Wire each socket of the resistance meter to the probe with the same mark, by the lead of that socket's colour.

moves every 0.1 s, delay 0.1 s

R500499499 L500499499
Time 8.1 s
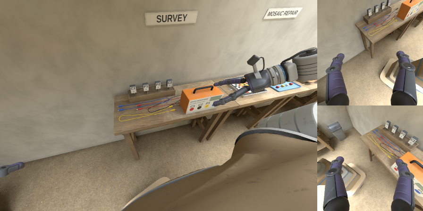C546 R554567336424561524538511592126t500426646i500574647e626548274 L394568277525564573594501466126t500575646i500426647e365538175 E468546

E510500
E535499
E568499
E594498
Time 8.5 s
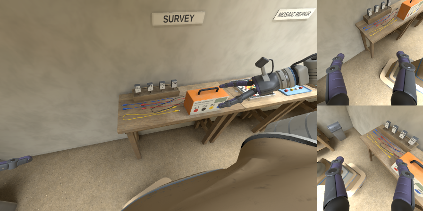C546 R562567331426561530545511589126t500426646i500574647e628548263 L397568285531564570591501458126t500575646i500426647e361538186 E472546

E603498
E592498
E563499
hold
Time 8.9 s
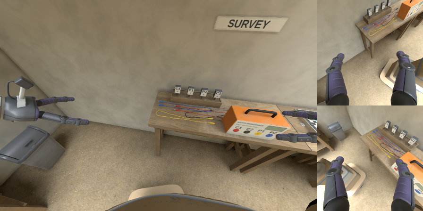C546 R596567296445561557577511563126t500426646i500574647e629548207 L426568320557564552567501425126t500575646i500426647e353538244 E496546

hold
hold
hold
hold
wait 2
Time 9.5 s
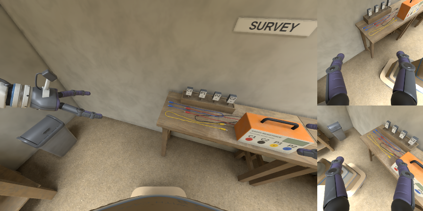C546 R600567288449561561581511557126t500426646i500574647e627548197 L433568325560564548561501421126t500575646i500426647e354538255 E500546

R500501498 L500501498
R500508498e499507498 L500508498e500512501
R500515499e499514498 L500515499e501522502
R500521499e499520499 L500521499e501527502
R499524499e498519497 L499524499e500525500
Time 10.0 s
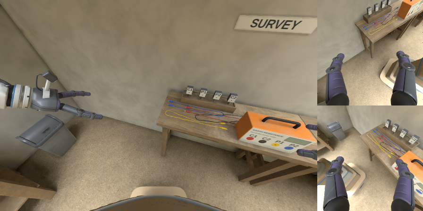C546 R600567288449561561581511557126t500426646i500574647e626547196 L433568325560564548561501421126t500575646i500426647e354539255 E500546

R499523499e498517496 L499524499e500523499
R500521498e499517497 L500520499e500523501
R500520499e499518498 L500520498e500524502
R500520499e499518498 L500520498e500524501
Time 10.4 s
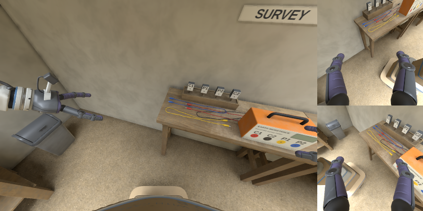C546 R600568288449561561581511557126t500426646i500574647e626546194 L433570324560564548561501421126t500575646i500426647e354541254 E500546

R500522499e498518497 L500522499e500525501
R500521499e498518497 L500522499e500525501
R499520498e498517497 L499521499e500525502
R499518498e498516497 L499517499e501524503
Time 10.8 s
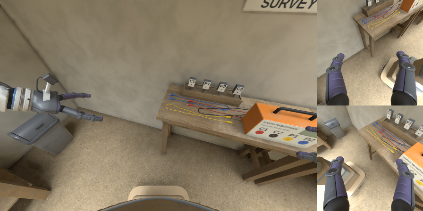C546 R600568287449561561581511557126t500426646i500574647e625544193 L433570324561564548561501421126t500575646i500426647e354542254 E500546

R500513499e499514499 L500513498e501522504
R500505499 L500505498e501514504
L500500499
hold
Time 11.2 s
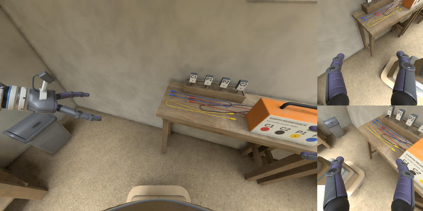C546 R600566286449561561581511557126t500426646i500574647e624542191 L433568323560564548561501421126t500575646i500426647e355542255 E500546

hold
hold
R499502502503496495500t500508500i500492500 L503501499497498498500t500492500i500509500
R498504505505491490500t500512500i500488500 L508503499494496496500t500488500i500512500
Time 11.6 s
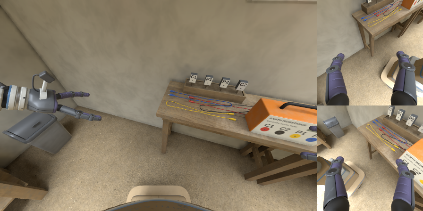C546 R600567286449561561581510558126t500426646i500573647e624542191 L433568323561564547561501421126t500574646i500426647e355543255 E500546

R498506508507486485500t500511500i500489500 L513505500490493494500t500489500i500511500
R498507510509483482500t500508499i500490499 L516506500488492493500t500491500i500511500
R497508511509481481500t500506500i500489500 L517506500487491492500t500494500i500511500
R496508511509480481500t500505500i500489500 L517506499487491492500t500495500i500511500
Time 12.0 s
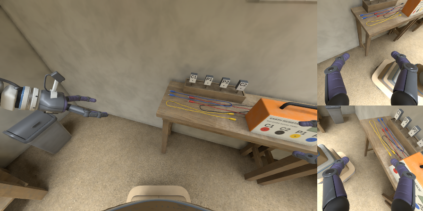C546 R599570290451566557566485574102t500440646i500558647e628540196 L439571323562565544568483429101t500560646i500442647e357546261 E500546

R496508510509480482500t500506500i500488500 L517506499487491493500t500495500i500511500
R496508510509480482500t500507500i500489500 L516506499487491493500t500493500i500511500e508503515
R496507510509480482500t500508500i500489500 L516506499487491493500t500492500i500511500e507500513
R495506510509479483500t500508500i500488500 L516506499487491493500t500492500i500511500e508501514
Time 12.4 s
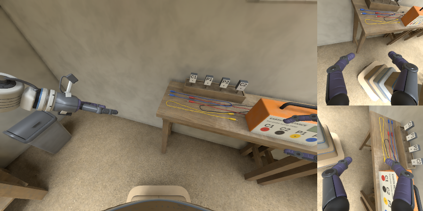C546 R598574295453572551533461586080t500448646i500545647e632536204 L447574323563567539574462444080t500552646i500455647e361549269 E500546

R493506510509478483500t500508500i500488500 L517506498486491493500t500492500i500512500e508501514
R492506510508478483500t500508500i500488500 L516506498486491493500t500492500i500512500e507499512
R490505509508478484500t500508500i500488500 L515506498487491494500t500492500i500512500
R488504509508478485500t500510500i500488500 L515506498487491494500t500491500i500512500
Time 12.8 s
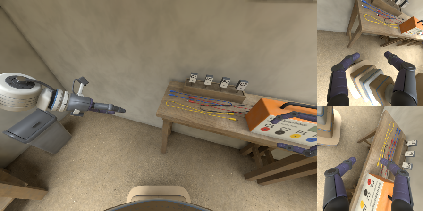C546 R595577300456578545492446584057t500458646i500531647e635534214 L454577322565568534576445465057t500542646i500469647e365548274 E500546

R486504509508477484500t500512500i500494500 L516506497486490494500t500488500i500506500
R485504508507476485500t500512500i500495500 L516506497486490494500t500488500i500505500
R484502508507476486500t500512500 L516506497486491495500t500487500
R484502508507477486500t500509498i500484495 L516505497486491495500t500495498i500510497e511501512
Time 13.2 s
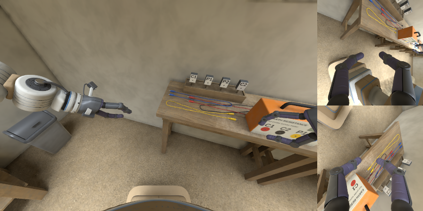C546 R589580304459582539452444568034t500472646i500522647e638533226 L461580321567569529574433489034t500528647i500477647e369550280 E500546

R483502507507476486500t500504500i500499500 L516505497487491495500t500486495i500524491e509498510
R482502507506475487500t500502500 L515505497487491495500t500498500i500499500e510499510
R481502506506476488500i500507502 L515506496486491496500
R481503506506475488500 L515506497486490496500
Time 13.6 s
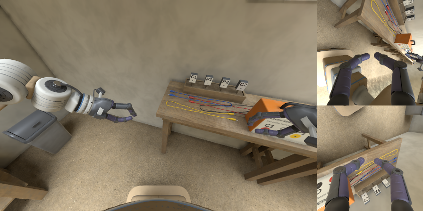C546 R582582307463587533421452539024t500478646i500519646e638534240 L469583320568570524569429513014t500519645i500488644e374551285 E500546

R481503505505475488500 L515505497487490496500
R481502504505475488500e492493533 L515505497487491496500
R480502503505474489500e490487529 L515506497486491496500
R480502503505474490500e488486527 L515506496486490497500
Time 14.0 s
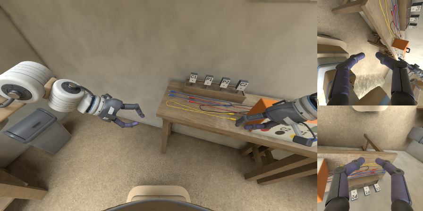C546 R574583310467591527406466501025t500479646i500521647e635533254 L476586319569570519561430538026t500522646i500479646e380553289 E500546

R480502503505473490500e487483526 L515506497487490497500
R481502504504473491500e485481525 L515505497487491497500
R481502504504474491500e484478523 L515506497486491497500
R479502503504473492500e482477522 L517506497486491497500
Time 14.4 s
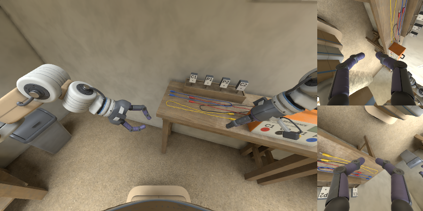C546 R566585311471594520410480461026t500479646i500521647e630525265 L483589318569571514551438560026t500522646i500479646e386556293 E500546

R479502504503473493500e479477522 L517506498487491498500
R480502505503472493500e478482523 L517506498487490498500
R480501506503472493500 L517507498486490498500
R479501506503473493500 L518507498486491499500
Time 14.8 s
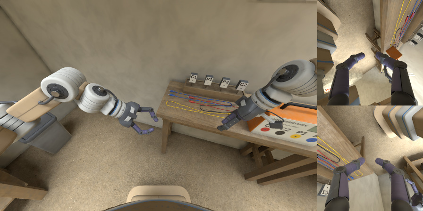C546 R558587314475596513432492427026t500479646i500521647e621516275 L490593318570571509540451578026t500522646i500479646e393558296 E500546

R478501506502472494500 L520507498486491499500
R479500507501472495500e473488520 L520507498487490499500
R479500508502472496500e470485517 L520508498487490499500
R478500508502472496500e469488517 L520508498487491499500
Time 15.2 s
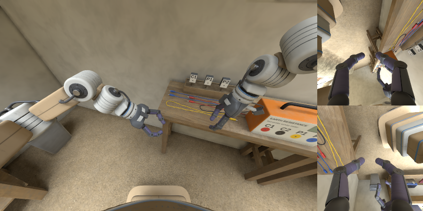C546 R550588317479598506463498407026t500479646i500521647e610511285 L498596317570571504529467590026t500522646i500479646e401561299 E500546

R477501508501471496500 L521508498486491499500
R477501509501472497500 L521508499487490500500
R479501508501474497500 L520508499487491500500
R482500507500477498500 L517506498489492500500
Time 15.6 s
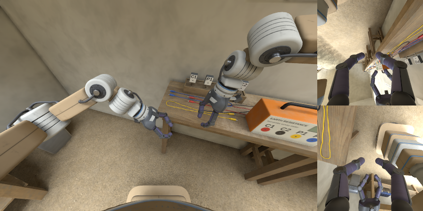C546 R539589321484599499509501400026t500479646i500521647e597507292 L509601316570571499513489598026t500522646i500479646e410564300 E500546

R487499505500482499500 L512504498492494500500
R492499502501489499500 L507502498495496500500
R496499500 L504500498
R499499499500499500500
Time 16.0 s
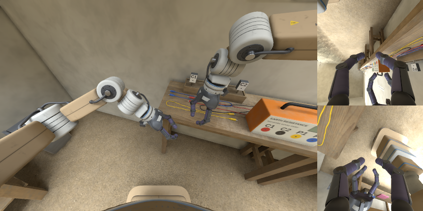C546 R535589323487599496532500405026t500479646i500521647e588506295 L514603316570571496506500600026t500522646i500479646e416565301 E500546

hold
hold
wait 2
R499497498 L499498499
L499497498
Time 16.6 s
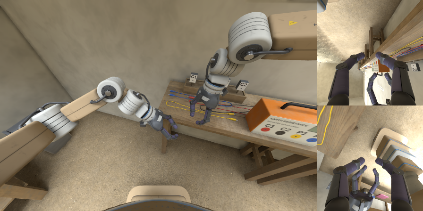C546 R535589323487599496532500405026t500479646i500521647e587506295 L514603316570571496506500600026t500522646i500479646e416565301 E500546

L499497498
hold
R500499498
hold
B501498500
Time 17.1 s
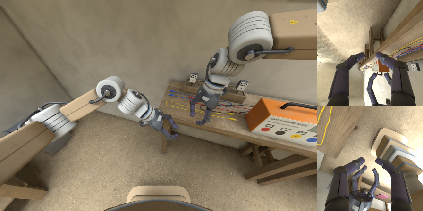C546 R535589323487599496532500405026t500479646i500521647e587506295 L514602316570571496506500600026t500522646i500479646e416565301 E500546

B505491499
B511481498
B517471496
B522463495
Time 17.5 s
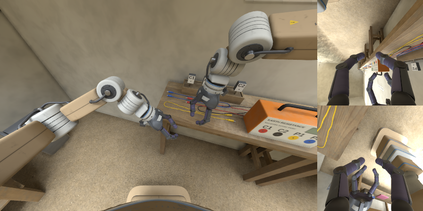C546 R535589323487599496532500405026t500479646i500521647e587506295 L514602316571571496506500600026t500522646i500479646e416565300 E500546

B526456495
B530449494
B532445493
B533444493
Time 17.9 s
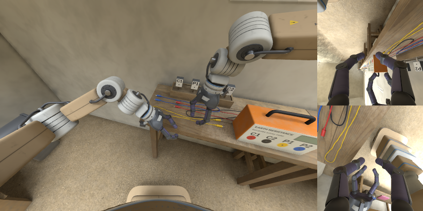C546 R535589323487599496532500405026t500479646i500521647e585506294 L514602316570571496506500600026t500522646i500479646e414565299 E500546

B534442493
B533443493
B530448493
B527453494
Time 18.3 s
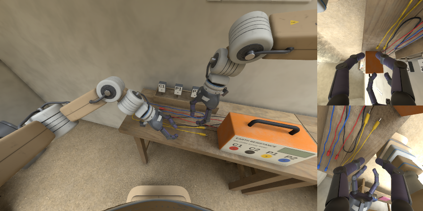C546 R534589323487599495532500405026t500479646i500521647e584506294 L513602316570571496506500600026t500522646i500479646e413565299 E500546

B524459495
B520467496
B514476497
B508486498
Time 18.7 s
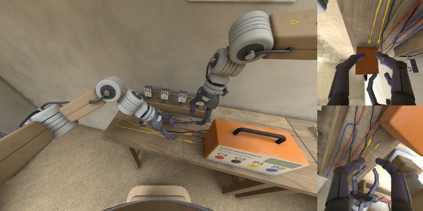C546 R534589323487599496532500405026t500479646i500521647e585506294 L513602315570571496506500600026t500522646i500479646e414565299 E500546

hold
hold
hold
hold
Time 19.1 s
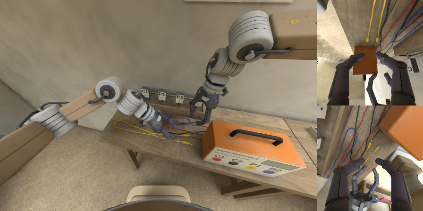C546 R534588323487599496532500405026t500479646i500521647e587506295 L513602316570571496506500600026t500522646i500479646e416565301 E500546

hold
hold
hold
R499505498 L501486500500498500500
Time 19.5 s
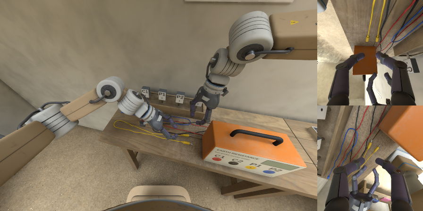C546 R535589323487599496532500405026t500479646i500521647e587506295 L514602316570571496506500600026t500522646i500479646e416565301 E500546

R500512499 L503472501500495500500e502482507
R501519499 L505460502500491500500e502468511
R501523498500501500500 L506450503500488500500e502457512
R500524498 L506448503500488500500e502453510
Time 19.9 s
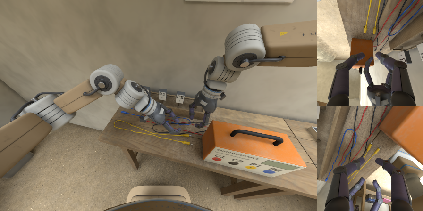C546 R535595323487599495532500405026t500479646i500521647e587509297 L515589317570571503496500600026t500522646i500479646e417558303 E500546

R500522498 L506453502500490500500e506455507
R500517498 L505463501500492499500e507465504
R500510498 L503475500500495499500e502476501
R499504499 L501486500e500487500
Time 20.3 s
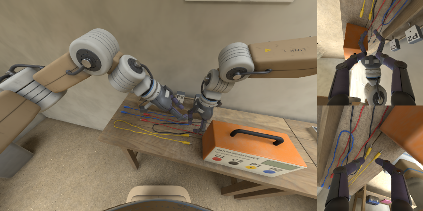C546 R535604323487599495531500405026t500479646i500521647e587515299 L518571319570571513482500598026t500522646i500479646e419538307 E500546

R499500499 Le500497500
L499499499500500500500
hold
hold
hold
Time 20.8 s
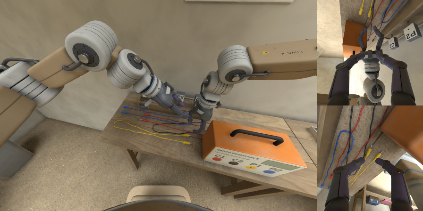C546 R535605323487599495531500405026t500479646i500521647e587516299 L518570319569571514481500598026t500522646i500479646e419535307 E500546

R499512498t500502500i500496499
R497525497t500507498i500489497
R497530497t500503499i500495498
R497528498t500499501i500502501
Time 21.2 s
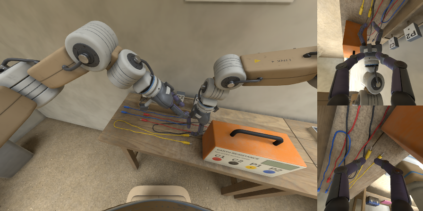C546 R534612322487599495531500405016t500483645i500515645e587519300 L518570319569571514481500598026t500522646i500479646e419535307 E500546

R498523497
R499516498t500498501
R500512499
R500510499
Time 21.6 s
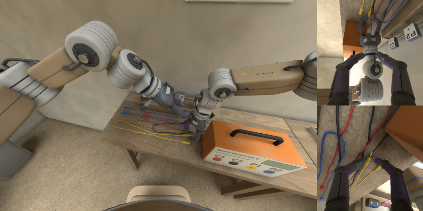C546 R534622322487599495531500405022t500480646i500518647e585526302 L518570319569571514481500598026t500522646i500479646e419535307 E500546

R499506499
R500505497t500503501i500495500
hold
Rt500498501
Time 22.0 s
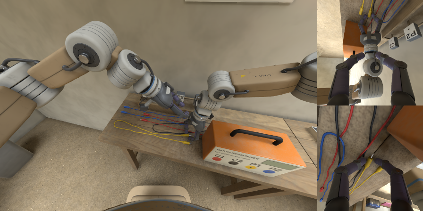C546 R534623323486599497531501405018t500483645i500517647e585528303 L518570319570571514481500598026t500522646i500479646e419535307 E500546

Ri500495500
Ri500495500
Rt500497501i500495500
R500504497i500495500
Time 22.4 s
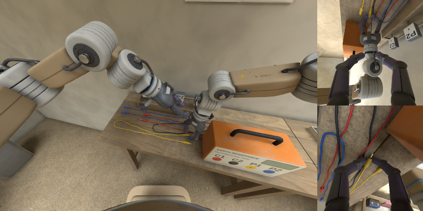C546 R534623323486599497531501405014t500482645i500512647e586528303 L518570319569571514481500598026t500522646i500479646e419535307 E500546

Ri500495500
Rt500497501i500495500
Rt500498501i500498499
Rt500505499i500489495
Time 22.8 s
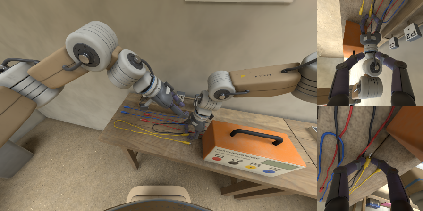C546 R534623322487599496531501405011t500481645i500508647e585528303 L518570319569571514481500598026t500522646i500479646e419535307 E500546

Rt500512496i500481490
Rt500515495i500476487
hold
hold
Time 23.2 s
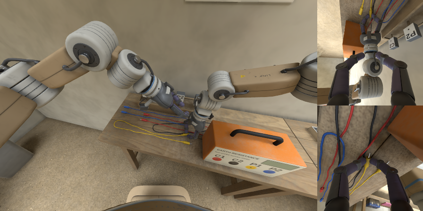C546 R534623323486599497531501405006t500483644i500505645e585528303 L518570319570571514481500598026t500522646i500479646e419535307 E500546

Rt500512496i500483490
Rt500507498i500488494
Rt500503500i500495498
R500501497
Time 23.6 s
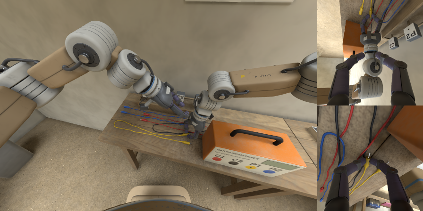C546 R534623323486599497531501405006t500483644i500505645e585528303 L518570319569571514481500598026t500522646i500479646e419535307 E500546

R500491498
R500479501t500504499i500492496
R498469512t500503500i500495498
R498465521500499500500t500502500i500497499
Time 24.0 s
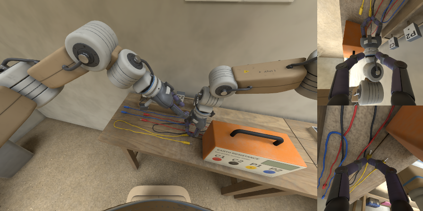C546 R534618323487599496531500405000t500485644i500500643e585525302 L518570319569571514481500598026t500522646i500479646e419535307 E500546

R498462520t500500502i500502504
R499459511500499500500t500501501i500504503e490473495
R500458497500498499500t500502501e497472492
R501467490t500504501
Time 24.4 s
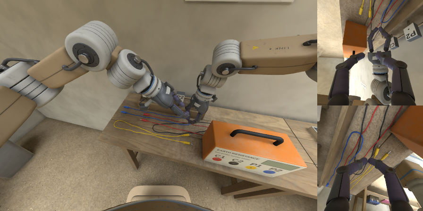C546 R533601330487599496533500405000t500486646i500503646e583515300 L518570319569571514481500598026t500522646i500479646e419535306 E500546

R501485493t500504500
Rt500505500
R499499499t500505500
Rt500505500
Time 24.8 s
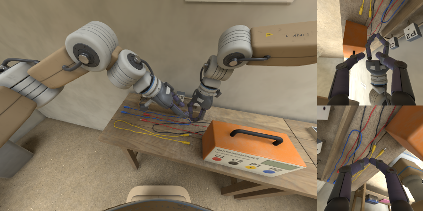C546 R534595328487599496534500406000t500490646i500505647e584510298 L518570319569571514481500598026t500522646i500479646e419535307 E500546

Rt500502499i500497499
R501497496500502504500t500498499i500499499 L501508497500502500500
R502495492499505510500t500492499i500507499 L503521496500504500500
R503493489497508516500t500488500i500514500 L505533495500505501500
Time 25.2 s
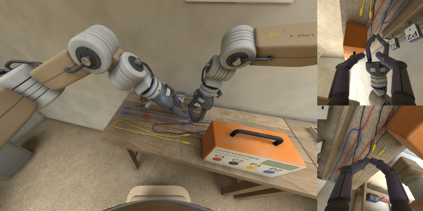C546 R534595327483598496532501405000t500490646i500506647e586510298 L519572319570571512483500598026t500522646i500479646e419536307 E500546

R503492488496511520500t500489500i500515500 L505539494500507501500
R503492490495512523500 L503540490500508500500
R502492494495512523500i500505500 L500537487500508500500
R497491492496511522500 L504536489500508501500
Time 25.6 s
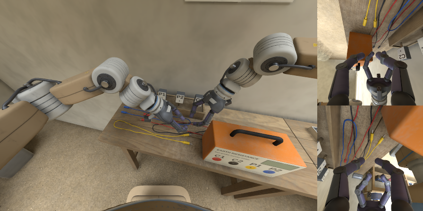C546 R534592323453588496515503401025t500478646i500520646e605518291 L520589315570571505493500600026t500522646i500479646e419547306 E500546

R490490486497510520500 L510537493500508501500
R489491486497508516500 L512531495500506500500
R490493488498506511500 L510522497501504500500
R493495493499503506500 L505510499
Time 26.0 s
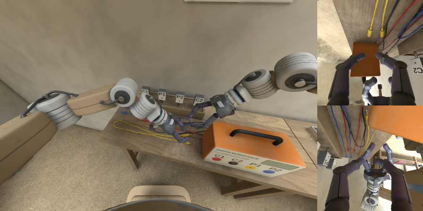C546 R530588319432573500500501400026t500478646i500521646e618528282 L524604313569572497504500600026t500522646i500479646e422556304 E500546

hold
L499499499
hold
hold
L505509498499500499500i500499500
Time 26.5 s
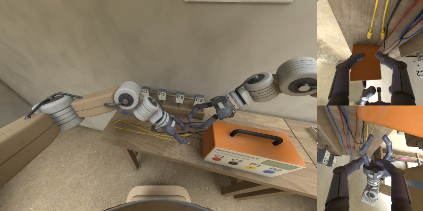C546 R529587318429571501499500400026t500478646i500521646e620530280 L525606313569572497504500600026t500522646i500479646e424558304 E500546

L510520498
L509525499
L504527499
L501522499
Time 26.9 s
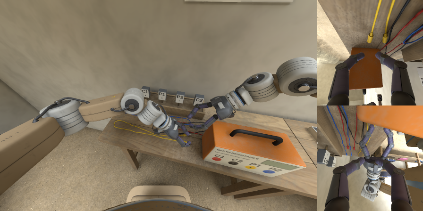C546 R529587318429571501499500400026t500478646i500521646e620530280 L529614312570572496505501600027t500522646i500478646e427562302 E500546

L499516498t500495500i500505500
L499512498
L499510499t500495500
L499506499t500495500i500505500
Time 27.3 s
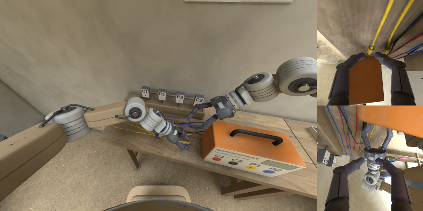C546 R529587318429571501499500400026t500478646i500521646e620530280 L529622312570572496504501600020t500518646i500481647e428567301 E500546

L499501499t500495500i500505500
Lt500495500i500505500
Lt500494500i500505500
Lt500494500i500501500
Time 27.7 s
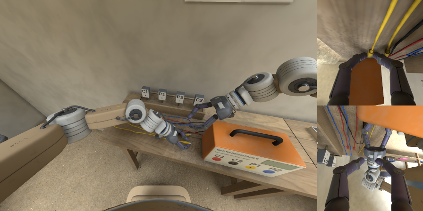C546 R529587318429571501499500400026t500478646i500521646e620530280 L529624313570571497504500600011t500514646i500486647e428567300 E500546

L497500498t500495497i500507497
L490500499t500491495i500514493
L481500500t500488493i500521490
L476500501i500519491
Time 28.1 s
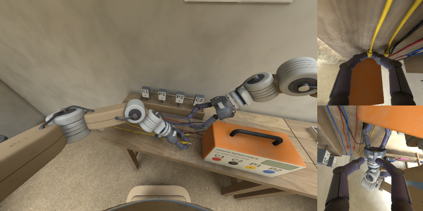C546 R529587318429571501499500400026t500478646i500521646e620530280 L528624313570571497504500600007t500511646i500487646e426568300 E500546

L475499502
L475499502t500489495
L476499502
L477499502
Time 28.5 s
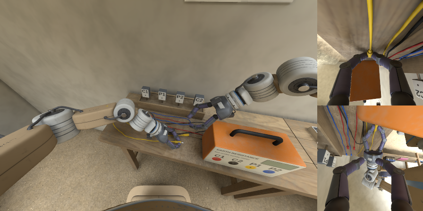C546 R529587318429571501499500400026t500478646i500521646e620530280 L518624314570571497504500600006t500511645i500488646e417568300 E500546

L481499501
L489499500
hold
Lt500493497i500513494
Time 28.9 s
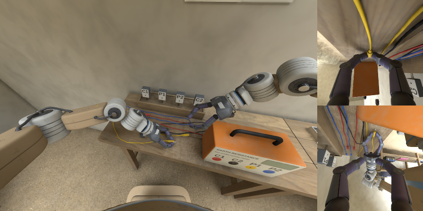C546 R529587318429571501499500400026t500478646i500521646e620530280 L511624315570571497504500600006t500511645i500488646e411567299 E500546

Lt500496499i500509497
Lt500497499i500507498
Lt500499499i500502499
Lt500500499i500499500
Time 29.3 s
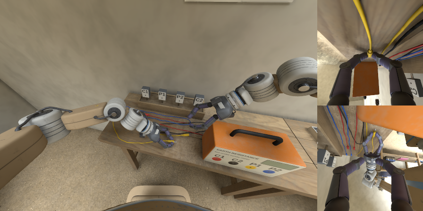C546 R529587318429571501499500400026t500478646i500521646e620530280 L511624315570572497504500600007t500511646i500487646e410567299 E500546

Lt500503500i500497500
Lt500505500i500496500
Lt500509501i500492500
Lt500510501i500491500
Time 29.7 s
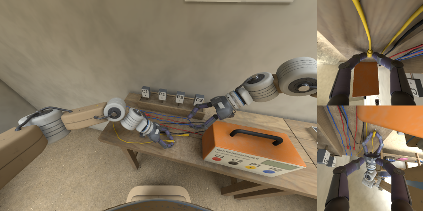C546 R529587318429571501499500400026t500478646i500521646e620530280 L511624315570572497504500600012t500514645i500485646e411567299 E500546

Lt500509501i500492500
R498500498500500499500 L499497499t500507500i500498500
R494502498500501497500 L498486499i500501500
R489506497499503493500 L497474499t500501500
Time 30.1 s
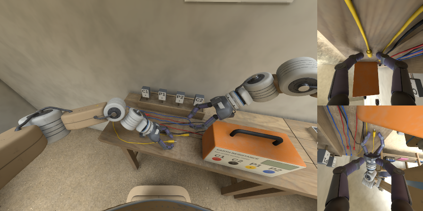C546 R529587318430571501499500400026t500478646i500521646e620530280 L511624315570572497504500600031t500524646i500477646e410567299 E500546

R481515492498507485500 L488473499t500497500i500502500
R477523487497510477500e456481535 L479478498500499499500t500496500
R477526487497511474500e442477538 L476482498500498499500
R480525490498511475500 L477484498
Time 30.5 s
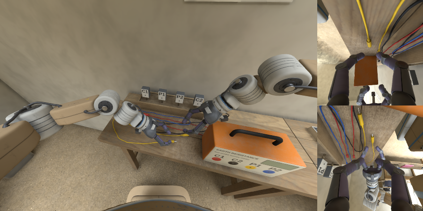C546 R522595315446584504489498401026t500478646i500521646e609525290 L506614315570571498503500600027t500523646i500479646e405563299 E500546

R484522495498509479500 L482486498500499500500
R486518499499507485500 L485489499
R491509501500504492500 L492494499
R497502500
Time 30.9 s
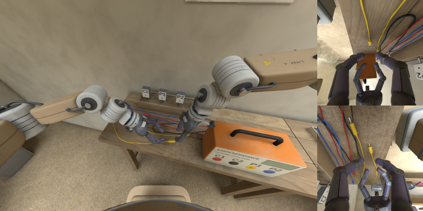C546 R516605314475597506476500403026t500478646i500521646e585520301 L498608315570571499501500600026t500522646i500479646e398560298 E500546

hold
hold
hold
hold
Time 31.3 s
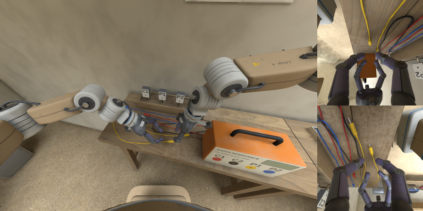C546 R515606314477597507475501403026t500478646i500521646e582520302 L497608315570571499501500600026t500522646i500479646e397559298 E500546

hold
hold
hold
L501499499
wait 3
R500504499499494500500t500502500i500498500
R499510500499487500500t500507498i500490497
R498518500500483501500t500502499i500497499
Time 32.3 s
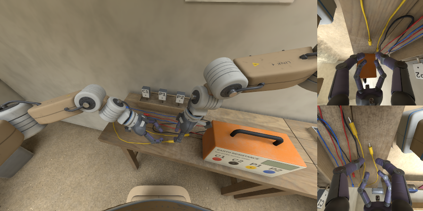C546 R515607314477597505478500402026t500478646i500521646e582521302 L498608315570571499501500600026t500522646i500479646e397559298 E500546

R498523500500483501500t500508497i500488496
R500524499500489500500t500501500i500498500
R500521499t500507498i500490497
R500516499t500498501i500501501
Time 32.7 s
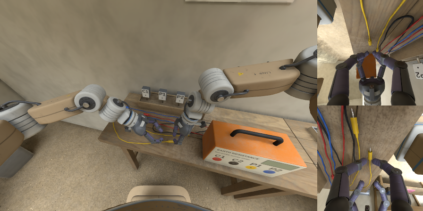C546 R515616314476597499500499400009t500485644i500511644e580527304 L498608315570571499501500600026t500522646i500479646e397559298 E500546

R500512498t500496502i500507503
R500511499
R501510499
R501505499
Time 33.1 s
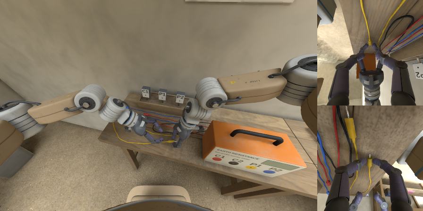C546 R514623314476597499500499400016t500483645i500515646e579532304 L498608315570571499501500600026t500522646i500479646e397559298 E500546

Rt500503501i500497501
hold
Ri500496501
Rt500505500i500495500
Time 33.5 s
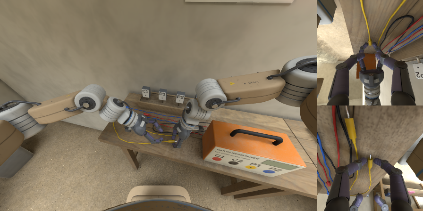C546 R515623315476597500500500400016t500484646i500516647e580532305 L498608315570571499501500600026t500522646i500479646e397559298 E500546

Ri500494500
Rt500505500i500494500
Rt500505500i500498500
Rt500504498i500495498
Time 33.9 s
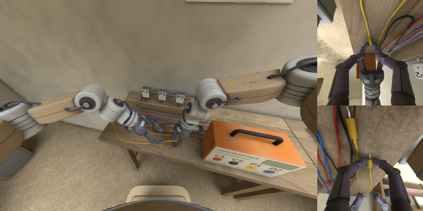C546 R515623315476597500500500400010t500486646i500512647e580532305 L498608315570571499501500600026t500522646i500479646e397559298 E500546

Rt500510495i500486493
Rt500516492i500477488
Rt500517492i500476488
hold
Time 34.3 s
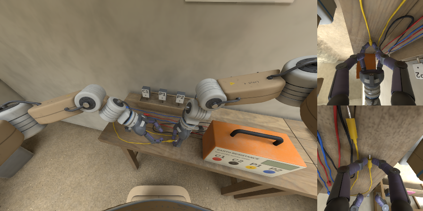C546 R515624315476597501500501400006t500487645i500510646e580532304 L498608315570571499501500600026t500522646i500479646e397559298 E500546

Rt500516493
hold
Ri500478489
R501503496
R501501496
R501493497
R501483497
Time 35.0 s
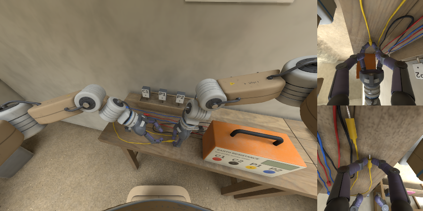C546 R515623315476597500500500400006t500488645i500510645e580532304 L498608315570571499501500600026t500522646i500479646e397559298 E500546

R500472499t500513495i500481491
R499466499500501500500t500508497i500488495e503477497
R500472499t500506498i500490496e502481497
R499479499t500507497e499485497
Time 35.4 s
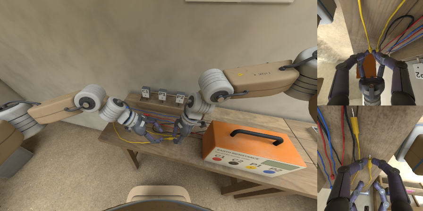C546 R515614314476597500500500400006t500488646i500510646e581525303 L498608314570571499501500600026t500522646i500479646e397559298 E500546

R500489499 L500499499e500498501
R500495499 Le499497500
hold
hold
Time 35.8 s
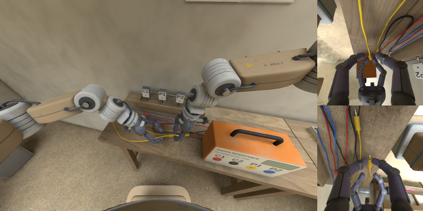C546 R514608314476597500499500400007t500487646i500510646e581521303 L498608315570571499501500600026t500522646i500479646e397559298 E500546

hold
hold
L510501498500499498500
L518504498500498496500
L520504498501498497500
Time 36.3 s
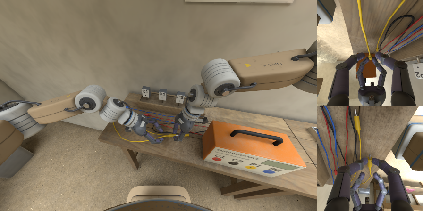C546 R514608314476597500499500400007t500487646i500510646e581521303 L499609314571570499501500600026t500522646i500479646e398560298 E500546

L516502499501498498500t500496500i500504500
L514500499
L511499498t500496500i500504500
L507499499t500496500i500504500
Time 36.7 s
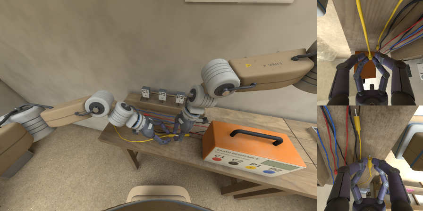C546 R514608314476597500499500400007t500487646i500510646e580521303 L506610314574568501499500600020t500519646i500482646e403563298 E500546

L502499499t500496500i500504500
R500499499 Lt500496500i500504500
Lt500496500i500504500
Lt500498500i500504500
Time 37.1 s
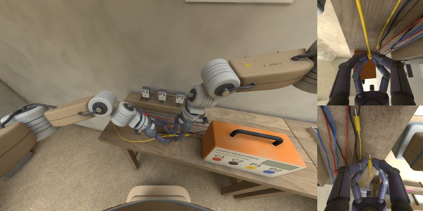C546 R514608314476597500499500400007t500487646i500510646e580521303 L508610314574568502498500600012t500514646i500486646e404563299 E500546

Lt500494498i500509497
Lt500479489i500530483
Rt500506498i500492497 Lt500466478i500545465
Rt500502499i500497499 Lt500463474i500548458
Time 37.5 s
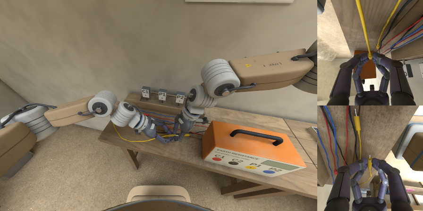C546 R514608314476597500499500400007t500487646i500511646e580521303 L508610314574568502498500600007t500513646i500489646e404563299 E500546

Rt500499500i500501500 Li500548458
Rt500497500i500503500
Rt500495500i500505500 Li500549458
Rt500491500i500509500
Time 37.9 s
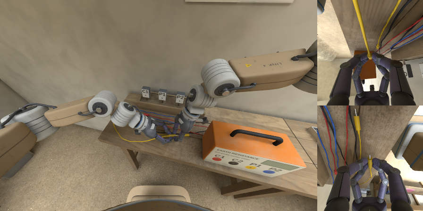C546 R514608314476597500499500400010t500486646i500513647e580521303 L508610314574568502498500600005t500511644i500489646e404563299 E500546

Rt500494500
Ri500505500
R502498499 L500499499500499500500
R509491499500501501500 L501500497499495499500
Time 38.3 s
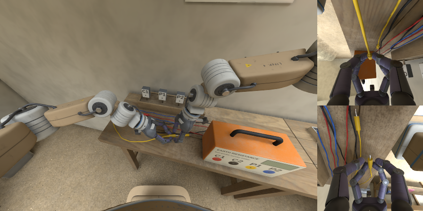C546 R514608314476597500499500400026t500478646i500521647e581521303 L508610314574568502498500600005t500511644i500489646e404563299 E500546

R515483501501503502500 L502501495499490499500
R505475510503510507500 L503502495498482500500
R492470521504516511500 L501501499497476499500
R489472534505519513500 L493491514497474499500
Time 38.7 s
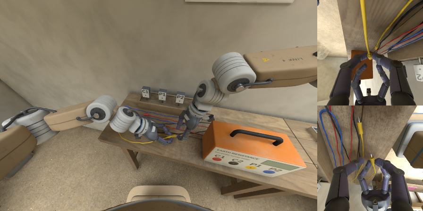C546 R517602316471596504492502400026t500478646i500521647e588519300 L509611313573567511483502599005t500511644i500489646e404566297 E500546

R492476544505519513500 L485482530497473499500
R497480548505517512500 L482477539497473499500
R500483550505516511500 L481475541497473499500
R499486545505515510500 L484478535497473499500e511478512
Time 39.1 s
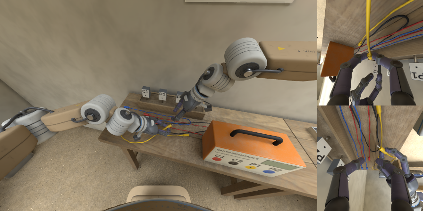C546 R514592335457588520465504406026t500478646i500521647e593520299 L503605325565567536446507584005t500511644i500489646e404565298 E500546

R497488540505515510500 L487484529496472499500e519479513
R494490533504513509500 L490492523496472499500
R493490528504512508500 L493499520497473500500e529486511
R492489526504512508500 L496505522497475500500e531484509
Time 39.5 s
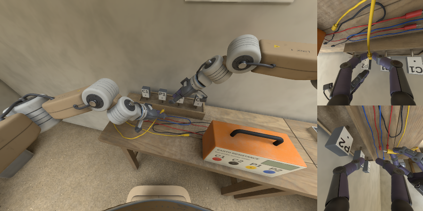C546 R513587352451581533447503415026t500478646i500521647e592523299 L498599338550569553420512559005t500511644i500489646e411556303 E500546

R492489526504512508500 L499508526498478500500e529490506
R494491520504510507500 L502508524499486500500e520498502
R495494512503506504500 L503505517499494500500
R497496505502503502500 L501502508500498500500
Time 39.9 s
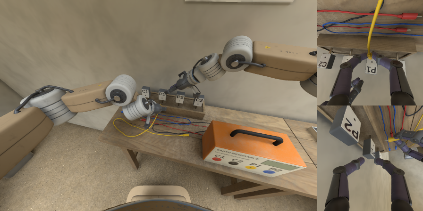C546 R510583365449572547432500427026t500478646i500521647e590525300 L496602350529571564405514528005t500511644i500489646e422552305 E500546

hold
hold
R499498499500500500500 L500499498
hold
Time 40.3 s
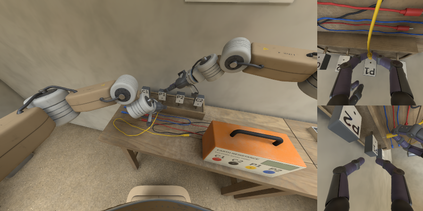C546 R509582366449571549430500428026t500478646i500521647e590526301 L497603353528571565404514526005t500511644i500489646e423553305 E500546

hold
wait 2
L499498498
L499498497
hold
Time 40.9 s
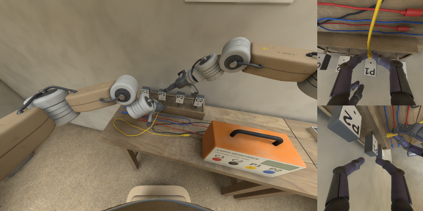C546 R509582367449571549430500428026t500478646i500521647e590526301 L497603353528571565405514526005t500511644i500489646e423553305 E500546

Lt500466476i500549457
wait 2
R492500505500505500500 L500495503501500499500
R483502512500510500500 L501492508502500499500
R477503518500514499500 L500493509502500500500
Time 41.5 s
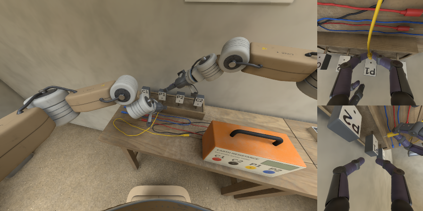C546 R508582368450571550428499430026t500478646i500521647e588526301 L497603353529570565405514526005t500511644i500489645e422553305 E500546

R476505519499515499500 L501495507502501500500
R482510514500512499500 L501497506
R490515507500507499500 L501498506
R496517502 L502498505
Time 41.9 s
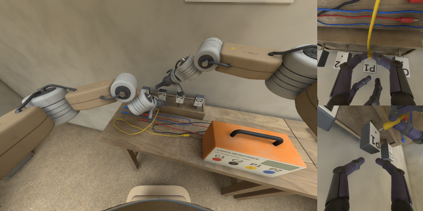C546 R500586376462572558416500445026t500478646i500521647e572527305 L498601357529569567405514527005t500511644i500489645e423552305 E500546

R499518499501501500500e495509501 L502498505
R500514495 L502498506
R499507492 L501498506
R499502494
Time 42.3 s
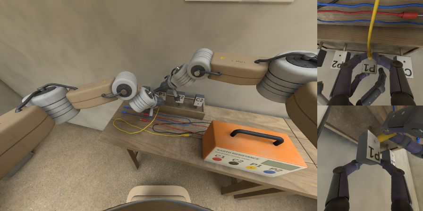C546 R498593376463572559415500447026t500478646i500521647e570530305 L498601360529569567405514527005t500511644i500489645e423551305 E500546

hold
Rt500501500
hold
R499499497t500502500 L499498501
R498499495 L500498504
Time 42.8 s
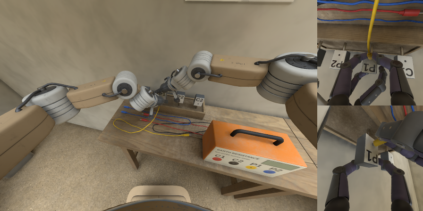C546 R498594375463572559415500447028t500477646i500521647e570531305 L498601361529569567405514528005t500510644i500489645e423551306 E500546

R497500492t500503500 L500498507
R496500490 L500497509
R496500488t500506499 L500497511
R496500488t500509498 L499497508t500467478
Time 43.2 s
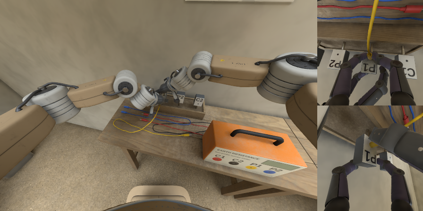C546 R498593374463572559415500447033t500472648i500521647e570531305 L499601363530569566405514528005t500510644i500488645e424550305 E500546

R496501489t500513497 L499496508t500466477i500549459
R497501489t500515496
R497501490t500517495
R499501495t500519495 L499497505
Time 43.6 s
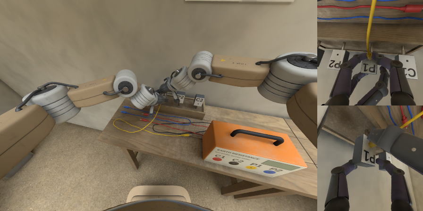C546 R497593373463572559416500446035t500470648i500521647e571531305 L499601363530569566405514529005t500510644i500488645e424550306 E500546

R501500499t500519495 L499497502
R500499499t500517495
Rt500513495
Rt500510496
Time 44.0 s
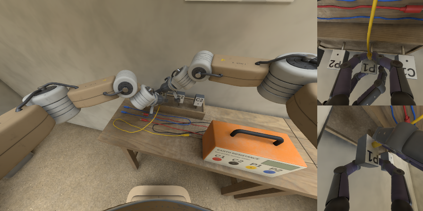C546 R498594375463572559416500446023t500481645i500521647e570531305 L499601363529569566405514528005t500510644i500488645e423551305 E500546

Rt500509497
R497498495t500508498 Lt500473484i500541472
R498498499t500507498 L500498501t500490495i500516493
R499497502t500507498 L500498500t500501500i500499500
R499492502t500505499 L500499500t500503500i500498500
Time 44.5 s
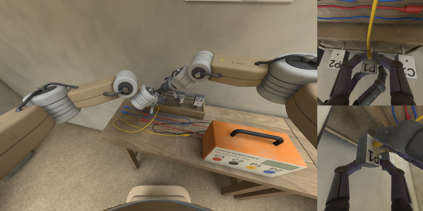C546 R498594376463572559415500447020t500484644i500521647e570531305 L499601363529569566405514528007t500511644i500488646e424551306 E500546

R499485500t500501500 Lt500504500i500496500
R500480498t500499501 Lt500508501i500493500
R501480498t500497501 Lt500508501i500492500
R500486498t500494502 Lt500505501i500495500
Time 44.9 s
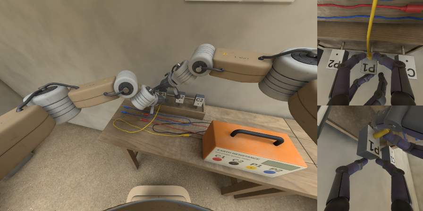C546 R498588376463572559415500447019t500486644i500521647e570528305 L499601363529569567405514527019t500518645i500482646e424551305 E500546

Rt500493501 Lt500502501i500499500
Rt500495501 Lt500501501
hold
R500497498 L499497497
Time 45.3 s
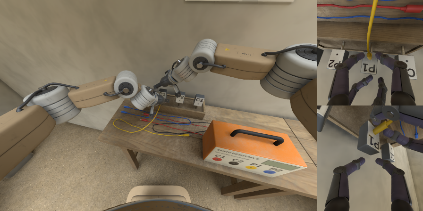C546 R498586376463572559415500447025t500479646i500521647e570527305 L499601363529569567405514527025t500521646i500479646e424551305 E500546

R500491496500499500500t500499500 L496490490500501500500i500500501
R501484492500497500500 L495483482500503500500
R508483482500491500500 L500481475501511501500
R516487472500485500500 L507484471502520502500e482492499
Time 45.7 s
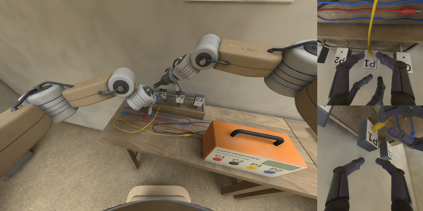C546 R499582373461572558417500444026t500478646i500521647e571525304 L498596358532568566406514532026t500522646i500479647e422550305 E500546

R522494466500481501500 L515493473502525503500
R526500462500479501500 L520502476502526503500
R527503457500478500500 L522509477501527502500
R525502454499479500500e544502480 L521512478501527502500
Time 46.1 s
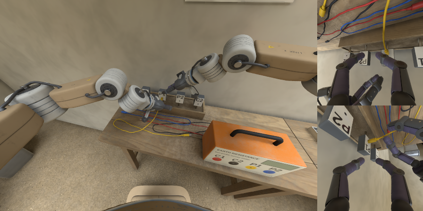C546 R507580361448571547433500426026t500478646i500521647e591525300 L504595348549568555420509560026t500522646i500479647e415549305 E500546

R524501450499478500500 L521513477502528502500
R522501450500478500500 L521512475502527502500
R522503452500477501500 L522511474502528502500
R522506456499478501500 L522509474502527503500
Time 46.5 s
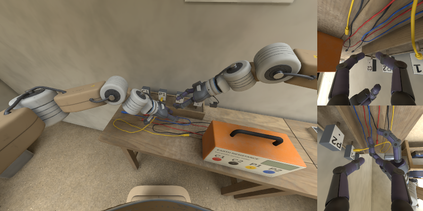C546 R518581338435571527463501407027t500478646i500521647e608526291 L515601336565569530454504589026t500521646i500479647e415552305 E500546

R522509461499479500500 L522508475502526503500
R521512466499480500500 L520507477502523502500
R516511473499484500500 L516505481501519501500
R510507482500489500500 L511502486501513501500
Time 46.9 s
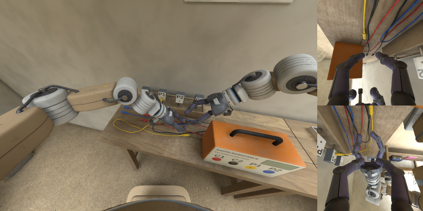C546 R527586321429570506491500400027t500478646i500521647e619529282 L524606326570571507489500599026t500521646i500479647e422552305 E500546

R505503490500494500500 L505500492
L501499497500502500500
hold
hold
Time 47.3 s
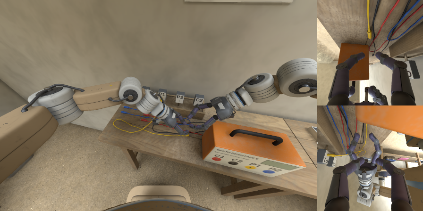C546 R529587318429570501499500400027t500478646i500521647e620531280 L527606323570572501498500600026t500521646i500479647e426551306 E500546

hold
hold
hold
L498499500
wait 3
L503506498500499500500t500495500i500505500
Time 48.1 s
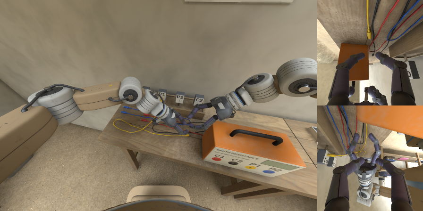C546 R529587318429570501499500400027t500478646i500521647e620530280 L526606323570572501498500600026t500521646i500479647e426551306 E500546

L506515498500498500500
L506523499500497500500t500499500i500502499
L505526498t500496499i500508498
L503521498t500499500i500502500
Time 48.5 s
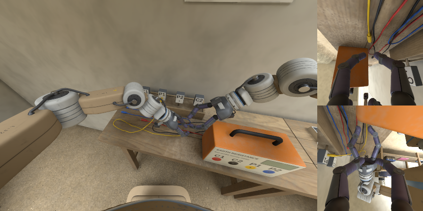C546 R529587318429570501499500400027t500478646i500521647e620531280 L529613323569572503496500600018t500517646i500483647e428555305 E500546

L500515498501499500500t500494498i500508497
L499511498t500500501i500498501
L499508498
L499505498t500502501
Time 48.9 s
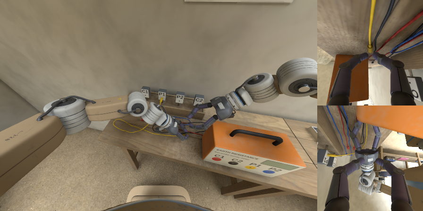C546 R529587318429570501498500400027t500478646i500521647e620530280 L530621323569572504495500600009t500514645i500488645e429560303 E500546

L499503498
L499501496500502500500
L499500494500504500500
L500500492500505500500
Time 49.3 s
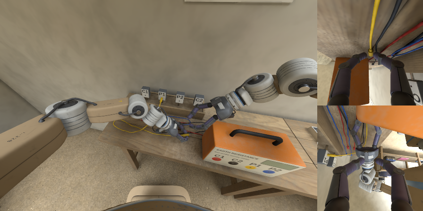C546 R529587318429570501499500400027t500478646i500521647e620530280 L530623322569572503496500600014t500516646i500485647e430561303 E500546

L500501492500506500500i500505500
L500501492500507500500
L499500492500507500500i500506500
L499500492500506500500i500505500
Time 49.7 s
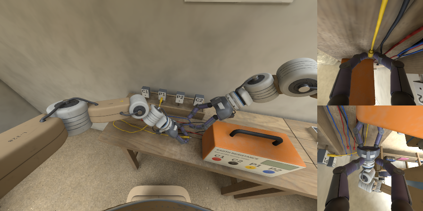C546 R529587318429570501499500400027t500478646i500521647e620531280 L530624319569572497505500600011t500516646i500488647e431561303 E500546

L498500493500506500500i500506500
L491500495500506500500t500496499i500504498
L483500496500508500500t500490496i500510495
L477500498500508500500t500485494i500516491
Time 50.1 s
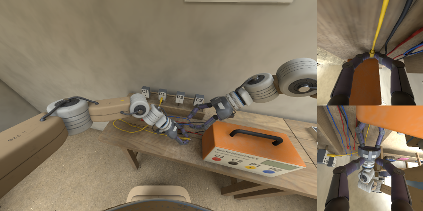C546 R529587318429570501498500400027t500478646i500521647e620531280 L529624317569572491514500599008t500517646i500492647e430560303 E500546

L476500498499509500500t500486494i500517491
L477499498499509501500i500518491
L477499498500509501500t500487495
L477499498500509500500
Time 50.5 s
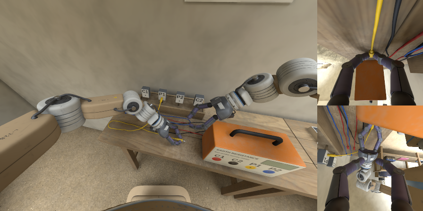C546 R529587318429570501499500400027t500478646i500521647e620530280 L520624316567572481527500596006t500515645i500492646e425558304 E500546

L477499497500509500500t500488495i500516492
L480499498500508500500t500487495i500518491
L483499498500507500500
L490499498t500491497i500512495
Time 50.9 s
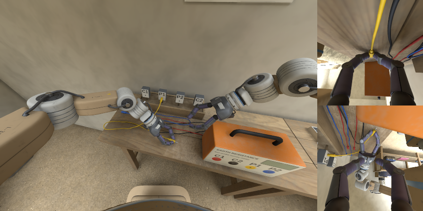C546 R529587318429570501499500400027t500478646i500521647e621531280 L511624315564572473539500592006t500515646i500492646e421555305 E500546

L496499499t500490496i500514493
Lt500491496i500512494
Lt500489496i500514493
Lt500491497i500512495
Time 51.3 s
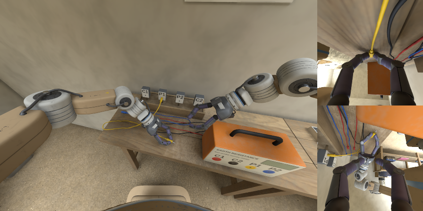C546 R529587318429570501499500400027t500478646i500521647e621531280 L508624315563572471542500591006t500515646i500492646e420554305 E500546

Lt500497499i500504498
Lt500501500i500499500
Lt500504500i500497500
Lt500505500i500496500
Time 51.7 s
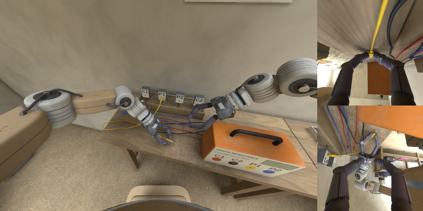C546 R529587318429570501498500400027t500478646i500521647e621531280 L508624315563572471542500591009t500516646i500490647e420554305 E500546

Lt500510500i500487500
Lt500510500i500486500
Lt500509500i500487500
R498499499500500499500 L500497498i500491500
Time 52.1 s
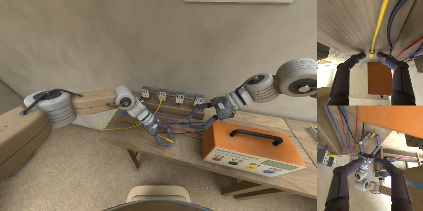C546 R529587318429570501499500400027t500478646i500521647e621530280 L508624315563572471542500591029t500526646i500480646e420554305 E500546

R494501499500501497500 L499488498t500499500i500502499
R489504498499504495500 L498477499500498500500t500487497i500520494e493484503
R479510497498508490500e478490521 L492471498500493500500t500475491i500537484e479487500
R473515496497511484500 L485471496500487500500t500497501i500498502e467494496
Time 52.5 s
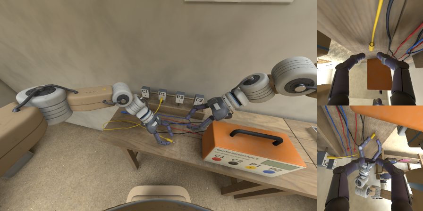C546 R526589318433574503494499400027t500478646i500521647e618530282 L508618315564572473539500592017t500520644i500486643e418551305 E500546

R475517493496514481500 L482474496500484499500
R483519489496515480500 L483477496499484499500
R487520489496515480500 L484478496499485499500
R487520490496515481500 L485479496500486499500
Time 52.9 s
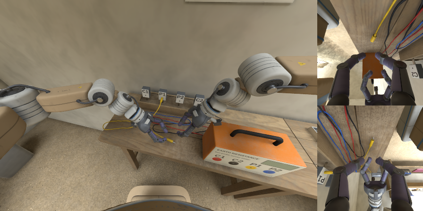C546 R518598315458590509474497404027t500478646i500521647e602523295 L501607314569572488517500599023t500521646i500481647e404549303 E500546

R488518492497512485500 L486482497500489499500i500499500
R491513494498508489500 L490486497500492500500
R496507497499504494500 L495492498
L499497499500499500500
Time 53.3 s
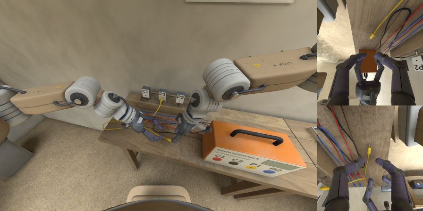C546 R514606313478597510459500409027t500478646i500521647e581520302 L496601313570571499502500600025t500521646i500479647e395548300 E500546

hold
hold
hold
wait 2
L502499499
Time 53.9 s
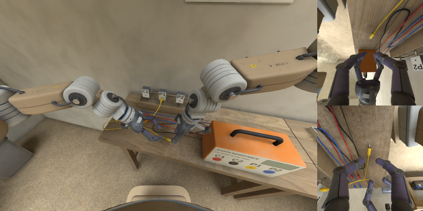C546 R514606313478597510459500409027t500478646i500521647e579520303 L496601314570571499502500600025t500521646i500479647e394547299 E500546

hold
hold
hold
R499511500500502500500t500501500i500497500
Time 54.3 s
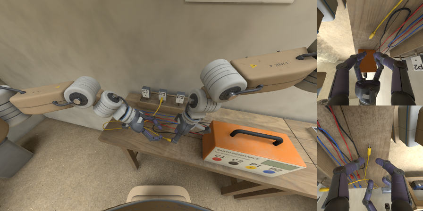C546 R514606313478597510459500409027t500478646i500521647e579520303 L496601314570571499502500600025t500521646i500479647e395547299 E500546

R498524501500504500500t500507498i500489497
R498529501500505500500t500502500i500496499
R498527502501504501500t500508498i500488496
R498521500501502501500t500501500i500499500
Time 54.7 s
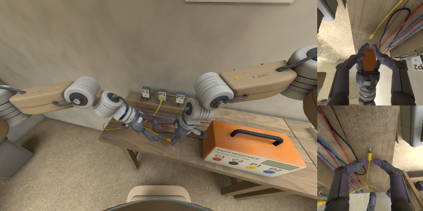C546 R513616314479597511454500411016t500482645i500515645e577527304 L496601314570571499502500600025t500521646i500479647e395547299 E500546

R500516499t500507498i500490497
R500512499500501500500t500497502i500507503
R500510499t500501502i500501503
R501506499t500498502i500506503
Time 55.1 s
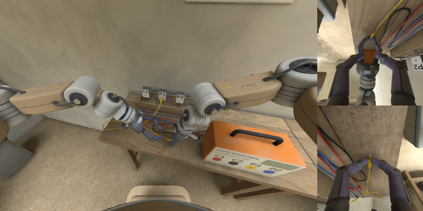C546 R513623314479597511452500412010t500485645i500512645e576533305 L496601314570571499502500600025t500521646i500479647e395547299 E500546

Rt500503499i500494498
hold
Rt500504499i500492498
Rt500505499i500493498
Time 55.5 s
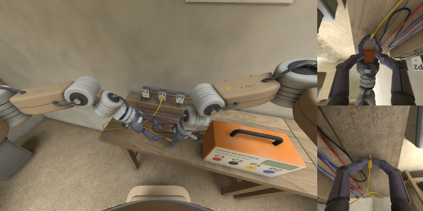C546 R513624315479597512452500412008t500486645i500511645e576534305 L496601314570571499502500600025t500521646i500479647e395548300 E500546

Ri500492498
Rt500506498i500491497
Rt500507498i500490496
Rt500508497i500489495
R500500498t500509497i500488495
R500490498500499500500t500510496i500487494e500491500
R500478498500496500500i500485494e501481498
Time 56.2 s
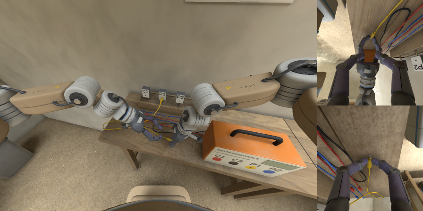C546 R513623314479597512452500412007t500487645i500510645e576534305 L496601314570571499502500600025t500521646i500479647e395547299 E500546

R501470498500488500500e507479497
R501468498499480500500t500508497i500488495e510479496
R500466498500476500500t500506498i500491496
R501469498500476500500i500492497
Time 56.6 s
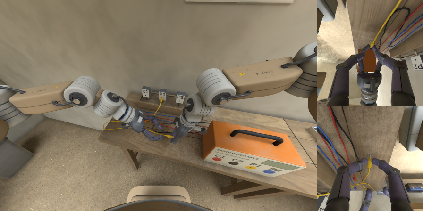C546 R513611314477597507472500404007t500487645i500510646e578525304 L496601314570571499502500600025t500521646i500479647e395547300 E500546

R500473498500480500500
R500479498499486500500
R500488499499493500500
Ri500490496
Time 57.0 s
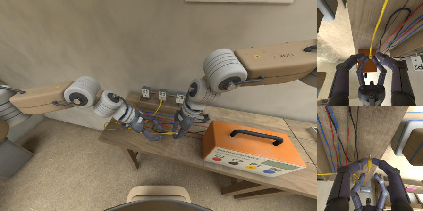C546 R513602313476597501496500400007t500487645i500511646e580517302 L496601314570571499502500600025t500521646i500479647e395547299 E500546

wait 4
R501499499
hold
hold
hold
L509502499500501498500
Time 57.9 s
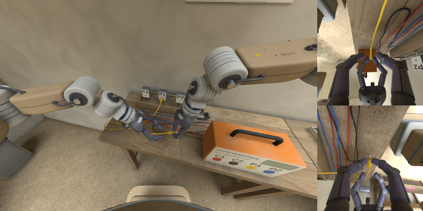C546 R513601313476597500498500400007t500487645i500510646e580517302 L496601314570571499502500600025t500521646i500479647e395547299 E500546

L518504500500501496500
R501499499 L519504500500501497500
L516502500500501498500t500495500i500505500
L514500499
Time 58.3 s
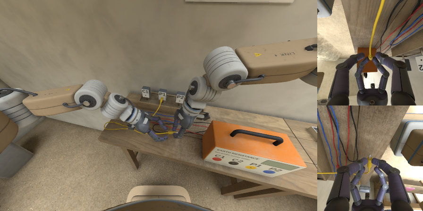C546 R513601313476597500498500400007t500487645i500510646e580517302 L503602314573568498503500600025t500521646i500479647e398550301 E500546

L511499498t500495500i500505500
L507498498t500495500i500505500
Lt500495500i500505500
Lt500495500i500505500
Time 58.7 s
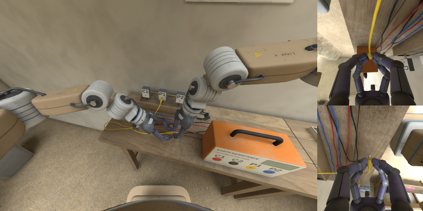C546 R513601313476597500498500400007t500487645i500510646e580517302 L507602314574568497504500600013t500515646i500485647e402551302 E500546

L499499499t500501500i500506500
Lt500492496i500512495
R500499499 L500499499t500476487i500532480
Lt500463475i500546462
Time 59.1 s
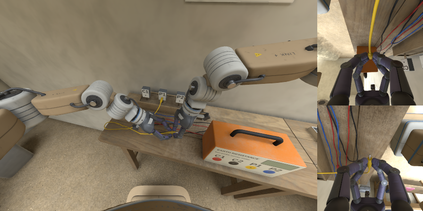C546 R513601313476597500498500400007t500487645i500510646e580517302 L507602314574568497504500600008t500513646i500489647e402551302 E500546

Rt500505498i500493497 Lt500461472i500548457
Rt500502499i500497499 Lt500462473i500549457
Rt500499500i500501500 Lt500463474
Rt500497500i500503500
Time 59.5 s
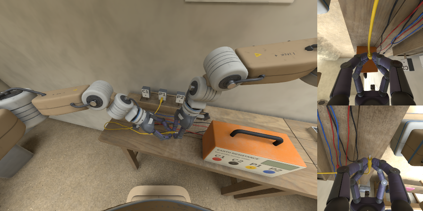C546 R513601313476597500498500400008t500486645i500511646e580517302 L507603314574568497503500600005t500511645i500489646e402551302 E500546

Rt500495500i500505500
Rt500492500i500509500
Rt500495500
Rt500497501
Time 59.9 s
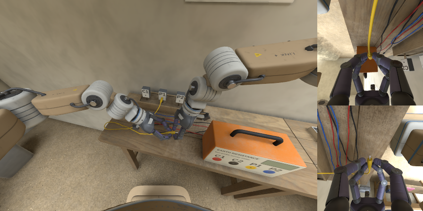C546 R513601313476597500498500400021t500480645i500518646e580517302 L507602314574568497504500600005t500511645i500489646e402551302 E500546

R501498499 L501499499
R509492498 L503503498
R517483499 L505506497
R519470503 L507504494
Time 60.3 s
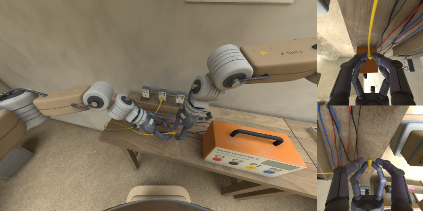C546 R516599313476597500498500400026t500478646i500521646e582516301 L508604314574568497503500600005t500511645i500489646e403552302 E500546

R516460506500499500500 L507496492
R511461501 L500475491
R506467494 L492454491
R504467491e504480488 L489449488
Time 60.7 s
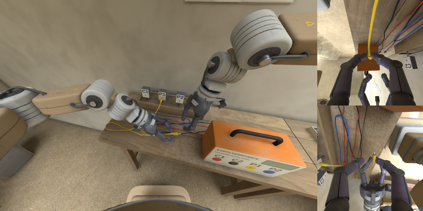C546 R521584314475597500499500400026t500478646i500521646e589508296 L508598311574568498503500600005t500511645i500489646e404551302 E500546

R505466491 L492455485e491469500
R503473495 L498468484
R501483501 L503480486
R500491503 L503489492
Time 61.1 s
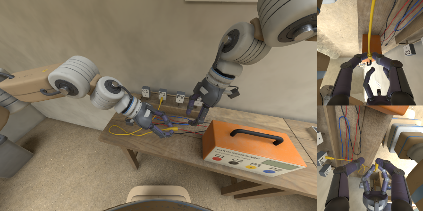C546 R523572312476597500499500400026t500478646i500521646e591500291 L506581305574568498503500600005t500511645i500489646e400538303 E500546

hold
hold
R500499498
hold
B498498494
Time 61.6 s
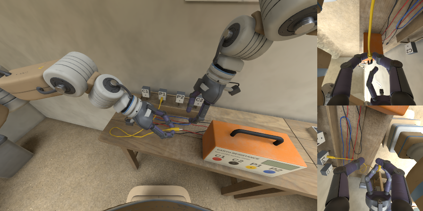C546 R523570313476597500499500400026t500478646i500521646e590499290 L507579304574568497503500600005t500511645i500489646e401536303 E500546

B494495483
B489492471
L502498497500500500500 B484489460
B480486450
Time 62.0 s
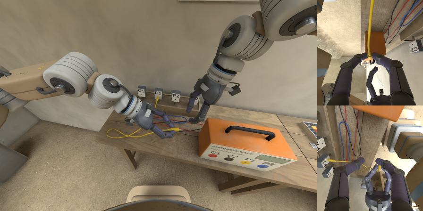C546 R523570313476597500499499400026t500478646i500521646e591499290 L507579304574567497503500600005t500511645i500489646e402536302 E500546

L501499498 B477484442
B473482433
B471481428
B470480424
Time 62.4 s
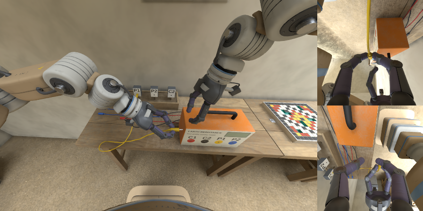C546 R523570313476597500499500400026t500478646i500521646e590499290 L507579304574567497504500600005t500511645i500489646e401536303 E500546

B469480421
B469480423
B470480426
B472481431
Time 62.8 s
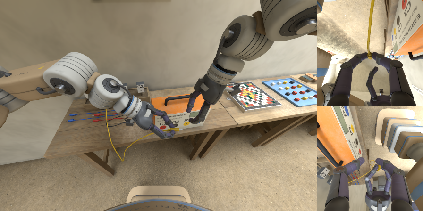C546 R523570313476597500499500400026t500478646i500521646e590499290 L507579304574568497504500600005t500511645i500489646e401536303 E500546

B474482434
B477485442
B481487452
B486490463
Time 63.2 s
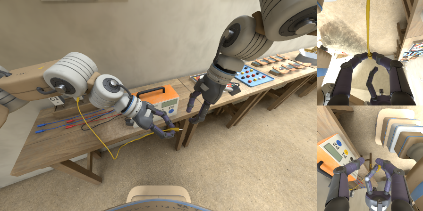C546 R523570313475597500499500400026t500478646i500521646e590499291 L506579304574568497504500600005t500511645i500489646e400536303 E500546

B490493475
B495496487
hold
hold
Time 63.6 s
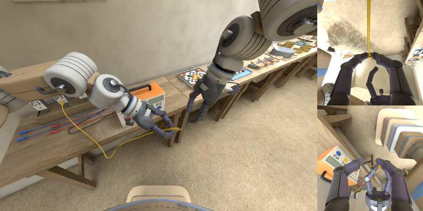C546 R523570313476597500499500400026t500478646i500521646e590499291 L506580304574568497503500600005t500511645i500489646e401537303 E500546

hold
hold
hold
hold
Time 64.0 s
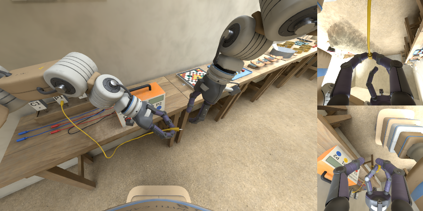C546 R523570313476597500499500400026t500478646i500521646e590499290 L507580304574567497503500600005t500511645i500489646e401536303 E500546

hold
hold
Le503509501
Le505520501
Le507524501
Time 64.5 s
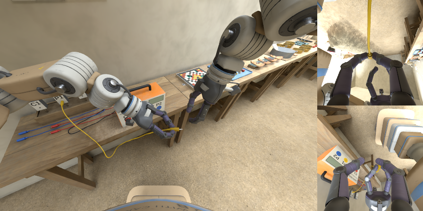C546 R523570313476597500499500400026t500478646i500521646e590499290 L507579304574568497504500600005t500511645i500489646e401538303 E500546

Rt500505500i500496501 L500499500500499500500t500464475i500549456e507523500
R499499500 L498502504499494499500e501518498
R499498502500501501500t500506500i500495500 L496505509498487498500
R498498505501502502500t500502499i500497499 L493508516498480497500
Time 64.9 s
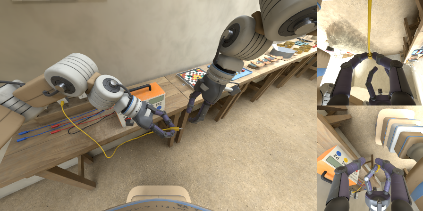C546 R523570313476597500499500400021t500482646i500519647e590499290 L506580305574567499500501600005t500511645i500489646e403547303 E500546

R497497507501502503500t500508497i500489496 L491511522497475496500
R496497508501502503500t500504499i500495498 L491513525496473495500
R497498508501503503500t500508498i500488496 L492513525496472495500
R497498508501503503500t500496502i500504502 L492513522496472495500
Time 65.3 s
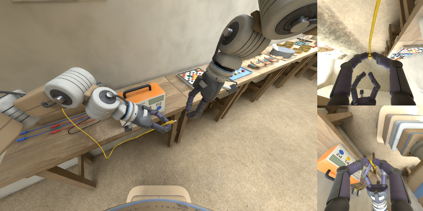C546 R522570317472596502496501400006t500489644i500511644e591500291 L503585315574563522466507594005t500511645i500489646e399553300 E500546

R497497508501502503500 L494513518497472495500
R496497509501502504500 L497513515497472495500
R496497509501503504500i500503501 L501514513496473495500
R496497511501504504500 L505516515496472496500
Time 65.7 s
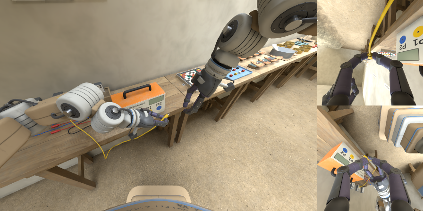C546 R520569321468595504492501400012t500485646i500514646e591502292 L500591325564560548432516571005t500511645i500489646e403559300 E500546

R496496512501504504500 L509517519496472496500
R495495513502504505500 L515518530497472495500
R493494515502504506500 L519521540497473496500e544507500
R491495518502505507500 L519523544496472496500e544502500
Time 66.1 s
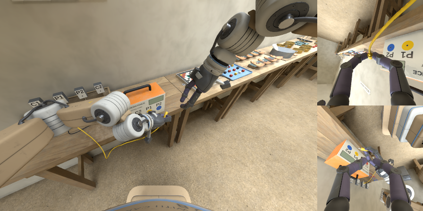C546 R518568327462592507487502401013t500485646i500514646e591503292 L504599335545560567411526537005t500511645i500489646e419563302 E500546

R488497519502506508500 L516522540496472495500
R484503520502507509500 L503520517497473495500
R478509522503508510500 L489519491497474496500
R474515521503509510500 L477516468497476496500
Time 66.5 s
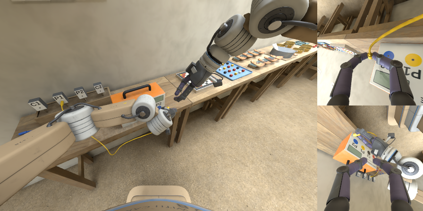C546 R513568336452587513478502403013t500485646i500514646e591507294 L508610350519562576406533496005t500511645i500489646e437567299 E500546

R470520522503509511500 L469513458497478496500e504563453
R467522525503509512500 L467511467498481497500e493546462
R467520526504509512500 L471510484499485498500
R474515521503508509500 L481508499499492499500
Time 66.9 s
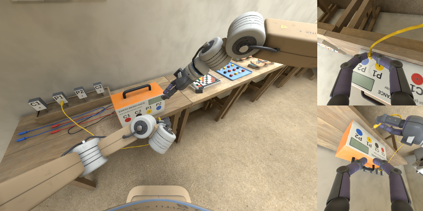C546 R500575347442578523465501406013t500485646i500514646e587518300 L496616337498565576414537465005t500511645i500489646e439589283 E500546

R482510513502505506500 L489505507500497500500
R490504505502503504500 L495501505
hold
hold
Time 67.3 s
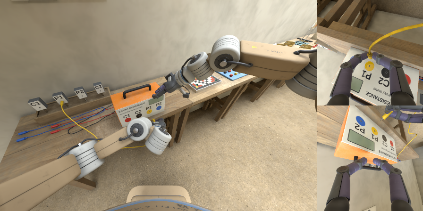C546 R492581354436571530457500410013t500485646i500514646e583526303 L491619338493566575417538459005t500511645i500489646e436590282 E500546

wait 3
R499498499
hold
hold
R499499498
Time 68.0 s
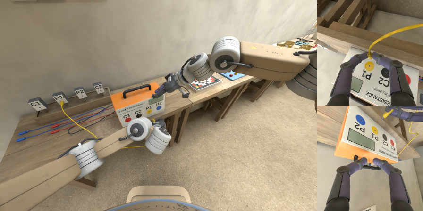C546 R492580354436570531457500410013t500485646i500514646e584526303 L491619338493566575417538459005t500511645i500489646e436590283 E500546

hold
R494499500499503499500 L498496501
R486500504498508497500 L496491505
R478501507498512496500 L493488507501500501500
R474503508498515495500 L493487508502500501500
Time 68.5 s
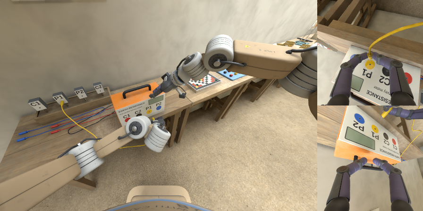C546 R488581355440573534450499413013t500485646i500514646e579525304 L490617340492566575417538459005t500511645i500489646e436590283 E500546

R477505506498514495500 L493490508
R485508503499510497500 L494494507
R493510501500505499500e486501500 L496496507
R499511499e494504501 L497498507
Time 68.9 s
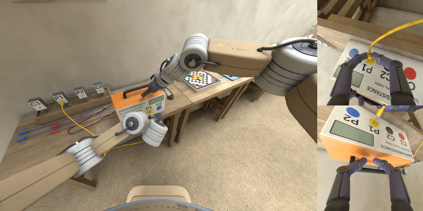C546 R481585358451577541436500423013t500485646i500514646e565524305 L488614344492565576417538459005t500511645i500489646e435589284 E500546

R500508499500500500500 L496499506
L495499506
R500506497499500499500 L495498505t500464476i500549455
L497499503
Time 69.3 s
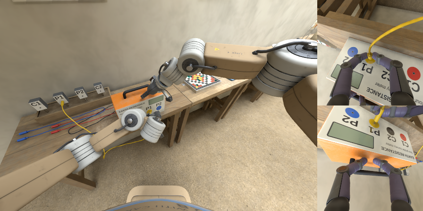C546 R480586359451576542435501424012t500485646i500514646e563525305 L486614347492564576417538460005t500511645i500489646e433587287 E500546

hold
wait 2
Ri500501501
R501507497 L497499502
R501508496 L495499505
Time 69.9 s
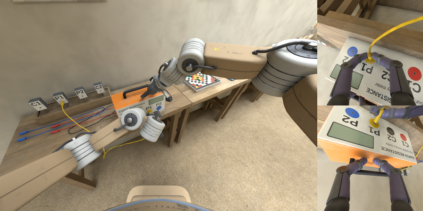C546 R480586359451576543435501424013t500485646i500514646e563525305 L486614347492564576417538460005t500511645i500489646e433587287 E500546

R502510496 L493499508
R503511495 L491499510
R503512495 L492499509
R503513495 L491499509501499501500t500463474i500549458
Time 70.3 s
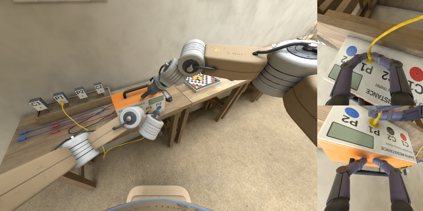C546 R480586359450575543435501424012t500484646i500513646e564525306 L485614349493565576416538460005t500511645i500489645e432586288 E500546

hold
Ri500503502
Rt500501501
hold
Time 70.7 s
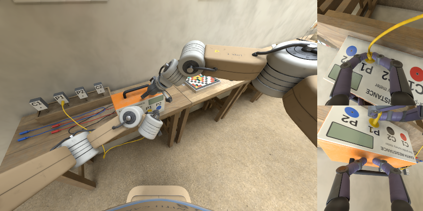C546 R480586360450575544435501424012t500484646i500513647e563526307 L484614350493564576416538461005t500510644i500489645e431586289 E500546

R503513495i500504501
R502510496t500501500i500504501 L494499506t500480490i500530484
R501504499 L498499501t500499500i500501500
R500501500t500501500i500504501 L500499499t500502500i500499500
L500499499t500504500i500497500
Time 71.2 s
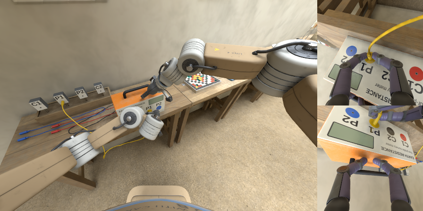C546 R480586359451576542436501424012t500486646i500515647e563525306 L485614349492564576416537460008t500512645i500487646e432586288 E500546

Ri500503501 Lt500508500i500493500
Rt500499500 Lt500509501i500492500
Ri500502501 Lt500506501
Rt500498500 Li500497500
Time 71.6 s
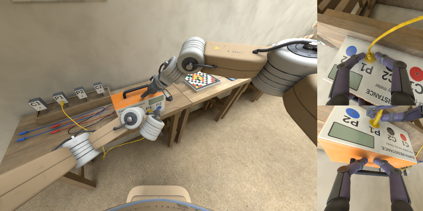C546 R480586359451577542435500424012t500486646i500515647e563524305 L485614349492564576416537460023t500521645i500480646e432586288 E500546

hold
Ri500502501 B497498500
B489494500
B479489500
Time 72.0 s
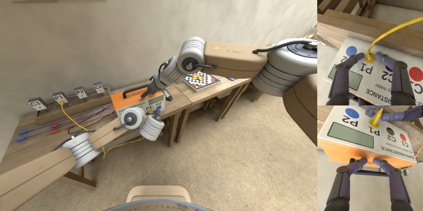C546 R480586359451577542435500424013t500485646i500514647e563524305 L485614348492564576417537460026t500522646i500479646e432586287 E500546

B468483500
B459478500
Ri500499500 B451474499
B446471499
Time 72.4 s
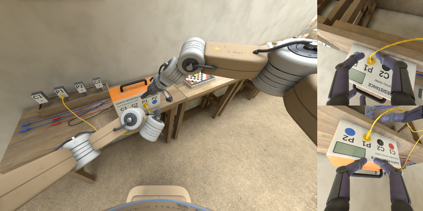C546 R480586358451577542435501424016t500484646i500516647e562524307 L485614348492564576416537460026t500522646i500479646e431586289 E500546

Ri500498499 B445470500
B445471500
B447472500
B452474500
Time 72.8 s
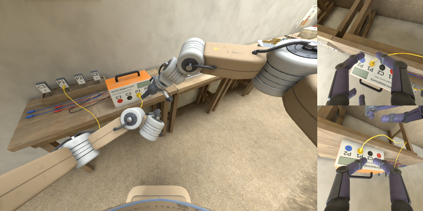C546 R480587358451577541436500424013t500484646i500514647e561525308 L485614348492564576416537460026t500522646i500479646e431586290 E500546

B460478500
B468483500
B478489500
B490495500
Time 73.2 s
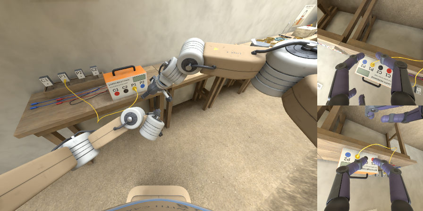C546 R480587359451577541436500424013t500484646i500514647e562525307 L485614349492564577416537460026t500522646i500479646e431586290 E500546

hold
hold
hold
hold
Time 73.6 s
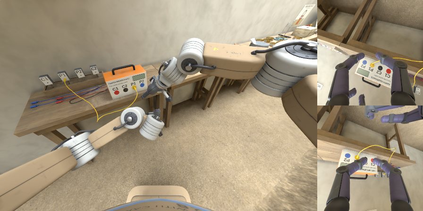C546 R480587359451577541436500424013t500484646i500514647e563525305 L485614349492564576416537460026t500522646i500479646e432586287 E500546

hold
hold
hold
hold
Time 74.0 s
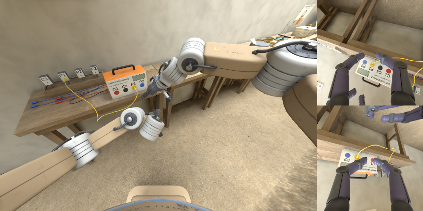C546 R480587359451577541436500424013t500484646i500514647e563525305 L485614348492564576416537460026t500522646i500479646e432586287 E500546

L497500500500502501500
L493502503498505501500
L488505506497508502500
L483507509496511504500e472494506
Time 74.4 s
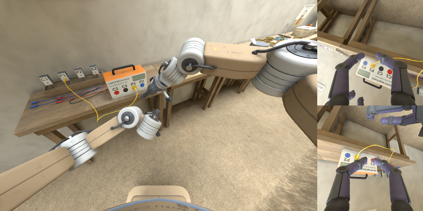C546 R480587358451577541436500424013t500484646i500514647e563525305 L484615349494565576415536462026t500522646i500479646e430586288 E500546

L477507511495515505500e463492506
L472506510495519505500e456489504
L468503508495523506500e449486503
L463499506496526506500e444481499
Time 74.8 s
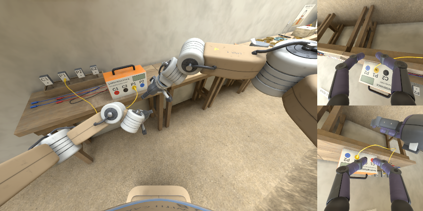C546 R480587358451577541436500424013t500484646i500514647e563525305 L473619354507570571405527483026t500522646i500479646e416583289 E500546

L460494501497529506500
L458488494498531506500
L458482487500533506500e442469482
L459478479501533506500e444465477
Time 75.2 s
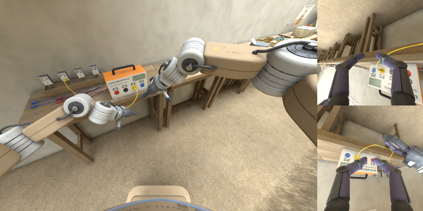C546 R480587358451577541436500424013t500484646i500514647e563525305 L456616353529574560405517525026t500522646i500479646e391574286 E500546

L460473472502533505500e451465472
L463470465503533504500e456465467
L466468460504532502500e461465464
L471469457504530501500e469468464
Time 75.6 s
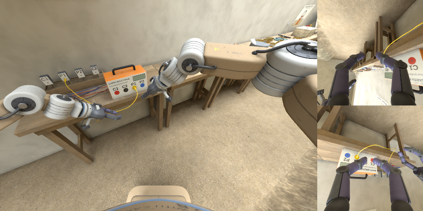C546 R481587358451577541436500424013t500484646i500514647e564525305 L440605341550575544427509567026t500522646i500479646e369559274 E500546

L475469455504528501500e476471465
L479470457504524500500e482474467
L484474461504520499500
L489480468503516498500
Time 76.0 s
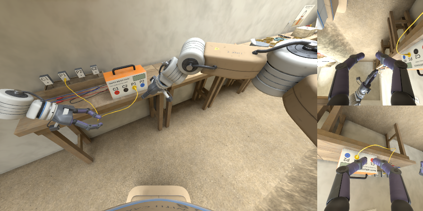C546 R481587359451577541436500424013t500484646i500514647e564525305 L429593322563573528457502590026t500522646i500479646e357546258 E500546

L493485475502513498500
L496489483501508499500
L499494492501504500500
hold
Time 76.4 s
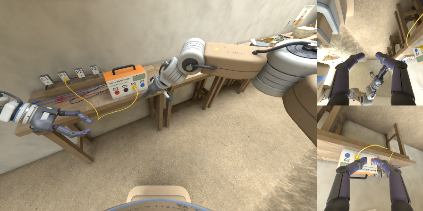C546 R481587359451577541436500424013t500484646i500514647e564525305 L426587313568571520472500596026t500522646i500479646e354540249 E500546

L501499499
hold
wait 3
L502498499
hold
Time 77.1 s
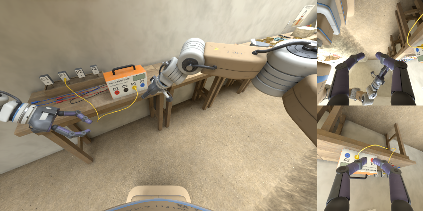C546 R481587359451577541436500424013t500484646i500514647e564525305 L426587312568571520473500596026t500522646i500479646e354540249 E500546

hold
hold
R501489492
R501479486
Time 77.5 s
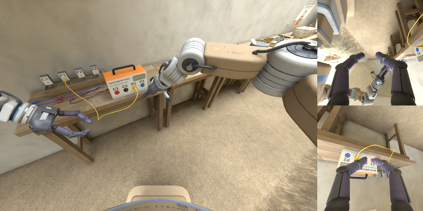C546 R481586358451577541436500424013t500484646i500514647e564525305 L426587312568571520472500596026t500522646i500479646e354540249 E500546

R501472481
R501470479
R501475483
R501482488
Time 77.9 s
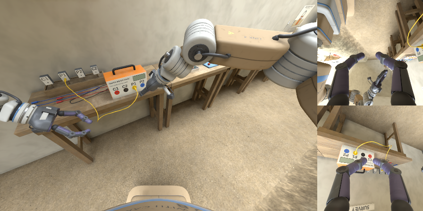C546 R481575351451577542435501424013t500484646i500514647e566518304 L426587312568571520473500596026t500522646i500479646e354540249 E500546

R501489493
hold
hold
hold
hold
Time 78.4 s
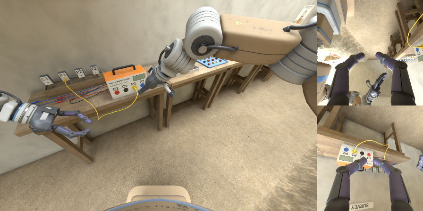C546 R481572349451577541436500424013t500484646i500514647e566515303 L426587312568571520472500596026t500522646i500479646e354540249 E500546

hold
R503499498
hold
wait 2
B501501500
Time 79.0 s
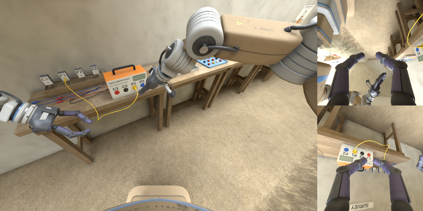C546 R481572349451577541436500424013t500484646i500514647e567515303 L426587312568571520472500596026t500522646i500479646e354540249 E500546

B505505502
B510511505
B516517507
B521522509
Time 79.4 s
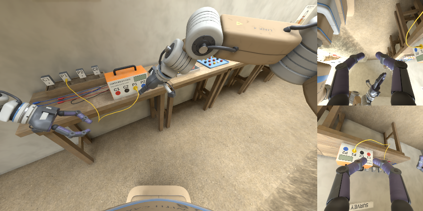C546 R481571349451577542436500424013t500484646i500514647e566515304 L426587313568571520472499596026t500522646i500479646e353540250 E500546

B526527511
R501498499 B530532513
B534536515
B538540517
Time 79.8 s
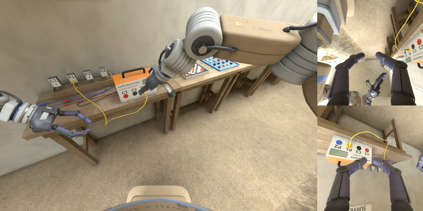C546 R481572349451577541436500424013t500484646i500514647e566515303 L426587313568571520472500596026t500522646i500479646e354540249 E500546

B541543518
B543546518
B545548519
B545548520
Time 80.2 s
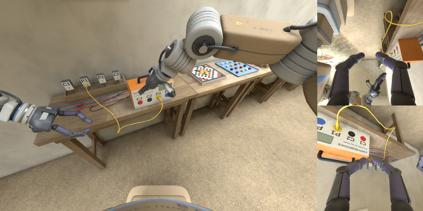C546 R481572349451577541436500424013t500484646i500514647e566515303 L426587313568571520472500596026t500522646i500479646e354540249 E500546

B545548520
L502498498500500500500 B546549520
B544547519
B542545519
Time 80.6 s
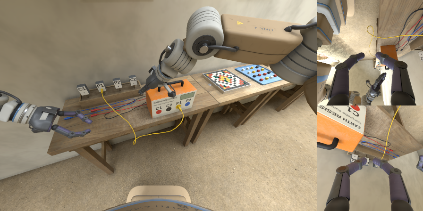C546 R481571349451577541436500424013t500484646i500514647e567515303 L426587312568571520472500596026t500522646i500479646e354540249 E500546

B540543518
B537540516
B534536514
B530531513
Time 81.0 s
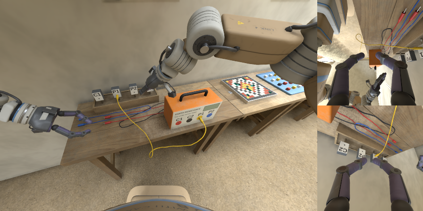C546 R481572348451577541436500424013t500484646i500514647e567515303 L426587312568571519472500596026t500522646i500479646e354540248 E500546

B525526511
B521522509
B515516506
B509509504
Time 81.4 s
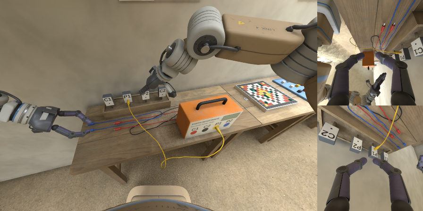C546 R482571348451577541436500424013t500484646i500514647e568515302 L427587312568571519473500596026t500522646i500479646e354540248 E500546

hold
hold
hold
hold
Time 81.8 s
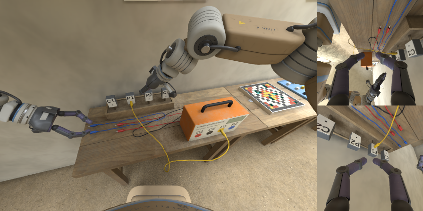C546 R482571348451577541435500424013t500484646i500514647e568515303 L427587312568571519473500596026t500522646i500479646e354540248 E500546

hold
hold
hold
R500507487501496501500t500496500i500505500 L492506504
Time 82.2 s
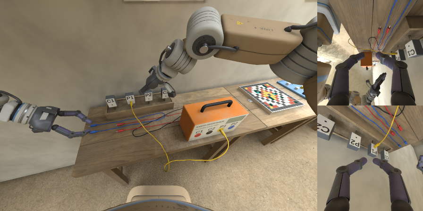C546 R481572349451577541436500424013t500484646i500514647e567515303 L426587312568571519472500596026t500522646i500479646e354540249 E500546

R498516475501490502500t500494500i500507500 L481514510500501500500
R497524465501483503500 L471521516500503501500
R496529458501478504500 L465526520500503502500
R496532455502477504500 L462528521500503502500
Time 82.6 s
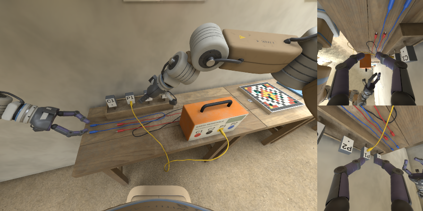C546 R480578340444575535447500415024t500479646i500520647e572521304 L419593317568571518475500597026t500522646i500479646e355542251 E500546

R496530457502479504500 L465525519500503501500
R497522466501485503500 L474519514500502501500
R499514477500490502500 L483513509e506500518
R500507487 L491505504
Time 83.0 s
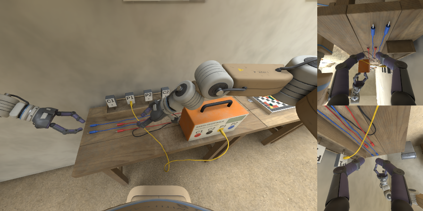C546 R477591322433571519473501404026t500478646i500521647e579533305 L404604325569571514479501598026t500522646i500479646e358547260 E500546

hold
hold
hold
hold
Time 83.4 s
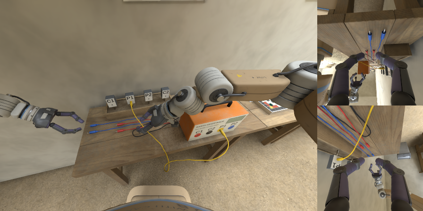C546 R477593319431571516477500403026t500478646i500521647e580535305 L401606326568572515479500598026t500522646i500479646e359546262 E500546

hold
R501499500
hold
L501499499
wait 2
L505510500t500496500i500504500
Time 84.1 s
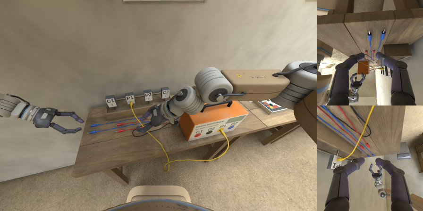C546 R477593319431571516477500403026t500478646i500521647e580535305 L401606326568572515479500598026t500522646i500479646e359546262 E500546

L508523501t500496499i500506499
L509529501t500497500i500503500
L508527501501500501500t500495499i500507498
L506521499t500501501i500499501
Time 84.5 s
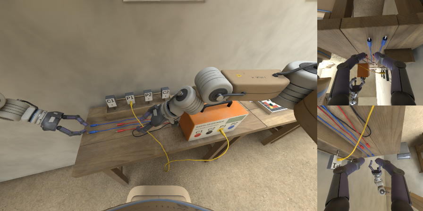C546 R477593319431571516477500403026t500478646i500521647e580535305 L404615327568572514479500598019t500518645i500483646e360549264 E500546

L503515499t500495498i500508497
L501512499t500502501i500497501
L501511499
L501506498
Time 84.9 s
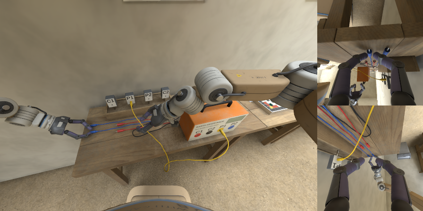C546 R477593319431571516477500403026t500478646i500521647e580535305 L405623328568572515479500598011t500515645i500487645e361553265 E500546

L501503498t500498501i500502501
hold
Lt500497501
Lt500496500i500504500
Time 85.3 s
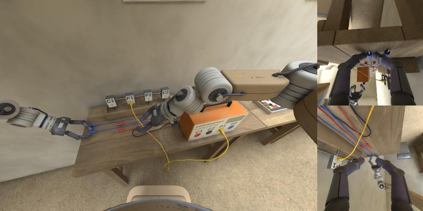C546 R477593320431571516477500403026t500478646i500521647e579535305 L404624328568572516479499598013t500514646i500485646e361553265 E500546

Lt500495500i500504500
Lt500495500i500505500
Lt500495500i500502500
Lt500497499i500504499
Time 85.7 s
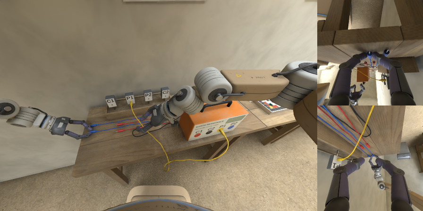C546 R477593320431571516477500403026t500478646i500521647e579535305 L404624328568572516479498598010t500512647i500486647e361553265 E500546

Lt500490495i500514494
Lt500485492i500523489
Lt500482491i500524488
Lt500483492
hold
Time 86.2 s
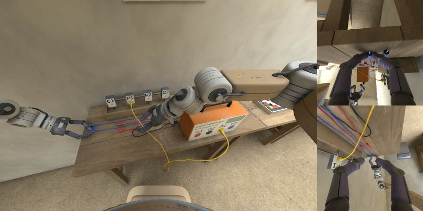C546 R477593319431571516477500403026t500478646i500521647e579535305 L404624328568572516479498598006t500511645i500488646e361553265 E500546

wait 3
L502500496
L504489496498501500500
L509476497499503500500
L524471497500506500500t500487494i500519491
L538473496500509500500t500492496i500512495
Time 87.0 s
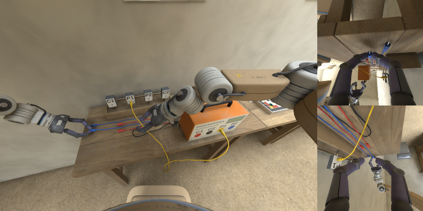C546 R477593319431571516477500403026t500478646i500521647e580535305 L407618327568572513482499598005t500510645i500488646e361552265 E500546

L547476496500511500500t500493497i500509496
L547479496499511500500
L547479496499512500500
L547477496500512500500i500510496e516491528
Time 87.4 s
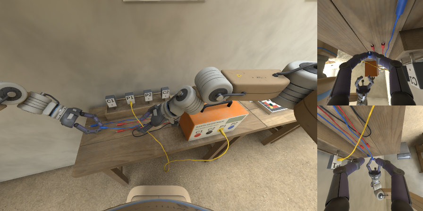C546 R477593319431571516477500403026t500478646i500521647e580535305 L427609326569572502497500600007t500511645i500487646e364551271 E500546

L547477496500511500500e517487527
L547478495500511500500e520488527
L546479496500510499500e523492527
L543480496500508499500e522491524
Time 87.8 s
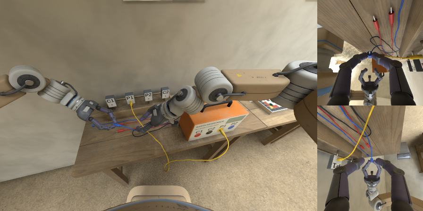C546 R477593319431571516477500403026t500478646i500521647e579535305 L447599324568573490515500599007t500511645i500488646e371547282 E500546

L534484496500505500500e518490520
L525488497500504500500e515493514
L513493498e509497509
Le503498503
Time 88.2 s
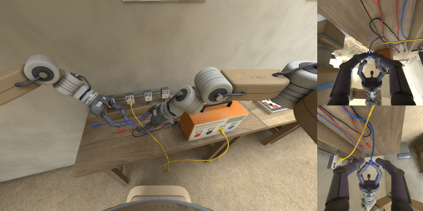C546 R477593319431571516477500403026t500478646i500521647e579535305 L459594323567572484522500597007t500511645i500488646e378543290 E500546

hold
hold
hold
R492501500500500501500
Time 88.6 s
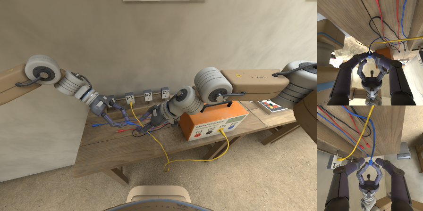C546 R477593319431571516477500403026t500478646i500521647e579535305 L460594323568572485522500598007t500511645i500488646e379542290 E500546

R483504501e484502503
R482504502
R485501502t500505500i500495500
R488499501
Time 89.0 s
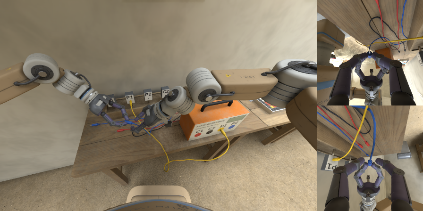C546 R470593320431571516478500403026t500479646i500521647e574534305 L460593323568572485522500598007t500511645i500488646e379542290 E500546

R490499501t500505500i500495500
R495499500t500505500i500495500
R499499499t500505500i500495500
Rt500505500i500495500
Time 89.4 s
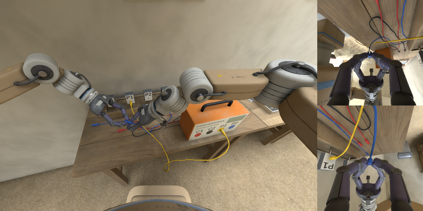C546 R466594321431571516477500403013t500485646i500515647e569535306 L460593323568572485522500598007t500511645i500487646e379542290 E500546

Rt500501500i500495500
R501498499t500508496i500488495
Rt500523487i500467480
Rt500535476i500454462
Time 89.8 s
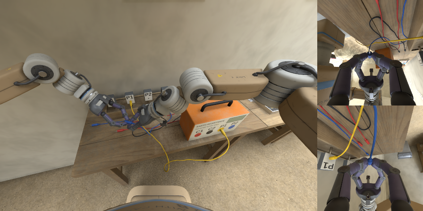C546 R466594321431570516477500403008t500487646i500512647e569535306 L460593323568572485522500598007t500511645i500488646e379542290 E500546

Rt500537473i500451457 Lt500495498i500508497
L501499499t500498499i500503499
Rt500536475 Lt500501500i500499500
Lt500503500i500497500
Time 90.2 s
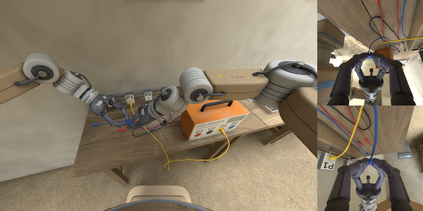C546 R466594321431570516477500403005t500490644i500511646e569535306 L460593323568572485522500598008t500511646i500487646e379542290 E500546

Lt500505500i500495500
Lt500509500i500492500
hold
Li500497500
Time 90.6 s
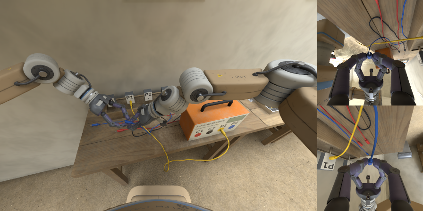C546 R466594321431570516477500403005t500490644i500511646e569535306 L460593323568572485522500598021t500519646i500481646e379542290 E500546

R502499500500501501500 L500497499
R506500504499506502500 L492490502500498500500
R511501509497511503500 L485483507500495500500
R516501514495517504500 L494483519501486500500
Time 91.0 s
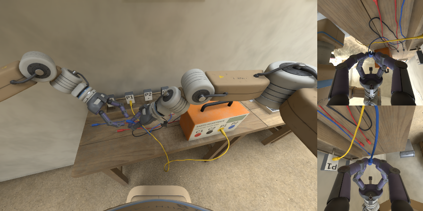C546 R468594322431569519472498404005t500490644i500511646e570535306 L457590324568572486520500598026t500521646i500479646e378541289 E500546

R519502518494522506500 L509487530501478500500
R519502519493525507500 L517490534500474500500
R518502518493526507500 L519491533500473499500
R516502516493526506500 L517492529501474499500
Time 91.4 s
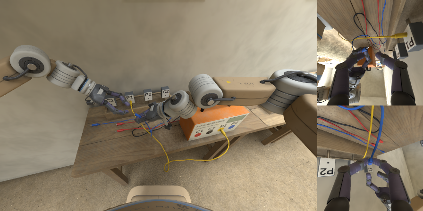C546 R475595331434566535443485419005t500490644i500511646e576540305 L460585337569572508488500599026t500522646i500479646e378541289 E500546

R515501516492527507500 L516493528501474499500
R517503516492527507500e498505499 L516492528501476499500
R518505516493527506500e495505500 L517492528501478500500
R515509520494525506500e492508500 L518493530501479500500
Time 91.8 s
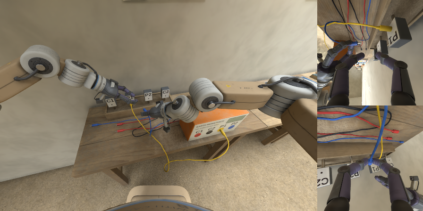C546 R483598339445565552418471451005t500490644i500511646e577544305 L467584351562571533453500588026t500522646i500479646e382543293 E500546

R511511525494521505500 L518494530501481500500
R505509524496514504500 L515494524501485500500
R499506518 L510495515500490500500
R498502509 L505496506
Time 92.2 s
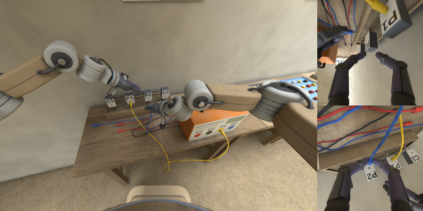C546 R486602348455566560411462475005t500490644i500511646e573548304 L473582362553571547434500575026t500522646i500479646e392541299 E500546

hold
Rt500535476i500451456
L500499499
R501499499500501500500
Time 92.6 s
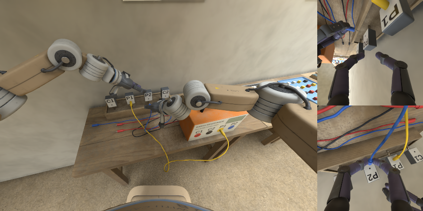C546 R486603351455566561411462475005t500490644i500511646e573548305 L474581364551571548431500573026t500522646i500479646e395540300 E500546

hold
R500498499500500500500
hold
hold
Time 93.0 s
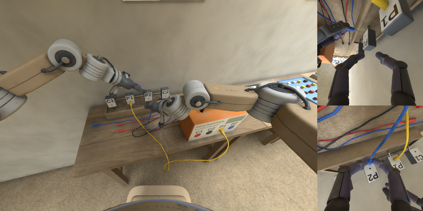C546 R485603351456566561411462476005t500490644i500511646e572548305 L474581365551571548431500573026t500522646i500479646e395540300 E500546

hold
hold
R501498498
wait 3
R500496503502500500500 L508500506500495501500
R500493506503500500500 L516502513500489501500
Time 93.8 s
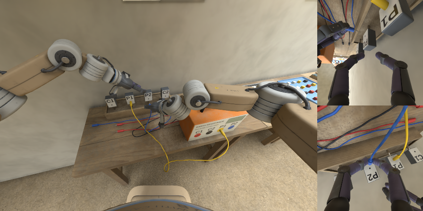C546 R486603351456566561411462476005t500490644i500511646e572548305 L474581365551571548431500573026t500522646i500479646e395540300 E500546

R500493507503500500500 L522504518500486501500
R500495506 L523505519500485500500
R499497506 L518509514500488500500
R499497506 L510513508500493501500
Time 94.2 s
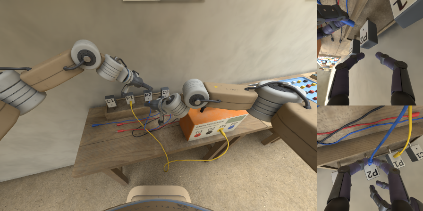C546 R485601354456564563411463475005t500490644i500511646e572548305 L481584372541572556419500559026t500522646i500479646e407540304 E500546

R498498506 L504517502
R498498506 L501518499501499500500
R499498505 L501514495
R499498505 L501508492
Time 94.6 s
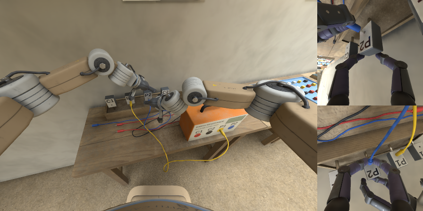C546 R484601357456564563411463475005t500490644i500511646e571547305 L484591375537572559416499554026t500522646i500479646e412544305 E500546

R500498504 L501503494
hold
Lt500499500
hold
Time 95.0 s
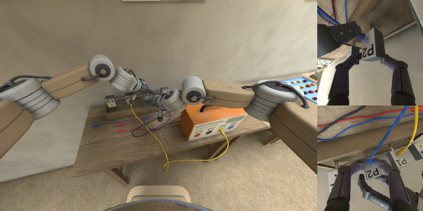C546 R484601359456564563411463474005t500490644i500511646e570547305 L484594373537572559416499554027t500523646i500479646e411545305 E500546

L500499497t500498500
R500498505 L501499495
R500497509 L503499493t500497500
R500497509 L504499490
R501496511 L504500488t500494499
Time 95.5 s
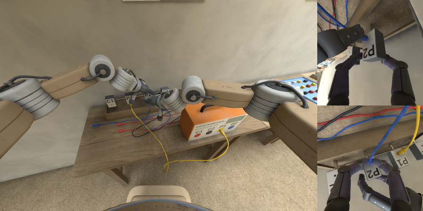C546 R484601360455564563411463474005t500490644i500511646e570547305 L484594373537572559416499554030t500525647i500479646e411546305 E500546

R501496510501501501500 L504501488t500490498
R500497508t500535475i500451458 L503501488t500486497
Lt500483496
R502497504 L503501489t500481495
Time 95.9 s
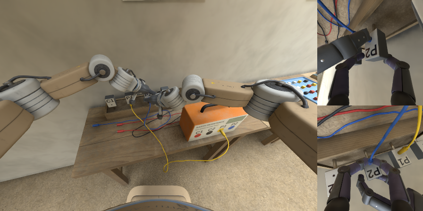C546 R483601361455564562411463474005t500490644i500511645e570547304 L485593372538572559416499555037t500532648i500479646e411545304 E500546

R502497502 L501501494t500479494
R502497499 L499501498t500478494
R502498498 L500501498t500480494
R502498498 L502500495t500484495
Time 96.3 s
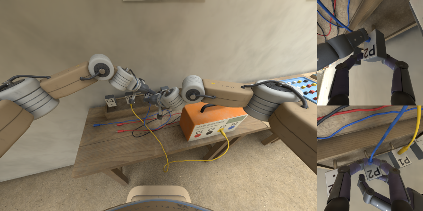C546 R484601361455563563411463474005t500490644i500511646e570547304 L484593373538572558417499555028t500523646i500479646e411545304 E500546

hold
hold
Lt500489497
Lt500490497
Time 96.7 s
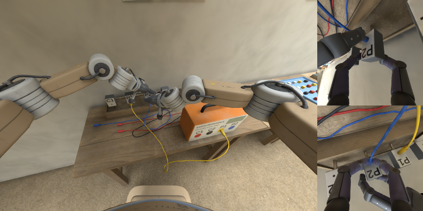C546 R484601361455563563411463474005t500490644i500511646e570547304 L484593373537572559416499554023t500519645i500479646e411545304 E500546

Rt500530482i500457469
R501498498t500512494i500481491 L502501497t500491497
R500499499t500499500i500501500 L501500501
Rt500497500i500502500 L501494500t500492498
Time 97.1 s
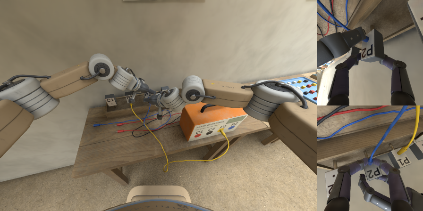C546 R484601361455563563411463474006t500489645i500512646e570547304 L484593374537572559416499554023t500518645i500479646e411545304 E500546

Rt500496500i500504500 L502487497t500493498
Rt500492500i500507499 L503479495t500494498
Rt500493501i500507500 L503477493
Ri500505500 L503484494
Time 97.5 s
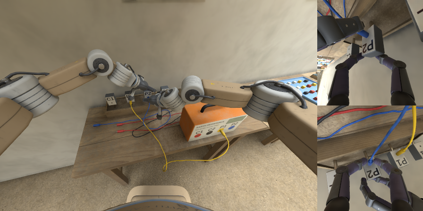C546 R483601361455563563411463474016t500484645i500517646e570547304 L483589375537572559416499554024t500520646i500479646e411543304 E500546

Rt500498501 L501493498500499500500t500500499
Lt500507502
Lt500508502
hold
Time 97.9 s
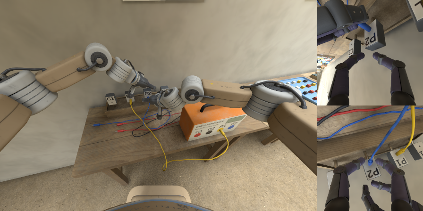C546 R483601362455563563411462474026t500479646i500521646e569548305 L484586374537572559415500553020t500516644i500479646e412541306 E500546

hold
R506490490501499499500e507492501 L500489495500501500500
R511483482501496499500 L496482489500503500500
R509483478502490497500 L482484478500508500500
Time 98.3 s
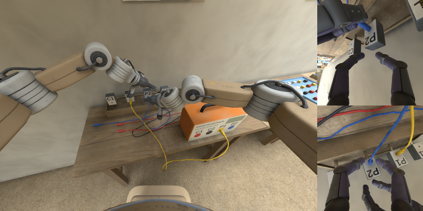C546 R484601361455563563411463474026t500479646i500521646e571546305 L484585374537572559415500553025t500521646i500479646e412540305 E500546

R503487478504484495500 L465491469500513500500e451500485
R496493482505481494500 L453499465500515500500
R493497485505480494500 L447506465500516500500
R493499487505480495500 L446510469499516500500
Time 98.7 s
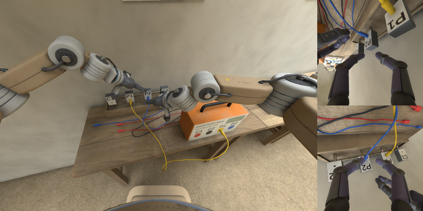C546 R485594352447563556416471454026t500479646i500521646e578542305 L471580362546572553425499567026t500521646i500479646e393540299 E500546

R495498487504480495500 L444512471499516500500
R496497487504481495500 L445512474499515500500
R497496487505481495500 L442513475500515500500
R497496487505482495500e501490500 L443514478500515500500
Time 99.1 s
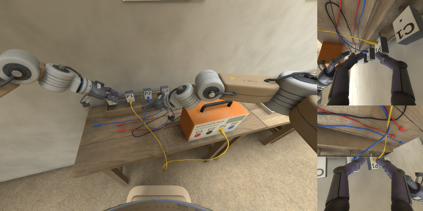C546 R483594346437564543432481429026t500479646i500521646e581540304 L447586350557572540442500582026t500521646i500479646e371544283 E500546

R496497486504481495500 L442516480499516501500
R495497485504480495500 L444521484499516501500
R495497485505480494500 L447525487500515500500
R494497485505482495500 L453526489500514500500
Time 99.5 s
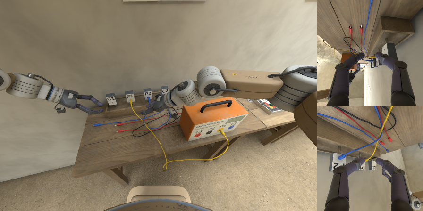C546 R480594340432567529454491412026t500479646i500521646e581537305 L422594342564572526462500593026t500521646i500479646e363544270 E500546

R494497485504484496500 L458525491500512501500
R496497488502489497500 L471518494500509501500e511494518
R498497492502493498500 L482511496500506501500e510492516
R500498495501496499500 L492505498
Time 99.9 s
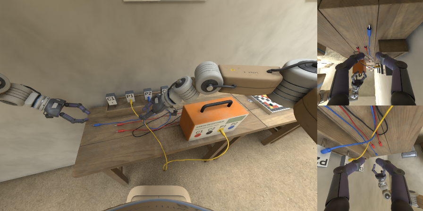C546 R478593334431570517475499403026t500479646i500521646e578533305 L404604338569571515479500598026t500521646i500479646e365542274 E500546

L499501498500501501500
L502499498
hold
hold
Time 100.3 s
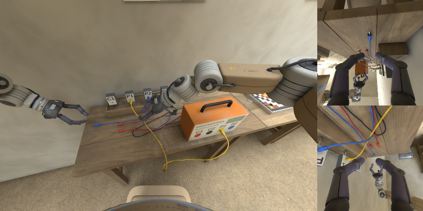C546 R477593333431571515478500402026t500479646i500521646e578533305 L402606338568572513482500598026t500521646i500479646e366541276 E500546

hold
hold
L502498498
hold
L502498498
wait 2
L505511499t500497500i500504500
L509523500t500497499i500506498
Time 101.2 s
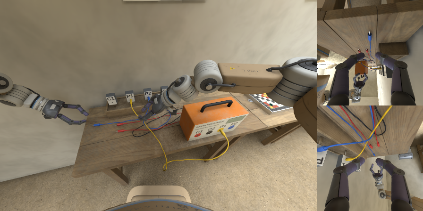C546 R477593333431571515478500402026t500479646i500521646e578533305 L402606338568572513482500598026t500521646i500479646e366541275 E500546

L510528501t500497500i500503500
L509528501t500496499i500507498
L507522499t500500501i500499501
L503515498t500496499i500507498
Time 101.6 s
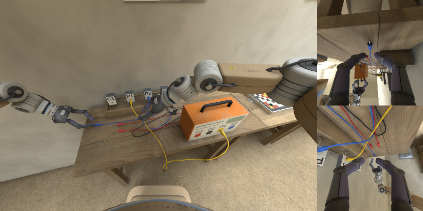C546 R477593333431571515478500402026t500479646i500521646e578533305 L405616338568572512482500598018t500518645i500483645e368547277 E500546

L502512499t500501501i500498501
L502510499i500497502
L501505499i500496502
L501503497t500503501i500497501
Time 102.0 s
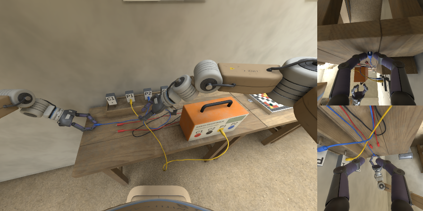C546 R477593333431571516478500402026t500479646i500521646e578533305 L406624339569572513482500598013t500515645i500485646e369550278 E500546

Lt500498501i500503501
hold
hold
Lt500496500i500504500
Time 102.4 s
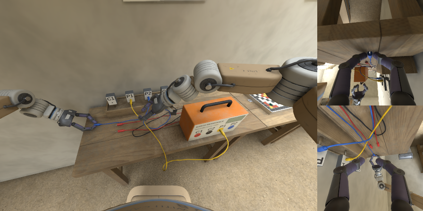C546 R477593334431571515478500402026t500479646i500521646e577533305 L406624339569571513482499598012t500515646i500486646e369550279 E500546

Lt500495500i500505500
hold
Lt500497500i500501500
Lt500494497i500510496
Lt500487494i500519491
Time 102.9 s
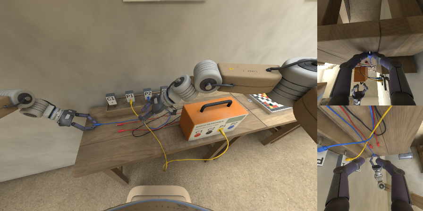C546 R477593334431571515478500402026t500479646i500521646e577533305 L406624339569571513482499598010t500513647i500487647e369550279 E500546

L502504497499501501500t500483491i500526487
Li500523488
hold
Lt500484493
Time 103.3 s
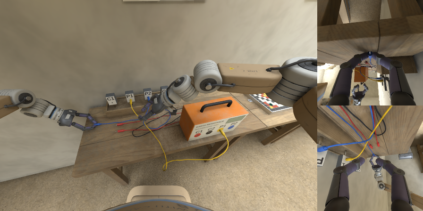C546 R477593334431571515478500402026t500479646i500521646e577533305 L406624339569571513482499598006t500512645i500489646e369550279 E500546

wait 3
L502496496
L504483496499501501500
L516472498500503500500
L532471498500507500500t500489495i500516493
L543474498500510500500t500493497i500509496
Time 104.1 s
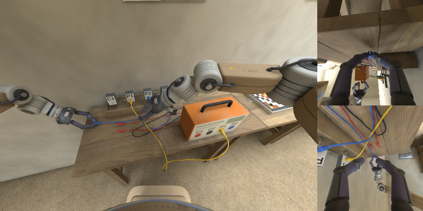C546 R477593333431571515478500402026t500479646i500521646e578533305 L409618339569572511484499599005t500511645i500489646e368548277 E500546

R501499499 L547478498499511500500
L547479498499510500500i500510496
L546478498500511500500i500511496
L546477498500511500500
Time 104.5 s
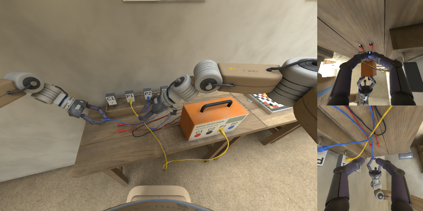C546 R477593333431571515478500402026t500479646i500521646e577533305 L427609338569572501499500600007t500511645i500488646e373545283 E500546

L547477498500510500500
L547478498500509499500e525489521
L545479498500508499500e525485519
L539482497500507500500
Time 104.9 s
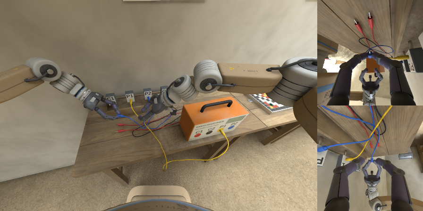C546 R477593333431571515478500402026t500479646i500521646e577533305 L447599338568572490514500599007t500511645i500488646e382541292 E500546

L530486498500505500500
L518491498
hold
hold
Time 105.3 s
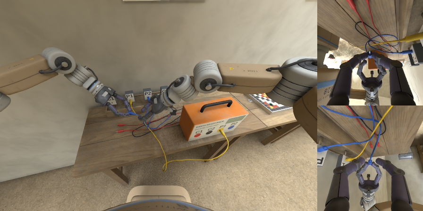C546 R477593333431571515478500402026t500479646i500521646e577533305 L460594337567572485522500598007t500511645i500488646e389537297 E500546

hold
hold
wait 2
L500499499
hold
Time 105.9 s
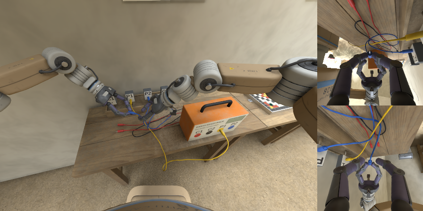C546 R477593333431571515478500402026t500479646i500521646e577533305 L460594337568572485522500598007t500511645i500488646e389537297 E500546

hold
hold
R492502501
R483504503500501500500
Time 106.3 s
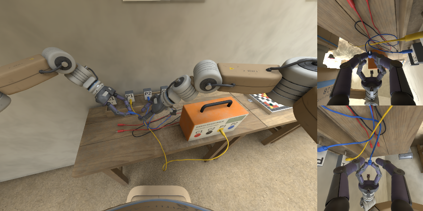C546 R477593333431571516478500402026t500479646i500521646e577533305 L460594337568572485522500598007t500511645i500488646e389537297 E500546

R481504503
R484502502t500505500i500496500
R488500501
R490499501t500505500i500496500
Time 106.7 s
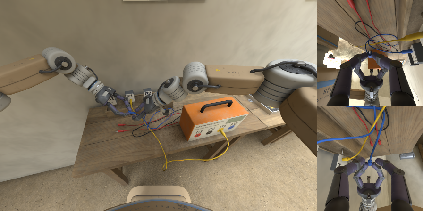C546 R469595335431571516477500403022t500481646i500520646e569534306 L460594337568572485522500598007t500511645i500488646e389537297 E500546

Rt500505500i500496500
R499498499t500505500i500496500
R501498499t500505500i500496500
Rt500500499i500496500
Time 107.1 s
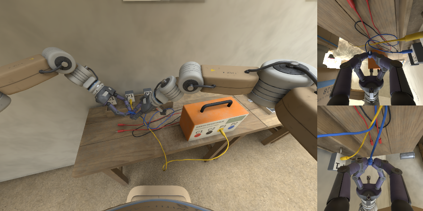C546 R466595336431571516477500403012t500487646i500515646e566535306 L460594337568572485522500598007t500511645i500488646e389537297 E500546

Rt500499499i500496500
Rt500516493i500480491
Rt500531483i500462475
Rt500539472i500452458 Lt500495498i500509496
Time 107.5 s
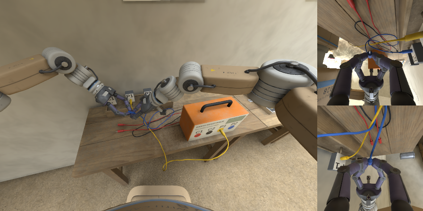C546 R466595336431571516477500403007t500488645i500512646e566535306 L460594337568572485522500598007t500511645i500488646e389537297 E500546

Rt500537473 Lt500498499i500503499
Ri500451458 Lt500501500i500499500
Rt500536475 Lt500503500i500497500
Lt500505500i500495500
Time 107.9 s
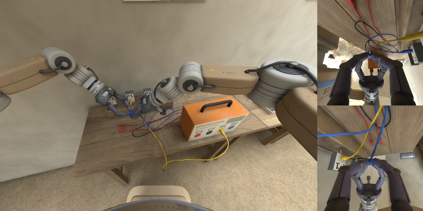C546 R466595336431571516477500403005t500491644i500512646e566535306 L460594337568572485522500598009t500513646i500486647e389537297 E500546

Lt500508500i500492500
hold
Li500496500
L500497498i500499500
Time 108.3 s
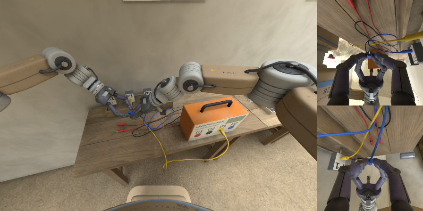C546 R466595335431571516477500403005t500491645i500512646e566535306 L460594337568572485522500598024t500520646i500479647e389537297 E500546

R501495497 L492490500
R501489495 L483480501e496481499
R500479490 L480466495e491471492
R499470485 L483455487e487469488
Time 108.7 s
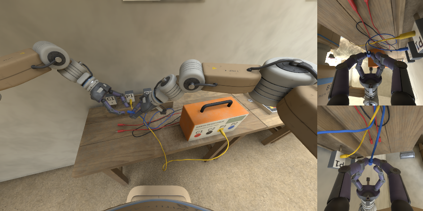C546 R466592334431571516477500403005t500491645i500512646e567533306 L455588338568572485522500598025t500521646i500479647e388533296 E500546

R500463481 L489456482e488471486
R501461481 L494465481500501500500e490480488
R502467485 L498480485e495490493
R502475490 L501492489
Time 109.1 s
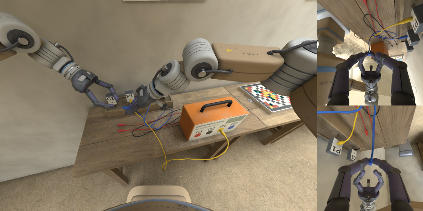C546 R466577327431571517477500403005t500491645i500512646e568524305 L450571331568572485522499598025t500521646i500479647e381522290 E500546

R502486495 L501498494
L501499497
hold
Rt500535476i500451457
hold
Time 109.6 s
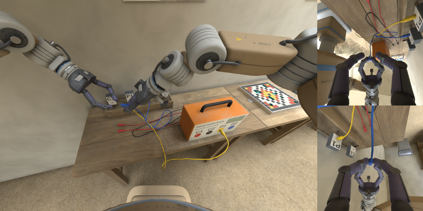C546 R466572326431571516477500403005t500491645i500512646e569520304 L450571329568572485522500598025t500521646i500479647e379522288 E500546

B500499499
B498493496
B494482490
B489470483
B485460477
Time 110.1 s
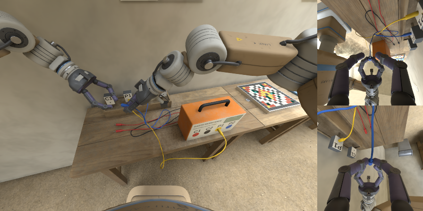C546 R467572325432571516477500403005t500491645i500512646e571520303 L450571329568572485522500598025t500521646i500479647e381522288 E500546

B482452472
B479446468
B478442466
B478442466
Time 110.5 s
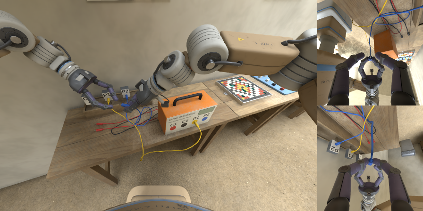C546 R467572325431571516477500403005t500491645i500512646e570520304 L450571329568572485522500597025t500521646i500479647e379522288 E500546

B478444467
B479447469
B482452473
B487462478
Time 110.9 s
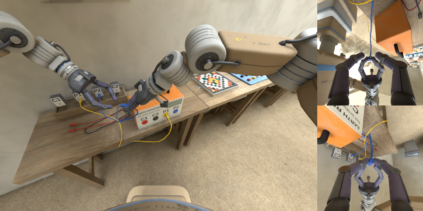C546 R466572326431571516477500403005t500491645i500512646e568520304 L450571329568572485522500597025t500521646i500479647e379522288 E500546

B490473484
B494485491
Ri500450456
hold
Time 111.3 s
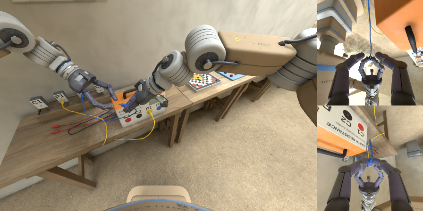C546 R466572326431570516477500403005t500491645i500512646e567520304 L449571330567572485522500597025t500521646i500479647e378522289 E500546

hold
hold
hold
hold
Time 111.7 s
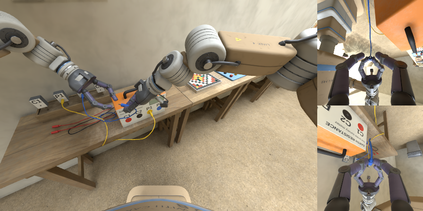C546 R466572326431571516477500403005t500491645i500512646e569520304 L450571329568572485522500597025t500521646i500479647e379522288 E500546

hold
hold
R509505502500504500500 L506501501500493500500t500496500i500505500
R518511505499508501500 L512503503500485500500
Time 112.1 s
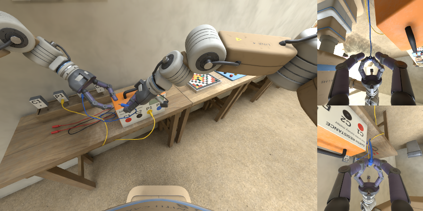C546 R466572326431571516477500403005t500491645i500512646e569520304 L450571329568572485522500597025t500521646i500479647e379522288 E500546

R525517507498512502500 L517504505500479500500i500505500
R528521508498514502500 L521504508501475500500i500502499
R529524508498515501500 L525504511501473499500t500494498i500510496
R528526507498516501500 L528504514500472499500t500498500i500504499
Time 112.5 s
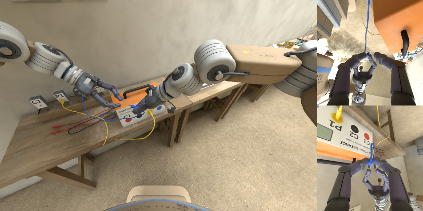C546 R476580329433570526462497408005t500491645i500512646e577526304 L456573333569572505494499600017t500517645i500484646e374528285 E500546

R527529507498516501500 L531505517500473499500t500493497i500512496
R527531507498516501500 L533505519501473500500t500503501i500496502
R529533506497517501500 L534505519501472500500t500496499i500505499
R530534506497518502500e516522496 L532505517501473499500t500503502i500493503
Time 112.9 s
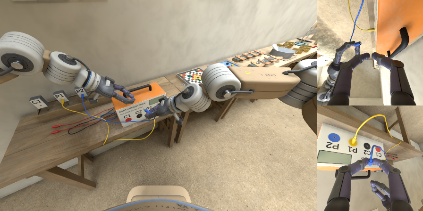C546 R487593333440570539441493420005t500491645i500512646e584535304 L469576341562572532454500589003t500512644i500492644e380531291 E500546

R534537507498519502500e517525493 L530505516501474499500
R536538507498519502500e518527491 L526505514500476500500
R530537512498518501500t500534477i500450455 L525504513501476500500i500498501
R518530517498515501500 L522504511501478501500e552489516
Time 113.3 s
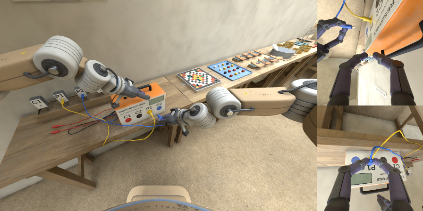C546 R502609337450570551421488439005t500491645i500512646e592546300 L481579349546571553424501565011t500515646i500486646e397530301 E500546

R505519517499509501500 L516503508500483501500e543489510
R497509514500504500500 L510502505500489500500
R495503508 L504500502501494500500
R497499502500500500500
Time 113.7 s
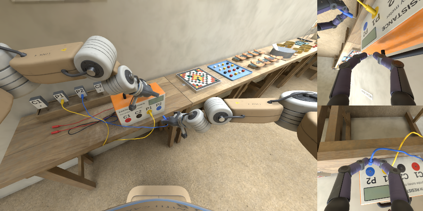C546 R506619344457571557413486452005t500490645i500512646e590552300 L488581354531571563410500545012t500515646i500486647e413526305 E500546

hold
hold
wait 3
L499499498
hold
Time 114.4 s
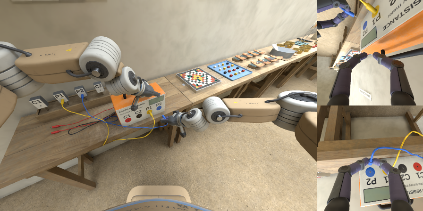C546 R505619345457571556413486452005t500490645i500512646e589552300 L488581354530571564410500543012t500515646i500486647e415526305 E500546

hold
hold
R498493503500499500500 L504499507498495500500
R496488507500498500500 L508501516496489501500e529491501
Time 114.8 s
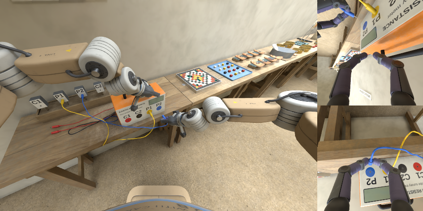C546 R505619345457571556413486452005t500490645i500512646e590552300 L488581354529571564409500542012t500515646i500486647e415526305 E500546

R495487510500498499500 L511502522495485502500e542489500
R495489509499498499500 L512503522495485502500e544494498
R495492508t500534478i500450454 L508506515497488501500e534500498
R495495507500499500500 L504509507499493500500
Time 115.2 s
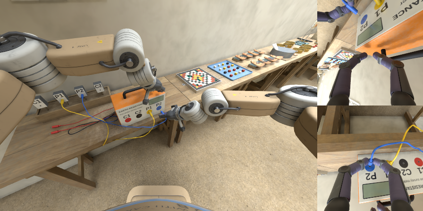C546 R503614350456571554415486450005t500490645i500512646e587549301 L493583364515576563403500523012t500515646i500486647e430522305 E500546

R495497506 L501510502500497500500
R495498506 L500510500
R495498507 L500506498
R496498507 L499505498499500500500
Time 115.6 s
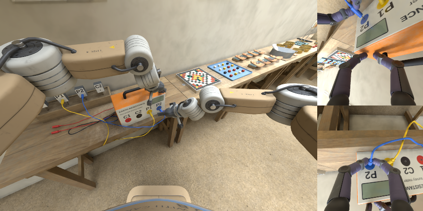C546 R501614353456571554415486449005t500490645i500512646e585548302 L493586366512576564402500518012t500515646i500486646e435524305 E500546

R497498505 Li500499500
Lt500500501
hold
hold
R497497504 L500507497i500499501
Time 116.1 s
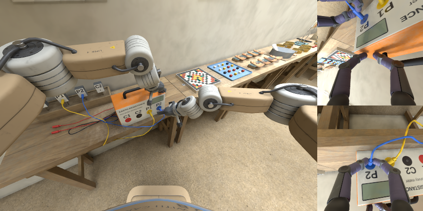C546 R501614355456572554415486449005t500490645i500512645e584548303 L493586366511576564402500518012t500515646i500486646e435524306 E500546

R495497508 L501508497
R494496510 L501510496
R494496511 L501511495
R495496509 L501512495
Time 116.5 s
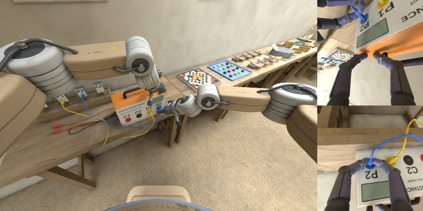C546 R500614357456572553415486449005t500490645i500512645e582548304 L493586366511575565402499517012t500515646i500486646e436524306 E500546

R495495510t500536474i500452459
Li500497501
L500512495
Lt500499501
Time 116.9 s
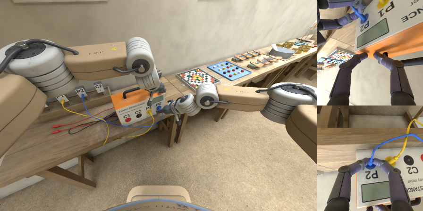C546 R499614357456572553415486449005t500491644i500513645e581548305 L493586366511575565402499518012t500516646i500487646e436525306 E500546

Li500496501
R496495508t500528483i500459473 Lt500498500
R497497504t500510495i500484493 L499507498t500498500
R499498499t500499500i500500501 L498502500i500496501
R499498499t500497500i500502500 L498500500
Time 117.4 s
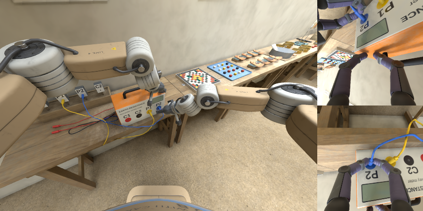C546 R499614357456572553415486449006t500491644i500514646e582548304 L493586366511575565402499518012t500515646i500486646e436524306 E500546

R500497498t500496500i500504500 L499499499
R506489492t500491501i500506500 L501491497
R510478483t500491501i500507500 L502480494t500501501i500499501e503486497
R509465473i500504500 L503471492t500501500i500501500e504474493
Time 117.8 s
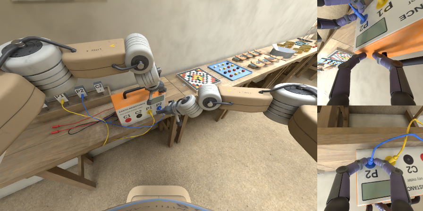C546 R501612355456571554415486449016t500485645i500518646e584548302 L494585365511577563402500518014t500514646i500483647e436523305 E500546

R505455467i500501500e508469500 L502469493i500502500e505468490
R505450465e504462500 L500468495i500502499e505469489
R505448464t500500501e501458498 L499468497e505475490
R504450466e499458496 L500471497
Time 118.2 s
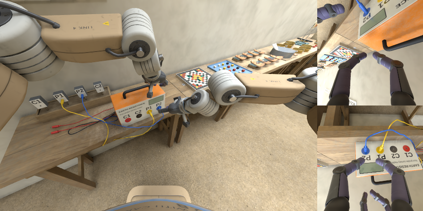C546 R504595342455571555415486449026t500479645i500521646e589535302 L494572363512577563402500518013t500514646i500484647e437510301 E500546

R504455470e498459494 L500474497
R503466476 L499480498
R501477483 L500486498e503491495
R500488491 L499493499
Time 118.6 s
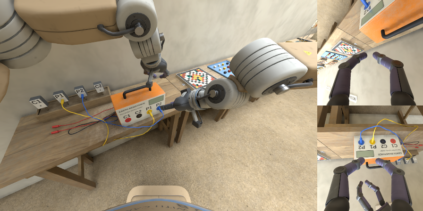C546 R506576330455571555415486449026t500479646i500521646e588518300 L495562363512577563402500518013t500515646i500485646e438504298 E500546

L499497499
L499499499
hold
R499498498
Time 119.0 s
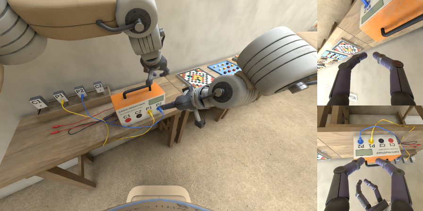C546 R506574328456571554415486449026t500479646i500521646e588515299 L495560363512577563402500518013t500515646i500485646e439502297 E500546

hold
B500502502
B502509506
B504518513
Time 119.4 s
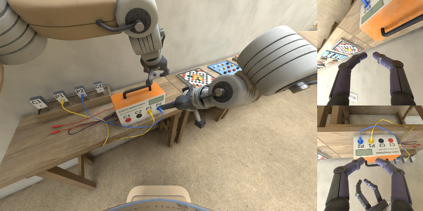C546 R506574328456571554415486449026t500479646i500521646e587515299 L495560363512577563402500518013t500515646i500485646e438502297 E500546

B506528520
B507537527
B509546533
B510553538
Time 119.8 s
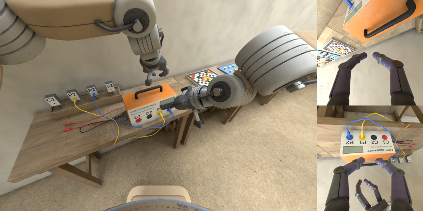C546 R505574328456571554415486449026t500479646i500521646e586515299 L494560363512577563402500518013t500515646i500485646e437502297 E500546

B511558542
B511563546
B511564547
B512567548
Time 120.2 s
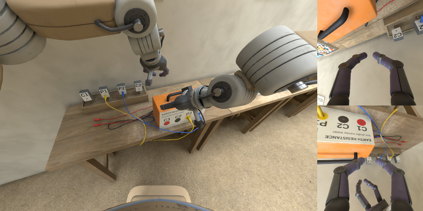C546 R506574328456571554415486449026t500479646i500521646e587515299 L494560363512577563402500518013t500515646i500485646e438502297 E500546

B512567548
B512566547
B511561544
B510558542
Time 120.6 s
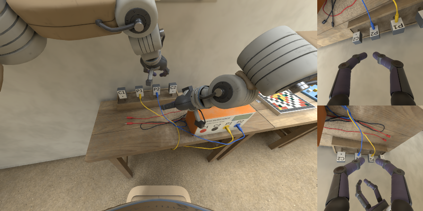C546 R506574328456571554415486449026t500479646i500521646e588515299 L495560362512577563402500518013t500515646i500485646e439502296 E500546

B509552538
B509544532
B507535526
B505527520
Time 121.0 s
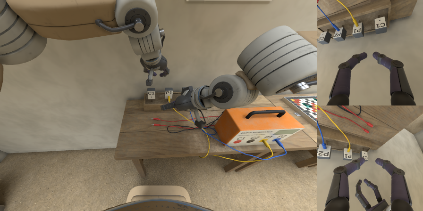C546 R507574328456572554415487449026t500479646i500521646e589515299 L495560362512577563402501518013t500515646i500485646e440502297 E500546

B503518512
B502508505
hold
hold
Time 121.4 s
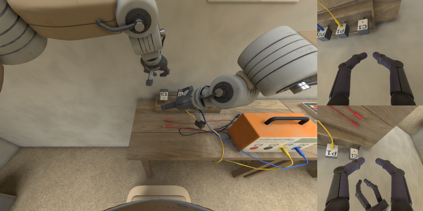C546 R507574328456572554415487449026t500479646i500521646e589515299 L495560362512577563402501518013t500515646i500485646e440502297 E500546

hold
hold
hold
hold
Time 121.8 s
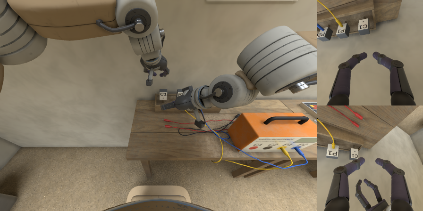C546 R506574328456571554415486449026t500479646i500521646e588515299 L495560363512577563402500518013t500515646i500485646e438502297 E500546

hold
R503504503501495499500 L501512494501507500500t500505500i500496500
R506510508502489499500 L502526490501515499500t500507500i500494500
R509515511502484499500 L502537487501522499500
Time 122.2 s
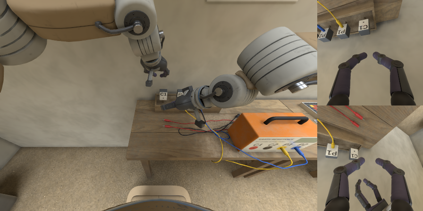C546 R507575329455571553417487446026t500479646i500521646e590517299 L495562362514576563403500522014t500516646i500485646e437503298 E500546

R511517512503480499500 L502543485501527499500
R511516510504478499500 L501540485501529498500
R510515508504478498500 L501535487501530498500
R510514507504478498500 L500534488501530498500e467528503
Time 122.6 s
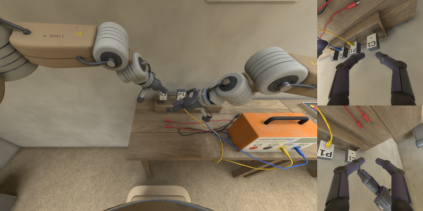C546 R511582333443571542434491425026t500479646i500521646e604531294 L497580356537575554417501556025t500521646i500479646e420515303 E500546

R510515506504478498500 L501534488502530498500
R509515507504479499500 L503536486502529498500
R508514509504480499500 L505538484501527498500
R506511508503484498500 L505532486501521498500
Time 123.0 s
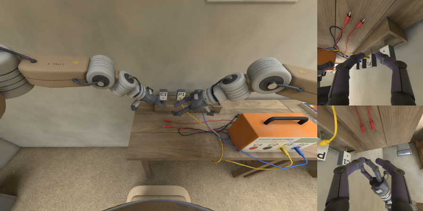C546 R515589336434570525461496408026t500479646i500521646e609537291 L499596351559573535449500586025t500521646i500479646e409527305 E500546

R504507505502489499500 L503522489501515499500
R501502501501494499500 L501511493501508499500
R500500499
hold
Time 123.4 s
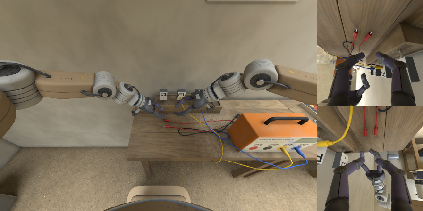C546 R517593339431571515478500402026t500479646i500521646e608538292 L501606346566572521470500596025t500521646i500479646e408535305 E500546

hold
hold
hold
R498498499
hold
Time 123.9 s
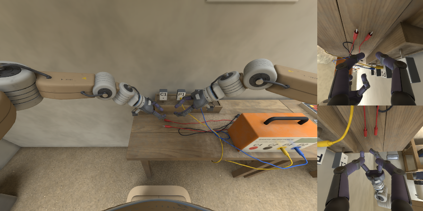C546 R517593339431571515478500402026t500479646i500521646e608538292 L501606346567572521470500596025t500521646i500479646e408535305 E500546

hold
hold
L507508500499498500500t500502500i500498500
L514518501499495501500
L513525501500495501500
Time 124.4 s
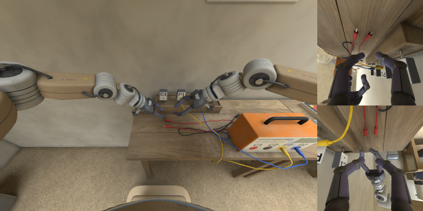C546 R517593339431571515478500402026t500479646i500521646e607538292 L502608346566572521469500595026t500522646i500479646e410536305 E500546

L508528500501497500500
L503524499
L499516499t500495500i500505500
L499512498
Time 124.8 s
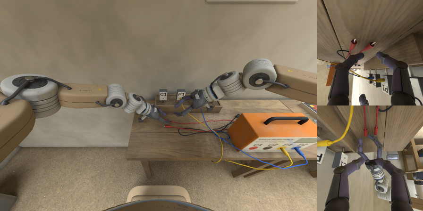C546 R517593339431571515478500402026t500479646i500521646e607538292 L506619347565572524465500594029t500523646i500477646e415544306 E500546

L499510498t500494500
L499506498t500495500i500505500
Lt500495500i500505500
Lt500495500i500505500
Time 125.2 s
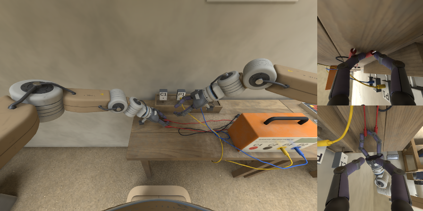C546 R517593339431571515478500402026t500479646i500521646e607538292 L506624347565572525465500594018t500517646i500483646e416547306 E500546

Lt500494500i500505500
L500501498499500500500t500498499i500501499
L499501498499499500500t500494497i500508497
L496501496499493500500t500489495i500515493e499500500
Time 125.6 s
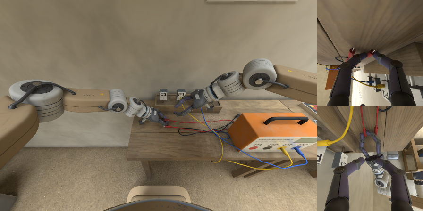C546 R517593339431571515478500402026t500479646i500521646e607538292 L506624347565572525465499594012t500515647i500486647e416547306 E500546

R499499499 L491501496499486500500t500486494i500519492e496500500
L486500495499479500500t500488495i500517492
L483500495500476501500i500518492
L486499496500480501500
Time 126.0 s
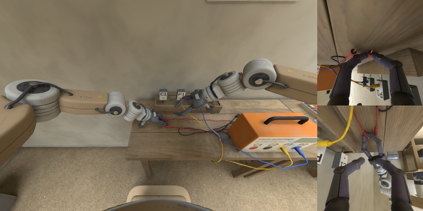C546 R517593339431571515478500402026t500479646i500521646e607538292 L503624346559572536448501585007t500511645i500488646e413547305 E500546

L489499498500485500500
L494499499500491500500t500492497i500515494
L497499499t500493497i500514494
Lt500492497i500516494
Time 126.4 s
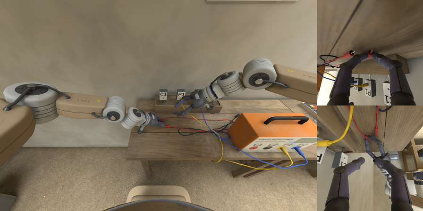C546 R517593339431571515478500402026t500479646i500521646e607538293 L498624346549572549430500571007t500511645i500488646e412549305 E500546

Lt500490496i500517492
Lt500492497i500514494
Lt500497499i500505498
Lt500501500i500499500
Lt500503500i500497500
Lt500505500i500495500
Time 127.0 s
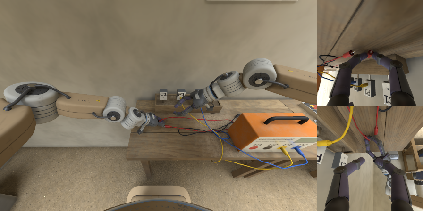C546 R517593339431571515478500402026t500479646i500521646e607538293 L498624346549572549429500571009t500512645i500486646e413548305 E500546

Lt500509500i500493500
Lt500510501i500492501
Lt500509501i500492501
L500498499t500507501
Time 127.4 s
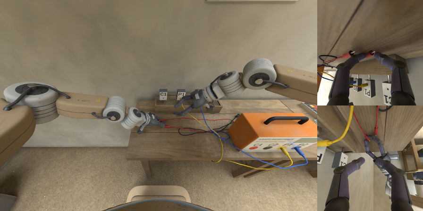C546 R517593339431571515478500402026t500479646i500521646e607538292 L498624346549572549429500571019t500518645i500482646e413548305 E500546

R499499498 L500489499
R498499496 L499479499500502500500t500498500i500503499
R495498494 L495474498500508500500t500490498i500514496
R493498492 L492474497500515500500t500481494i500526490
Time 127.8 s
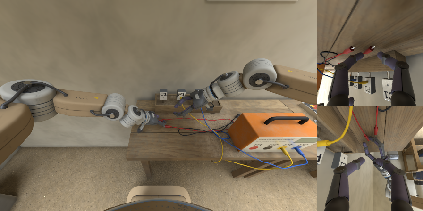C546 R517593339431571515478500402026t500479646i500521646e607538292 L498620346549572548430500572032t500525646i500476647e412546305 E500546

R491499490501500500500 L489475497500520500500t500496499i500505499
R491499489 L488478497500522499500t500506502i500490504e480482495
R493498491 L490482498500518499500
R494498493 L493486498500513500500
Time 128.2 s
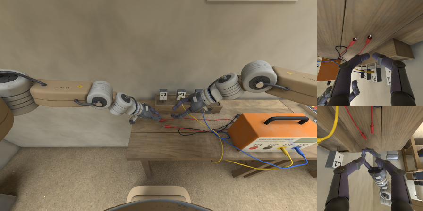C546 R514593336431571516478500402026t500479646i500521646e607539293 L495611345559572536448500585005t500514643i500492642e403538304 E500546

L496493498
L498497499500502500500i500499500
hold
hold
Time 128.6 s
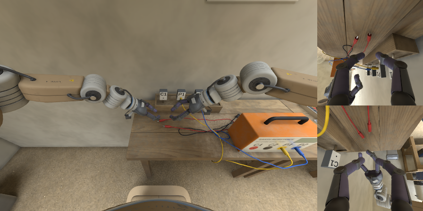C546 R512593334431571516478500402026t500479646i500521646e607539293 L493606344564572526462500593025t500521646i500479647e401535303 E500546

L503511501500504500500t500497500i500503500
L507523503500509500500t500496499i500507498
L509528504500510500500t500497500i500503500
L508528503500509500500t500494498i500509497
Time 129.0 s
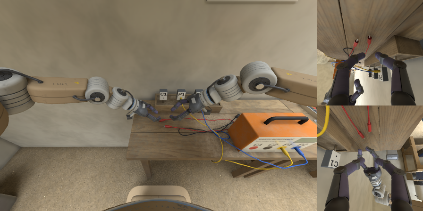C546 R512593334431571516478501402026t500479646i500521646e607539293 L494612345566572522468500595021t500519646i500482646e403538304 E500546

L505522501500506499500t500501501i500499501
L502515500t500501501
L500512499
L499511499t500496500i500504500
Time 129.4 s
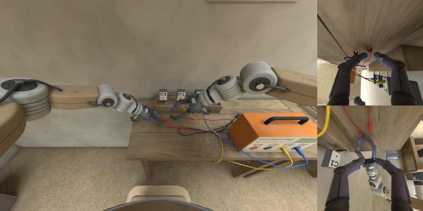C546 R512593334431571516478501402026t500479646i500521646e607539293 L497622346568572515477501597016t500518646i500485646e408545304 E500546

L499506499t500495500i500505500
L499504497500501501500
R500499499 Lt500495500i500505500
Lt500495500i500505500
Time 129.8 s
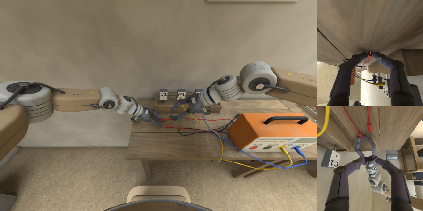C546 R512593334431571516478501402026t500479646i500521646e607539293 L497624347568571516478499597012t500515646i500487647e409547305 E500546

Lt500494500i500505500
Lt500496498i500505498
Lt500489495i500515493
Lt500483491i500523487
L500505496t500482491i500524487
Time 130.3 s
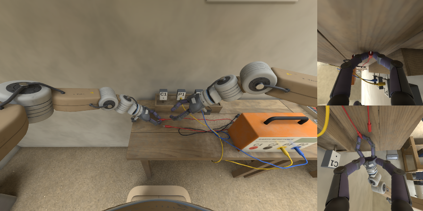C546 R512593334431571516478500402026t500479646i500521646e607539293 L497624347568571516478499598007t500514646i500490646e409547305 E500546

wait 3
L499504496
hold
hold
L499501496
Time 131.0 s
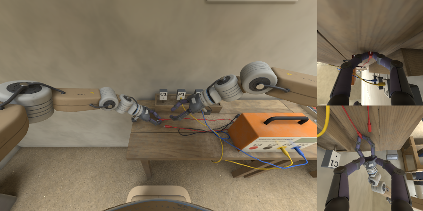C546 R512593334431571516478501402026t500479646i500521646e607539293 L497624347568571516478499598005t500513645i500491646e409547305 E500546

L499490495
L499476493499503500500
L497463487499511500500t500486494i500519490
L494458480500518500500t500491497i500512495e494468500
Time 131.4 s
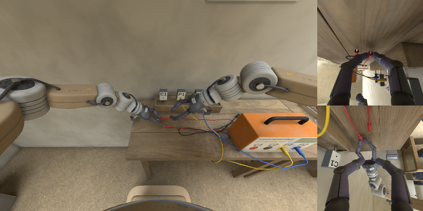C546 R512593334431571516478500402026t500479646i500521646e607539293 L497617344569572513482500598005t500513645i500490646e408544304 E500546

L496455484500523500500t500489496i500515494e504466502
Re499498501 L499453491500524500500t500487495i500517492e515467502
L500461494499519500500t500485494i500520490
L500471495499513500500t500484493i500523488
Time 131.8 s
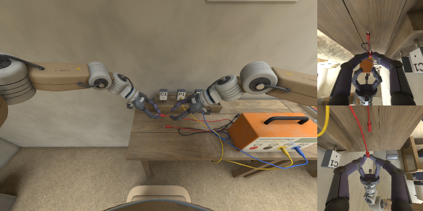C546 R512593334431571516478501402026t500479646i500521646e607539293 L495599339569572491514500599006t500512646i500490646e408530305 E500546

L499485495t500486494i500521490
L499493498500502500500t500492496i500514494
Lt500493497i500511495
L499499499
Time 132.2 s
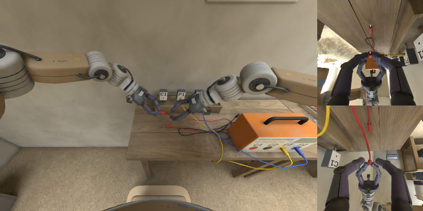C546 R512593334431571516478501402026t500479646i500521646e607538293 L495594338568572485522500598006t500513646i500490646e410525304 E500546

hold
hold
hold
R490502501500500501500
R482505503500501502500
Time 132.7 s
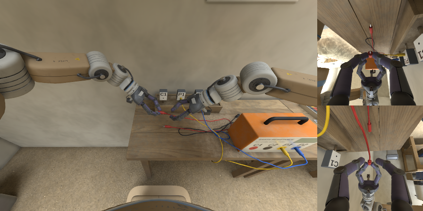C546 R512593334431571516478501402026t500479646i500521646e607538293 L495594337568572484522501598006t500513646i500489646e410525304 E500546

R481504503
R484501503500500501500t500506500i500496501
R486500502
R489499501t500506500i500495500
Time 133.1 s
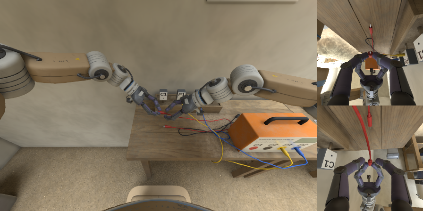C546 R505595335430569516478500403024t500480646i500520646e602541296 L495594337568572484522501598006t500513646i500489646e411525304 E500546

R493499500t500506500i500494500
Rt500506500i500494500
Rt500506500i500494500
Rt500502499i500497499
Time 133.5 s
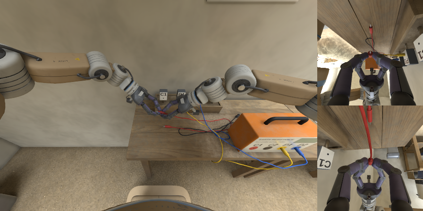C546 R502595336430569516478500403011t500487647i500515647e599541297 L495594337568572484522501598006t500513646i500489646e411525304 E500546

Rt500516491i500476487
Rt500530480i500458470
Rt500538472i500449456
Ri500450457 Lt500495498i500509496
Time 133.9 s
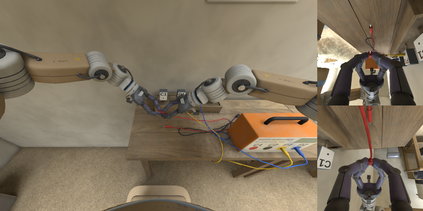C546 R502595336430569516477500403006t500490646i500512646e599541297 L495594337568572484522501598006t500513646i500489646e411525304 E500546

Lt500498499i500503499
Rt500536474 Lt500501500i500499500
Lt500503500i500497500
Lt500505500i500496500
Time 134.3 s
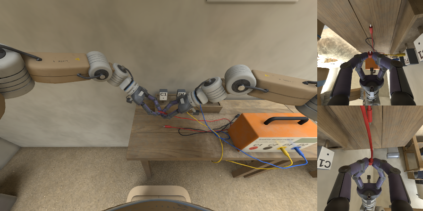C546 R502595336430569516478500403005t500491645i500513646e599541297 L495594337568572484522501598009t500513646i500488647e411525304 E500546

Lt500509500i500491499
Lt500506500i500492500
Li500495500
R500498499500501500500 L498498499
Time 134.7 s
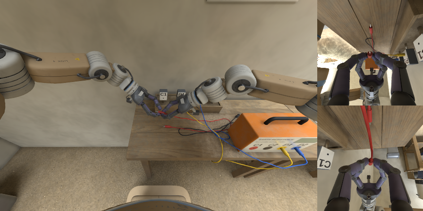C546 R502595336430569516478500403005t500491645i500513646e599541297 L495594338568572485522500598021t500520646i500482646e410525304 E500546

R500499500500506500500 L490491501500499500500
R499501501499513501500 L483485505500497500500
R499502503498520502500 L486484512500492500500
R499503504498525502500 L493487519500486500500
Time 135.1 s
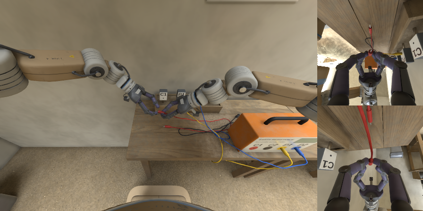C546 R502596337431569522469499405005t500491645i500513646e600542297 L492591339568572486520500598026t500522646i500479646e407523303 E500546

R499504505498527502500e492504504 L500490521500483499500
R499503504497527502500 L503493520500483499500
R498502504497528501500 L504494518501483500500
R498502504498528501500 L503494516501484500500
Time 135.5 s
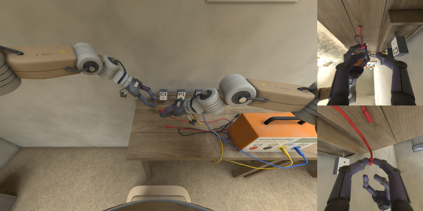C546 R502598340442568544435494424005t500491645i500513646e597544298 L491587348570571502497501600026t500522646i500479646e405523303 E500546

R498503504498528502500 L502494516500485500500
R499502503498527502500 L502494516500486499500
R498502502497528501500e449488513 L503494516501487499500
R497502503497528501500e443479510 L503494516501488500500
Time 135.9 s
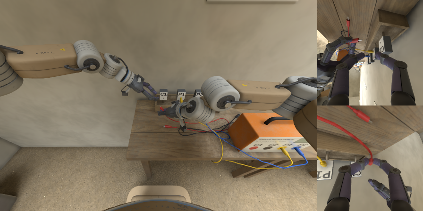C546 R502599342462569562410489457005t500491645i500513646e583543303 L492585357568571517474501597026t500522646i500479646e406523303 E500546

R498503509498527501500e445477504 L503493518500487500500
R500506515498523501500e457480500 L504493518500488500500
R501506518499516501500e472485498 L504494515501490500500
R502504517500507500500e489491500 L503496510501493500500
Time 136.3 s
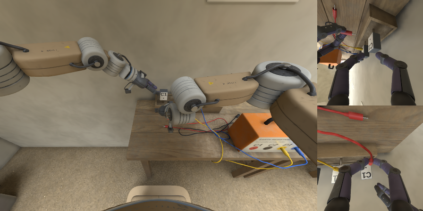C546 R502602347485571569401486494005t500491645i500513646e561534306 L493583365564571530457501590026t500522646i500479646e410523304 E500546

R501502509e497495500 L502497504
Re500499500
hold
hold
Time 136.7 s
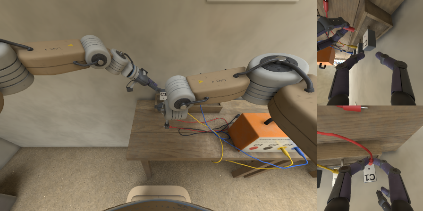C546 R502603352490571570401486500005t500491645i500513646e558531305 L494582368562571534452500588026t500522646i500479646e411523304 E500546

hold
hold
Rt500535475i500450456
R502498498
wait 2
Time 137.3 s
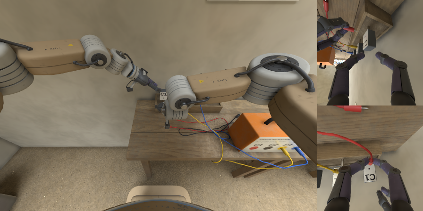C546 R503603352489571570401486500005t500491645i500512646e558531305 L494581368562571534452500588026t500522646i500479646e411522304 E500546

hold
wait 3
R501495503499500500500 L510500504500495501500
R502492507 L520502509500489501500
R503493508499499500500 L527503512500486501500
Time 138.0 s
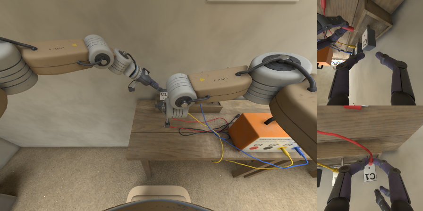C546 R503602353490571569401486500005t500491645i500512646e559531305 L497582370560571537447500585026t500522646i500479646e414523305 E500546

R502495508 L529505513500485501500
R502497507 L522509510500489501500
R501498506 L512514505500493501500
R500498506 L504518501
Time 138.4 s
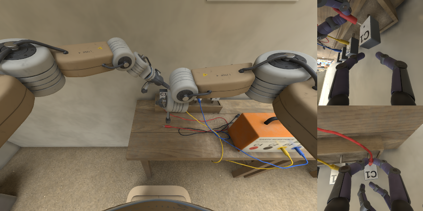C546 R503601357489572569401486499005t500491645i500512646e560530305 L506586375551572546433500574026t500522646i500479646e428525306 E500546

R500498506 L501518498
R500498506 L500514494
R501498505 L499507492
R501498503 L500503494
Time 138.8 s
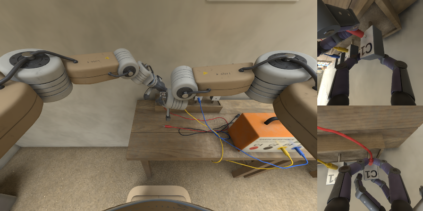C546 R503601360489572569401486499005t500491645i500513646e561530305 L507593374550572547432500573026t500522646i500479646e430529306 E500546

hold
hold
R501499500
Lt500498500
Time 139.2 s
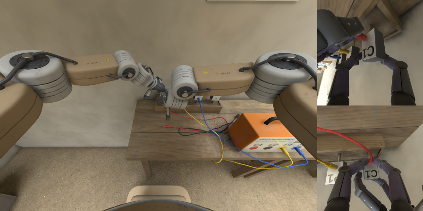C546 R503601360489572569401486499005t500491645i500513646e561530305 L507594374551572547432500573027t500523646i500479646e429530306 E500546

R501498501 L500499497
R502498504 L500499494
R502498507 L501499491
R503498509 L501500489t500496499e497499500
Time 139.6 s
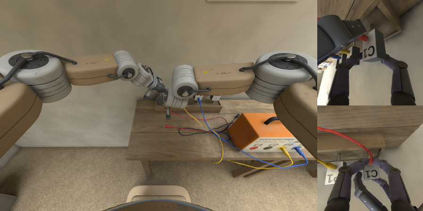C546 R503601361489572568401486499005t500491645i500513646e561530305 L507594374551572547432499573029t500525647i500479646e429530306 E500546

R503497509 L501500487t500493498e497499500
R503497508t500535474i500450458 L500501488t500490498e498500500
R503497508 L500501488t500486497e497501500
Lt500484496e498501500
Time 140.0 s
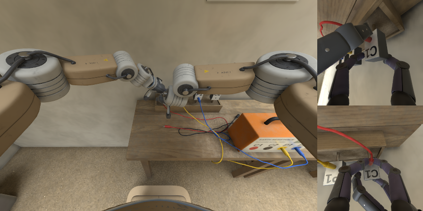C546 R503601362488573568401486498005t500491644i500513646e561530305 L507594372551572547433499574035t500531648i500479646e428529306 E500546

L500501490t500481495
R502497503 L499501495t500480495
R501498500 L499500498t500479494
L499499497t500481494
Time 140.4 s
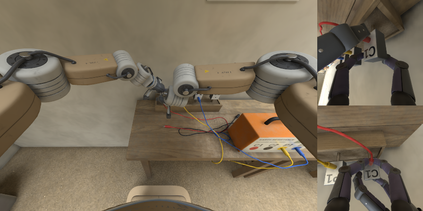C546 R504601362488572568401486498005t500491644i500513646e562530305 L507594373551572546433500575029t500525647i500479646e429529306 E500546

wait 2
Lt500488496
hold
Lt500489497
Rt500531479i500454466 Lt500490497
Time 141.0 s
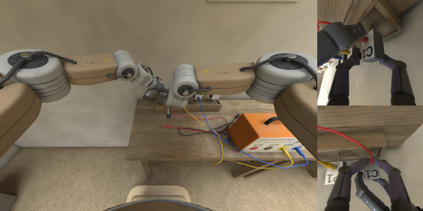C546 R504601362488572568401486498005t500491644i500513646e562530305 L507594374551572547432500574023t500519645i500479646e429530306 E500546

R500498501t500514493i500477490 L502499497
R500499500t500499500i500500501 L502498501t500491497
Rt500498500i500502500 L502493501
Rt500496500i500504500 L502486500t500496499
Rt500491500i500507499 L501481498t500499499
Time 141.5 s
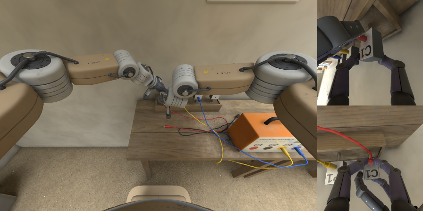C546 R504601362489572569401486499010t500489645i500515647e561531305 L507593375551572547432500574018t500514644i500479646e430530306 E500546

Rt500491501i500507500 L500479497t500501500
Ri500504500 L499484498t500503501
Lt500506502
L500498499t500507502
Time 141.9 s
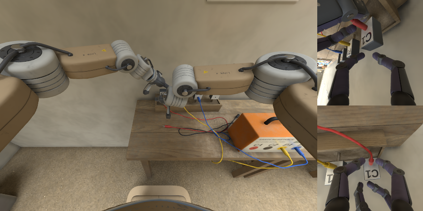C546 R504601363489572569401486499025t500480645i500521646e561531305 L507586375551572547432500573018t500514644i500479646e430526306 E500546

hold
R501498497 L500498498
R502491490500499499500 L500493497
R502483482500496499500 L500488495500501500500
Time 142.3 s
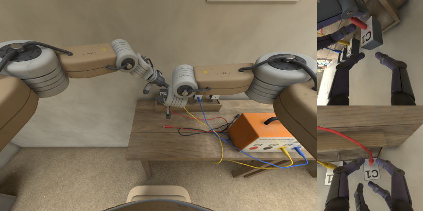C546 R504601362489572569401486499026t500479646i500521646e561531305 L507586375550572547432500573025t500521646i500479646e430525306 E500546

R500482470501488499500 L500485491500505500500
R496486461502480499500e527488498 L500485488500509500500
R492489458502474498500 L500489487500512500500
R490490459502471497500 L500496484500515500500
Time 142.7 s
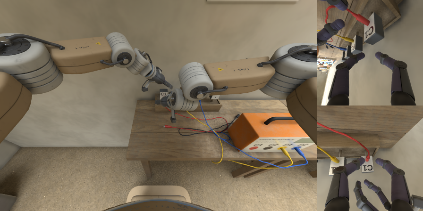C546 R503595351478571567403487482026t500479646i500521646e568526305 L507581372554572544437500578025t500521646i500479646e428522305 E500546

R489480461502470498500 L497501482500518500500
R489468463502471498500 L494504480500520499500
R488456466502470498500 L488509477500520499500
R488449471502470498500 L482515472499520500500e479504499
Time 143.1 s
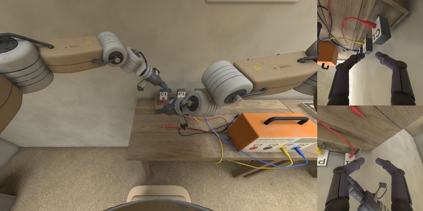C546 R498587334455570555418492443026t500479646i500521646e581521302 L506581365563572529459499591025t500521646i500479646e421522305 E500546

R490458479502472498500 L480524465499519500500
R493477487502474498500 L483533459500517500500
R497501495501476499500 L491539459500517500500
R500522501501477499500e514524501 L499539462499517500500
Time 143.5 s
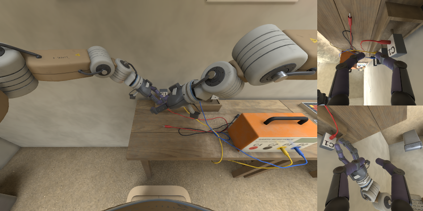C546 R494571325438570535448497415026t500479646i500521646e591516298 L499592350569572510485500599025t500521646i500479646e411526305 E500546

R502528503502480499500 L505530473499514500500
R502524502502485500500 L507520483500510500500
R501514500501491500500 L504510490500506500500
R500504499 L501502496
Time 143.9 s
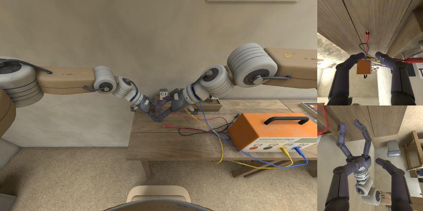C546 R494581325432571517475499403026t500479646i500521646e595525298 L500605338569572495507500600025t500521646i500479646e411533305 E500546

hold
R500499499
hold
hold
hold
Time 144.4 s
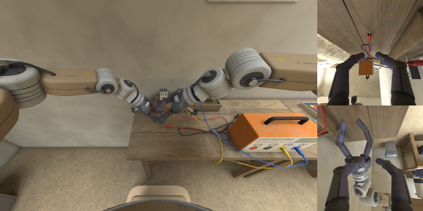C546 R494583325431571516478500403026t500479646i500521646e595526299 L501606337569572494508500600025t500521646i500479646e411534306 E500546

hold
R499498499
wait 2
R509502495500497500500 L504511498500501500500t500497500i500503500
R520505491500493500500 L507523498500503500500t500496499i500506498
R529507488500490500500 L508529498501504500500t500498500i500503500
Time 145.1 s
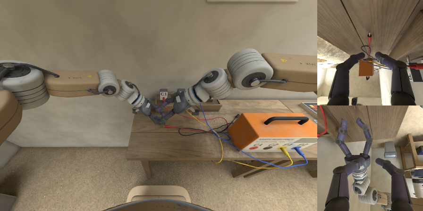C546 R497584324431571514481500402026t500479646i500521646e596526298 L502610337569572493510501600022t500520646i500480646e413535306 E500546

R532509486500489500500 L508528499501503500500t500494498i500509497
R532513486500490500500 L505522498500502500500t500501501i500499501
R530518486500492500500 L501516498t500495499i500507498
R526522488500494500500 L500512499t500502501i500496502
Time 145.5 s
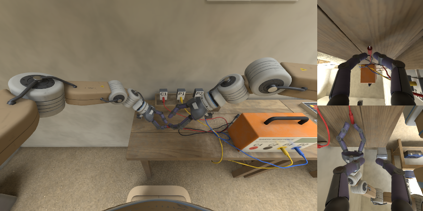C546 R510589319429571504495500400026t500479646i500521646e607530292 L504621337569572490514500599014t500516645i500486645e419543306 E500546

R522524490 L499510499501500500500t500497500i500502501
R517522491 L499506499t500497501i500502502
R511516494
R505509497 Lt500496500i500504500
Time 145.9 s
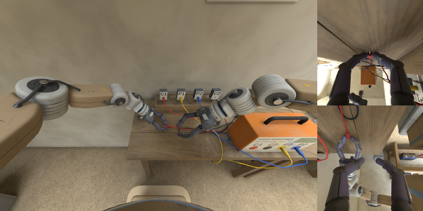C546 R519599315429570501499500400026t500479646i500521646e615536286 L504624337569572490514499599011t500514646i500486647e420546307 E500546

Lt500495500i500506500
R500499500 Lt500499500i500502500
Lt500494497i500511495
Lt500488494i500520491
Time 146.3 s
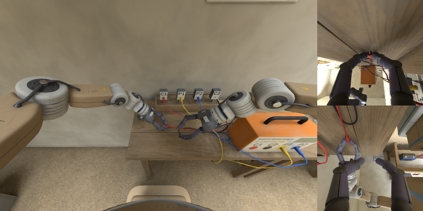C546 R520601315429571501499500400026t500479646i500521646e616537286 L504624337569571490514499599009t500513647i500486647e420546307 E500546

L499501498t500483492i500526487
R499498499 L498489496
L498476492499499501500t500484492i500523488
L497468478500496500500t500487494i500519491e478477499
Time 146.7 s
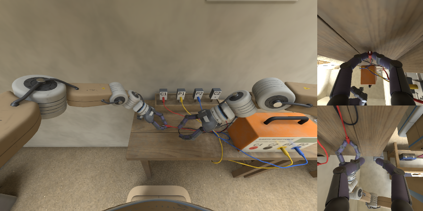C546 R520600314429571501499500400026t500479646i500521646e616537285 L504621336569572490514500599005t500511645i500489646e419545306 E500546

L495468463500494500500t500492497i500512495
L494468457500494500500i500511496
L495470460500494500500t500491496i500514494
L498474468499495500500t500488495i500516493
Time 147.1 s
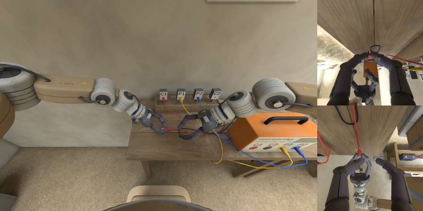C546 R520600314429571501499500400026t500479646i500521646e616537285 L503608322569572497505499600006t500512646i500489646e407535305 E500546

L501480477499496500500t500490496i500514494
L502488488t500492497i500512495
Lt500493497i500510496
hold
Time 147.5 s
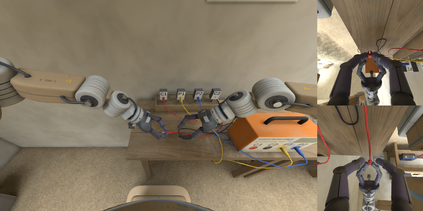C546 R520600314429571501499500400026t500479646i500521646e616537285 L503601315569572500500500600006t500512646i500489646e403531304 E500546

L499499499
hold
hold
R498499499500499500500
R490502499
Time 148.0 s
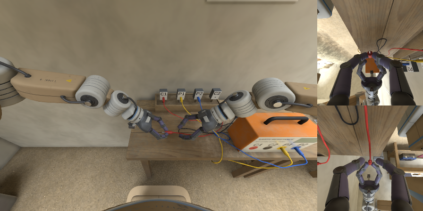C546 R520600314429571501499500400026t500479646i500521646e616537285 L503601314569572500500500600007t500512646i500488646e403531304 E500546

R482505499500499500500e485501514
R481504499500499500500
R484501499t500504500i500496500
R486500499
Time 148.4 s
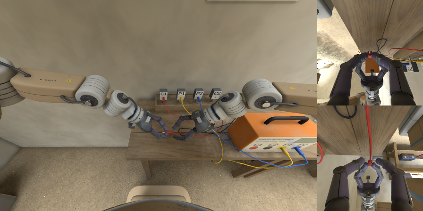C546 R513602314429571499501500400026t500479646i500521646e612537289 L503601314569572500500500600007t500512646i500488646e403531303 E500546

R488499499t500504500i500496500
R493499498t500504500i500496500
R498499498500499500500t500504500i500496500
Rt500504500i500496500
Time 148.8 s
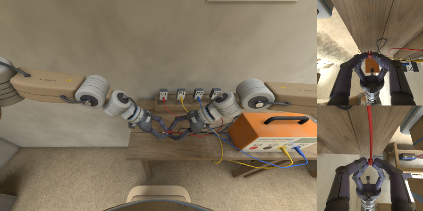C546 R510602314429571499501500400015t500485646i500516646e608538292 L503601314569572500500500600007t500512646i500488646e403530303 E500546

Rt500504500i500496500
Rt500502500i500496500
Rt500502499i500495498
Rt500509496i500486494
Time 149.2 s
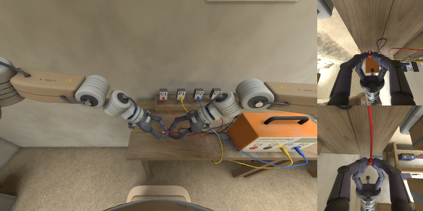C546 R510602314429571499502500400010t500487646i500514647e608538292 L503601314569572500500500600007t500512646i500488646e403531303 E500546

Rt500515493i500478489 Lt500495498i500508497
Rt500516492i500477488 Lt500498499i500503499
Rt500517492i500477488 Lt500501500i500499500
Lt500503500i500497500
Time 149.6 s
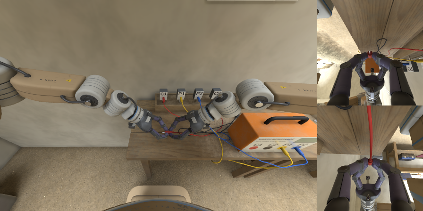C546 R510602314429571499502500400007t500488645i500512646e608538292 L503601314569572500500500600008t500512646i500488647e403531303 E500546

Rt500516493 Lt500505500i500495500
Lt500509500i500491500
Lt500507500i500494500
Lt500504500
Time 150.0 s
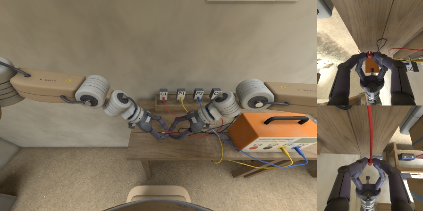C546 R510602314429571499502500400007t500489645i500512646e608538292 L503601314569572500500500600022t500520646i500481647e403531303 E500546

L499498499
R499498499 L493493498
R499496499 L485488498
R499490499 L480485498e482489492
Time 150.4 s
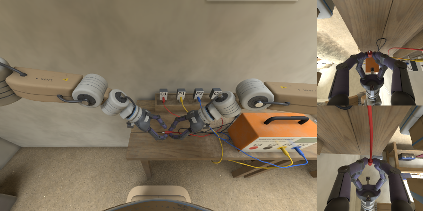C546 R510602314429570499502500400007t500489645i500512646e608538292 L501599314569572500500500600026t500522646i500479647e402530303 E500546

R499484499 L480484499e481487491
R500482499 L484487498
R500483499 L489491498
R500489499 L494494499
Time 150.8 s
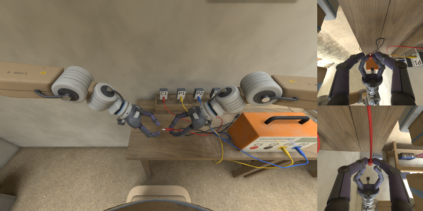C546 R510597314429571499502500400007t500489645i500512646e609535292 L494594314569572500500500600026t500522646i500479647e395525299 E500546

R500496499
hold
hold
hold
B497495494
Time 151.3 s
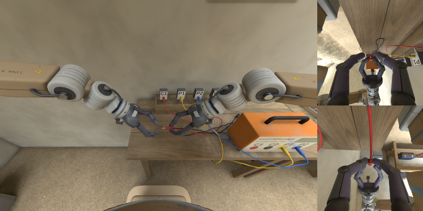C546 R510594314429571499502500400007t500489645i500512646e609533291 L492593314569572500500500600026t500522646i500479647e393524298 E500546

B493487484
B488477474
B482468463
B478462455
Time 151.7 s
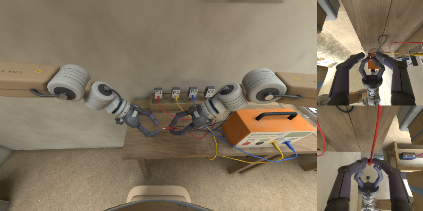C546 R510594314429571498502500400007t500489645i500512646e611533291 L493593314569572500500500600026t500522646i500479647e395524298 E500546

B475456448
B471451442
B470450440
B469448439
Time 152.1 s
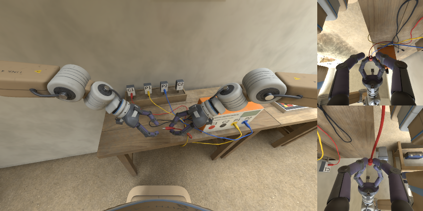C546 R510594314429571498502500400007t500489645i500512646e609533291 L493593314569572500500500600026t500522646i500479647e393524298 E500546

B470449440
B473454445
B475458449
B480465459
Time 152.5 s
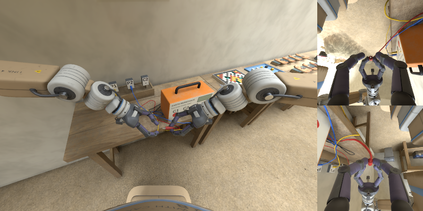C546 R510594314429570499502500400007t500489645i500512646e608533291 L492593314569573500500500600026t500522646i500479647e393524298 E500546

B485472468
B490481478
B495491489
hold
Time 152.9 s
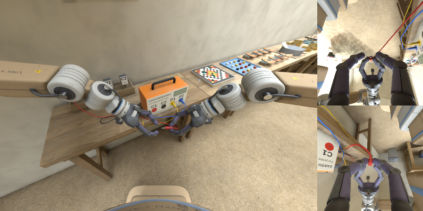C546 R509594315429570499502500400007t500489645i500512646e607533292 L492593314569573500500500600026t500522646i500479647e392524299 E500546

hold
hold
hold
hold
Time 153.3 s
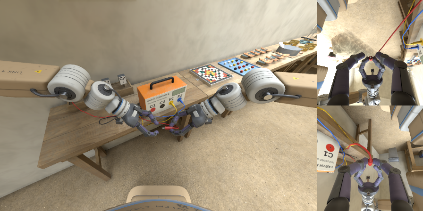C546 R510594314429571498502500400007t500489645i500512646e609533291 L493593314569572500500500600026t500522646i500479647e393524298 E500546

hold
hold
R498503503499507500500 L496496505500493500500t500495500i500505500
R496509507498514501500 L493493511500485500500
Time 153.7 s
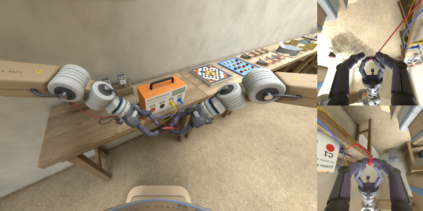C546 R510594315429571499501500400007t500489645i500512646e609533291 L492593314569572500499500600025t500522646i500479647e393524298 E500546

R493513509498520501500 L491490516501478499500t500495500i500505500
R491514512498525501500 L490489521501474499500i500504499
R489515513497527501500 L490489528500473500500t500492498i500512496
R489515514497526502500 L490489531500473500500t500497499i500505498
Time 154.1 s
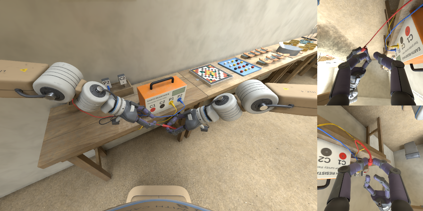C546 R507601320431570519469495405007t500489645i500512646e608539292 L488589324565572524466500594014t500516646i500485646e390523297 E500546

R488515516497526502500 L490487532501473500500t500501500i500498501e511484502
R488516516497526501500 L490487532501474500500t500503501
R490518515498527501500e470512514 L490488529501475500500
R491520516498527501500 L491489524501477499500
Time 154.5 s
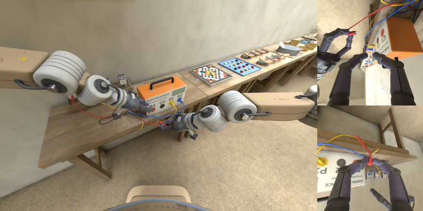C546 R502608328441570541435490425007t500489645i500512646e599545297 L484584339551571548432500573011t500515646i500486646e395517297 E500546

R490520520497524501500 L492490522501478499500
R488518524498521501500 L492491520500479500500
R489513521499513500500 L494494514500484500500
R492507516 L497495508501490500500
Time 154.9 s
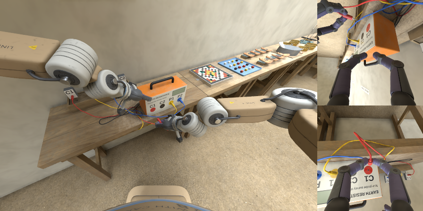C546 R498617338456571556414486451007t500489645i500512646e585551302 L480580349535571561413501549013t500515646i500486647e404511299 E500546

R495503509 L499497503500495500500
hold
L500499498
hold
hold
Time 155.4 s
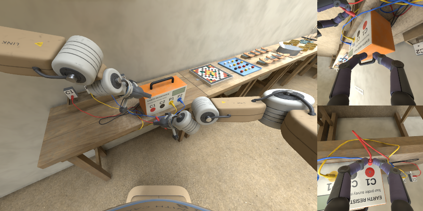C546 R496619342458571556413486452007t500489645i500512646e581553302 L479580351531571564410501543013t500515646i500486647e407510300 E500546

hold
hold
hold
R501498499 L501500499
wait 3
R499493502500501500500 L504499506499494501500
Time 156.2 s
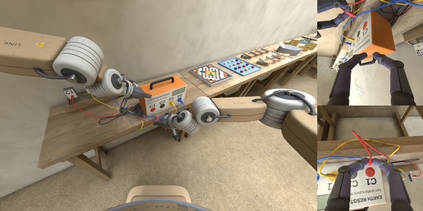C546 R496618342458571556413486452007t500489645i500512646e581553302 L479580351531571564410501543013t500515646i500486647e408510300 E500546

R497487505499502500500 L509500515497489502500
R496486507498502499500 L513502521496485502500e543498506
R496488508 L513504522495484502500
R496492507 L510505515497488501500
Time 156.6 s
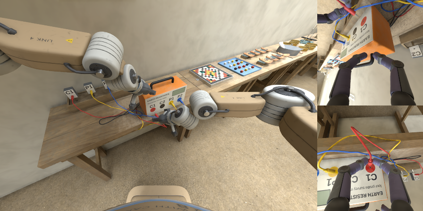C546 R495614344459572556412486454007t500489645i500512646e579550303 L483582358518575564404500527013t500515646i500486647e419510301 E500546

R496496507 L505508507499493501500
R495497506 L501510502
R495498506 L500510499500499500500
R496498506 L500506498
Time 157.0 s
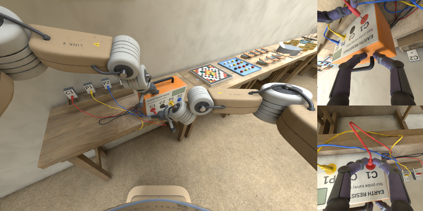C546 R493613348459572556412486454007t500489645i500512646e576549304 L485586361511576564402499518012t500515646i500486646e429512303 E500546

R497498506
R498498504
hold
Lt500500501
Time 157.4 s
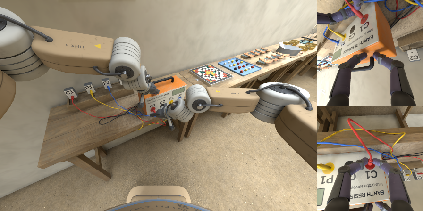C546 R492613350459573556412486454007t500489645i500512646e574549304 L485586362511575565402499517012t500515646i500486646e429513303 E500546

hold
L499505495
R499499499
Lt500502501
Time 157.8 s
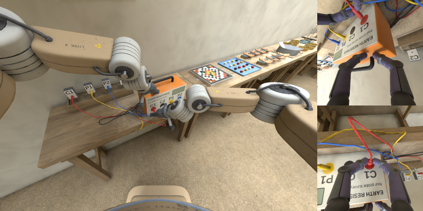C546 R492613350460572556412486454007t500489645i500512646e574549304 L485586362511575565402499518012t500514646i500485646e429513303 E500546

R498498501t500516492i500478490 L499507495i500500501
R496497504 L499508494
R495497506500500500500 L500510492t500503501
R495497508i500476489 L500511492
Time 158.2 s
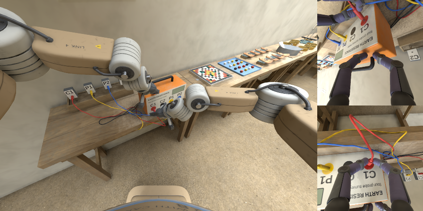C546 R491613351460573556412486454007t500490645i500513646e574549305 L485586362511575565402499517011t500514646i500487647e429513303 E500546

R495497509 L499512493
L499512494i500497501
R497498505
Rt500514494i500475487
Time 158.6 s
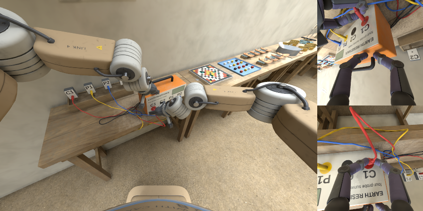C546 R491613353460573555412486454006t500490644i500513647e572549305 L485586362511574566402499518011t500515646i500487646e430513304 E500546

R498497503 Li500496501
hold
hold
R499498501e501496501 L499504496
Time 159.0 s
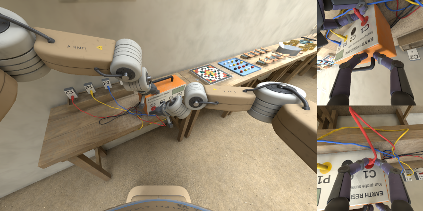C546 R491613353460573555412486454006t500490644i500513646e572549305 L485586362511574566402499517011t500515646i500487646e430513304 E500546

R501498498 L500497499496499500500i500495502
L499495503
R500498499 L498495506500499499500
R500499499503498501500t500513494i500478490 L498499504t500499499i500501499
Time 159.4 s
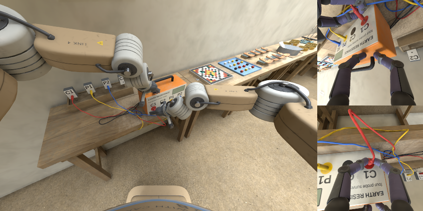C546 R491613352460573556412486454006t500490645i500513646e573547305 L485585363510577564401499517017t500516647i500483648e431512302 E500546

R501501499505495503500t500515493i500476488 L499502500i500503499
R502501500505494504500 L500504498
R503501500505495503500t500510496i500483493 L500505498
R503502500506495503500t500505498i500489496 L499505498
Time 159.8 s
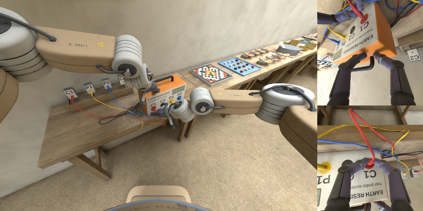C546 R492613353453567557416486448007t500490645i500513646e578549304 L485585364510576564401500516014t500515646i500485647e430513303 E500546

R502502500505495503500 Li500501500
R501500501
R499499502
R498498502 Lt500499501
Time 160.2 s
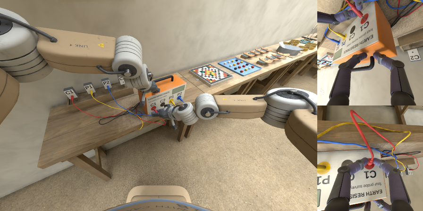C546 R493614353448563558419486443008t500488645i500513646e582552302 L485585364510575565401500516014t500515646i500485647e430514303 E500546

R497498502
Rt500508497i500487495 Li500501500
Rt500510496i500484493
Rt500512495i500482492 Li500501500
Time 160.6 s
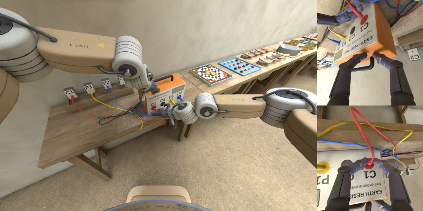C546 R492614354449563558419486443008t500488645i500513646e582552302 L485585365510575565401499516011t500514646i500486647e430514303 E500546

Rt500513494i500480490 Lt500501500
Rt500515493i500478489
Rt500516492i500477488 Lt500502500
hold
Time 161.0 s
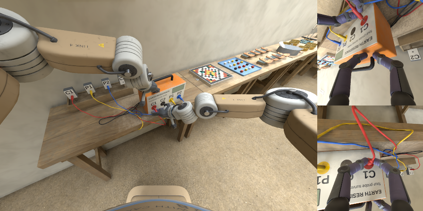C546 R492614355449563559419486443007t500489645i500512646e582552302 L485585364510575565401499516011t500514646i500486646e431514303 E500546

hold
Lt500502501i500499500
hold
hold
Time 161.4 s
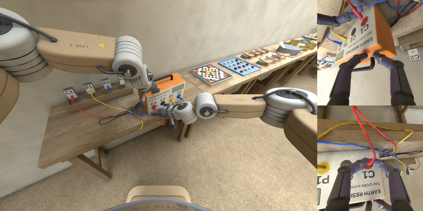C546 R492614354449563558419486443006t500489645i500512646e582552302 L485585364510575565401499516011t500514646i500487646e430514303 E500546

Rt500513494i500480490 Li500498501
Rt500507497i500487494
Rt500506498i500490496 Lt500503501
L498505495
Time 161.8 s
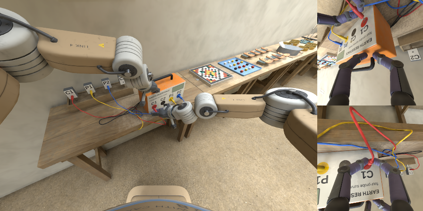C546 R492614354448563558419486443007t500488645i500512646e581552302 L486585365510575565401500516011t500514646i500486646e431514303 E500546

hold
Lt500504502i500498501
hold
hold
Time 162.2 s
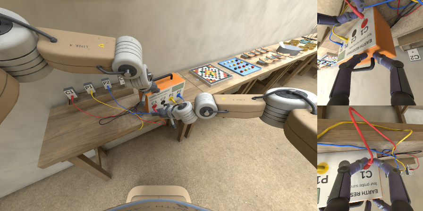C546 R492614354448563558419486443008t500488646i500512646e582552302 L486585364510575565401500516011t500514646i500486647e430514303 E500546

hold
Lt500504501
hold
Lt500504501
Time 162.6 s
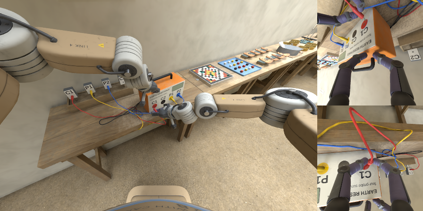C546 R492614354448563558419486443008t500488646i500512646e581552302 L486585364510575565401500516012t500515646i500486647e430514303 E500546

hold
Li500498500
hold
hold
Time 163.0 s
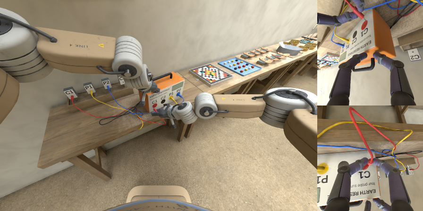C546 R492614354448563558419486443008t500488646i500512646e581552302 L486585364510575565401500516013t500515646i500485647e430514303 E500546

hold
hold
Li500501500
hold
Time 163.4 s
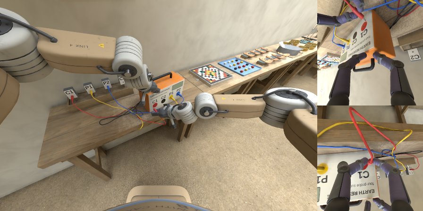C546 R492614354448563558419486443008t500488646i500512646e581552302 L486585364510575565401499516014t500515646i500484647e431514303 E500546

hold
Li500501500
hold
Lt500505502
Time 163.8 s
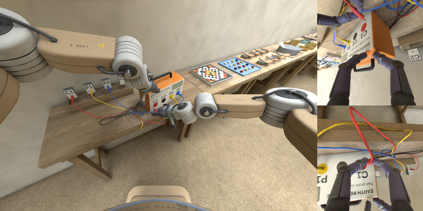C546 R492614354448563558419486443008t500488646i500512646e581552302 L486585364510575565401499516012t500514646i500485647e431514303 E500546

hold
hold
hold
hold
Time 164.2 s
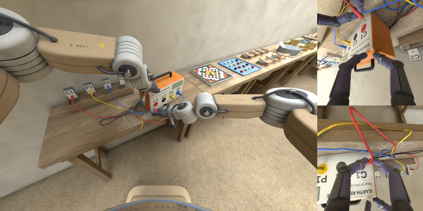C546 R492614354448563558419486443008t500488646i500512646e581552302 L486585364510575565401499516012t500514646i500485647e431514303 E500546

hold
hold
hold
hold
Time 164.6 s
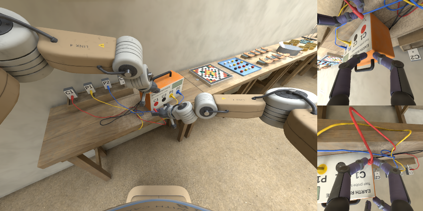C546 R492614354448563558419486443008t500488646i500512646e581552302 L486585364510575565401499516012t500515646i500485647e431514303 E500546

Lt500506503
hold
hold
Lt500503501
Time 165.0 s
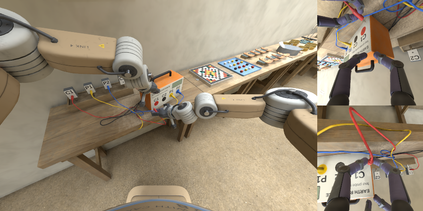C546 R492614354448563558419486443008t500488646i500512646e581552303 L485586364510576564401499516016t500518648i500485647e431514303 E500546

R500499500501500500500
R501499500 Lt500499499
R502499500501500501500 Lt500498499
R501499500 Lt500497499
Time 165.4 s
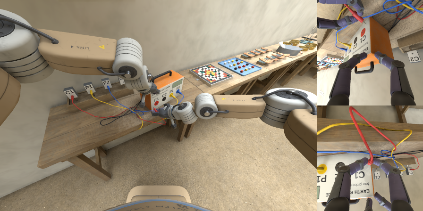C546 R492614355448562559419487443008t500488646i500512646e582552302 L485587364510576564401499516017t500519648i500485647e431514303 E500546

R500499500 Lt500497499
R499499500 Lt500496498
R499498501 Lt500496498
R499498502 Lt500496498
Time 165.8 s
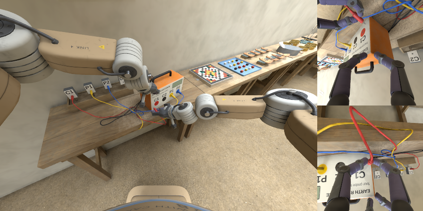C546 R492614355448562559419486443008t500488646i500512646e582552302 L485587364510576564401499516015t500517647i500485647e431514303 E500546

hold
Lt500497499
R500498499 Lt500497499
hold
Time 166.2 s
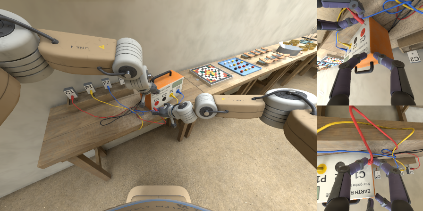C546 R492614356448562559419486443008t500488646i500512646e582552302 L485587364510576564401499516014t500516646i500485647e431514303 E500546

Lt500497500
Lt500497500
R500499499500499500500t500510496i500487495 L500497499t500504500i500493500
R504499499500497500500t500515493i500479490 L500490499t500507499i500492500
R509500499500496500500t500518491i500474487 L500484502501501500500t500508499
R512500498500495500500t500518491i500474486 L500485512503503500500t500505500
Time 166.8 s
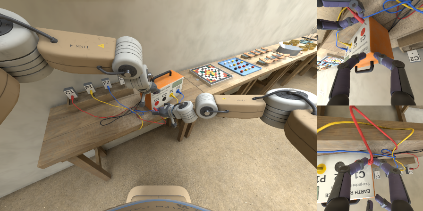C546 R493614356447562558420486441007t500489645i500512646e583552302 L485585364510576564401500516021t500518646i500481647e431513303 E500546

R512500498500495500500 L500490523505504499500e497502501
R512501498500495500500 L499495529506505498500e497506503
R511501498500495500500 L500499529506505498500e497509503
R511501499501495500500 L501501522504504499500
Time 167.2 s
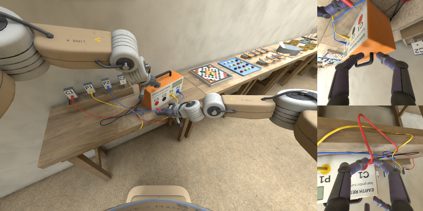C546 R498615355443562554425486436006t500489645i500512646e589551300 L486581373515572568402500522029t500523646i500478647e429513303 E500546

R511502501501495500500 L501502516
R509504502500497500500 L502504512
R506505503 L502505510501500500500t500496500i500505500
R504504504 L502505509
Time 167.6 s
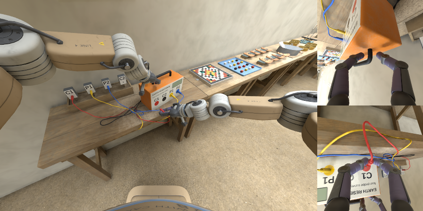C546 R502616356439561550429487431006t500489645i500512646e593552299 L487583381517570569403499525029t500523646i500478647e430516304 E500546

R503503503 L502504508t500496500i500505500
L501502505t500496500i500505500
R500499500 Lt500496500i500505500
R499499499 Lt500496500i500505500
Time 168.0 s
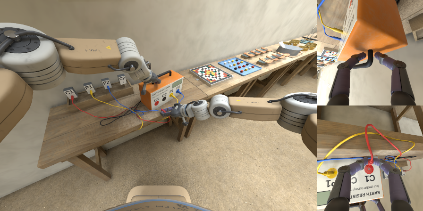C546 R504618357439562550429486431006t500489645i500512646e593553298 L488585385517570570403499525019t500518646i500483647e433519304 E500546

Lt500496500i500505500
Lt500496500i500505500
Lt500501500i500501499
Lt500486493i500523488
Lt500472483i500541471
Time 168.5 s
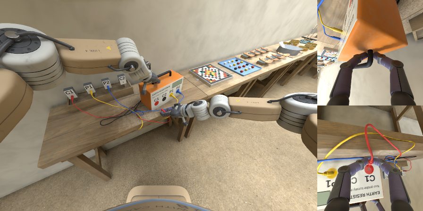C546 R504618357439562550429486431006t500489645i500512646e593553298 L488585385517570570403499525011t500515646i500487647e433519304 E500546

Lt500463474i500550456
Lt500465475i500549457
Lt500465476i500548458
Lt500466477
hold
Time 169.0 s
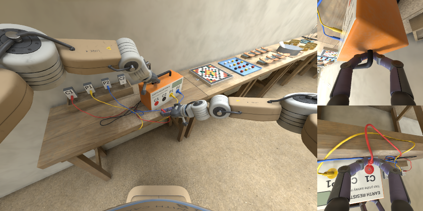C546 R504618357439562550429486431006t500489645i500512646e593553298 L488585385517569570403499525005t500511644i500490645e433520304 E500546

hold
R499498499
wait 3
R495493503 L500498497
R491487507499501499500 L500500498
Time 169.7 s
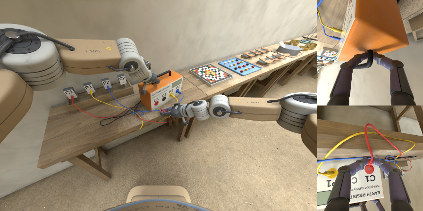C546 R504618357439562550429486431006t500489645i500512646e593553298 L487585385517569570403499525005t500511644i500490645e433520304 E500546

R490487509
R491491508 L500501497
R492495508500501500500 L500502497
R493497508 L500503497
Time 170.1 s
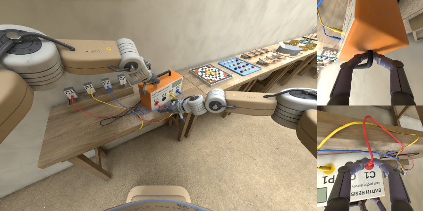C546 R500614361440563550428486432006t500489645i500512646e589550301 L487585386517569570403499525005t500511644i500490645e433520304 E500546

R493498507
R493498506
R495498503 L500503496
Rt500522488i500469482
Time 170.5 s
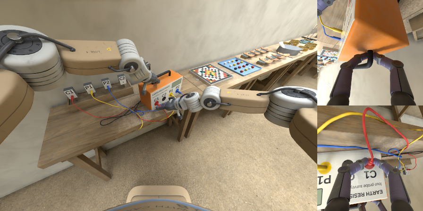C546 R497614365441563550428486432006t500489645i500512646e584550302 L487585386517569570403499524005t500512644i500490645e433520304 E500546

Rt500525485i500464477
Rt500529482i500460472
Rt500531479i500456467
R498497499t500535475i500451459
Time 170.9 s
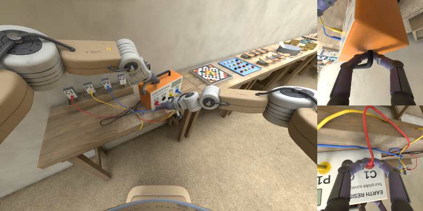C546 R497614365441563551428486432005t500490645i500511646e584550302 L487585386517569571403499524005t500512644i500490645e433520304 E500546

R496497501 L503505493
R494496504e490496503 L504508492
R492490507t500529479i500458463 L505510490
R492489508 L506512489
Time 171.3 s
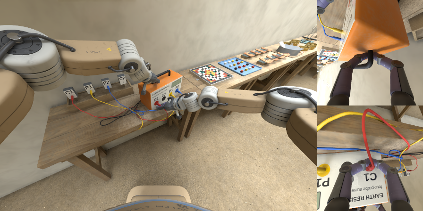C546 R496615365441564550428486432000t500496642i500504643e582550302 L487586386517568571403499524005t500512644i500490645e433520304 E500546

R492488507t500496504i500501503 L507513489498502500500
hold
R495488504t500493503i500499502
Rt500510495i500484491
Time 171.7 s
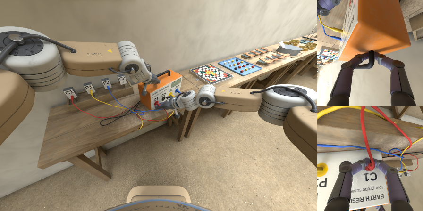C546 R495615367441564550428486432000t500491645i500506646e580550303 L488586386517567572403499524005t500514645i500493644e434521304 E500546

Rt500528483i500463473
Rt500540470i500452453
Rt500538471i500453455
R498490501t500528482i500464471 L504511490
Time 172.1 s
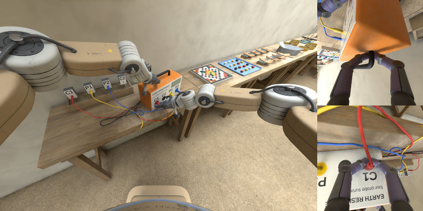C546 R495615367442564550427486433000t500492645i500503645e580550303 L488586386517567572403499524005t500514644i500492644e434520304 E500546

R498491500t500507497i500490495 L501505494
R498493499t500490502i500512502 L499498499t500471483i500537473
R498494500t500486502i500518502 L498497500t500490496i500515493
R498494500t500485502i500520502 Lt500502500i500499500
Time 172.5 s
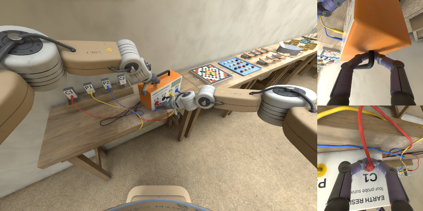C546 R494615367441563550428486432000t500491645i500504645e580550303 L488586386517569570403499525004t500513644i500493644e433520304 E500546

Rt500486501i500513501 Lt500504500i500497500
R500498501t500489501i500504500 Lt500505500i500495500
Rt500491501 L499498499t500509501i500488501
Ri500499500 Lt500508501i500487502
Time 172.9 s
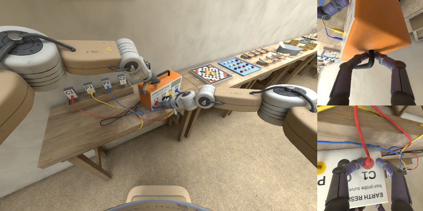C546 R494614367441562551428486432028t500477645i500522647e580550303 L487585386518569570403499525012t500518645i500489645e433520304 E500546

Lt500503501i500491502
R502499499t500497501 Li500496501
R506494495
R511488490t500503501
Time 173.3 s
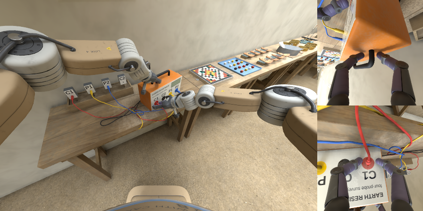C546 R494614367441562551428486432032t500473646i500521646e580550303 L487585386518569570403499525029t500524646i500478647e434520304 E500546

R512486488t500506500
R511488490
R506493493
hold
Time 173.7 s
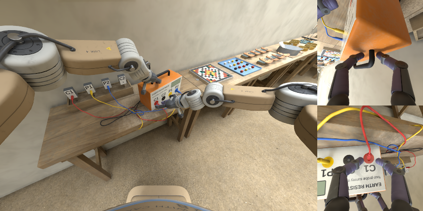C546 R498610364441562551428486432029t500476647i500521646e587547302 L488585386518569570403499525029t500523646i500478647e433520304 E500546

Rt500501500
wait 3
L499498498
hold
hold
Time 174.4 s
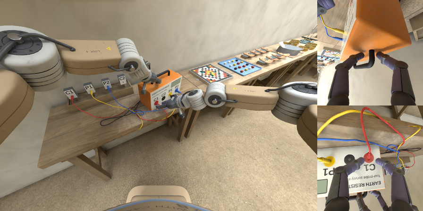C546 R499609363441563551428486432026t500478646i500521646e588546301 L487585386518569570403499525029t500523646i500478647e433520304 E500546

hold
R502502497497500497500 L496499498
R503507495494500494500t500506500i500495500 L494499498t500495500i500505500
R502508496494501495500
R501509497497500497500t500506500i500495500 Lt500495500i500505500
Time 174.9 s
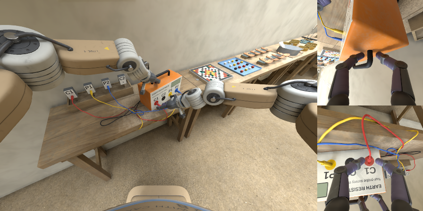C546 R500611362444568547427486433021t500481646i500519647e586545302 L486585386518569570403499525024t500521646i500480647e432520304 E500546

R501505498499500498500t500506500i500495500 Lt500495500i500505500
Rt500506500i500495500 Lt500495500i500505500
Rt500506500i500495500 Lt500495500i500505500
Rt500506500i500495500 Lt500495500i500505500
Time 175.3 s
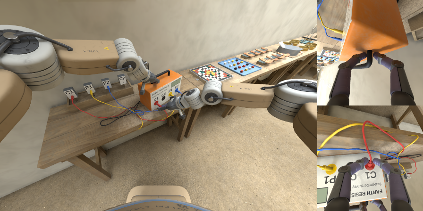C546 R501614362446570546426486434008t500489646i500513647e584545303 L486585386518569570403499525013t500514646i500485647e432520304 E500546

Rt500506500i500495500 Lt500495500i500501500
R499499499t500502499i500498499 Lt500493497i500513495
R497499501t500517491i500475488 L499502498t500478488i500534480
R495498503t500531479i500457469 L499506497t500467476i500548461
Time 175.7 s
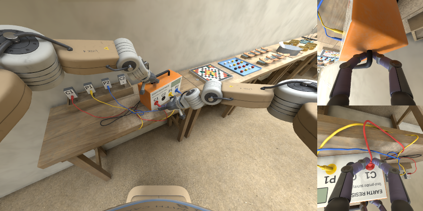C546 R501614362446570546426487434003t500492647i500512647e584545303 L486585386518569570403499525008t500512646i500487647e432520304 E500546

R493497506t500539470i500448454 L500509495t500464473i500550456
R491496508 L502513492t500464474i500550457
R489495510t500536472i500450456 L504516490
R487490511t500532474i500455459 L504518488
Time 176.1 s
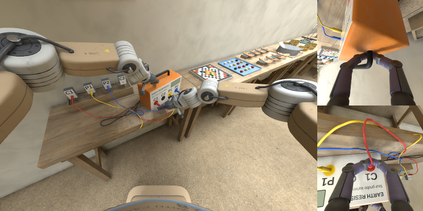C546 R499615364446571545426487434000t500499643i500505644e581546303 L486586387517567572403499524004t500510645i500489645e432521305 E500546

R487489511 L505519488
R487489512t500531475 L504519488
hold
hold
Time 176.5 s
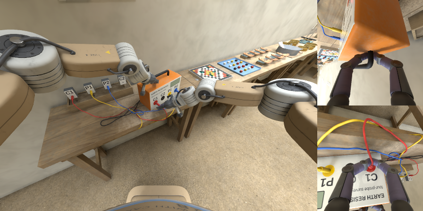C546 R498615365447572544427487433000t500499643i500507645e578546305 L485586388516566573403498523004t500512645i500491645e431522306 E500546

R498499499500500500500t500529477i500454458 L498499500500500500500
Rt500527480i500453457
hold
Ri500452456 Lt500473480i500542462
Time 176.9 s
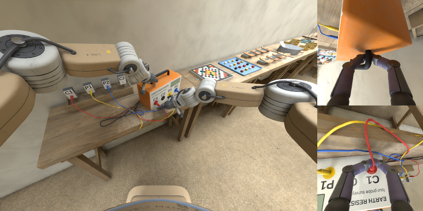C546 R498616364447573544426487434000t500503640i500508646e579546303 L485586389516566573403498523000t500502641i500496643e432522304 E500546

Li500543461
Rt500527479 Lt500472480i500543460
Ri500451455 Lt500472479i500544459
Ri500451454 Lt500506503i500501500
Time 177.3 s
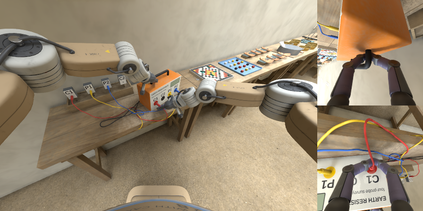C546 R499616364447573544426487434000t500502641i500508647e580546303 L485586388516566573403498523000t500503642i500495645e432521304 E500546

Rt500526480i500452456 Lt500491496i500523487
Rt500513491i500465474 Lt500478485i500537470
R499495500t500491502i500492494 Lt500469477i500542459
Rt500478505i500510499 Lt500468476
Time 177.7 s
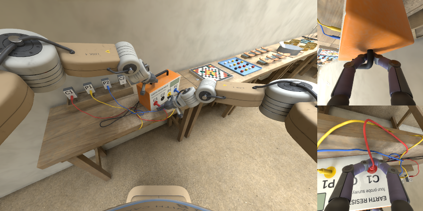C546 R498616364447573544427487433000t500501641i500509647e579546303 L486586388516566573403498523000t500506644i500499644e432521304 E500546

Rt500480505i500511500 Lt500467475i500543458
Ri500512501
Ri500508501
R500499498i500503500
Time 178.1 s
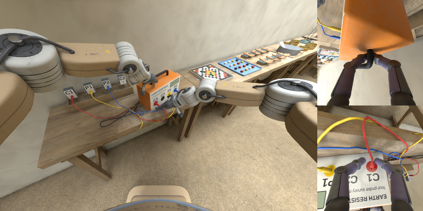C546 R498615365447572544426487434022t500480646i500519646e579546303 L486586388516566573403498523000t500507644i500498644e432521304 E500546

Ri500500501
Ri500499500
hold
hold
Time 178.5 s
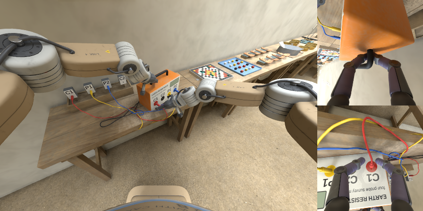C546 R498615365447572544426487434025t500479646i500521647e579546303 L486586388516566573403498523000t500507644i500498644e432521304 E500546

R500498498
R501495496501499501500
R502491494502499502500
R503490494
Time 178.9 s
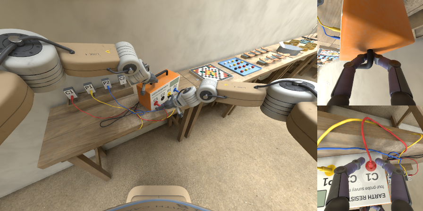C546 R499614364446571545427487433024t500479646i500520647e580546303 L486586388516566573403498523000t500507644i500498644e432521304 E500546

R502492495501499502500
R501495497
hold
hold
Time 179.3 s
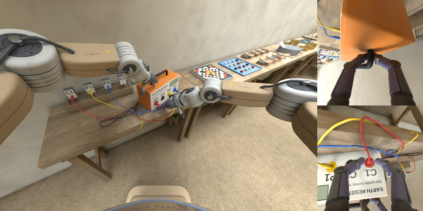C546 R499612363444570545428486432024t500479646i500520647e584545303 L486586388516566573403498523000t500507644i500498644e432521305 E500546

hold
hold
R500499498
hold
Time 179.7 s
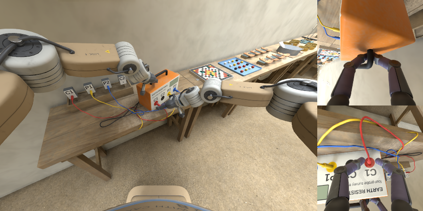C546 R499612363444570545428486432024t500479646i500520647e584545303 L486586388516566573403498523000t500507644i500498644e432521305 E500546

hold
R501499499
hold
R501500501500498500500
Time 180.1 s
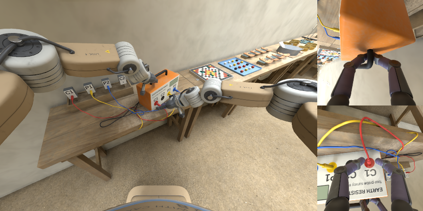C546 R499612362444570545428486432024t500479646i500520647e584545303 L486586388516566573403498523000t500507644i500498644e432521305 E500546

R501502503500495499500
R500502502500495499500
R500501500500498500500
hold
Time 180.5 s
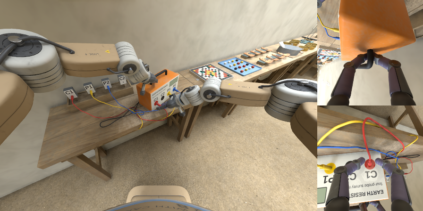C546 R500613364442570542432486428024t500479646i500520647e583545303 L486586388516566573403498523000t500507644i500498644e432521305 E500546

hold
Rt500505500i500495500
hold
Rt500505500i500495500
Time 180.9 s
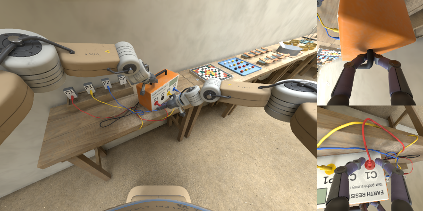C546 R500614364442570542432486428020t500482646i500518647e583546303 L486586388516566573403498523000t500507644i500498644e432521305 E500546

Rt500505500i500495500
Rt500505500i500495500
Rt500506500i500495500
Rt500500499i500498500
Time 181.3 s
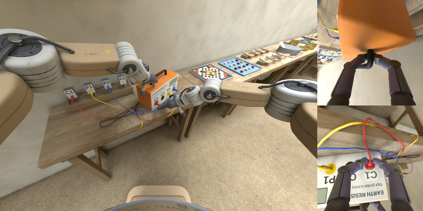C546 R500614364442570542431486428010t500487647i500513647e583546303 L485586388516566573403498523000t500507644i500498644e432521305 E500546

Rt500514493i500480490
Rt500528483i500461474
Rt500538472i500451456
Rt500531479i500460467
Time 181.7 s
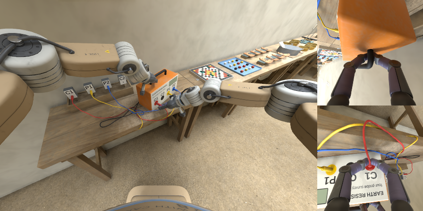C546 R500614363442570542431486428000t500493644i500506644e583546303 L485586388516566573403498523000t500507644i500498644e432521305 E500546

Rt500531477i500460464
hold
Rt500493503i500503504
hold
Ri500501504
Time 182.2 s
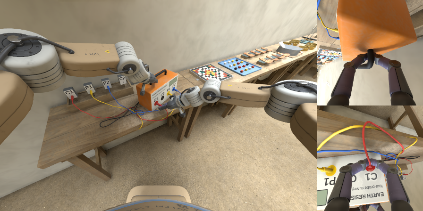C546 R500615363442571541432486428000t500494643i500504643e583546303 L485586388516566573403498523000t500507644i500498644e432521305 E500546

Rt500504499i500495498
Rt500521490i500473483
Rt500534478i500458463
Rt500534474i500455457
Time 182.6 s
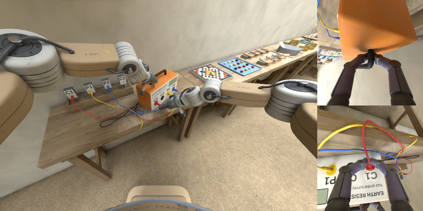C546 R500614363442570541432486428000t500493644i500503645e583546303 L485586388516566573403498523000t500507644i500498644e432521305 E500546

hold
Rt500532475 Li500544458
R499496500t500524483i500464471 Lt500475483i500535471
R500498499t500505496i500489492 L501497496t500495496i500509493
Rt500488501i500513501 Lt500512501i500484501
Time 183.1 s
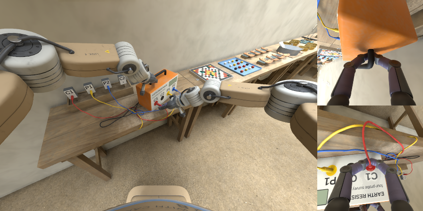C546 R500614363442570541432486428000t500494644i500503644e583546303 L485586388516566573403498523000t500507644i500498644e432521305 E500546

Rt500486502i500516502 Lt500514502i500480503
R500498499i500515503
R500499499i500511502
R498498502500498500500i500504501
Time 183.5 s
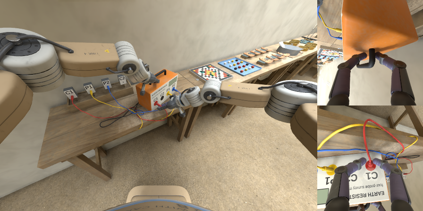C546 R500614363442570542432486428019t500481645i500516646e583546303 L486585387516566573403498524022t500521646i500482646e432521305 E500546

R495495506500495500500
R495495504500496500500 L498499495499500499500
L496498492498499499500i500499500
L496498490497499500500
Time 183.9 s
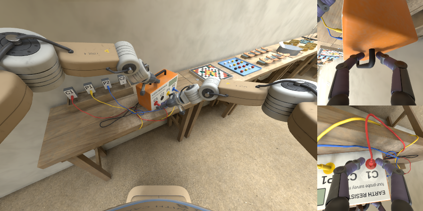C546 R498613365440570539435486425025t500480646i500521647e581546303 L486586387517567573403499523027t500522646i500479647e431521305 E500546

R500499499 L496498490497499500500
L497498493
L498498497499500500500
hold
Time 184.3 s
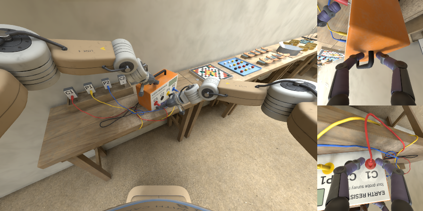C546 R498613365440570539435486425024t500480646i500521647e581546303 L484585383516569570403500522028t500522646i500478647e429520305 E500546

hold
Rt500504501i500494500 L500498499t500495500i500505500
R500497498 L499498500i500506500
Rt500505500i500494500 Lt500494500
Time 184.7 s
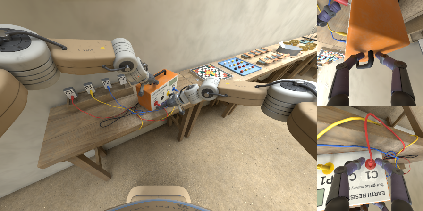C546 R498614365440570539435486425023t500480646i500520647e581546303 L484585383516570570403500522026t500521646i500479647e429519305 E500546

Rt500506500i500494500 Lt500494500i500506500
Rt500506500i500494500 Lt500495500i500506500
Rt500506500i500494500 Lt500499500i500506500
Rt500508497i500488495 Li500506500
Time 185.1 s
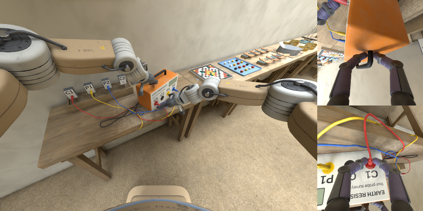C546 R498613365440570539435486425010t500487647i500513648e581546303 L484585384516570570403500522011t500515647i500486647e430520305 E500546

Rt500522487i500466479 L500499498t500484492i500522489
Rt500534476i500451460 L500503498t500469482i500539472
R499499499t500537472i500449454 L501506497t500460471i500549455
R497498501i500449454 L502509495t500461473i500548457
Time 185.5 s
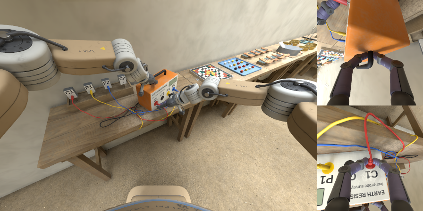C546 R498613365440570539435486425005t500490645i500512647e581546303 L484586384516569570402500522007t500513645i500490646e430520305 E500546

R494497504t500535474 L502512494i500548458
R490495506t500535475i500448455 L503513493t500462474
R488495507t500534476 L503514493
R487494507t500535475
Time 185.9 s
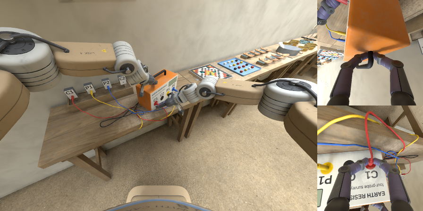C546 R497613367441571539435486425005t500491644i500512647e578546305 L484586385515568572402499521006t500513645i500490646e429521306 E500546

R488494507
hold
R489493506
hold
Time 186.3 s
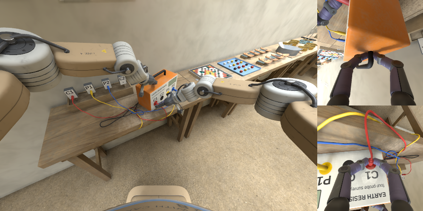C546 R496614368441571538435486425005t500491644i500512646e576546305 L483586385515567572402499521006t500513645i500490646e429521306 E500546

hold
R495496502t500519489i500468482 L502506495t500479489i500529483
R501498499t500499500i500499500 L502499496t500501500i500501500
R501499499t500498500i500502500 L501497496t500502500i500498500
Rt500496500i500503500 L500496496t500503500i500496500
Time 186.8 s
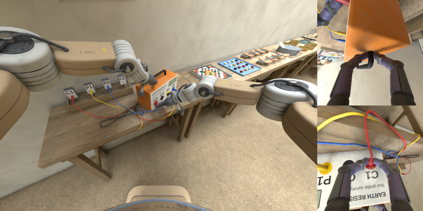C546 R497614367440570539435486425007t500490644i500513647e578546304 L484586384516569571402499522008t500514645i500490646e430520305 E500546

R500498498t500491500i500507499 L500495497t500508500i500489500
Rt500490501i500508499 L500494498t500510500i500488500
Rt500494501i500506499 Lt500506500i500492500
Ri500502500 Lt500501500
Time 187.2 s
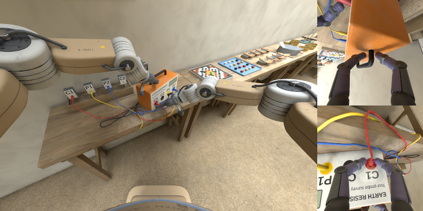C546 R497614367440570539435486425022t500481645i500520647e579546304 L485584383516570570403500522025t500523646i500481646e430519304 E500546

Rt500499501
hold
Ri500499500
hold
R501497498 L499497497
R508489493500499500500 L498490492t500494499i500509498
R516478488500498499500 L498483486500501500500t500498500i500502500
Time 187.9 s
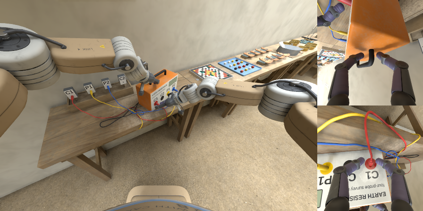C546 R497613366440570539435486425026t500478646i500521646e579546304 L484584383516570570403500522030t500524646i500477646e429519304 E500546

R525466481501494499500 L500479477500506500500t500492498i500513496e485482495
R530458476502489500500 L502479471500512500500t500501501i500497501
R534452473502485500500e540468485 L506483469499518500500
R535451473502483499500 L511488470499522500500
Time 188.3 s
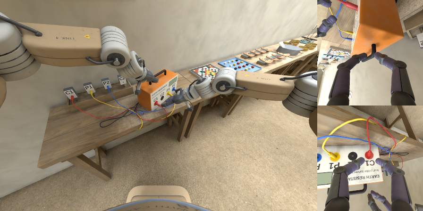C546 R507601359437570535441488420026t500478646i500521646e593538300 L485576375522569569405500531015t500518645i500486644e422512302 E500546

R536452475502482498500 L512491470500524500500
R537452476502481499500 L512492470500525500500
R537452476502482499500 L512492470499525500500
R538452475502484499500 L512491470499525500500
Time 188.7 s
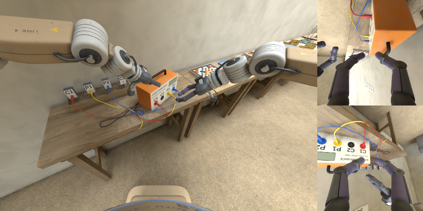C546 R523580348431569521464493407026t500478646i500521646e608524291 L490572362544570557421499561025t500521646i500479646e411510300 E500546

R535454476501486499500 L512491471499524500500e487500497
R531458478501488499500 L511492473500522500500e492499498
R522469484500491500500 L508494479500517499500e495500499
R513480489500494500500 L505496486499512499500
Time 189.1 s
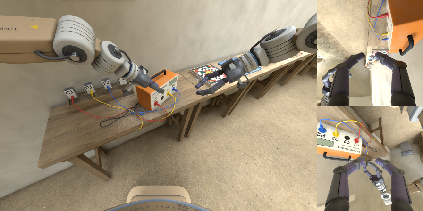C546 R538561339429570510483496402026t500478646i500521646e616515281 L496569349560570538447499585025t500521646i500479646e405509299 E500546

R506489494 L502497493499506500500
L500498497500502500500
hold
hold
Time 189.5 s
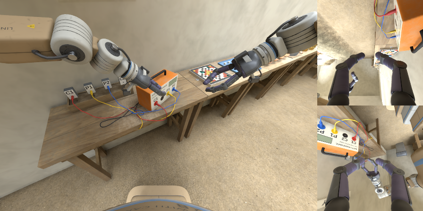C546 R542556336428570506488496401026t500478646i500521646e617513278 L498569345564570531457500590025t500521646i500479646e404509298 E500546

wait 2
L499499500
hold
R498498499
hold
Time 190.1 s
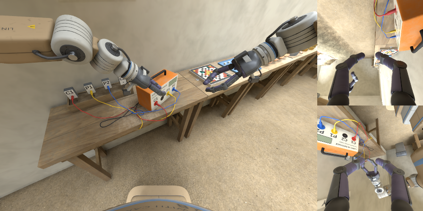C546 R542556336429570506488496401026t500478646i500521646e617513279 L498569346564570531457500590025t500521646i500479646e404510298 E500546

hold
R499499498
B501499502
B505495510
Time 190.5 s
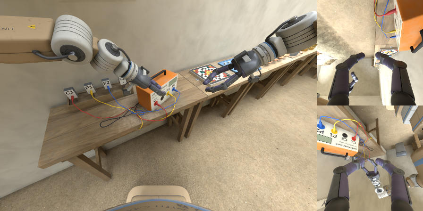C546 R541556336429570506488496401026t500478646i500521646e616513279 L498569346564570531457500590025t500521646i500479646e404510298 E500546

B511491522
B517486535
B522482545
B526479554
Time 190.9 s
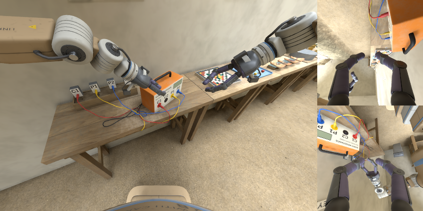C546 R541556336429570506488496401026t500478646i500521646e616513276 L498569346564570531457500590025t500521646i500479646e404510299 E500546

B531476562
B535473570
B537471573
B539470577
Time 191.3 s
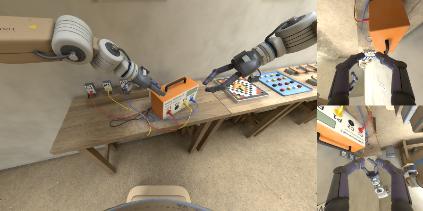C546 R541556336429570506488496401026t500478646i500521646e616513274 L498569346564570531457500590025t500521646i500479646e404510299 E500546

B539470578
B538471577
B537472574
B535473570
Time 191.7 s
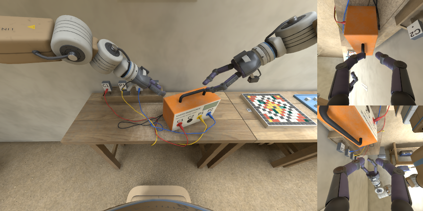C546 R541556336429570506488496401026t500478646i500521646e616513273 L498569346564570531457500590025t500521646i500479646e404510299 E500546

B530476561
B527479554
B522483544
B517486534
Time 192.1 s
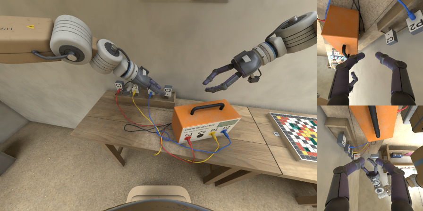C546 R541556336429570506488496401026t500478646i500521646e616513278 L498569345564570531457500590025t500521646i500479646e403509298 E500546

B511491523
B505496511
hold
hold
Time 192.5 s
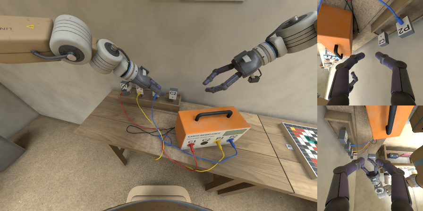C546 R541556335429570506488496401026t500478646i500521646e616513278 L498569345564570531457500590025t500521646i500479646e403509298 E500546

L499499499
hold
hold
hold
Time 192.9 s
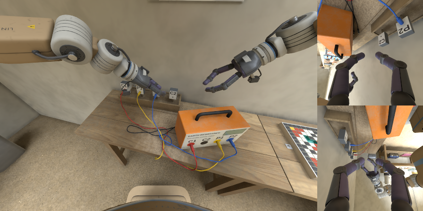C546 R541556336429570506488496401026t500478646i500521646e617513279 L498569346564570531457500590025t500521646i500479646e404510298 E500546

hold
R504505493501497499500
R510512488501494498500
R515519483501491497500
R518522479502489496500
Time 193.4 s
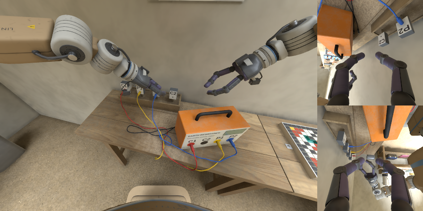C546 R544559333429571503492497400026t500478646i500521646e618513278 L498569346564570531457500590025t500521646i500479646e404510298 E500546

R518523479502488496500
R516522481502490496500
R510520486501493497500
R505516492500496498500
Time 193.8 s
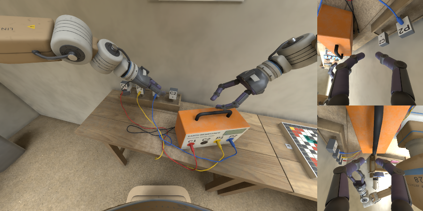C546 R551570325433574495508500400026t500478646i500521646e621515275 L498569346564570531457500590025t500521646i500479646e404510298 E500546

R502515496500498499500
R500514497t500505500i500495500
R499513498
R499511499t500505500
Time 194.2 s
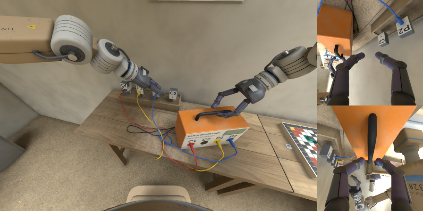C546 R553576323434575492512500401026t500479646i500521646e622518275 L498569346564570531457500590025t500521646i500479646e404510298 E500546

R499506499t500505500i500495500
Rt500505500i500495500
Rt500505500i500495500
Rt500500499i500495500
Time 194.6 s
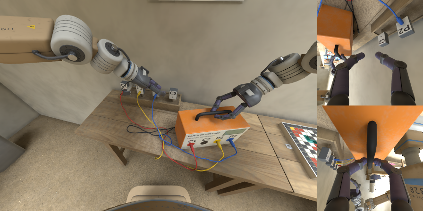C546 R553581323435575492512500401012t500486646i500514647e622520275 L498569346564570531457500590025t500521646i500479646e404510298 E500546

Rt500508497i500489496
Rt500524487i500469481
Rt500536476i500455463
R499497499t500538472i500452457
R500493498t500537473i500452458
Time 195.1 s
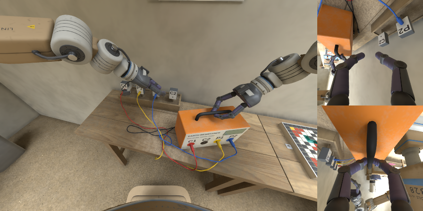C546 R553581323435575492512500401005t500489645i500511646e622520275 L498569346564570531457500590025t500521646i500479646e404510298 E500546

R500488498t500536474i500452459
R499484496501501500500
R499482493501503500500i500452458
R498483489501506501500
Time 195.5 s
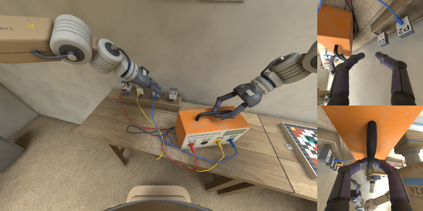C546 R553580322435576492511499401005t500489645i500511646e622520274 L498569345564570531457500590025t500521646i500479646e403509297 E500546

R496484486501508501500
R498479485501509501500
R499480485501510501500
R498485484501510501500
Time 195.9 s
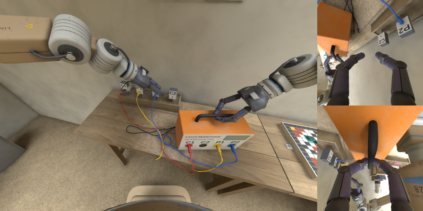C546 R552578317435576500500500400006t500489645i500511646e627521267 L497568345564570531457500590025t500521646i500479646e403509297 E500546

R498491484500509501500
R498491486500509501500
R498491487500508501500
R498494491501505501500
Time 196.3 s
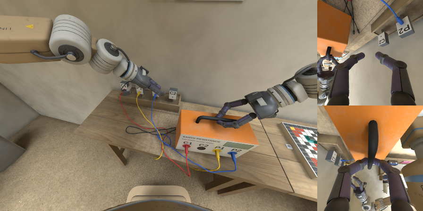C546 R551577311435576510484500401006t500489645i500511646e631524259 L497569345564570531457500590025t500521646i500479646e403509298 E500546

R499496495501502500500
R500498499
R500498500
hold
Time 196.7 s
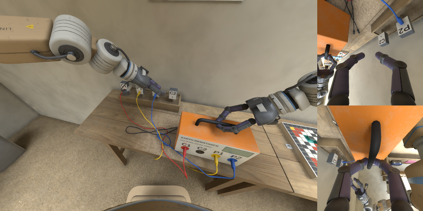C546 R550579309436576513480500402006t500489645i500511646e632526258 L497569345564570531457500590025t500521646i500479646e403509298 E500546

R498500498t500529482i500459471
Rt500511495i500484493
Rt500498500i500501500
Rt500496500i500503500
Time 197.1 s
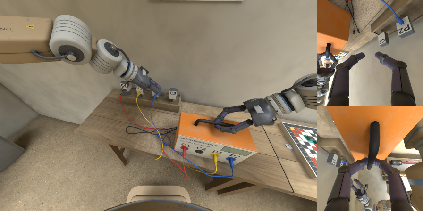C546 R550581310435575514480500402006t500489645i500511646e632527258 L498569345564570531457500590025t500521646i500479646e403509298 E500546

Rt500495500i500505500
Rt500492500i500508500
R501500498i500508500
Rt500496501i500505500
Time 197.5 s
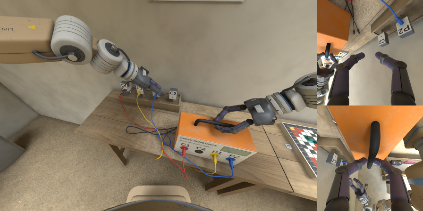C546 R550580310435575513480500402018t500483645i500517647e633527258 L498569346564570531457500590025t500521646i500479646e404510299 E500546

Ri500501500
hold
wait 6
R498498500
hold
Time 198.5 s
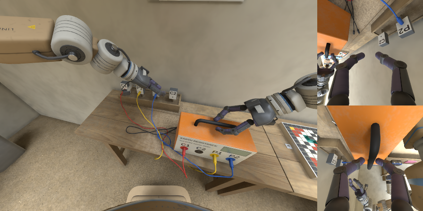C546 R551581310436575513480500402026t500479646i500521647e633527258 L498569346564570531457500590025t500521646i500479646e404510299 E500546

R499498499
hold
hold
R499487499e497491501 L502499496
R498475502500498498500 L506499492
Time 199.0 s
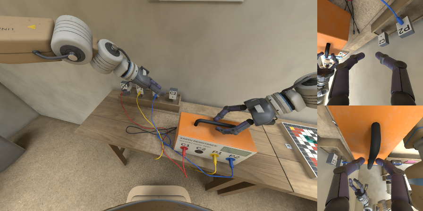C546 R551580310436575513480500402026t500479646i500521647e633526259 L498569346564570531457500590025t500521646i500479646e404510299 E500546

R497468513501491495500 L512499487
R496471525501485492500 L516499484
R499492536501482491500 L516500484500499500500
R502517543501482491500 L515500484
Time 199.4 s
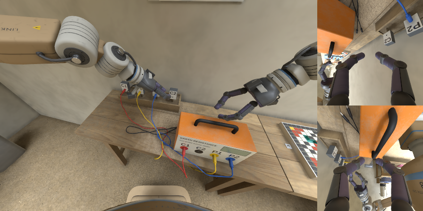C546 R550569318441580504496502400026t500479646i500521647e627517267 L504569341564570531456500590025t500521646i500479646e407509299 E500546

R505533544502481491500 L515499484
R506538541503481490500 L516499483
R502543537503482490500 L516499482500500500500
R497546532502484490500 L515499483
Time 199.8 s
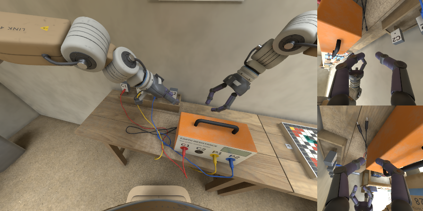C546 R553583336452587490524502403026t500479646i500521647e607512287 L511570334564570531456500590025t500521646i500479646e412508300 E500546

R495544527502487492500 L514499485
R495539522502490494500 L512499487500499500500
R496529515502493495500 L508499490
R497519509502495496500 L505499493
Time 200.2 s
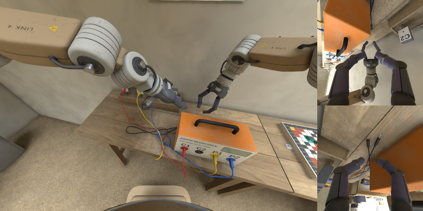C546 R551601347464592483542500409026t500479646i500521647e585519301 L517570328563571532455500589025t500521646i500479646e419506300 E500546

R499509503 L502499496
R500503500
hold
hold
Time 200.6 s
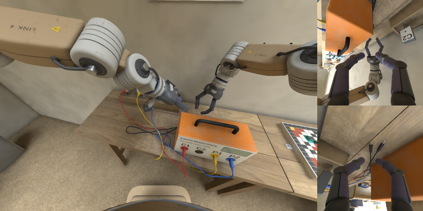C546 R551605350467593483545500411026t500479646i500521647e578523303 L518570327563571532455500589025t500521646i500479646e421506300 E500546

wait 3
R500499497
R500499496
hold
hold
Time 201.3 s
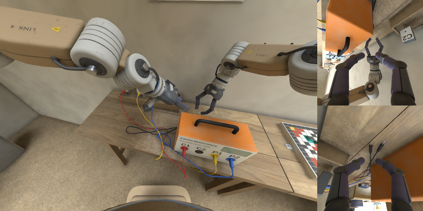C546 R551605349467593483545500411026t500479646i500521647e579523303 L518570327563571532455500589025t500521646i500479646e421506300 E500546

hold
R497511497t500503499i500497499
R495524495t500508497i500489496
R495529495t500503499i500496499
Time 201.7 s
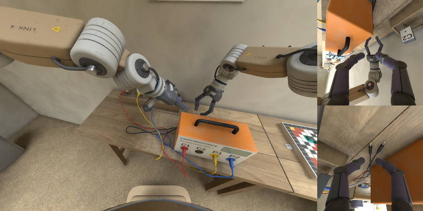C546 R551609349467593483545500411023t500480646i500519646e579524303 L518570327563571532455500589025t500521646i500479646e421506300 E500546

R496528495500501500500t500508498i500489497
R497522496t500500501i500499501
R498515497t500507498i500490497
R499511498t500495502i500507503
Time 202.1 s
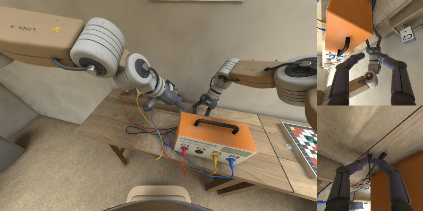C546 R549620348467593483544499410008t500486644i500511644e579532304 L518570327563571532455500589025t500521646i500479646e420506300 E500546

R499510498
R499506498i500509503
Ri500498502
R500503497500500500500t500497502
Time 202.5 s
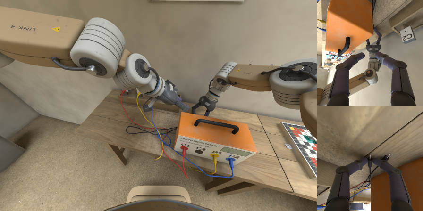C546 R549623348466593484544500410011t500486644i500514645e578534305 L518570327563571532455500589025t500521646i500479646e421506300 E500546

Ri500498501
Ri500497501
Ri500496501
hold
Ri500495500
Ri500495500
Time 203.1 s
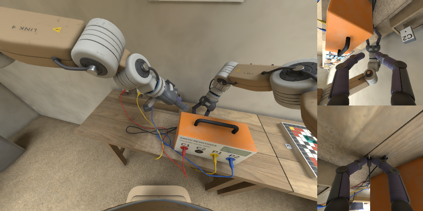C546 R549623348466593483544500410010t500484646i500511647e579534305 L518570328563571532455500589025t500521646i500479646e421506301 E500546

Rt500501500i500499500
Rt500506498i500490496
Rt500513495i500481491
Rt500516493i500475487
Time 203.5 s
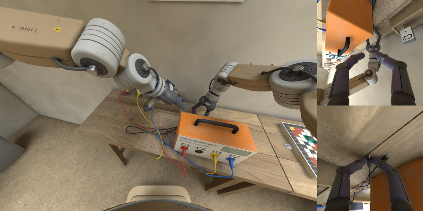C546 R549623348466593483544500410008t500486645i500510646e578534305 L518570328563571532455500589025t500521646i500479646e421506301 E500546

hold
hold
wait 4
R500501497
R499490497
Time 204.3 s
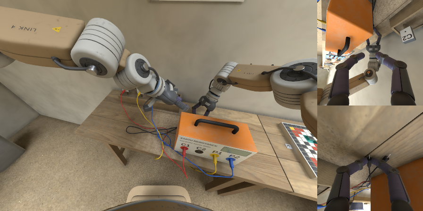C546 R549623348466593484544501410006t500487645i500509645e579534305 L518570327563571532455500589025t500521646i500479646e421506300 E500546

R498477495
R494464490t500512495i500481491
R491458484t500507497i500488495
R489455484t500506498i500489496
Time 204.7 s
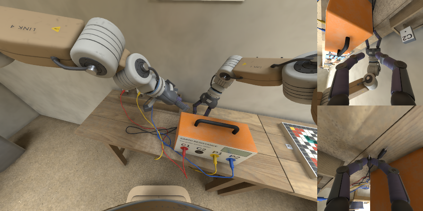C546 R548615346466593484544500410006t500486645i500508646e582528303 L518570327563571532455500589025t500521646i500479646e420506300 E500546

R490454489t500508497i500486494
R491453496t500510496i500484492
R492452501t500513495i500482491
R489454500t500514494i500480489
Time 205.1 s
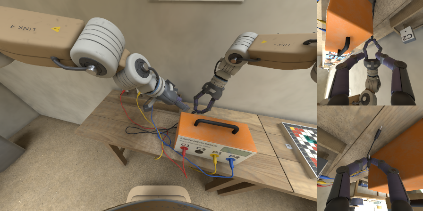C546 R544596343466593484544501410006t500486645i500508646e584515300 L518570327563571532455500589025t500521646i500479646e420506300 E500546

R486458494500499500500t500516493i500477488
R482463484t500513494i500480489
R480468477t500515493i500477488
R483477479
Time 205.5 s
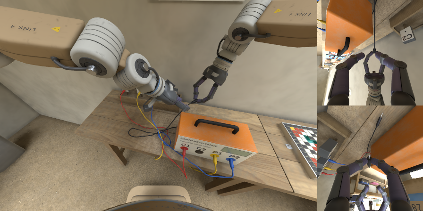C546 R539578341467593484545501411005t500486645i500508646e580504296 L518570327563571532455500589025t500521646i500479646e421506300 E500546

R488484485t500516493
R493492491t500513494i500481490
Rt500508497i500488495
R499499498t500506498i500490496
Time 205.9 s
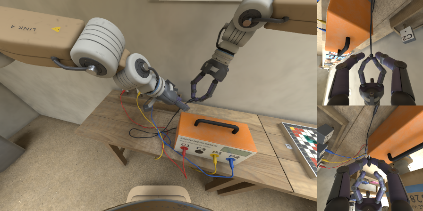C546 R533570335467593484545501411005t500486645i500508646e582501294 L518570327563571532455500589025t500521646i500479646e421506300 E500546

hold
Rt500504499i500493497
Rt500507497i500490495
Rt500501502i500501503
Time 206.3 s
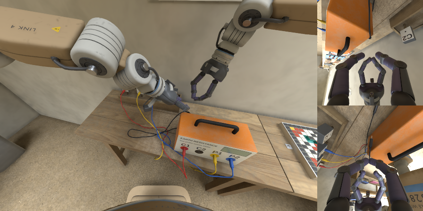C546 R533570335467593484545500411000t500490644i500503644e582501294 L518570327563571532455500589025t500521646i500479646e421506300 E500546

hold
Rt500502502i500501502
Rt500505500
Rt500504498i500494497
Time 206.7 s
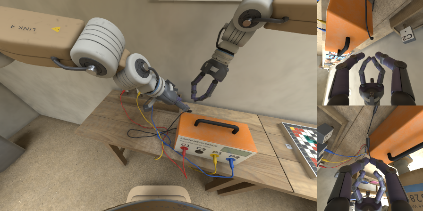C546 R533571335466593484545500411000t500490647i500505647e582501294 L518570327563571532455500589025t500521646i500479646e421506300 E500546

Rt500506497i500490496
Rt500504498i500493497
hold
hold
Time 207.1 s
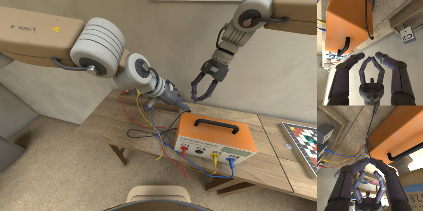C546 R533571335466593484545500411000t500492646i500504647e582501294 L518570327563571532455500589025t500521646i500479646e421506300 E500546

Rt500503498i500495497 L507501504500500499500
L515504509501499498500e513506503
Ri500496498 L513503508501499498500
L506500502
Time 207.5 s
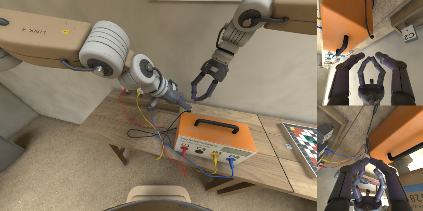C546 R533570335467593484545500411000t500491646i500504646e582501294 L521571329564570533454500589025t500521646i500479646e424507301 E500546

L500499499
hold
Rt500503499 Lt500499500i500501500
R506501504499503502500t500500499i500499499 L500501501496499500500t500497499i500504499
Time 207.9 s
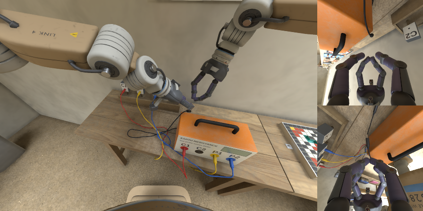C546 R533570335466593484545500411000t500491646i500504646e582500294 L523571330564569533454500589025t500521646i500479646e425508301 E500546

R514503512498507505500t500493500i500508500 L501504504490497499500t500499500i500501500
R522505519497511507500t500488500i500516500 L503508507484495498500t500496499i500505499
R527507523497513509500t500488501i500517501 L504511510479493498500t500501501i500499501
R525506521497513508500 L504512511477492498500
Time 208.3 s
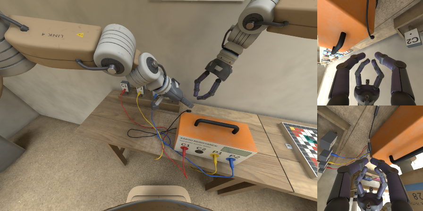C546 R538572340459590484536500407009t500485646i500510646e585504295 L524574332564572526451513586021t500519646i500481646e426511302 E500546

R519504515498510506500t500497500i500505500 L504512511477492498500
R509502507499505504500 L503512511477493498500t500501500i500499500
R502500501500502501500t500501500 L502512511476493498500
R499499499 L502513511477492498500
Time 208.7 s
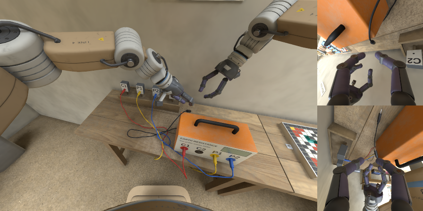C546 R547574347448585488523500403027t500478646i500521647e588509296 L526580337564577507442542570023t500520646i500481647e432519304 E500546

L502512510478492498500
L502509508482494498500
R499499497 L502506505487496499500
L500503502494497499500
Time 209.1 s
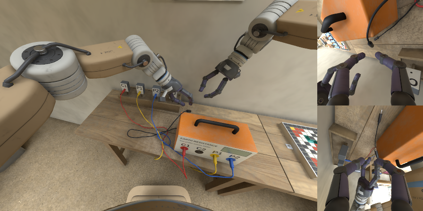C546 R547574348449585488522500402026t500479646i500521647e588509296 L527585341566574488438563546023t500520646i500480646e443526303 E500546

hold
L497499499500500500500
L498498499500500500500
hold
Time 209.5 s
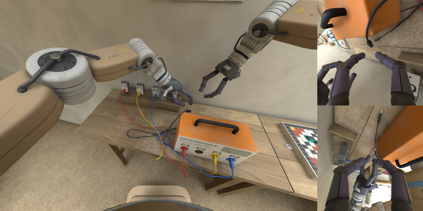C546 R547574348449585488522500402026t500479646i500521647e588509296 L528586342567573485437566540023t500520646i500480646e447528303 E500546

hold
L498499497
hold
hold
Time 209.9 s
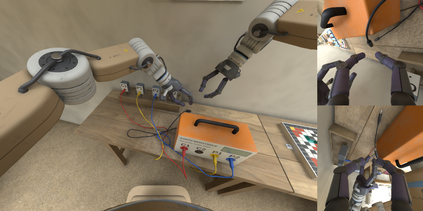C546 R547574348449585488522500402026t500479646i500521647e588509296 L528586342567573485437566540023t500520646i500480646e447528303 E500546

R498499498
R497499498
hold
hold
hold
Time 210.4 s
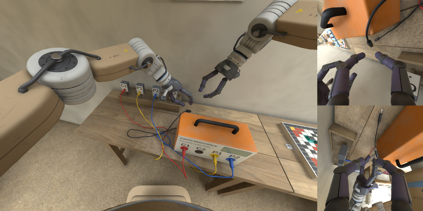C546 R546574348449585488522500402026t500479646i500521647e587509296 L528586342567573485437566540023t500520646i500480646e447528303 E500546

Le500500500
Le496497501
hold
L498499498500499501500e499497500
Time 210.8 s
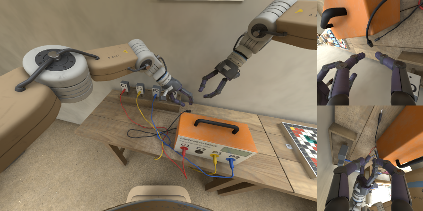C546 R546574348449585488522500402026t500479646i500521647e587509296 L528586342567573485437566540023t500520646i500480646e446527303 E500546

L499501495498497504500e503495498
R499498497 L500502492495494507500
L501503490494493508500
L501504490495493508500
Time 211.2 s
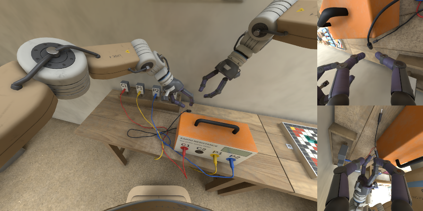C546 R546574347449585488522500402026t500479646i500521647e588509296 L528587341562577486430563533023t500520646i500480646e447524302 E500546

L500504490497495506500
L499504490498497504500
L499504490
L500503490
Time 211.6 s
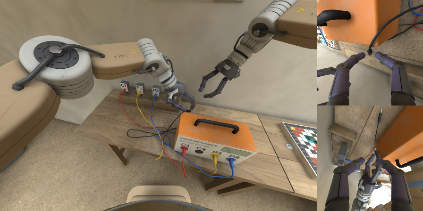C546 R546574348449585488522500402026t500479646i500521647e587509296 L528590337557581486423558526023t500520646i500480646e449523301 E500546

hold
hold
L498499498
R499499498 Lt500494500i500505500
hold
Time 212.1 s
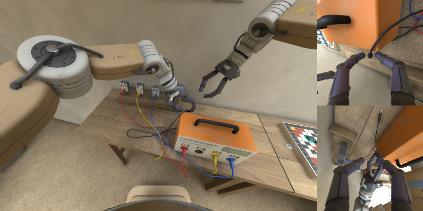C546 R546574348449585488522500402026t500479646i500521647e587509296 L529591336557581486423558526023t500520646i500481646e448523301 E500546

Lt500494500
Lt500494500i500505500
Lt500495500i500505500
Lt500499500i500501500
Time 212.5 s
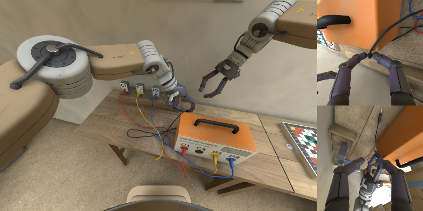C546 R546574348449585488522500402026t500479646i500521647e587509296 L529591336557581486423558526010t500513647i500486647e448523301 E500546

Lt500485492i500522489
Lt500471482i500541472
Lt500463472i500550456
Lt500464474i500549458
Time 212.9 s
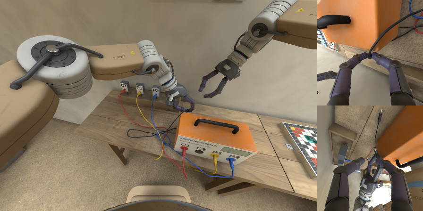C546 R546574348449585488522500402026t500479646i500521647e587509296 L529591336557581486423558526005t500510645i500488646e448523301 E500546

hold
Lt500466476i500550458
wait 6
L498497500
L498493504
L498490507
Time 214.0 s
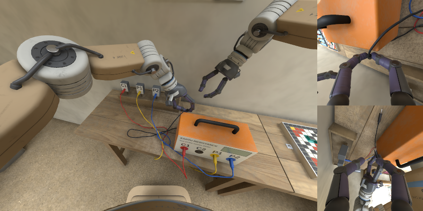C546 R546574348449585488522500402026t500479646i500521647e587509296 L529591336557581486423558526005t500509644i500487646e448523301 E500546

L497490507
L497492504
hold
hold
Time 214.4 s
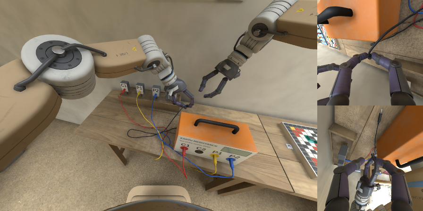C546 R546574348449585488522500402026t500479646i500521647e587509296 L528587339557581486423558526005t500509644i500487646e451523300 E500546

hold
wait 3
L497499497
hold
hold
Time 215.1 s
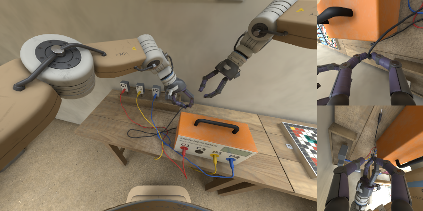C546 R546574348449585488522500402026t500479646i500521647e587509296 L528587339557581486423558526005t500509644i500487646e451523300 E500546

hold
R492501503501508502500 L489503502506496500500
R484504510501516504500 L480508506512492500500
R480505513501522505500 L472509510517490500500
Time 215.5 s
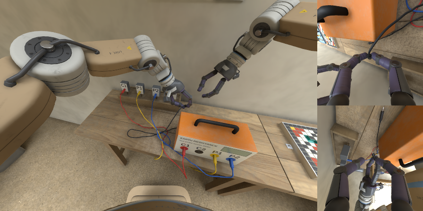C546 R544575349446584493514501401026t500479646i500522647e589510296 L525589341557582493422557526005t500509644i500487646e447522302 E500546

R478505515502526506500 L468510513521488500500
R480504515503528507500 L467508515522487500500
R481504514502529507500 L467508515523486500500
R482503513502527507500 L474510509523485501500
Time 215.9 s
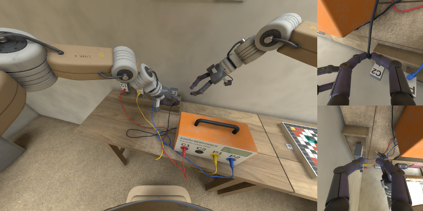C546 R536577357441579517476503403026t500479646i500522647e600521295 L512593348555578528417549528005t500509644i500487646e427521305 E500546

R481504513503526506500 L483512502523485501500e499508502
R479504514502526506500 L499515497523485500500e522514504
R479504514502523506500 L513517496521487500500t500467477i500550457
R484503511502517505500 L514514503514492500500
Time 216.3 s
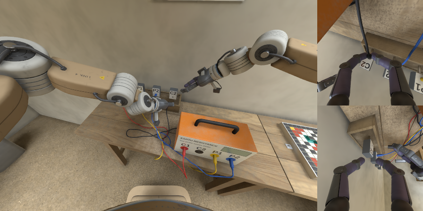C546 R528580364445573541441501420026t500479646i500522647e603529295 L508600350545563563411540523005t500509644i500487646e425524306 E500546

R490501506501510503500 L508508511506497500500
R494500502 L503502509502499500500
R497499499501501500500
hold
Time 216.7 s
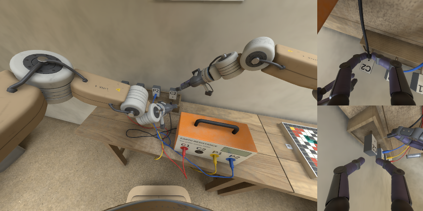C546 R524581367449570549431499428026t500479646i500522647e601532296 L511603354541557571410537522005t500509644i500488645e433531306 E500546

hold
hold
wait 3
R499499500 L500498500
hold
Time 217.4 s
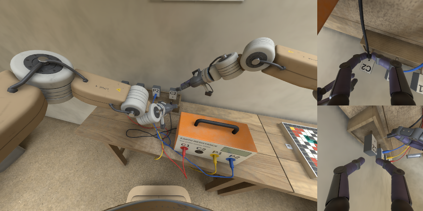C546 R524581367449570549431500428026t500479646i500522647e601532296 L511603354541557571410537522005t500509644i500488645e434531306 E500546

L499499499
R499498499
hold
R498498500500501500500 L499498500
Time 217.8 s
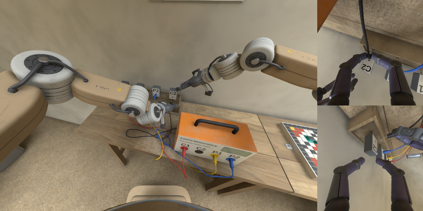C546 R524581368449570549431500428026t500479646i500522647e601532296 L511603354541557571410537522005t500509644i500488645e434531306 E500546

R492500505499505499500 L501496504501501500500
R484502512499510499500 L502494508502502500500
R478504518499514499500 L501495508
R476505520499515499500 L501496507501501499500
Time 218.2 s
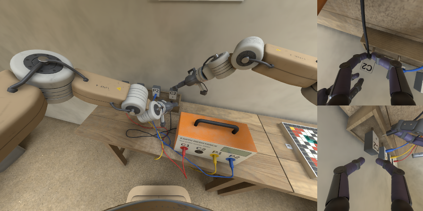C546 R520582372454571553424499435026t500479646i500522647e595531299 L512602357542556571410537524005t500509644i500488645e433530306 E500546

R482510514500512499500 L502497506
R490514507500507499500 L501498506
R496517502 L502498505e505498499
R499517499e497509501 L501498506i500550456e504499499
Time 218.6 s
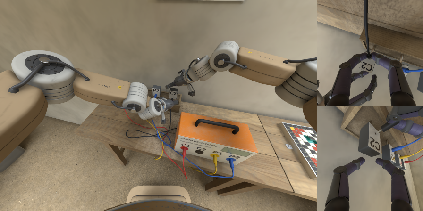C546 R514587378463572558415500447026t500479646i500522647e584533303 L513601359543555571411537525005t500509644i500488645e434531306 E500546

R499513495e501506500 L500498506
R498508492 L500498506
R498504494
L499498503
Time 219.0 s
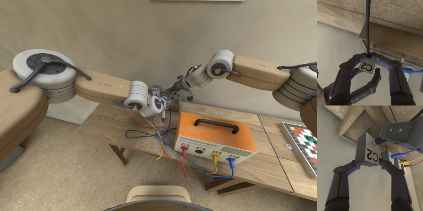C546 R514593377463572559415500447026t500479646i500522647e584536304 L514601362543556571411537525005t500509644i500488645e435530306 E500546

hold
hold
Rt500501499
R499498497 L499497502
R498498495 L499497505
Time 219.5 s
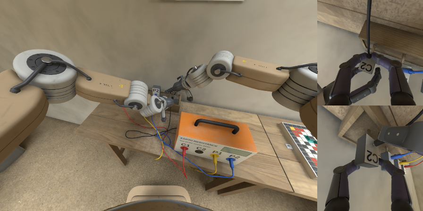C546 R513593376463572558415500447027t500478646i500522647e583536303 L513601362544556571411537525005t500509644i500488645e435530306 E500546

R497498492 L499496509
R497499490t500503499 L499496512
R497499489t500506499 L499495514
R497499489t500509498 L499496512t500466475i500549459
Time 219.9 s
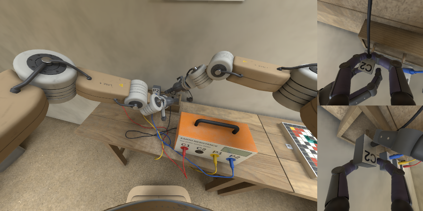C546 R513593375463572558416500446033t500472647i500522647e584536303 L514601364544556570411538526005t500509644i500487645e435530306 E500546

R497500490t500511498
Rt500514497
R498500492t500516496
R500500496t500517496 L498496506
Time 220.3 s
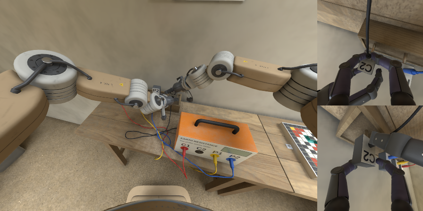C546 R513593375462572558416500445035t500470648i500522647e584536303 L514601364544556570411537526004t500508643i500487645e435530306 E500546

R501499500t500518495 L499496503
R500498499t500516495
R499498497t500513496
Rt500510497
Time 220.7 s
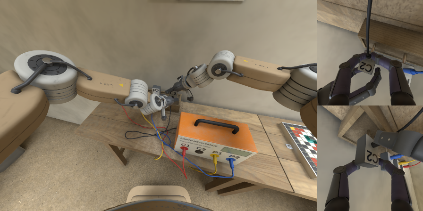C546 R514593376463573558416500446025t500480645i500522647e584536303 L514601364544556570411537526004t500508643i500487645e435531306 E500546

hold
R497498496501501500500t500508498 L499497503t500475485i500539475
R498498500t500507498 L499497501t500492496i500513495
R499496503t500506498 L499498500t500501500i500499500
R499491502 L499498500t500503500i500497500
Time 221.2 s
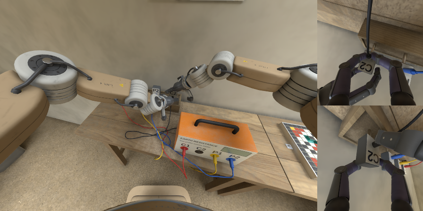C546 R514593377463572558415500447022t500483645i500522647e584536303 L514601364544556571411537526006t500509644i500487646e435531306 E500546

R499485500t500501500 Lt500505500i500496500
R499480499t500498501 Lt500509501i500494500
R500480498t500493502 Lt500509502i500494501
R500487498t500493502 Li500497501
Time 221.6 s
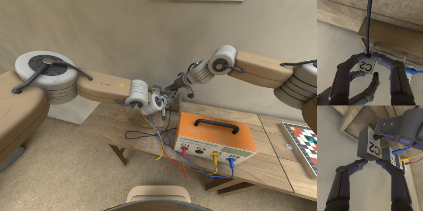C546 R514588378463572559415500447019t500486644i500522647e583534303 L514601364543555571411537525016t500515644i500482646e435531306 E500546

R499494499t500494501
hold
hold
R500491496500499500500 L494492489500501501500
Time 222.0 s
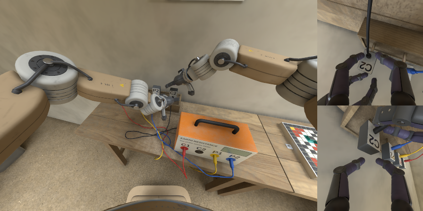C546 R514585378463572559415500447026t500479646i500522647e583532303 L514601364543555571411537525026t500521646i500479647e435531306 E500546

R502485492500497500500 L489484480500504502500
R510486486500490499500 L488475475502511504500e478473498
R520492481500483500500 L490470472503518506500e473467495
R528502478500478500500 L495472475504523508500e474472494
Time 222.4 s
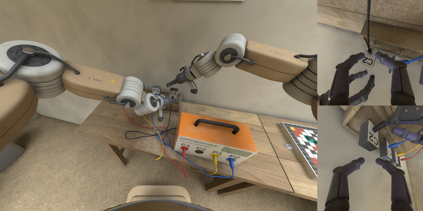C546 R516581375460572556419500441027t500478646i500522647e587530302 L511595357547556568412534533025t500521646i500479647e430524305 E500546

R532511476500475500500i500499500 L500476480504525509500e477477493
R531516475499474500500 L503481484504526509500e484483494
R529517474499473500500 L504485484505527509500e488487495
R528519473500473501500 L503485485505526508500e492488495
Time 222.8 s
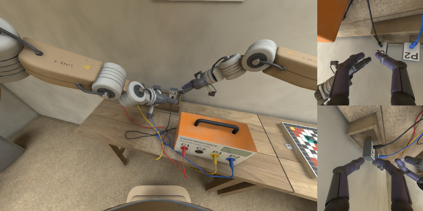C546 R528585364443572539445501417026t500478646i500521646e603533295 L510585348561559552426521564025t500521646i500479647e420513303 E500546

R532522471500473500500 L502483485504526509500
R538525470499474500500 L502479484504525509500
R542525470499476500500 L501476483504524508500
R540523472500479500500 L499478484503520507500
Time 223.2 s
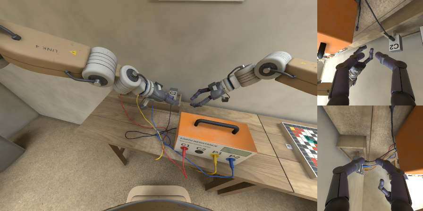C546 R540594354433572517476500403026t500478646i500521646e611535290 L512580342569564534450509586025t500521646i500479647e417506300 E500546

R535520476500483500500 L498480486502516505500
R525514482500488499500 L498485489501511504500
R515508488500492499500 L499490493501507502500
R507504493 L499494496501504501500
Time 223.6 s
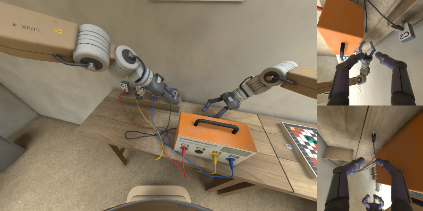C546 R557604342430572496506500400026t500478646i500521646e612535289 L512571335569570517476500597025t500521646i500479647e417500297 E500546

L499497498
hold
hold
R499498498500499500500 L499499499499500500500
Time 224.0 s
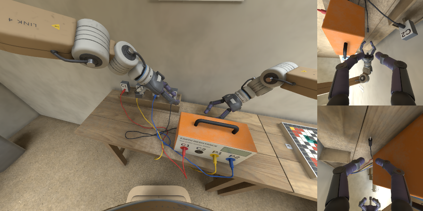C546 R559606340431572493509500400026t500478646i500521646e611535289 L512570335569571515480499598025t500521646i500479647e417500296 E500546

R500499497500498500500 L500500499499501500500
hold
L499499499
hold
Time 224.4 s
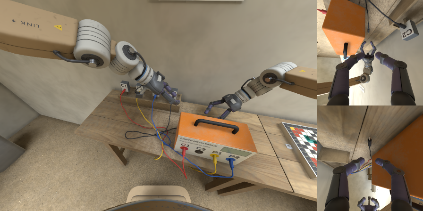C546 R560606340431572492511500401026t500478646i500521646e611535289 L512570335569571513481500598025t500521646i500479647e417500297 E500546

hold
R498498499 L498498499
R498498499501501500500 L498498500
R498498499 L498498500501501499500
L499498499
L499499499500500500500
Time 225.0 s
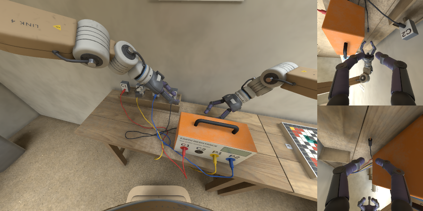C546 R560606340431572493510500401026t500478646i500521646e611535289 L512570335570570513482500598025t500521646i500479647e417500297 E500546

hold
hold
R495511498t500504500i500497500 L499498498
R491523498500499500500t500504499i500494498
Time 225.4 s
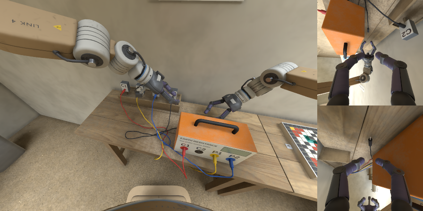C546 R559606340431572493510501401026t500478646i500521646e611535289 L512570335570571513481500598025t500521646i500479647e417500297 E500546

R490528499t500503500i500497500
R492528499500499500500t500504499i500492498
R494522498t500499501i500501501
R497515498500500499500t500505498i500492497
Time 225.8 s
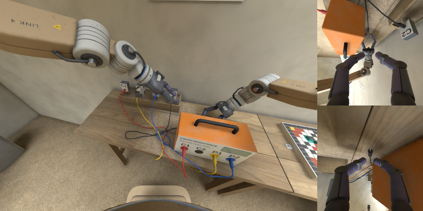C546 R556619340431572491512500401015t500483645i500514645e608542292 L512570335570571513481500598025t500521646i500479647e417500297 E500546

R499512498t500499501i500503501
R499511498
R498506499i500505502
Rt500502501i500497501
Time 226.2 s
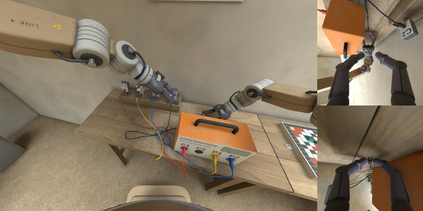C546 R556624340431572492512500401013t500485645i500515646e606545293 L512570335570571513481500598025t500521646i500479647e417500297 E500546

Ri500497501
Rt500502501
Rt500504500i500496500
Rt500504500i500495500
R499504497t500504500
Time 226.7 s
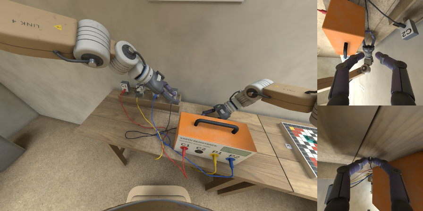C546 R556623341431572492512500401012t500486646i500514647e606545293 L512570335570571513481500598025t500521646i500479647e417500297 E500546

Rt500502499i500495498
Rt500509496i500486494
Rt500515493i500478489
Rt500517492i500476488
Rt500516493
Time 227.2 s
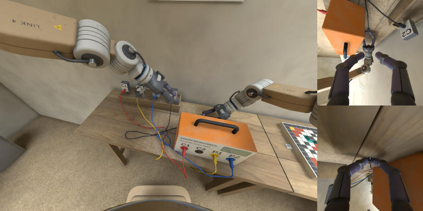C546 R556623341431572492512501401006t500488645i500511646e606545293 L512570335570571513481500598025t500521646i500479647e417500297 E500546

Ri500478489
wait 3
L499499499
R499500496
R498489498
R496476501
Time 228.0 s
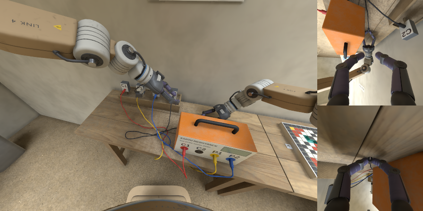C546 R556623341431572492512501401006t500488645i500511646e606545293 L512570335570571513481500598025t500521646i500479647e417500297 E500546

R487467512500499500500t500513494i500482491
R478465520500498500500t500508497i500489496
R473464519t500506498i500491497
R472461511500499500500
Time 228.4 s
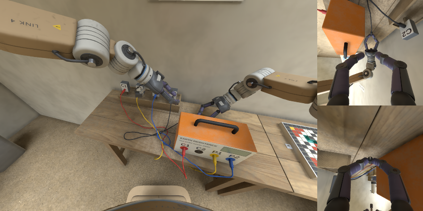C546 R551612346431572491513500401006t500489645i500511646e601539296 L512570335569571513481500598025t500521646i500479647e417500297 E500546

R476459496500498500500t500507497
R479457485
R481456481500499500500t500508496i500489495
R481456481499498501500
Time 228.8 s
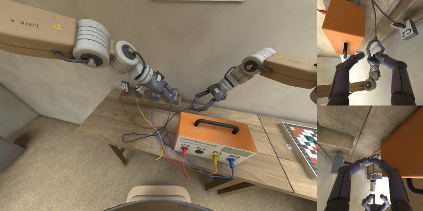C546 R540595346432572490515500401007t500488646i500512646e599530297 L512570335570571513481500598025t500521646i500479647e417500296 E500546

R480457483499497501500t500509496i500486494
R480459486t500511495i500484492
R483468489500498500500t500509496i500486494
R487477492t500506497i500490496
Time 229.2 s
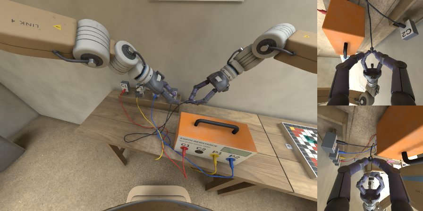C546 R532577340432572488517500402006t500489645i500512646e601522294 L512570335570571513481500598025t500521646i500479647e417500297 E500546

R492487495
hold
Ri500491496
hold
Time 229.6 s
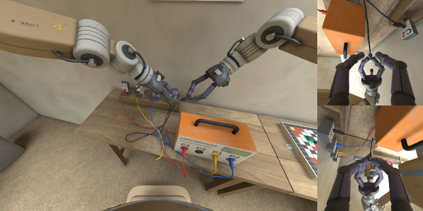C546 R529571338432572487519500402007t500488645i500512646e600519294 L512570335570571513481500598025t500521646i500479647e417500297 E500546

hold
L507504500501500494500
L515508502502500489500e501521511
Re497496500 L517508503502501490500
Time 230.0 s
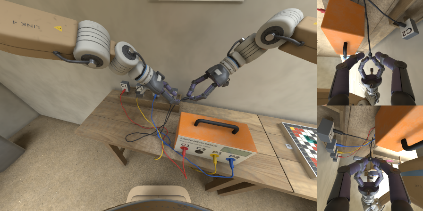C546 R529571338432572487519500402007t500488645i500512646e600519294 L513571335572568513481500598025t500521646i500479647e417502298 E500546

L515504502502501493500t500495500i500505500
L513501500
L510499500t500495500i500506500
L505498500t500495500i500506500
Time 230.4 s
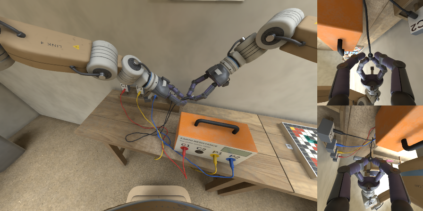C546 R529571338432572487519500402007t500488645i500512646e601518294 L521573336579560514483500598019t500517646i500482647e419508301 E500546

Lt500495500i500506500
L499498499t500495500i500506500
Lt500499500i500502499
Lt500485493i500523488
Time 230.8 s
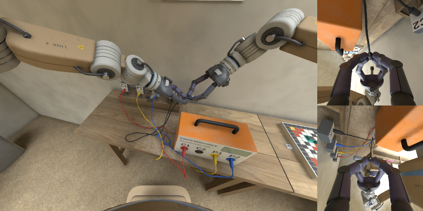C546 R529571338432572487519500402007t500489645i500512646e601518294 L522573337579560514482500598010t500513646i500487647e421508301 E500546

Lt500471482i500541471
Lt500462472i500550456
Rt500505498i500493497 Lt500464473i500549457
Rt500502499i500497499 Lt500464474
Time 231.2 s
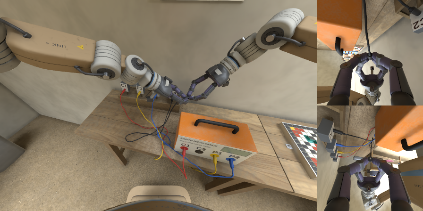C546 R529571338432572487519500402007t500489645i500512646e600518294 L522573337579560514482500598005t500511645i500489646e421508301 E500546

Rt500499500i500501500 Lt500465475i500550457
Rt500497500i500503500
Rt500495500i500505500
Rt500492500i500507500
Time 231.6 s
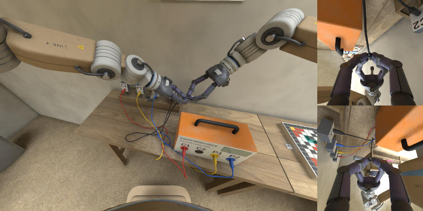C546 R529571338432572487519500402010t500487645i500514646e600518294 L522573337579560514482500598005t500510644i500488646e421508301 E500546

Rt500493501
hold
L497499499
R502497499 L490499497
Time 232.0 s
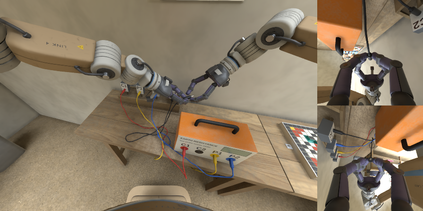C546 R529571338432572487519500402025t500479646i500520646e600518294 L522573337579560514482500598005t500510644i500488646e421508301 E500546

R505494499 L480500495
R509490500 L467500492
R512488501 L459500491
R515486502 L459493490e465494488
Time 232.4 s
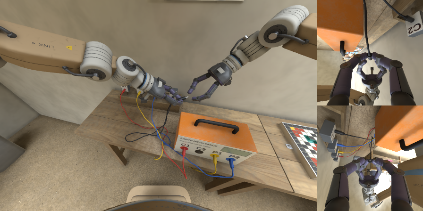C546 R531569338432572487519500402025t500479646i500521646e601517293 L517573336579560514482500598005t500510644i500488646e413508300 E500546

R515486502 L465485491e469494487
R513488501 L473483494500500500500e473498489
R508492499 L482485497
L490491498
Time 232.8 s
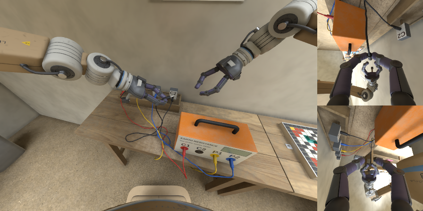C546 R538564340432572487519500402025t500479646i500521646e601512292 L499569332579559515482499598005t500510644i500488646e398506294 E500546

hold
hold
hold
hold
hold
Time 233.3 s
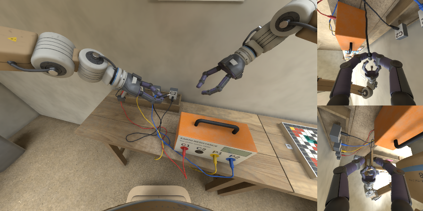C546 R539563340432572487519500402025t500479646i500521646e600512292 L497567332579560515482500598005t500510644i500488646e396505293 E500546

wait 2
B498498500
R499499497 B491493500
B481486500
R502498495 B470480499
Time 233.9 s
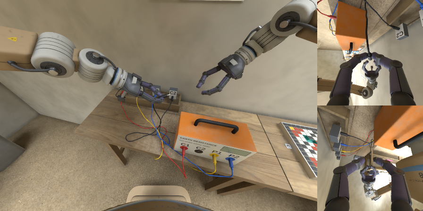C546 R539563340432572487519500402025t500479646i500521646e601512290 L497567332579559514482500598005t500510644i500488646e397505292 E500546

B462474499
B456469499
B452465499
B449464498
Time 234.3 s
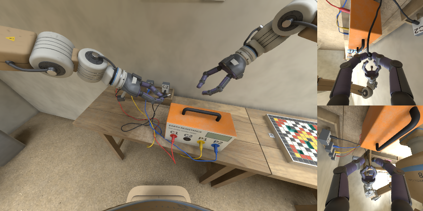C546 R539563339432572487519500402025t500479646i500521646e602512291 L497567332579559515482500598005t500510644i500488646e396505292 E500546

B449464498
L499499500 B450465499
B455468499
B462473499
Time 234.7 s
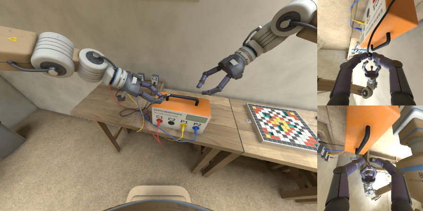C546 R539563340432572487519500402025t500479646i500521646e601512292 L497567332579560515482500598005t500510644i500488646e396505293 E500546

B470478499
Lt500466476i500550456 B478484499
B489493500
hold
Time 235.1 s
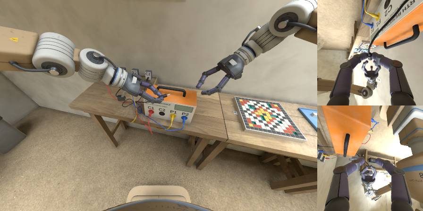C546 R539563340432572487519500402025t500479646i500521646e599512293 L497567333579560515482500598005t500510644i500488646e395505294 E500546

hold
hold
hold
hold
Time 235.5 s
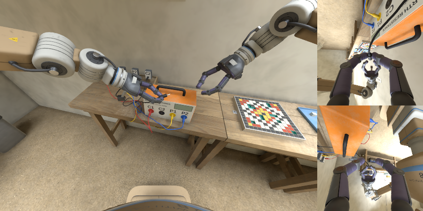C546 R539563340432572487519500402025t500479646i500521646e601512291 L497567333579560514482500598005t500510644i500488646e396505293 E500546

hold
hold
hold
hold
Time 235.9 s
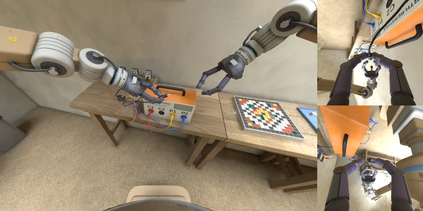C546 R539563340432572487519500402025t500479646i500521646e601512292 L497567332579560515482500598005t500510644i500488646e396505293 E500546

R498500498500501500500t500501500 L499501498500499500500
R492503499500506500500t500505500i500496500 L499511497499494500500
R486508500500512500500 L498524495497487500500
R480511501500519500500t500505500i500496500 L497536493496480500500
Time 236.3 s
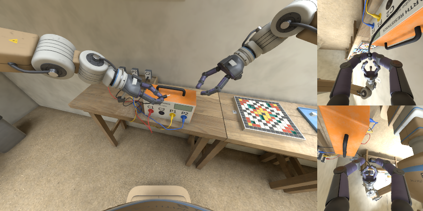C546 R538564340431572489515500401023t500480646i500520646e602513291 L497569332578560517478500598005t500510644i500488646e396506293 E500546

R476512503501524500500t500501500i500499500 L497543493495476501500e513517513
R476512503501526501500t500504498i500494498 L498543493495474501500e521515515
R477511502501526501500t500501500i500498500 L498539494495473501500e530513516
R478510502501526501500t500506498i500492497 L498536495495472501500e539511516
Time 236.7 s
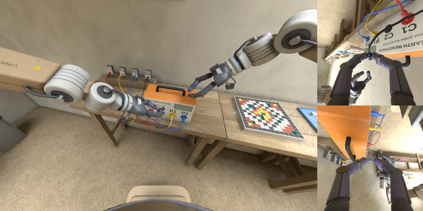C546 R528570342432572512482500402015t500485646i500516646e610524289 L496587330568562538447507585005t500510644i500488646e400512298 E500546

R479510502501526501500t500511496i500485494 L498536495495472501500e549511515
R479510502500525501500t500498501i500502501 L498538493495472501500e560513512
R478510502500523501500i500506503 L498538493495472501500e567517507
R478511502501522500500 L499535500496474501500e560524502
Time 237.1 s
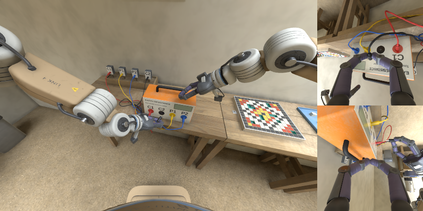C546 R519575344441571537447500415000t500492643i500507643e608528291 L494604329548567556418512556005t500510644i500488646e420518304 E500546

R477511502501521500500 L502532508496477501500e549528500
R481509502500516500500 L503522514498485500500e526520498
R487505501500510500500 L502510515499494500500
R493501500 L501503509500498501500
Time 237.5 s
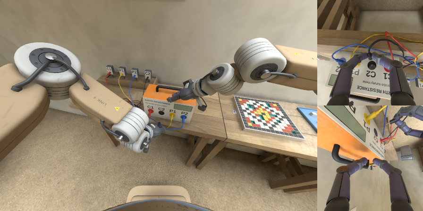C546 R511580346453571553425500434013t500485646i500514646e596528298 L495618332529570565405514527005t500510644i500488646e440527305 E500546

hold
hold
hold
hold
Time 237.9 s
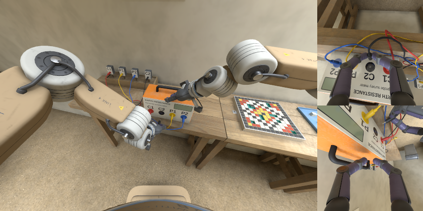C546 R509580347455571555423500437013t500485646i500514646e593527300 L495619334528571565404514526005t500510644i500488646e440528305 E500546

hold
hold
hold
R500498500
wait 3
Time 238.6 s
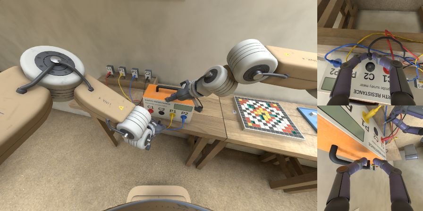C546 R510580347455571555423500437013t500485646i500514646e594527299 L495619334528571565404514526005t500510644i500488646e440528305 E500546

R493500505499506499500 L500493503498501500500
R486501512497512498500 L501487507496501500500
R481502517496515497500 L501485508496501500500
R481503518496516497500 L501487508497501501500
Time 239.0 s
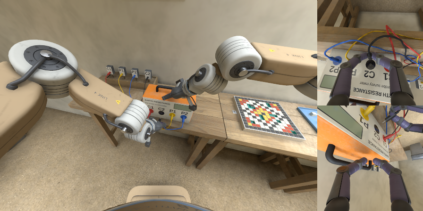C546 R506581351463573557416500446013t500485646i500514646e587526302 L496616336528573562405514526005t500510644i500488646e438526305 E500546

R486506513498513498500 L501491508
R492509506499508499500 L502494508499501500500
R497511501 L502497508
R499510499500501500500 L502498508
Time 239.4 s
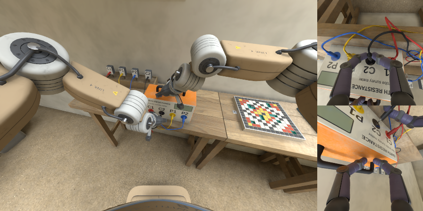C546 R502585356474576559409500460013t500485646i500514646e572525305 L497613340528575560405514527005t500510644i500488646e436523305 E500546

R500507498 L502499507
L501499507
Rt500502499i500497499
Rt500506498i500492497 L500498503
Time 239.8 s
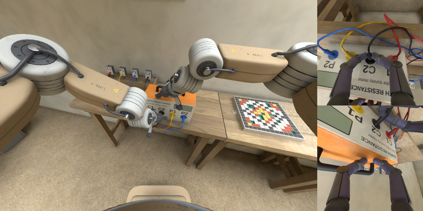C546 R501586357474575560408500460013t500485645i500514646e571526306 L497613344528575560405514527005t500510644i500488646e435524306 E500546

Rt500510497i500486495 L500498502
Rt500513495i500481492
Rt500497502i500506503
R497507496 L500498505
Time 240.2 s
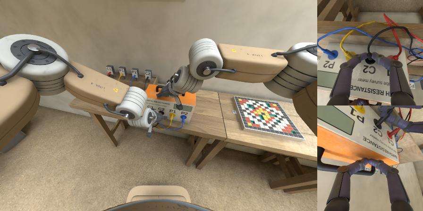C546 R502586357475575561408501461000t500489644i500503642e571526305 L497613344528575559405514527005t500510644i500488646e435524306 E500546

R497509495t500495503 L500497509
R498511495t500496503 L501497512
R499512495t500497502i500504501 L501497513t500467477i500550455e502500500
R500513495i500504501 L501496512e503497499
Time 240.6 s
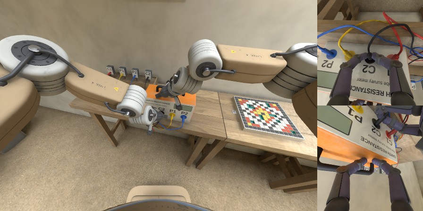C546 R501586357474575561408501461011t500485646i500512646e571526306 L498613346529576559405514528005t500510644i500488646e435524306 E500546

Lt500466475i500550457e502499500
R501514495t500500501i500503501 L500496511
hold
Ri500504501
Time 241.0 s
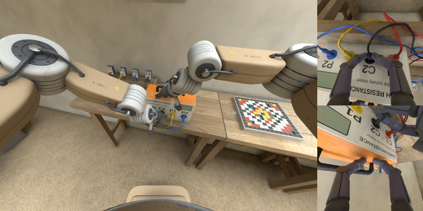C546 R501586357474574562408502460014t500483647i500514646e571527306 L498613347529576558405515528005t500509644i500488646e436524306 E500546

Rt500502500
hold
hold
Rt500503500
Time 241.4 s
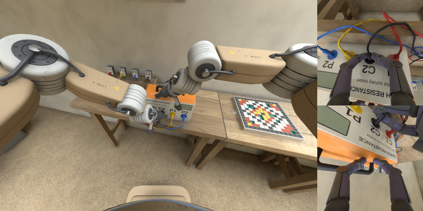C546 R501586358474574562408502460015t500483647i500514646e571527306 L498613347529576558405515528005t500509643i500488646e436524306 E500546

hold
Ri500503502
Rt500504499
hold
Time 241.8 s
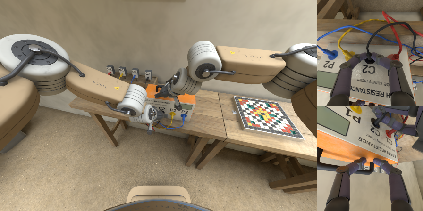C546 R501586357474574562408502460015t500483647i500515647e571527306 L498613347529576558405515528005t500509643i500488646e436524306 E500546

Rt500505498
hold
hold
Rt500505499
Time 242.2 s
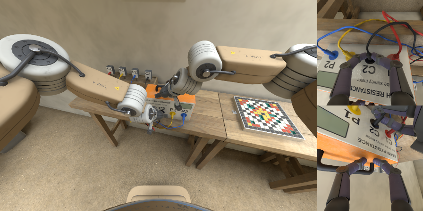C546 R501586357474574562408501461014t500484646i500514647e571527306 L498613347529576559405515528005t500509643i500487646e436524306 E500546

hold
Rt500505499
hold
Rt500505498
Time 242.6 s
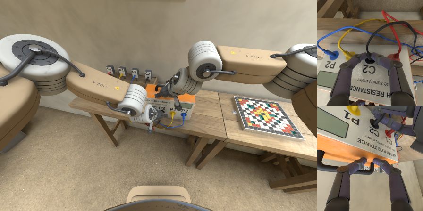C546 R501586357474574562408501461013t500484646i500514647e571527305 L498613347529576559405515528005t500509643i500487646e436524305 E500546

hold
Ri500504501
Rt500505499
hold
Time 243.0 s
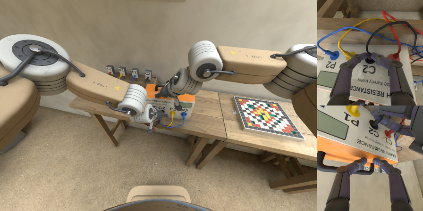C546 R501586357474574562408500461013t500485646i500514646e571527305 L498613348529576559405515528005t500509643i500487646e436524305 E500546

hold
hold
hold
hold
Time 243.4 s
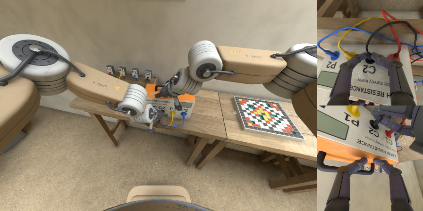C546 R501586357474574562408501461013t500485646i500514646e571527305 L498613348529575559405515528005t500509643i500487646e436524305 E500546

hold
Ri500504502
hold
hold
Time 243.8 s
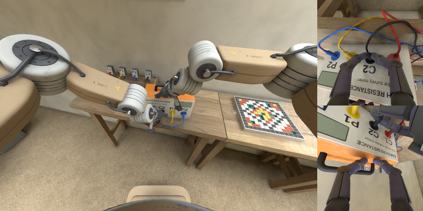C546 R501586357474574562408501461012t500486646i500514646e571527305 L498613348529575559405515527005t500509643i500487646e436524305 E500546

Rt500503499i500504502
hold
Lt500467477i500551456
hold
Rt500502499
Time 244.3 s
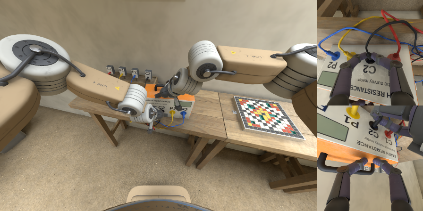C546 R501586357474574562408500460012t500486646i500514646e571527305 L498613348529575559405515527005t500509643i500487646e436524305 E500546

hold
hold
Rt500502500
Ri500505503
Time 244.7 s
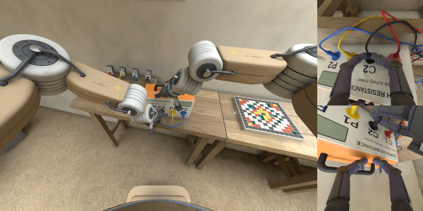C546 R501586357473574562408500461012t500486645i500514646e571527305 L498613348529575559405515527005t500509643i500487646e436524305 E500546

hold
hold
Rt500501500i500506502
hold
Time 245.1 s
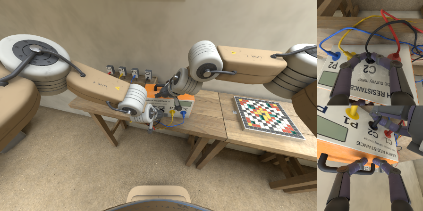C546 R501586357473574562408500461011t500486646i500513647e571527305 L498613348529575559405515527005t500509643i500487646e436524305 E500546

hold
hold
Ri500506502 Li500552454
hold
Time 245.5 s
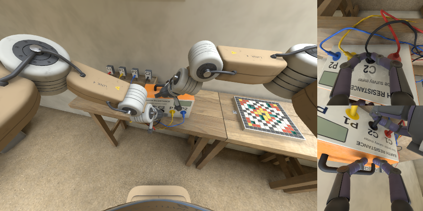C546 R501586357473574562408500461011t500486646i500514647e571527305 L498613348529575559405515527005t500509643i500487646e436524305 E500546

Rt500499500i500506502
hold
hold
Ri500507502
hold
Rt500498501
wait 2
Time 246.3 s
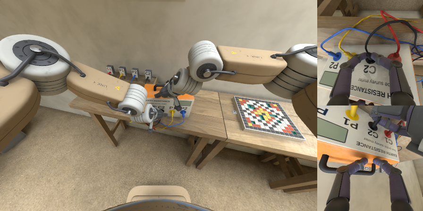C546 R501586357473574562408499461011t500487645i500515646e571527305 L498613348528575560405515527005t500509643i500487647e436524305 E500546

hold
Rt500497502
hold
Rt500496502
hold
Rt500495502
hold
Rt500494502i500506503
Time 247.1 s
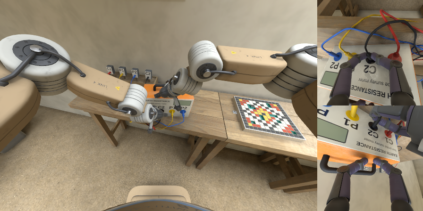C546 R500586357473574562408500461011t500487646i500515646e571527305 L498613348528575560405515527005t500509643i500487647e436524305 E500546

hold
Rt500493502
hold
Ri500506502
hold
Lt500468478i500552453
Rt500493502i500507502
hold
Rt500493503
hold
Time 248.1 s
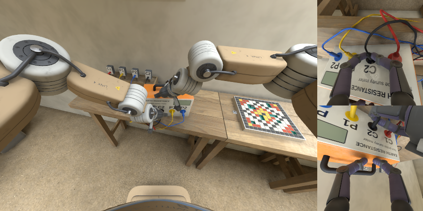C546 R500586356473574562408499461012t500486645i500514647e572527305 L498613348528575560405515527005t500509643i500487647e436524305 E500546

hold
Rt500493503
hold
Rt500494502
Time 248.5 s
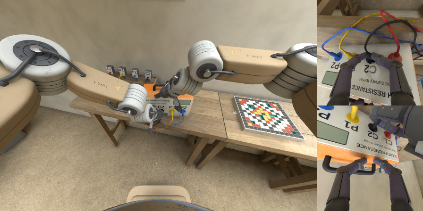C546 R501586356473574562408500460015t500484646i500516647e571527305 L498613349528575560405514527005t500509643i500487647e436524305 E500546

Ri500505502
hold
Ri500504502
hold
hold
Rt500495502
Ri500504502
hold
Ri500503502
hold
Ri500503501
Rt500496501
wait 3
Ri500502502
R505511496t500497502 L500497494t500483491i500533481
R505505499 L500499489t500501500i500501500
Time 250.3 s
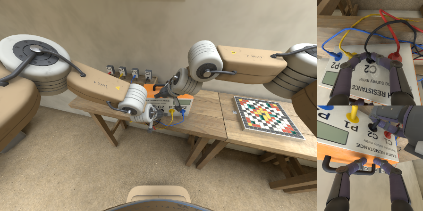C546 R500586356473574562408500460015t500484646i500515647e571527305 L498613349528575560405514527005t500509643i500487647e436524305 E500546

R505502500 L500500486t500502500i500498500
Ri500500501 Lt500503500i500496500
R503497498 L497494491500500500500t500508500i500492499
R502487495t500499500i500498500 L493485486t500508502
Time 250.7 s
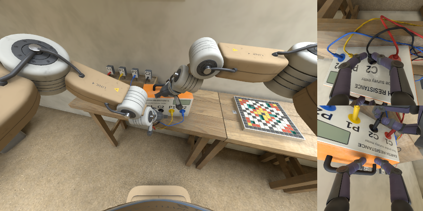C546 R501585357473576560408499460019t500482647i500518648e571526305 L497613345528575560405514527011t500512644i500484647e436523305 E500546

R508478486t500490499i500509499e507478495 L485475476t500512502i500490500
R520477473t500487499i500514499e519467490 L473470466t500513501i500489500
R529481465t500489499e527463485 L466469462
R533484464t500495499i500507499e530467482 L463470462t500506500
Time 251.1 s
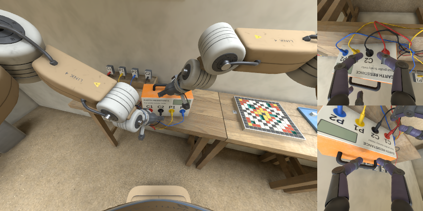C546 R507577349474576560408500460038t500472647i500526647e575517302 L489602334529574560405515527037t500527646i500473647e431514303 E500546

R529487469e526477484 L468476468
R522491477e520482486 L476483476
R513495486e511487490 L486490486
R506498493 L493496493
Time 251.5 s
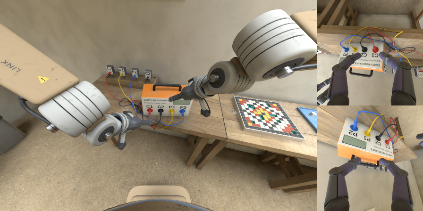C546 R518573338474576560408500460045t500469646i500530647e586505296 L477592323529574560405515527044t500531646i500470647e424502299 E500546

hold
L500499499
hold
hold
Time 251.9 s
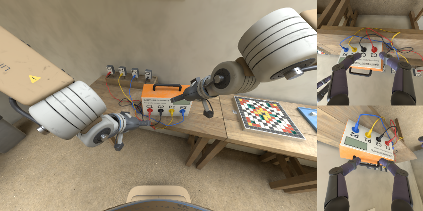C546 R519573337474576559408500460045t500469646i500530647e587503294 L476592322528575560405514527044t500531646i500470647e423501297 E500546

hold
hold
L501500498
hold
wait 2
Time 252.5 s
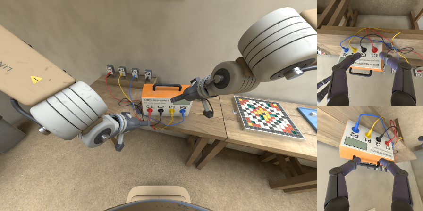C546 R519572337474576559408500460045t500469646i500530647e587503294 L476592322528575560405514527044t500531646i500470647e424501298 E500546

hold
hold
hold
hold
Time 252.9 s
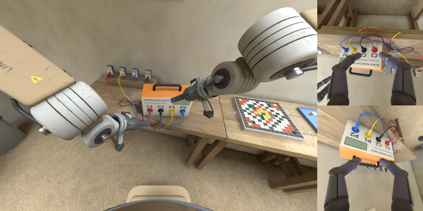C546 R519573337474576559408500460045t500469646i500530647e587503294 L476592322528575560405514527044t500531646i500470647e424501298 E500546

hold
hold
hold
hold
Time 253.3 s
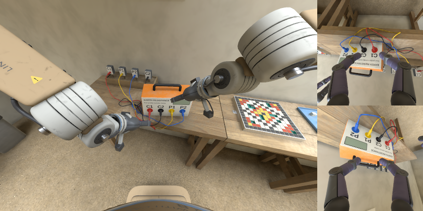C546 R519573337474576559408500460045t500469646i500530647e587503294 L476592322528575560405514527044t500531646i500470647e424501298 E500546

done
